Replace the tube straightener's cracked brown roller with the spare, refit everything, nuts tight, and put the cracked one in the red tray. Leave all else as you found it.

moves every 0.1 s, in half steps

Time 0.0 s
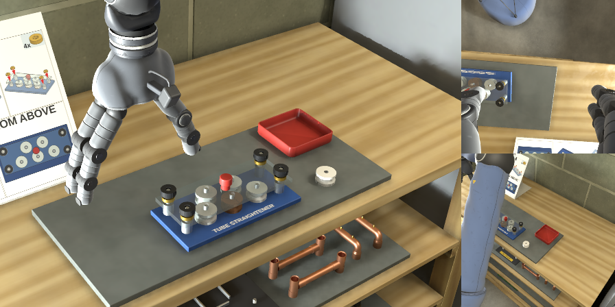C535 R479658465500600500421500439152t500408677i515590678m485590678e587559497

R501498497t500501500i500499500m500499500
R506502504500506500500t500509500i500491500m500491500
R509510513500516500500t500512500i500488500m500488500
R514516520500522500500t500511499i500489499m500489499e506510526
R515518522500524500500t500508499i500490499m500490499e513500517
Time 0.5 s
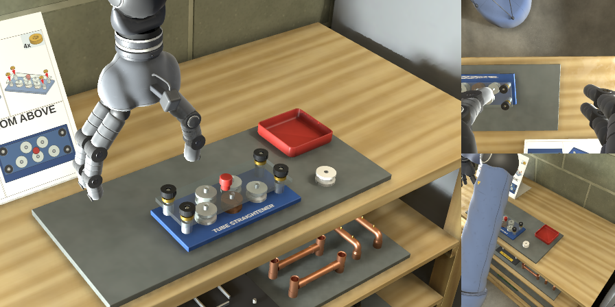C535 R481660468500600500414500449133t500421677i515577678m485577678e588560500

R515516522500524500500t500507500i500489500m500489500e515498516
R515516522500524500500t500506500i500488500m500488500e509506524
R513516523500524500500t500506500i500488500m500488500
R515518522500524500500t500507500i500488500m500488500
R515518522500524500500t500508500i500488500m500488500
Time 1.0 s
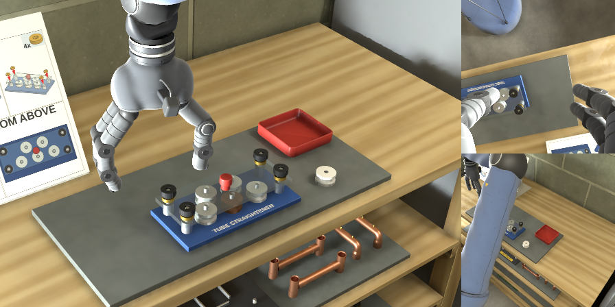C535 R485665474500600499405500469105t500431677i515559678m485559678e591561506

R515516522500526500500t500508500i500488500m500488500
R515516522500526500500t500509500i500488500m500488500
R515518522502524499500t500509500i500488500m500488500
R514518520502524499500t500510500i500488500m500488500
R512518521500524500500t500510500i500488500m500488500
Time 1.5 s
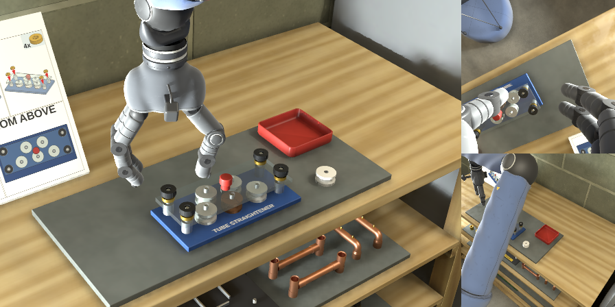C535 R488670481500600500400500491073t500445677i515541678m485541678e593566515

R514518520500524500500t500510500i500488500m500488500e510508522
R515518522500524500500t500512500i500488500m500488500e516492507
R514518518503524501500t500512500i500490500m500490500e513494506
R512520519500524500500t500512500i500495500m500495500e507510519
R512524519500524500500t500512500i500497500m500497500
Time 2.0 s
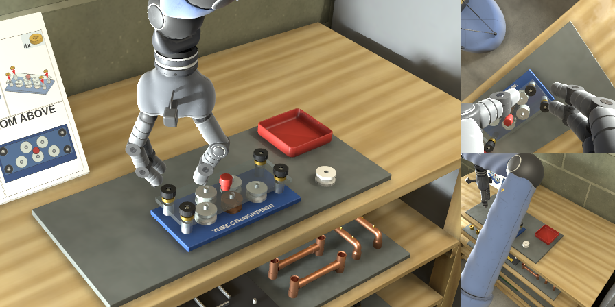C535 R492676486500600500401500513042t500463677i515527678m485527678e596566519

R512524519500524500500t500512500
R510524515500524500500t500509498i500491498m500491498
R509524512500524500500t500503500i500499500m500499500
R507528508500524500500t500507498i500495499m500495499
R504528505502524499500t500500501i500503501m500503501
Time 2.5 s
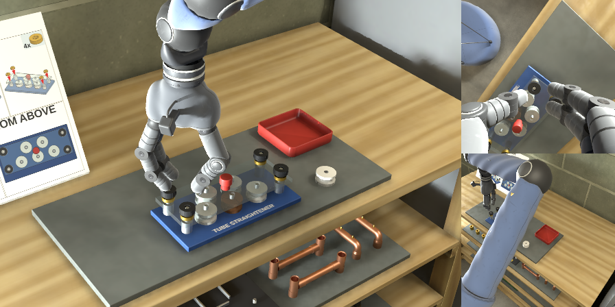C535 R494683490500600499406500534025t500475676i515522677m485522677e597572526

R501520502502518499500
R499508498
R501500497501502502500i500502500m500502500
R501498497
hold
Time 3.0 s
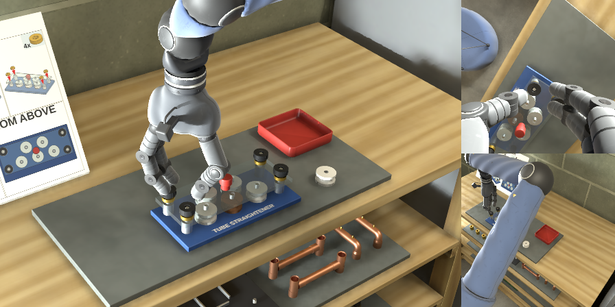C535 R494685491500600500408500540030t500473677i515526678m485526678e596575528

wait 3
R500496496
hold
hold
R499498496
hold
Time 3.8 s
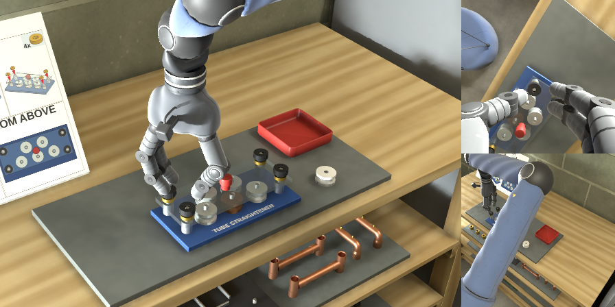C535 R494685491500600500408500540030t500473677i515526678m485526678e596574528

R501502497500502500500
R509512496500510500500
R513524495500516500500e499516515
R513536495499514498500e495522515
R507538497500512500500
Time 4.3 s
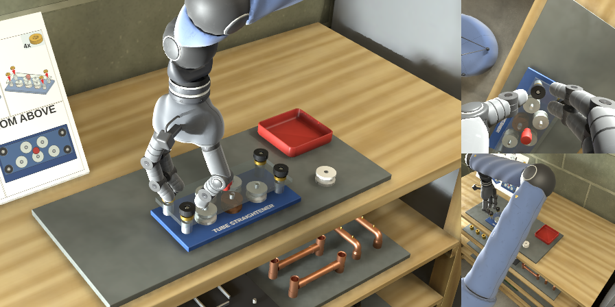C535 R496690490500600500412500547030t500473677i515526678m485526678e596577530

R503532497
R501520497500502500500
R501510497
hold
hold
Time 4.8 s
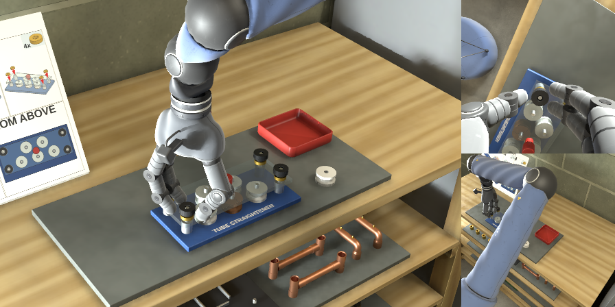C535 R497695490500600500413500550030t500473677i515526678m485526678e595580532

R499498498500498500500t500505500i500495500m500496500
R499498498500496500500
R499498496500496500500t500505500m500496500
R500498496500496500500t500505500i500495500m500496500
R501498497500494500500t500505500i500495500m500496500
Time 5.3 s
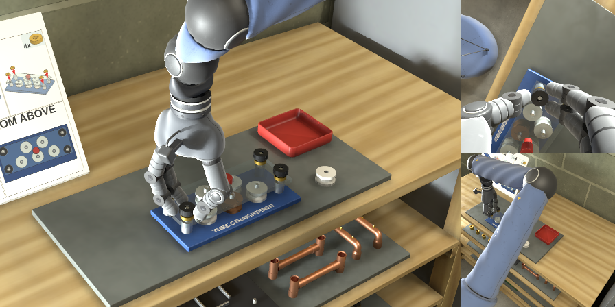C535 R497695490500600500412500548020t500479677i515520678m485521678e595580532

R499498498502494499500t500505500m500496500
R499498498502488499500t500501500i500500501m500495500
R499500498500476500500t500502499i500499500m500501500
R499500498500444500500t500509497i500494498m500496499e502482489
R500500500500414500500t500515493i500488495m500491496
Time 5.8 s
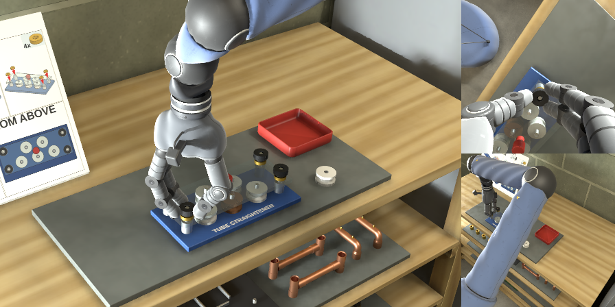C535 R497695490500600500404500527015t500481677i515518678m485518678e595578531

R499498498500398500500t500517493i500488495m500489496e504466471
R499498498500394500500t500518492i500487495m500488495
R497496499500394500500t500519492i500486495m500487495e502466467
R497496499500396500500
R497496497500394500500i500487495e501466463
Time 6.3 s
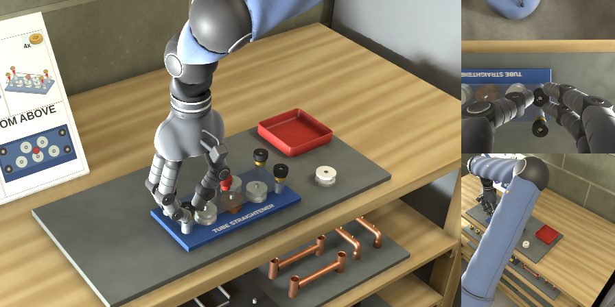C535 R497696491500600500421500439012t500482676i515516678m485517677e596569523

R497496497500392500500
R497496497500392500500e501464457
R499498496500390500500
R498498494500390500500e499468453
R498496494500390500500
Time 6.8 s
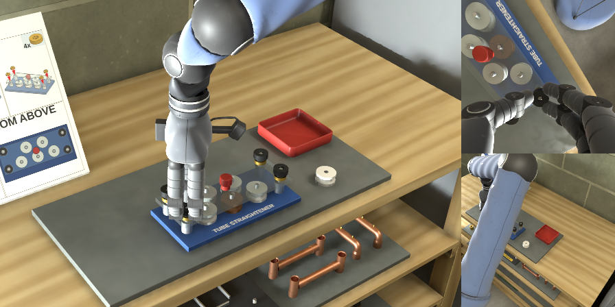C535 R496695491501600500507500400012t500482676i515516678m485517677e597559511

R498496494500390500500e497470452
R500498494500390500500
R500498494500390500500e495472448
R500498494500390500500
R502498493500388500500e496476444
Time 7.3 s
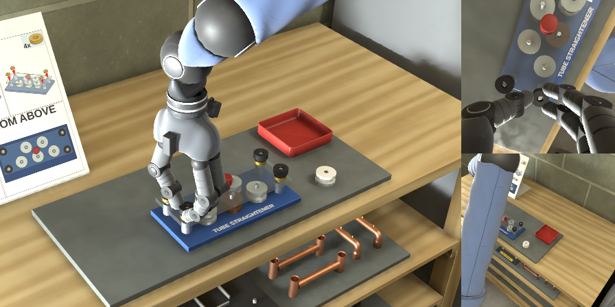C535 R495695491500600500587500451012t500482676i515516678m485517677e596552498

R502498493500386500500
R502498493500384500500e492480441
R504498494500388500500
R504498494500398500500e494492472
R504498494499408498500e496500495
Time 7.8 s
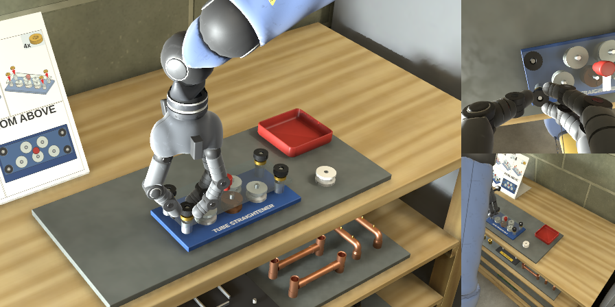C535 R495695490500600501589500546011t500482676i515516678m485517677e595546484

R505498496499412498500e498504507
R505498496500414500500e499502503
R505498496500414500500e500502504
R505498496500414500500e497502499
R504498499499414498500e498504501
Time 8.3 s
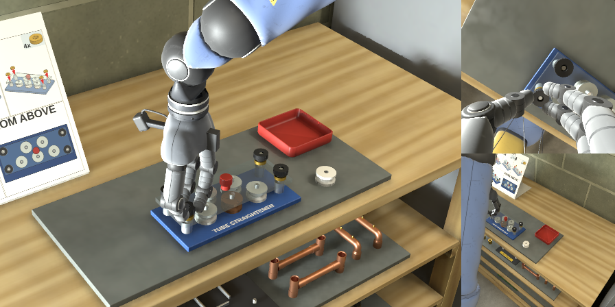C535 R496695490500600500530500595011t500483676i515516678m485517677e596546483

R504498499500416500500e497504510
R504498499500416500500e498502505
R504498499500414500500e498504505
R502498499500418500500e497504499
R502498499500446500500
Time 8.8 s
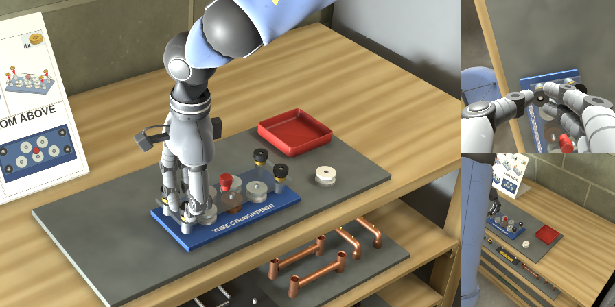C535 R496695490500600500456500590011t500483676i515516678m485517677e596546483

R502498499500478500500
hold
R500498500500500500500
hold
Rt500515494i500489496m500490497
R499498498500502500500t500506498i500496499m500496499e497506514
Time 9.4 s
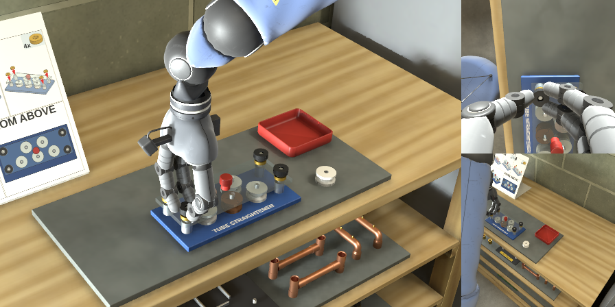C535 R496695490500600500447500585011t500483676i515516678m485517677e596546482

R499498498500506500500t500499500i500501500m500501500e499510524
R500498500500514500500t500498500i500502500m500502500e499510524
R499498498502526499500t500497500i500503500m500503500
R499496496502558499500t500497500i500504500m500504500
R499496496500592500500t500495500i500506500m500504500
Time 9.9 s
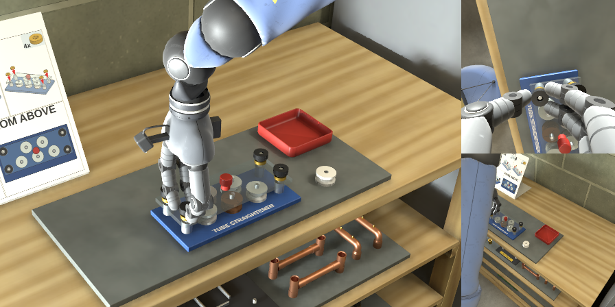C535 R496695490500600500467500594019t500479677i515520678m485521678e596547488

R499496498500610500500
R500496500500614500500i500503500m500502500
R499496498500612500500
R499496498500610500500e497530553
R497496499502610499500
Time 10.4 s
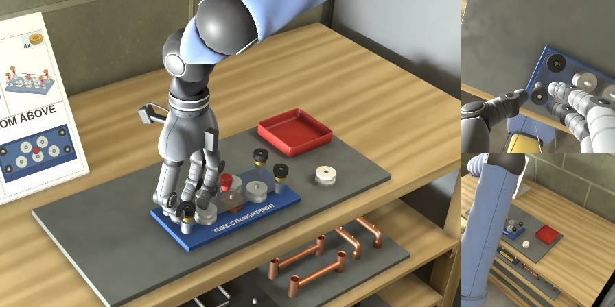C535 R496694490500600499562501579027t500474677i515524678m485524678e597554504

R497498499502610499500
R499500498500608500500
R499498498500608500500e496538545
R500498500500608500500
R501498497502608499500
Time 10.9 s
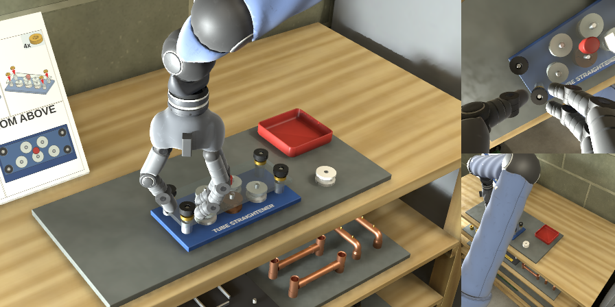C535 R496694491500600499600500492027t500474677i515524678m485524678e597563516

R502498499502608499500e491538538
R500498500500610500500
R499498498500608500500e490540536
R501500497500606500500
R501498497500604500500e491536527
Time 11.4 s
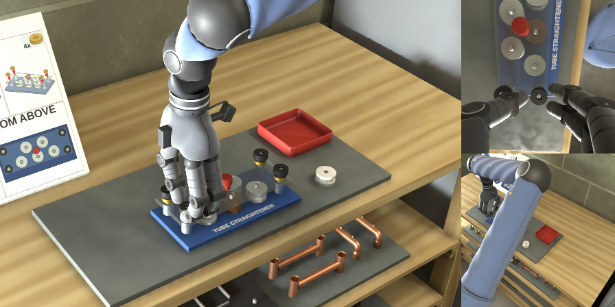C535 R496694491499600500549500413027t500474677i515524678m485524678e596573527

R502498499499604498500
R501498497499604498500
R500500496500604500500e490536523
R503500497502604499500
R503498497502604499500
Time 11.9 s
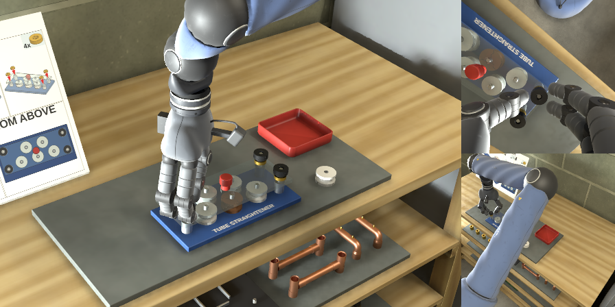C535 R496694491500600500459500409027t500474677i515524678m485524678e595582533

R502500495500602500500e489538521
R500502496500602500500
R500502496500604500500e489534517
R500502496500586500500
R499500498500546500500
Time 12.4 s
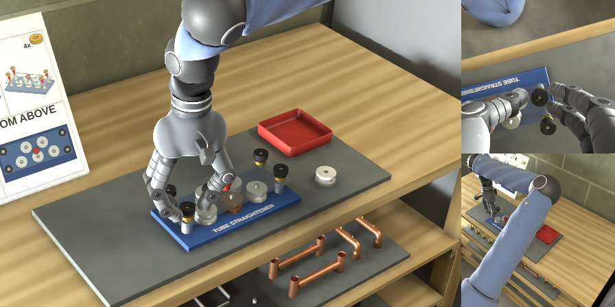C535 R497695491500600500403500475027t500474677i515524678m485524678e593590538

hold
hold
hold
R500498496500498500500t500506500i500495500m500496500e500492494
R500498496500496500500e502482489
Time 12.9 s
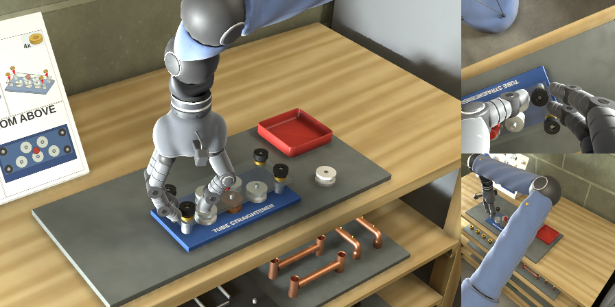C535 R497695491500600500402500480025t500475677i515524678m485523678e593590538

R499498496500496500500t500506500i500495500m500496500
R499498498500494500500t500501500i500495500m500496500
R499498498500490500500i500495500m500496500
R499498498500478500500i500495500m500501500
R499498498500446500500i500498500m500501500
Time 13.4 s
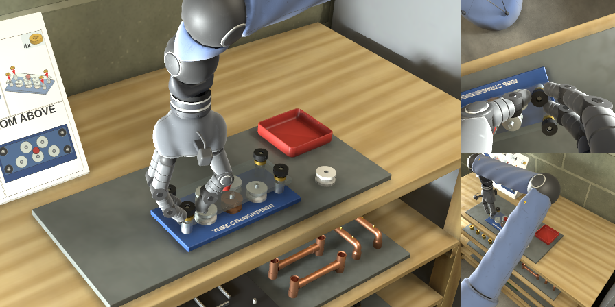C535 R497695490500600500404500471017t500478677i515516678m485519678e593587537

R500498500500416500500t500509497i500496498m500495498e502476484
R500498500502400499500t500516494i500491496m500489497
R497498499502396499500t500521491i500486494m500485495
R497498499500394500500e504468477
R497498497500396500500
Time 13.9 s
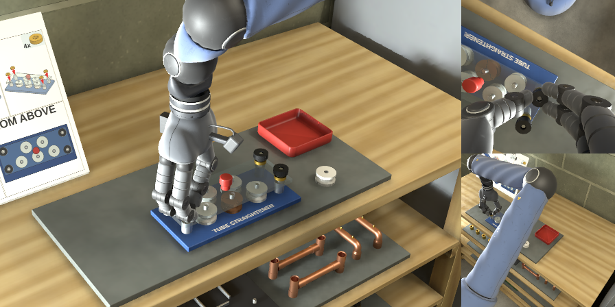C535 R497695491501600500459500409012t500482676i515515677m485517677e595580532

R497496497500396500500
R496496495500396500500m500487495e504468471
R496498495500394500500
R498496494500394500500e502464465
R498498494500396500500
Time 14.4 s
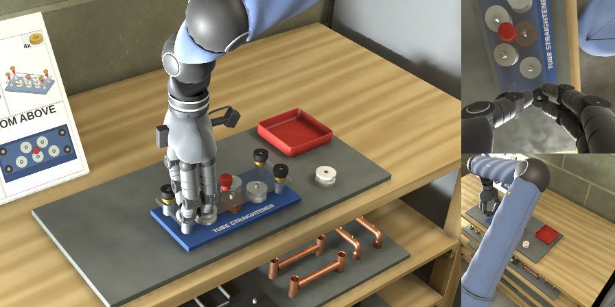C535 R496695491501600500550500413011t500482676i515515677m485517677e596570524

R497498493500394500500
R499496492500392500500e502466461
R499498492500390500500e502464456
R499498492500390500500e502466456
R502498493500390500500e501468457
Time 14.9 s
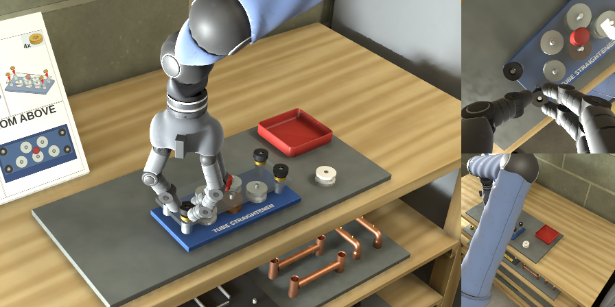C535 R495695491500600500600500492011t500482676i515515677m485517677e596561513

R502498493500390500500
R502498493500390500500
R503498492500390500500e498472451
R504498494500390500500
R504498494500390500500
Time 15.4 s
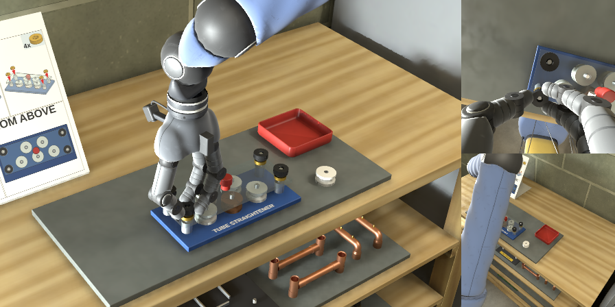C535 R496695490500600501561499579011t500482676i515515677m485517677e597552500

R505498496497390499500e497476448
R505498496499388498500
R505498496500392500500
R504498499500402500500
R504498499498412501500e496492472
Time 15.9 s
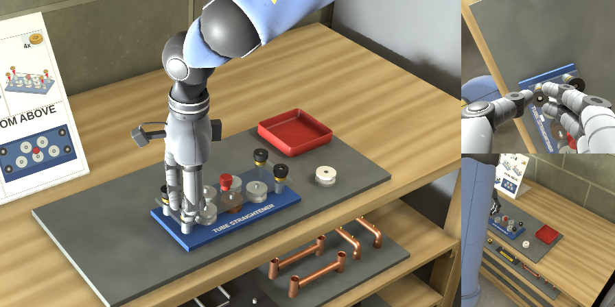C535 R496695490500600500470500595011t500482676i515515677m485517677e596546485

R504498499500442500500e496500491
hold
hold
hold
R502498499500504500500t500510496i500492497m500492497
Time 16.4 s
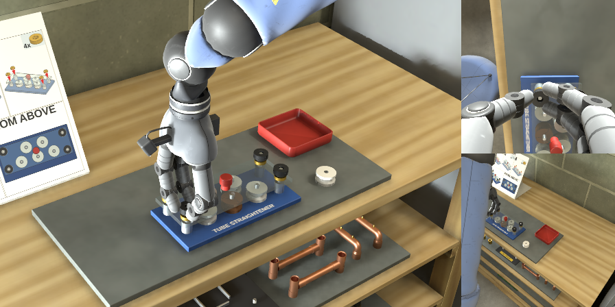C535 R496695490500600500446500584011t500482676i515515677m485517677e596546483

R502498499500506500500t500501500i500499500m500499500e499510524
R502498499500516500500t500499500i500501500m500501500e498512529
R501498497500530500500t500498500i500503500m500502500
R501498497500564500500t500497500i500504500m500503500
R499496498500596500500t500495500i500507500m500505500
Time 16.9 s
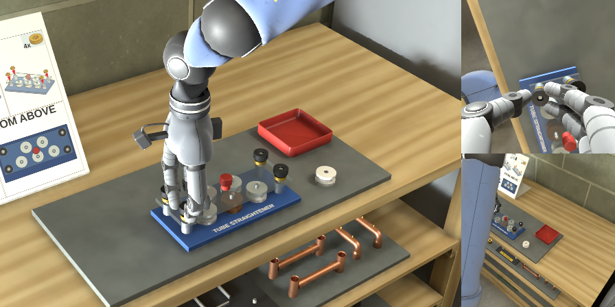C535 R496695490500600500477500597019t500478677i515519678m485520678e597548489

R497494499500612500500i500507500
R499494498500614500500i500506500
R499496498500612500500i500502500e499530552
R499498498500610500500
R499498496500610500500
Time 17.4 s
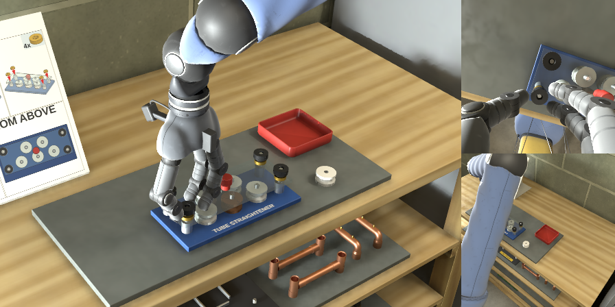C535 R496694490500600500571500571027t500475677i515525678m485524678e598555504

R497498499502610499500
R498498501502608499500e491534544
R499498498500608500500
R501496497500608500500
R500500500500608500500e491538538
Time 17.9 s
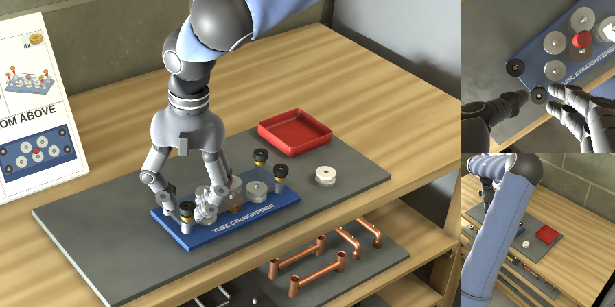C535 R496694490500600500598500481027t500475677i515525678m485524678e597564518

R500498500500608500500
R499498498502608499500
R501498497502608499500e489540532
R501498497500606500500
R502498499500604500500e494538530
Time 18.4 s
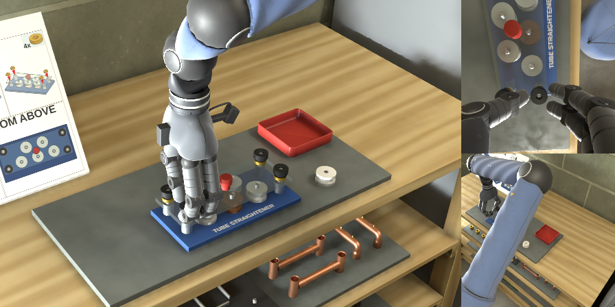C535 R496694491499600500539500408027t500475677i515525678m485524678e596573527

R502500499500604500500
R501498497500604500500e490536523
R502498495500604500500
R502498495500604500500
R501500497499604498500e489536521
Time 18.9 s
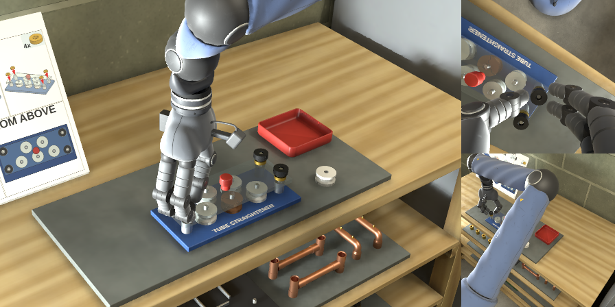C535 R497694491500600500449500414027t500475677i515525678m485524678e595582534

R501500497499604498500
R500500496500602500500
R500502496500600500500e491534516
R500500496500582500500
R500500496500544500500
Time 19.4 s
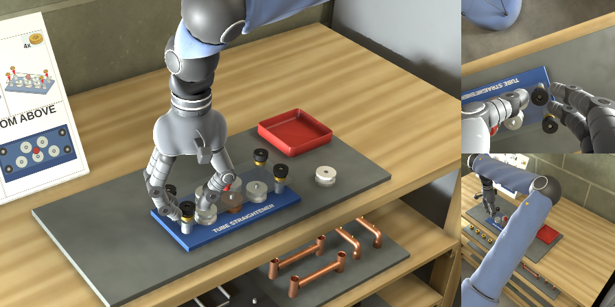C535 R497695491500600500402500479027t500475677i515525678m485524678e593590538

hold
hold
R499498498502498499500t500503500i500497500m500497500e499490492
R499498498502496499500t500505500i500495500m500495500e499482487
R500498496500494500500t500505500e501478487
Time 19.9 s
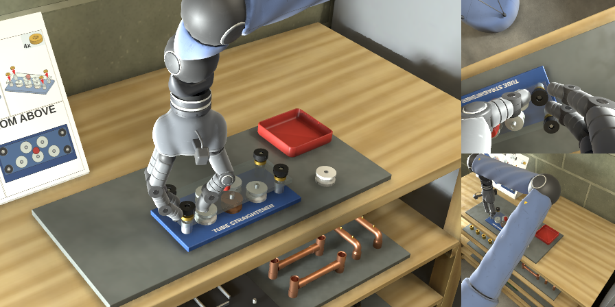C535 R497695490500600500402500479021t500478677i515522678m485521678e593589537

R501500497500494500500t500505500i500495500m500495500e503484490
R499498498500490500500t500500499i500495500m500495500e501496497
R499498498500478500500t500499500i500495500m500499500e497508503
R499500498500446500500i500495500
R499500498500416500500t500502499i500499499m500498499
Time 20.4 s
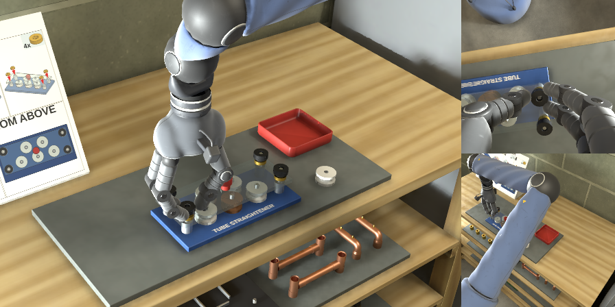C535 R497695491500600500412500452017t500478677i515516678m485518678e594586536

R499498498500400500500t500509497i500494498m500492498e504472481
R500496500500396500500t500516493i500489495m500487495
R499496498502394499500t500519492i500486494m500485494
R497496499500396500500e503468473
R497496497500396500500i500487495
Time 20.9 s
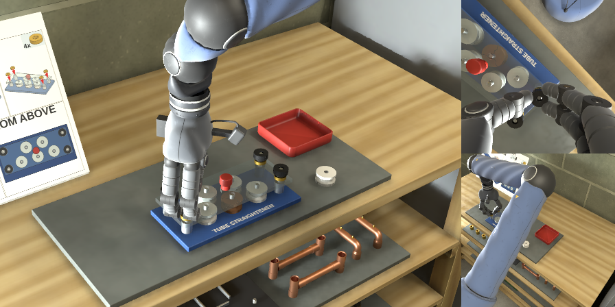C535 R496695491500600500486500401012t500481676i515515677m485516677e595578531

R499496496500396500500m500486495
R499496496500394500500e500466468
R499496496500396500500
R498496494500396500500
R498496494500394500500e500466461
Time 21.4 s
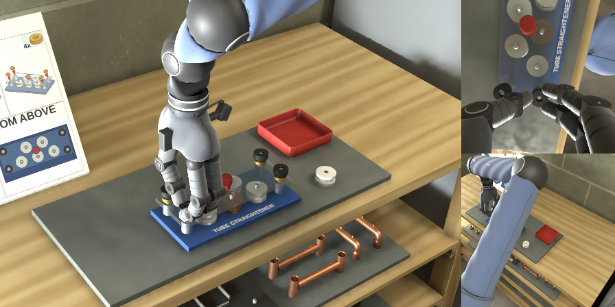C535 R496695491501600500572499431012t500481676i515515677m485516677e596569522

R498496494500390500500
R500496494501390502500
R500496494501390502500e501468459
R500496494500390500500
R502496493500390500500
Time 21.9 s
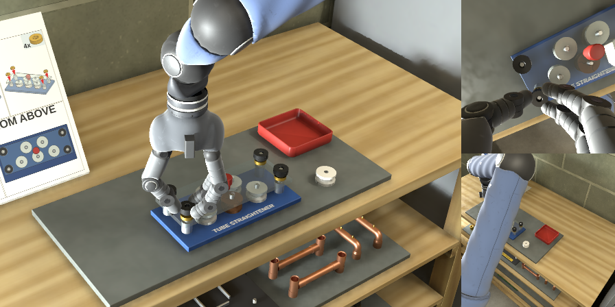C535 R496695491500600500597499522012t500481676i515515677m485516678e597559511

R502496493500392500500e499470453
R502496495500392500500
R502496495500390500500
R502496495500390500500e497474448
R504496494500390500500
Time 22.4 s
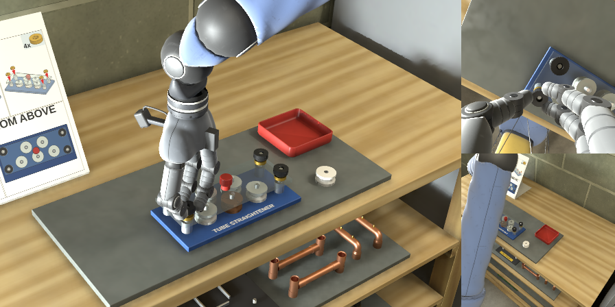C535 R496695490500600501535499594012t500481676i515515677m485516678e597551497

R505496496500388500500
R503498497499386498500e494480445
R504498499499384498500
R504496499498410501500
R504498499498454501500
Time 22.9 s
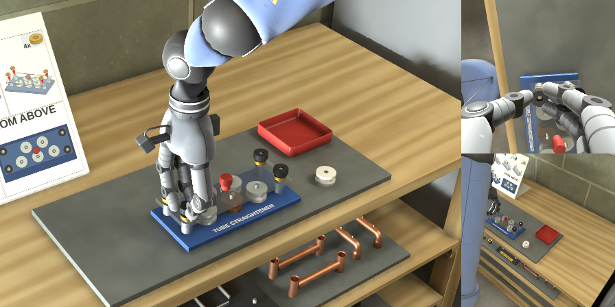C535 R496695490500600500448500586012t500481676i515515678m485516678e596546483

hold
hold
Rt500513495i500490496m500489496
R501498497500506500500t500504499i500496499m500496499e498508516
R501498497500516500500t500499500i500501500m500501500e499510524
R501498497500532500500t500498500i500502500m500502500
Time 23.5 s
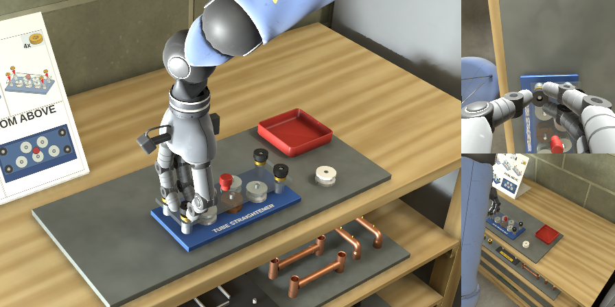C535 R496695490500600500450500587014t500480676i515516678m485517678e596546484

R501496497500564500500t500497500i500503500m500503500
R499494498500596500500t500496500i500504500m500503500
R499494498500612500500t500496500i500507500m500505500
R499496498500616500500i500507500
R499496498500614500500i500504500e499528552
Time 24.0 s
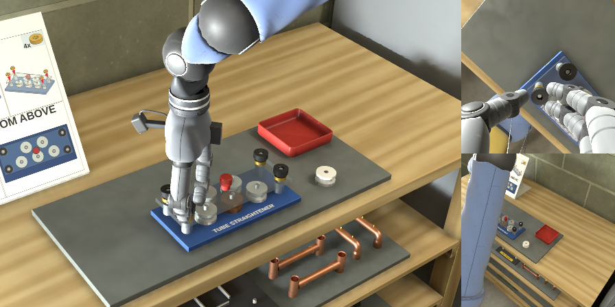C535 R496694490500600500528500596025t500475676i515523678m485523678e598551498

R499498498502610499500
R497498499502608499500
R497498499500608500500
R498498501500608500500
R499498498502608499500e493536543
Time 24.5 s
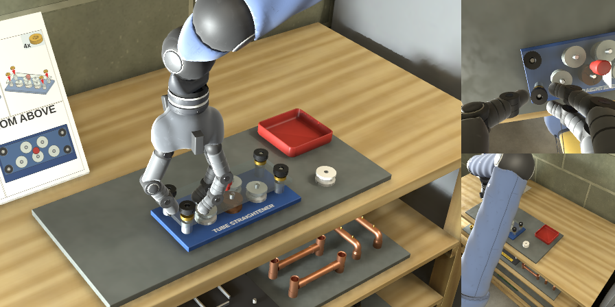C535 R496694490500600499596500529027t500475676i515525678m485524678e597559511

R501498497502610499500
R501498497502610499500e494536539
R500498500500608500500
R500498500500608500500
R500498500500608500500e492538535
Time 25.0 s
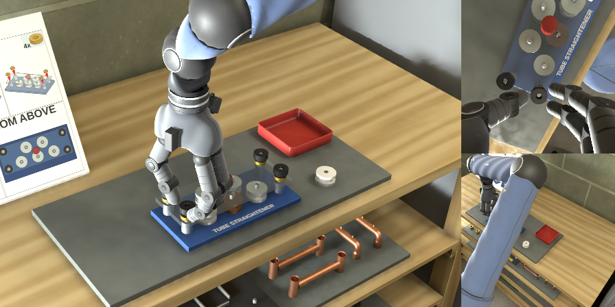C535 R496693491500600500577500437027t500475676i515525678m485524678e597569523

R501498497502606499500
R503498497502604499500
R501498497500604500500e492538529
R501500497500604500500
R501498497500602500500
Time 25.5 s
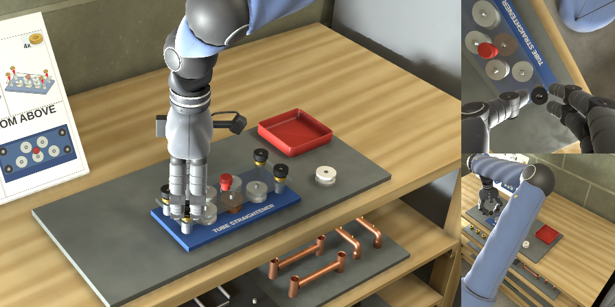C535 R496693491500600500493500400027t500475676i515525678m485524678e596577530

R502498495500602500500e490536525
R503500497500604500500
R500500496500604500500e490534519
R500502496500604500500
R500500496500604500500
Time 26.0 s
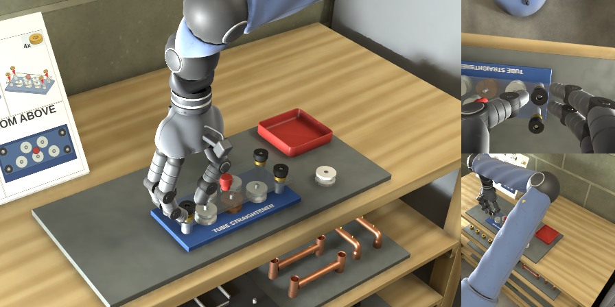C535 R497694491500600500416500446027t500475676i515525678m485524678e594586536

R500502496500582500500e491530514
R499500498500542500500
hold
hold
hold
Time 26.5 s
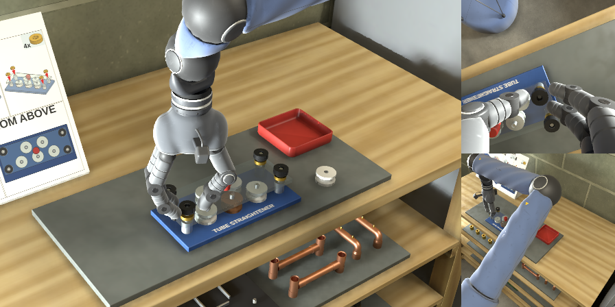C535 R497694491500600500402500481027t500475676i515525678m485524678e593590538

R499500498500498500500t500504501i500495500m500494500e499492492
R501500497502496499500e499484487
R500498496502494499500t500504500i500495500m500494499e499488492
R499496496500494500500t500506500i500495500m500494500e499496498
R499498498500490500500t500506500i500495500m500499500
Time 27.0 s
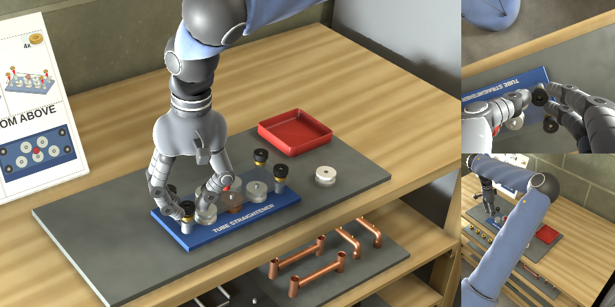C535 R497694490500600500403500477017t500479677i515519678m485519678e593587536

R500498500500478500500t500501500i500495500
R499498498500446500500i500498500
R499500498500416500500t500509496i500495498m500492497e503478486
R499498498500400500500t500517493i500490495m500487495
R499496498500396500500t500522491i500486494m500483494e504468477
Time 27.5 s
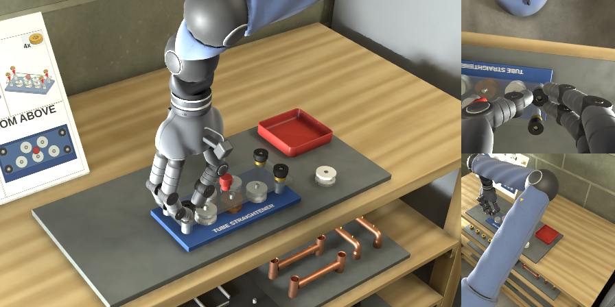C535 R497694491500600500429500430013t500481677i515516678m485517678e595582534

R499498498500396500500m500484494
R497496497502394499500
R497496497502394499500e501466470
R499496496500396500500
R498496494500396500500e502466467
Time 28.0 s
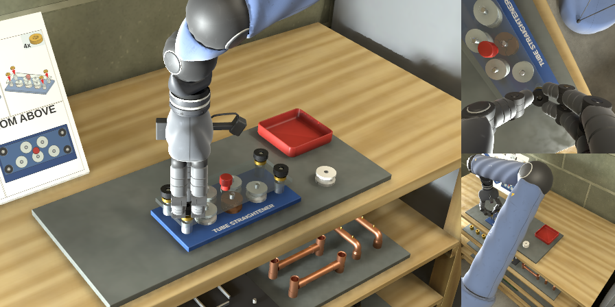C535 R496694491500600500515500401011t500482677i515515677m485516678e596573527

R498496494500396500500
R498496494500396500500
R500498494500394500500e499466460
R500498494500390500500
R500496494502390499500
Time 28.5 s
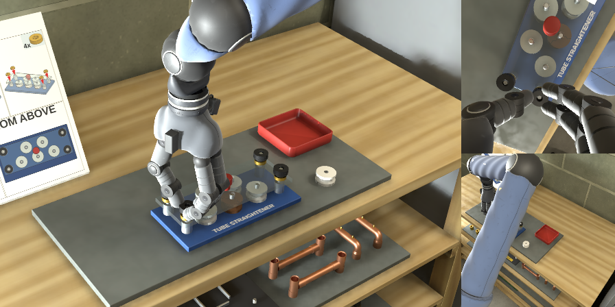C535 R496694491500600500589500455011t500482677i515515677m485516678e597564517

R502498493500390500500
R502498493500390500500e498468451
R502498493500390500500
R502498493500390500500
R504498494500390500500
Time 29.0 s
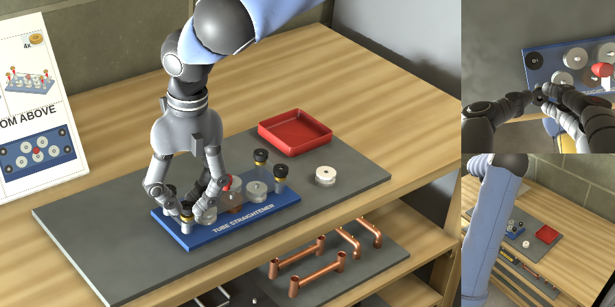C535 R495694490500600500587500550011t500482677i515515677m485516678e597555505

R504498494500390500500e496472446
R505498496500388500500
R505496496500386500500
R506496498500386500500
R504496499499392498500
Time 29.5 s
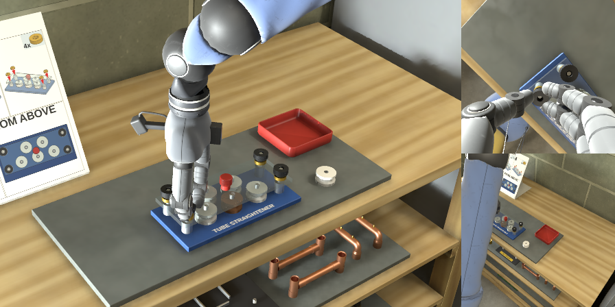C535 R496694490500600500503500600011t500482677i515515677m485517678e597548490

R504494499499402498500e492484445
R504494499500414500500e494490462
R502494499500448500500
R502498499500480500500
hold
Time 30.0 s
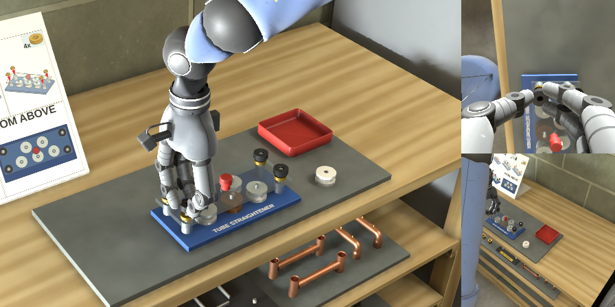C535 R496693490500600500446500584011t500482677i515515677m485517678e596545481

Rt500514494i500491497m500488496
R499496498500504500500t500517493i500489496m500486495e499504513
R499482498500512500500t500514495i500491497m500488496e507506529
R496470495500526500500e512506542
R484472487500560500500e500516545
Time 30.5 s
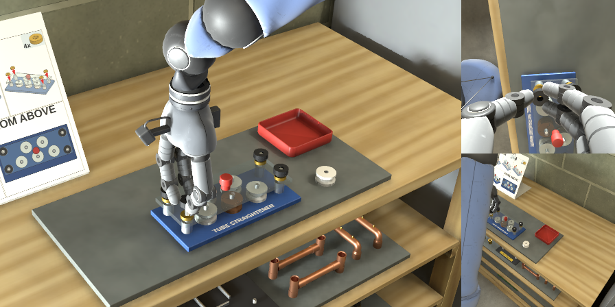C535 R496690490500600500454500589012t500482677i515516678m485517679e598545486

R472482477500592500500t500516494i500489496m500486495e483528541
R460492468502608499500t500518492i500488495m500485494e471538537
R457496467502610499500t500519491i500486494m500483493e464542533
R457498467502610499500
R460500468501610502500
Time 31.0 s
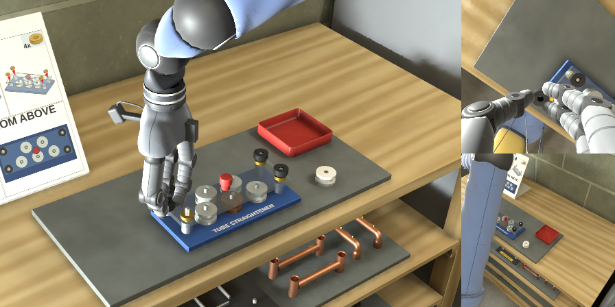C535 R487688483501600500542500591011t500483676i515516678m485517679e592554495

R468512474501610502500
R478528481501610502500
R487542488500610500500
R495546493500608500500e469564546
R499546496500604500500
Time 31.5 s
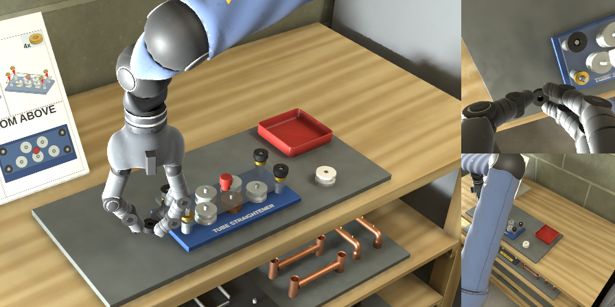C535 R481696479500600500599500514011t500483676i515516678m485517679e584569507

R501546497503600501500
R502544499503578501500
R501538497500542500500
R501526497500512500500
Rt500516493i500487495m500485494
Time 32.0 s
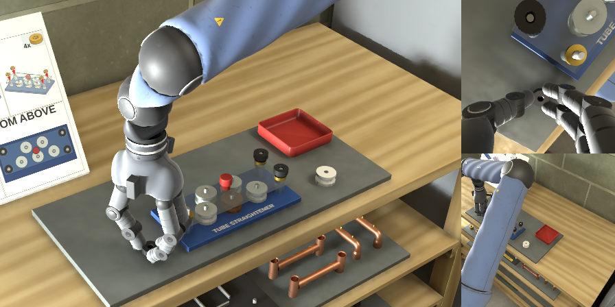C535 R481707479500600500592500460011t500483676i515516678m485517678e579581516

Rt500512495i500490496m500488495
hold
Rt500513495
Rt500508497i500495498m500494498
R499496498t500501500i500499500m500499500
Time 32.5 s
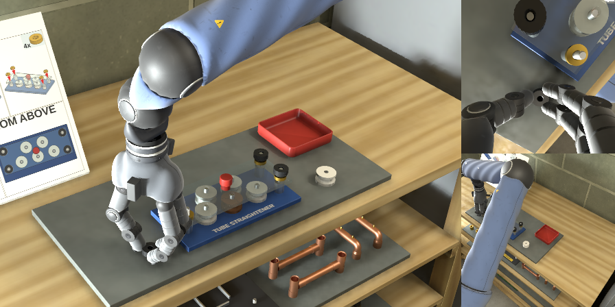C535 R481707479500600500592500461012t500482677i515516678m485517678e579580515

Rt500499500i500501500m500501500
Rt500498500i500502500m500502500
R502488499500506500500t500497500i500504500m500504500
R502474499500514500500t500493500i500507500m500507500
R500460500500536500500t500493500i500508500m500508500
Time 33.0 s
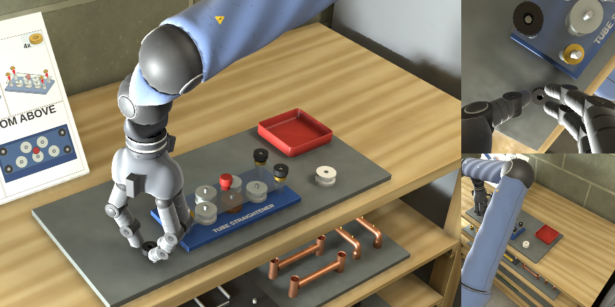C535 R481705479500600500590500457021t500477677i515520678m485521678e580580516

R501456502500572500500i500506500m500505500e505504513
R503458507500600500500i500503500e506514521
R506462515500610500500e507522529
R508466521500612500500e506526532
R508470527500612500500e506526532
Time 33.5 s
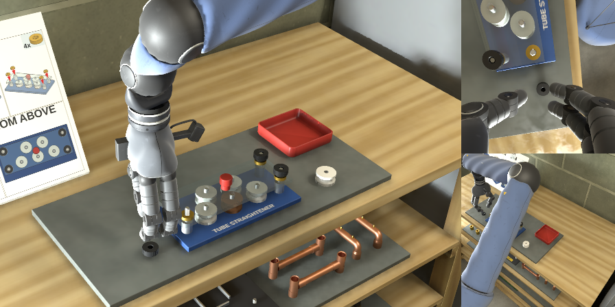C535 R482695482500600500529500404031t500472677i515526678m485526678e583583522

R509472529500612500500e508524531
R511478530500612500500
R510480532500612500500
R512484536499612498500
R511484534499610498500e507524525
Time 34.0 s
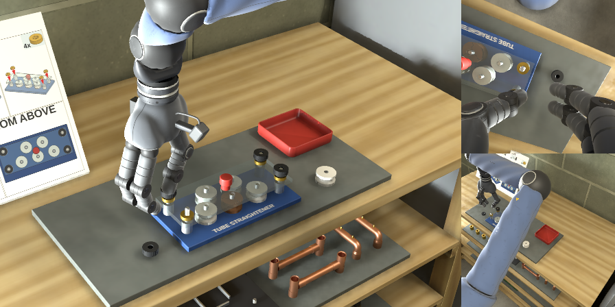C535 R485689491500600500434499425031t500472677i515526678m485526678e586590531

R510486532502604499500e512496510
R510486531502598499500e515488505
R508488527500596500500e511502513
R508494527500594500500e511504513
R507500525500590500500e511496506
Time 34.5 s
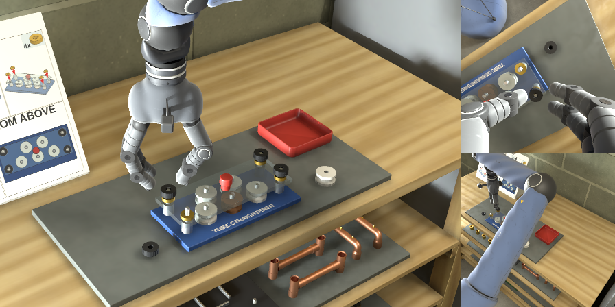C535 R487687500500600500400500505031t500472677i515526678m485526678e590589535

R505500513500560500500
R503498503
hold
hold
R500518496502538499500
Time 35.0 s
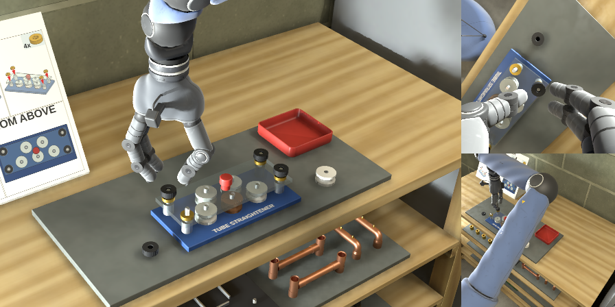C535 R488687502500600500405500531031t500472677i515526678m485526678e591589536

R502536495502572499500e490540519
R503544497500560500500e492528512
R501532497501526502500e499498498
R500516496e500492496
Re499496498
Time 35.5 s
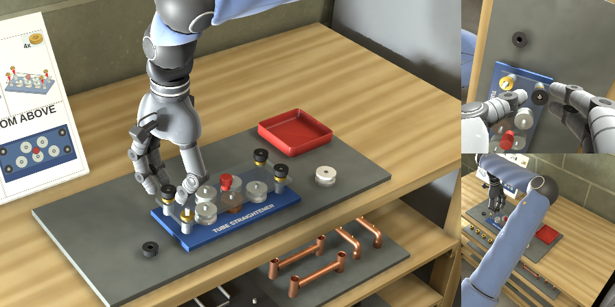C535 R489695501500600501423500564031t500472677i515526678m485526678e590592537

R499498498500500500500
hold
Rt500504500i500497500m500496500
R501498497500498500500t500506500i500495500m500494500e499496496
R501498497500496500500t500506500e501488491
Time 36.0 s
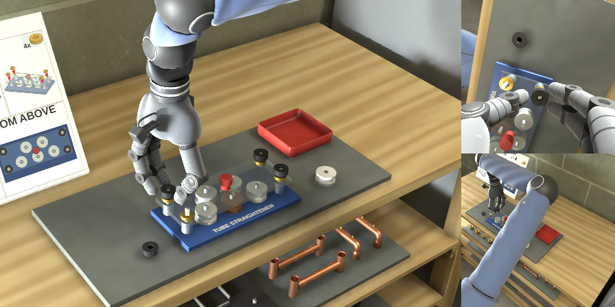C535 R488696502500600500423500563026t500475677i515524678m485523679e590591537

R500498496500496500500t500506500i500495500m500494500e501482487
R499498496500496500500t500506500i500495500m500494500e499484487
R499498498500494500500t500506500i500495500m500494500e499490492
R499498498500494500500t500501499i500495500m500499499
R500498500500488500500t500503499i500499500m500497499
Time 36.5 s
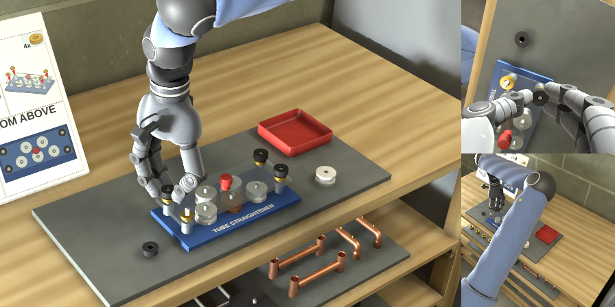C535 R488695501500600500420500560015t500481678i515518678m485518679e591587534

R500498500500478500500t500510496i500495498m500492497
R502498499500448500500t500517494i500490496m500487496
R502498499500416500500t500521491i500486494m500485494e502474484
R500498500500398500500t500521490m500485494
R500498500500396500500e503464473
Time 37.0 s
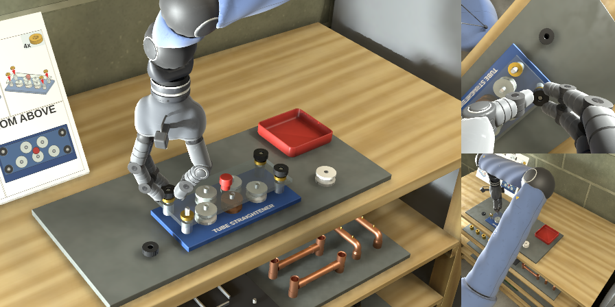C535 R489696502500600500400500509011t500482677i515516678m485516678e592582531

R500496500500398500500t500520491
R497496499502404499500e500484483
R497496499500410500500
R497496499500410500500e500478477
R497498497500400500500
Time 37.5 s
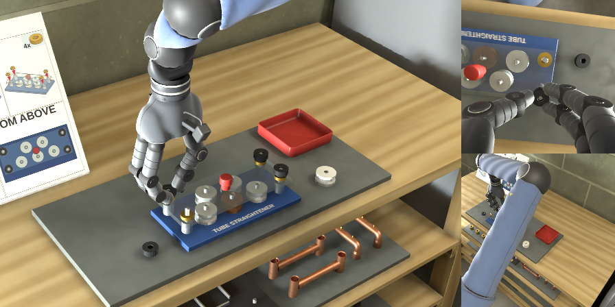C535 R488696503500600500428500430011t500483677i515517678m485516678e593575526

R499496496502394499500e498464460
R499496496500390500500
R499496496500390500500e496466456
R498498494500390500500
R500498494500390500500
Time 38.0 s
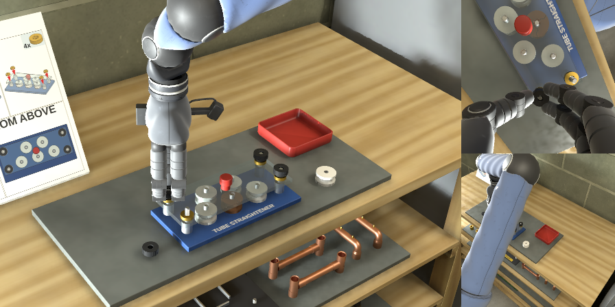C535 R488696503500600500517500402011t500483677i515516677m485516678e593565515

R500496494500388500500e493468449
R500498494500386500500
R502498493500386500500
R502498495500386500500e491472443
R502498495500384500500
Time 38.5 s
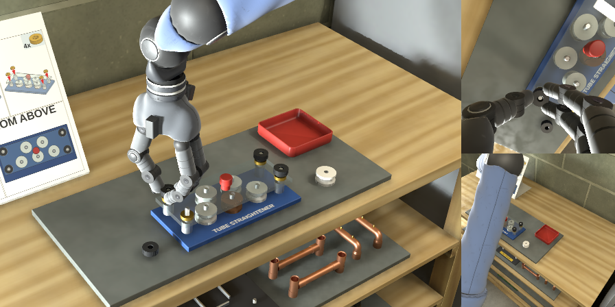C535 R487695502500600500593500463011t500482677i515516677m485516678e592557501

R502498495500384500500
R502498495500392500500
R505498496500404500500
R505498496500412500500e495494476
R504498499500414500500e498500494
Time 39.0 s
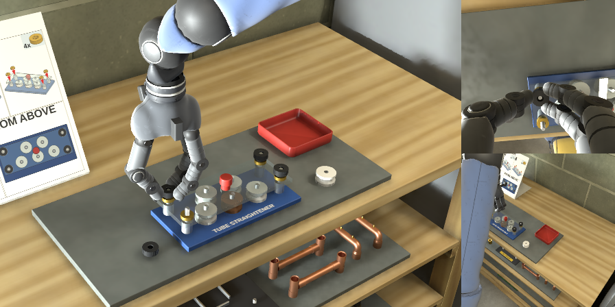C535 R487695501501600500585499553011t500483677i515516677m485516678e590552488

R504498499500414500500e501504508
R504498499500414500500
R504498499500414500500e498502501
R504498499500414500500e499502503
R504498500500416500500e499504509
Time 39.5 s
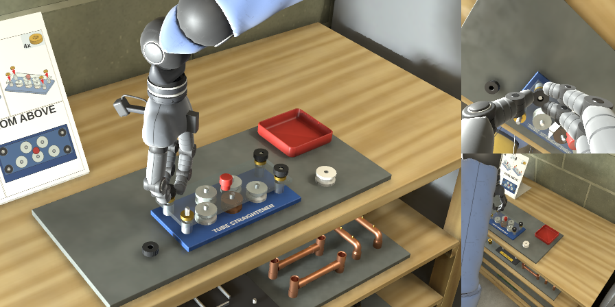C535 R488695501500600500523500597011t500483677i515516677m485516678e591552488

R504498500500416500500e498504507
R503498501500414500500e498504505
R503498501500430500500e498504505
R502498499500462500500
hold
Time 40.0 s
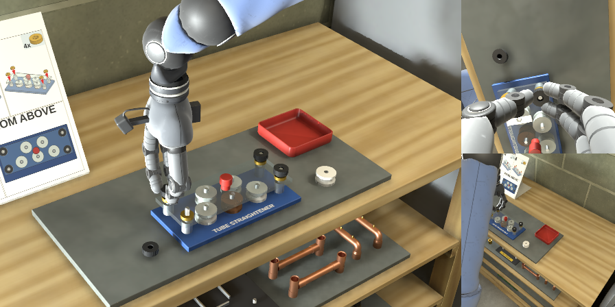C535 R488695501500600500462500592011t500483677i515516677m485516678e591551488

hold
R500498500500504500500t500516493i500489496m500488496e497508514
R500498500500506500500t500506498i500496499m500495499e499512526
R500498500500516500500t500499500i500501500m500501500e502516538
R500498500500530500500t500498500i500502500m500502500e504524554
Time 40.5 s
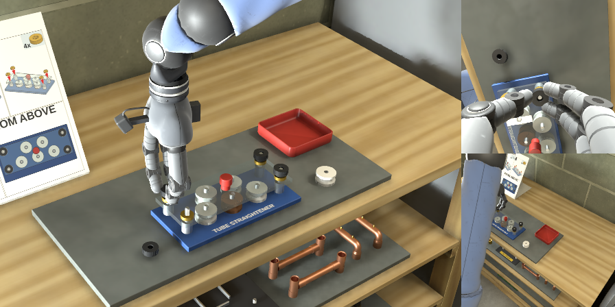C535 R488695501500600500466500594013t500481677i515517678m485517678e592553492

R499498498500560500500t500498500i500504500m500503500e502534568
R499498498500588500500t500497500i500504500m500504500
R499498498502604499500t500495499i500507500m500506499
R499498496502610499500t500495499m500505500
R497498497502614499500i500503500m500503500
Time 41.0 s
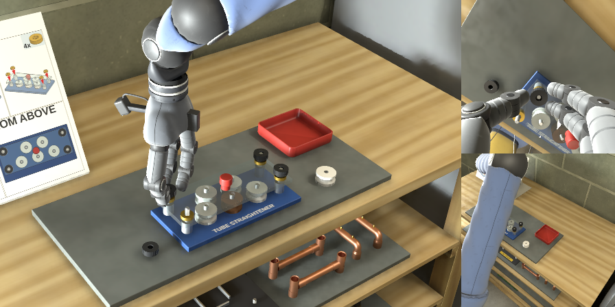C535 R488695501500600500540500592026t500475677i515524678m485523678e593560507

R499498498500614500500t500499500
R499498498500612500500t500501500
R500498500500610500500
R499500498502610499500e491540538
R500498500502610499500
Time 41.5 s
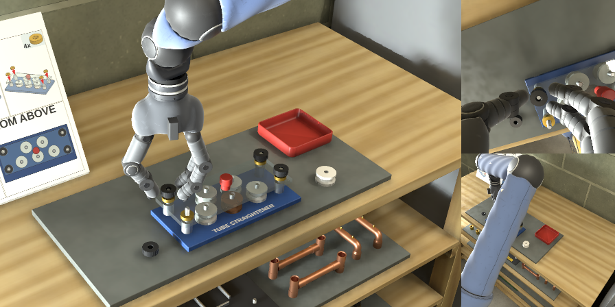C535 R488695502500600500599500514027t500474676i515525678m485524678e593570521

R499498498502608499500
R499498498500608500500
R500500500500604500500e493528520
R502498499500596500500
R500496496502590499500e493524516
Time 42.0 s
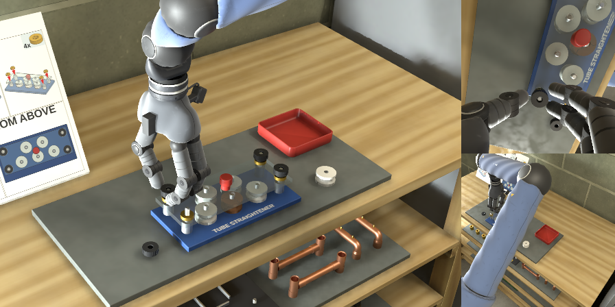C535 R488695502500600500570500428027t500474676i515525678m485524678e592578528

R501498497500594500500
R501500497500600500500e492536523
R502500499500602500500
R501498497500604500500
R501498497500604500500e493536520
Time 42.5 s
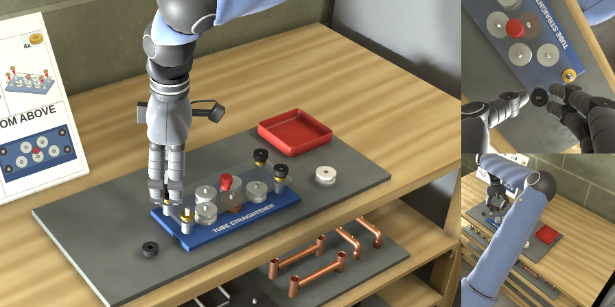C535 R488695502500600500488500401027t500474676i515525678m485524678e591587535

R503498497500604500500
R502498495500604500500
R500498496500604500500e489534515
R499500496500602500500
R500498496500598500500e493514503
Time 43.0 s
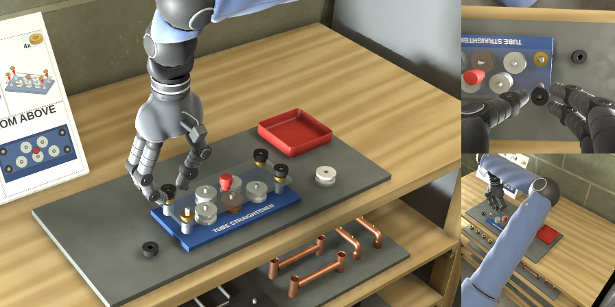C535 R488695502500600500413500451027t500474676i515525678m485524678e590595539

R503500497500594500500e498496494
R500496496500568500500
R500496496500532500500
hold
hold
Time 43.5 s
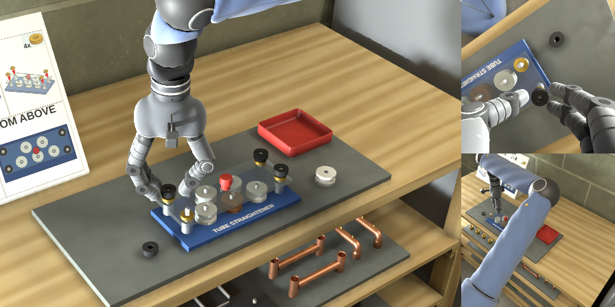C535 R489695502500600500400500497027t500474676i515525678m485524678e590595539

Rm500499500
R501498497500498500500t500505500i500496500m500495500e498492494
R499500498500496500500e500482489
R499498496500496500500i500496500m500495500e499480487
R499498496500494500500t500505500i500496500m500495500e500486489
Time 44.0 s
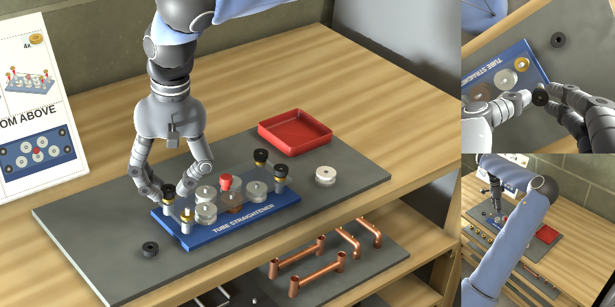C535 R489695502500600500400500495019t500479677i515521678m485519678e590591537

R499498498500490500500t500500501i500496500m500499500e499496496
R501498497500478500500i500496501e497508503
R499498498500448500500t500502499i500501500m500498499
R499500498500416500500t500509496i500495498m500492497
R499498498500398500500t500516493i500490495m500487495e503470480
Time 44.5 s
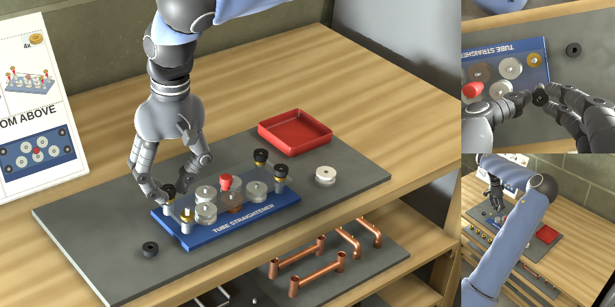C535 R489696502500600500413500451014t500481676i515518677m485517678e591589536

R499498498500396500500t500520491i500486494m500485494
R499496498502396499500i500488496
R499496498500396500500t500518493i500489496e501468474
R499496496500394500500
R499496496500394500500
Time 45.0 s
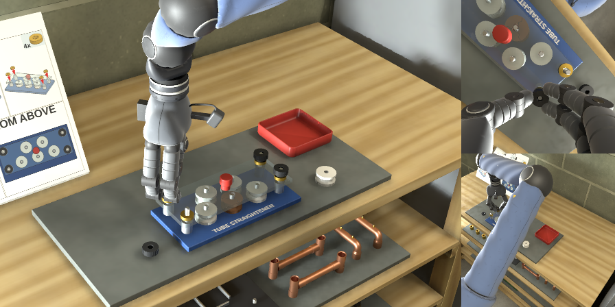C535 R488695503500600500488500401012t500482676i515516677m485516677e592580529

R499496496500394500500t500518492e499468468
R499496496500394500500
R500496496500392500500
R500496496500390500500e498464462
R500496496500390500500
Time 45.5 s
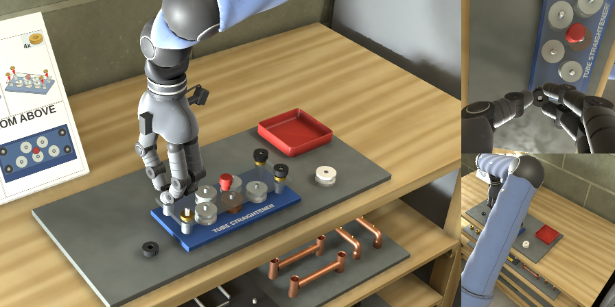C535 R487695502500600500575500434011t500482676i515516677m485516677e592571520

R500496494500392500500
R502496495500392500500e497466454
R502496495500388500500
R502496495500386500500
R503496497500386500500
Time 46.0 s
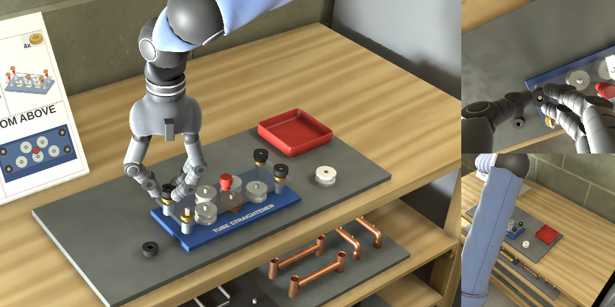C535 R487695502501600500596499528011t500482676i515516677m485516677e592561508

R503496497500386500500e496470446
R503498497500384500500
R503496497500384500500
R504496499498386501500
R504498499498386501500e494480445
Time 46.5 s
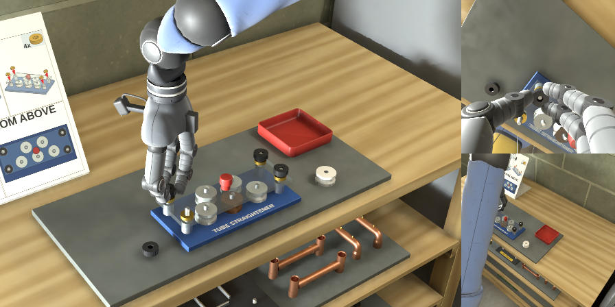C535 R488695501501600500525500597011t500482676i515516677m485516677e591553493

R504496500500394500500e494488462
R504496499500404500500e497498493
R503498501500424500500
R503498501500458500500
hold
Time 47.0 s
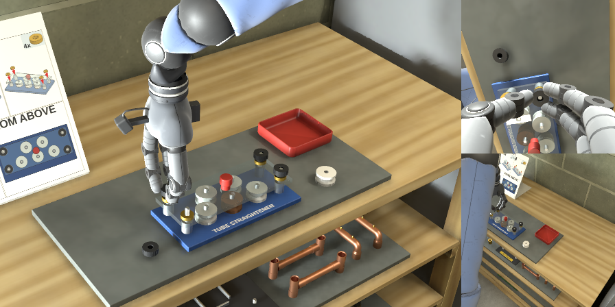C535 R488695501501600500461500592011t500482676i515516677m485516677e591551486

hold
R500498500500504500500t500515494i500491497m500488496e501508519
R500498500500506500500t500506498i500496499m500495499e503512529
R500498500500516500500t500499500i500501500m500501500e503516542
R500498500500530500500t500498500i500502500m500502500e504522554
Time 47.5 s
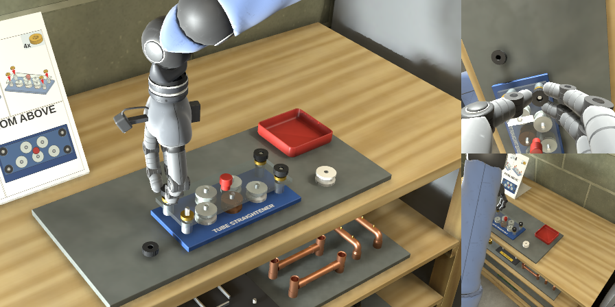C535 R488695501500600500469500595014t500480677i515517677m485517678e591552491

R499498498500560500500t500498500i500503500m500503500e505530569
R499498498501586502500t500497500i500504500m500504500
R499498498501604502500t500496500i500506501m500505500
R499498496500612500500t500496500
R497498497500614500500m500503500
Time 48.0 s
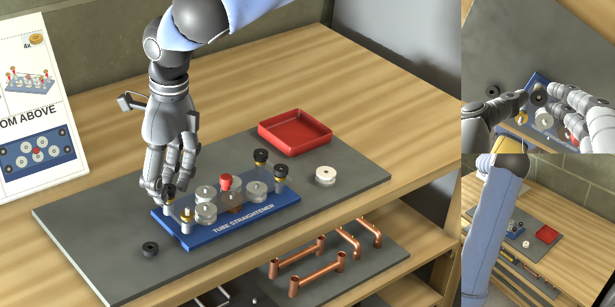C535 R488695501500600500550501587026t500475677i515523678m485523678e593560508

R499498496502614499500t500499500
R499498498502612499500
R499498498500610500500
R498498501500608500500e493540537
R500498500500608500500
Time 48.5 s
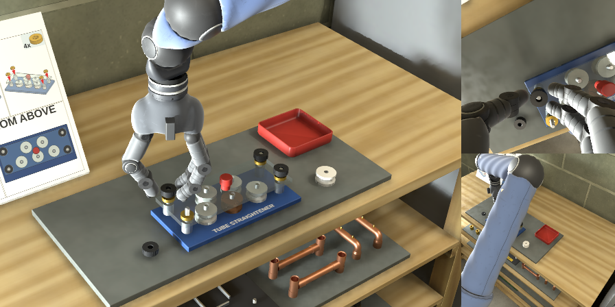C535 R487695502500600500600500505027t500474677i515524678m485524678e593570520

R499498498500608500500
R501498497500610500500
R500498500500604500500e490532523
R501498497499596498500e492520512
R501498497499590498500
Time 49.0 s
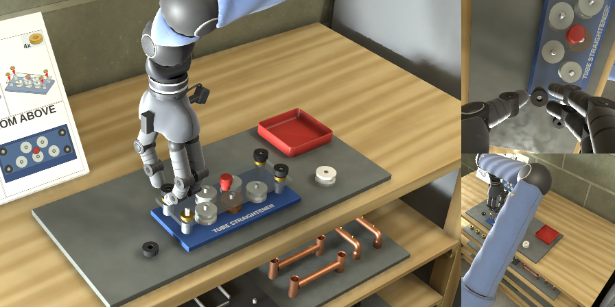C535 R488695502500600500564500423027t500474677i515524678m485524678e592578528

R501498497502594499500
R502500499502600499500e492536523
R501500497500602500500
R501498497500604500500
R501498497500604500500e493536520
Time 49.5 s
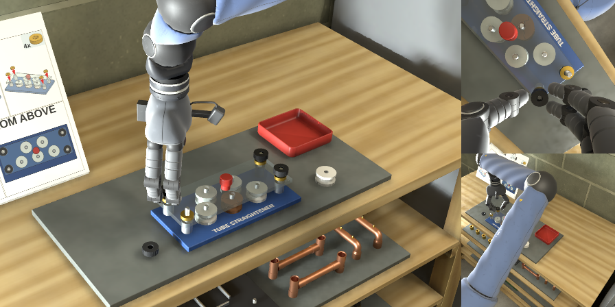C535 R488695502500600500478500402027t500474677i515524678m485524678e591587534

R501498497500604500500
R502498495500604500500
R502498495500604500500e491534516
R500498496500602500500
R500498496500598500500e491524510
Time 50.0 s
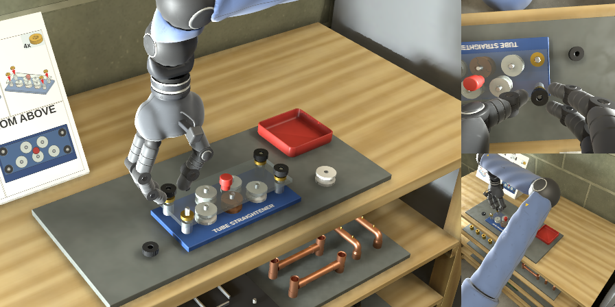C535 R488695502500600500409500459027t500474677i515524678m485524678e590595539

R500500496500594500500e495502498
R500498496500568500500e499488492
R500496496500532500500
R501498497500508500500
hold
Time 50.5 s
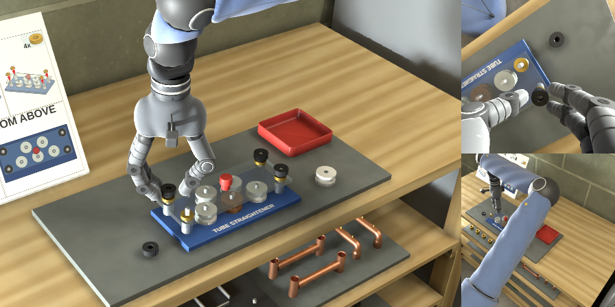C535 R489695502500600500400500498027t500474677i515524678m485524678e590594538

Rt500501500i500499500
Rt500505500i500495500m500496500
R499498496500496500500e499490492
Rt500505500i500495500m500496500e499480485
R501498497500494500500t500505500i500495500m500496500e501478485
R501498497500492500500t500501500i500495500m500496500e500492494
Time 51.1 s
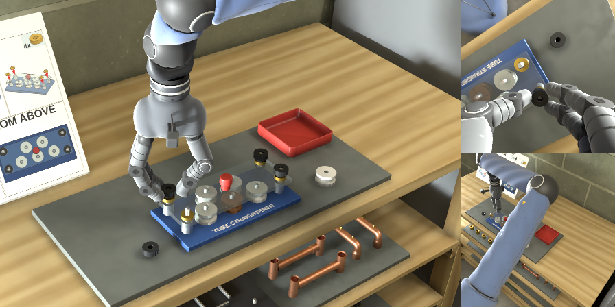C535 R489695502500600500400500495017t500479677i515519678m485520678e591590536

R499498498500486500500i500499500m500499500e496508501
R499498498500460500500t500508497i500494498m500495498
R500498500500426500500t500516493i500490495m500490496
R500498500502404499500t500520491i500485494m500487495
R497496499502396499500m500487495e500470478
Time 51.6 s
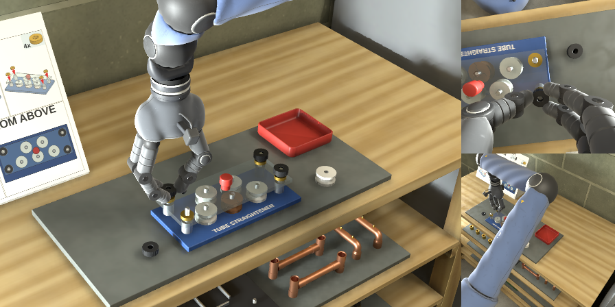C535 R489695502500600500414500450012t500482676i515516678m485517677e591588535

R497496499500396500500m500487495
R497496499500396500500e501466476
R499496498500396500500
R499496496500396500500e500464468
R499496496500394500500
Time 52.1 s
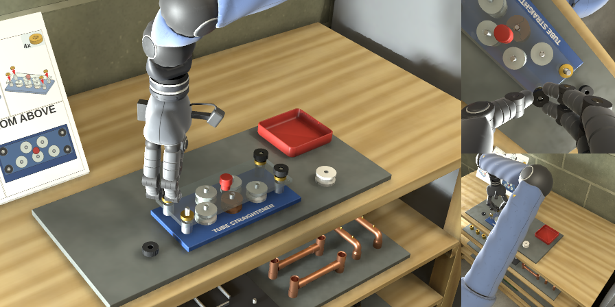C535 R488695503500600500490500401011t500482676i515516677m485517677e592578528

R498496494500394500500
R498496494500392500500e497466465
R500496496500390500500
R500496494500390500500
R500496494500390500500e498466456
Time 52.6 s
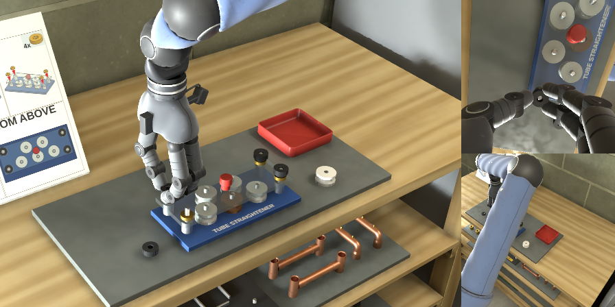C535 R487695502501600500577499436011t500482676i515515677m485516677e592569519

R502496493500390500500
R502496493501390502500
R502496495500388500500e498468451
R502496495500386500500
R502498495500386500500
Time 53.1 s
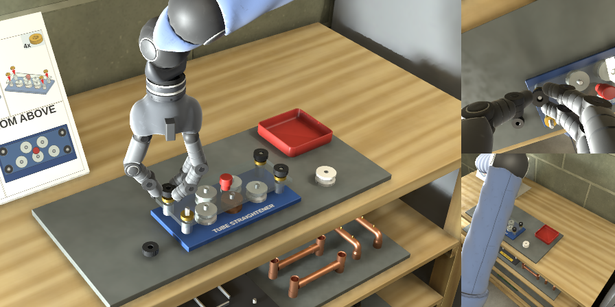C535 R487695502501600500595499530011t500482676i515516677m485516677e592559505

R503498497500386500500
R505496496500384500500e493474443
R505498496500384500500
R504498499500386500500
R504496499498392501500
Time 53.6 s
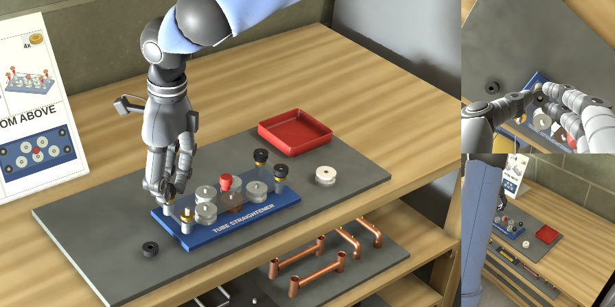C535 R488695501500600501522499597011t500482676i515516678m485516677e591552490

R504496499498402501500e495498487
R504498500500412500500e498504507
R503498501500442500500
hold
hold
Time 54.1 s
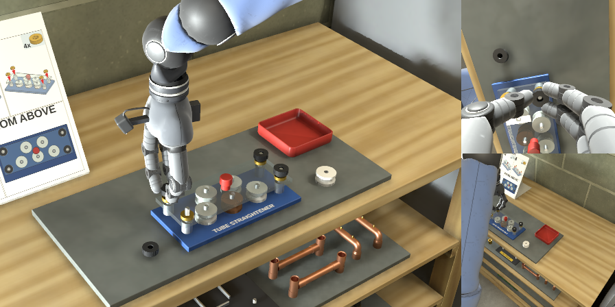C535 R488695501500600500461500592011t500482676i515516678m485516677e591551488

hold
Rt500510496i500493497m500493497e498510518
R500498500500506500500t500501500i500499500m500499500e500512528
R500498500500516500500t500499500i500501500m500501500e501518540
R499498498500530500500t500498500i500503500m500503500e501524553
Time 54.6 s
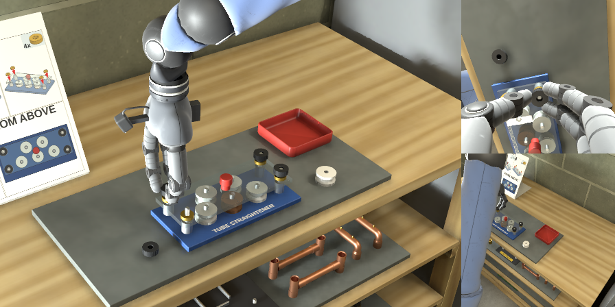C535 R488695501500600500466500594014t500480676i515516678m485517677e592553492

R499498498500560500500t500497499i500504500m500504500e502534568
R499496498500588500500t500496500i500507500m500505500
R499498498502604499500t500496500i500507500
R499498496502610499500t500496500i500505500m500503500
R499498496500614500500t500498500i500502500
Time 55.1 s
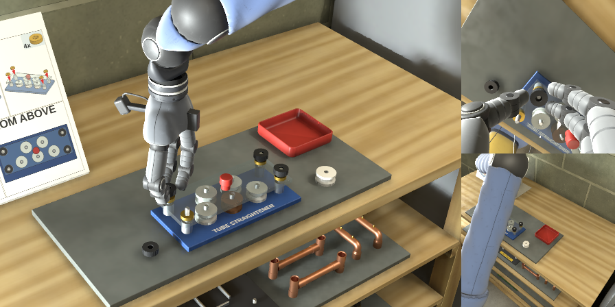C535 R488695501500600500540500592026t500475676i515524678m485523677e593560508

R499498498500614500500
R498498501500612500500t500501500m500501500
R499498498502610499500
R500498500502610499500m500501500e490538536
R499498498500608500500
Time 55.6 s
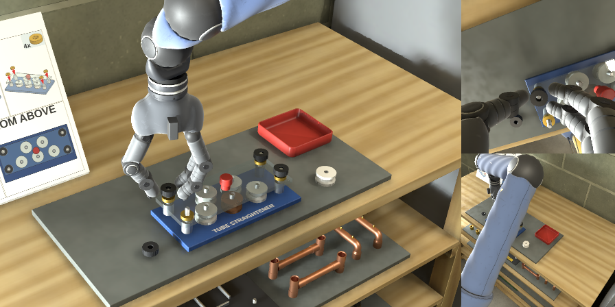C535 R488695502500600500599500514027t500474676i515525678m485524677e593570520

R500498500500608500500
R502500499500608500500
R500498500500604500500e492528518
R501498497499596498500
R500496496502592499500e492524512
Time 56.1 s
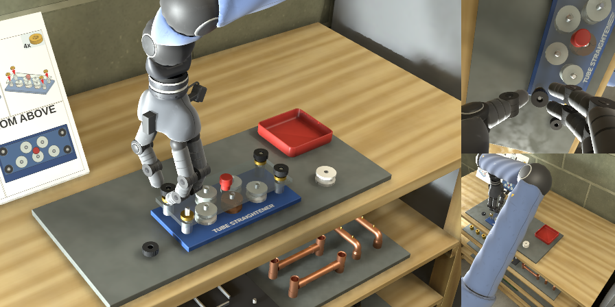C535 R488695502500600500570500428027t500475676i515525678m485524677e592579528

R501498497502594499500
R502498499500600500500
R502500499500602500500e492538524
R501498497500604500500
R500496496500604500500
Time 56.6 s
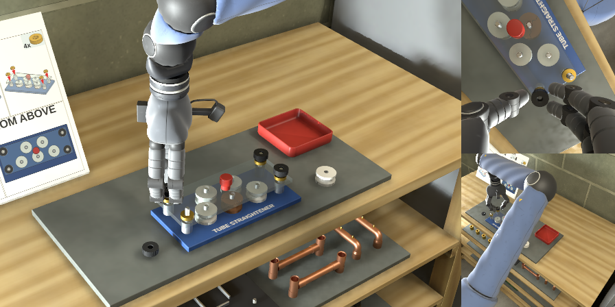C535 R488695502500600500488500401027t500475676i515525678m485524677e591587534

R503498497500604500500e492534518
R501500497500604500500
R502498495500604500500
R500498496500602500500e491532514
R500498496500598500500e495512504
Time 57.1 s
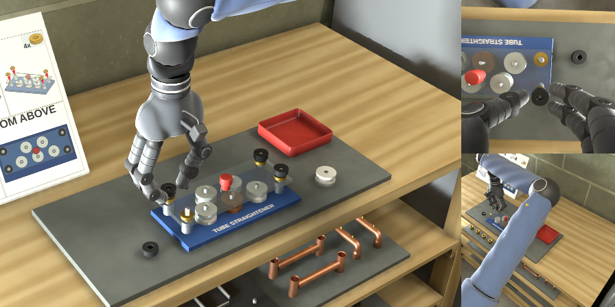C535 R489695502500600500413500451027t500475676i515525678m485524677e590595539

R500498496500594500500e498494494
R500498494500568500500
R500498496500532500500
hold
hold
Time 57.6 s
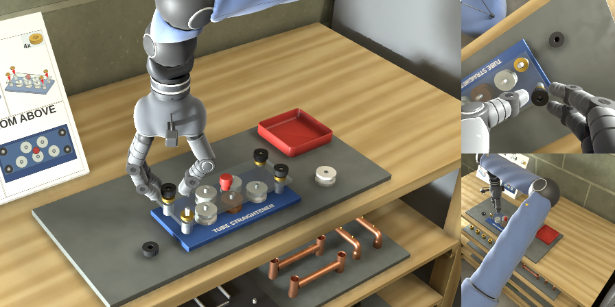C535 R489695502500600500400500498027t500475676i515525678m485524677e590595539

hold
R500496496500498500500t500504500i500496500m500497500e499490492
R499498498500496500500e499482487
R499498498500496500500i500496501m500497501e501480487
R499498498500494500500t500504500i500496500m500497500e500484489
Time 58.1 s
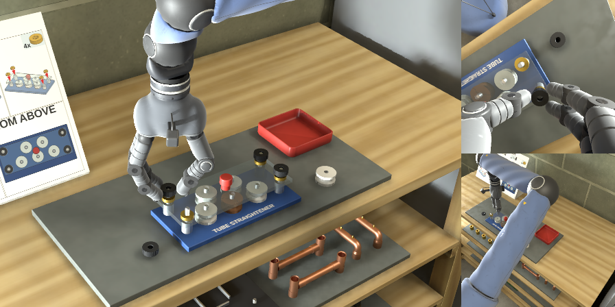C535 R489695502500600500400500495021t500478676i515521678m485522678e591591537

R501498497500490500500i500495500m500496500e499496496
R501498497500478500500t500499500i500494499m500495500e497508503
R499498498500448500500i500499500
R499498498500416500500t500507498i500495498m500497499
R499498498500398500500t500514495i500490496m500492497e502472482
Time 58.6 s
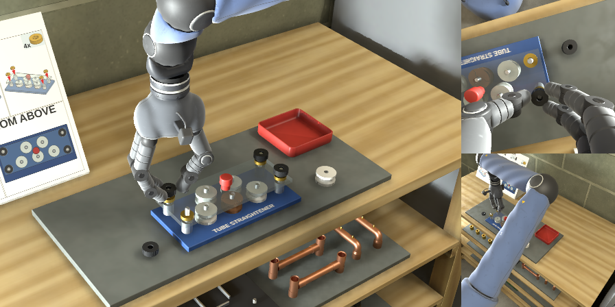C535 R489695502500600500408500460016t500479676i515518678m485517678e591589536

R499498498500396500500t500520492i500485494m500488494
R499496498500396500500t500517493
R497496499500396500500t500517493m500487495e501468474
R499496496500394500500m500488496
R499496496500394500500t500517493
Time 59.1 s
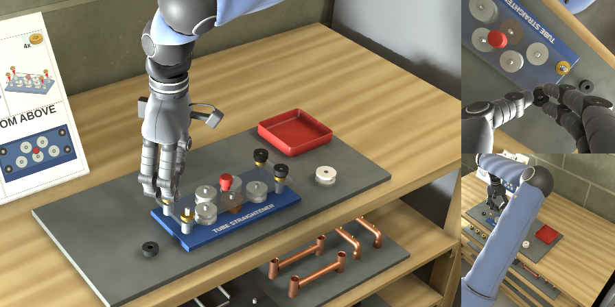C535 R488695503501600500479500402011t500482676i515516677m485516677e592580529

R499498496500394500500e500466468
R499496496501394502500
R500496494501392502500
R500498496500390500500e498466462
R500498494500390500500
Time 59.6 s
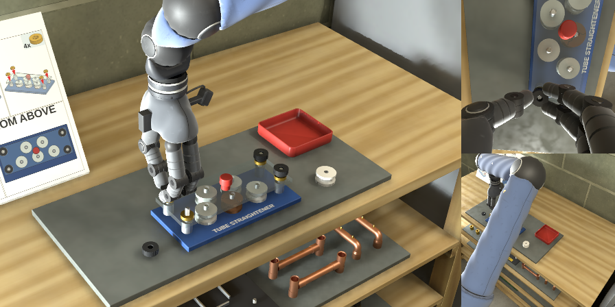C535 R488695502500600500568500427011t500482676i515516677m485516677e593570520

R500498494500392500500
R500498496500390500500
R502498495500388500500e496466450
R502498495500386500500
R502498495500386500500
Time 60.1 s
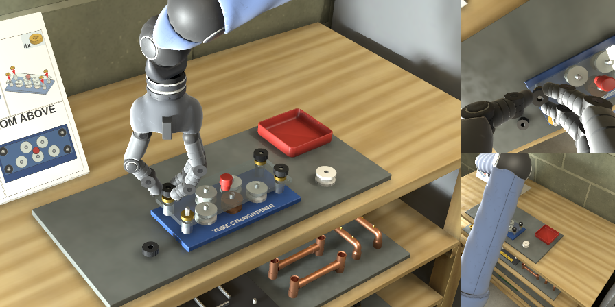C535 R487695502500600500598500518011t500482676i515516677m485516677e592561508

R502498495500386500500
R503498497500386500500e494472445
R503498497500384500500
R503496497500384500500
R504496499500386500500
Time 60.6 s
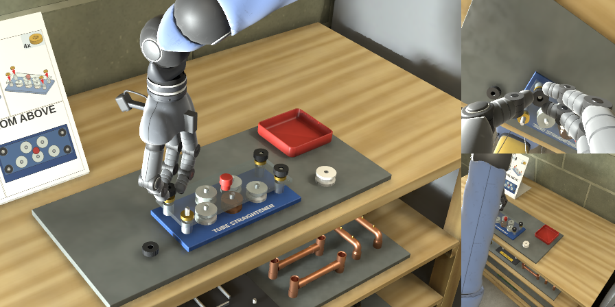C535 R488694501501600500534499594011t500482676i515516677m485516677e591553493

R504494499498396501500
R504494499500406500500e498498488
R502494499500424500500
R500498500500458500500
R499498498500486500500
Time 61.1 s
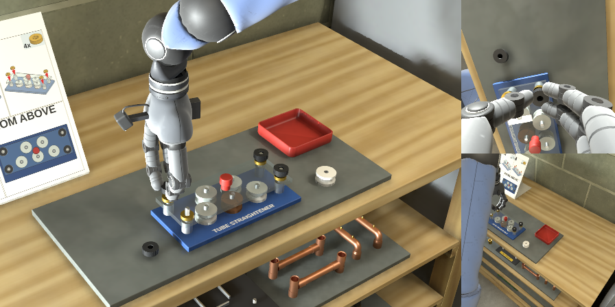C535 R488694501500600500462500593011t500482676i515516677m485516677e591550486

hold
Ri500489496m500489496
R501492497500504500500t500512495i500492497m500493497e501506519
R499478498500514500500e508506533
R493470494500534500500m500492497e509510541
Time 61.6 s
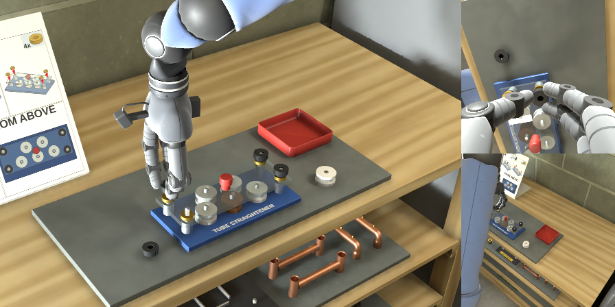C535 R488692501500600500465500594012t500482676i515516678m485517677e592551489

R482474486500570500500
R472484478500598500500t500514494i500489496m500490496
R467492474500610500500t500516494i500488496m500488496
R465496475502610499500t500517493i500487495m500487495
R465498475502612499500
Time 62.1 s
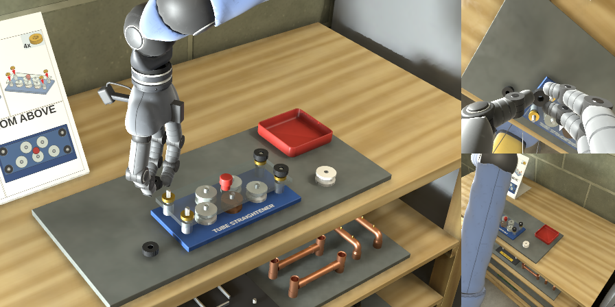C535 R481688497500600500545500589011t500483676i515517678m485517678e589558499

R466500472500612500500i500486495
R467502474501612502500
R467508476500610500500
R470514477502610499500
R472522478502612499500e460560518
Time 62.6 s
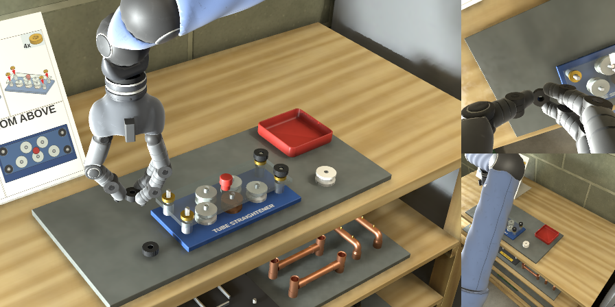C535 R472690491500600500600500510011t500483675i515517678m485517677e581571507

R478528483502612499500e464562523
R484532487500610500500e468566529
R489536489501608502500e472566532
R493536494501604502500e476558526
R496536495500596500500e481550522
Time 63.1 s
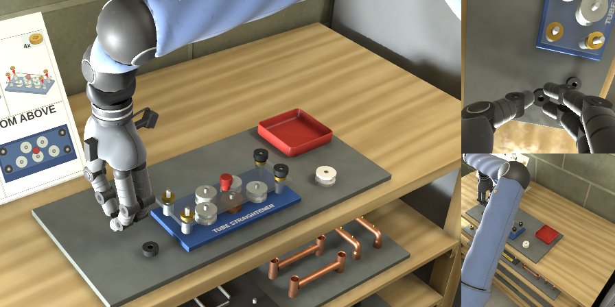C535 R468699488500600500563500423011t500483675i515517678m485517677e574586514

R499534498500584500500e483548522
R500532496500550500500
R501528497500518500500
R501514497
Rt500511495i500490496m500491496
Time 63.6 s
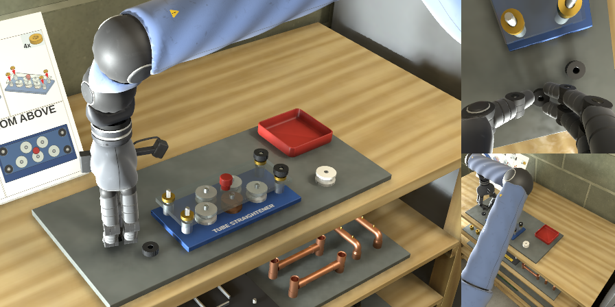C535 R468707488500600500528500404011t500483675i515517678m485517677e571594518

Rt500511496m500491497
R502498499
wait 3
R502498499
hold
hold
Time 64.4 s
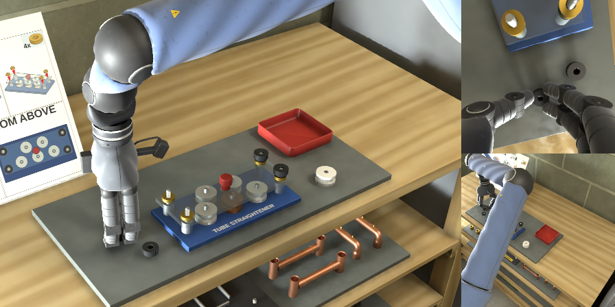C535 R468707488500600500529500404012t500482676i515517678m485517678e571594518

hold
Rt500506498i500495499m500496499
R502496499t500499500i500499500m500499500
Rt500499500i500501500m500501500
R502492499500502500500t500497500i500503500m500503500
R501482497500504500500t500497500i500504500m500504500
R499466498502510499500t500494500i500508500m500507500
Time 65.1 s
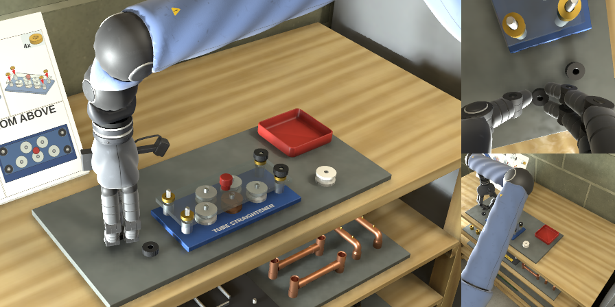C535 R468706488500600500528500404018t500479676i515520678m485520678e572593518

R502444499502536499500t500494500e508468482
R508426503500564500500i500504500e517454483
R529416519500580500500e542438497
R555422537500582500500e560432511
R577444554500582500500e577452543
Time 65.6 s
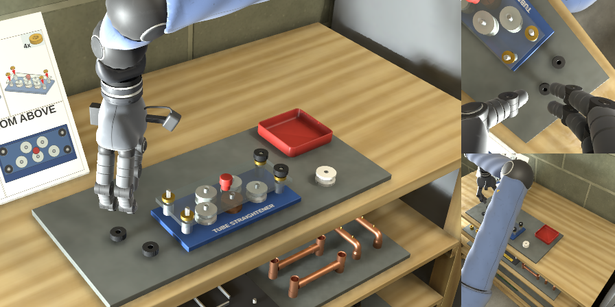C535 R474688492500600500475500403030t500473676i515525678m485526678e580580516

R591470564500582500500e582466558
R595492568500582500500e586484572
R597496568500582500500e584496575
R596498566497582499500e586490563
R596496566497582499500e585494559
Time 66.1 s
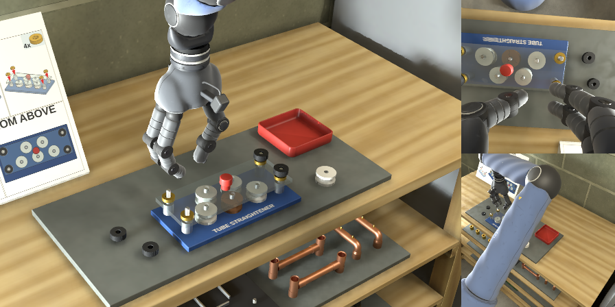C535 R498685510499600500416500446030t500473676i515525678m485526678e604574534

R594496567499580498500e585504564
R593500565499580498500e586496551
R591500564499582498500e587494542
R586500557501582497500e581508544
R567506545499582498500e560524545
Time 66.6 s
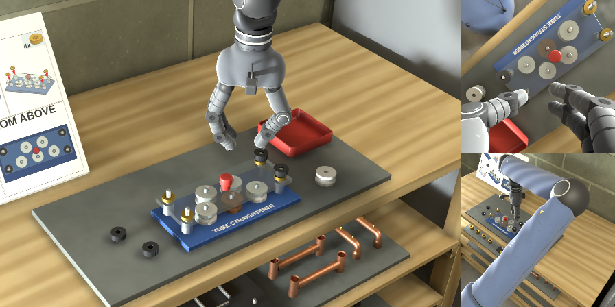C535 R522685527500600500401500516030t500473676i515525678m485526678e628573548

R544510530500576500500
R518506512502548499500
R505502502501518497500
hold
hold
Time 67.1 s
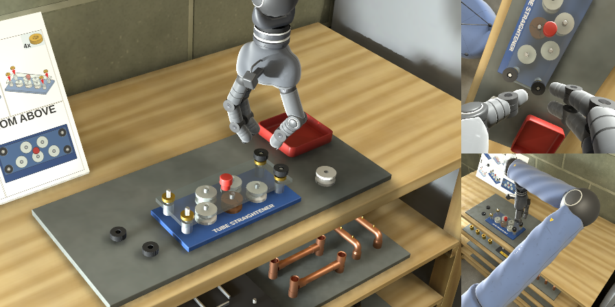C535 R528687531500600500414500551030t500473676i515525678m485526678e633577553

hold
hold
R499496496
R498496494
hold
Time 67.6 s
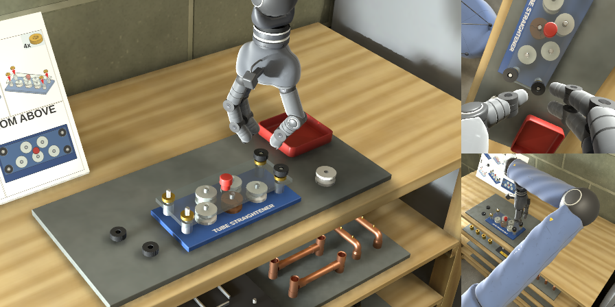C535 R527687531500600500414500550030t500473676i515525678m485526678e633577552

hold
hold
R502518495500522500500
R502538495500538500500
R502544495500530500500
R500532496501512502500e494522513
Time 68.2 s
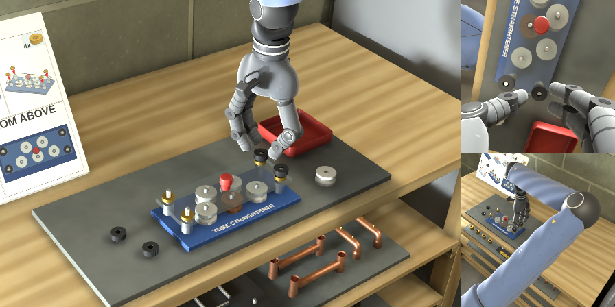C535 R528693531500600500424500565030t500473676i515525678m485526678e631582556

R500516496e498510505
hold
R499498498500500500500
hold
Rt500504500i500495500m500496500
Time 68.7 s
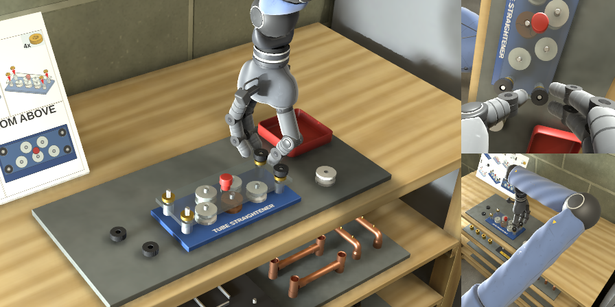C535 R528695531500600500425500566030t500473676i515525678m485526678e631582556

R500498496500498500500m500495500
R500498496500496500500t500504500i500495500
R499498498500496500500t500504500i500494500m500495500
R499498498500496500500t500504500i500495500m500495500
R499498498500496500500t500504500i500494500m500495500
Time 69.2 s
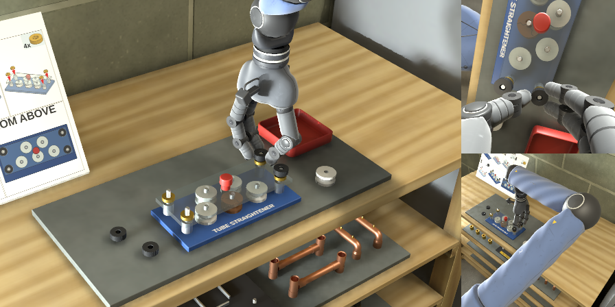C535 R528695531500600500423500564017t500479676i515518679m485519678e631582556

R501498497502494499500t500499500i500499499m500495500
R501498497502486499500t500503499i500496498m500498499
R501498497500474500500t500510496i500491496m500493497
R501498497500446500500t500517493i500485495m500489495e502490493
R501496497500418500500t500513495i500488496m500491496
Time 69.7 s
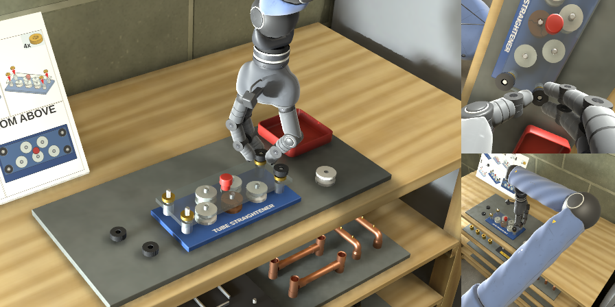C535 R528696531500600500411500545012t500481676i515516678m485516677e632581555

R499496498500404500500t500513495e498476484
R500496500500400500500t500514494i500487495m500490496
R499496498502400499500t500517493i500486494m500488495e497474480
R499496498502400499500i500485494
R499496498500400500500e496474478
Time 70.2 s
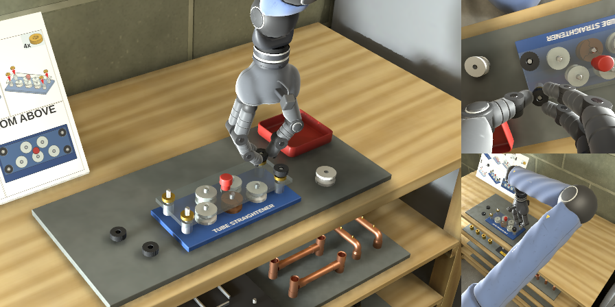C535 R528696531500600500408500460012t500482676i515516678m485516677e631574550

R499496498500398500500i500486495
R499496498500396500500e494472474
R499496498502396499500
R499496496502396499500
R499496496500394500500e492474473
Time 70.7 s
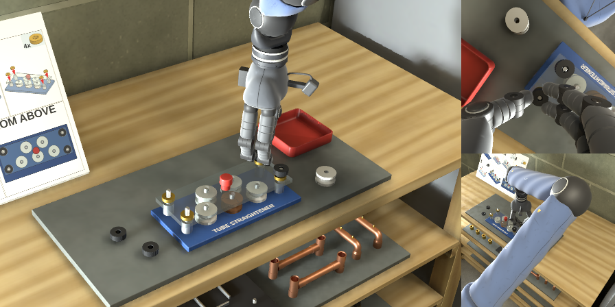C535 R527696532500600500477500403011t500481676i515516678m485515677e630567544

R499496496500394500500
R499496496500396500500e490470468
R499496496500396500500
R499496496502396499500
R500496496500396500500e491474465
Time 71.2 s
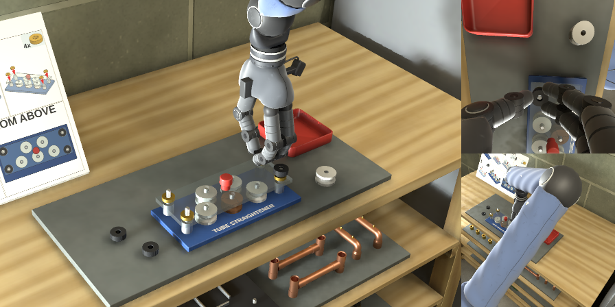C535 R527695531501600500566499425011t500481676i515516678m485515677e628559535

R500496496500396500500
R500496496501394502500
R500496496501394502500e488474464
R500496496500396500500
R500496496500394500500
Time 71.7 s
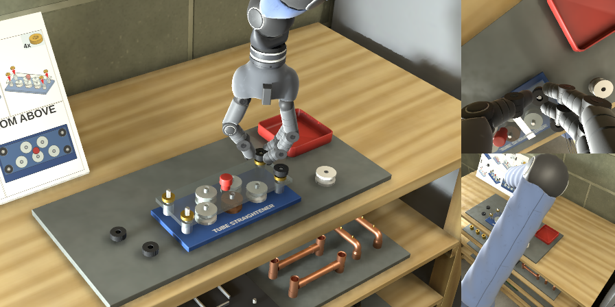C535 R527695531500600500600500509011t500481676i515516678m485515677e626551524

R500496496500392500500e486476458
R503496497500390500500
R503496497500390500500e482476453
R503496497500394500500
R501496497500398500500
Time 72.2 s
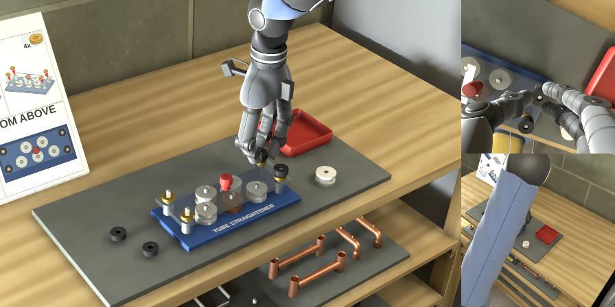C535 R527695530500600500548500588011t500481676i515516678m485515677e622544512

R501496497500398500500
R501496497500398500500e492496486
R501496497500402500500e499504503
R502498499500434500500
R501496497500472500500
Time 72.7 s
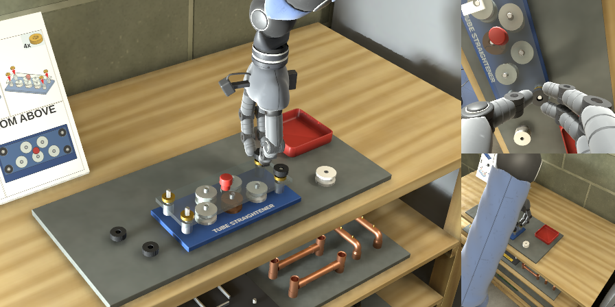C535 R528695530500600500468500595011t500481676i515516678m485515677e621543508

R499496498500494500500
Rt500516493m500489496
Rt500510496i500491497m500494498
R499498498500502500500t500504498i500496498m500497499e499508515
R499498498500504500500t500499500i500501500m500501500e504512526
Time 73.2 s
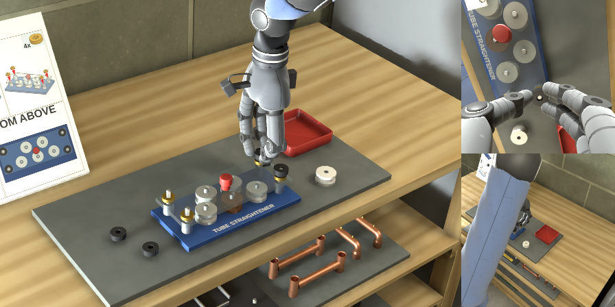C535 R528695530500600500466500594012t500481676i515516678m485516677e621543508

R499498498500512500500t500499500i500502500m500502500e509518539
R499498496500524500500t500498500i500503500m500503500e514528553
R499496496500554500500t500497500i500504500m500504500e523546583
R499494496500586500500t500495500i500507500m500506500
R499494498500604500500i500507500m500506500
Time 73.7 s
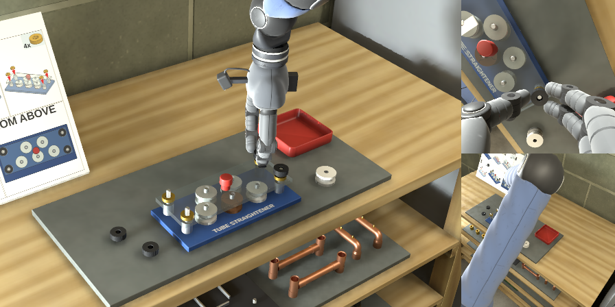C535 R527695531499600500503500600022t500476676i515521678m485521677e627550523

R499496496501606497500t500498500i500504500m500504500
R497496497501604497500i500501500
R497498497500604500500
R497496499501604502500
R500498500500604500500e503532535
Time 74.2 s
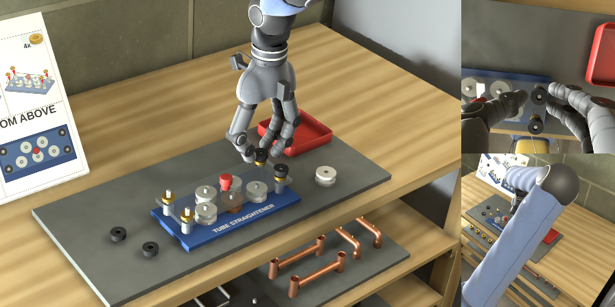C535 R527694531500600500583500555028t500474676i515525678m485524678e629558535

R499498498500602500500
R499498498500604500500
R499498498500604500500e500532532
R500498500499604498500
R499496498500604500500
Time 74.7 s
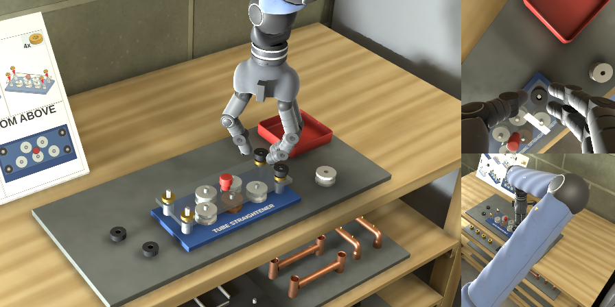C535 R527694531500600500594500466028t500474676i515525678m485524678e630566543

R501498497500604500500e500534528
R502498499502604499500
R502498499499604498500
R501498497500604500500e499532526
R501500497500604500500
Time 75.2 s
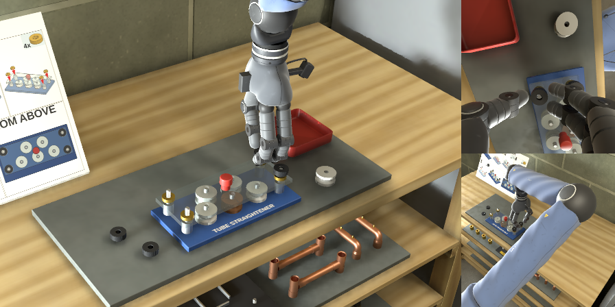C535 R527694532500600500527500404028t500474676i515525678m485525678e631574550

R500498496500604500500
R501498497500602500500e497530520
R502498499500602500500
R500498496500600500500e498526516
R502500495499600498500
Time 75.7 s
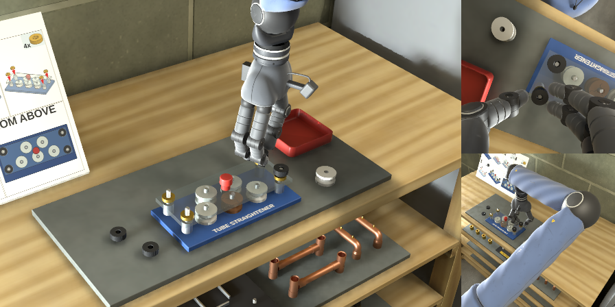C535 R528694531500600500440500420028t500474676i515525678m485525678e632581555

R500498496500600500500
R500500496500600500500e496530519
R501502497500598500500
R500500496500586500500e496522512
R500500496500552500500
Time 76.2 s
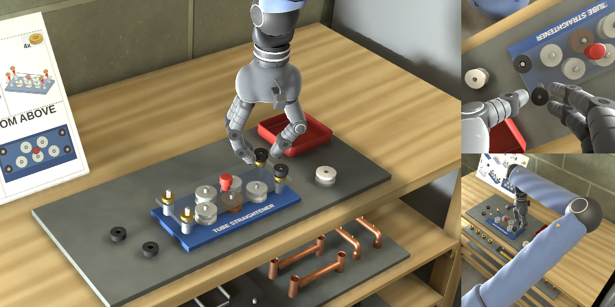C535 R528695531500600500400500494028t500474676i515525678m485525678e631587559

hold
R499498496500502500500
R499498498
Rt500504500i500495500m500496500
R499498498500498500500e500490494
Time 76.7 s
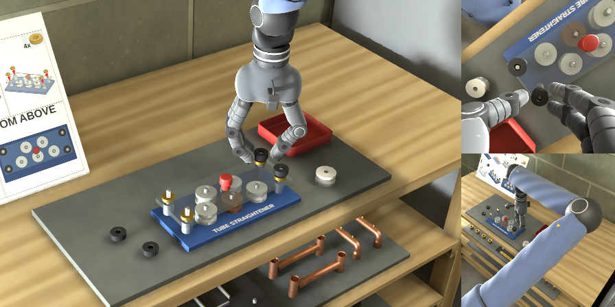C535 R528695531500600500400500502026t500475676i515524678m485524678e631588559

R499498498500496500500t500504500i500495500e501484491
R501496497500494500500t500504500i500495500m500496500
R500498496500492500500t500504500i500495500
R499498498500488500500t500499501i500499500m500496501
R499498498500474500500t500504498i500496498m500498499
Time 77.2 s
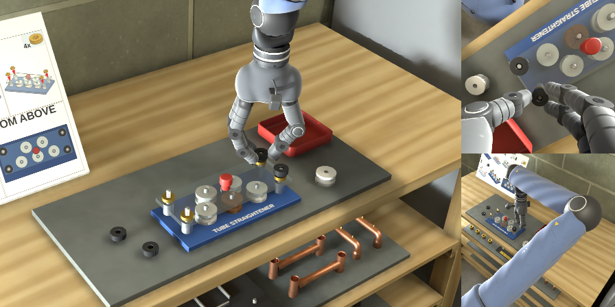C535 R528695531500600500400500496017t500479677i515519679m485519678e631585558

R499500498502442499500t500511495i500491496m500493497
R499500498502414499500t500517493i500487495m500490496e499480485
R499496498500402500500t500513495i500490497m500493497
R497496499500400500500t500514494i500490496m500491497e500476483
R497496499500400500500t500516494i500489496m500490497
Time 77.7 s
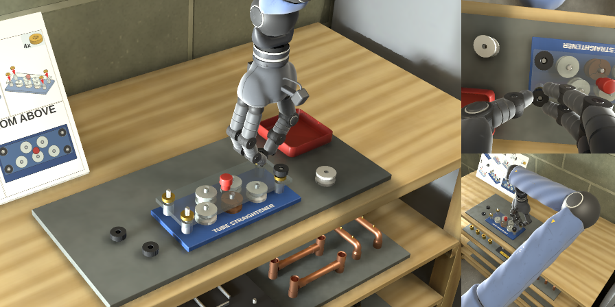C535 R528695531500600500427500432012t500481675i515516677m485517677e631580554

R497496499500400500500t500517493i500488495m500489496e497474482
R497496499500400500500i500487496
R499496496502398499500
R499496496502396499500e496474478
R499496496500396500500
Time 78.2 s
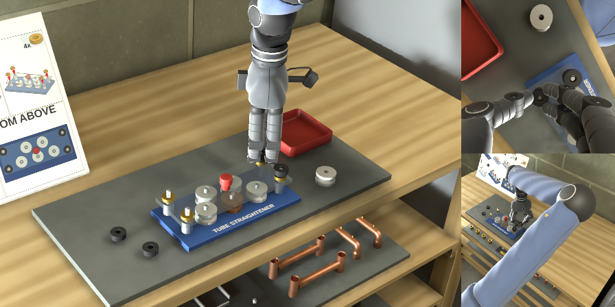C535 R527695532500600500510500400012t500482676i515516678m485517677e631573549

R498496494500396500500e497472475
R499498496500396500500
R498496494500396500500e494470472
R500496494500394500500
R500496494500394500500
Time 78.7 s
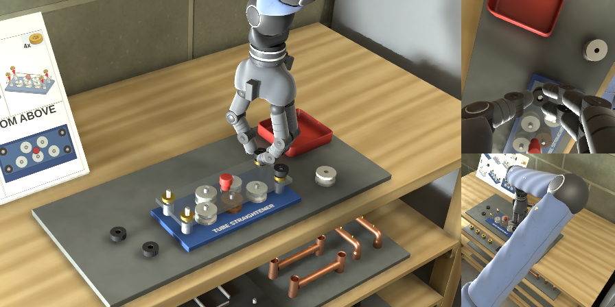C535 R527695531501600500586499449012t500482676i515516678m485516677e629565541

R500498496500396500500e495474470
R500498496501396502500
R502496495501396502500
R502496495500396500500e492472467
R502498495500396500500
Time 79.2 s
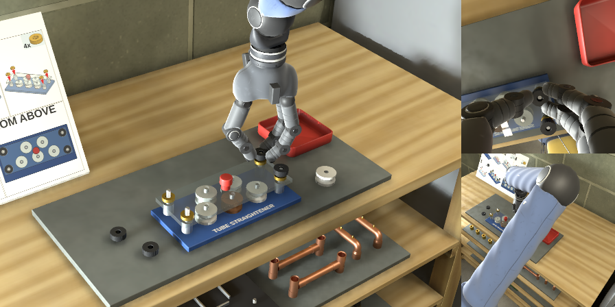C535 R527695531500600500592500540012t500481676i515515678m485516677e628557533

R502498495500396500500
R503498497500396500500e491476465
R503498497500394500500
R503498497500394500500
R504498499500394500500e487476460
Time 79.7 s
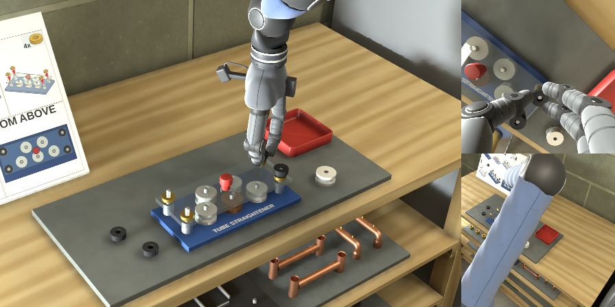C535 R527695530500600500521500598012t500482676i515516678m485516677e626550523

R502498499500394500500
R502498499500420500500
R502498499500460500500
hold
hold
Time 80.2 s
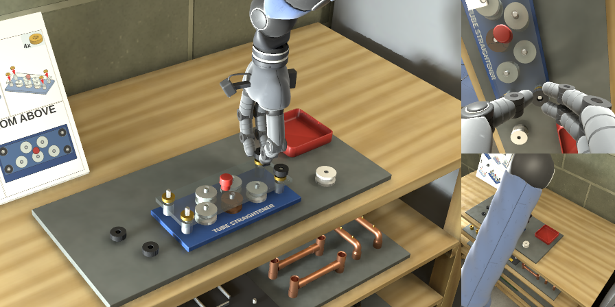C535 R527695530500600500465500594012t500482676i515515678m485516677e624546516

Ri500488495
R499498498500504500500t500508497i500494498m500495498
R499498498500506500500t500499500i500500501m500501500e501512519
R499498498500516500500t500498500i500502500m500502500e503516525
R499498498500530500500t500498500i500503500m500503500
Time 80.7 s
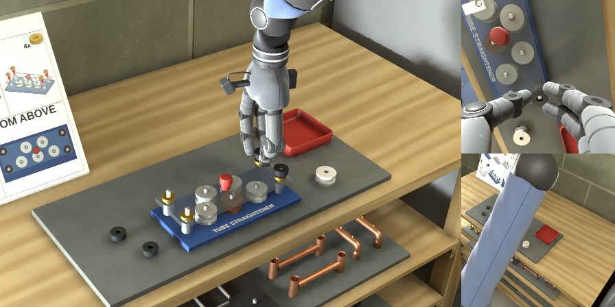C535 R527695530500600500473500596016t500479676i515517678m485518677e625547518

R499496498500560500500t500497500i500504500m500503500
R499494496500590500500t500497500i500504500m500503500
R499494498500606500500i500503500
R497496499500610500500t500499500i500504500e503530542
R497496497500608500500m500502501
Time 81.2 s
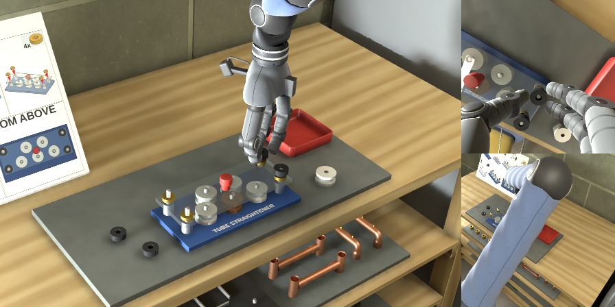C535 R527694531500600500554500584023t500476676i515522678m485521677e628553528

R499498496499606498500t500499500
R499498498500604500500m500502501
R498498501502604499500e500532534
R497496499502604499500
R499498496500604500500m500501500e500532532
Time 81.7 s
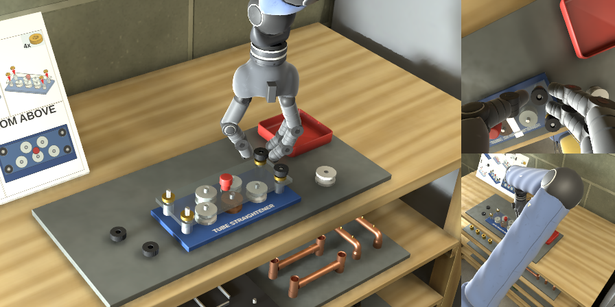C535 R527694531500600500600500506026t500475676i515524678m485523678e629561537

R500498500500604500500
R500498500500604500500
R499498498500604500500e501532530
R501498497500604500500
R501498497500604500500
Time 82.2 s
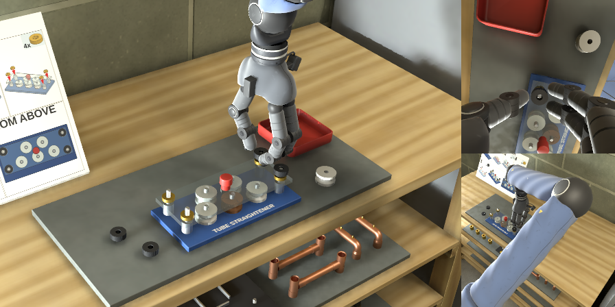C535 R527694531500600500564500423026t500475676i515524678m485524678e631568545

R501498497500604500500e499532526
R502498499500604500500
R501498497500602500500
R501498497500604500500e498532522
R501498497499604498500
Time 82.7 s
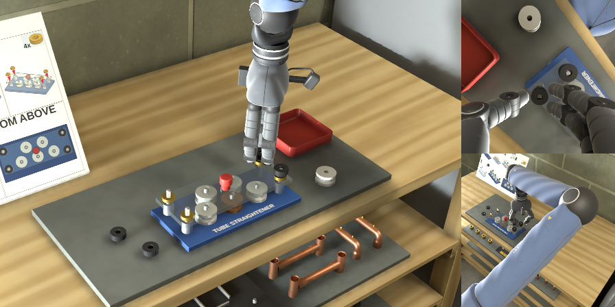C535 R527694531500600500476500403026t500475676i515524678m485524678e632576552

R503498497499602498500e496528519
R501498497500600500500
R501500497500598500500e499528520
R500500496500598500500
R500500494500600500500e496528517
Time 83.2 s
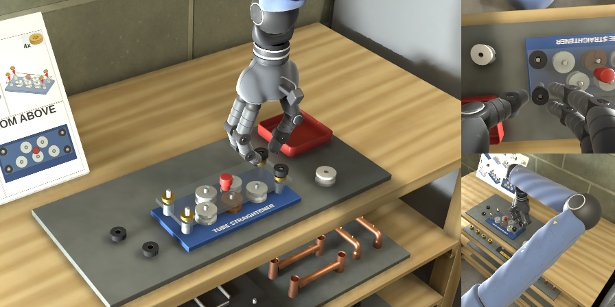C535 R528694531500600500409500459026t500475676i515524678m485524678e632583556

R500502494500600500500
R500500496500578500500
R501500497500540500500
hold
R499496496
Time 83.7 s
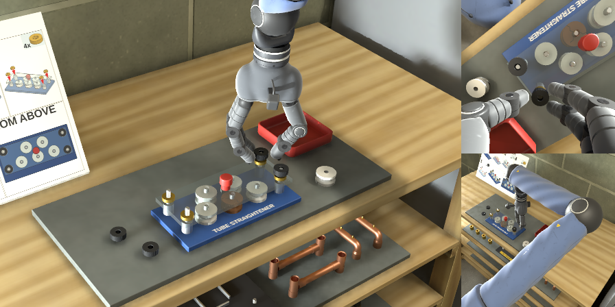C535 R528695531500600500400500503026t500475676i515524678m485524678e631587559

hold
hold
R499498498500498500500t500503500i500495500m500496500e499488492
R499498498500496500500t500504501m500495500e499480487
R501498497502494499500i500494500m500495500e501478487
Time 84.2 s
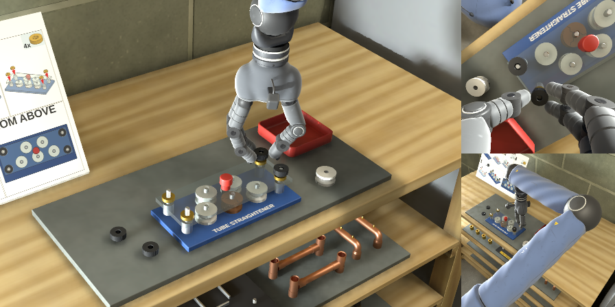C535 R528695531500600500400500501020t500478677i515520678m485520678e631585557

R500498496500494500500t500504500i500494500m500495500e500482489
R501498497500490500500t500501500i500494500m500495500e502488493
R499498498500478500500t500505498i500496498m500497499e500494496
R500500500500448500500t500512495i500492496m500493497
R500498500500420500500t500519492i500487494m500488495e498484488
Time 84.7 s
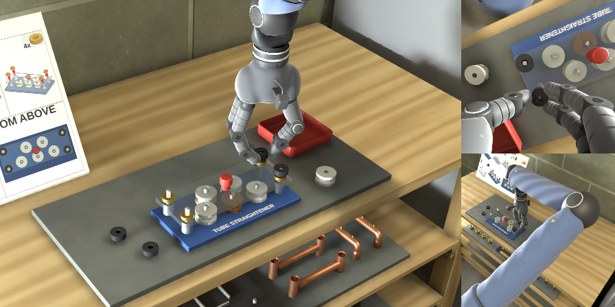C535 R528695531500600500404500473014t500480676i515517678m485517678e631581555

R499496498500404500500t500519492i500485494m500487495
R497496499502400499500m500487495e497474482
R497496499500402500500t500518493
R499496498500406500500e497492493
R499496496500410500500m500487495
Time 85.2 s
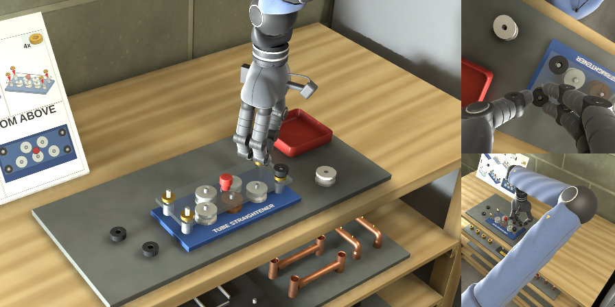C535 R528695532500600500458500409012t500482676i515516677m485517677e631575551

R499496496502406499500
R499496496502400499500e494476479
R499496496500396500500
R499496496500396500500e497472475
R499496496500396500500
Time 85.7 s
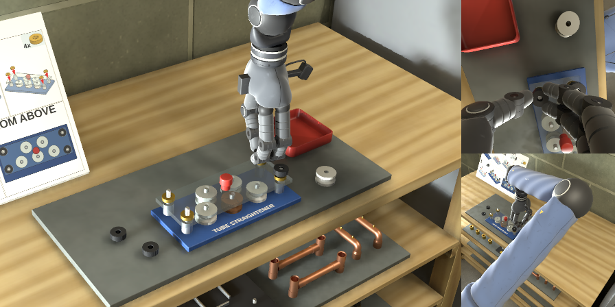C535 R527695532500600500546500411012t500481676i515516677m485517677e630569546

R498496494500396500500e493470471
R500496494500394500500
R500496494500394500500
R500498494500396500500e493474471
R500496496500396500500
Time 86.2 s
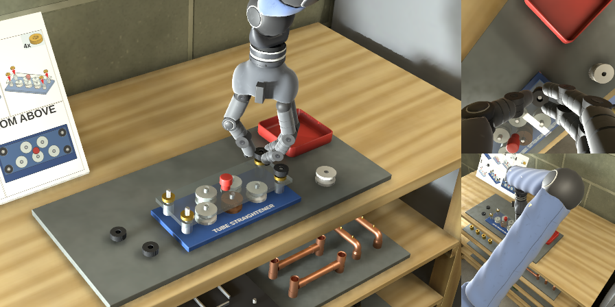C535 R527695531500600500599500485012t500481676i515516677m485516677e629561538

R502496495500396500500
R502496495500396500500e492472467
R502498495500396500500
R502496495500394500500
R503496497500394500500e489474461
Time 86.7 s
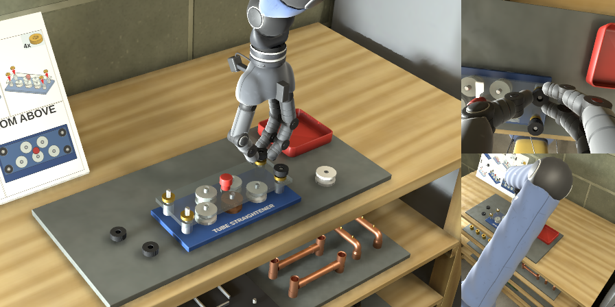C535 R527695531500600500570500571012t500481676i515516677m485516677e627554528

R503498497500394500500
R503498497500394500500
R503496497500392500500e486476458
R504498499500390500500
R502498499500404500500
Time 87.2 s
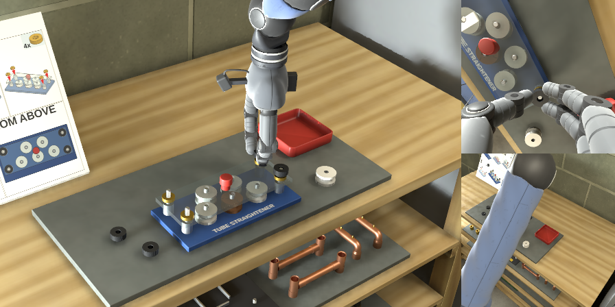C535 R527695530500600500481500598012t500482676i515516677m485516677e624546517

R502496499500444500500
hold
hold
Rt500516493i500489496m500488496
R499498498500506500500t500507497i500495498m500495498e502510516
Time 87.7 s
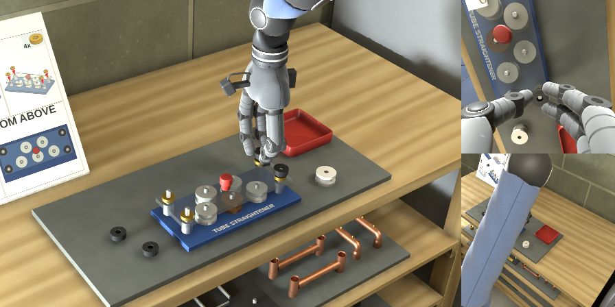C535 R527695530500600500466500594012t500481676i515516678m485517678e623545514

R499498498500516500500t500499500i500501500m500501500e504514522
R499498498500530500500t500498500i500502500m500501500
R499496498502560499500t500498500i500503500m500503500
R499494498502590499500t500497500i500504500m500504500
R499494498500606500500t500496500i500506500m500505500
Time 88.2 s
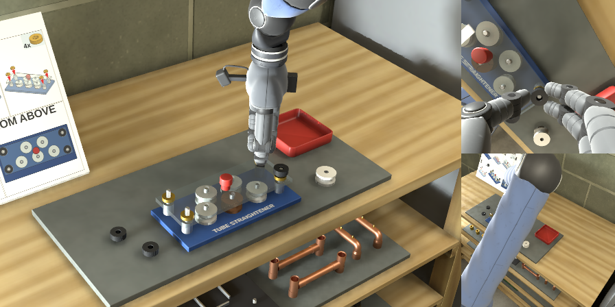C535 R527694531500600500517500599021t500477677i515520678m485521678e625549521

R497494497501610502500t500496500i500506500e510530548
R497496497500608500500t500498500i500504500
R497496497500606500500
R499498498500604500500e504532537
R499498498502604499500
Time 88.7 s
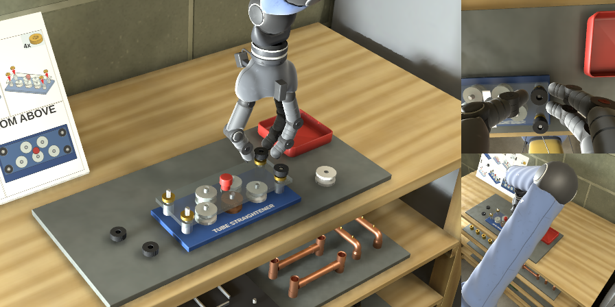C535 R527694531500600500590500543027t500474677i515524678m485524678e629556532

R499498498502604499500
R497498499500604500500e502532538
R500498500500604500500
R500496500500604500500
R499498498500604500500e501534532
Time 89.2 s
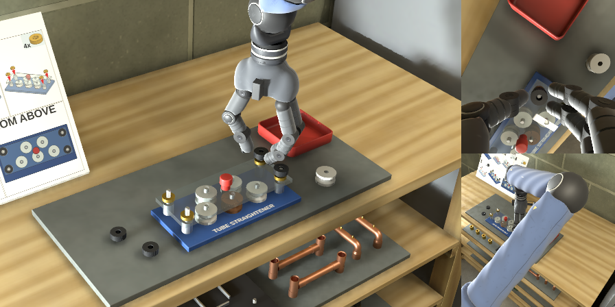C535 R527694531500600500588500452027t500474677i515525678m485524678e630564541

R499498498500604500500
R501498497500604500500
R502498499500604500500e501532525
R502498499500604500500
R501496497500604500500
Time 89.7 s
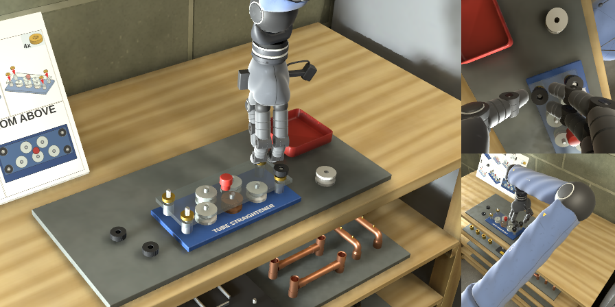C535 R527694532499600500513500401027t500474677i515525678m485524678e632572548

R503498497500604500500e497530525
R500498496499602498500
R500496496500602500500
R500500496500604500500e500532522
R503500497500602500500
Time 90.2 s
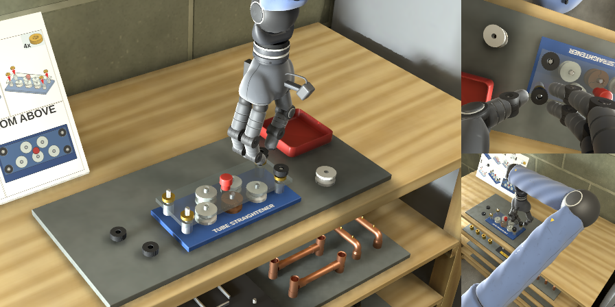C535 R528694531500600500428500431027t500474677i515525678m485524678e632579554

R500500496500600500500e496528517
R500500496500600500500
R500500496500600500500e496528517
R500500496500574500500
R499498496500536500500
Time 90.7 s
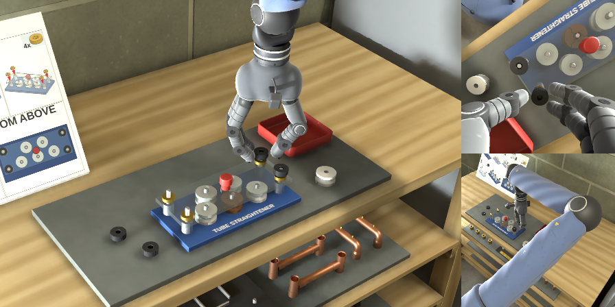C535 R528694531500600500400500501027t500474677i515525678m485524678e632585558

hold
hold
Rt500501500
R499498498500498500500t500505500i500496500m500495500e500492494
R499498498500496500500e500484489
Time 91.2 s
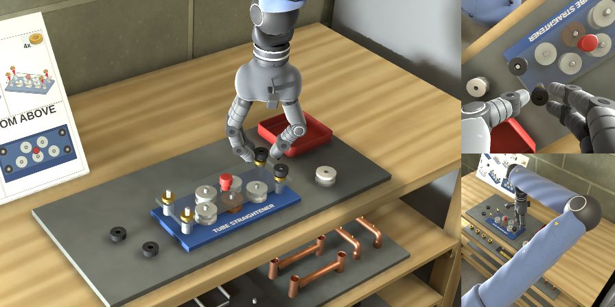C535 R528695531500600500400500502023t500477677i515523678m485522678e631585557

R500498496500494500500t500505500i500496500e499480487
R501498497500494500500t500502500i500496500m500495500e500482489
R499498496500490500500t500500499i500496500m500500501e499488492
R499498498500478500500i500496500
R499498498500448500500t500505499i500499500m500497499
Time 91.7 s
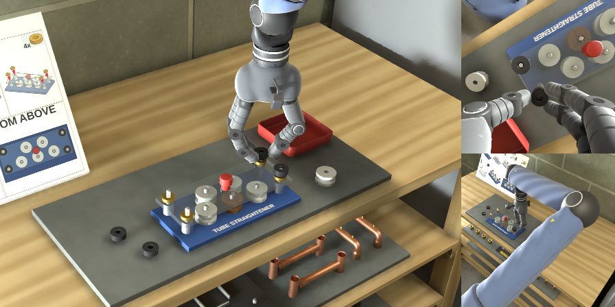C535 R528695531500600500401500488018t500478676i515518678m485519679e631580554

R499496498500420500500t500512497i500495498m500491497e499482487
R499496498502406499500t500518494i500489496m500486495
R499496498502408499500t500519492i500487495m500486494
R497496499500410500500t500519492i500487495m500485494
R497496499500404500500m500485494
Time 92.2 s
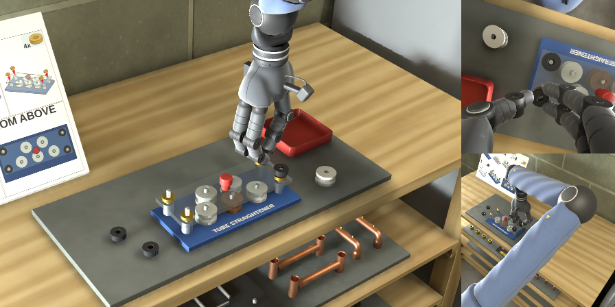C535 R528695531500600500441500420011t500482676i515516677m485517678e631575551

R497496497500398500500
R497496497500396500500
R499496496500396500500e497476480
R499496496500396500500
R498496494500396500500e494472474
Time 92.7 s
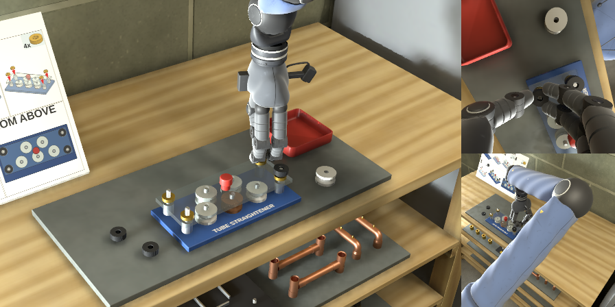C535 R527695532500600500530500404011t500482676i515516677m485516678e630569546

R498496494500394500500
R500496494500394500500
R500496494500396500500e495472470
R500496494500396500500
R502496493500396500500
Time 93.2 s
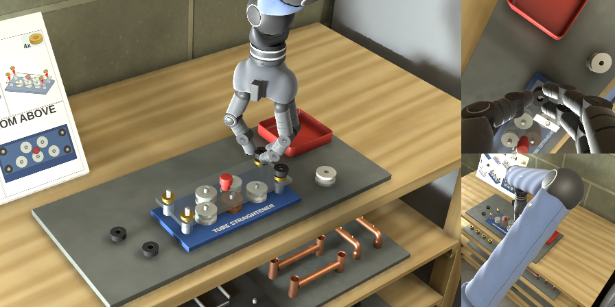C535 R527695531500600500595500468011t500482676i515516677m485516678e629561538

R502496493500396500500e492474469
R502496495500396500500
R502496495500394500500
R502496495500394500500e490472463
R502496495500396500500
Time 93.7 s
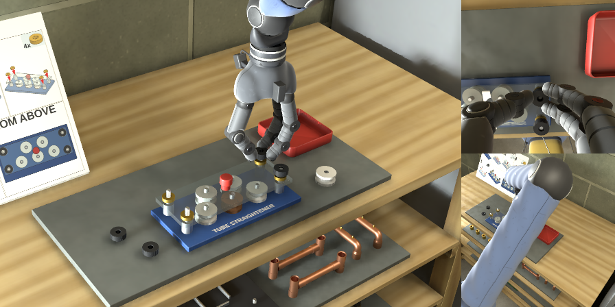C535 R527695531500600500581500558011t500482676i515515677m485516678e627554528

R502496495500396500500
R503496497500394500500e489476461
R505494496500392500500
R503494497500392500500
R504494499500392500500e485478454
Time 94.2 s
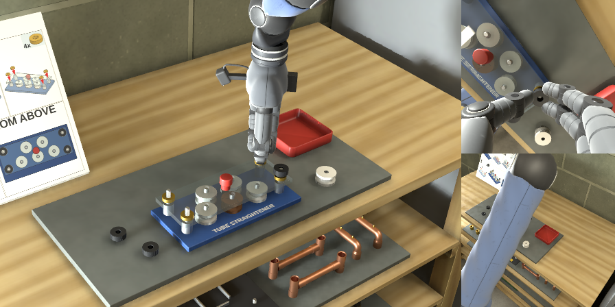C535 R527694530500600500499500600011t500482676i515516677m485516678e625547517

R502496499500408500500
R501494497500448500500
R499496498500482500500
R500498500t500517493i500490496m500486495
Rt500513495i500493497m500490496
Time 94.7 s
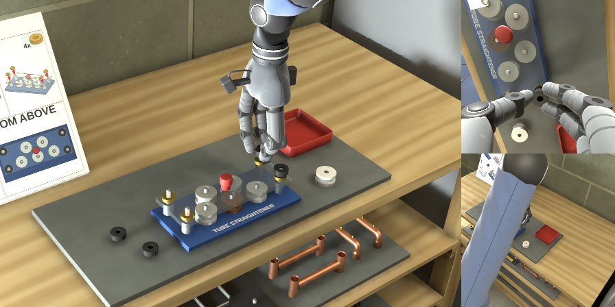C535 R528694530500600500465500594011t500482676i515516677m485517678e623544511

R499492498500504500500t500514494i500492497m500489496
R499480498500510500500t500516493i500491496m500487495e513508523
R495470504500526500500t500513495i500492497m500489496e524524557
R484474519500560500500e524558600
R472484534502588499500t500514494i500491497m500487495e505570597
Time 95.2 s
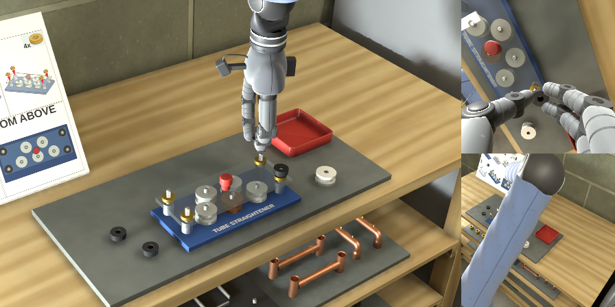C535 R525689533500600499495501600011t500482676i515516677m485517678e628548522

R465494543502600499500t500516493i500489496m500486494e484562568
R461502538502602499500t500518492i500488495m500485494e472552545
R465518533500602500500e470554544
R475536529500602500500
R483548522502602499500
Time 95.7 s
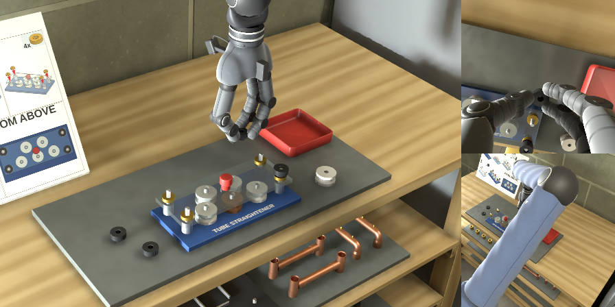C535 R518694543500600499577500564011t500483676i515516677m485517678e623563537

R490554512502598499500
R494552502503588501500
R499546498503568501500
R499536496500536500500
R499524498500512500500e490518508
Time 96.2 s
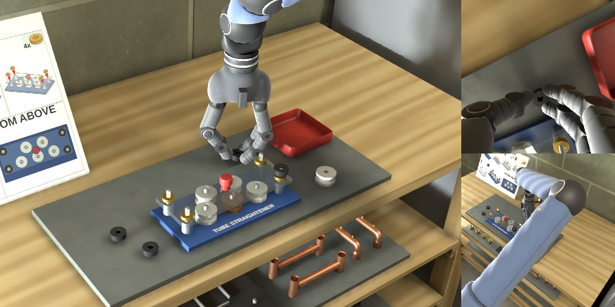C535 R516706545500600499599500511011t500483676i515516677m485517678e620577547

Rt500517493i500489496e494506500
R500500496t500512496i500493498m500489496
hold
Rt500512495
Rt500508497i500495498m500493498
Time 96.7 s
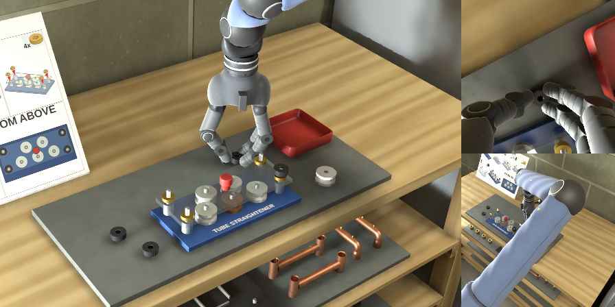C535 R517707544500600500599500511012t500482676i515516677m485517678e620577547

R499496498t500501500i500499500m500499500
Rt500499500i500501500m500501500
R499496498t500498500i500503500m500502500
R501490497500502500500t500497499i500504499m500503499
R501476497500506500500t500494500i500506500m500507500
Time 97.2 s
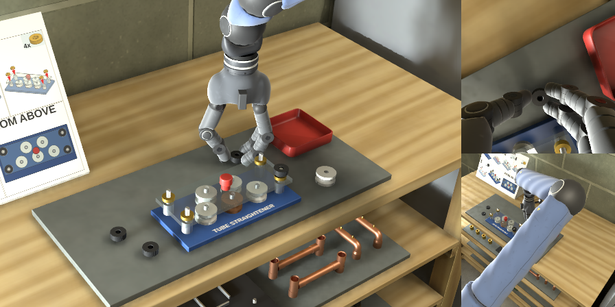C535 R517706545500600500599500510018t500479676i515520677m485520678e620577547

R501462497500526500500t500493500i500507501m500507500
R499454496500562500500t500495500i500505501m500505500
R499454496500592500500
R502456493500604500500e509510513
R506458489502604499500e509518518
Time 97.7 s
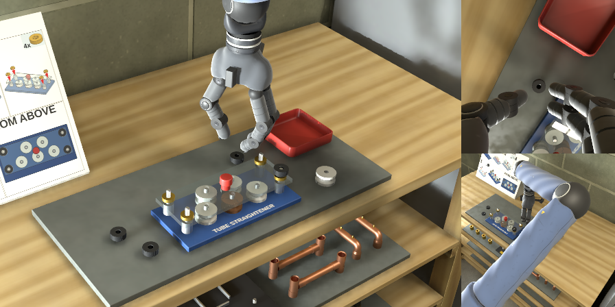C535 R517695544500600500584500446030t500473676i515525678m485526678e624577549

R514464480502600499500e512526525
R518474474499598498500e512528525
R521482471499596498500e512522521
R522488468500596500500e514520518
R523490465500594500500e514522518
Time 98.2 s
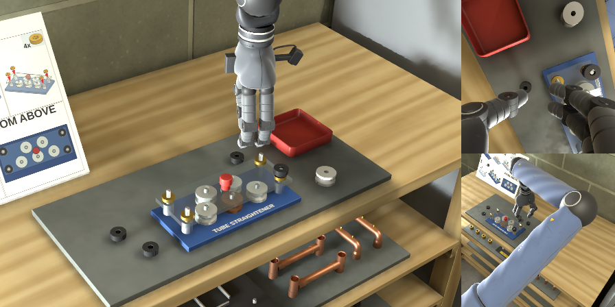C535 R522690538499600501512501401030t500473676i515525678m485526678e628582555

R523490465500594500500e511520517
R522490468497592499500e511520517
R522490468497588499500e508518516
R521490471499584498500e509506507
R521490471500584500500e510498503
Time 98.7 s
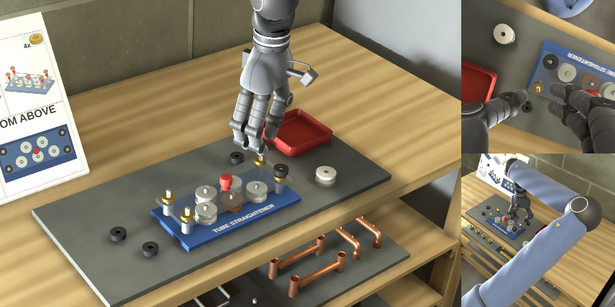C535 R528688530500600500437500422030t500473676i515525678m485526678e632585558

R521490471500584500500e511496500
R521492471500584500500e514482492
R521492471498586501500e515484494
R522490468498588501500e512500504
R521496471497588499500e509512512
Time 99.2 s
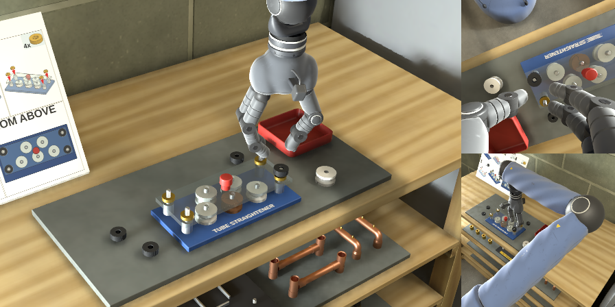C535 R534686523500600500401500489030t500473676i515525678m485526678e635582557

R518504474499588498500e507492497
R513504478500574500500e506488493
R508500486500542500500e504496500
Re501504504
hold
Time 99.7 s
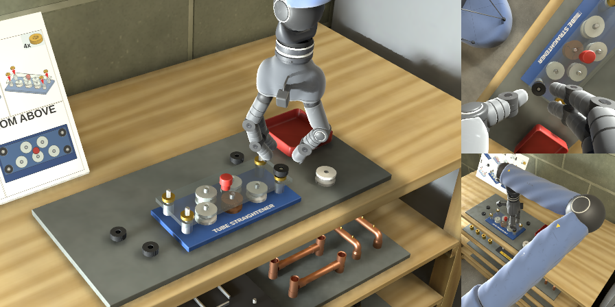C535 R536687520500600500405500531030t500473676i515525678m485526678e636580557

hold
R500516496500532500500e500490494
R502536493500560500500e496502500
R502540495501548502500e493518509
R501532497501520502500e495524515
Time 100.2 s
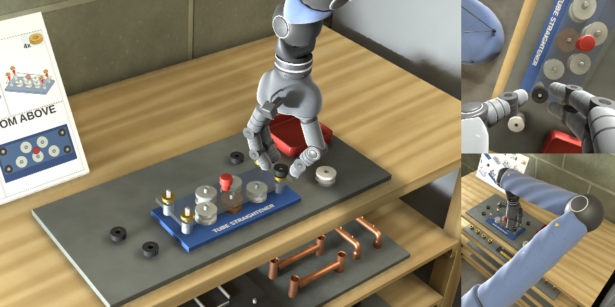C535 R536694519500600500418500557030t500473676i515525678m485526678e635581556

R499516498e499514509
hold
hold
hold
R499498498500498500500t500504500i500496500m500496500
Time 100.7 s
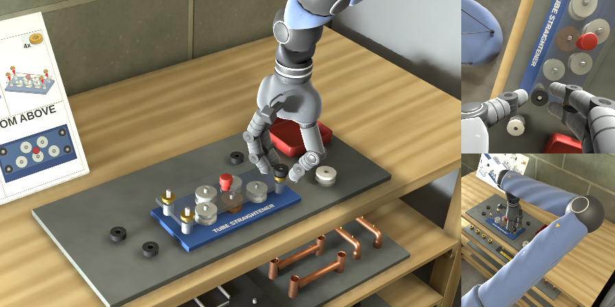C535 R536695519500600500418500557030t500473676i515525678m485526678e635582557

R499498498500496500500i500495500m500495500
R501498497500496500500t500504500m500495500
R501498497500496500500t500504500i500495500m500495500
R499498498500494500500t500504500i500495500m500495500
R499498498500494500500t500504500i500495500m500495500
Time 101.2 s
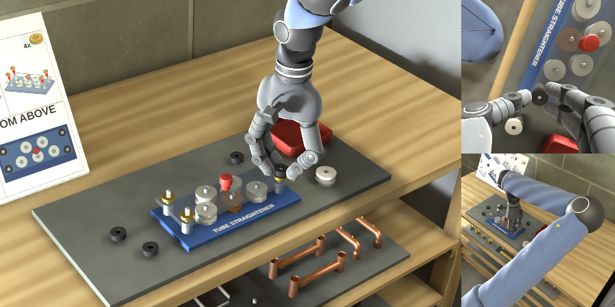C535 R536695519500600500415500553017t500479676i515518678m485518678e635582557

R499498496500488500500t500499500i500495500m500495500
R501498497500476500500t500499500i500500499m500495500
R501498497502446499500t500507498i500495498m500496498e500490494
R501498497502418499500t500514495i500490496m500491496
R499498498500402500500t500520492i500484494m500487494e501480487
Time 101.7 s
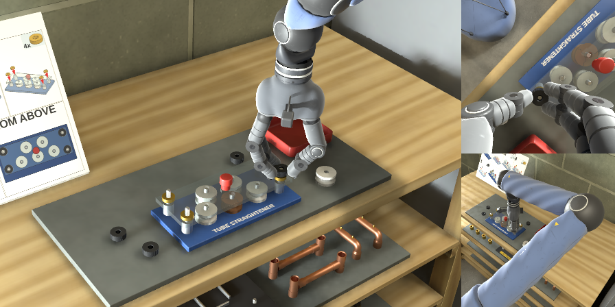C535 R536696520500600500401500511013t500481676i515517678m485515678e635580556

R499498498500398500500m500486494
R499496498500398500500e501478485
R499496498500400500500
R499496498500400500500e500478483
R499496498502400499500
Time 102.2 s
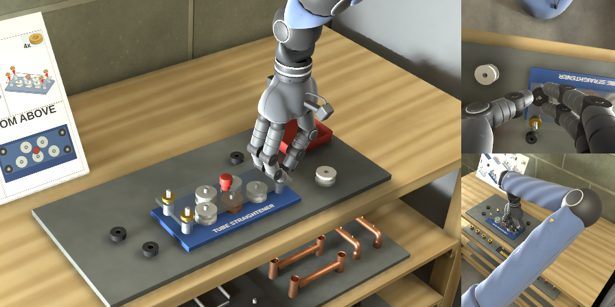C535 R536696520500600499430499428011t500482676i515516678m485515677e636574552

R499496498502400499500
R499496496500400500500e497480482
R499496496500400500500
R499496496500400500500e496476478
R499496496500398500500
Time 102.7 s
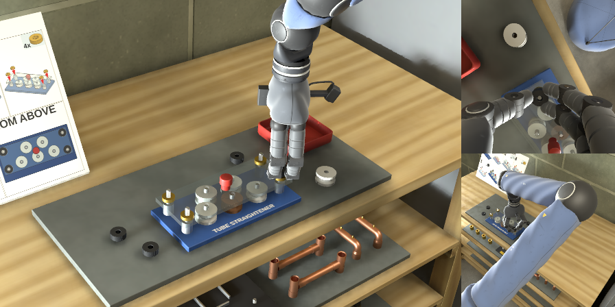C535 R535696520500600499513499401011t500481676i515516678m485515677e635568547

R499496496500398500500e496476478
R500496496500398500500
R500496496503398501500e494474474
R500496496501396502500
R500496496500396500500e496474472
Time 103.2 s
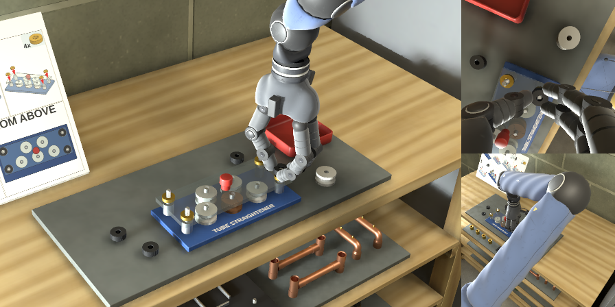C535 R535696520500600499587500451011t500481676i515516678m485515677e634561540

R500496496500396500500
R500496496502396499500
R501496497500394500500e495476470
R501496497500394500500
R500496496500396500500
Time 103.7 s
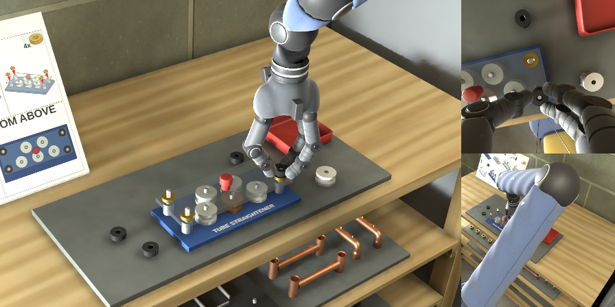C535 R535695519501600500591500542011t500481676i515516678m485515677e633554532

R501496497500396500500e495476470
R501498497500396500500
R501496497501396502500e493474466
R501496497500396500500
R501498497500394500500
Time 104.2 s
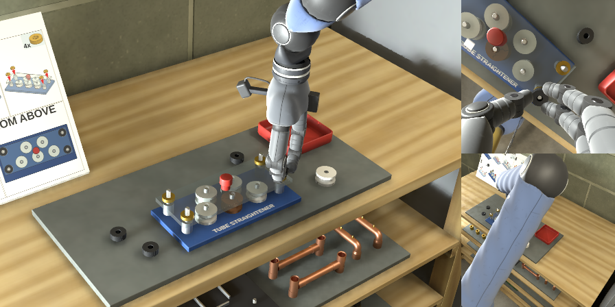C535 R536695519501600500519500598011t500481676i515516678m485515677e631547522

R501498497500394500500e493480464
R502496499498396501500
R501496497500418500500t500518492i500485494m500488496
R499498498500458500500
hold
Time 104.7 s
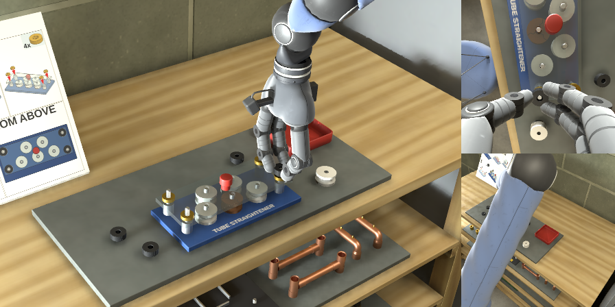C535 R536695519500600500455500589011t500481676i515516678m485515678e630543515

hold
R499498498500502500500t500514495i500489496m500491497
R499498498500506500500t500505498i500496499m500497499e502512521
R499498496500514500500t500499500i500501500m500501500e508524542
R499498496500528500500t500498500i500502500m500502500e514538563
R499498496500558500500t500497500i500503500m500503500e517564594
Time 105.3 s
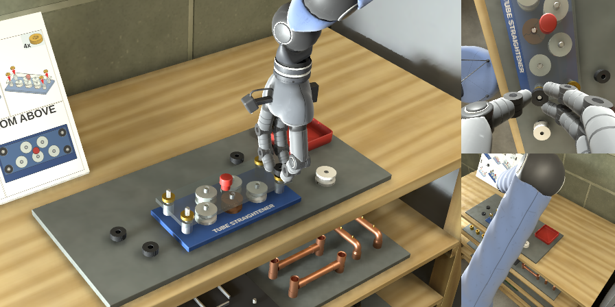C535 R536695519500600500465500594015t500479676i515517678m485517678e632547522

R499498496500588500500t500496500i500504500m500504500e514566591
R499498498500602500500t500496500i500507500m500507500
R499498496502604499500
R497498497502604499500i500503500m500503500
R497498499500604500500e498530529
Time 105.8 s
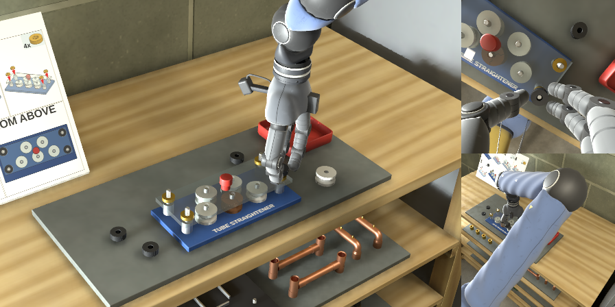C535 R535695519500600500548500588027t500475677i515524678m485524678e634559538

R498498501500604500500
R499498498500604500500
R499498498500604500500e500530528
R499498498500604500500
R499498498500604500500
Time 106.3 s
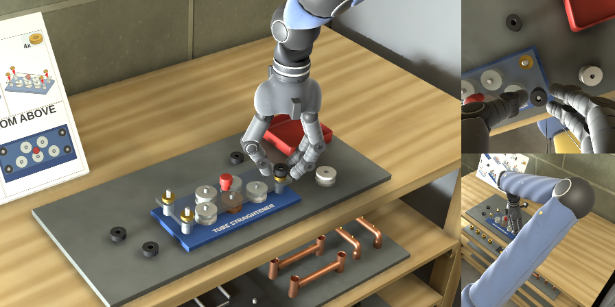C535 R535695520500600500599500512027t500475676i515524678m485524678e635566545

R499498498500604500500e499528524
R500498500500604500500
R501498497499604498500
R502500499499604498500e497528520
R500498500500600500500
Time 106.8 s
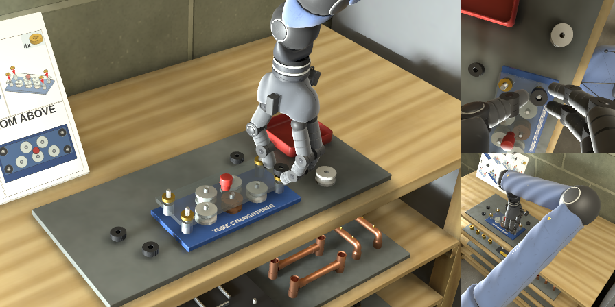C535 R536695520500600499568499427027t500475676i515524678m485524678e635573551

R501496497502596499500e501510508
R501498497500592500500e500506504
R501498497500594500500
R501498497500598500500
R501498497500600500500e498526518
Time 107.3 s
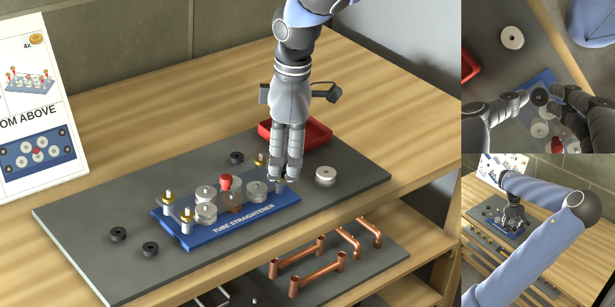C535 R536695520500600500489500401027t500475676i515524678m485524678e636577554

R501498497500600500500
R500498496500598500500e499522513
R502498495500598500500
R500498496500600500500
R500498496500600500500e498524516
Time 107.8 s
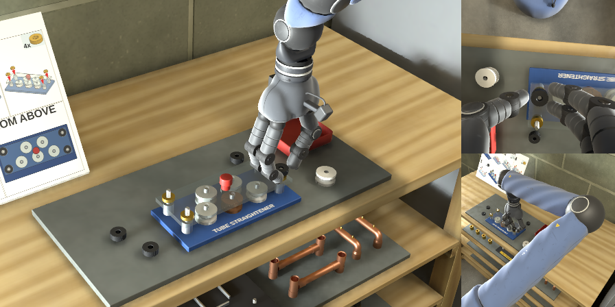C535 R536695520500600500415500447027t500475676i515524678m485524678e636582557

R500500496499594498500
R500498496500564500500
hold
R501496497500504500500
hold
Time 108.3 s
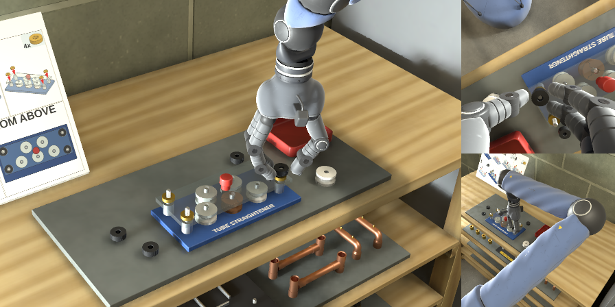C535 R537695520500600500400500491027t500475676i515524678m485524678e635585559

R499498496t500503500i500497500m500496500
R499498496500498500500t500505500i500495500m500495500e500490494
R499498498500496500500m500495500e502480489
R499498498500494500500t500505500i500495500m500495500e501478487
R501498497500494500500t500505500i500495500m500495500e502482489
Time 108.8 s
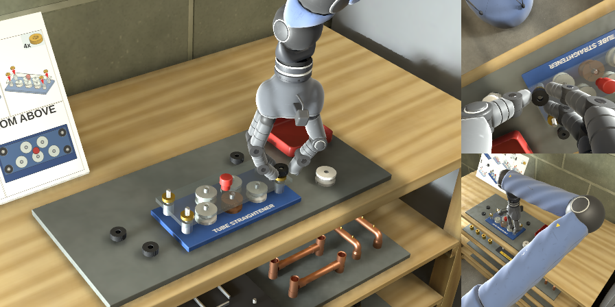C535 R536695520500600500401500488018t500479677i515520678m485519678e635581557

R501498497500490500500t500499500i500495500m500498500e501488491
R499498498500482500500t500503499i500498499m500497499e500494496
R499500498500452500500t500510496i500493497m500491497
R499498498500422500500t500518493i500488495m500487495e501486491
R499498498500404500500t500519491i500486494m500486494
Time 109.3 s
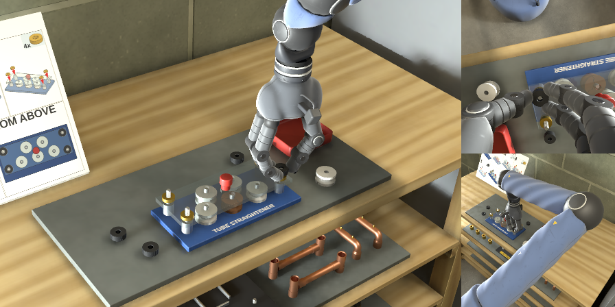C535 R536695520500600499410500456012t500482676i515517678m485517678e636578554

R497496499500400500500t500519492m500485494e501480485
R497496499500400500500i500487495
R499496496502404499500e498494494
R499496496502408499500
R499496496500406500500
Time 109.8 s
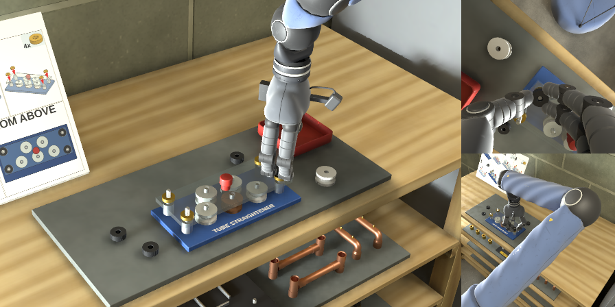C535 R536695520501600500476500403011t500482676i515516677m485516678e635574551

R499496496500402500500e499480485
R499496496500400500500
R498496494500400500500e497476480
R498496494500400500500
R500496496500398500500e498476477
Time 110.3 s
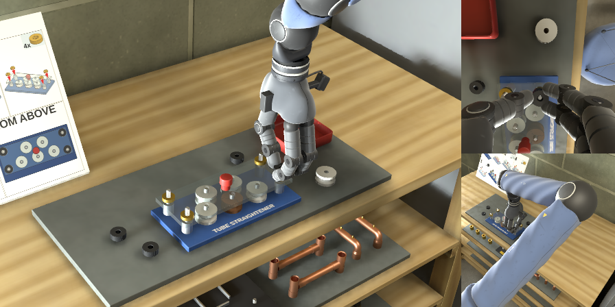C535 R535695520500600500561499421011t500482676i515516677m485516678e635568546

R500496496500396500500
R500496494500396500500e497474475
R500496496500396500500
R500496496500394500500e496474474
R502498495500394500500
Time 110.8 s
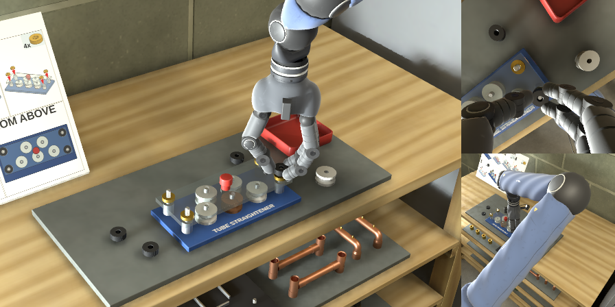C535 R535695520501600500600499502011t500482676i515516677m485516678e634561540

R502496495500396500500
R503496497500396500500e498476473
R503498497500396500500
R503496497500396500500e497474469
R501496497500396500500
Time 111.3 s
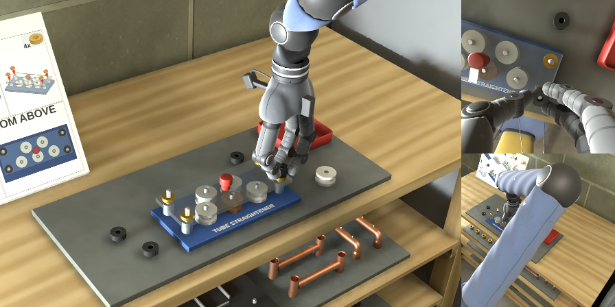C535 R535695519501600500557500582011t500482676i515516677m485516678e633554532

R501496497500396500500e494476468
R502498499500396500500
R502496499500396500500e493476466
R502496499500398500500
R502498499500428500500
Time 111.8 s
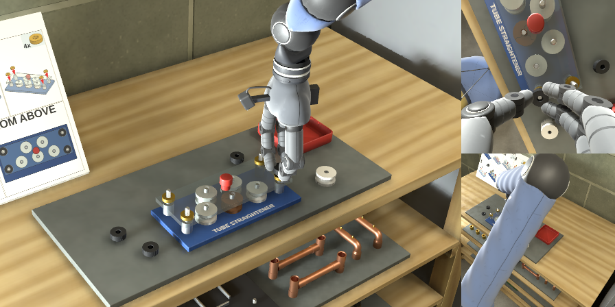C535 R536695519501600500468500595011t500482676i515516677m485516678e632547522

hold
R499498498500494500500
hold
Rt500516493i500489496m500488495
R499498498500504500500t500507497i500496498m500495498
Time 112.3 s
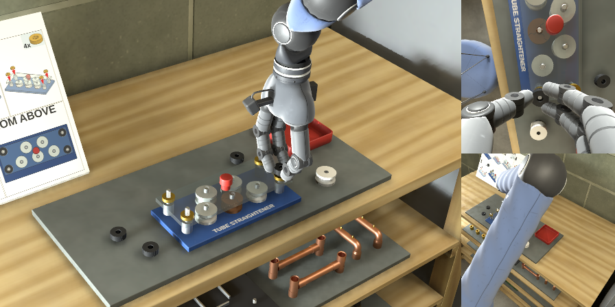C535 R536695519500600500455500589011t500482676i515516677m485516678e631547521

R499498498500506500500t500499500i500501500m500501500
R499498498500512500500t500498500i500502500m500502500
R499498498500524500500t500497500i500503500m500503500
R499498498500552500500t500497500i500504500m500504500e505522535
R499498496500582500500t500495500i500506500m500506500
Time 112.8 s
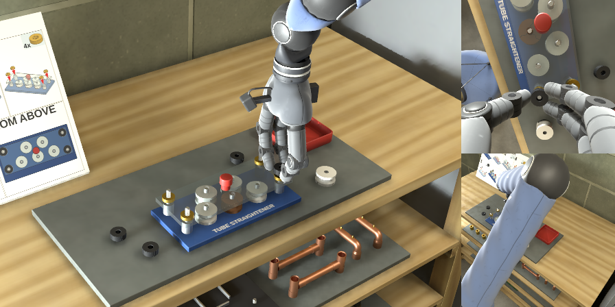C535 R536695519500600499474501596019t500478676i515519677m485519678e632549525

R499498498502600499500i500506501
R497498499502604499500t500498500
R497496497503604501500i500502500
R497496497500604500500e504528533
R499496498500604500500
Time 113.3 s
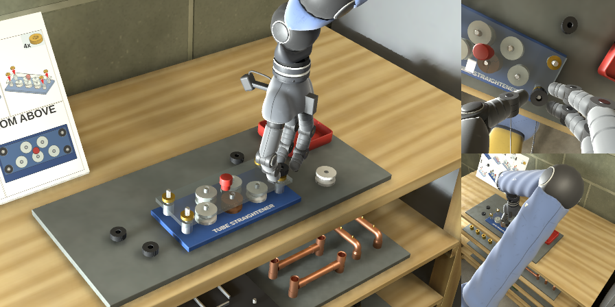C535 R535695519500600500561500579027t500474677i515524678m485524678e634556535

R497498499500604500500
R497498499500604500500e501528530
R499498498500604500500
R499498498502604499500
R500498500502604499500e499530526
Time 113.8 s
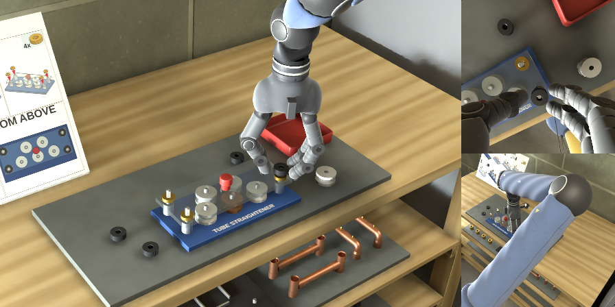C535 R535695520500600500600500497027t500474677i515525678m485524678e635563542

R500498500500604500500
R501498497500604500500e501526525
R501498497500604500500
R501498497500604500500
R502498499500604500500e500528522
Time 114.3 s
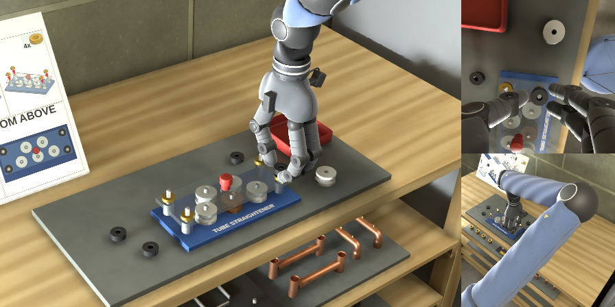C535 R535695520500600500557500418027t500474677i515525678m485524678e636570549

R502498499500602500500
R501498497500600500500
R501498497500600500500e496526519
R501498497499600498500
R500498496500600500500e498524516
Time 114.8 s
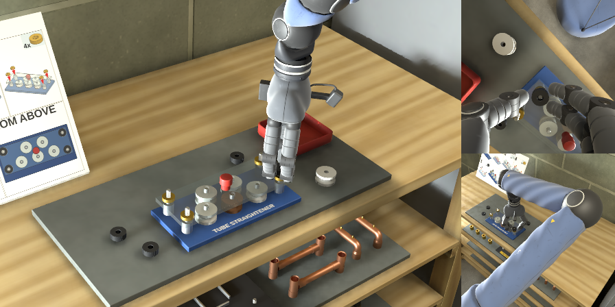C535 R536695520500600500470500405027t500474677i515525678m485524678e636576553

R503498497500600500500
R500496496500600500500e499524515
R500498496500600500500
R500498496500598500500e497522514
R500498496500592500500
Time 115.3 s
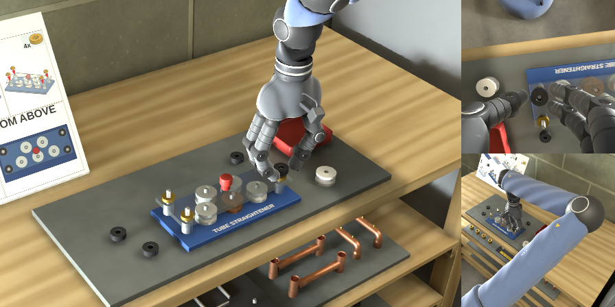C535 R536695520500600500406500465027t500474677i515525678m485524678e636582557

R500498496500560500500
hold
hold
hold
Rt500505500i500496500m500495500e500490494
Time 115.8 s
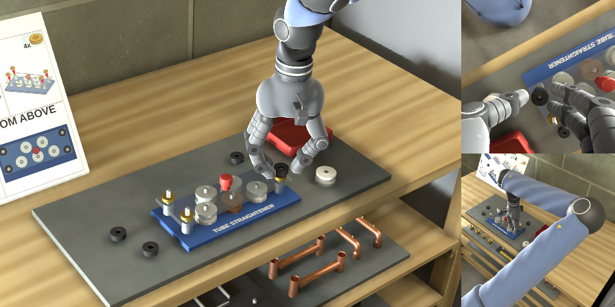C535 R536695520500600500400500490027t500474677i515525678m485524678e635584558

R499498498500496500500e501480487
R499498496500494500500t500505500e501478485
R500498496500494500500t500505500i500496500m500495500e501482487
R499498498500490500500t500499500i500496500m500495500e502488493
R499498498500478500500t500499500m500501500
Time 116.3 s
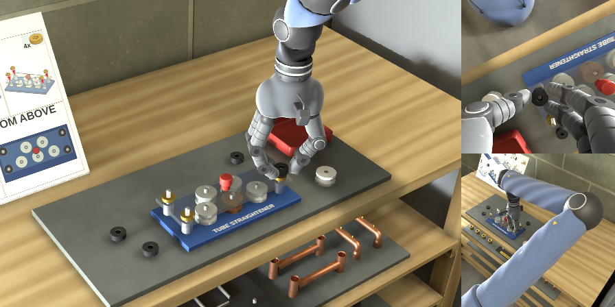C535 R536695520500600500401500485017t500479677i515519678m485519678e636578555

R499498498500448500500t500502499i500501500m500499499
R499498498500420500500t500510497i500496499m500495498e500486489
R499498498500406500500t500517494i500490496m500488496
R499496498500406500500t500520492i500486495m500485495
R497496499500406500500
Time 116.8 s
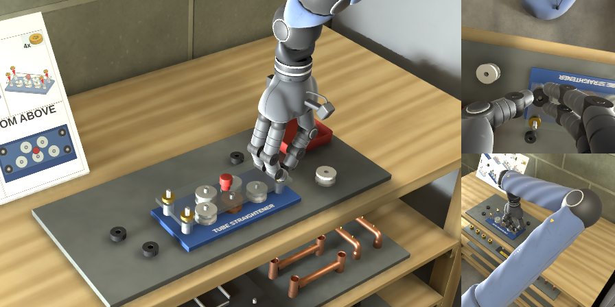C535 R536695520500600500431500427012t500482676i515516677m485516677e636574552

R497496497500404500500t500519492m500485495
R499496496502402499500
R499496496502400499500
R499496496500400500500
R499496496500398500500e499478481
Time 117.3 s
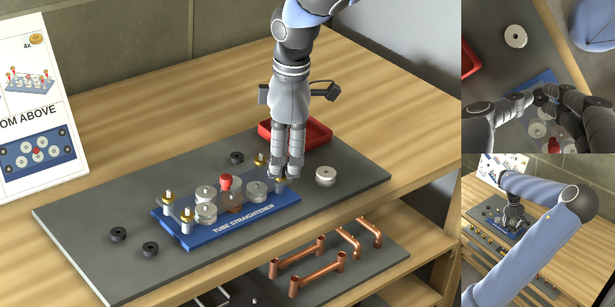C535 R536695520500600500513500401011t500482676i515516677m485516678e635570549

R498496494500396500500
R500496494500396500500e497474475
R500496494500396500500
R500496494500396500500
R500496494500396500500e495476476
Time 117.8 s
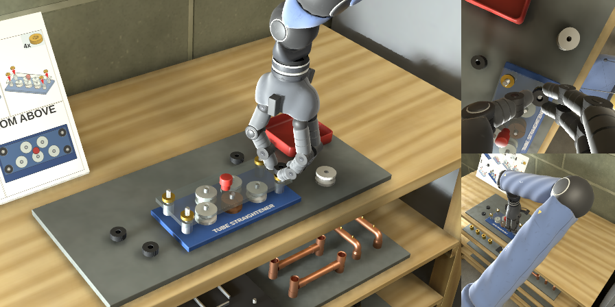C535 R535695520500600500587500451011t500482676i515516677m485516678e635564543

R500496494500396500500
R502496493500394500500e496474472
R502496495500394500500
R502496495500396500500
R502496495500396500500e495476470
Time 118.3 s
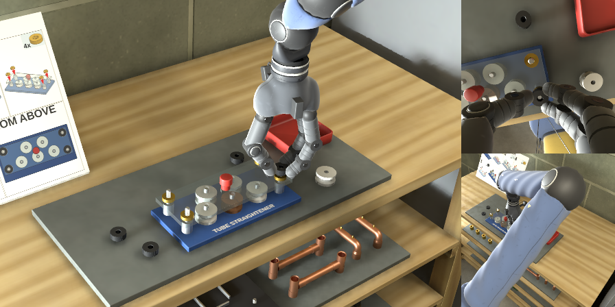C535 R535695519500600500591500542011t500482676i515516677m485516678e634557535

R502498495500396500500
R502496495500396500500
R503496497500396500500e495476470
R504498499500396500500
R504496499500396500500e493476466
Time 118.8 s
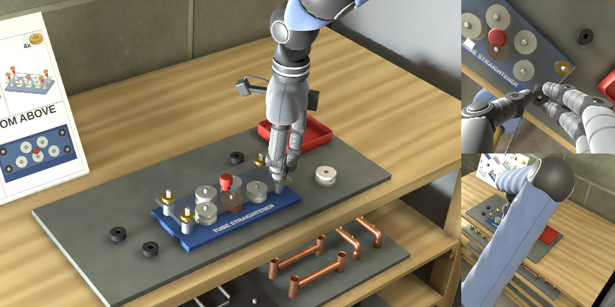C535 R535695519501600500519500598011t500482676i515516677m485516678e632550526

R504498499500396500500
R502498499500402500500
R502496499500436500500
hold
Rt500516493i500492497m500487494
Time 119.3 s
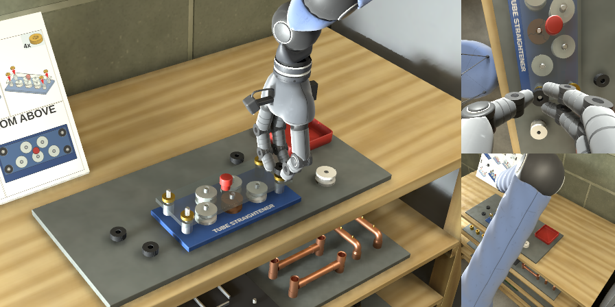C535 R536695519500600500455500589011t500482676i515516677m485516678e631546520

Rt500518492i500491497m500486494
Rt500514494i500492497m500489495
Rt500505498i500497499m500496499
R499498498500506500500t500499500i500501500m500501500
R499498498500516500500t500498500i500502500m500502500e502514523
R499498498500530500500t500497500i500503500m500503500e509532550
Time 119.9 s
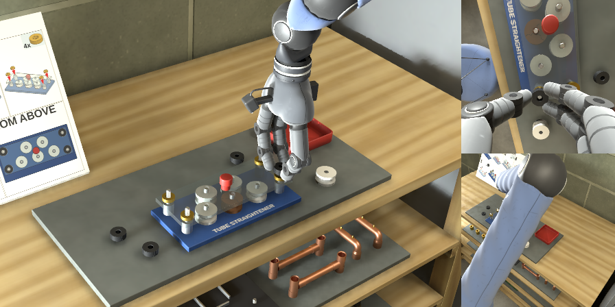C535 R536695519500600500462500592016t500479677i515518677m485518678e632546521

R499498498500558500500t500496500i500504500m500504500e513556579
R499498498500586500500t500495500i500507500m500506500
R499498496500602500500t500497500i500507501
R496496495502604499500i500504501m500503500
R496498495502604499500i500501501
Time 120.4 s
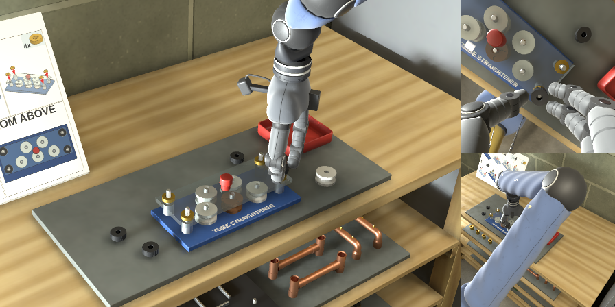C535 R536695519500600500540500592027t500475677i515525678m485524678e634557536

R497498499500604500500i500499500e499530530
R498498501500604500500
R497498499500604500500
R499498498500604500500e499528526
R499498498500604500500
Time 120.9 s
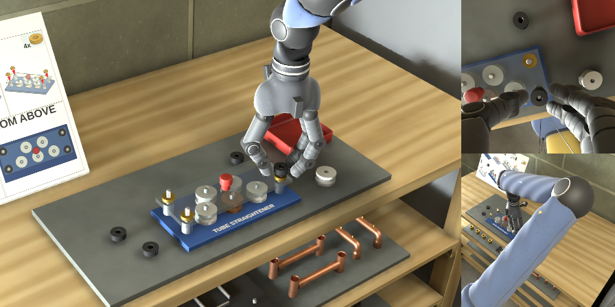C535 R535695520500600500598500522027t500475677i515524678m485524678e635564543

R499496498502604499500
R499498498502604499500e499530524
R499498498500604500500
R501498497500604500500e500526523
R502498499500604500500
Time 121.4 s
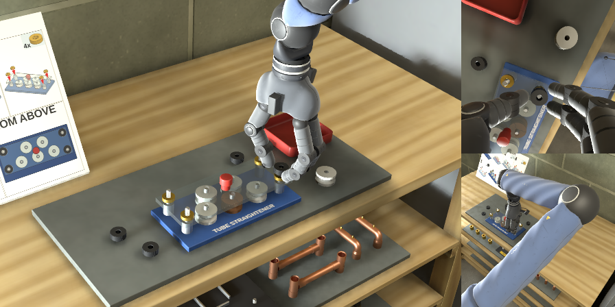C535 R535694520500600500575500434027t500475677i515524678m485524678e635571549

R502498499500600500500e498522518
R501500497500596500500e500510506
R501496497502594499500
R501496497502594499500e498516511
R502498499500596500500
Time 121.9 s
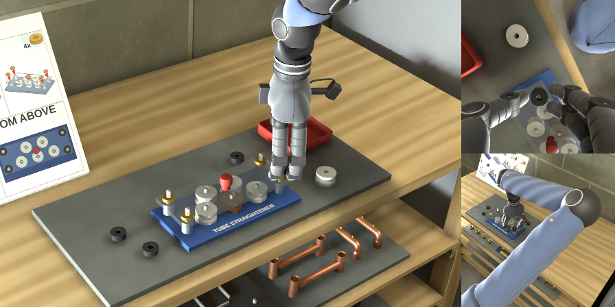C535 R536694520500600500498500400027t500475677i515524678m485524678e635575552

R501498497500598500500e501526519
R503498497500600500500
R500496496500600500500e499522515
R500498496500600500500
R500498496500600500500e498524516
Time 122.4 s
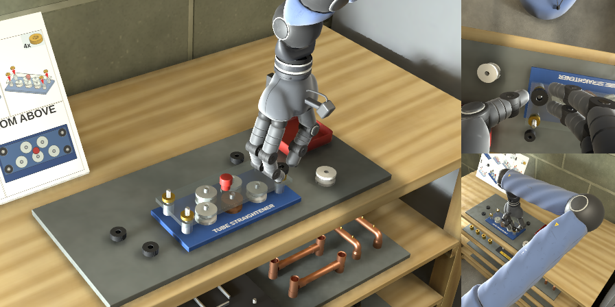C535 R536694520500600500420500440027t500475677i515524678m485524678e635580556

R500498496500600500500
R500498496500594500500e499522513
R500498496500562500500
R499498496500526500500
hold
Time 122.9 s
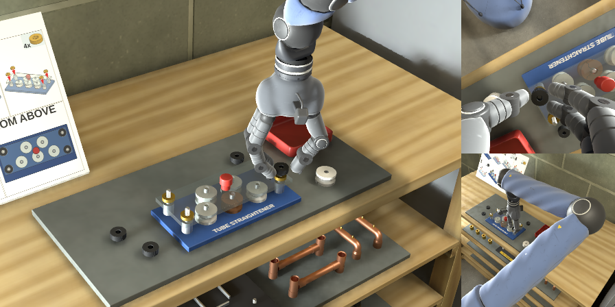C535 R536694520500600500400500491027t500475677i515524678m485524678e635584559

R499498498
Rt500504500i500497500m500497500
R501498497500498500500t500505500i500495500m500495500e503492497
R500498496500496500500t500505500i500495500m500495500e503482490
R499498496500494500500t500505500i500495500m500495500e501478487
R499498498500494500500t500501500i500495500m500495500e502482489
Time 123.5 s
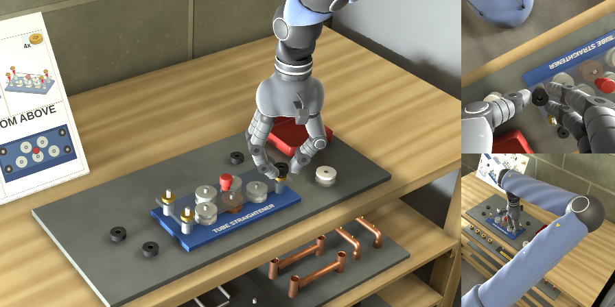C535 R536694520500600500401500488018t500479677i515519678m485520678e635581557

R499498498500490500500i500495500m500500499e503488492
R499498498500482500500t500505498i500498499m500497499
R499498498500452500500t500513495i500493497m500492497
R500498500500422500500t500519492i500488495m500487495e501486491
R499498498502404499500t500521491i500487494m500486494
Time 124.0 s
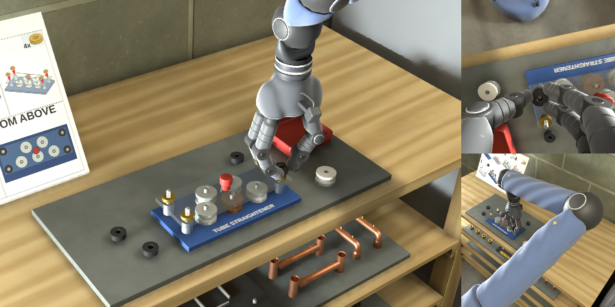C535 R536695520501600499410500456013t500481676i515516678m485517678e636577554

R499496498503400501500t500519492i500487495m500486495e501478485
R497496499500400500500
R499496496500404500500
R497496497500406500500
R499496496500406500500
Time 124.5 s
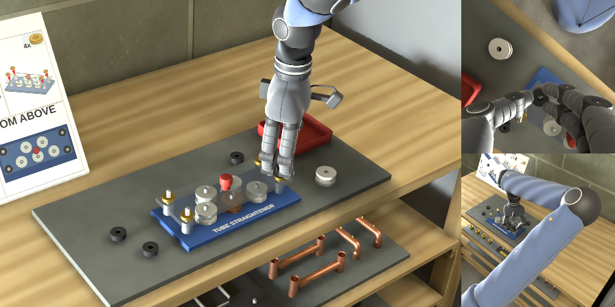C535 R536695520500600500476500403012t500482676i515515677m485517677e636572551

R499496496500402500500
R498496494500400500500
R498496494502400499500e497480480
R498496494502400499500
R500496494500398500500e498476477
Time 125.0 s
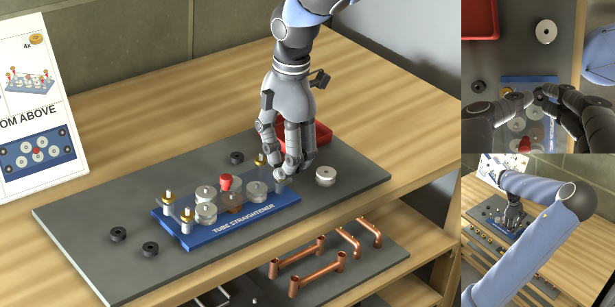C535 R535694520500600500561500421012t500482676i515515677m485517677e635568546

R500496494500396500500
R500496494500396500500
R502496493500396500500e497476475
R502496493500396500500
R502496493500394500500
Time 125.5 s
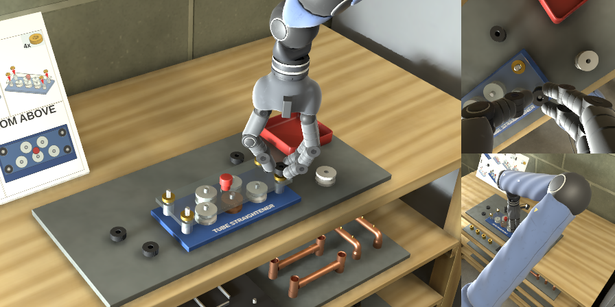C535 R535694520500600500600500502012t500482676i515515677m485516677e635561540

R502496495500394500500e496476474
R502496495500396500500
R502496495502396499500
R503498497500396500500e495476470
R505496496500396500500
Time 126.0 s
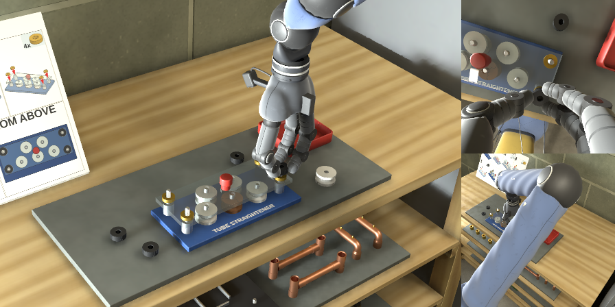C535 R535694519500600500557500582012t500482676i515515677m485517678e634554532

R504494499500396500500
R504496499500396500500e494476468
R504496499500396500500
R504494499500398500500
R502494499500430500500
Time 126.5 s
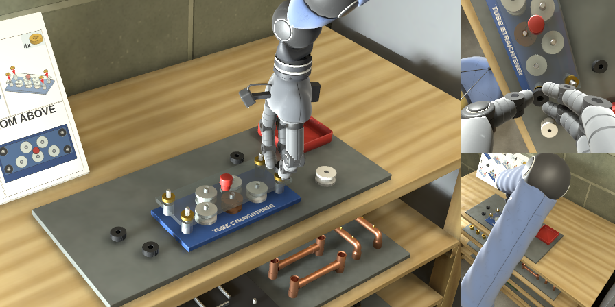C535 R536694519500600500468500595012t500482676i515515677m485517678e633547523

R499496498500470500500
hold
R499498498502500499500
hold
hold
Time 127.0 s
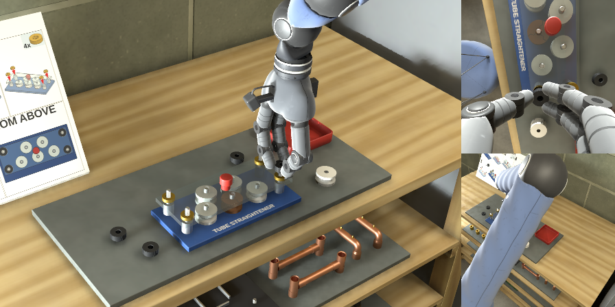C535 R536693519500600500455500589012t500482676i515515677m485517678e632546521

R502486499500506500500
R501472502500518500500
R500470517500548500500e522518534
R500478534500580500500e524538562
R503488548500600500500
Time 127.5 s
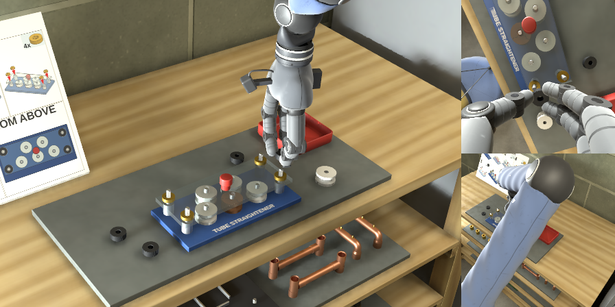C535 R536689523500600500486500599012t500482676i515515677m485517678e637549527

R503494552500604500500
R502500549502604499500
R503506548502604499500
R502516544502604499500e505542545
R502528540500604500500e500546545
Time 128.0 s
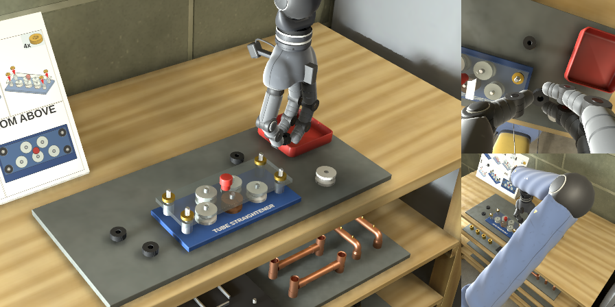C535 R537690537500600500572500569011t500482676i515515677m485517678e641559540

R502540527500604500500e496550546
R501546519502604499500
R501548508502598499500
R501548502503588501500
R500540500503558501500
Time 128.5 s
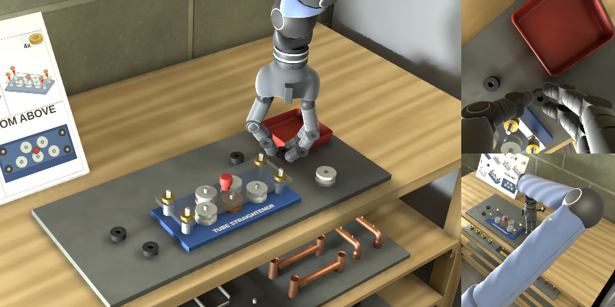C535 R538702542500600500599500488011t500482676i515515677m485517678e639573552

R499530498500524500500m500485494e489524515
R499518496500504500500
hold
hold
hold
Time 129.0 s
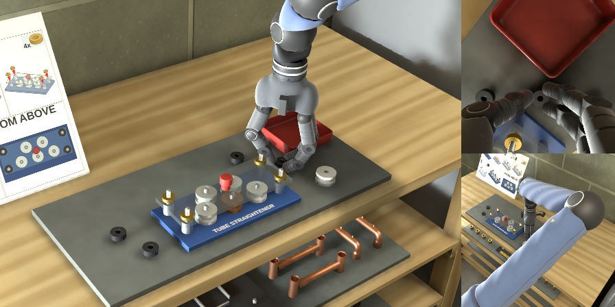C535 R537707542500600500597500477011t500482676i515515677m485517678e638575554

R499496498t500515494i500490496m500487495
Rt500506498i500496499m500495498
R499494498t500499500i500501500m500501500
R501492497t500498500i500502500m500502500
R501480497t500497500i500503500m500503500
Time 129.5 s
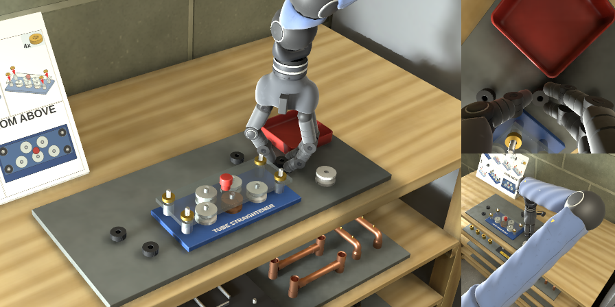C535 R538706542500600500597500477016t500480677i515517678m485519678e638575554

R499466496500494500500t500497500i500504500m500503500
R494444490500478500500t500493500i500507500m500506500
R486430480500462500500t500495500i500506500
R466426457502454499500e477452451
R449434434501452497500t500499500i500502500e454454443
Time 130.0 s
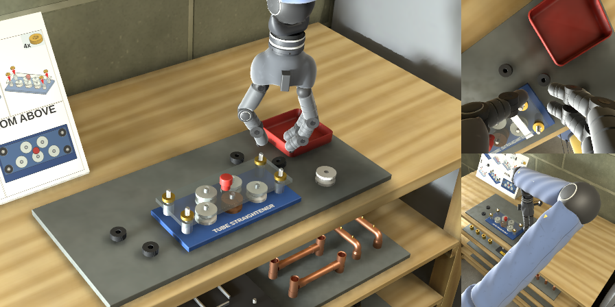C535 R533691536500600500600500504029t500473677i515525678m485525678e639567547

R433452416501452497500e435466442
R428472412500454500500e429478448
R428486412498454501500e427486451
R433490416498454501500
R448496432500452500500
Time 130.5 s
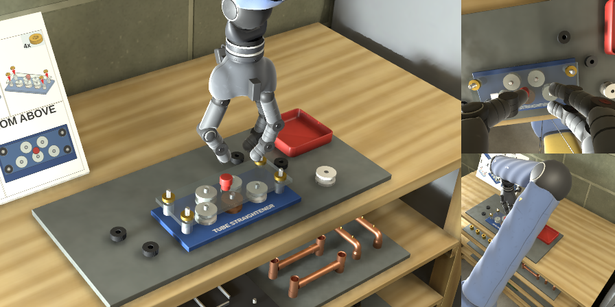C535 R515685515501600500589499545030t500473677i515525678m485526678e621559531

R466502455500456500500
R483504479499472503500
hold
R501498497
hold
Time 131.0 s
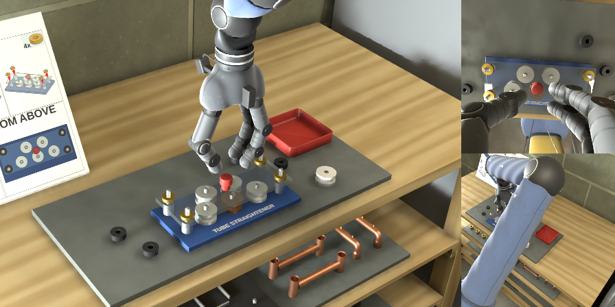C535 R512686511500600500580500560030t500473677i515525678m485526678e616559528

hold
hold
R497512497
R494524496
R494534496501500497500
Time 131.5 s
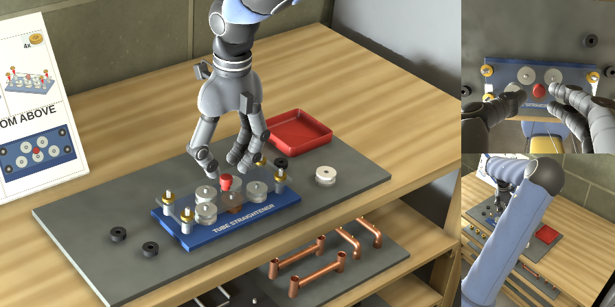C535 R511690510500600500580500560030t500473677i515525678m485526678e615560529

R496534495
R498528494
R501520497
R501510497
hold
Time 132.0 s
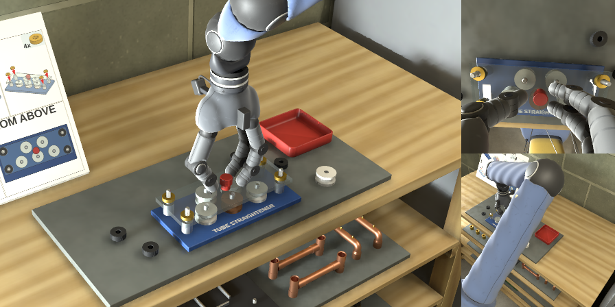C535 R511696510501600500580499560030t500473677i515525678m485526678e612564530

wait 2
Rt500505500i500496500m500495500
hold
Rt500505500i500496500m500495500
Rt500505500i500496500m500495500
Rt500505500i500496500m500495500
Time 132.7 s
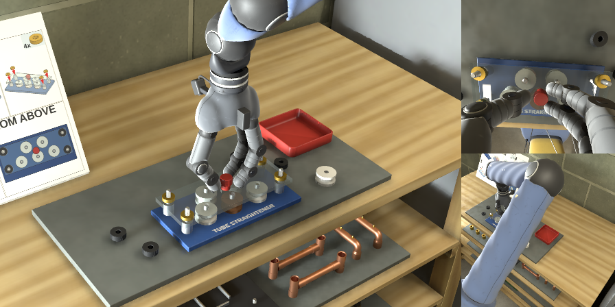C535 R511696510501600500580499560019t500479677i515521678m485520678e612564530

Rt500505500i500496500m500495500
Rt500505500i500496500m500495500
Rt500501500i500496501m500499500
Rt500503499i500499500m500497499
Rt500509496i500495498m500493497
Rt500513494i500492496m500489496
Rt500510496i500493497m500492497
R499490498t500511496i500493497m500491497
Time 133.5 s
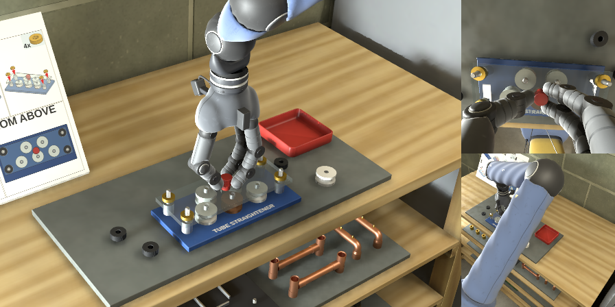C535 R511696510501600500580499560009t500484676i515516678m485516678e612564530

R501478497
R501470497i500492497
R501466497t500511496m500490497
R497462499t500513495i500490497m500489496e508484488
R497458499t500514494i500489496m500488495e509482484
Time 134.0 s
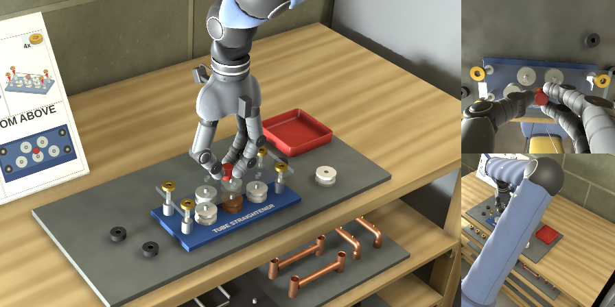C535 R511689510500600500580500560009t500485676i515517678m485516678e614560528

R484452502e499484481
R461446511e481488473
R437452520500500500500e461496466
R419470525
R412490527
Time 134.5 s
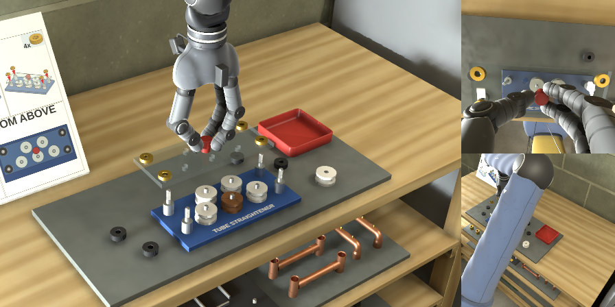C535 R499678514501600500580500560009t500485676i515517678m485515678e608558520

R410506528
R420528526
R435552521
R456572515
R479584506
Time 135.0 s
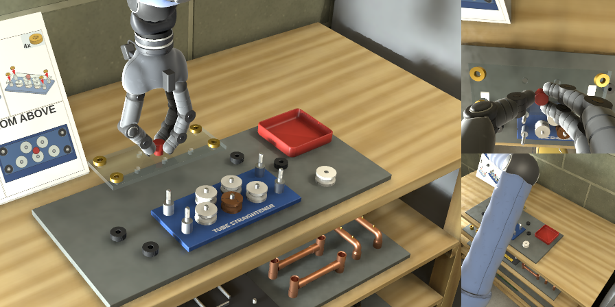C535 R481688521501600500580499560008t500485676i515517678m485515678e590569516

R496578500
R501558497
R501536497
R501524497
R501514497
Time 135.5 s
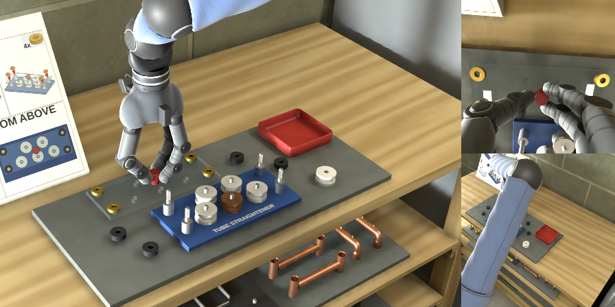C535 R480703521500600500580500560008t500485676i515517678m485515678e587577521

R501504497
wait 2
Rt500507497i500494498m500495498
Rt500499500i500499500m500499500
R501496497t500498500i500502500m500501500
R499492498500502500500t500498500i500503500m500503500
R499480498500508500500t500497500i500504500m500504500
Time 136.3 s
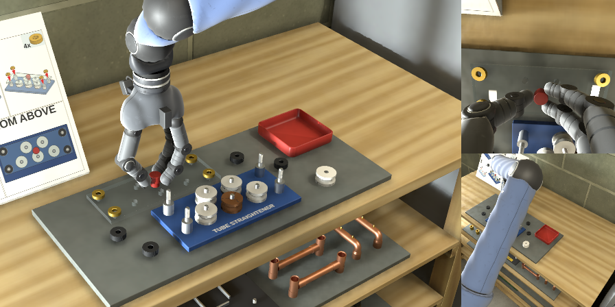C535 R480703521500600500581500559014t500482677i515519678m485518678e587577521

R505464496501520502500t500492500i500508500m500508500
R525450486501552502500t500489500i500510500m500511500
R551446476500582500500i500507500m500509500e545488534
R573460468500594500500e557504559
R588478462499590498500t500498500
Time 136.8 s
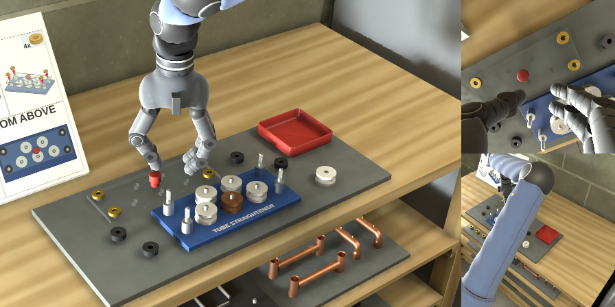C535 R491692516499600501600501504035t500471677i515528678m485528678e597574528

R594492460497586499500
R592498460497586499500
R586502461499586498500
R567508468499588496500e533526541
R548510475499588496500e519528531
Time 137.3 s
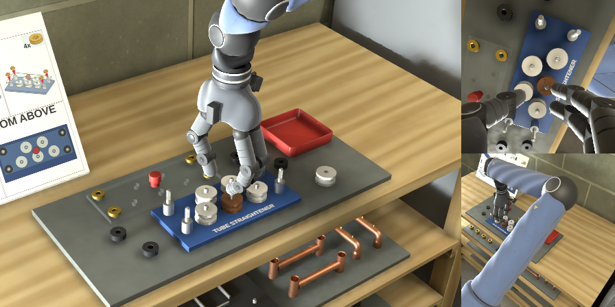C535 R512693508499600500573501432036t500470677i515528678m485529678e612579544

R527510485499560498500e508522521
R508504493499524498500
hold
hold
R501514497
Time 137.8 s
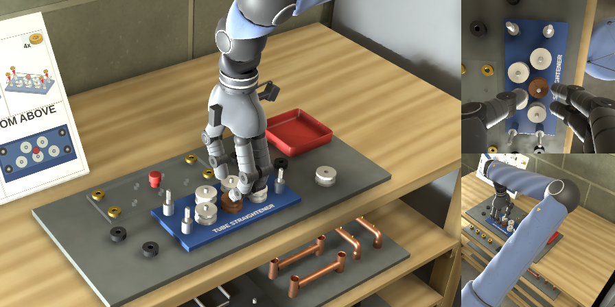C535 R514694507500600500560500420036t500470677i515528678m485529678e613581546

R502530499500500500500
R502534499
R502528499
R501522497
R499518496
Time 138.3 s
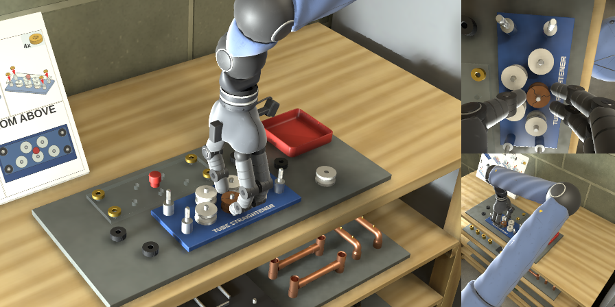C535 R515702507500600500560500420035t500471677i515528678m485529678e612586549

R499510496
R499504498
hold
Rt500498500
Rt500503500i500496500m500495500
Rt500504500i500495500
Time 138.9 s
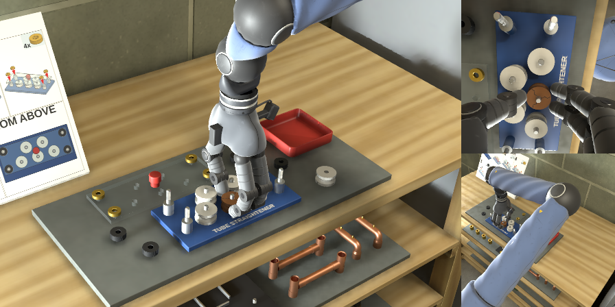C535 R515703507500600500560500420032t500472676i515527678m485527678e611587549

Ri500495500m500494500
Rt500498500i500495500m500494500
Rt500501500i500499500m500499500
Rt500506498i500496498m500496498
Rt500513496i500493497m500493497
Rt500516495i500490496m500489496
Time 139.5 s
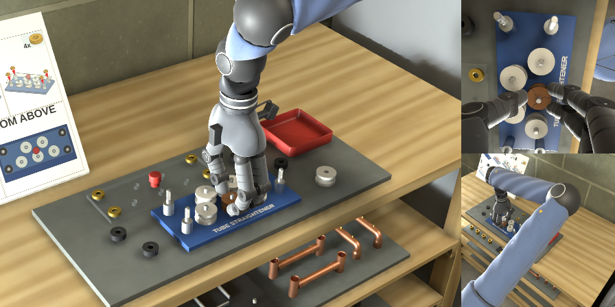C535 R515703507500600500560500420026t500474676i515523678m485523678e611587549

Ri500490497
R500484496
R500468496
R500458496e508474488
R502456499e513456478
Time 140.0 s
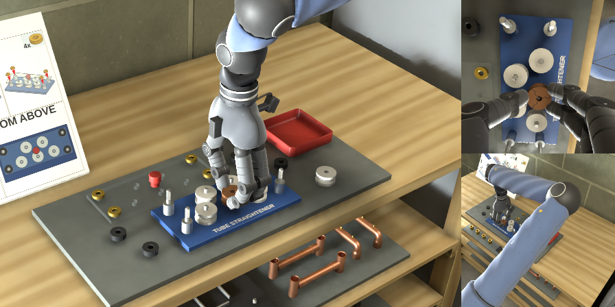C535 R515699507500600500560500420025t500475676i515522677m485523678e612584548

R510450515e527444475
R521448539e543454490
R535460570e559478514
R547478593e566494528
R553490604e571502533
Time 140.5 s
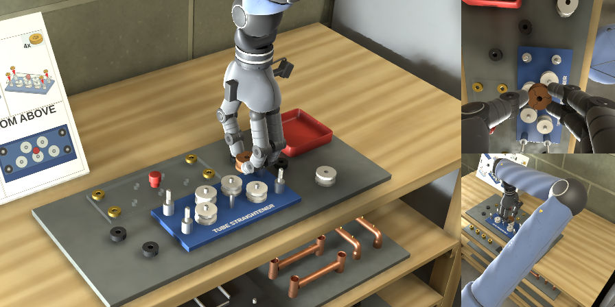C535 R521689521500600500560500420025t500475676i515523678m485523678e625574547

R555494603499498498500e568506532
R554498601e563508529
R554498601e561506526
R554498601e559508525
R552498602e556510523
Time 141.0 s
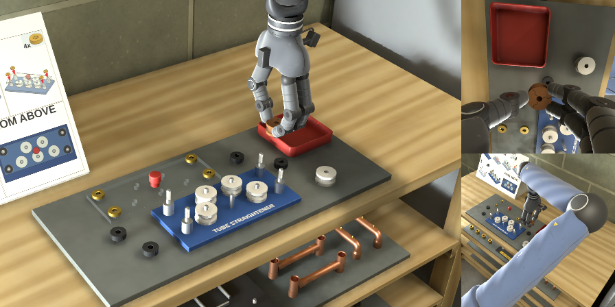C535 R535689548500600499560499420025t500475676i515523678m485523678e643575555

R551506600e549514522
R547516589502498499500e542518520
R533528562e524522519
R517530534
R506520510
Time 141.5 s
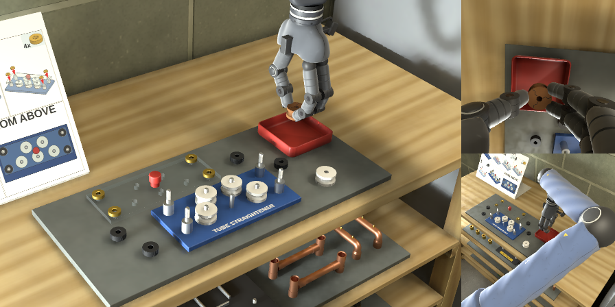C535 R546694568500600499561499421025t500475676i515523678m485523678e652579560

hold
hold
hold
R499512498
R497528497503500501500
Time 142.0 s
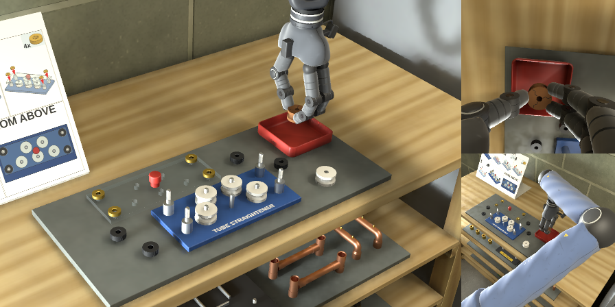C535 R546696568500600499561499421025t500475676i515523678m485523678e652580560

R499538496
R499538498
R501530497
R499520498
R499508496
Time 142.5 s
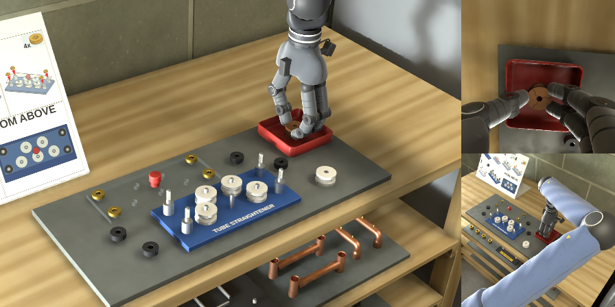C535 R546705569500600500561500421025t500475676i515523678m485523678e651585563

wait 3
Rt500507498i500495499m500495499
R501496497t500499500i500499500m500499500
Rt500498500i500501500m500501500
R499494498t500498500i500503500m500503500
R499482498t500497500i500504500m500504500
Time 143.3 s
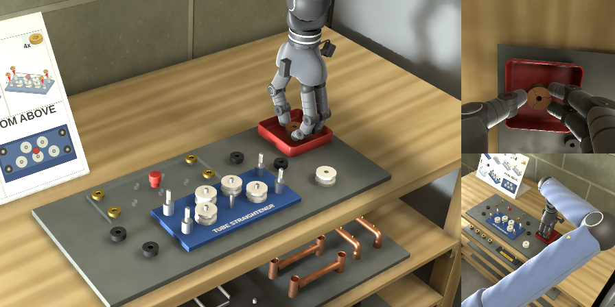C535 R546705568500600500561500421030t500472676i515525678m485525678e651585563

R499468496i500504500e501484491
R501460491i500503500m500503500
R505458481i500502500
R516464453m500502500
R524472424500502500500t500499500i500501500
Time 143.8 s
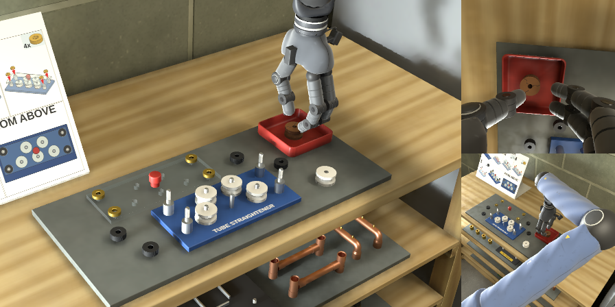C535 R548696562499600501561501421036t500470676i515528678m485529678e654580561

R533484402e524486495
R534492395499502498500e519488495
R534498395e516492496
R532504404e511498500
R525508426e506502504
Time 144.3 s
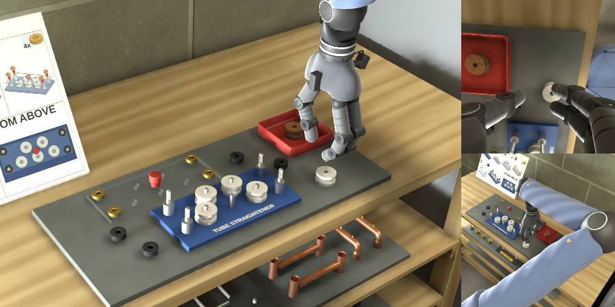C535 R557695537500600501560501420037t500469676i515529678m485529678e659577559

R515510449497502499500e502508506
R507508474e500508506
R502502489
hold
hold
R497510499
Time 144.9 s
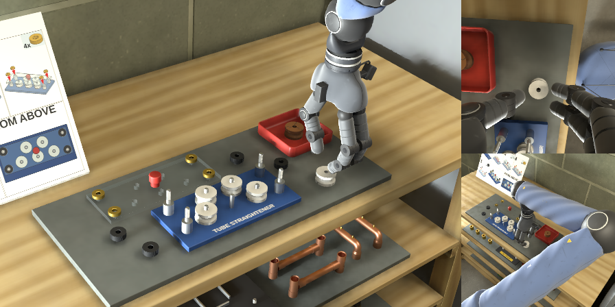C535 R558697533500600500559500419037t500469676i515529678m485529678e659577559

R497524499
R497534499
R497534499
R499528498
R501520497
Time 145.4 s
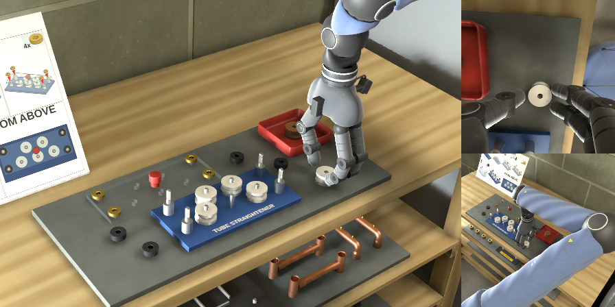C535 R558705533500600500559500419037t500469676i515529678m485529678e656581562

R501510497
hold
R499498496
hold
hold
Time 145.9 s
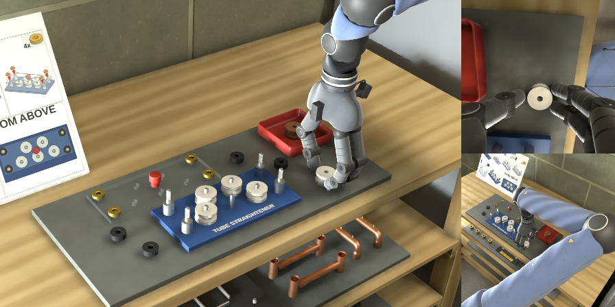C535 R558706533500600500559500419037t500469676i515529678m485529678e656582563

hold
Rt500505500i500495500m500495500
hold
Rt500505500i500495500m500495500
Rt500505500i500495500m500494500
Rt500499500i500499500m500494500
Rt500503499i500497499m500497499
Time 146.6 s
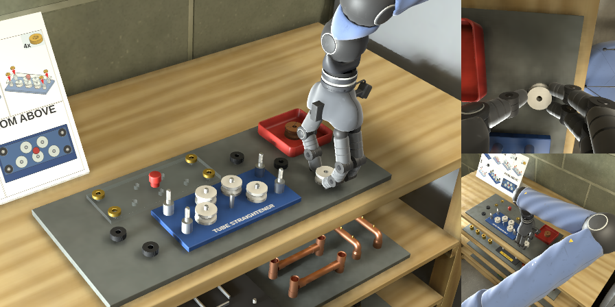C535 R558706533500600500559500419028t500473677i515524679m485523679e656582563

Rt500509497i500494498m500494498
Rt500514495i500490496m500491496
R499490498t500511496i500493497m500493497
R501476497i500492498m500492497
R498456494t500510497e512478487
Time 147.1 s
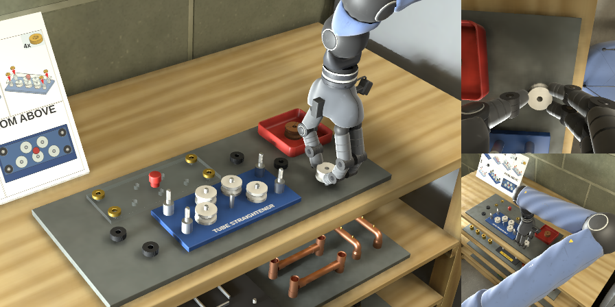C535 R558703533500600500559500419025t500475676i515524678m485523678e656582562

R491436493i500491498m500491497e512468480
R471428481t500511497e490464474
R444430466e458464469
R419450450t500512496i500490497m500490497e425472467
R402470441e406486468
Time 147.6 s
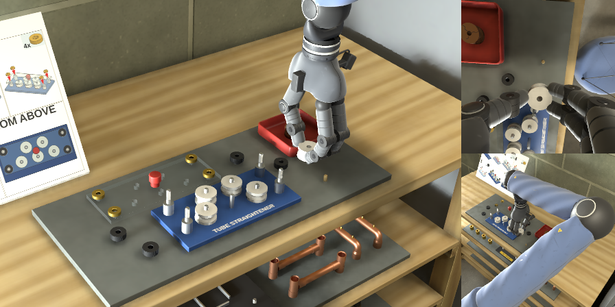C535 R545688525500600500559500419025t500475676i515523678m485523678e649572554

R397490439t500513496i500489497m500489497e397496467
R396496437t500514495i500488496e397502467
R399504438e399508466
R404514440i500489496e402514467
R422522453
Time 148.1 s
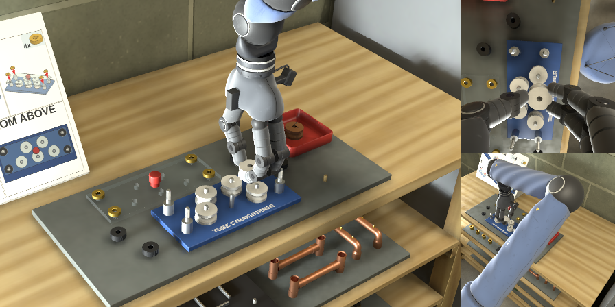C535 R519690510501600500559499419025t500475676i515523678m485523678e621572544

R452528469
R479528484
R493514494
hold
hold
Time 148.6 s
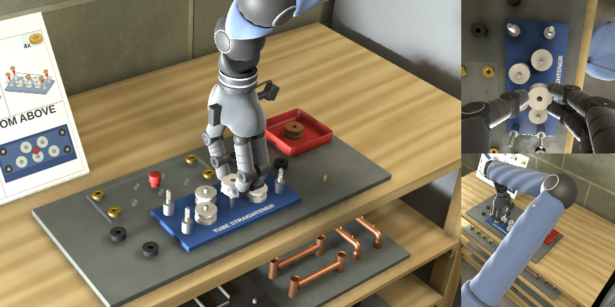C535 R514694507500600500559500419025t500475676i515523678m485523678e614575542

hold
R500506496
R502512495
R503514497
R501512497499500503500
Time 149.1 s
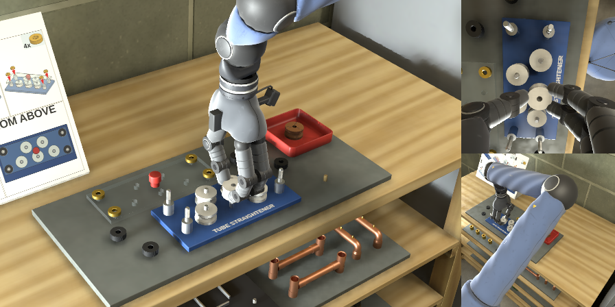C535 R515697507500600500559500419025t500475676i515523678m485523678e613577543

hold
R499500498500500500500
hold
hold
R499512498
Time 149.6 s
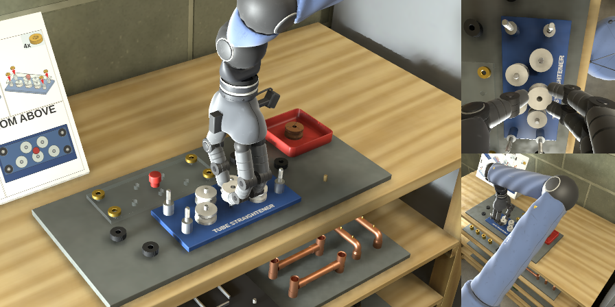C535 R514698507500600500559500419025t500475676i515523678m485523678e613578544

R499526498
R501530497
R500522496
R500512496
hold
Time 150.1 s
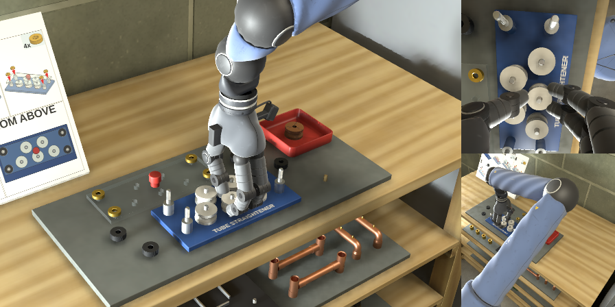C535 R514703507500600500559500419025t500475676i515523678m485523678e612581546

hold
R499498498t500511497i500492498m500492498
R499496498500498500500t500504499i500497499m500497499
Rt500499500i500501500m500501500e499496496
R501494497500500500500t500498500i500502500m500502500
R500482496t500497500i500503500m500503500
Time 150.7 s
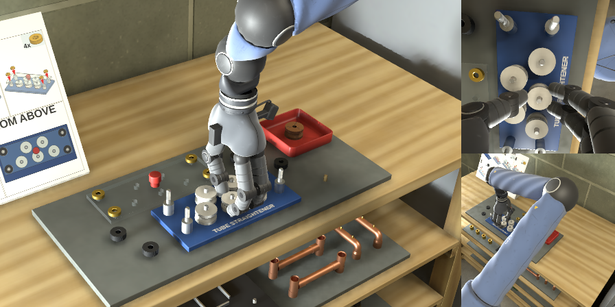C535 R514703507500600500560500420028t500473677i515524678m485524678e612580545

R499470498500498500500
R496460500500480500500
R486460503502458499500m500502500e500464472
R460464513502436499500i500501500e482454449
R436472523502420499500e463462442
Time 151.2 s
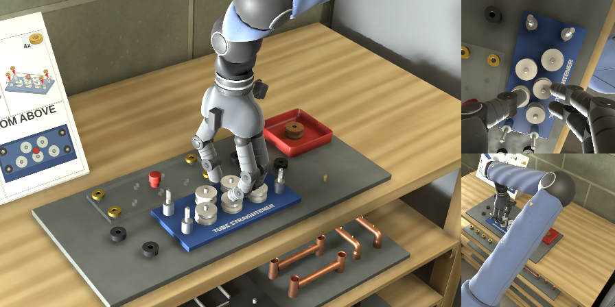C535 R511695509500600500579500439033t500472677i515527678m485527678e612572539

R418482532500414500500t500499500e448478443
R412492538500414500500e440490444
R410498539501412502500e434496440
R411500536501410502500
R423502529501408502500
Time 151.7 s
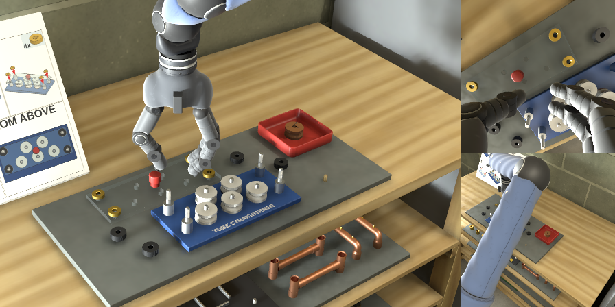C535 R489693518501600499599499513034t500471677i515527678m485528678e596569522

R446508521501406504500
R468508512501426504500
R489504504503462503500
hold
hold
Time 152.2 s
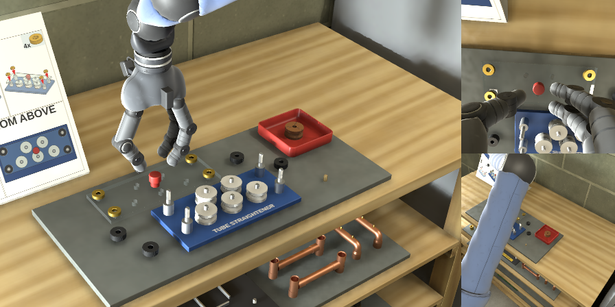C535 R481694522500600500580500560034t500471677i515527678m485528678e589568514

hold
R497512497500500500500
R496524495e486528518
R496534495500498500500e486540531
R499534496
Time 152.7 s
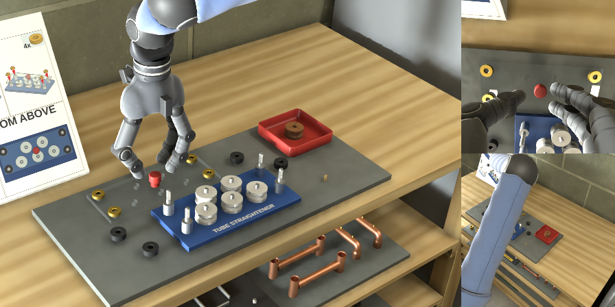C535 R480699521500600500580500560034t500471677i515527678m485528678e588572517

R499528498
R499518498
R501508497
R501502497
hold
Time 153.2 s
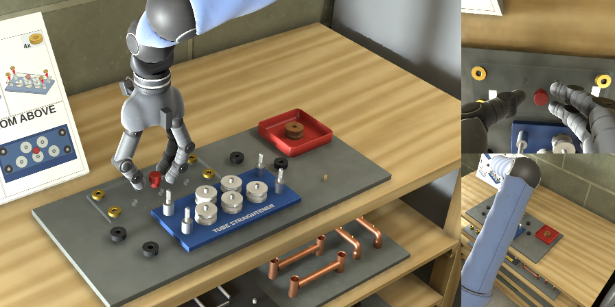C535 R480704521500600500580500560034t500471677i515527678m485528678e587575519

hold
Rt500505500i500495500m500494500
hold
Rt500505500i500495500m500494500
Rt500505500i500495500m500494500
Rt500505500i500495500m500494500
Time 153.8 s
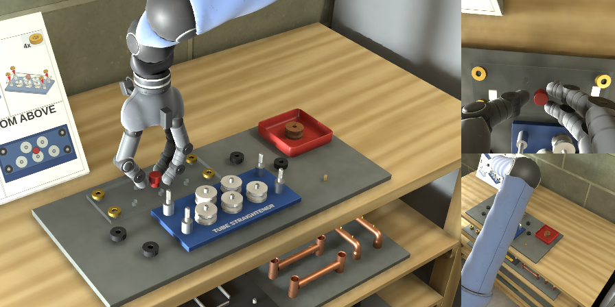C535 R480704521500600500580500560021t500477677i515521678m485520678e587575519

Rt500505500i500495500m500494500
Rt500505500i500495500m500494500
Rt500505500i500495500m500499499
Rt500505500i500495500m500500499
Rt500503498i500497498m500495498
Rt500508496i500494497m500490497
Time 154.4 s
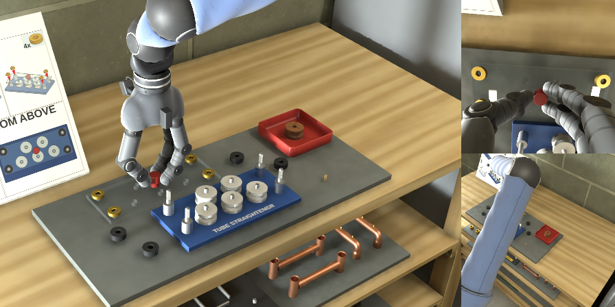C535 R480704521500600500580500560011t500483677i515517678m485516678e587575519

Rt500510495i500492496m500489496
R499484498m500491497
R499462498
R503434497t500511496i500492497m500491497
R509408495i500491497
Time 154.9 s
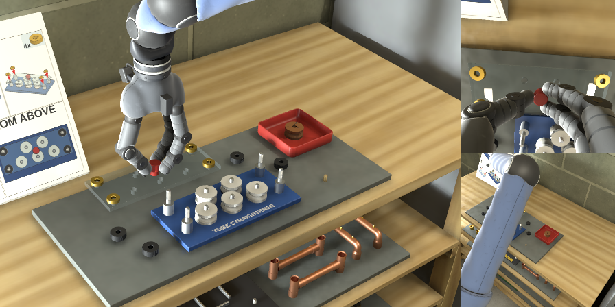C535 R480695521499600500580500560009t500483676i515516678m485515678e589571517

R525404488t500513494i500490496m500489496
R549416481
R569442473499502498500t500513494
R585466470
R594492466i500489496
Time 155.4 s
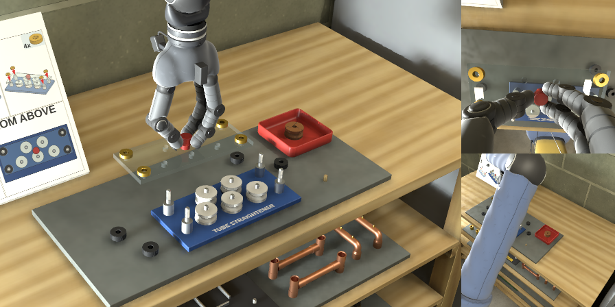C535 R496680516499600500580500560009t500484676i515516678m485514678e604559517

R595508463
R580520469
R552530478
R525528486
R508516493
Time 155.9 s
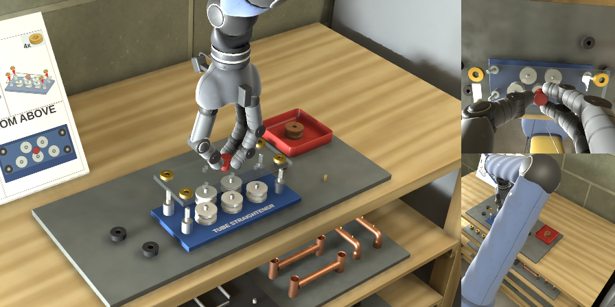C535 R511686510500600500580500560009t500484676i515516678m485514678e615557525

hold
hold
hold
R503504497499502498500e493502498
R503514497501504497500
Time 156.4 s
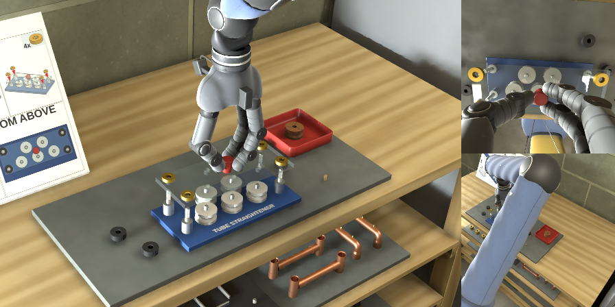C535 R511687510501600499581500559009t500484676i515516678m485514678e615557525

R503516497
R501514497
R499512498
R499512498
hold
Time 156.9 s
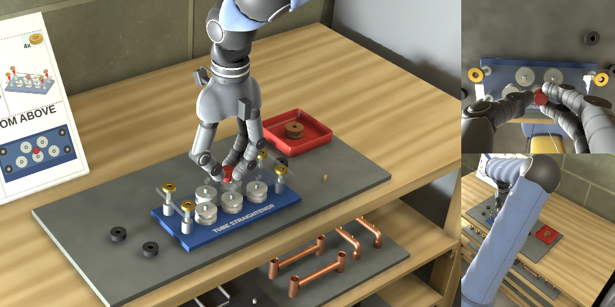C535 R512692510501600500581499558008t500484676i515515678m485514678e613559526

hold
hold
hold
R501506497
R499516498
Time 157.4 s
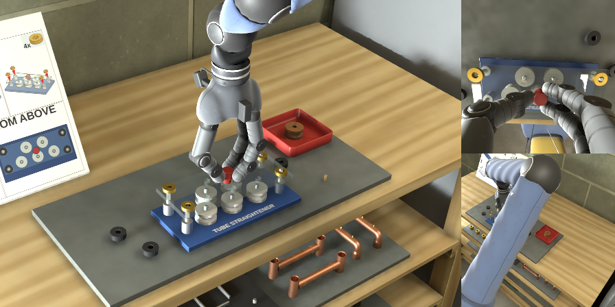C535 R512693510501600500581499558008t500484676i515516678m485514678e613559526

R499518498
R499514496
R500506496
hold
hold
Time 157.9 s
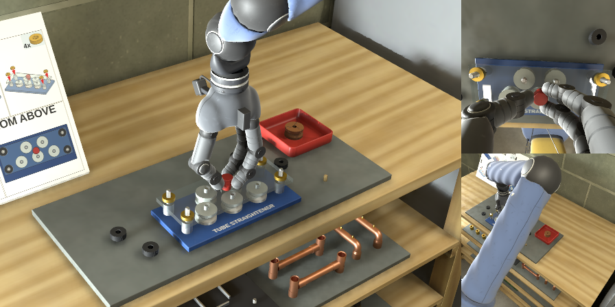C535 R511696510501600500581499558009t500483676i515515678m485514678e612561527

Rt500507497i500495498m500495498
Rt500501500i500500501m500500501
R499496498t500499500i500502500m500502500
R499494498t500498500i500503500m500503500
R499482498500502500500t500497499i500504499m500504499
R503468501500506500500t500492500i500508500m500510500
R518462519501522502500t500492500m500509500
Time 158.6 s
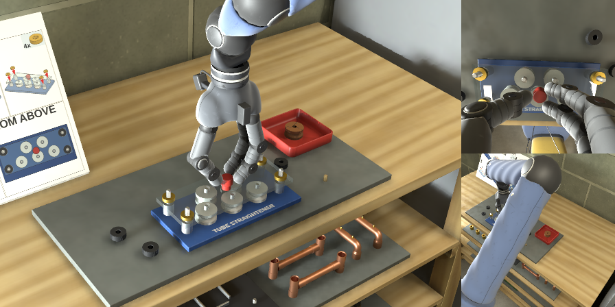C535 R512692511501600500582499557019t500478676i515520678m485519678e613560527

R537468539501536502500
R557478564500544500500t500498500e562500538
R568488577500546500500i500501500e570506544
R575496583500548500500e575512550
R575504583500548500500e571518552
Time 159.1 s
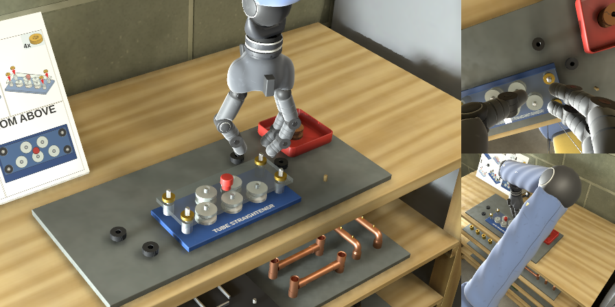C535 R526688527500600500598500522030t500473676i515525678m485526678e631560537

R568524577500546500500e558526551
R555542565502546499500e543538550
R535548540502546499500e521542543
R517542515500542500500e504538533
R503522501500526500500
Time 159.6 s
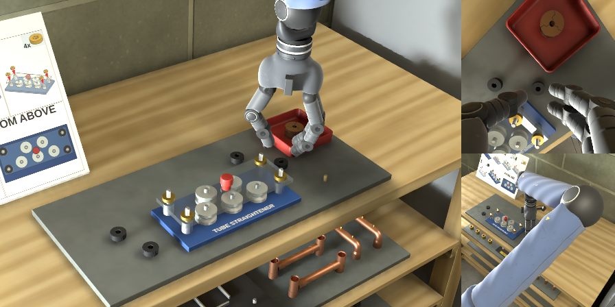C535 R538698541499600499598500481030t500473676i515525678m485526678e641568549

R501506497
R499496498502502499500
hold
hold
R495518498
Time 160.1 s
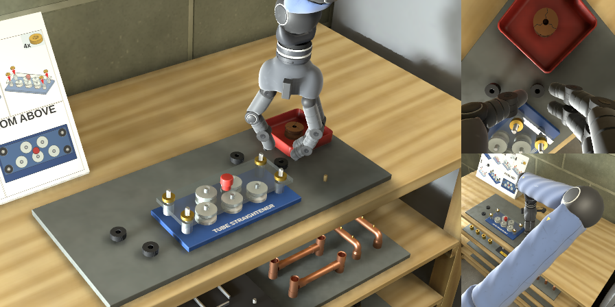C535 R538699542500600500597500476030t500473676i515525678m485526678e641569549

R490536497
R492542497
R496532495
R500516496
hold
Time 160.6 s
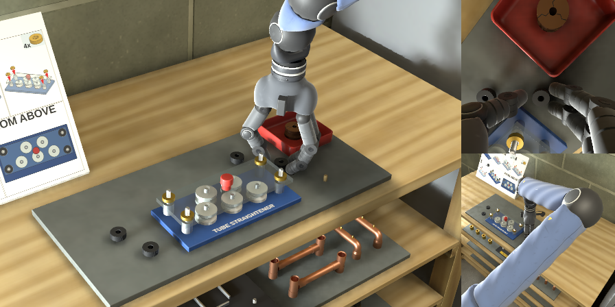C535 R537707541500600500597500477030t500473676i515525678m485526678e637573552

hold
hold
Rt500503500i500496500m500496500
Rt500504500i500495500m500495500
Rt500504500i500495500
Rt500504500i500495500m500495500
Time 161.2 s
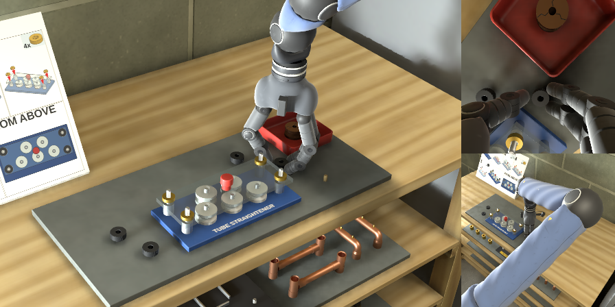C535 R537707541500600500597500477023t500476676i515521678m485522678e637573552

Rt500504500i500495500m500495500
Rt500504500i500495500m500495500
Rt500504500i500495500m500495500
Rt500499500i500499500m500499500
Rt500505498i500496498m500496498
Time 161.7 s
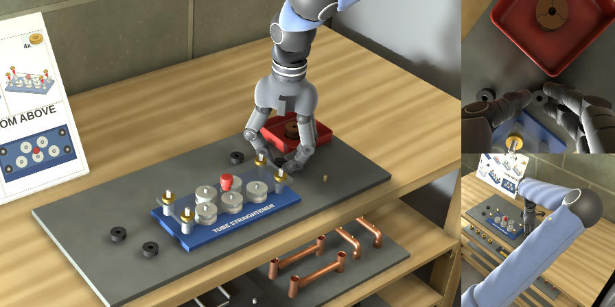C535 R537707541500600500597500477015t500479677i515517679m485518679e637573552

Rt500511496i500492497m500492497
R499494498t500515494i500490496m500490496
R500474496m500490496
R499454492500496500500t500513495i500490496m500489496
R498446484500470500500e507466474
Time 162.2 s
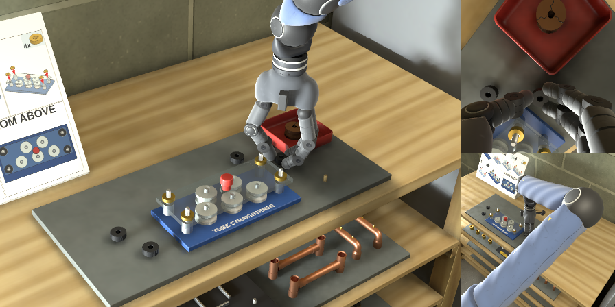C535 R537703541500600500597500477012t500482676i515516678m485517678e639571551

R498448477500440500500e502458465
R497456471500414500500e498454460
R499464468500400500500
R498470462500392500500
R499474458500390500500e491460454
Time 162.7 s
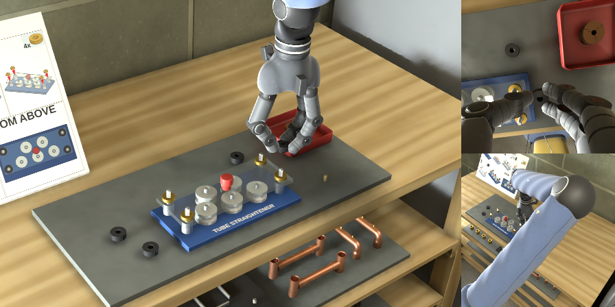C535 R537693534500600500586501550012t500482676i515516678m485517678e639559540

R498478456502390499500
R496480456500390500500
R497484454499390498500
R498488456499390498500
R498498460500396500500e493494488
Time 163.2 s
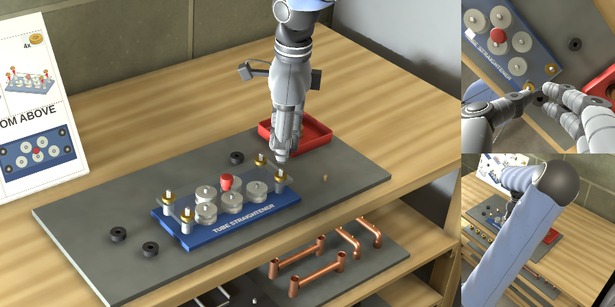C535 R536688523500600500505500600012t500482676i515516678m485517678e636549527

R499508468498408501500e492504501
R500508483498444501500e493504503
R499500492500478500500e496500501
hold
hold
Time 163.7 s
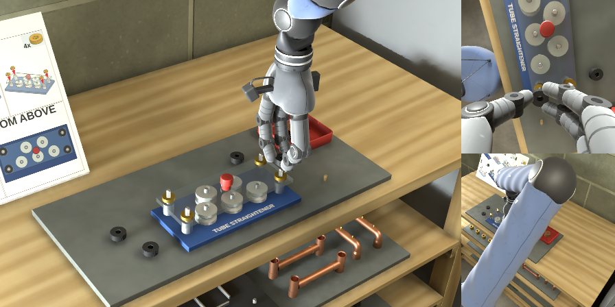C535 R536690519500600500461500592012t500482676i515516678m485517678e635549527

R499510498t500515494i500488495m500487495
R499522498t500517493i500486495m500485494
R499526498
R499520498500508500500
R499510498501542502500
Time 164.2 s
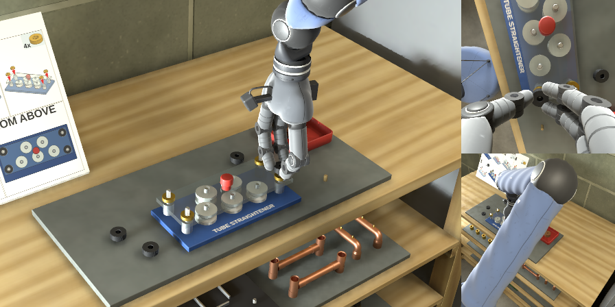C535 R536695519500600500464501593011t500482676i515515678m485516678e633552529

R499502496501578502500
R499504498500600500500e499528530
R497502499499604498500
R499502498500604500500
R499502498500604500500
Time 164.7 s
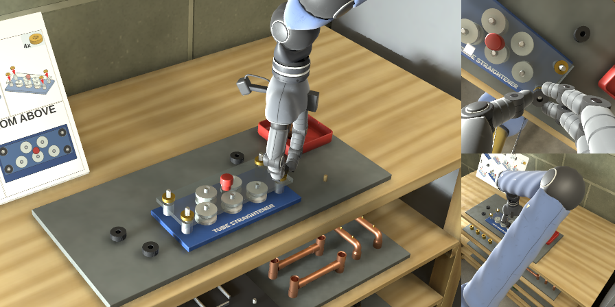C535 R535695519500600500543500590011t500482676i515515678m485516677e634558536

R499502498500606500500e499530530
R499502498500606500500
R499502498500604500500
R500502500500604500500e499532530
R502502499500606500500
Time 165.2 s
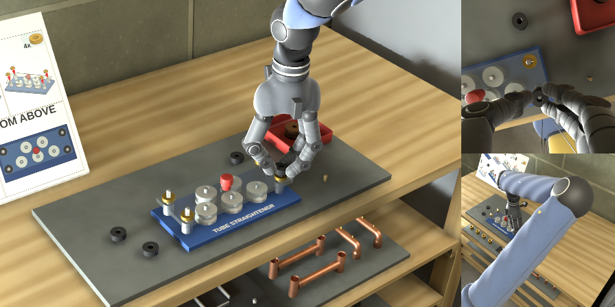C535 R535695520500600500598500519011t500481676i515515677m485516677e635565544

R501502497500606500500e499530526
R502502499500604500500
R501502497500604500500e499530524
R501502497500604500500
R501502497500604500500e500530523
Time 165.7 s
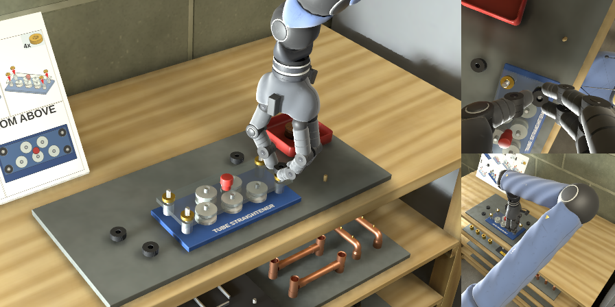C535 R535695520500600500574500433011t500481676i515515678m485516677e635571549

R503502497500604500500
R503502497500606500500e500530522
R503502497500604500500
R502502495500602500500e499528520
R500502496500600500500
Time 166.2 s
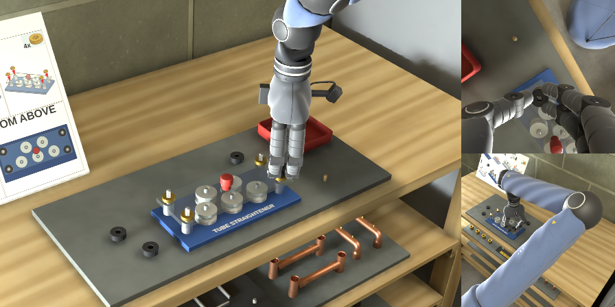C535 R536695520500600500491500400011t500481676i515514677m485516677e636578554

R500502496500600500500e498526518
R500502496500600500500
R500502496500600500500e498524516
R500502496500600500500
R500502496500600500500e498526516
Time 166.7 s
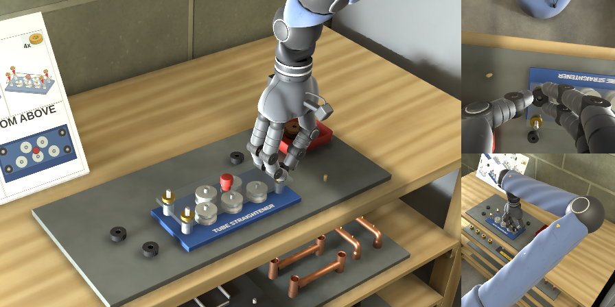C535 R536695520500600500417500445011t500481676i515514677m485516677e635583558

R500502496500602500500
R500502494500602500500e497524514
R499502496500600500500
R499502496500600500500e496522512
R499502496500576500500
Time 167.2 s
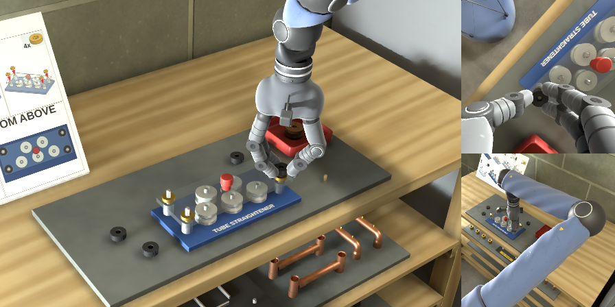C535 R536695519500600500405500530011t500481676i515514677m485516677e634588561

R499502496500538500500
hold
hold
Ri500488495m500487495
R501502497500498500500t500508497i500494498m500494498e500494496
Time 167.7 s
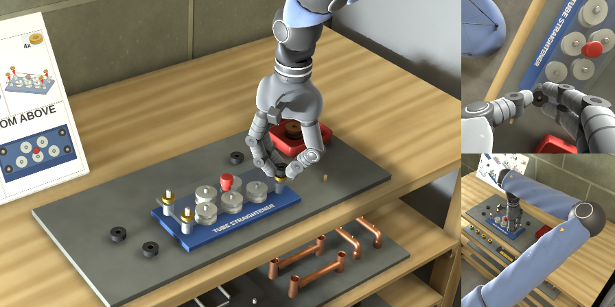C535 R536695519500600500411500546011t500481676i515514677m485516677e634589561

R501502497500494500500t500499500i500500501m500500501e503486492
R501502497500484500500t500498500i500502500m500502500e502488493
R499502498500472500500t500497500i500502500m500503500
R499502498500444500500t500497500i500503499m500504499
R502498499500418500500t500495500i500507500m500506500e503486492
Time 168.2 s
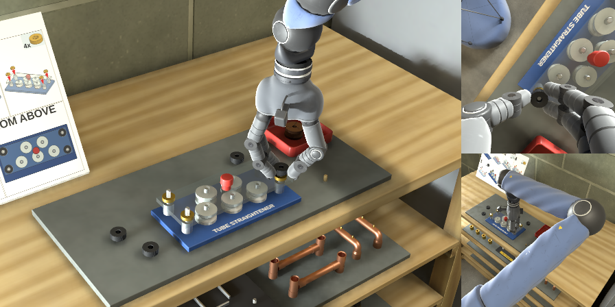C535 R536696519500600500403500525018t500478676i515518678m485519677e635586560

R502496499502404499500i500507500
R499496498502400499500
R499498498500400500500t500500501i500502500e502482489
R498498501500402500500
R500496500500402500500
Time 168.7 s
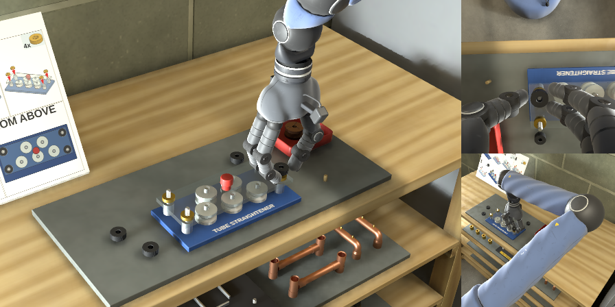C535 R536696520500600500419500441027t500474677i515524678m485524678e635580556

R497496499500400500500e501480487
R497496499500400500500
R497498497502400499500
R499498498502400499500e498480484
R499498498500398500500
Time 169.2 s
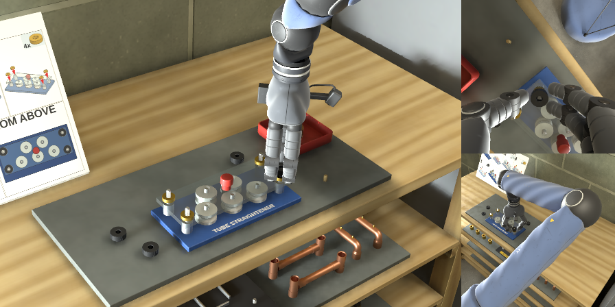C535 R536696520500600500496500400027t500475677i515524678m485524678e635575552

R499496496500398500500e500476483
R497496497500398500500
R496496495500396500500e498474477
R499498496500396500500
R500496496500398500500
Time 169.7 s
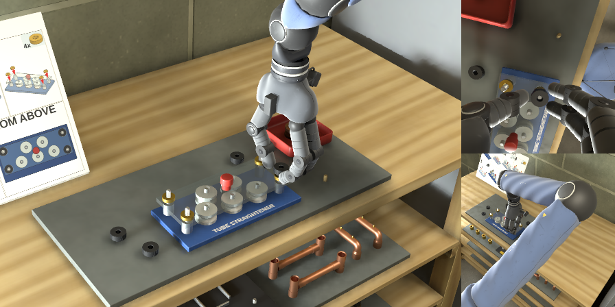C535 R535695520500600500578499438027t500475677i515524678m485524678e635568546

R500498496500398500500e497478480
R499498496501396502500
R499498496501396502500e497474475
R500498496500398500500
R500496496500398500500
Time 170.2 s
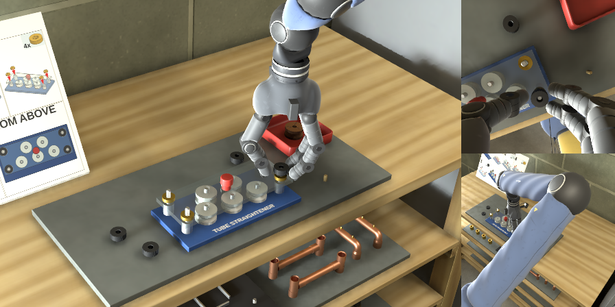C535 R535695520500600500597500525027t500475677i515524678m485524678e634561540

R500498496500396500500e497478475
R501496497500396500500
R500496496500398500500
R501496497500398500500e497476471
R501498497500398500500
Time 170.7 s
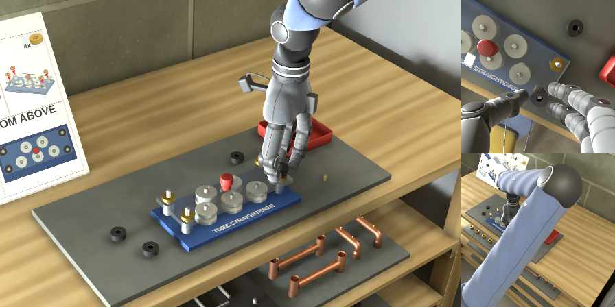C535 R535695519500600500538500593027t500475677i515524678m485524678e633554532

R501496497500404500500
R501496497500438500500
R501498497500476500500
hold
hold
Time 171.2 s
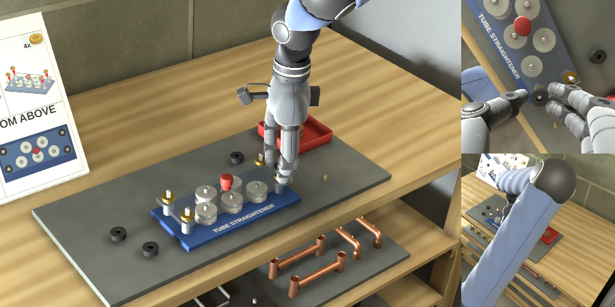C535 R536695519500600500492500600027t500475677i515524678m485524678e633551528

Rt500505499i500496500m500497500
R499498498500504500500t500506499m500496500e501514519
R499498498500506500500t500506500i500496501e502522527
R499500498500506500500t500501500i500496500m500496500e503522529
R499500498500510500500t500499500i500495500m500496501e501516519
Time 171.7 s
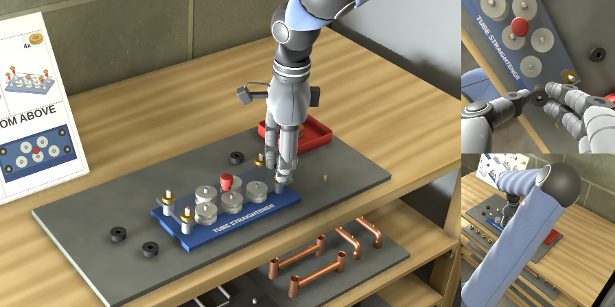C535 R536695519500600499496501600018t500479677i515519678m485519678e634554532

R499500498500522500500i500494500e499512515
R499498496502552499500t500505498i500498499m500499499
R499498496502582499500t500513495i500494497m500494497
R499500496501598502500t500520492i500490495m500489494
R500498500501602502500t500518493i500487495m500486495e506530532
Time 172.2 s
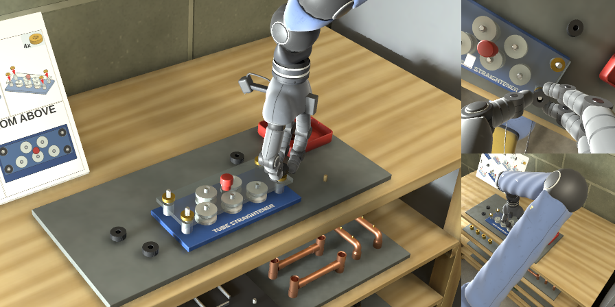C535 R535695519499600500555500584012t500482675i515516677m485517677e634559538

R500498500500602500500m500487495
R499496498500602500500e499526526
R499498498500602500500
R502498499500602500500
R502498499500602500500e500528523
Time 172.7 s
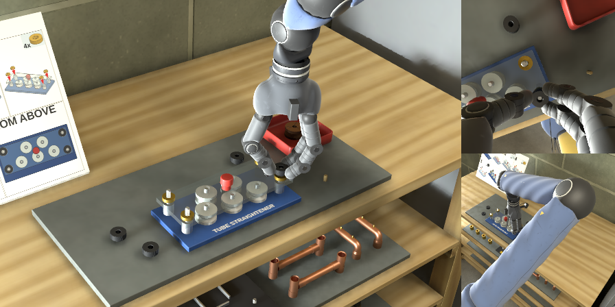C535 R535695520499600500600501507012t500482676i515515677m485516677e635566545

R501498497500602500500
R501496497500600500500
R501498497500600500500e500526522
R501498497500602500500
R501496497500602500500e499526520
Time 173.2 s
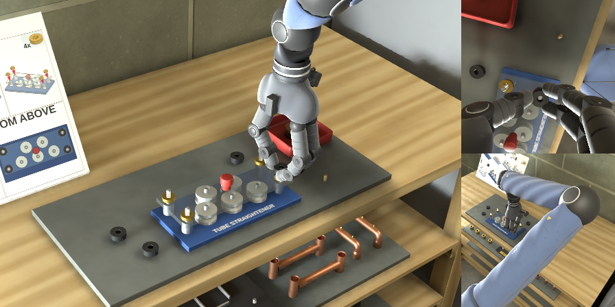C535 R535695520499600500566501425012t500482676i515515677m485516677e635572550

R501498497500598500500e500522517
R501498497500594500500e498508505
R501496497500592500500
R500496496500594500500e499518513
R500498496498598501500
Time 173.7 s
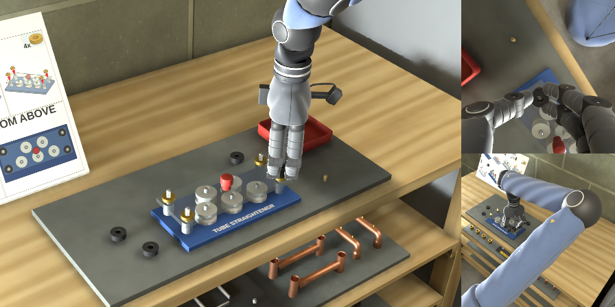C535 R536695520500600501487501401012t500482676i515516677m485516677e635576553

R500498496498602501500e500524517
R500498496500602500500
R500496496500602500500
R500498496500602500500e500526517
R500498496500602500500
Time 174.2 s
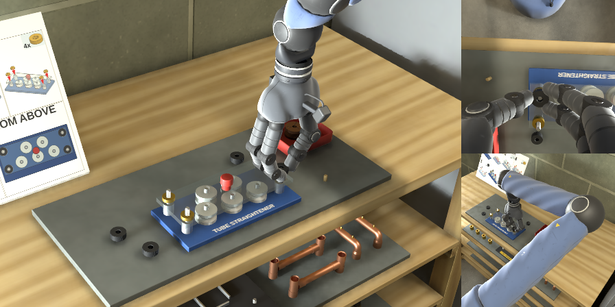C535 R536696520500600500413500450012t500482676i515516677m485516677e635582557

R499496496500602500500e497522514
R499498496501602502500
R499498496501602502500e499524513
R499498496500602500500
R499496496500596500500e499522513
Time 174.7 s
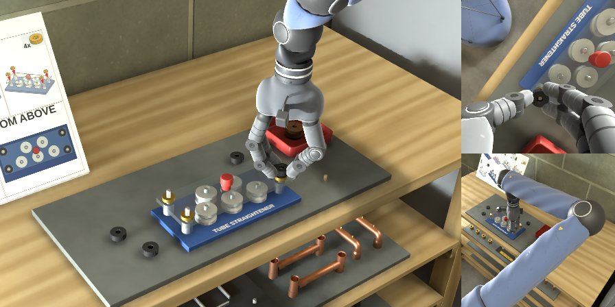C535 R536696519500600500408500539012t500482676i515516677m485516677e634587560

R497498499500564500500
R499498498500526500500
hold
hold
Rt500514494i500491496m500490496e505490496
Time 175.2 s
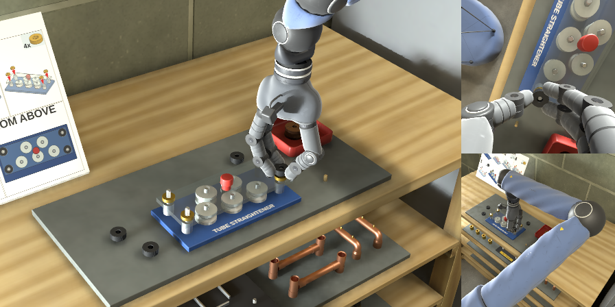C535 R536696519500600500417500556012t500482676i515516677m485516677e634589561

R499496498501494502500t500505498i500496499m500496499e506478489
R499496498501484502500t500499500i500501500m500501500e506468483
R500498500500472500500t500498500i500502500m500502500
R500498500500442500500t500497500i500503500m500503500e504480488
R500498500502416499500t500497500i500504500m500504500
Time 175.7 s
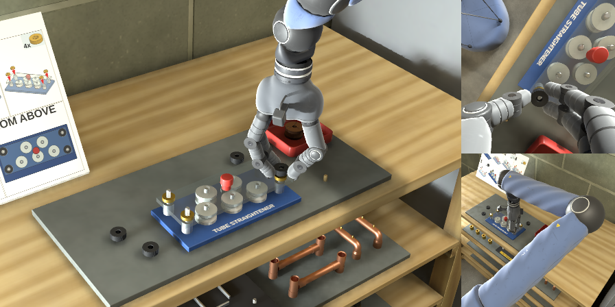C535 R536696520500600500404500528019t500478676i515519678m485519677e635583558

R499496498502402499500t500497500m500504500
R499498498500398500500m500502500e502482489
R499496498500398500500i500503500m500502500
R500496500500398500500e501478485
R499498498500400500500t500499500m500502501
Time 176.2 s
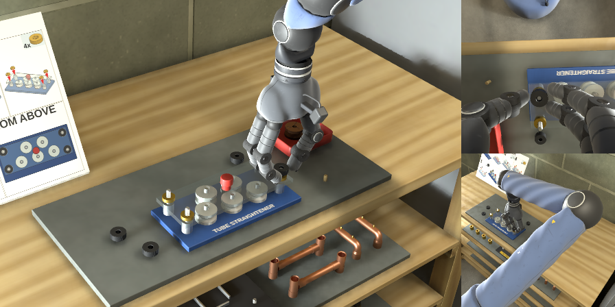C535 R536695520500600500419500441025t500476676i515523678m485523677e636577554

R497498499502404499500
R499498498502406499500i500501500
R497496499500408500500
R499496498500406500500
R497498497500402500500
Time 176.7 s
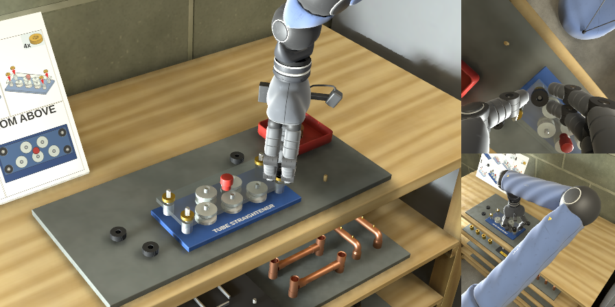C535 R536695520500600500491500400027t500475676i515524678m485524678e636573551

R499498496502398499500
R499498496502398499500e497478480
R499496496500400500500
R499496496500400500500e498476479
R499498496500400500500
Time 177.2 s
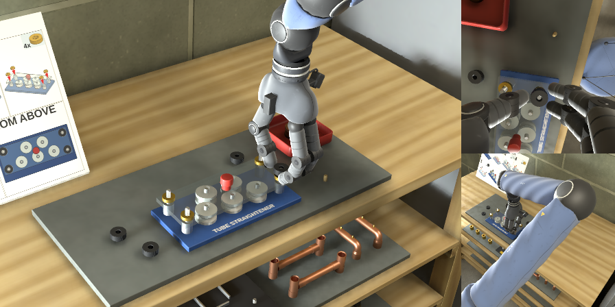C535 R535695520500600500574500432027t500475676i515524678m485524678e635567546

R499498496500398500500e497476475
R499498496500398500500
R499496496500400500500
R500496496500400500500e498476477
R500498496500398500500
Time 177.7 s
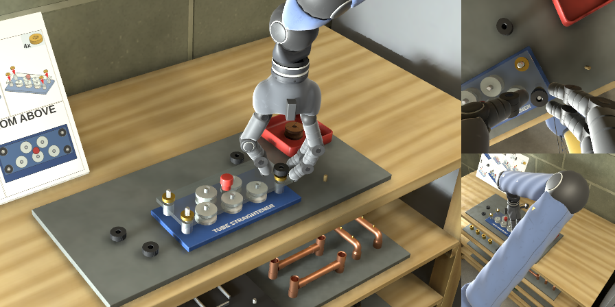C535 R535695520501600500599500517027t500475676i515524678m485524678e634560539

R500496496501396502500
R500498496501396502500e496476472
R501498497500396500500
R500496496502394499500
R501498497500394500500e495478470
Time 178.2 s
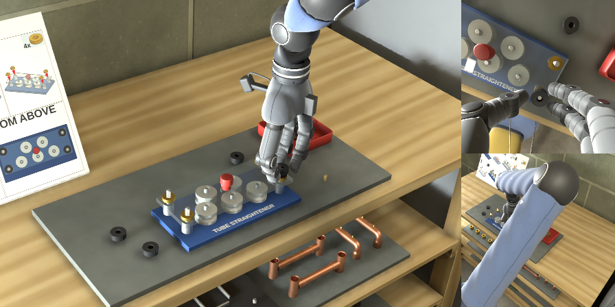C535 R535695519500600500544500590027t500475676i515524678m485524678e633553531

R501496497500394500500
R503498497500408500500
R501496497500446500500
R501498497500482500500
R499498498
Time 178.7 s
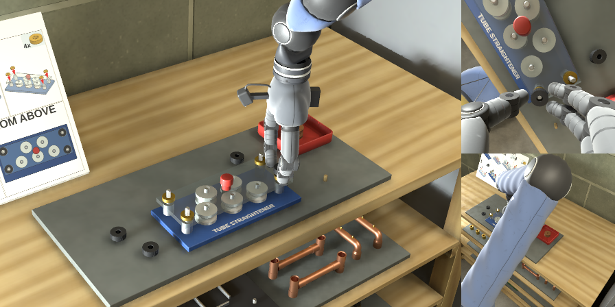C535 R536695519500600500492500600027t500475676i515524678m485524678e632549525

hold
Rt500504500i500495500m500495500
R499498496500502500500e500508511
R499498496500504500500t500504500m500495500e502516521
R499498498500506500500t500504500i500495500m500495500e502520527
R502500499500508500500t500504500i500495500m500499500e501520525
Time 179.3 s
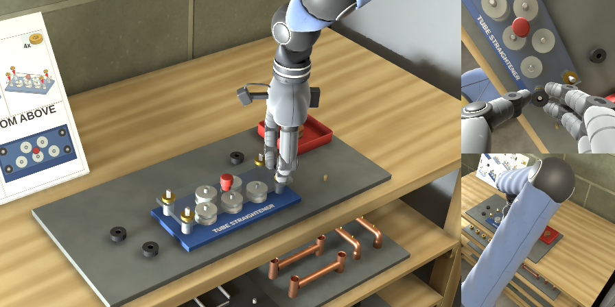C535 R536695519500600500495500600017t500479676i515519678m485519678e633551528

R499500498500512500500t500499500i500495500e501514519
R499500496502526499500t500501499i500499499m500498499
R499498496502558499500t500509497i500494498m500492498
R499498496500586500500t500515494i500491496m500488496
R499498498498600501500t500516494i500489496m500487495
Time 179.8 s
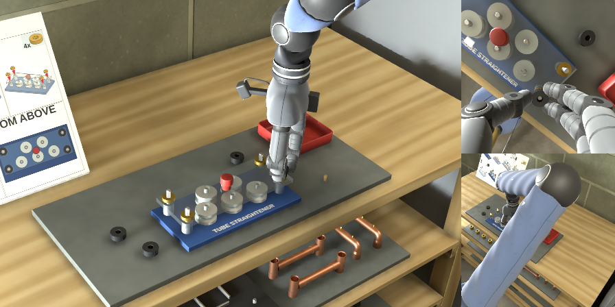C535 R535695519500600500534500594013t500481676i515517678m485517678e634555533

R500498500500602500500t500516494i500487495m500486495e501528532
R499498498500602500500t500518492i500486494m500485494
R499498498500602500500i500487495m500486495
R499498498500602500500e500528528
R499498498500600500500
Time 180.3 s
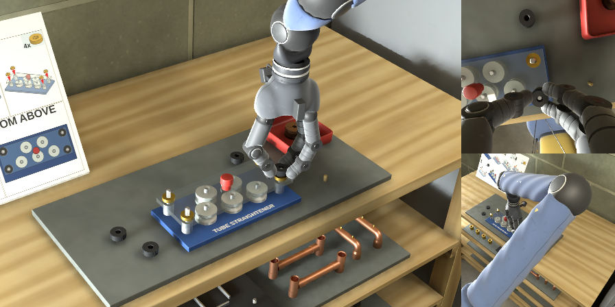C535 R535696520500600500595500530012t500481676i515515677m485516678e635562541

R499498498500600500500
R500498500500602500500e500528523
R499498498500602500500
R501498497502602499500
R501498497500602500500e500526523
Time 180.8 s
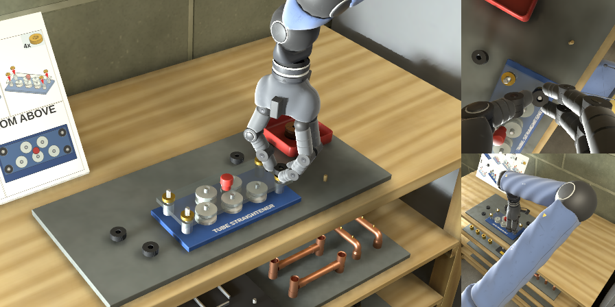C535 R535696520500600500582500443012t500481676i515515677m485516678e635569547

R501498497500602500500
R501496497500602500500
R501498497500600500500e500528522
R501498497500598500500e501510508
R501498497500596500500e500506504
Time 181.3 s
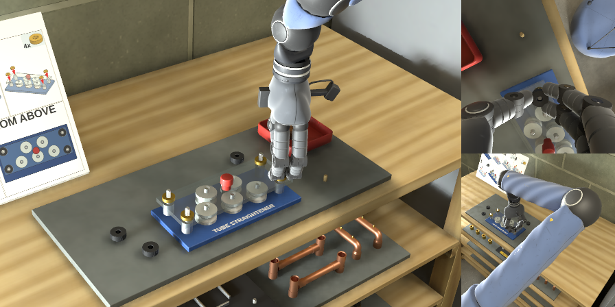C535 R536696520500600500505500400012t500481676i515516677m485516678e635574552

R500498496500592500500
R500498496500594500500e500524517
R500498496500598500500
R500496496500600500500e498524518
R500498496500602500500
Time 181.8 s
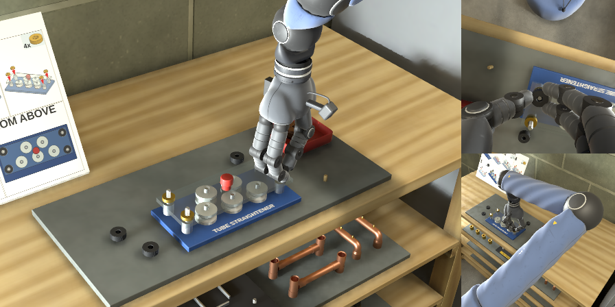C535 R536696520500600500427500431012t500481676i515515677m485516678e635579555

R500498496500602500500e498524516
R500498496500602500500
R498498494500602500500e497524514
R499498496500602500500
R499496496500602500500e496522512
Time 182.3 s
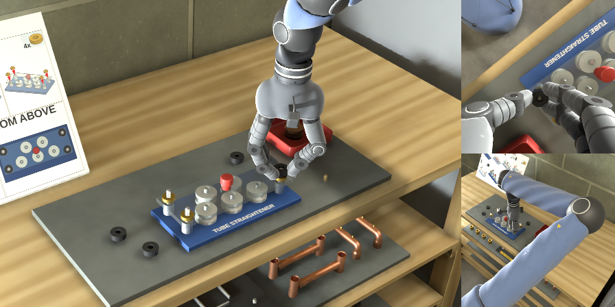C535 R536696520500600500401500516012t500481676i515515677m485516678e635584559

R499498496500592500500
R499498496500556500500
R499496498500520500500
hold
hold
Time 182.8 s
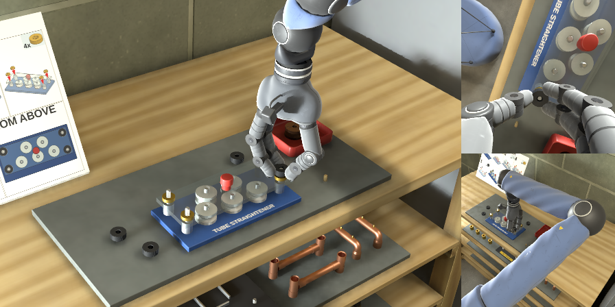C535 R536696519500600500417500556012t500481676i515515677m485516678e634587560

Rt500512495i500491497m500490496e502490495
R499498498500496500500t500504499i500497499m500497499e504478488
R499498498500486500500t500499500i500501500m500501500e504468481
R499498498500470500500t500498500i500502500m500502500
R499498498500442500500t500497500i500503500m500504500e502482489
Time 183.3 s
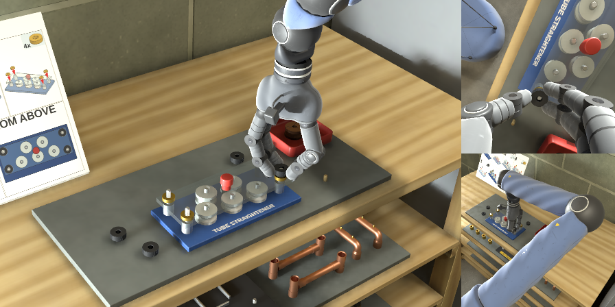C535 R536696519500600500412500547016t500479676i515517678m485517678e635582557

R502498499500416500500t500496500i500505500m500506500
R501496497502402499500t500495500i500506500m500507500e503480486
R499496498502398499500t500497500m500504500
R499498498500400500500t500499500m500502500e501480485
R498498501500404500500
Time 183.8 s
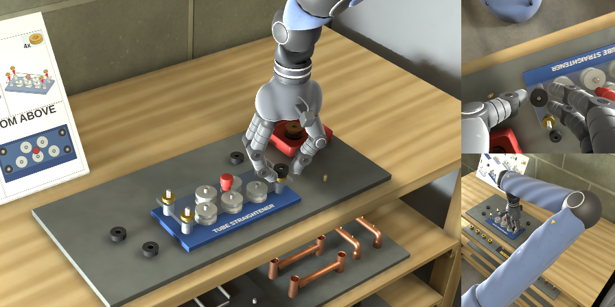C535 R536696520500600500406500466027t500474676i515523678m485524678e635576553

R500498500500408500500
R499498498500408500500e500498500
R499498498500404500500
R497498499502400499500
R497498497502398499500e497478480
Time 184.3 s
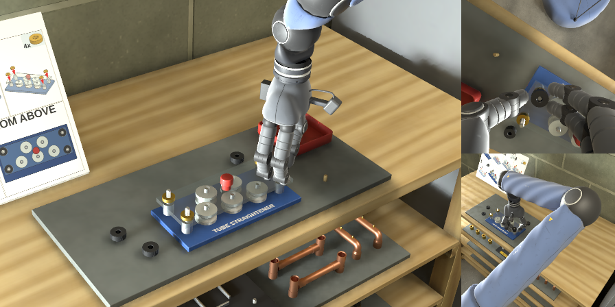C535 R536696520500600500464500407027t500474676i515524678m485524678e635573551

R497496497500398500500
R499496496500398500500e499476481
R499496498500400500500
R499498496500400500500e496476478
R499500496500400500500
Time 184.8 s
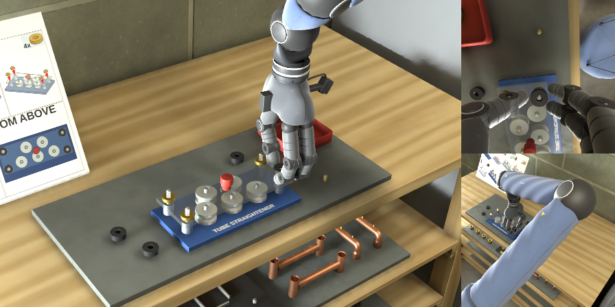C535 R535696520500600500552499415027t500474676i515524678m485524678e635566545

R499498496503398501500
R499498496501398502500e497476475
R499496496500398500500
R499496496500400500500
R500498496502400499500e495480476
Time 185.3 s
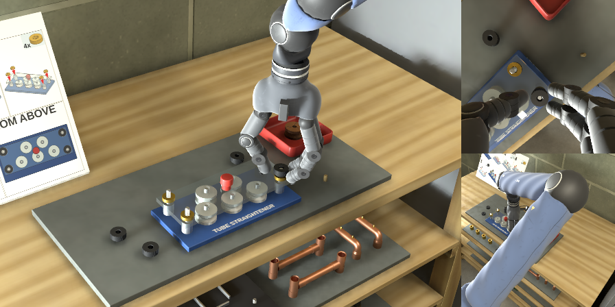C535 R535696520500600500599500490027t500474676i515524678m485524678e634559538

R501498497500398500500
R500496496500396500500e495476470
R500496496500396500500
R500496494500396500500
R500498496500394500500e495476470
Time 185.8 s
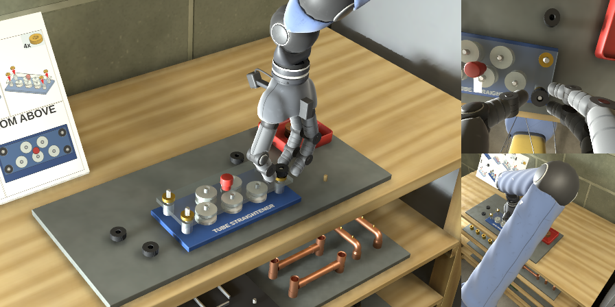C535 R535696519500600500568500574027t500474676i515524678m485524678e633553530

R501498497500394500500
R503498497500394500500
R504498499500408500500e493480471
R501498497500446500500
hold
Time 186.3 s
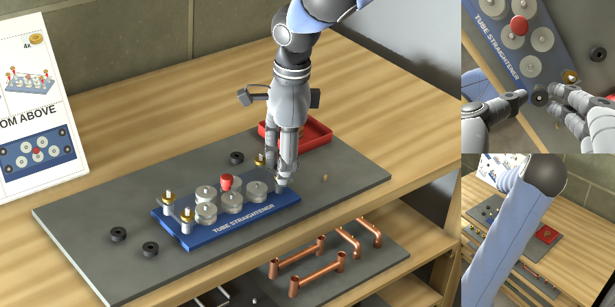C535 R536696519500600500493500600027t500474676i515524678m485524678e631547521

R499498498500498500500
hold
hold
R500498496500502500500t500505500i500496500m500495500e501510515
R500498496500504500500e503518525
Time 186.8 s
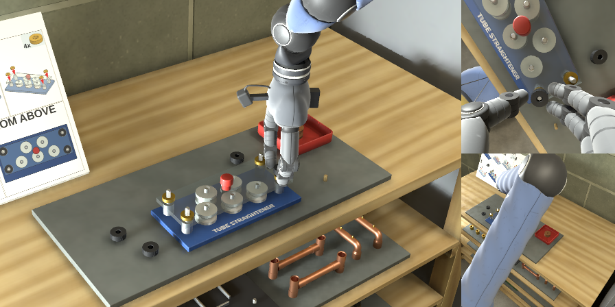C535 R536696519500600500493500600026t500475676i515523678m485523678e631547522

R499500498500504500500i500496500m500495500e504520528
R499498498500506500500t500505500i500496500m500495500e504520526
R499498498502512499500t500501500i500496500m500495500e503522529
R499498496502522499500i500501500m500499500e504530539
R499500498500550500500t500507497i500495498m500494497e506538549
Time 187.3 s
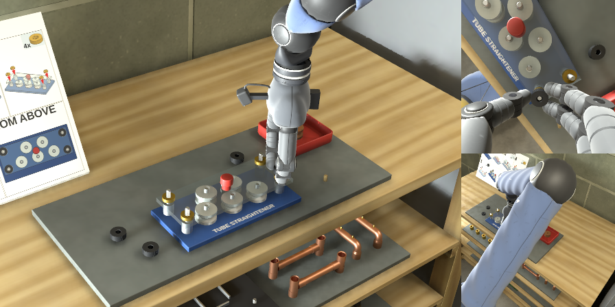C535 R536696519500600500503500600017t500479677i515519678m485518679e633552530

R499500498500578500500t500515494i500490496m500489495
R497498499500594500500t500519492i500486495m500485494
R497498497500600500500t500519492
R497496499501602502500e503528529
R500496500500602500500
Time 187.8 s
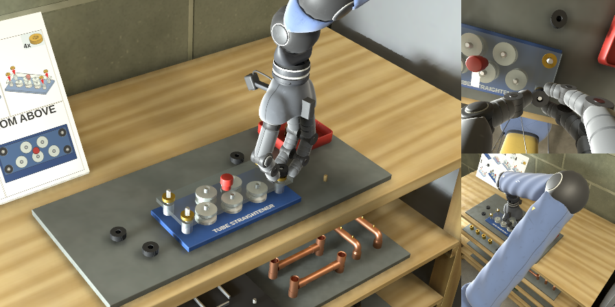C535 R535696519500600500574501567014t500481676i515517677m485516677e634561539

R500496500500602500500
R500496500500602500500e499528526
R500496500500602500500
R500496500500602500500
R502496499500602500500e500526522
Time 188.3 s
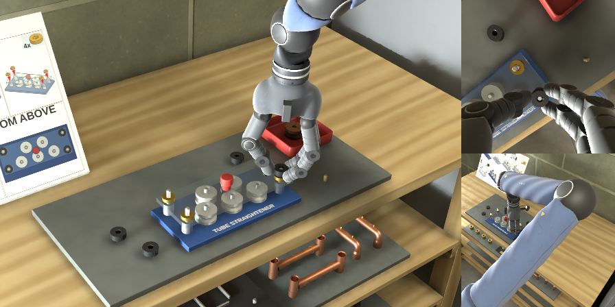C535 R535696520499600500598501482014t500481676i515517677m485516677e635568546

R502496499500602500500
R502496499500600500500
R502496499500600500500e499526520
R503496497500600500500
R503496497500596500500e498522516
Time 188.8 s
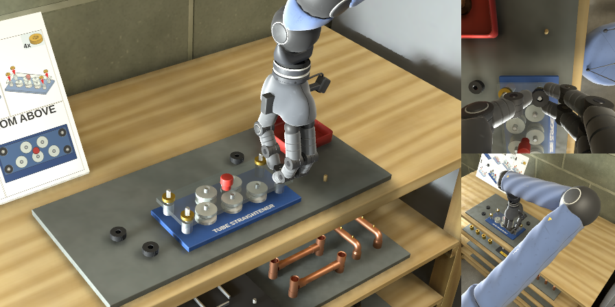C535 R535696520499600500546500411014t500481676i515517677m485516678e635574551

R503496497500592500500e498506505
R503496497500594500500
R503496497500598500500e500516511
R503496497500600500500
R502496495500600500500e499522515
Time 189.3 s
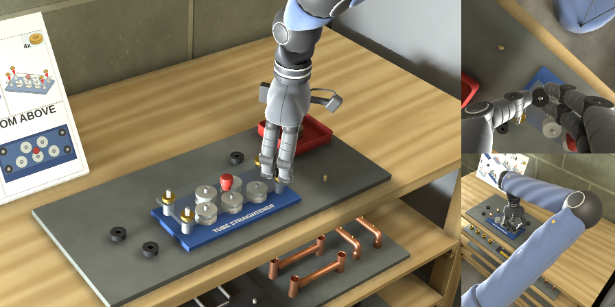C535 R536696520499600500462500408014t500481676i515517677m485516678e636577554

R502496495500602500500
R502496495498602501500e498524516
R500496496498602501500
R500494494500600500500e497522514
R498496494500602500500
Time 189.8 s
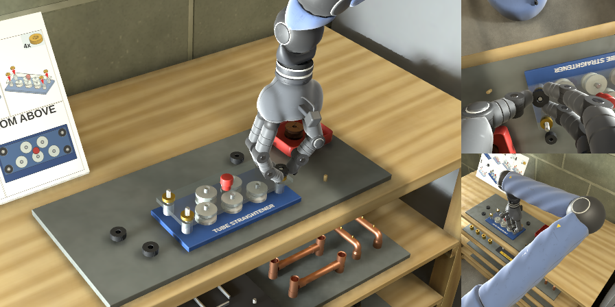C535 R536696520500600500404500474012t500482676i515516677m485517678e635583558

R498496494500602500500e496522512
R499496496500602500500
R499496496500600500500e498520511
R497496499500570500500i500492496m500485494
R500496500500532500500
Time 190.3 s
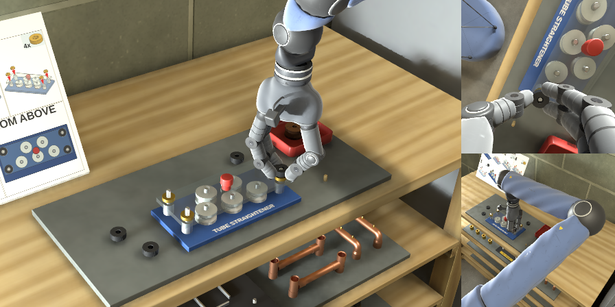C535 R536696519500600500415500553011t500482676i515514677m485518678e634588560

hold
hold
R500494500t500514494i500494497m500486495e505492496
Rt500506498i500497499m500494498e505482490
Rt500499500i500501500m500501500e506476487
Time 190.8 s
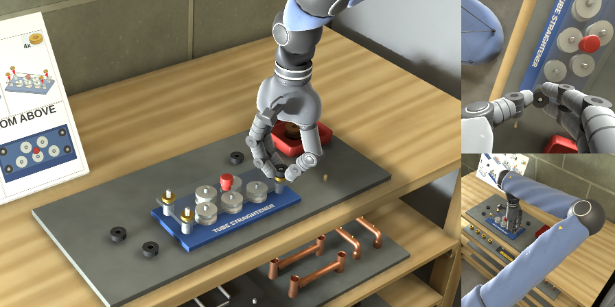C535 R536696519500600500417500555012t500482676i515514677m485518678e634586559

R500490500500500500500t500498500i500502500m500502500e506476487
R500478500500492500500t500497500i500503500m500503500e508476488
R500464500500478500500t500497500i500504500m500503500
R497458503501450502500t500494500i500507500m500505500
R492460507502424499500t500495500i500507501e507468480
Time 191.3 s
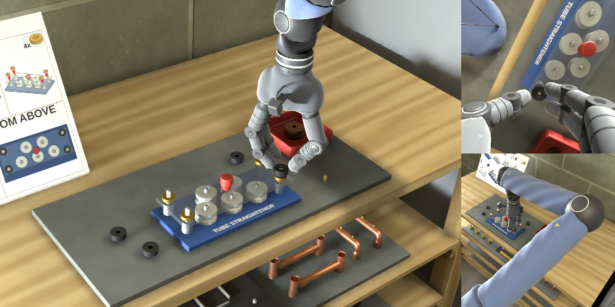C535 R536690520500600500408500540022t500476676i515520677m485523678e637579556

R487464511502410499500i500506501m500503500e501464476
R481470518502408499500e497468475
R481476522500408500500e496480484
R480484527500412500500e493494492
R480488525500414500500
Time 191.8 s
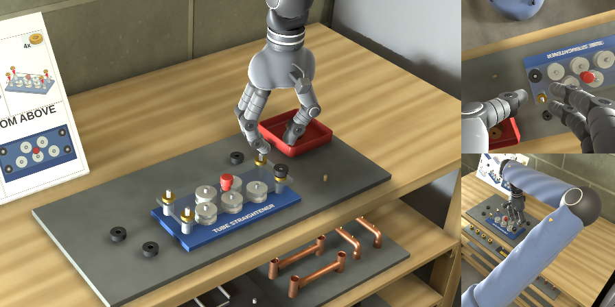C535 R532684525500600500408500461030t500473676i515525678m485525678e636572551

R478492526502416499500
R476492526502412499500
R476494526502410499500e483482479
R477498530502408499500e484480476
R477500528503408501500e482480477
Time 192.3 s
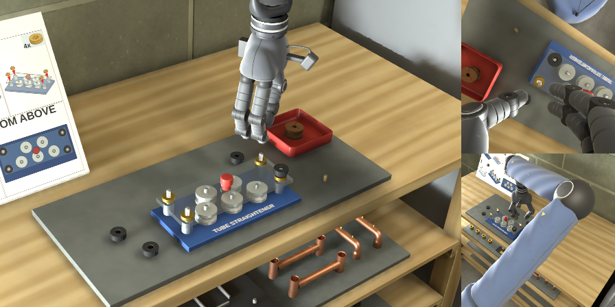C535 R526683533500600500463500407030t500473676i515525678m485525678e632568545

R477504528501408502500e481484479
R477508528500406500500e479486478
R477512528502404499500e474490478
R480518525503402501500e475492480
R483526522501400502500e475492480
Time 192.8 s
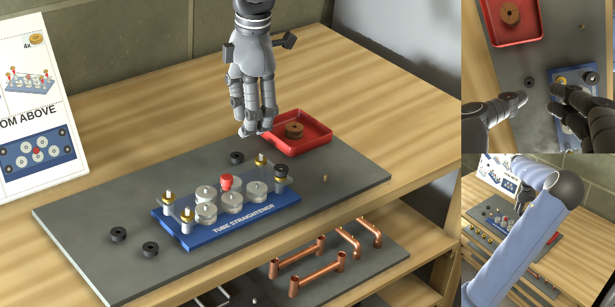C535 R520686541500600500546500411030t500473676i515525678m485525678e627564539

R486532518501398502500
R488536513501394502500
R492540507503390501500e472494478
R496540501502390499500e472490472
R497530499500406500500e476492477
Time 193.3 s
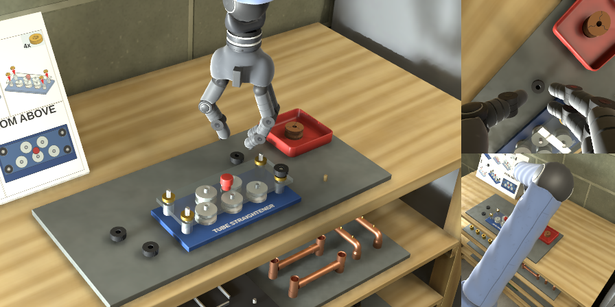C535 R517696545500600500599500488030t500473676i515525678m485525678e620561532

R499516498501448502500
R501502497501484502500
hold
R499496498
R497506499500500500500
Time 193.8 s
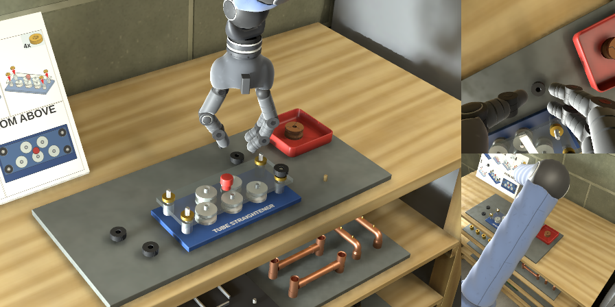C535 R517699545500600500599500511030t500473676i515525678m485525678e619560531

R495524498e493534531
R495538498e493552548
R497540499e495556553
R499526498e497544542
R501510497e498526522
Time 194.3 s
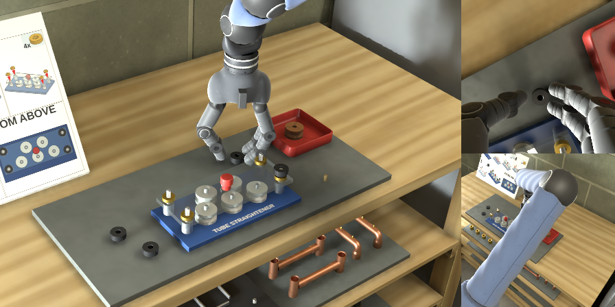C535 R517707545500600500599500511030t500473676i515525678m485525678e618570540

hold
R499498496
hold
hold
Rt500501500i500498500m500497500
Rt500504500i500495500m500495500
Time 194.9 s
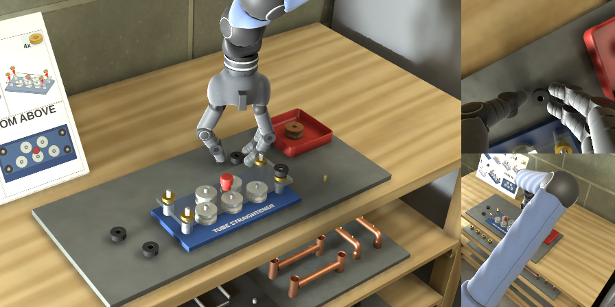C535 R516707545500600500599500511029t500473676i515525678m485525678e618570541

Rm500495500
Rt500504500i500495500m500495500
Rt500504500i500495500m500495500
Rt500504501i500495500m500495500
Rt500504501i500495500m500495500
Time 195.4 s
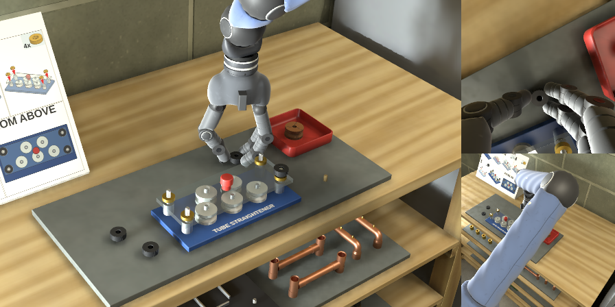C535 R516707545500600500599500511016t500479676i515518678m485518678e618570540

Rt500499500i500495500m500499500
Rt500504498i500497499m500496499
Rt500510496i500493497m500492497
R501496497500498500500t500516493i500491495m500489495
R500482496500478500500i500490496e507510512
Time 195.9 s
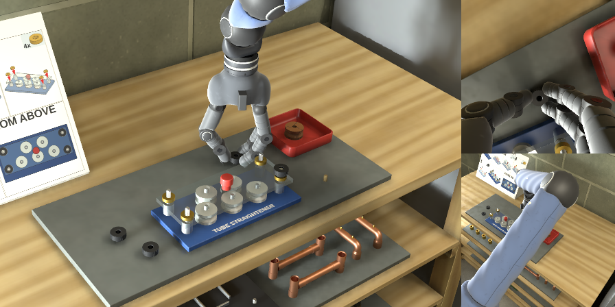C535 R517707545500600500599500511012t500481676i515516678m485516678e618570540

R502464493500450500500t500514495i500489496m500489496e516516524
R508452486500422500500e520496507
R516448479502404499500
R522450468502394499500
R525456460502392499500
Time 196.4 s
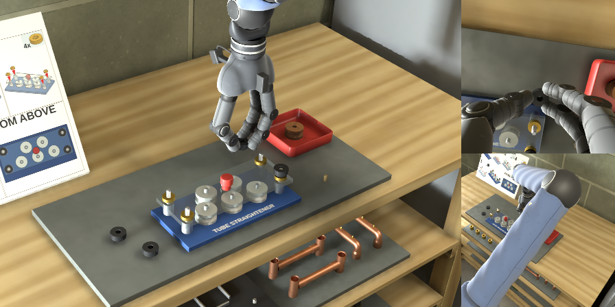C535 R519696541500600500569500573012t500482676i515516678m485516678e623564538

R531464458499394498500
R533470457499394498500e521448453
R529478459499392498500e516452453
R525486465500396500500e509460456
R515494477500428500500
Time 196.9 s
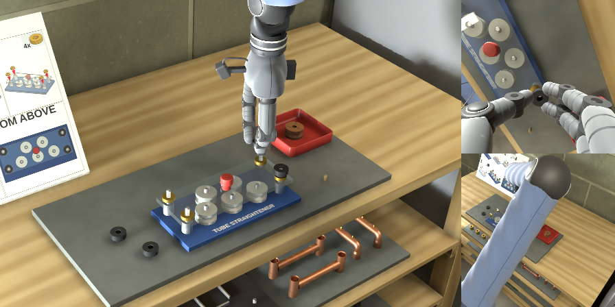C535 R527690531500600501480499598012t500482676i515516678m485516678e629551525

R505496490
R501498497499494498500
hold
hold
hold
hold
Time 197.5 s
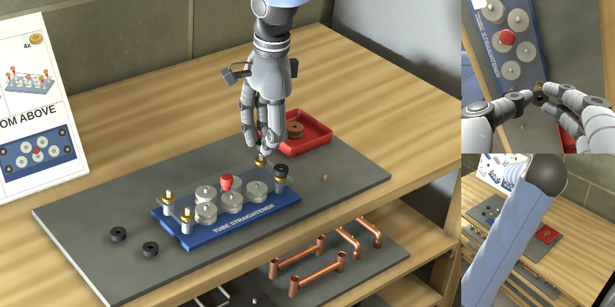C535 R528690530500600500467500594012t500482676i515516678m485516678e629549523

R499510498t500516494i500487495m500487495
R497522499498500501500t500517492i500486494m500485494
R497526499t500518492i500485494
R499520498500508500500
R499510496502544499500
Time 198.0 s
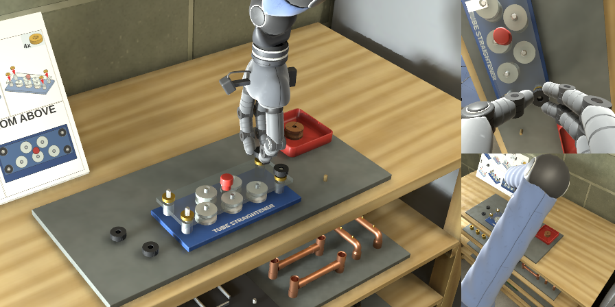C535 R527695530500600499468501595011t500482676i515515678m485516678e627552526

R499502496501582502500
R497502499500602500500
R497502499500606500500e502534540
R497502499500606500500
R499502498500606500500
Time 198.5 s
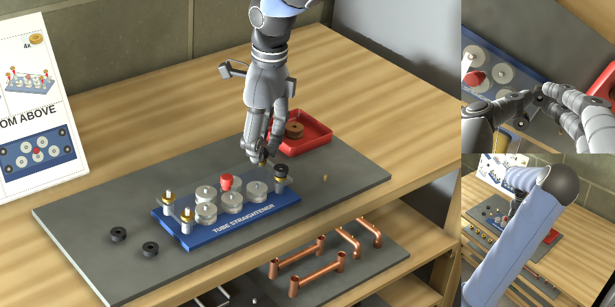C535 R527695530500600500549500587011t500482676i515515677m485516678e629559535

R499502498500606500500e501536536
R500502500500604500500
R499502498500604500500
R502502499498606501500e502534533
R502502499500606500500
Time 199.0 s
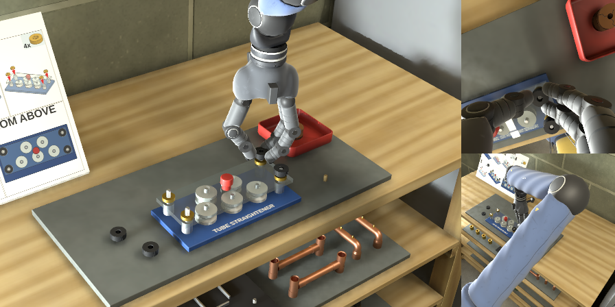C535 R527695531500600500599501512011t500482676i515515677m485516678e630567543

R501502497500604500500
R501502497500604500500
R501502497500606500500e500534528
R503502497500606500500
R503500497500604500500
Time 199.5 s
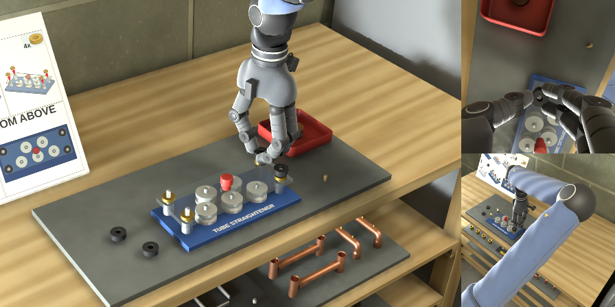C535 R527695531499600500568501427011t500482676i515515677m485516677e631574550

R503502497498604501500e500534523
R503502497497604499500
R502500495499606498500
R502502495500606500500e497532520
R502502495500604500500
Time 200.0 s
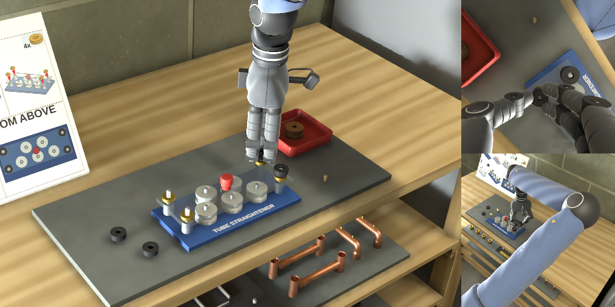C535 R528695531500600500482500402011t500482676i515515677m485516677e632582556

R502500495500602500500
R502502495499600498500e496528517
R502502493500600500500
R500500494500600500500
R500502494500602500500e495528515
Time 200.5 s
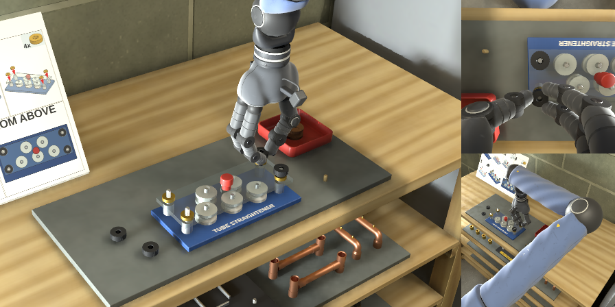C535 R528695531499600500412500453011t500482676i515515677m485516678e631588560

R500502494498602501500
R500500494500600500500e497526514
R500500494500596500500e495522510
R500502494499594498500e496494495
R498502494498570501500e499486492
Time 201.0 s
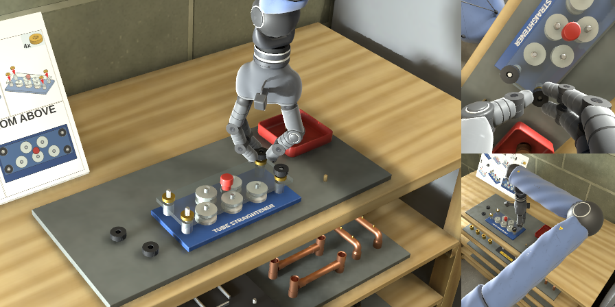C535 R528695531500600500407500538011t500482676i515515677m485516677e631591561

R500500496500534500500
hold
hold
R499500496500498500500t500513495i500490496m500490496e499496496
R499500496500494500500t500504499i500497499m500497499e499488492
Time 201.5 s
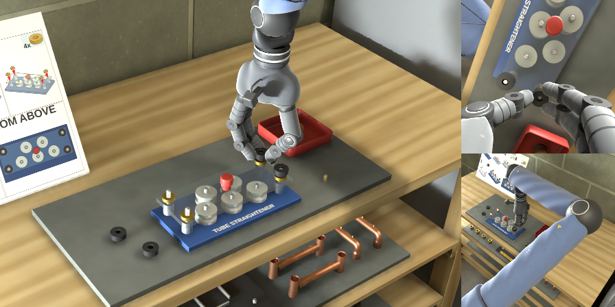C535 R528695530500600500414500551011t500482676i515515677m485516678e631589560

R500500496500486500500t500499500i500501500m500501500e500488494
R500500496500472500500t500498500i500502500m500502500
R499500498500442500500t500497500i500503500m500503500
R499498498500414500500t500496500i500505500m500505500e502482489
R499494498500400500500t500494500i500507500m500506500
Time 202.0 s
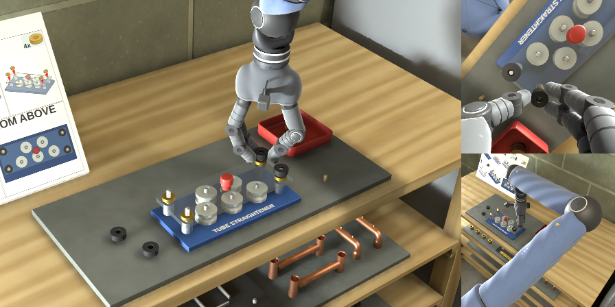C535 R528696531500600500401500513019t500478676i515519678m485520678e631585558

R501492497502398499500t500494500i500505500m500506500e500474483
R500494500502398499500t500498500m500503500e500474483
R498496501500398500500m500501500
R498496501500398500500e498478484
R500498500502398499500
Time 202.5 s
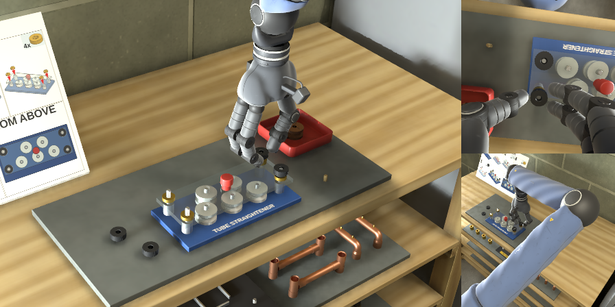C535 R528695531500600500429500429028t500474676i515524678m485525678e632578553

R499498496502398499500e496474478
R497496497500400500500
R497496497500398500500e496474478
R497496499500398500500
R499498496500398500500e495472476
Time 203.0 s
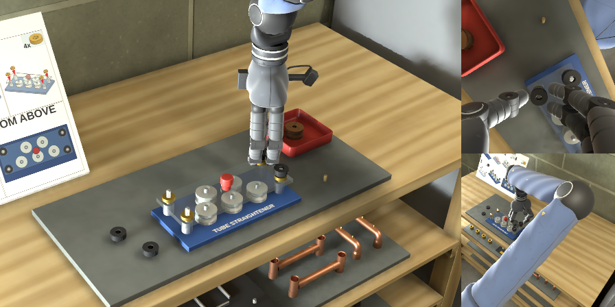C535 R527694531500600500514500401028t500474676i515524678m485525678e631570547

R499498496500398500500
R499496496503396501500
R499496496501394502500e496474472
R499496496500394500500
R499498496500394500500
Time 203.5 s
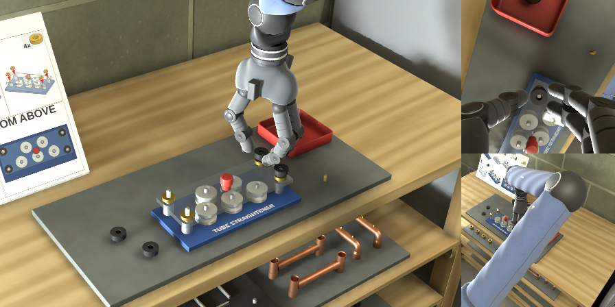C535 R527694531500600500588500453028t500474676i515524678m485525678e630562539

R499498496500394500500e492472469
R500498496500394500500
R500496496501394502500
R500498496501394502500e491474465
R501496497500394500500
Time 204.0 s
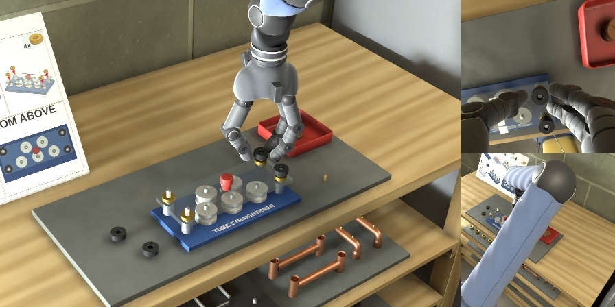C535 R527695531500600500589500545028t500474676i515524678m485525678e628554530

R500498496500394500500
R500500496500394500500
R503502497501394502500e487476460
R503500497501400502500
R501498497500436500500
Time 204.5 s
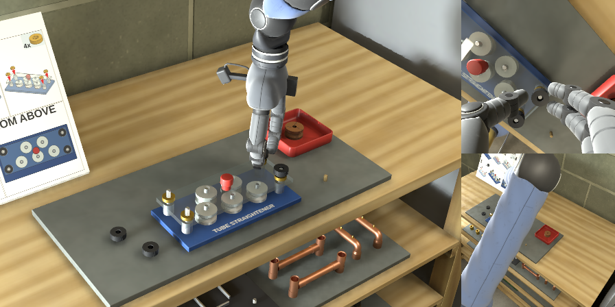C535 R527695530500600500516500599028t500474676i515524678m485525678e625547519

R499496498500476500500
hold
hold
Rt500503500i500496500m500496500e499510513
R499498496500504500500t500504500
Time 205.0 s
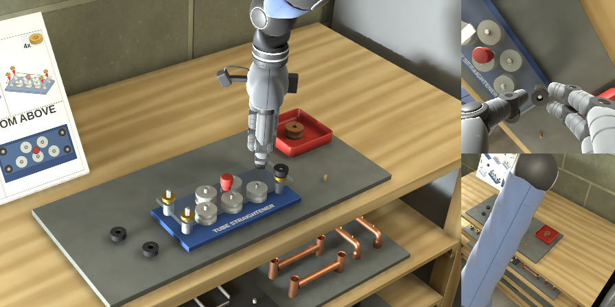C535 R527695530500600500505500600027t500475676i515524678m485524678e625547518

R499500498500506500500t500504500i500496500m500496500e500512517
R499498496500506500500t500504500i500496500m500495500e499510513
R499498496502510499500t500504500i500496500
R499498498502522499500t500504500i500495500m500495500
R499498498500554500500t500503499i500498499m500498499
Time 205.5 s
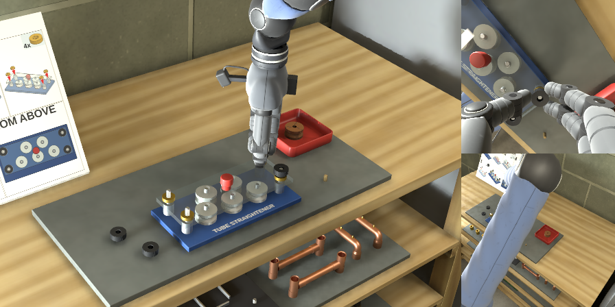C535 R527695530500600500515500599017t500480677i515519678m485519678e625549521

R499498498500586500500t500509496i500493497m500492497
R499500498500602500500t500516493i500488495m500488495
R499498498500606500500t500517492i500488495m500487495e507530540
R499498498500606500500t500517492i500487495
R499498498500606500500t500517493
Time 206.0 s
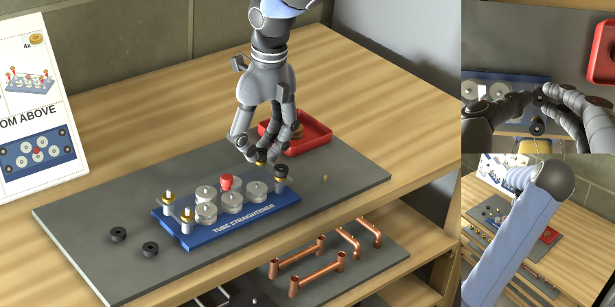C535 R527695531500600500585500553012t500482675i515516677m485516677e628556531

R499496498500606500500i500488496e504532539
R502496499500606500500
R501498497500606500500
R502498499500606500500e502534533
R501496497500606500500
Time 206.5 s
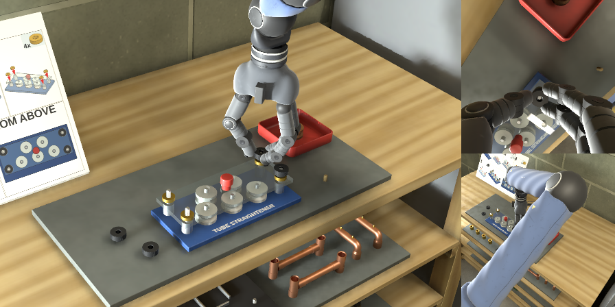C535 R527695531499600500592501461011t500481676i515515677m485515677e630564541

R501496497500606500500
R501498497500606500500e501534530
R501498497500606500500
R501496497500604500500e499530524
R503496497500602500500
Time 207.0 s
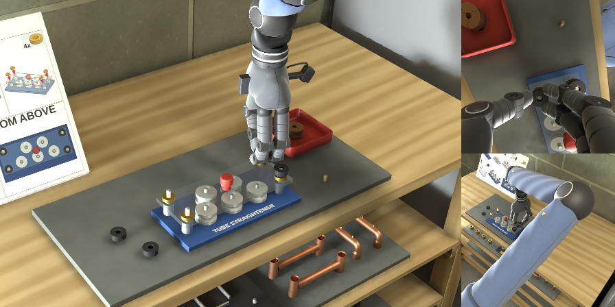C535 R527695532499600500521500402011t500481676i515516677m485516677e631572548

R502498495500600500500e499530524
R502498495498600501500
R502498495498602501500e500530522
R500496496500602500500
R500496494500602500500
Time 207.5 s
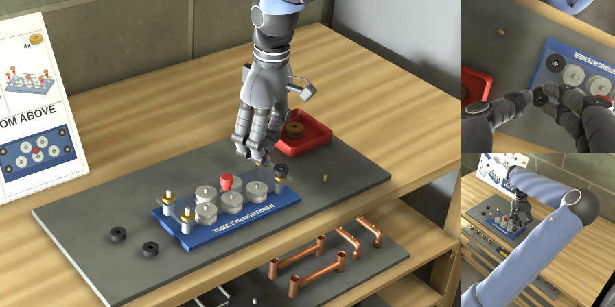C535 R528695531500600500436500423011t500482676i515516677m485516677e632579553

R500498494500602500500e497530520
R500496496500602500500
R500496494500600500500e495526515
R498498494498600501500
R498496494498602501500e497526514
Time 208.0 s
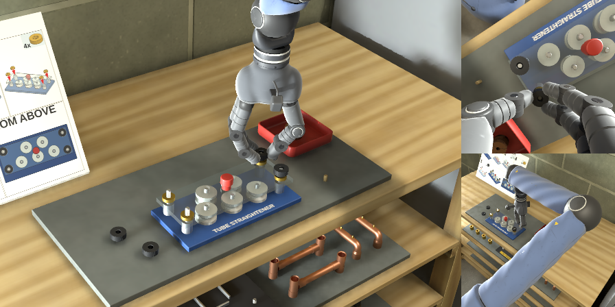C535 R528696531500600500400500504011t500482676i515516677m485516677e631586558

R498496494500602500500
R498496494500598500500
R499496496500568500500e497518510
R499498498500530500500
R499496496
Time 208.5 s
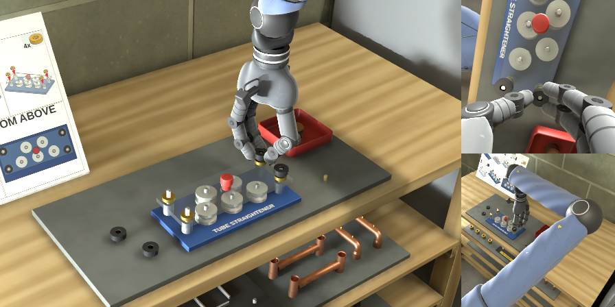C535 R528696530500600500425500566011t500482676i515516677m485516677e631590560

hold
Rt500515494i500490496m500490497
Rt500506498i500496499m500496499e501496497
R499496498500496500500t500499500i500501500m500501500e502486493
R499498498500488500500t500498500i500502500m500502500e502486493
R499498498500476500500t500497500i500503500m500503500
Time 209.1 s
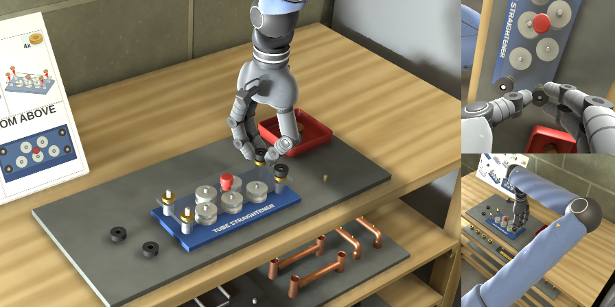C535 R528695530500600500422500563015t500480676i515517678m485517678e631587559

R499496498500448500500t500497500i500504500m500504500
R501496497500420500500t500497500m500504500e502482489
R501494497502404499500
R499494498502400499500i500502500m500502500
R500494500500398500500t500499500i500502500m500502500e501478487
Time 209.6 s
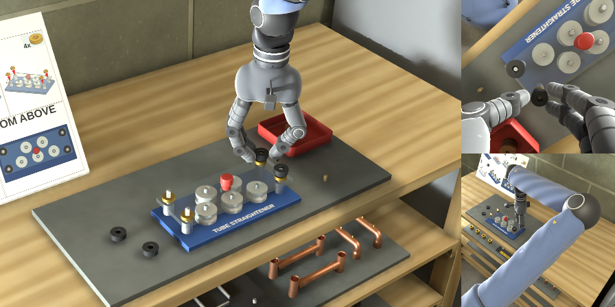C535 R528695531500600500400500499023t500476676i515521678m485522678e631582556

R500496500500398500500i500502500
R500496500500398500500t500499500i500502500e500474483
R497498499500400500500m500501500
R497498499502400499500e497476482
R499496498502398499500
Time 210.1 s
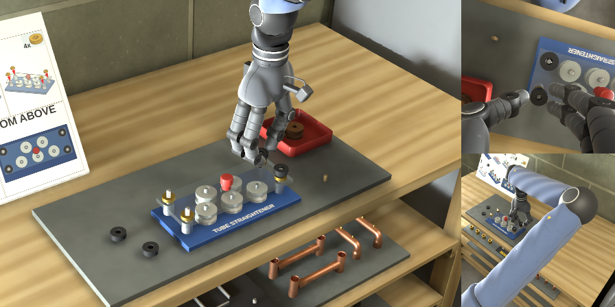C535 R528695531500600500440500420026t500475676i515524678m485524678e631575551

R499496498500398500500e498474477
R499498498500400500500
R497496497500398500500e495474476
R499498496500396500500
R499496496500394500500e494472474
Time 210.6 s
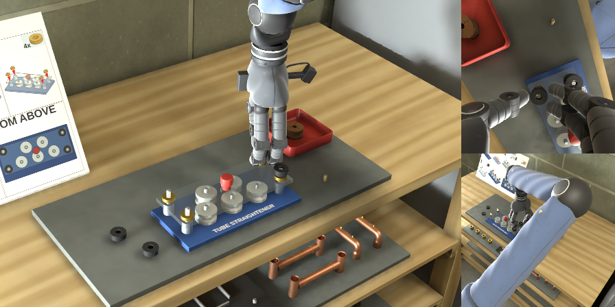C535 R527694531500600500527500404026t500475676i515524678m485524678e631568545

R499498496500394500500
R499496496503394501500e493472471
R499498496501396502500
R499496496500396500500e492472467
R499498496500394500500
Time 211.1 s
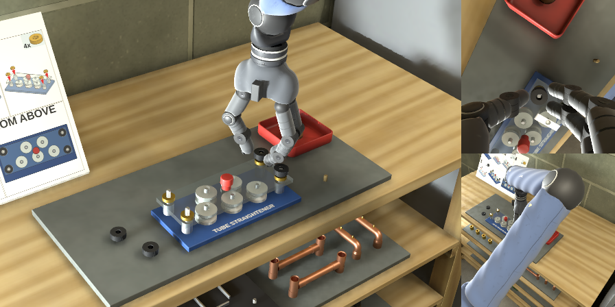C535 R527695531500600500594500466026t500475676i515524678m485524678e629560536

R499496496500394500500
R500498496500394500500e491472465
R500498496500396500500
R500496496501396502500
R503498497501394502500e490476463
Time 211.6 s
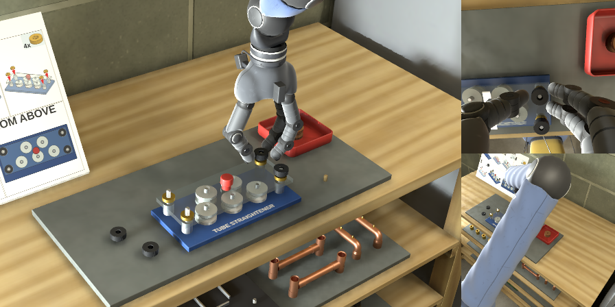C535 R527695530500600500582500557026t500475676i515524678m485524678e627552527

R503500497500394500500
R502500495502394499500
R500500496500396500500
R501500497500426500500
R499498498500466500500
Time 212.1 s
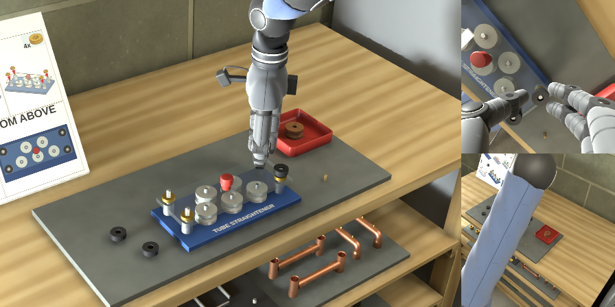C535 R527695530500600500508500600026t500475676i515524678m485524678e624546517

hold
R499498498
Rt500501500i500499500m500499500
R501498497500502500500t500504500i500496500m500496500
R499498498500504500500e501510515
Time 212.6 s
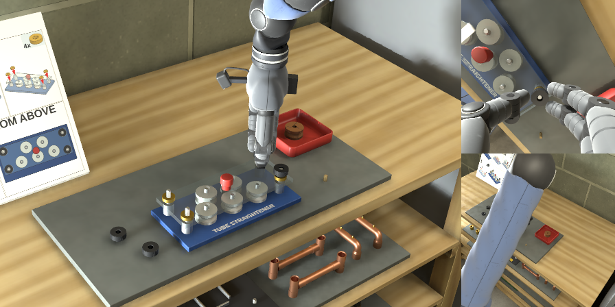C535 R528695530500600500505500600022t500477676i515522678m485522678e624546516

R499498496500504500500t500504500i500496500m500496500e502512516
R499498498500506500500t500504500i500496500m500496500
R501498497500510500500t500504500i500496500m500496500
R499498496500516500500t500499500i500495500m500496500
R499498496500542500500i500501500m500499500
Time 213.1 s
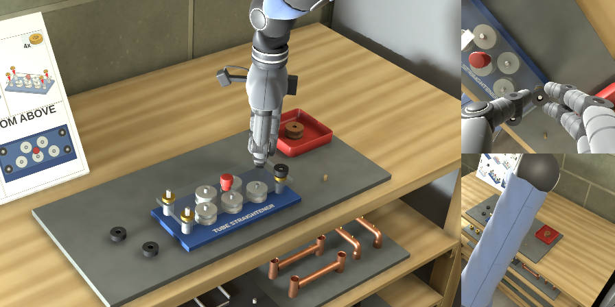C535 R527695530500600500516500599016t500479677i515518678m485518678e625548519

R499498498500576500500t500506498i500496498m500496498
R499500498500600500500t500514495i500491496m500491496e506528543
R499500498500606500500t500520492i500485494m500486494
R499498498502606499500
R500498500500606500500m500487495e505532541
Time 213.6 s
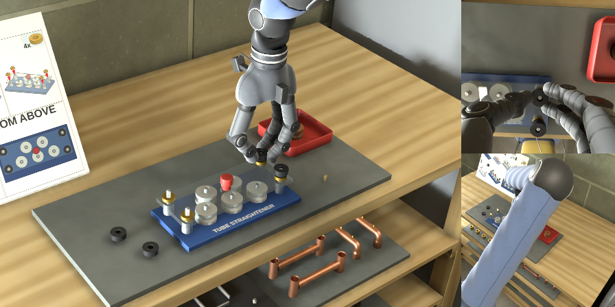C535 R527696531500600500587500550012t500482676i515517677m485516677e627554529

R500496500500606500500
R500496500500606500500
R502498499500606500500e504534537
R502498499500606500500
R502496499500606500500
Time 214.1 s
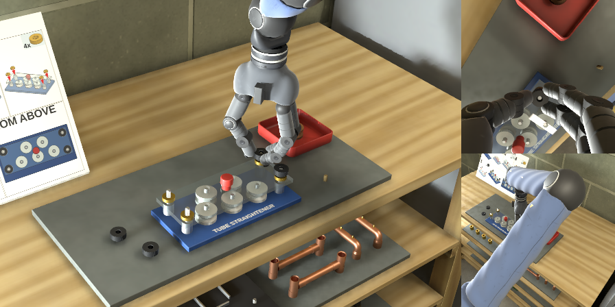C535 R527696531499600500591501458012t500481676i515516677m485516677e630562539

R501496497499606498500e501534532
R501496497499606498500
R503498497500606500500e501532530
R503496497500604500500
R503496497500602500500e501530525
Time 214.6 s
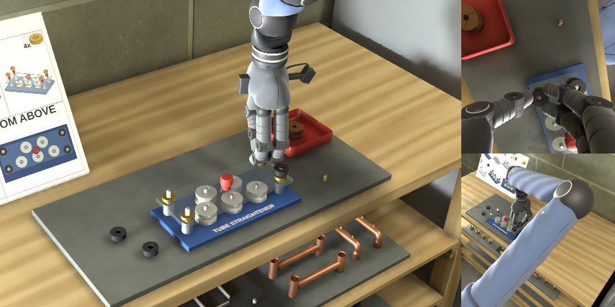C535 R527696532500600500519500402012t500482676i515516677m485516677e631570547

R503498497500602500500
R502496495500602500500e500532523
R502496495500602500500
R502498495500602500500e498530522
R502496495498602501500
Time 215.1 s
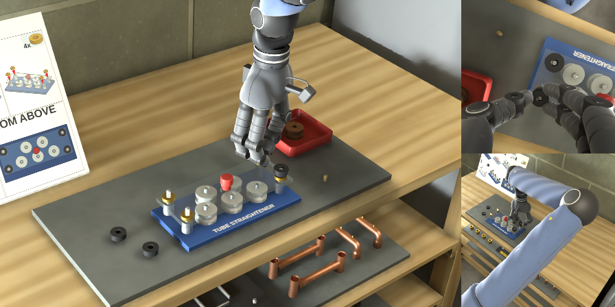C535 R528696531500600500433500426012t500482676i515516677m485516677e632577553

R500496494498600501500e499528520
R500498494500600500500
R500496494500602500500e495526515
R500496494500602500500
R498496494498602501500e496528517
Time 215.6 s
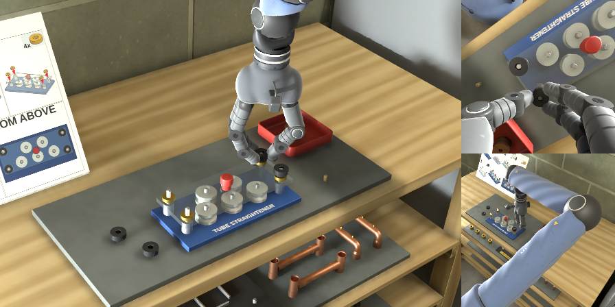C535 R528696531500600500400500508012t500482676i515516677m485516677e631584557

R498496494498600501500
R498496494500600500500
R499496496500580500500e495522510
R499496496500542500500
hold
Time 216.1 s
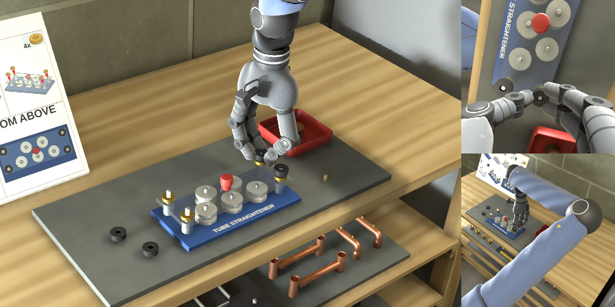C535 R528696530500600500425500566012t500482676i515516677m485516677e631589560

Rt500516493i500490496m500489496
Rt500512495i500492498m500492498
Rt500506498i500496499m500496499
R499496498500498500500t500501500i500499500m500499500e500488494
R499498498500490500500t500499500i500501500m500501500e501472485
R499498496500480500500t500498499i500502499m500503499e502470482
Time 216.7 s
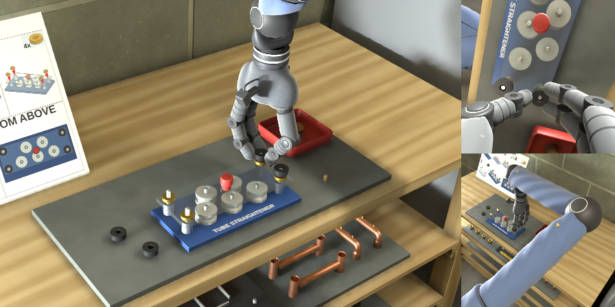C535 R528696530500600500423500563015t500480677i515518678m485517678e631586558

R499498498500458500500t500497499i500503499m500504499
R500496500500428500500t500497500i500503500m500504500e502482489
R500494500500406500500i500503500m500503500
R501494497502400499500t500498500i500503500e502474482
R501494497500398500500i500502500m500502500
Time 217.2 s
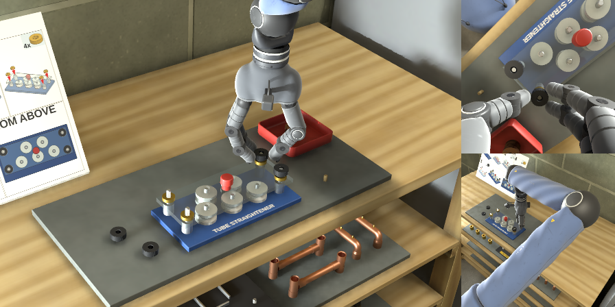C535 R528695531500600500400500504023t500477676i515522677m485522677e631579554

R499494498500402500500t500498500e502474482
R498496501500406500500i500501501m500501501e498484490
R499498498502408499500m500501501
R499498498500406500500i500501501
R499498498500402500500i500501500
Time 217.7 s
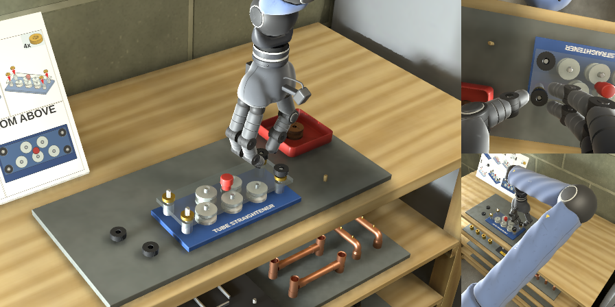C535 R528695531500600500432500427026t500475676i515524678m485524678e631574550

R497496499500400500500
R497498499502400499500e495474476
R497498497502398499500
R499498496500396500500e496472474
R499496496500396500500
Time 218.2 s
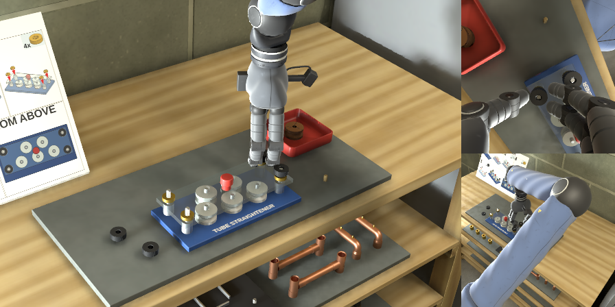C535 R527695531500600500517500401027t500475676i515524678m485524678e630567544

R499496498501396502500
R499496496500394500500e494472472
R499498496500394500500
R498496494500394500500e491470465
R499498496500394500500
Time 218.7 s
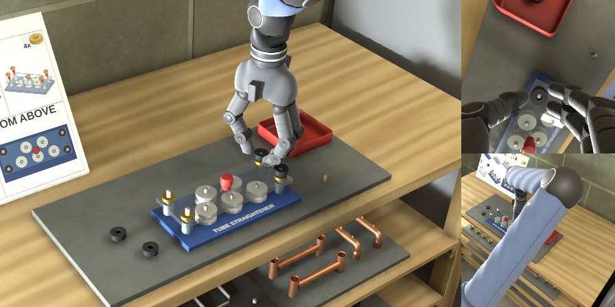C535 R527695531500600500590500457027t500475676i515524678m485524678e629559536

R499496498501394502500
R500498496501396502500e492474467
R500498496500396500500
R500498496500394500500
R500498496500394500500e487476462
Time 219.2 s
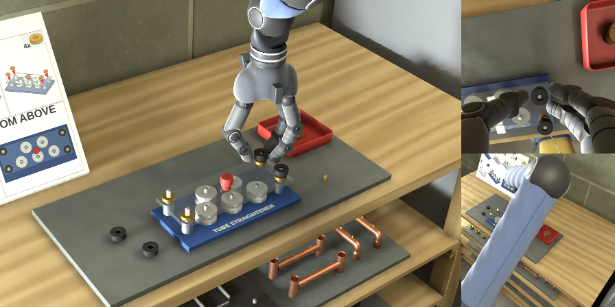C535 R527695530500600500587500548027t500475676i515524678m485524678e626552526

R503500497500396500500
R502500495500394500500
R501500497501394502500e485480461
R501500497501404502500
R501498497500442500500
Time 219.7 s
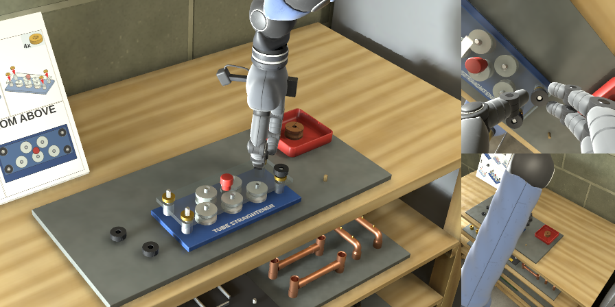C535 R527696530500600500513500599027t500475676i515524678m485524678e623545515

R501498497500478500500
hold
hold
R499498496500504500500t500504501i500495500m500495500e498508511
R499498496500506500500e502514521
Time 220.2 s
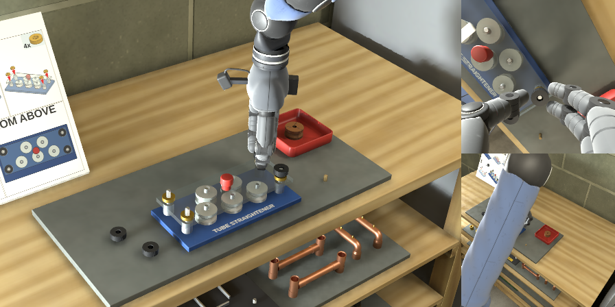C535 R528696530500600500504500600025t500475676i515524678m485523678e623545514

Rt500504500i500495500m500495500e504518526
R499498498500506500500t500505500i500495500m500494500e504518528
R499498498500512500500t500506500i500499500m500495500e503518531
R499500498502522499500t500501500i500499500m500499500e505526541
R499500496502552499500t500507496i500494497m500494497e516554580
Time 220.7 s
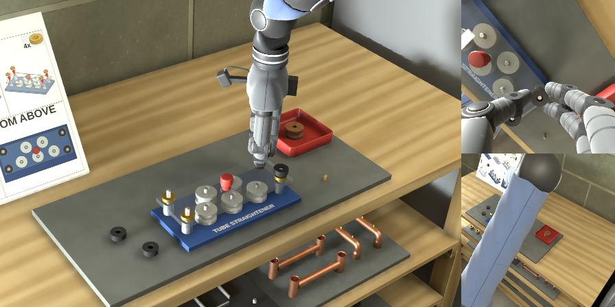C535 R527696530500600500514500599017t500480678i515520679m485518679e625549521

R497500499500586500500t500514493i500488495m500489495
R498498501498604501500t500519491i500484493m500484493
R497496499500606500500i500486495
R497496499502606499500i500488496m500487495
R499496498500606500500
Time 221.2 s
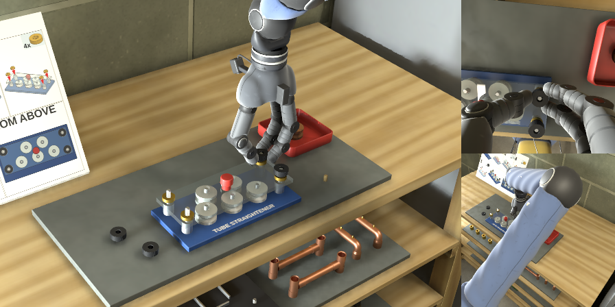C535 R527696530500600500584500554013t500481676i515517677m485516677e629561537

R500496500500606500500e502534533
R500496500500606500500
R500496500500606500500
R502496499500606500500e501532530
R502496499500606500500
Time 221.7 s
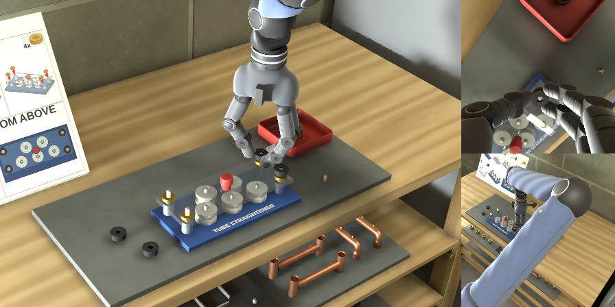C535 R527696531499600500592500462012t500481676i515516677m485516677e630569546

R501496497500606500500e499530524
R502496499500604500500
R504496499500600500500
R503496497500596500500e500528522
R503496497500592500500e498510507
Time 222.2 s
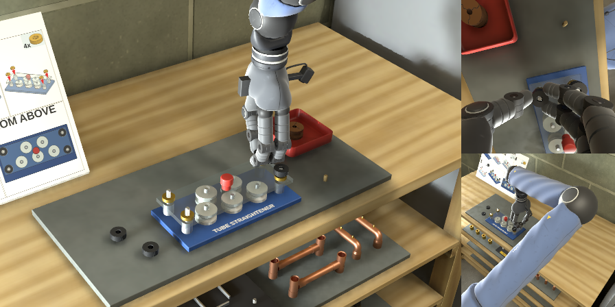C535 R527696531500600500526500403012t500481676i515516677m485516678e631577552

R503494497500592500500e498508505
R502494495500596500500
R502496495500600500500e499528520
R502496495500602500500
R502494495500602500500e498526516
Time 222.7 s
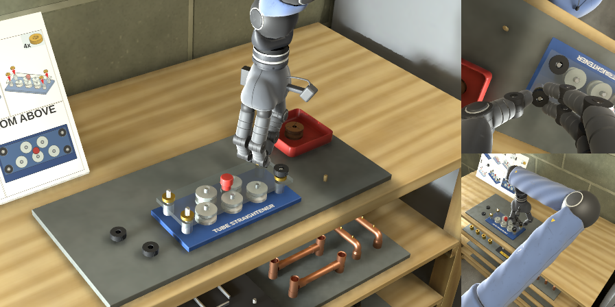C535 R528696531500600500442500418012t500481676i515516677m485516678e631581555

R500494496500602500500
R500494496500602500500e498526516
R500496494500600500500
R500496494500602500500e497524514
R498494494498602501500
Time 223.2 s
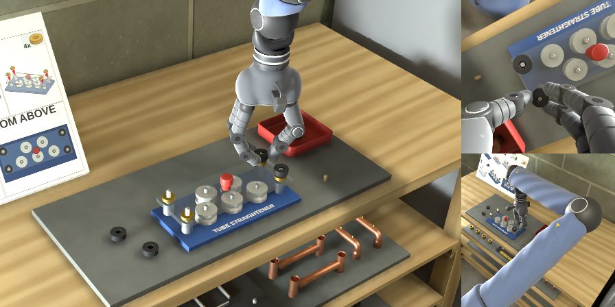C535 R528696531500600500400500496013t500481676i515516677m485517678e631588559

R499494496500602500500e499524513
R497496499500602500500i500490496m500483493
R497496499500586500500
R498496501500548500500e500510504
Rt500517493i500494497
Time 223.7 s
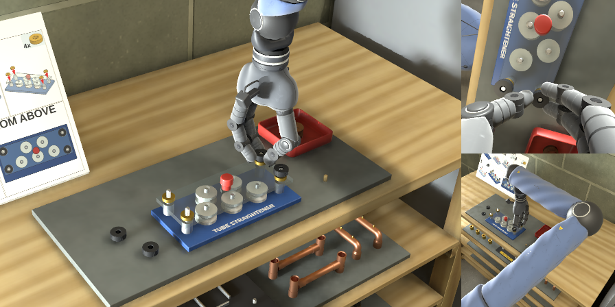C535 R528696530500600500423500564011t500482676i515513676m485518678e630593562

hold
hold
Rt500510497i500497499m500490497e501494497
R500494500t500501500i500499500m500499500e502486493
Rt500499500i500501500m500501500e502488495
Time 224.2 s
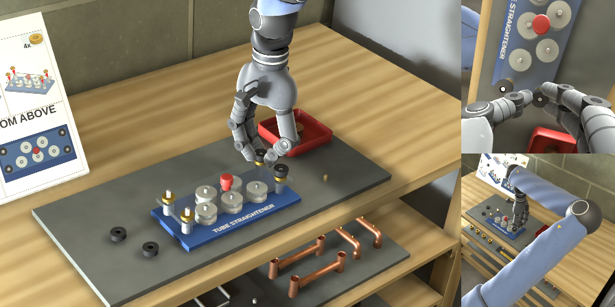C535 R528696530500600500424500565013t500480676i515514677m485519679e630590561

R500492500501500502500t500498500i500503500m500503500
R500480500500492500500t500497499i500504499m500503499
R494468496500478500500t500495499i500509500m500506499
R469468475502444499500t500494500i500510501m500505500e472472472
R444480455502412499500t500496500i500507501e443468458
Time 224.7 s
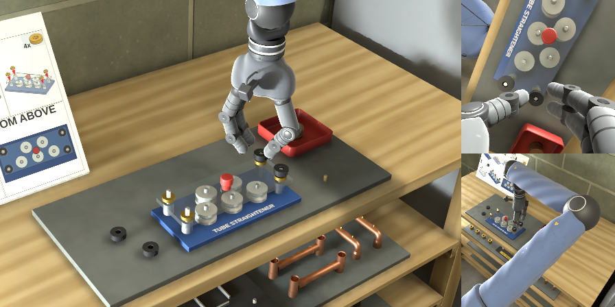C535 R524691528500600500409500542028t500474676i515524677m485525678e629586558

R421490440502396499500t500498501e421470445
R410496434500392500500e412476439
R408496433500392500500e410478434
R408496433500394500500e413478429
R407498431501394502500e414480422
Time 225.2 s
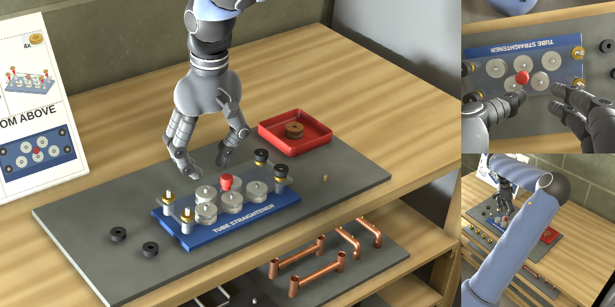C535 R501690511501600500414501449030t500473677i515525678m485525678e607578540

R407498431501392502500e416482416
R407496431501392502500e419482411
R407498431501392502500e419484407
R409506430501392502500e421490402
R410520432501390502500e421500402
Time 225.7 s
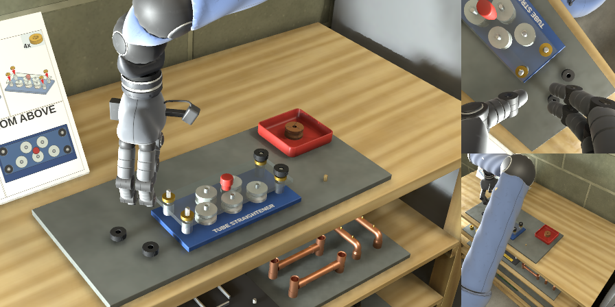C535 R477691494501600500494500400030t500473677i515525678m485525678e585573515

R425532445501410502500e434512423
R453540467501448502500e454522460
R482534486499480503500e478522493
R497518497
hold
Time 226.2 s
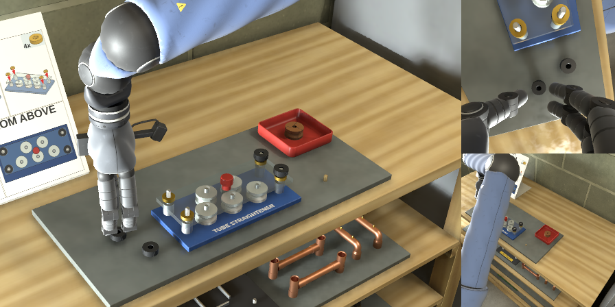C535 R467699488500600500528500404030t500473677i515525678m485525678e575576503

hold
hold
hold
R502498499
R504498500
hold
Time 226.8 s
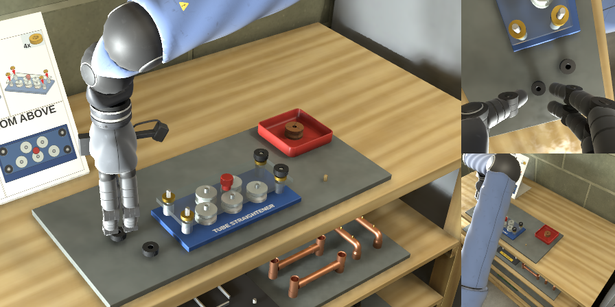C535 R468699488500600500528500404030t500473677i515525678m485525678e575576504

hold
hold
R501518502
R500536506
R500542504
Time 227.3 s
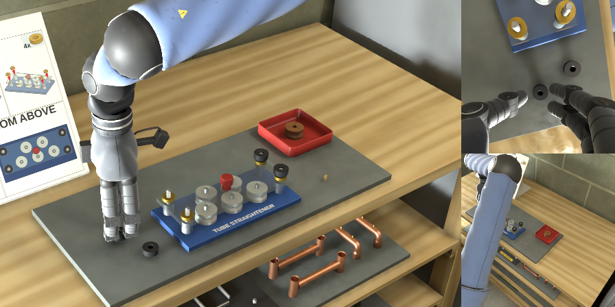C535 R468704489500600500528500404030t500473677i515525678m485525678e574578506

R501532502
R502516499
hold
R501498497
hold
Rt500505500i500497501m500496500
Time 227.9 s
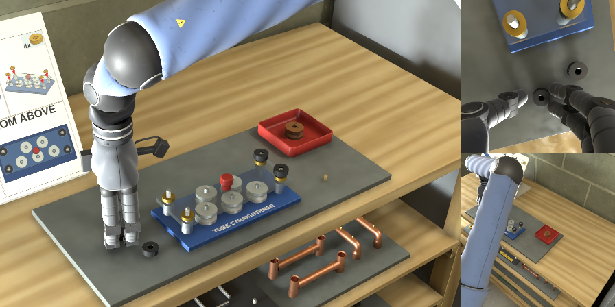C535 R468707489500600500528500404030t500473677i515525678m485525678e573581507

Ri500496501m500495500
Rt500505500i500496500m500495500
Rt500505500i500494500m500495500
Rt500505500i500494500m500495500
Rt500505500i500495500m500495500
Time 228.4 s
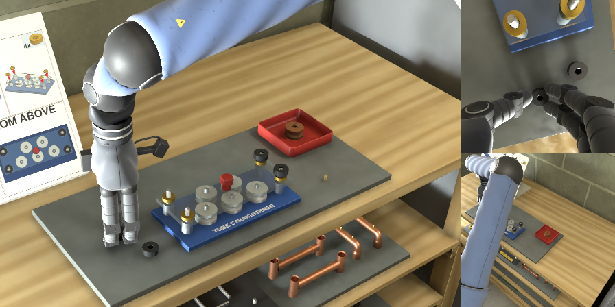C535 R468707489500600500528500404015t500480677i515518679m485518679e573581507

Rt500501500i500494500m500494500
Rt500504499i500497499m500497499
Rt500510496i500493497m500494497
Rt500515493i500490495m500491495
R502496499500494500500t500516493m500490495
R502484499500472500500i500489496m500489496
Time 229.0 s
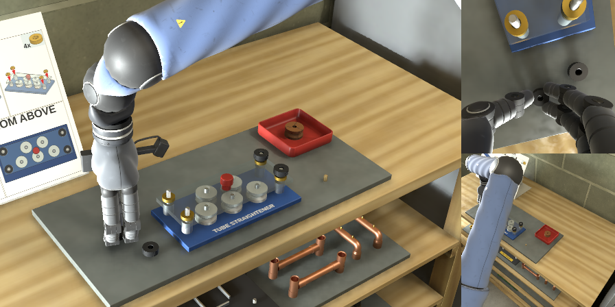C535 R468707489500600500531500405012t500482676i515517678m485517677e573580507

R502470499500446500500
R504460500500420500500t500514495e511454457
R509458501500404500500
R512460504500396500500
R516464507500396500500
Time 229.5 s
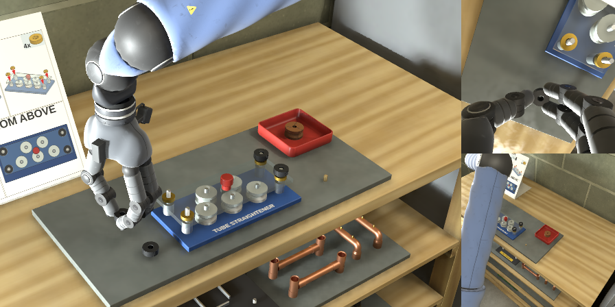C535 R470698490500600500589500455012t500483676i515517678m485517678e577569497

R520470512500404500500
R521474511500412500500e520470484
R521478511500416500500e520476490
R521480511500416500500e519478493
R524480512500416500500e518482497
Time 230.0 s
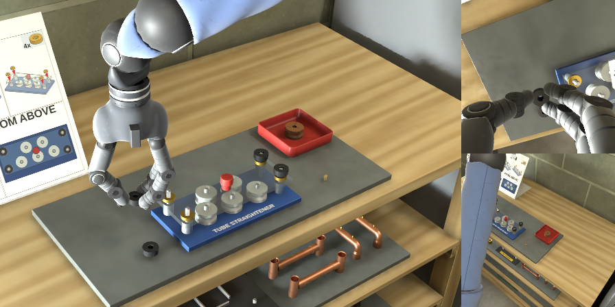C535 R475692493500600500595500532012t500483676i515517678m485517678e583559491

R527484513500416500500
R527486513500418500500e519482493
R526486511499418498500e516484496
R525486514499416498500e514484492
R525488514500414500500e516484498
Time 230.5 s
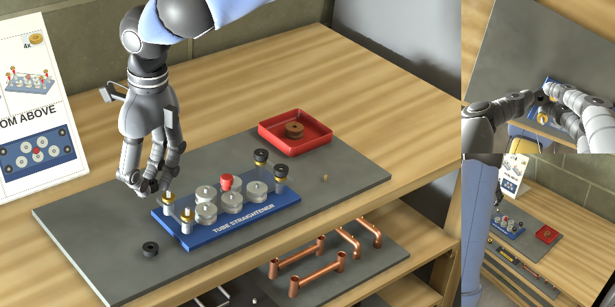C535 R481689497500600500546500589012t500483676i515517678m485517678e589553489

R529490514500408500500e519482493
R531492518500402500500e518480485
R527500513500404500500e510488492
R521508509500412500500e503498497
R513510506499434498500e499502503
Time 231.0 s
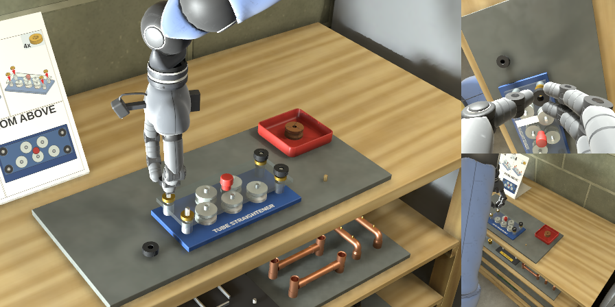C535 R488689501500600500467500594012t500483676i515517678m485517678e593549486

R507504502499466498500e497504503
hold
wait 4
R499498498
hold
hold
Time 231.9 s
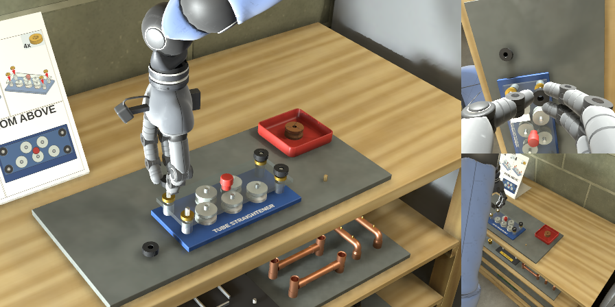C535 R488690501501600500459501591012t500483676i515517678m485517678e593549486

R499510498503500501500t500517493i500485495m500486495e494510513
R499520498t500518492i500484494m500485494e490518523
R500524500e489520528
R500520500500508500500e492520529
R499512498500546500500
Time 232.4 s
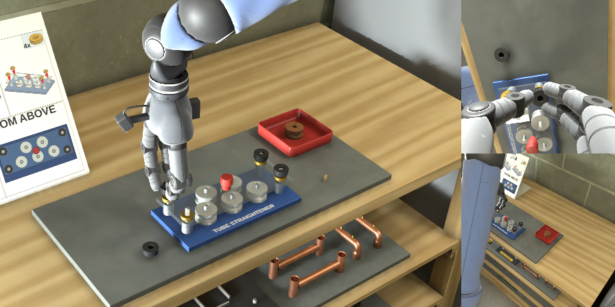C535 R488694501500600500461500592011t500483676i515516678m485516678e592552491

R497504497501590502500
R497502497501614502500
R497502499500618500500
R497502499500616500500
R497502499500614500500
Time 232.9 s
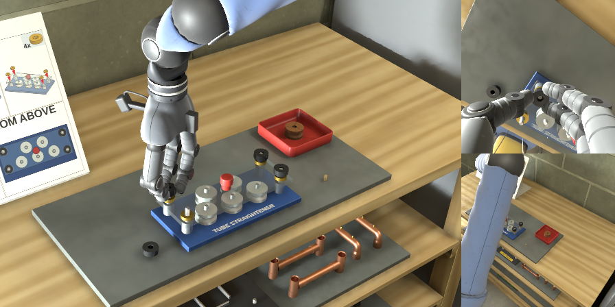C535 R487695501500600500550500587011t500483676i515516678m485516677e593559505

R497502499500614500500
R497502499500614500500e493540550
R500502500500614500500
R500502500500614500500
R500502500500612500500e495544543
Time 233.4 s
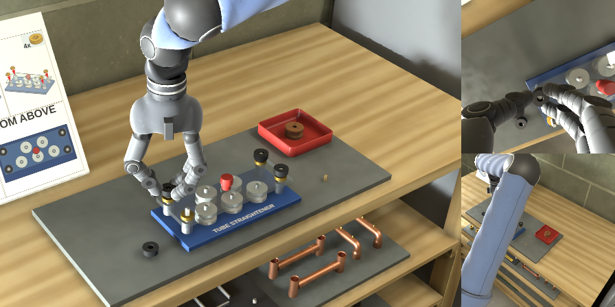C535 R487695502500600500600500504011t500483676i515516678m485516677e592569518

R502502499500610500500
R502502499500608500500
R501502497500602500500
R501502497500594500500e495526521
R501502497500592500500e494518513
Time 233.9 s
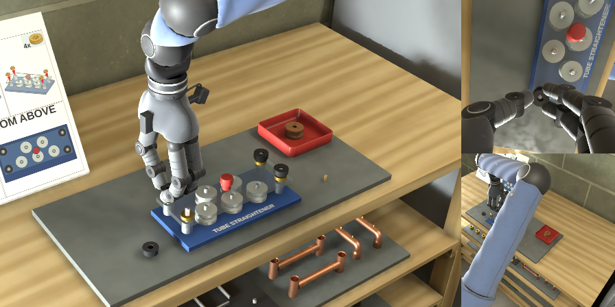C535 R487695503500600500563500422011t500483676i515516678m485516677e592577527

R503500497500598500500
R503502497500604500500
R503502497500606500500e493540526
R502500495500606500500
R502502495500604500500
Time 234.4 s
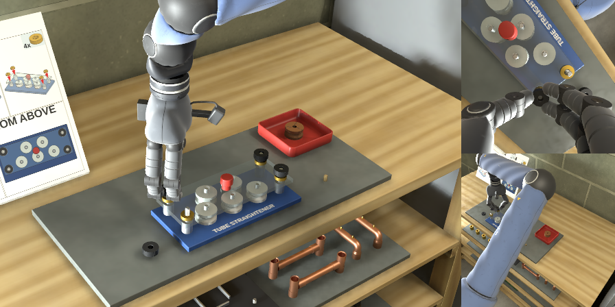C535 R488695503500600500477500403011t500482676i515516678m485516677e592585533

R500502496500604500500e491538521
R502502495500604500500
R500500494500604500500
R500500494500604500500e491534516
R500500494500600500500
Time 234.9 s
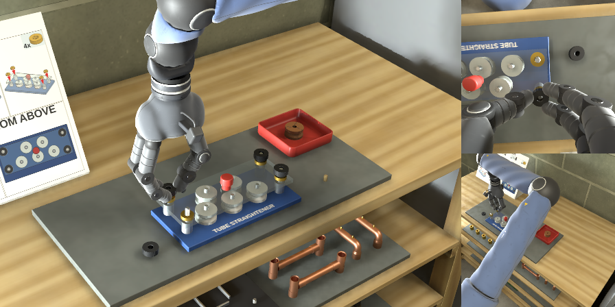C535 R489695502500600500408500460011t500482676i515516678m485516677e590594539

R500502494500594500500e492522507
R500500496500586500500e494512502
R500500496500560500500
hold
R499500496500506500500
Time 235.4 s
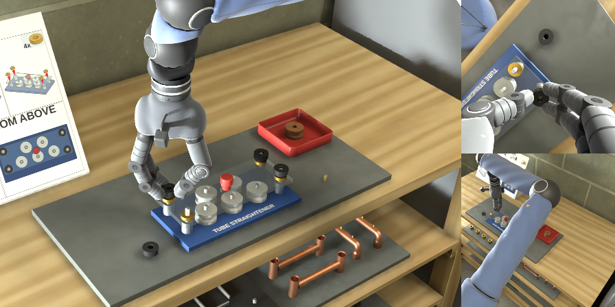C535 R489695502500600500402500519011t500482676i515516678m485516677e590596540

hold
hold
R499500496500496500500t500516493i500488495m500488496e500492494
R499500498500494500500t500507497i500495498m500495498e502480489
R499500498502484499500t500499500i500501500m500501500e502474484
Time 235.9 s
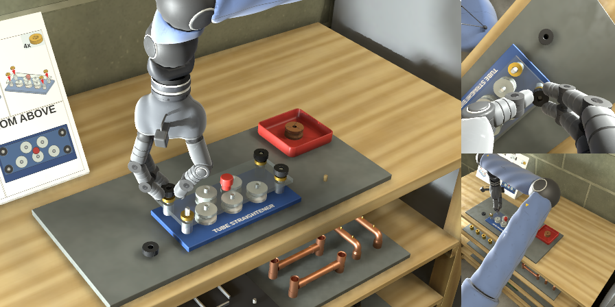C535 R489695502500600500402500518012t500482676i515516678m485516677e590594539

R499500498502470499500t500498500i500502500m500502500
R499500498500442500500t500497500i500503500m500503500
R499500498500414500500t500497500i500504500m500504500
R499498498500400500500t500495500i500506500m500506500
R499496498502398499500t500495500i500505500m500507500
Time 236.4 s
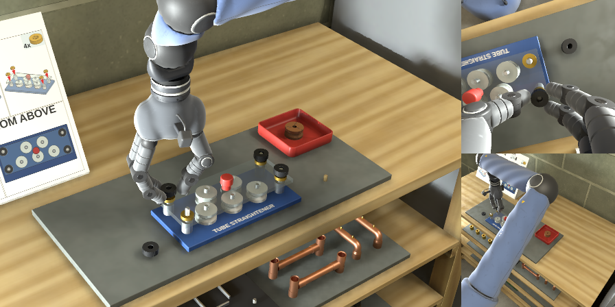C535 R488695502500600500408500462021t500477677i515521678m485521677e591589536

R497498499502398499500t500497500m500504500e500470478
R497498499500396500500i500501500
R499498498500394500500e501468476
R500496500500394500500t500501500
R499496498502394499500
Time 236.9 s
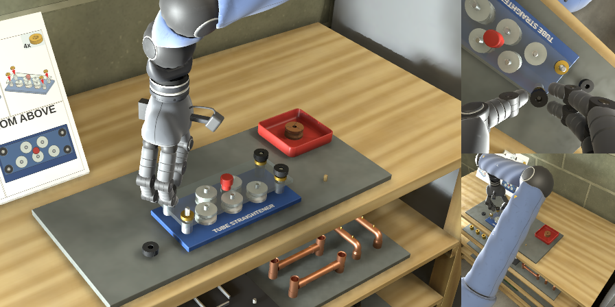C535 R488695502500600500477500403028t500474677i515524678m485525678e592580529

R497498497502394499500e500466466
R497498497500392500500
R499496496500392500500
R499496498500392500500e500464461
R499498496502390499500
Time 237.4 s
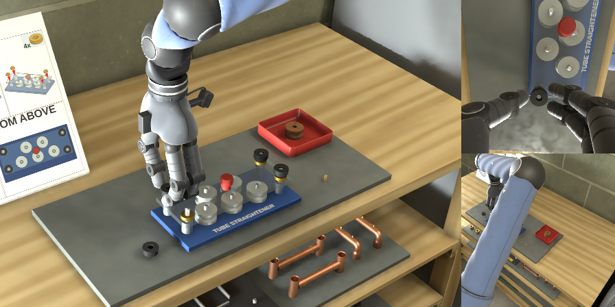C535 R488695502500600500567500426027t500475677i515524678m485525678e593570520

R499496496502388499500
R500498496500388500500
R500498496500388500500e498468456
R500498496500390500500
R500496496500388500500
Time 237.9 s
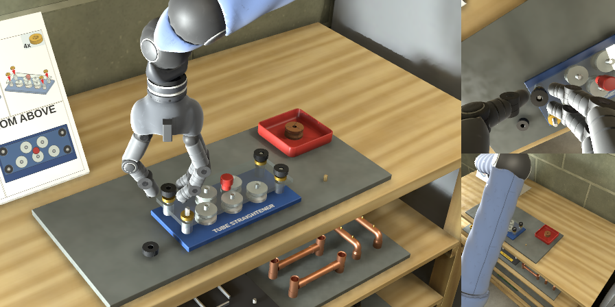C535 R487695502500600501599500517027t500475677i515524678m485525678e592560507

R500498496500386500500e495472448
R501496497500384500500
R503496497500382500500
R503498497500390500500
R501498497500404500500e490484452
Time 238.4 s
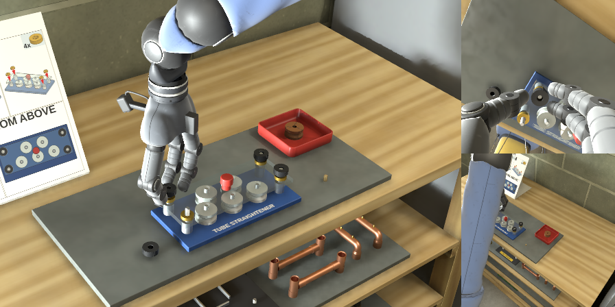C535 R488695501500600501536499593027t500475677i515524678m485525678e592553493

R501496497500412500500
R501496497500436500500e495498482
R502498499500470500500
hold
hold
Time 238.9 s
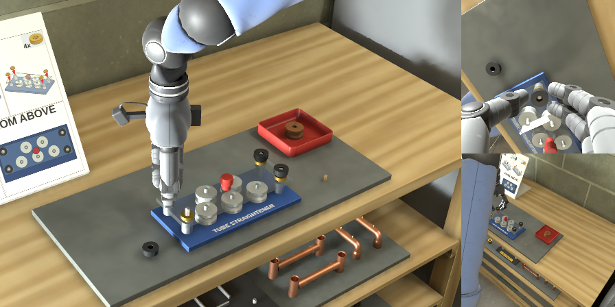C535 R488695501500600501491499600027t500475677i515524678m485525678e591551487

Rt500501500
R500498496500502500500t500505500i500496500m500496500
R501498497500504500500e498510522
R501498497500506500500t500505500i500496500e499512530
R500498500500506500500t500505500i500496500m500496500e499514530
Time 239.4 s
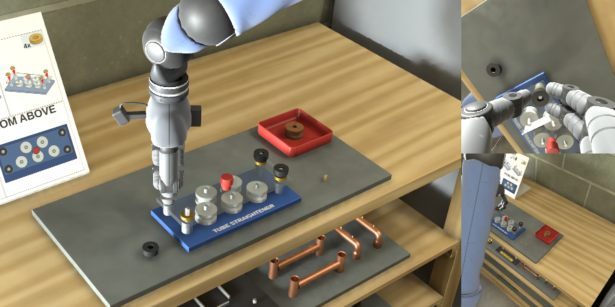C535 R488695501500600500494499600019t500479677i515521678m485521677e592552491

R499498498500510500500t500501500i500496500m500496501e497514527
R499500498500522500500t500499500i500496501e499518537
R499500498500552500500i500501500m500495500e500528551
R499498498500580500500t500502500i500499500m500499500
R499498498500598500500t500509497i500494498m500494498
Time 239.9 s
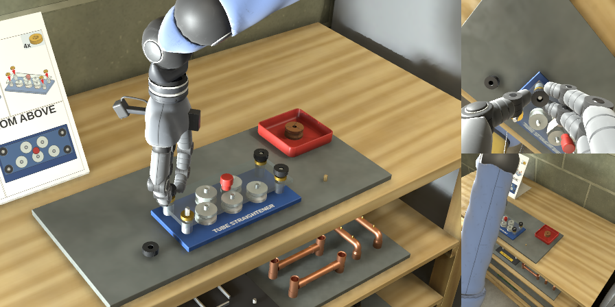C535 R488695501500600500529500596017t500479677i515518678m485518679e593557501

R499496498500606500500t500516494i500488496m500489496
R499498498500610500500t500521491i500485494m500485494
R499498498500612500500
R499496498500612500500t500520491i500485494m500486494
R502496499500614500500e492538542
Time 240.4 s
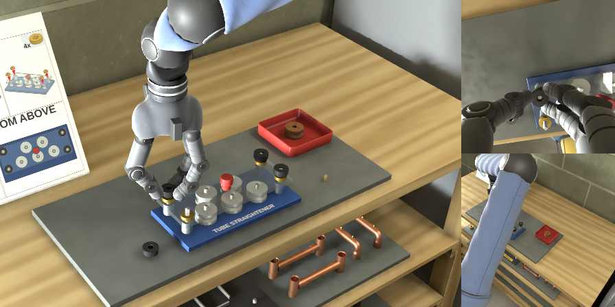C535 R487695502500600500596500529012t500482677i515516678m485516678e593566515

R502496499500612500500
R502496499500610500500
R502496499499608498500
R501496497499604498500
R503496497500596500500e493534526
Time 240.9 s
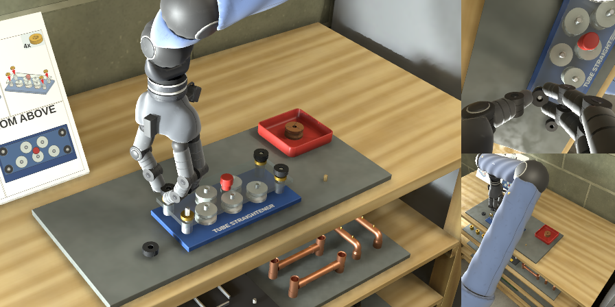C535 R487695502500600500577500436012t500482677i515516678m485516678e592576526

R503496497500590500500e495518515
R503496497500594500500
R503496497500602500500e493530520
R503496497500606500500
R502496495500604500500
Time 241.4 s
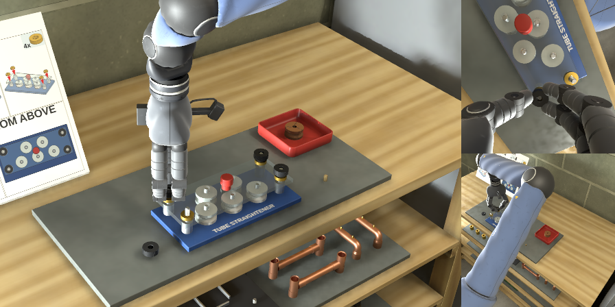C535 R488695502499600500499500400012t500481677i515516678m485516678e592583532

R502496495500602500500e492538523
R502496495500602500500
R502496495500604500500e492534518
R502496493500604500500
R502496493500604500500
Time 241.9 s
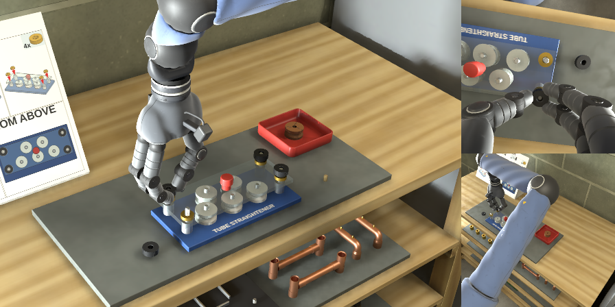C535 R489696502500600500419500441012t500482676i515516678m485516678e591592537

R500496494498600501500e490532512
R500496494498594501500
R500496494500590500500e494508500
R500496494500592500500e495492491
R498496494500598500500
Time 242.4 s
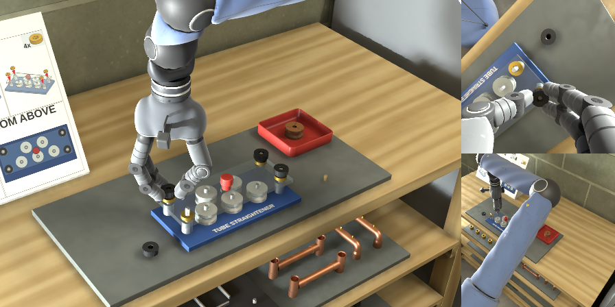C535 R489696502500600500403500523011t500482676i515516678m485516678e590595539

R498496494500592500500
R499496496500558500500e493516505
hold
R499496496500502500500
Rt500517493i500488496m500489496
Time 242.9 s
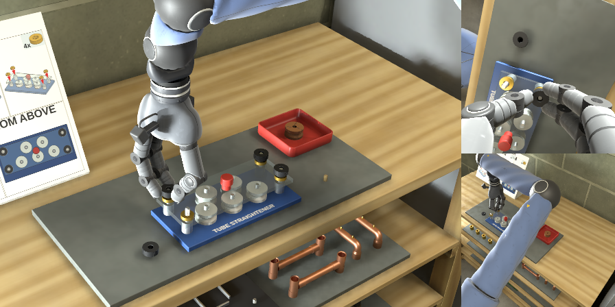C535 R489696501500600500422500562012t500482676i515516678m485516678e589597540

Rt500513495i500491497m500491497
R499496496500498500500t500504499i500497499m500497499e500492494
R499496496500494500500t500499500i500501500m500501500e502480489
R500496496500484500500t500498500i500502500m500502500e503476486
R501496497500468500500t500497500i500503500m500503500
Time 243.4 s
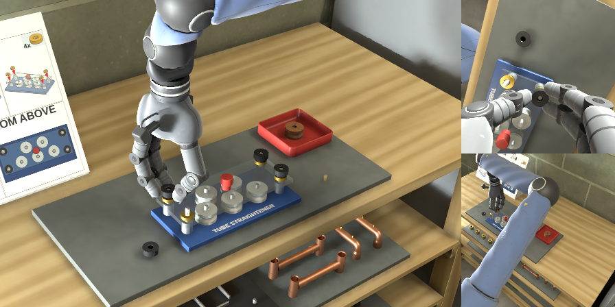C535 R489695501500600500417500556017t500479677i515519678m485518678e590594538

R499498498500438500500t500496499i500504499m500504499
R500498500500412500500t500496500i500505500m500506500
R500498500500400500500t500497500m500506500
R500498500500398500500m500504500
R499498498500396500500m500501500e501472480
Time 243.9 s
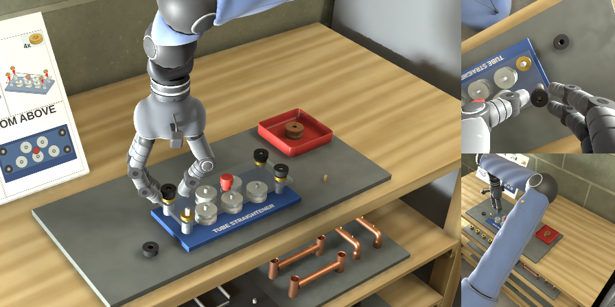C535 R489696502500600500402500479027t500475677i515523678m485525678e591589536

R499498498502396499500
R499496498502398499500m500499500
R497496499500396500500e501468476
R498498501500394500500
R500498500500394500500e504464471
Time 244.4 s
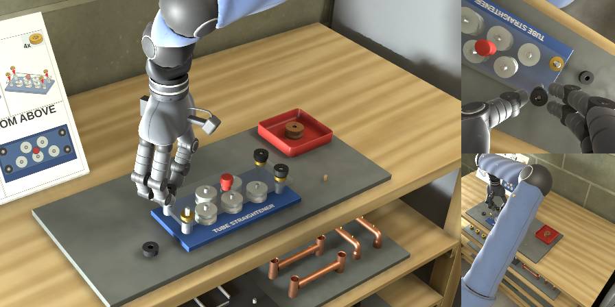C535 R488695502500600500460500408026t500475677i515524678m485524678e592579529

R499498498500394500500
R497496497500392500500
R497496497500392500500e500466466
R499498496500392500500
R499498496501392502500e501464459
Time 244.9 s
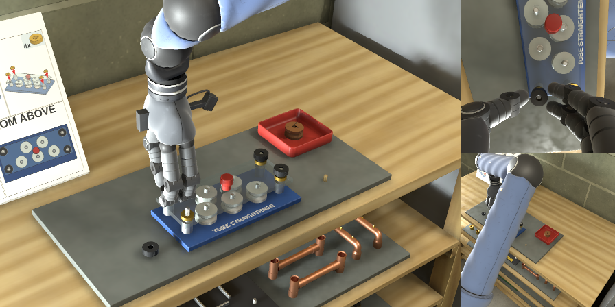C535 R488695502501600500553500415026t500475677i515524678m485524678e592569519

R499498496500390500500
R499496498500388500500
R500498496500388500500
R501498497501388502500e498468451
R500496496501386502500
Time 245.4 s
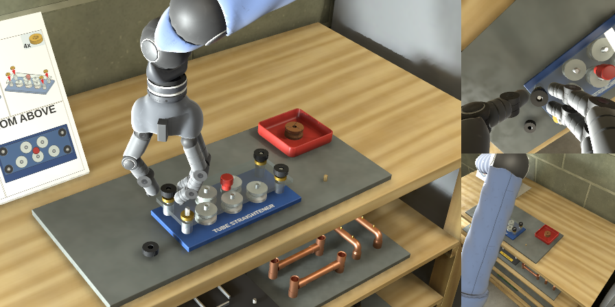C535 R487695502500600500600500500026t500475677i515524678m485524678e592560507

R500496496500382500500
R501498497500382500500
R501498497500384500500e491476443
R503498497500384500500
R502496495500388500500
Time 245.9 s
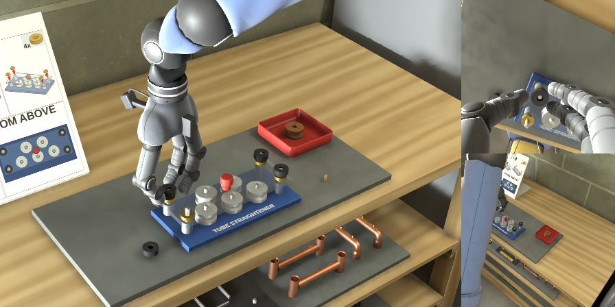C535 R488695501500600501549499587026t500475677i515524678m485524678e591552491

R501496497498400501500e494494474
R502496499500410500500e497502499
R502500499500430500500
R502500499500462500500
hold
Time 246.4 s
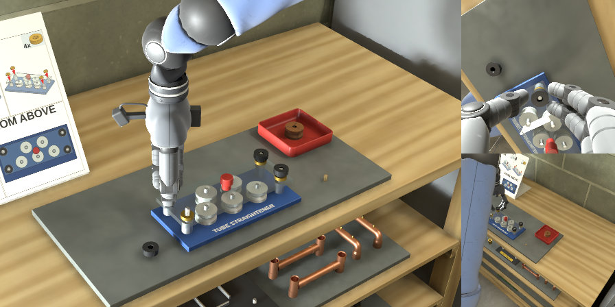C535 R488695501500600500491500600026t500475677i515524678m485524678e591551486

R501496497
hold
R501498497500502500500t500505500i500495500m500496500
R501498497500504500500e498508518
R501498497500504500500t500505500i500494500m500496500e499512526
R500498500500504500500t500505500i500494500m500496500e499512526
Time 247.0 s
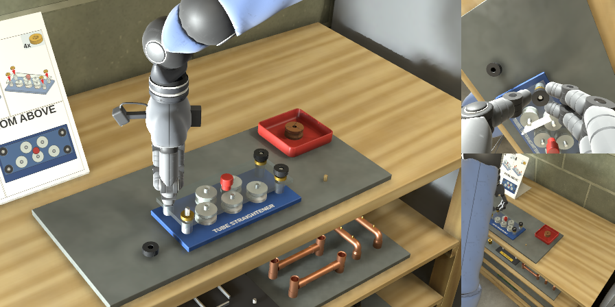C535 R488695501500600500493500600018t500479677i515520679m485521678e591551489

R499500498500508500500t500505500i500499500m500496501e499512524
R501498497500514500500t500500499m500496500e498514529
R499500498500532500500t500502499i500497499m500499500e500522545
R499500498500564500500t500508497i500491497m500494498
R499498498500588500500t500516494i500486495m500490496
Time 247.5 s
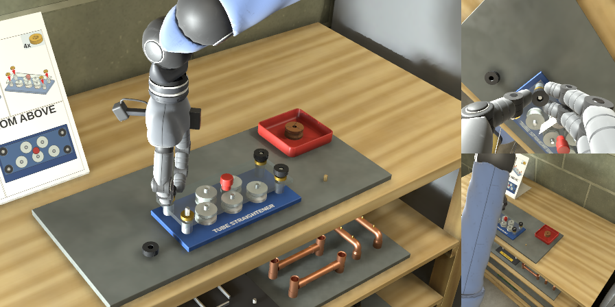C535 R488695501500600500519500598015t500480677i515518678m485518678e592555498

R499498498500602500500t500522491i500483494m500485494
R499498498500610500500
R500498500500612500500i500484494
R500498500500612500500
R502498499500612500500
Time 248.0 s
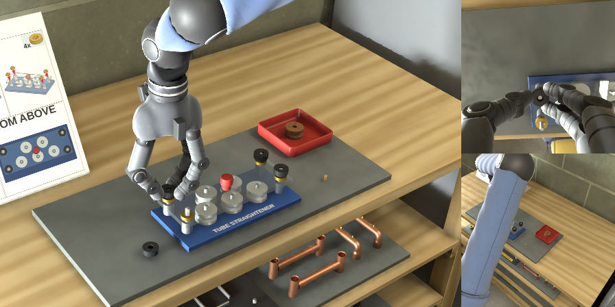C535 R487695501499600500592501540012t500482677i515517678m485516678e593564513

R502498499499612498500
R502498499499612498500e492540540
R504498499499610498500
R504498499502608499500
R504498499500600500500
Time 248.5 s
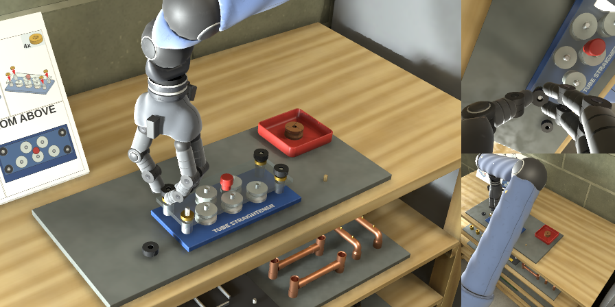C535 R487695502500600500583500445012t500482677i515516678m485516678e592574524

R503498497500592500500e494536528
R503498497499592498500e494522513
R505498496499598498500
R504498494500602500500e493532522
R505498496500604500500
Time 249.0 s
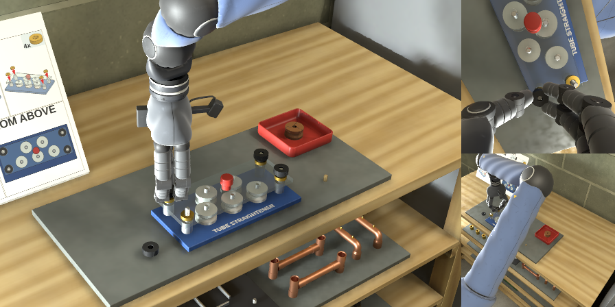C535 R488696503500600500511500401012t500482677i515516678m485516678e592581530

R504496494500604500500
R502498495500604500500e492536523
R502498495500602500500
R502496493500602500500
R502498493498602501500e491536516
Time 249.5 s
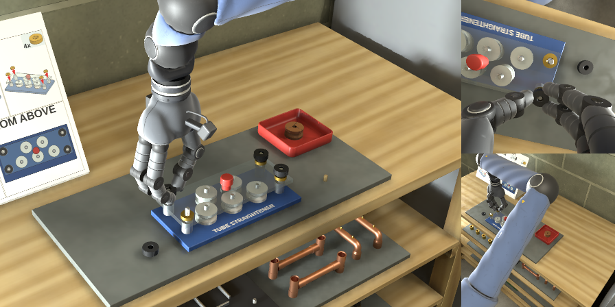C535 R489696502499600500426500432012t500482677i515516678m485517678e591590537

R500498494498604501500
R500496494500604500500
R500496494499602498500e487532511
R498498494500600500500e492510501
R498498494500596500500e498494494
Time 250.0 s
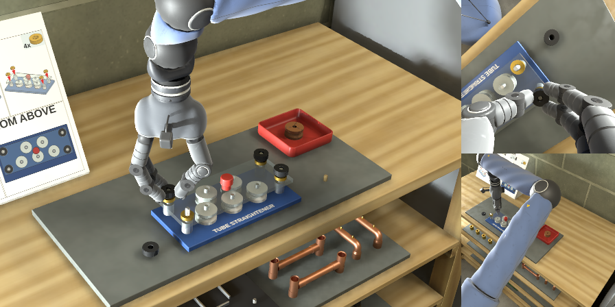C535 R489696502500600500402500518011t500482677i515516678m485516678e590596540

R498496494500590500500
R499496496500570500500
R499498496500536500500
hold
hold
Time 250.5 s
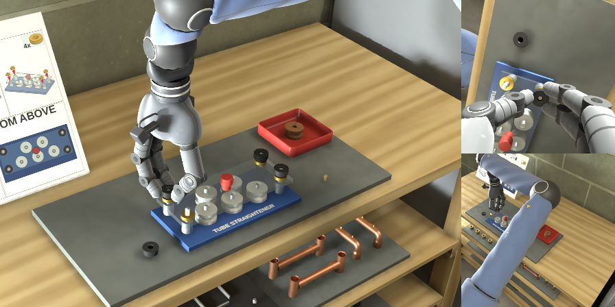C535 R489696501500600500422500563011t500482677i515516678m485517678e589598540

R499496498500496500500t500515494i500489496m500490496e502486493
R499496498500494500500t500505498i500496499m500496499e504476488
R499496498500486500500t500499500i500501500m500501500e502472484
R499498498500472500500t500498500i500502500m500502500
R499498498500442500500t500497500i500503500m500503500
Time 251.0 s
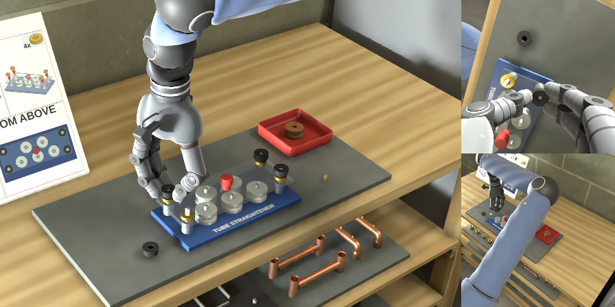C535 R489696501500600500415500553016t500480677i515518679m485518678e590592538

R499498498500414500500t500496500i500504500m500504500
R499498498501400502500t500494500i500506500m500507500
R501498497501396502500m500505500
R502498499502396499500t500498499i500502499m500502500e503472480
R500496500502398499500
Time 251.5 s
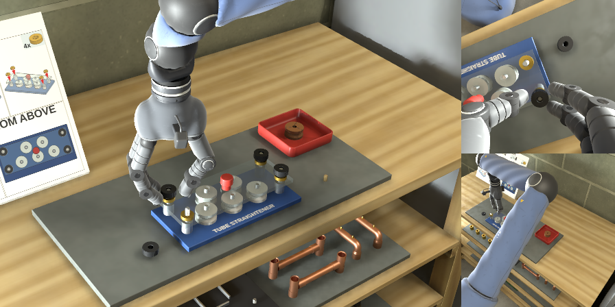C535 R489696502500600500404500471028t500474677i515524679m485524678e592586534

R499498498500398500500e501468476
R498498501500396500500
R497498499500394500500
R497498499500394500500e501466470
R499498498500394500500
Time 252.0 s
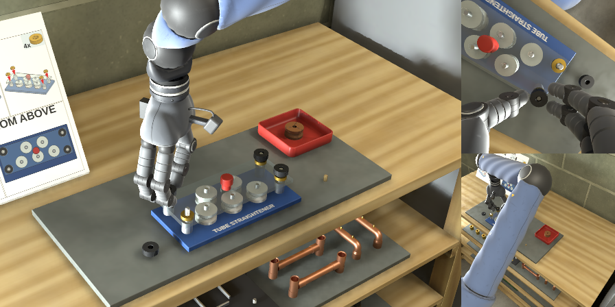C535 R488696502500600500467500406027t500474676i515524678m485524678e592577527

R499496498500392500500
R499496498500392500500e499466464
R497498497501392502500
R497498497501392502500
R499498496500390500500e498468456
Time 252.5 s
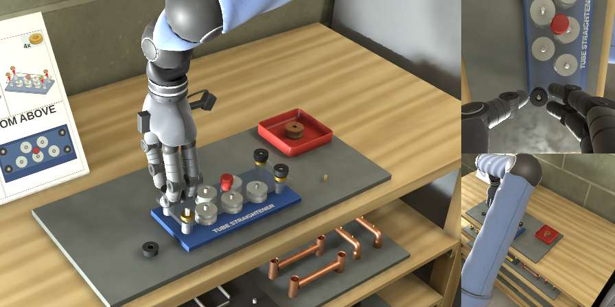C535 R488696502500600500560500420027t500474676i515524678m485524678e593568517

R500496496500388500500
R500498496501388502500
R500498496501388502500e496468450
R499498498500386500500
R500496496500384500500
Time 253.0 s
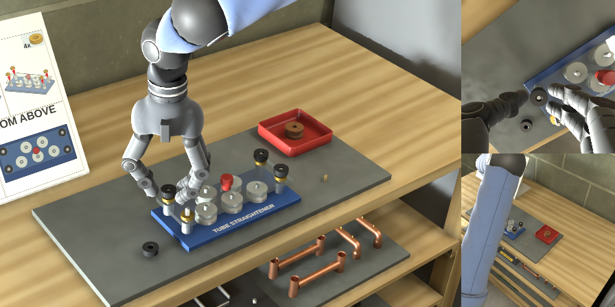C535 R488696502500600500600500509027t500474676i515524678m485524678e592558503

R500498496500382500500
R503498497500388500500e492478445
R501498497500400500500
R501498497498410501500
R501498497498414501500e497494480
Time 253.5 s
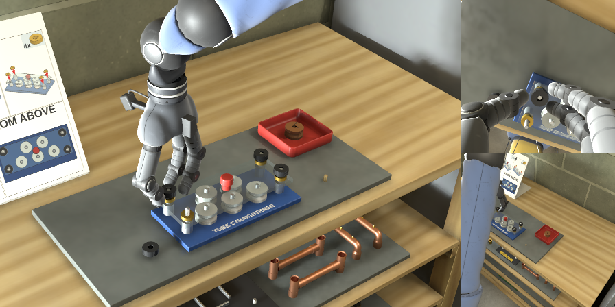C535 R488696501501600500550500587027t500474676i515524678m485524678e591552489

R504498499501416502500e499500498
R504496499501416502500e501504508
R502496499500434500500e499506513
R501498497500466500500
hold
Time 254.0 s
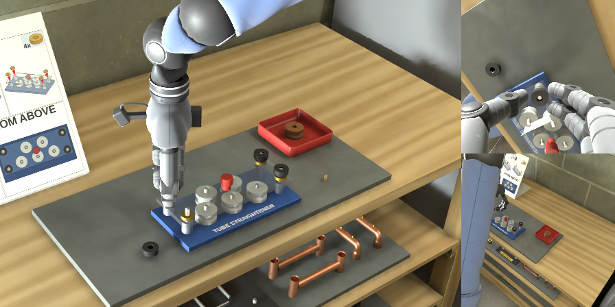C535 R488696501500600500492500600027t500474676i515524678m485524678e591552489

R501498497
hold
hold
R499498498500502500500t500503500i500496500m500496500e497510514
R499498498500504500500t500504500m500495500e498512522
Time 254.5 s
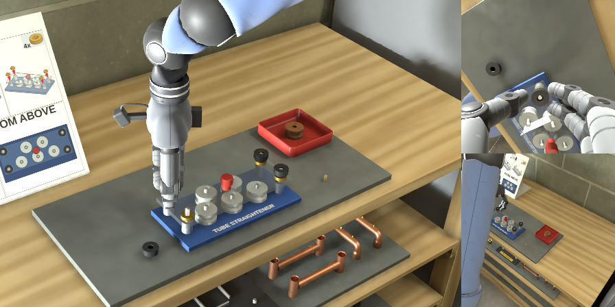C535 R488696501500600500492500600026t500475676i515523678m485523678e591552490

R501500497500506500500i500496500m500495500e499514524
R501498497500506500500t500504500i500496500m500495500e499514524
R501498497500510500500t500504500i500495500m500495500e497516527
R499498498500522500500i500501500m500499500e497520537
R499500496500550500500t500502499i500498499m500497499e497528553
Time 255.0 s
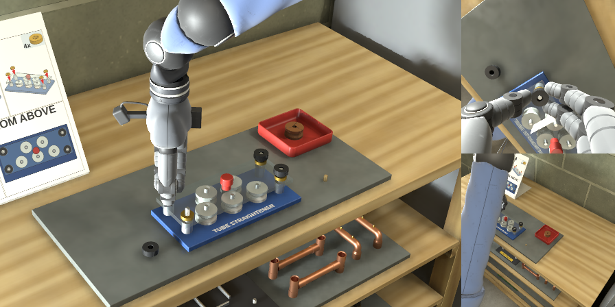C535 R488696501500600500502500600017t500480677i515519678m485518679e592555497

R499500498500580500500t500509496i500492497m500491496
R498498501500600500500t500516493i500485495m500485494
R497498499502608499500t500517493i500485495m500485494
R499498498502610499500t500517493
R499498498500612500500t500518493
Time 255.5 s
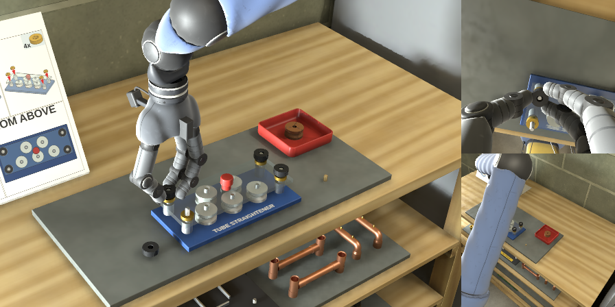C535 R488696501500600500577500564012t500481676i515517677m485516677e593563511

R500498500500612500500
R500498500499612498500e492542542
R502496499499612498500
R502498499500612500500
R502498499502610499500
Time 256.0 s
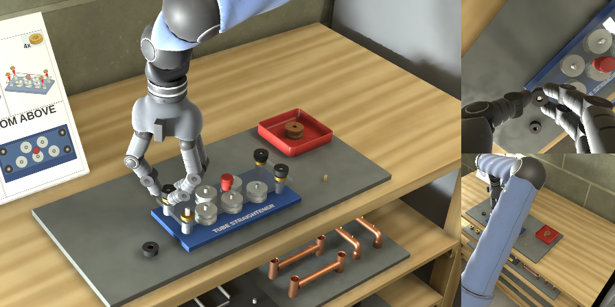C535 R487696502500600500595500469012t500481676i515516677m485515677e592573523

R502496499500602500500e492538529
R502498499500594500500e496524517
R504498499500590500500
R504496499499596498500e492528518
R504498499499602498500
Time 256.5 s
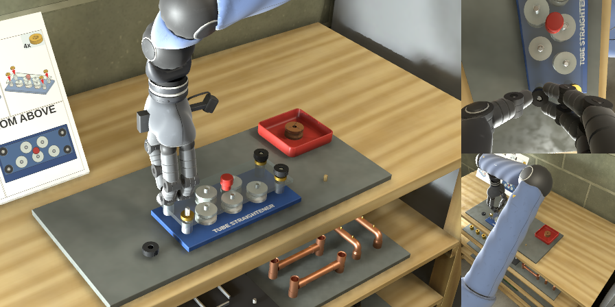C535 R488696502500600500536500407012t500481676i515516677m485516678e592580530

R503498497500604500500
R503496497500604500500e492538524
R505496496500604500500
R502498495500604500500
R502498495500604500500e492534518
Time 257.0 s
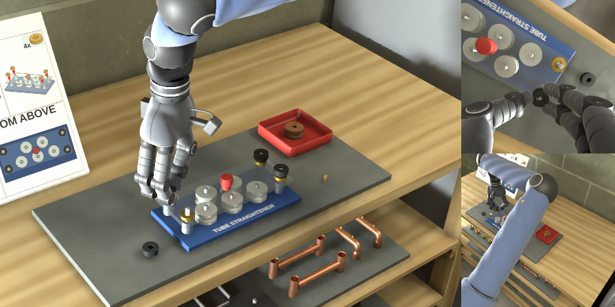C535 R488696502500600500446500416012t500482676i515517678m485516678e591590536

R502496495500602500500
R502496493500602500500
R500498494500602500500
R500498494500596500500e491518504
R500496494500592500500e496492491
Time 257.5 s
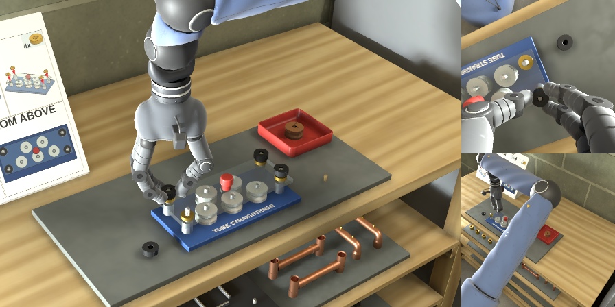C535 R489696502500600500400500490013t500481676i515517678m485517678e590597540

R498496494500594500500
R499498498500598500500i500490496m500482494e493518505
R498498501500594500500
R500496500500560500500
R500498500t500517492i500494497m500481492
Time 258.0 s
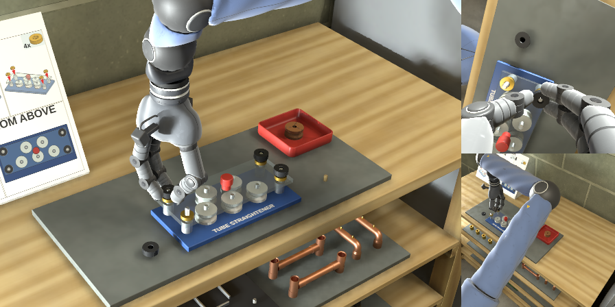C535 R488696501500600500421500561011t500482676i515513677m485519679e589599540

hold
hold
Rt500512495i500496498m500486495e500490496
R501496502t500503499i500499500m500496499e503482492
Rt500499500i500501500m500501500e503480490
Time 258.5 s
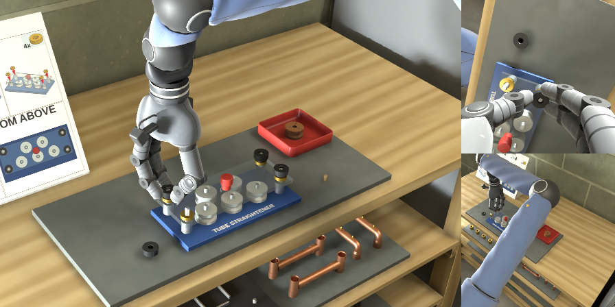C535 R488696501500600500421500562012t500481676i515513677m485519679e589597539

R502492499500500500500t500498500i500502500m500502500e505478490
R502480499500492500500t500497500i500504500m500503500e507460480
R501470497500478500500t500496500i500506500m500504500e510446470
R499470485500444500500t500493500i500510500m500505499e505446464
R494480474500412500500t500495500i500509501e496456463
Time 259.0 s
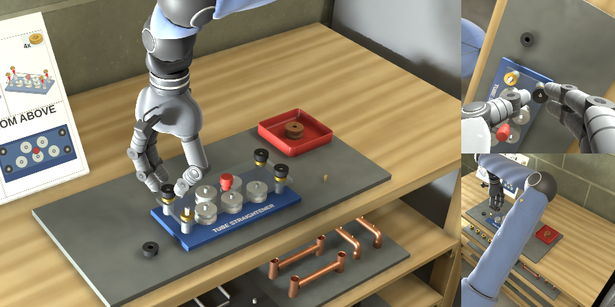C535 R488692500500600500411500546024t500476676i515520677m485524679e591586533

R490490469500394500500i500506501m500502499e492464462
R490494468500390500500e491466461
R491496465500390500500e491468459
R491496465500390500500e490466457
R490496468500396500500e489476466
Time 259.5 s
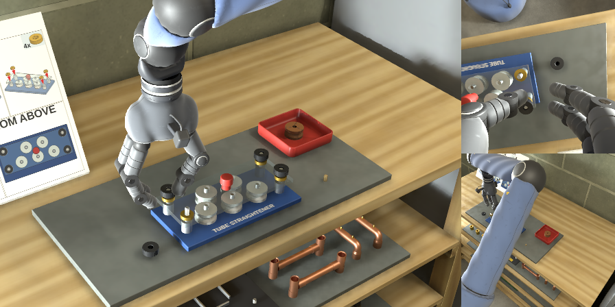C535 R486690492500600500412500452030t500473676i515525678m485526678e589575522

R490498469500402500500e489486472
R491500471500404500500e493482471
R492502469500398500500e491474461
R492504467500390500500m500499500e490470452
R492508467500386500500e490472450
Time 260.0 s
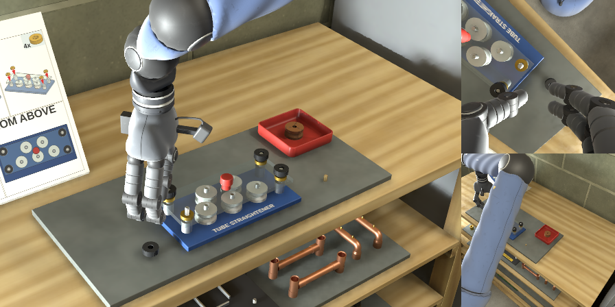C535 R483691485500600500485500401030t500473676i515525678m485526678e587569512

R492514469500386500500e490474450
R493520475498386501500e490478452
R497526480498386501500e490480452
R498528488500386500500
R499524492501398502500
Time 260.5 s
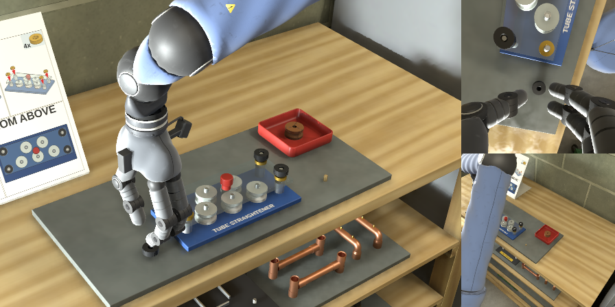C535 R482697479501600500577499437030t500473676i515525678m485525678e584562497

R500512496499440503500
R502502499498480501500
hold
hold
R500516500e490520519
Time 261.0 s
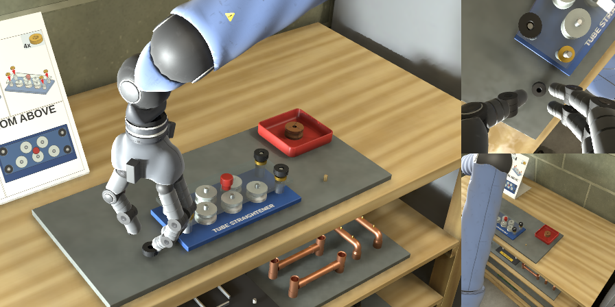C535 R482699479500600500591499460030t500473676i515525678m485525678e584561495

R498536501501500502500e481538535
R498542501e479542534
R500532500e484536530
R501514497e488524520
hold
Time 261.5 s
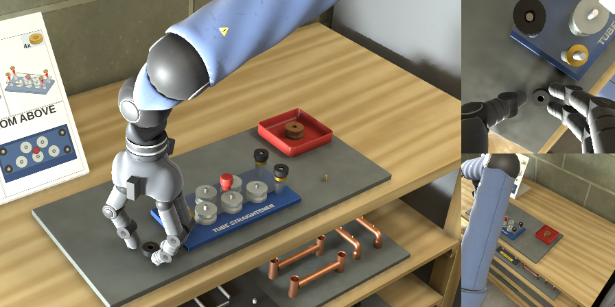C535 R481707479500600500591500460030t500473676i515525678m485525678e581568503

hold
hold
Rt500504500i500496500m500496500
hold
Ri500496500m500496500
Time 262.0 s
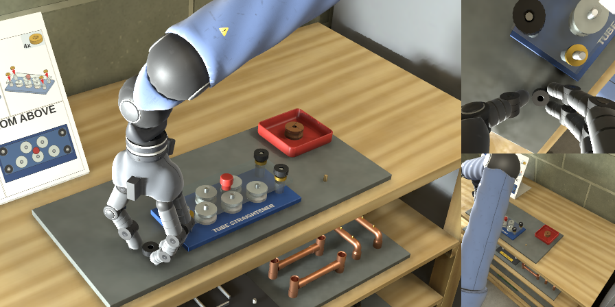C535 R481707479500600500591500460024t500476676i515522678m485522678e581568503

Rt500504500i500496500m500496500
Rt500504500i500496500m500496500
Ri500496500m500496500
Rt500504500i500496500m500496500
Rt500499500i500496500m500496500
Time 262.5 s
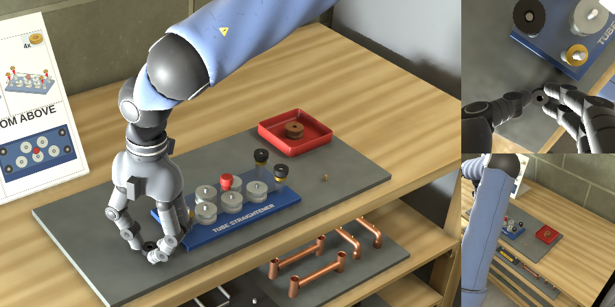C535 R481707479500600500591500460016t500480676i515518678m485518678e581568503

Rt500501500i500499500m500499500
Rt500505498i500496498m500496498
Rt500512496i500493497m500493497
Rt500515494i500490496m500490496
R501490497500484500500m500491497
R502474499500456500500i500490496m500490497e505490492
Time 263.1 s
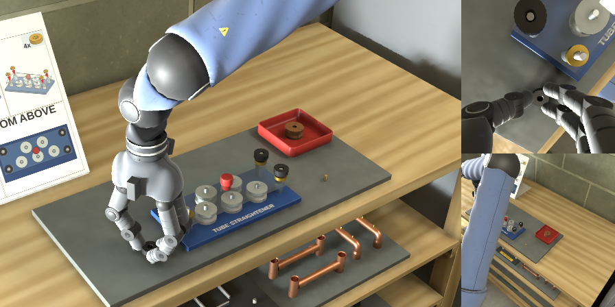C535 R481707479500600500593500463012t500482676i515517678m485516677e581568502

R504462500500428500500e513480489
R507458502500408500500e516468475
R511456506500398500500
R518458508500394500500
R522462513500392500500
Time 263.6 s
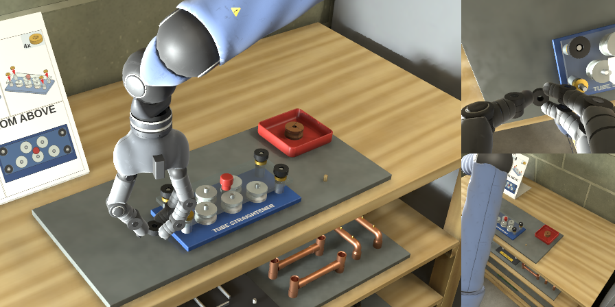C535 R484697481500600500591500541012t500482675i515516677m485516678e587558494

R525468516500392500500e528454451
R528472517500398500500
R530476516500406500500e523470472
R528478517500410500500e521480494
R529482519499406498500e521480488
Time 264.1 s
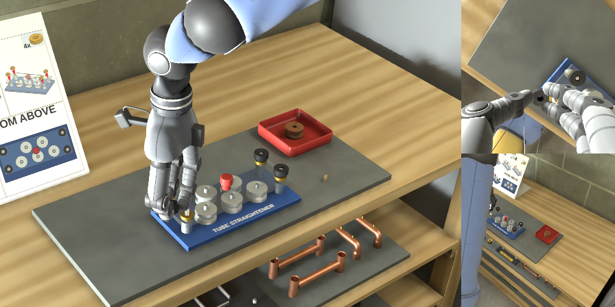C535 R490690485500600500524500597012t500482675i515516677m485516678e594547485

R531484520499400498500
R527494515500402500500e514484482
R521504511500410500500e506494493
R514508508500432500500e498500494
R508504503500466500500e496500495
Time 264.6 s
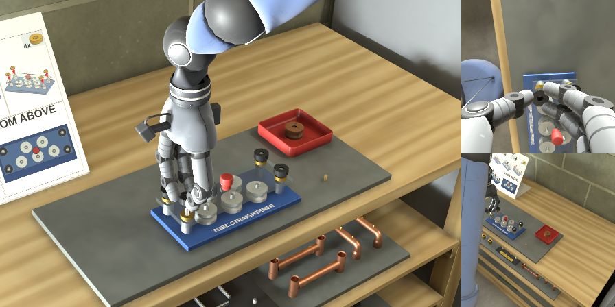C535 R496690490500600500447500585012t500482675i515516677m485516678e598543480

R502498499500490500500
hold
hold
R499510498t500516494i500487496m500487495e490512512
R497522499502500499500t500516493i500486495m500486494e485518523
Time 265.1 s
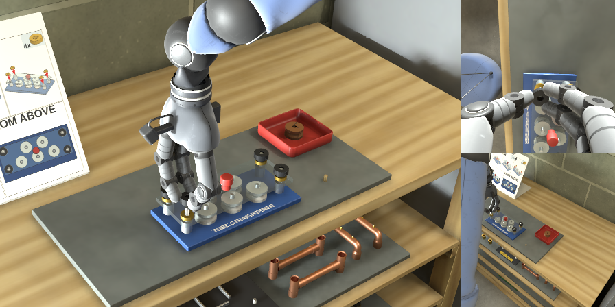C535 R497690490500600500443500582011t500482675i515516677m485516678e598543480

R497526499e484522530
R499520498500508500500t500516493e489520532
R501510497500546500500e495520543
R499502496501588502500
R497504497500610500500
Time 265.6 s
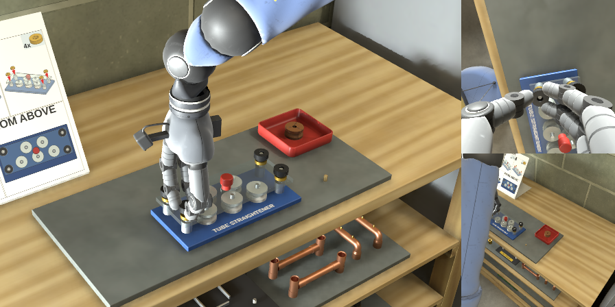C535 R496695490500600500471500596011t500482676i515515677m485515677e597548490

R497502499500612500500
R497502499500612500500
R497502499500612500500e495534553
R497502499500612500500
R498502501502612499500
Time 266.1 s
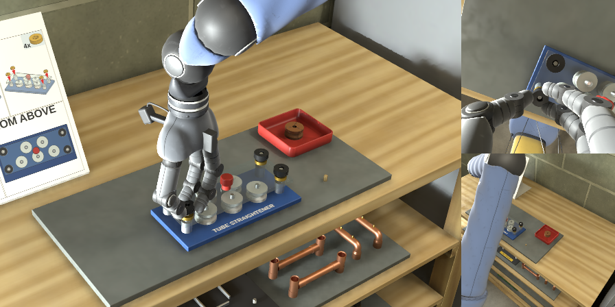C535 R496695490500600500565500576011t500482676i515515677m485515677e597555505

R498502501500612500500
R500502500500612500500e493538550
R501502502500612500500
R501502502502612499500
R503502501500610500500e493542543
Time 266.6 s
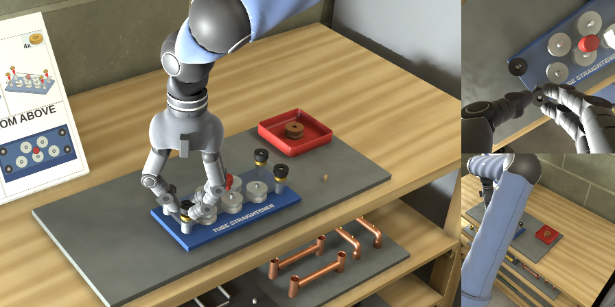C535 R495695491500600500599500487011t500482676i515515677m485515677e596565518

R503502501500608500500
R503502501500606500500
R504502500502606499500e492540535
R504502499502606499500
R504502499502600499500e495524519
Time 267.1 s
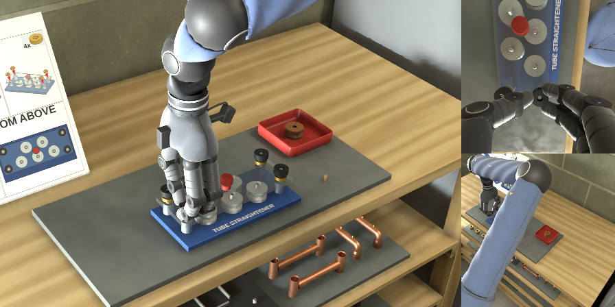C535 R496695491500600500547500412011t500482676i515515677m485515677e595574527

R504502499500594500500e498520516
R504502499500594500500
R504502499500600500500t500518493i500488496m500488496
R505502496500604500500e492536524
R505502496502606499500
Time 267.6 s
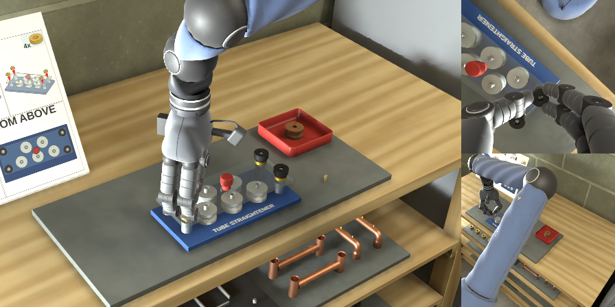C535 R496695491500600500463500407011t500482676i515515677m485516677e595581533

R504502494502606499500
R502502495500604500500e491536521
R502502495500604500500
R502502495500602500500
R500502494500602500500e489534515
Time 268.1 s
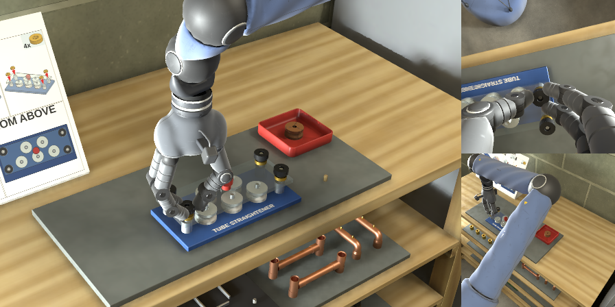C535 R497695491500600500403500474011t500482676i515516678m485516677e594589538

R500502496500580500500
R500502496502542499500
hold
hold
R499502498499498498500t500513495i500490496m500490496e499496496
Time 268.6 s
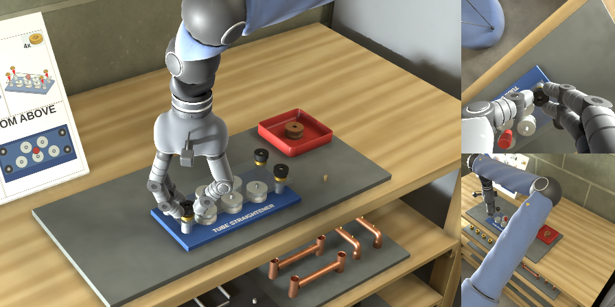C535 R497695491500600501401500510011t500482676i515516678m485516677e593592539

R499502498499494498500t500504499i500496499m500496499e500484489
R501502497500486500500t500499500i500501500m500501500e502474484
R501502497500472500500t500498500i500502500m500502500e502488493
R499500498500442500500t500497500i500503500m500504500
R499500498500414500500t500496500i500504500m500505500
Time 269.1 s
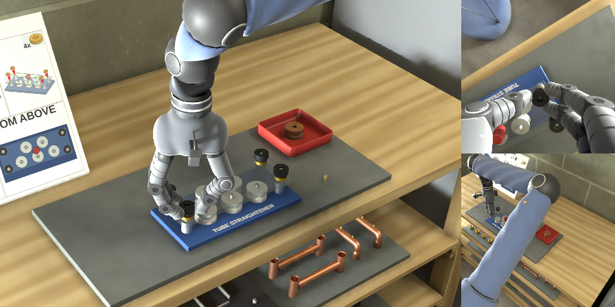C535 R497695491500600500401500488016t500479676i515519678m485518677e594587537

R499496498502400499500t500495500i500506500m500506500
R499494498502398499500t500495500m500506500e504468477
R499494498500398500500t500498500i500503500m500503500
R498494501500398500500e505466474
R498496501499398498500
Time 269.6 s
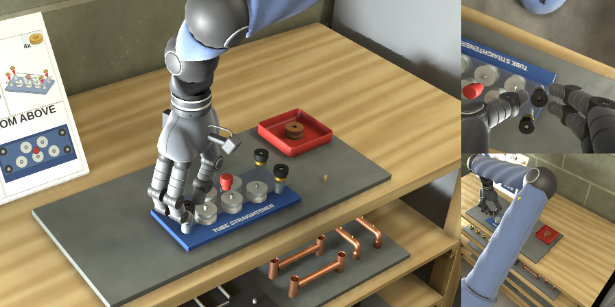C535 R497695491500600500449500414028t500474676i515524678m485525678e595579531

R497498497500396500500
R497498497500394500500e502468471
R499498498500392500500
R499496496500394500500
R499498496500394500500e501466463
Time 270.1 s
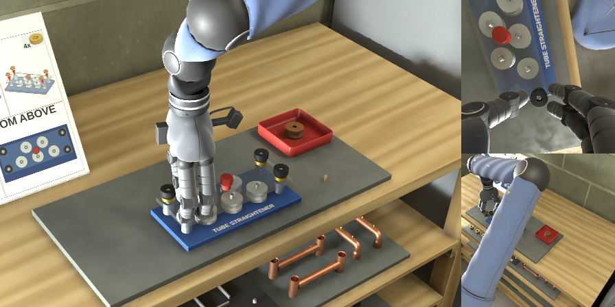C535 R496695491500600500541500409027t500474676i515524678m485525678e596570524

R497498497500394500500
R499496496500392500500
R499498496500392500500e502468461
R500498496500394500500
R500498496500394500500
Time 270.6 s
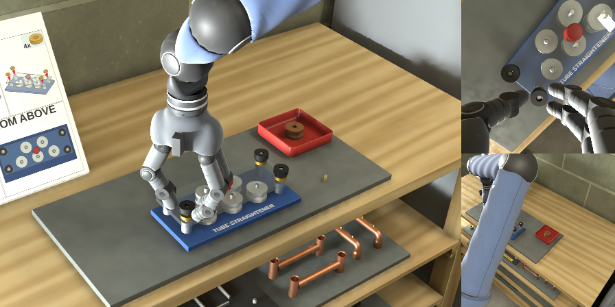C535 R496695491501600500598499482027t500474676i515524678m485525678e597560512

R500496496500390500500e500468455
R500496496500388500500
R502498495500388500500
R501498497498388501500e500474451
R501498497498388501500
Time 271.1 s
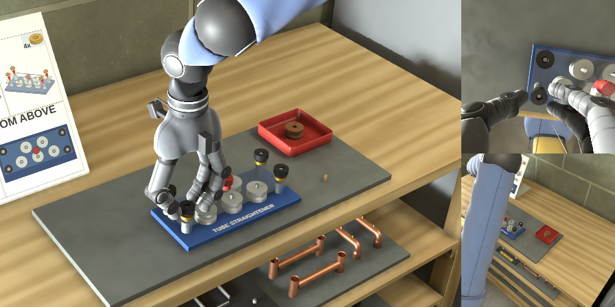C535 R496694490501600500568499573027t500475676i515524678m485525678e597552499

R501500497500390500500
R503502497500390500500
R504502499500392500500
R502500499500424500500e494490462
R501498497500468500500
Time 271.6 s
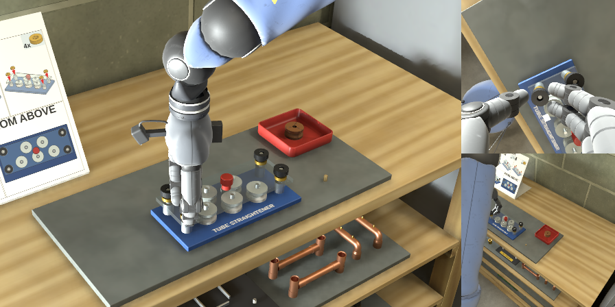C535 R496695490500600501484499599027t500475676i515524678m485525678e596547485

hold
hold
Rt500502500i500498500m500499500
R499498498500504500500t500505500i500496500m500496500e498508522
R499498498500506500500i500496500
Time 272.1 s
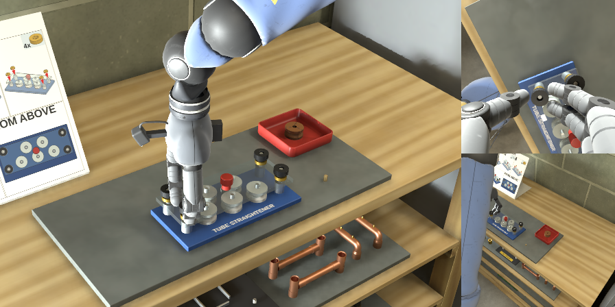C535 R496695490500600501482500598024t500476676i515523678m485524678e596547486

R500498500500506500500t500505500i500496500m500496500
R502500499500510500500t500505500i500496500m500496500
R501498497500522500500t500499500i500496500
R499500498500556500500t500499500i500495501m500496501
R497500499500590500500i500501500m500496501
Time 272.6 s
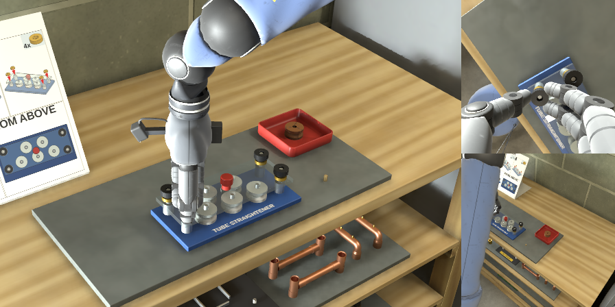C535 R496695490500600500504500600017t500479677i515518678m485518678e596548491

R497500499500608500500m500496500
R499498498500612500500t500507498i500496498m500497498e500530556
R499498498500612500500t500514495i500489496m500492496
R499498498502612499500t500521491i500484494m500487494
R500498500502612499500
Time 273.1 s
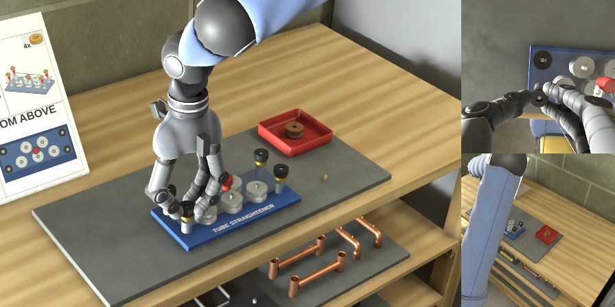C535 R496695490500600500586500551013t500481676i515516677m485516677e597556506

R500496500500612500500m500487495e495534549
R500496500500612500500i500486495
R502496499500610500500
R502496499500608500500
R502496499502606499500e495536536
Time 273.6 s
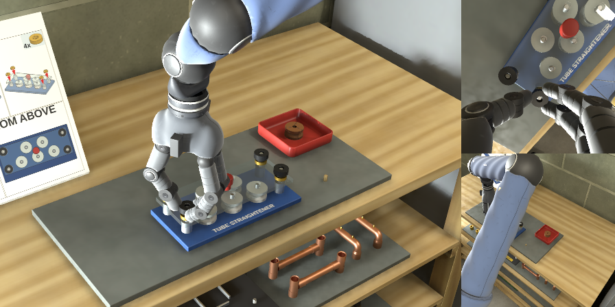C535 R496696491500600499590500456012t500481676i515515677m485516677e597566519

R502496499502606499500
R502496499500606500500e494536534
R502496499500608500500
R504496499500608500500
R503496497500604500500e494538528
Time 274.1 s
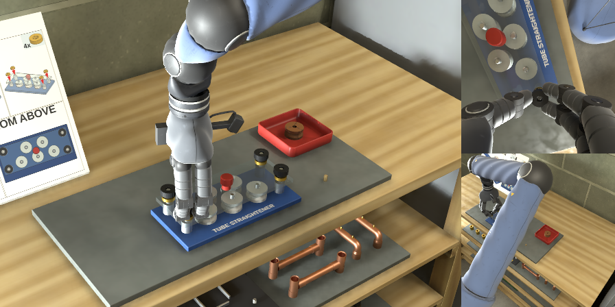C535 R496696491500600500515500401012t500481676i515515678m485516677e596575528

R503496497500602500500
R503496497500602500500
R503496497500602500500e492534523
R503496497500602500500
R500496496500604500500
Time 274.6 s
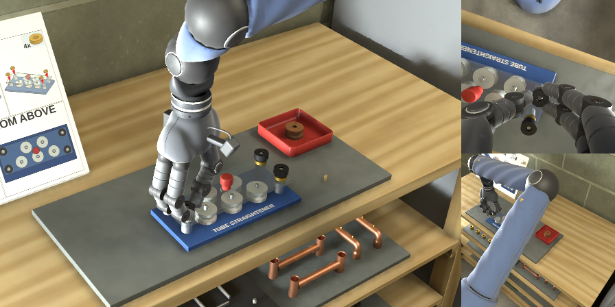C535 R497696491499600500430499428012t500481676i515516678m485516678e595584535

R500496496500604500500e489532515
R500496496499602498500
R500496496499602498500
R500496496500602500500e490530512
R500496496500602500500
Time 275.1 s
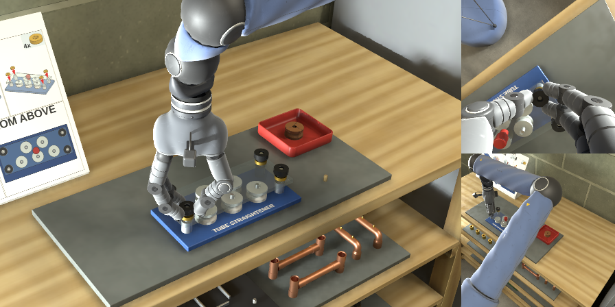C535 R497696491500600500401500513012t500481676i515516678m485516678e593592540

R499496496500588500500
R499496498500550500500
hold
hold
Rt500515494i500488496m500489496e498486490
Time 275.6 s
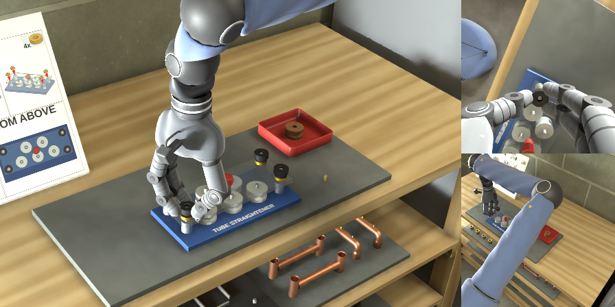C535 R497696491499600500414500551012t500481676i515516678m485516678e592596541

R499496498502494499500t500506497i500495498m500495498e502474484
R499496498502484499500t500499500i500501500m500501500e505464479
R501496497500470500500t500498500i500502500m500502500
R502494499500442500500t500498500i500503500m500503500
R500496500499416498500t500497500i500503500m500504500
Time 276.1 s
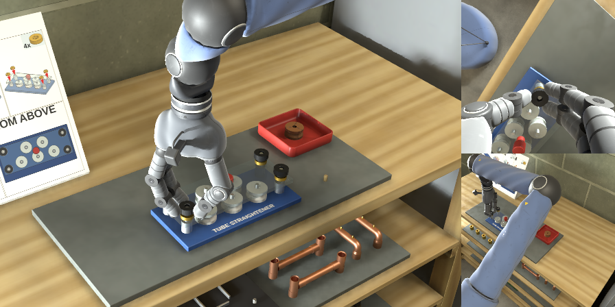C535 R497695491500600500405500530017t500479676i515519678m485518678e593589538

R499496498499400498500t500496500i500506500m500506500
R499494498500398500500
R500494500500398500500e506470483
R500496500500398500500i500501500
R497496499500398500500
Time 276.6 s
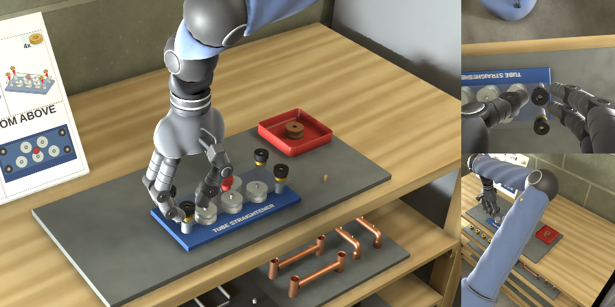C535 R497695491500600500418500443027t500475676i515524678m485524678e595582534

R499498498500398500500e503468475
R497498499503398501500
R499498496501396502500
R499498496500396500500e502470471
R497498499500394500500
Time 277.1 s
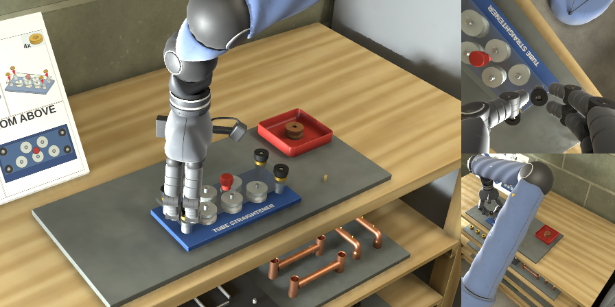C535 R496695491500600500496500400027t500475676i515524678m485524678e596573527

R497496497500394500500
R499496496500394500500e502466465
R499498496500394500500
R499498496501394502500
R499498498500392500500e499468460
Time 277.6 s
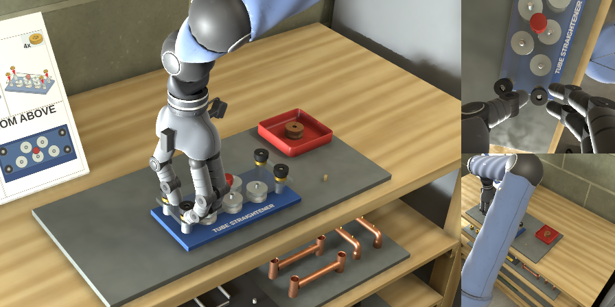C535 R496695491500600500580500440027t500475676i515524678m485524678e597564517

R500496496500390500500
R500498494500390500500
R500498496500390500500e499470453
R499498498501388502500
R500498496501388502500
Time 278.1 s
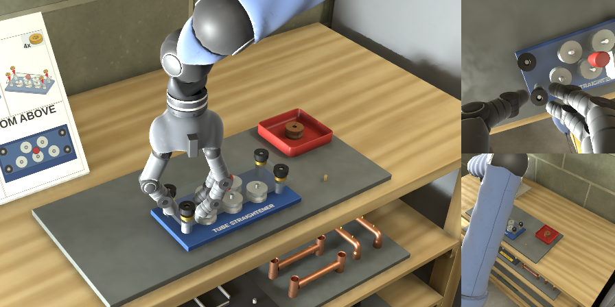C535 R496695491500600500594500534027t500475676i515524678m485524678e597555504

R503498497500390500500e497474448
R503498497500390500500
R501498497500388500500
R501500497500388500500
R501502497500390500500e491484443
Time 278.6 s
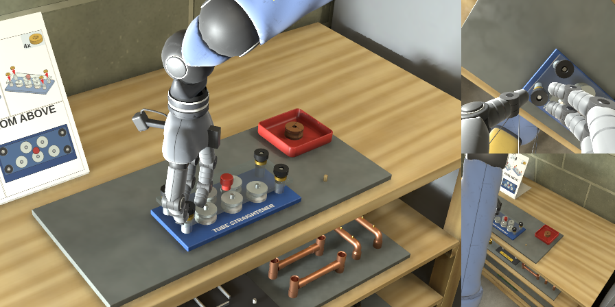C535 R496695490500600500521500598027t500475676i515524678m485524678e596548490

R504502499500414500500
R502498499500456500500
hold
R500498500
hold
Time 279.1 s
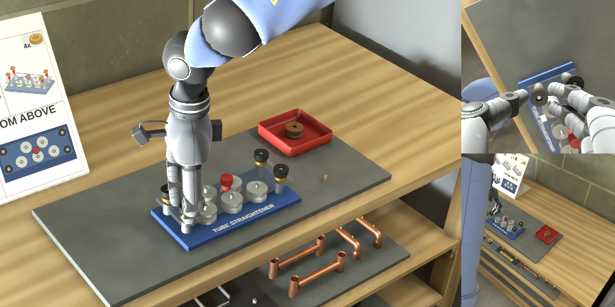C535 R496695490500600500482500598026t500475676i515524678m485524678e596546483

Rt500504500i500495500m500496500
R501498497500502500500e498506516
R501498497500504500500t500504500i500495500m500496500e498508522
R499500498500504500500t500504500i500495500m500496500
R499500498500508500500t500499500i500494500m500496500
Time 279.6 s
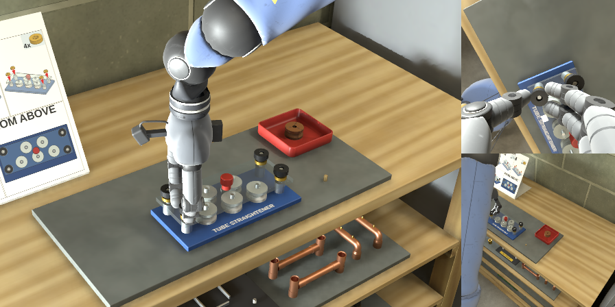C535 R496695490500600500484500599018t500479677i515519678m485519678e596547486

R501498497500512500500t500499500i500500499m500496500
R501498497500530500500i500501499m500495500
R499500496500568500500t500503499i500496499m500499500
R499500498500598500500t500510497i500490498m500494498
R499498498500610500500t500516494i500486496m500489495
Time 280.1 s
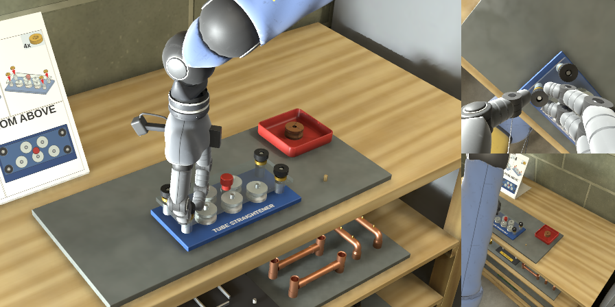C535 R496695490500600500529500596015t500479676i515516678m485517678e597550494

R499498498500612500500t500518492i500485494m500485493e499530554
R499498498500612500500m500487494
R499496498500612500500t500518493m500487495
R500496500500612500500i500486494
R500496500500612500500e495534547
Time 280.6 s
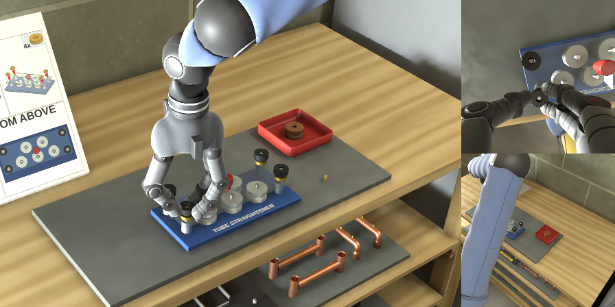C535 R496696491500600500596500527011t500481676i515515678m485515677e597558509

R500496500500610500500
R500496500500608500500
R502496499500608500500
R502496499499608498500e491536538
R502496499499608498500
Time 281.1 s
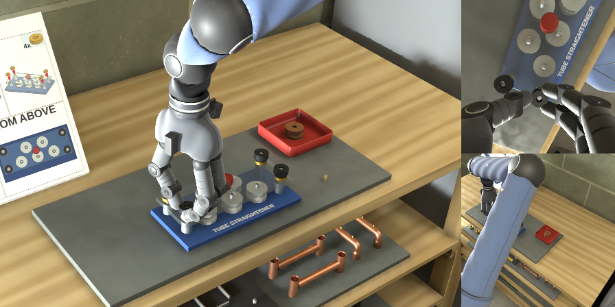C535 R496696491500600499576500435011t500481676i515515678m485515677e597567520

R502496499500606500500
R502496499500606500500e494540534
R502496499500606500500
R503496497500604500500e491536527
R503496497500604500500
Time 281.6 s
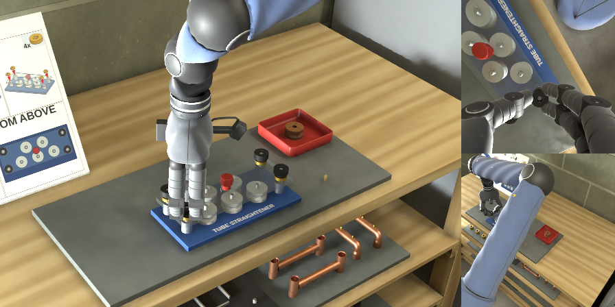C535 R496696491499600500490500400011t500481676i515515678m485515678e596576530

R503496497499604498500
R501496497499602498500e491536521
R501496497500602500500
R502496495500602500500e492532518
R500496496500602500500
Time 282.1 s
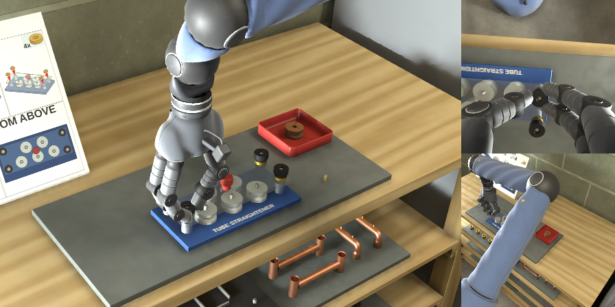C535 R497696491499600500415499448011t500482676i515515678m485515678e595585536

R500496496500602500500
R500496496500604500500e491532514
R500496496500604500500
R500496496499602498500
R499496498500576500500i500484494e493522509
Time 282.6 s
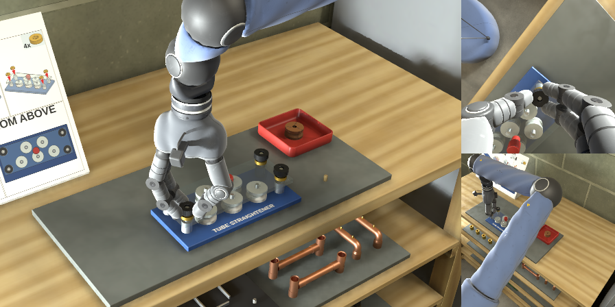C535 R497696491500600500407500537011t500481676i515515678m485515678e593593540

R499496498500536500500
hold
R499496498500500500500
hold
Rt500516493i500485494m500488495
Rt500508497i500493497m500494498
R501496497500496500500t500499500i500501500m500501500e501484491
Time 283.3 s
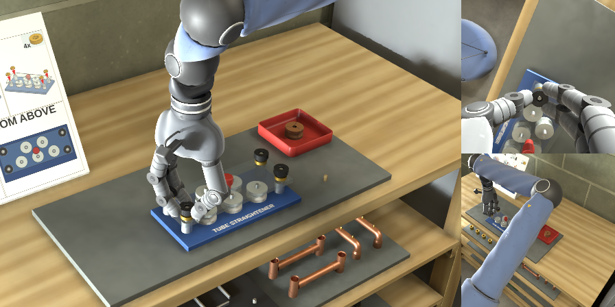C535 R497696491500600500414500552012t500481676i515515678m485515678e592594541

R501496497500488500500t500498500i500502500m500502500e504468481
R501496497502478499500t500498500i500503500m500503500
R501496497502454499500t500497500i500503500m500503500
R500496500500424500500t500495500i500507500m500506500
R500496500500404500500t500497500i500506499m500507500
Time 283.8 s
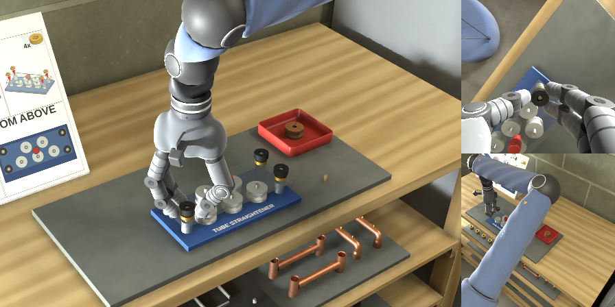C535 R497696491500600500402500521021t500476676i515521678m485520678e593588537

R500494500500398500500t500498500
R499496498500398500500i500501500m500502500e504472483
R499496498500398500500
R499496498500398500500
R499498498500398500500e503470475
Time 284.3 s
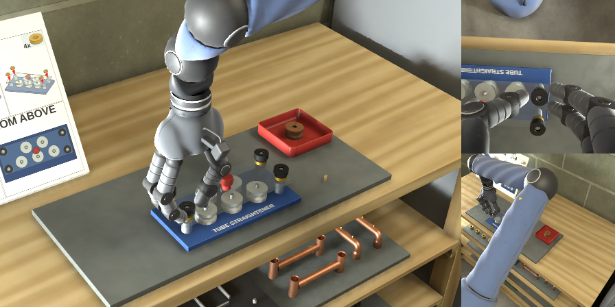C535 R497695491500600499424500435027t500475676i515524678m485525678e595580533

R498498501502398499500
R499498498502398499500
R499498496500396500500e503468473
R497498499500394500500
R497496499500394500500e504466466
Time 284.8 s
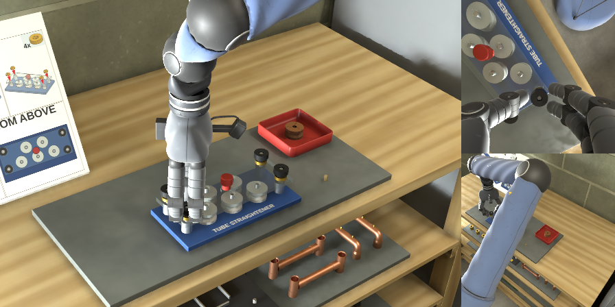C535 R496695491500600500507500400027t500475676i515524678m485525678e596571525

R497498497500394500500
R499498496500394500500e503468464
R499498496501394502500
R500498496500392500500e502466461
R500498496500390500500
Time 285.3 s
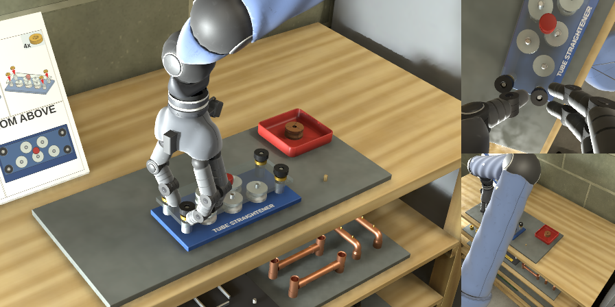C535 R496695491500600500586500449027t500475676i515524678m485525678e597562514

R499498496500390500500e499468453
R500498496500390500500
R500496496500388500500
R501496497500388500500e498472451
R501498497498388501500
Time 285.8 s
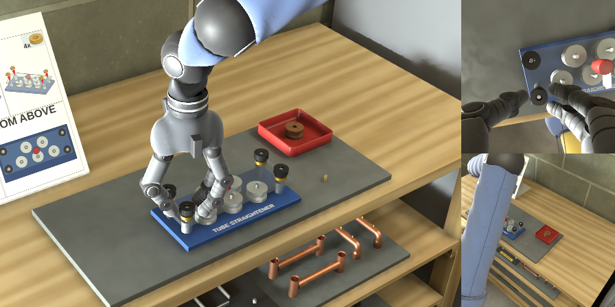C535 R496695491501600500589499546027t500475676i515524678m485525678e597553501

R500498496498390501500e497476448
R501500497500390500500
R503502497500392500500
R503500497500402500500
R501500497498412501500
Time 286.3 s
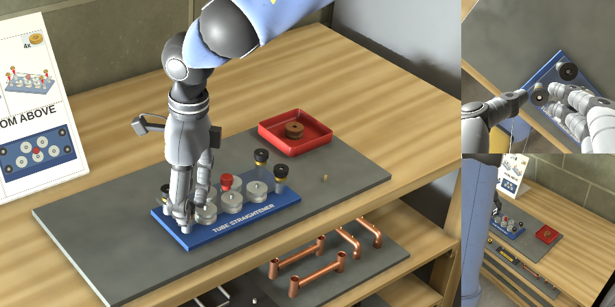C535 R496696490501600500513500599027t500475676i515524678m485525678e596547487

R502500499499432503500e495496482
R502500499501464502500
hold
hold
Rt500503500i500497500m500497500e497510520
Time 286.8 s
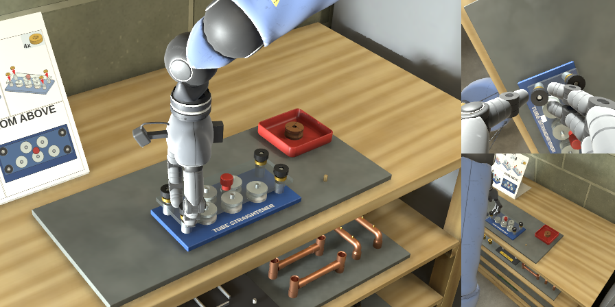C535 R496696490500600500482500598027t500475676i515523678m485525678e596546483

R499498498500504500500t500505500i500496500m500495500
Ri500495500
R501498497500506500500t500505500i500495500m500495500
R500498496500512500500t500499500i500495500m500495500
R499498498500522500500t500499500i500500501m500495500
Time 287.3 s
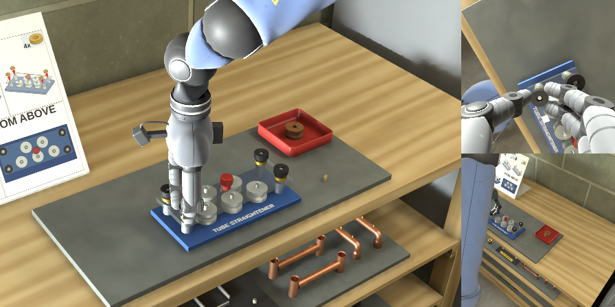C535 R496696490500600500487500599016t500479677i515518678m485518678e596547486

R499498498500556500500i500501500m500495500
R499500496500590500500t500503499i500497499m500498499
R499500498500608500500t500508497i500493497m500495497
R499500498500612500500t500514495i500489496m500491496
R499498498500612500500t500518493i500485495m500486495
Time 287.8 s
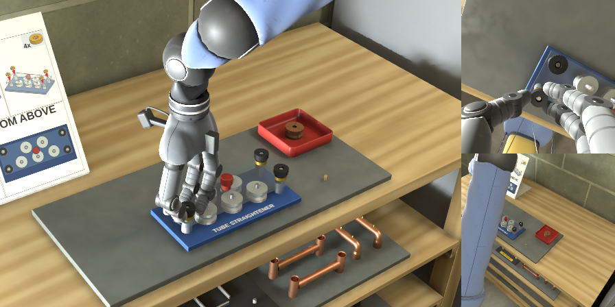C535 R496696490500600500559500581014t500480676i515516678m485516677e597552499

R499498498499612498500t500518493i500486495m500486495
R499498498499612498500e494536552
R499498498500612500500t500518493
R499496498502612499500
R500498500500610500500e494538545
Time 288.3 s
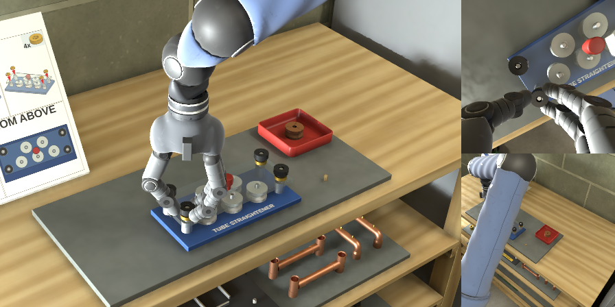C535 R496696491500600500600500493012t500481676i515515678m485515677e597561513

R500498500500608500500
R502496499500606500500
R502498499499606498500e492540540
R502498499500606500500
R501496497502608499500
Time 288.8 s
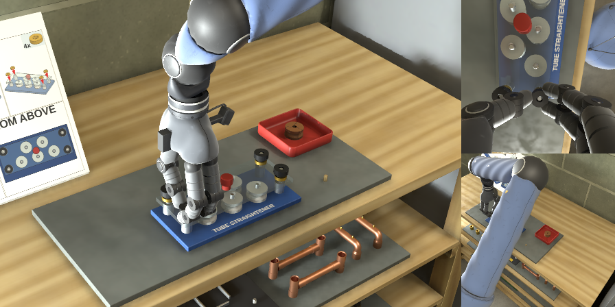C535 R496696491500600499551500414012t500481676i515516678m485515678e596570524

R501498497500606500500e491540531
R503498497499604498500
R503496497500604500500
R503498497500604500500e492536524
R502496495500602500500
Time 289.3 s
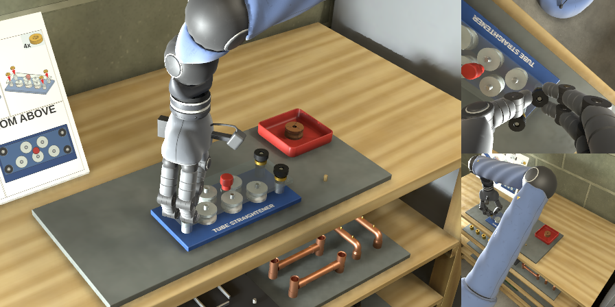C535 R496696491499600500460499408012t500481676i515516678m485515678e595580532

R502496495499602498500
R500498496499602498500e489536521
R500498496500602500500
R500496496500602500500
R500496496500604500500e491534514
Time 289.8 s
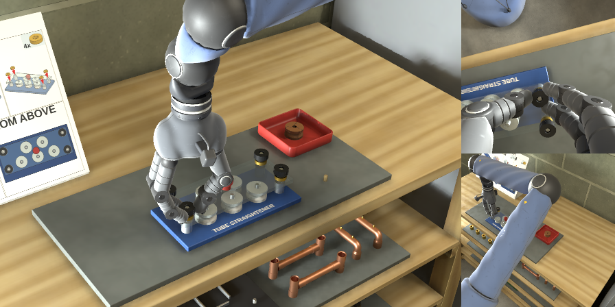C535 R497696491500600499403499476012t500481676i515516678m485516678e594589538

R500496494500604500500
R500496494500602500500e489530511
R499496496499588498500
R499496496499550498500
R499496496500518500500
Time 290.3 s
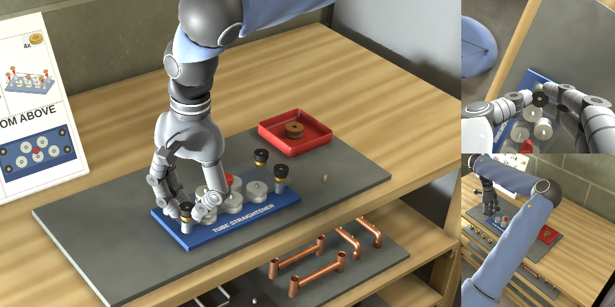C535 R497696490500600499414501550013t500481676i515515678m485517678e592595541

hold
hold
R499498498500498500500t500511495i500492497m500490496e500490494
R499498498500496500500t500502499i500499499m500498499e504478488
R499496498500488500500t500499500i500501500m500501500e505464481
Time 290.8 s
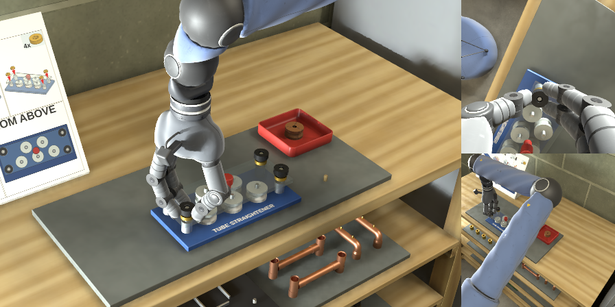C535 R497696490500600499413500549014t500480676i515515678m485517678e592592539

R501496497500476500500t500498500i500503500m500503500e509452473
R501494497500452500500t500497500i500504500m500504500e509444467
R502494499500432500500t500495500i500507500m500506500
R500494500500420500500t500496500i500507500e507468480
R500498500500416500500t500498500i500505500m500503500
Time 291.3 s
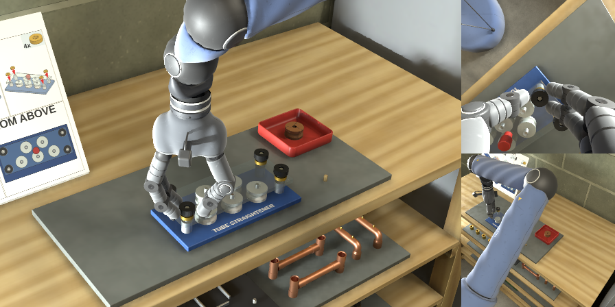C535 R497696491500600499400500504026t500474677i515522678m485523678e595581532

R500498500501414502500i500502500e505472479
R499500498500418500500
R499498498500446500500
hold
hold
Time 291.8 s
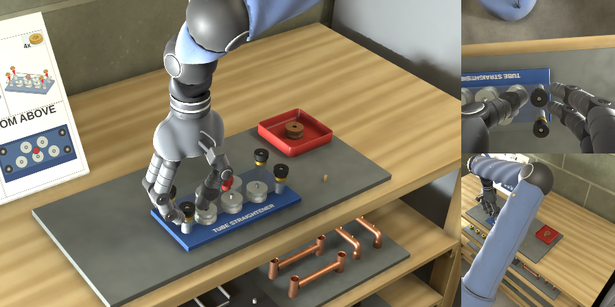C535 R497696491500600500413500451028t500474677i515524678m485524678e596575528

R499498498500500500500
hold
hold
R501498497500502500500t500504500i500497500m500496500
R501500497500504500500t500505500i500495500m500494500
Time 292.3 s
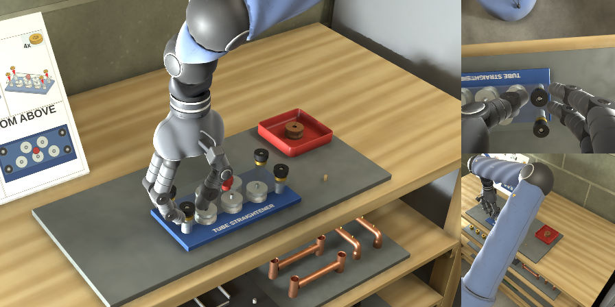C535 R497696491500600499412500452024t500476677i515523678m485523678e596575529

R501500497500506500500t500505500
R499498498500506500500t500505500i500495500m500494500
R499498498500510500500t500505500i500495500m500494500
R499498496502520499500t500500499m500494500
R500500496502546499500t500502499i500499500m500498499e495516508
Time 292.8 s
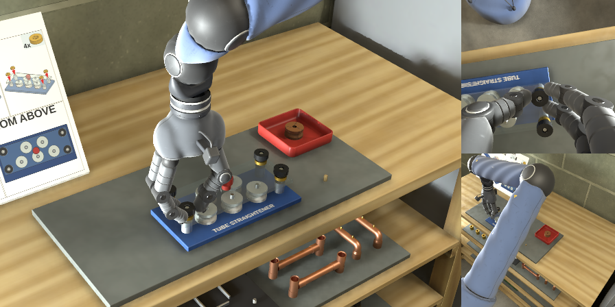C535 R497696491500600500407500463016t500479677i515517678m485517679e595577529

R500500496500572500500t500509497i500495498m500493497
R501498497500586500500t500517494i500492497m500488495e496530523
R499498498500588500500t500521492i500489496m500482493
R499498498502588499500t500520491i500489495m500482492
R499498498502582499500m500483493e493528516
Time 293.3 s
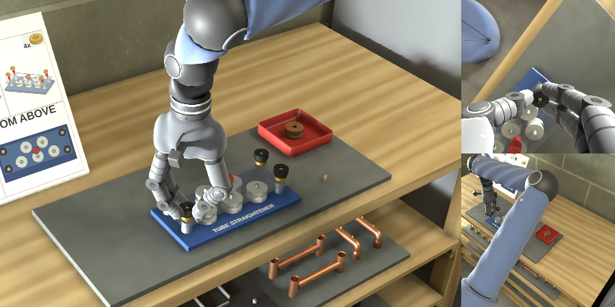C535 R497696490500600500407500537011t500482676i515514677m485518679e594584534

R499498498500552500500i500491496
R500496500501522502500m500482493
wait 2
Rt500514494i500494498m500485495
Rt500505498i500498499m500495498
Rt500499500i500501500m500501500
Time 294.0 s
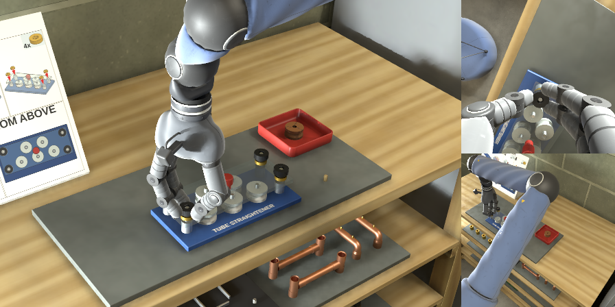C535 R497696490500600500414500551012t500481676i515513677m485519679e594585536

R501492502t500498500i500502500m500502500
R501480502t500497500i500504500m500503500
R502466499t500497500i500505500m500504500e506478489
R503444497t500488499i500514500m500511499e516444468
R505426492t500487500i500516501m500511500e521430460
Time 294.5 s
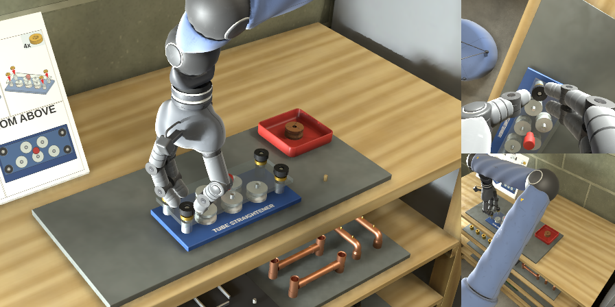C535 R497690491500600500414500552025t500475677i515520677m485524679e596580533

R509406484t500491500i500512501m500509499e526436462
R512396480e526444467
R512396482t500499500e527444464
R512406482i500501500e529430448
R509438484e521446453
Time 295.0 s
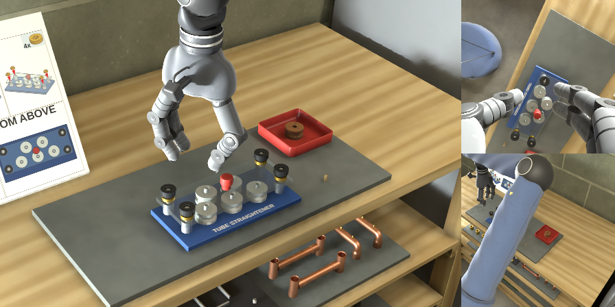C535 R500665487499600500414499551044t500466677i515532678m485533678e605562522

R506466487
R502490495499500498500
hold
hold
hold
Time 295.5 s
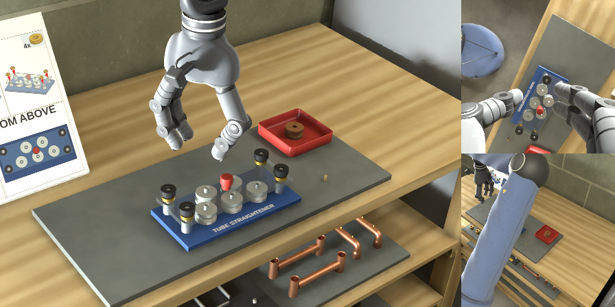C535 R501661486500600500414500551045t500466677i515533678m485533678e606558519

hold
hold
hold
hold
hold
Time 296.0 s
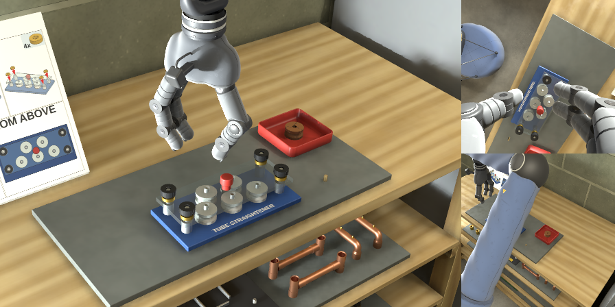C535 R501661486500600500414500551045t500466677i515533678m485533678e606558519

hold
hold
hold
hold
hold
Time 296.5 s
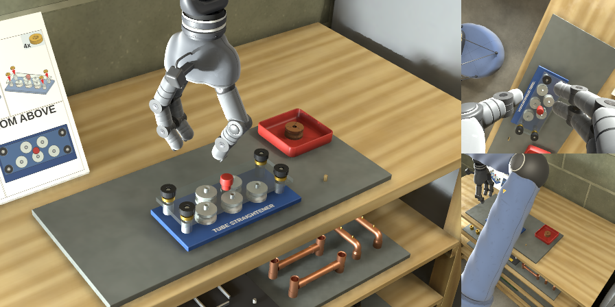C535 R501661486500600500414500551045t500466677i515533678m485533678e606558519

done
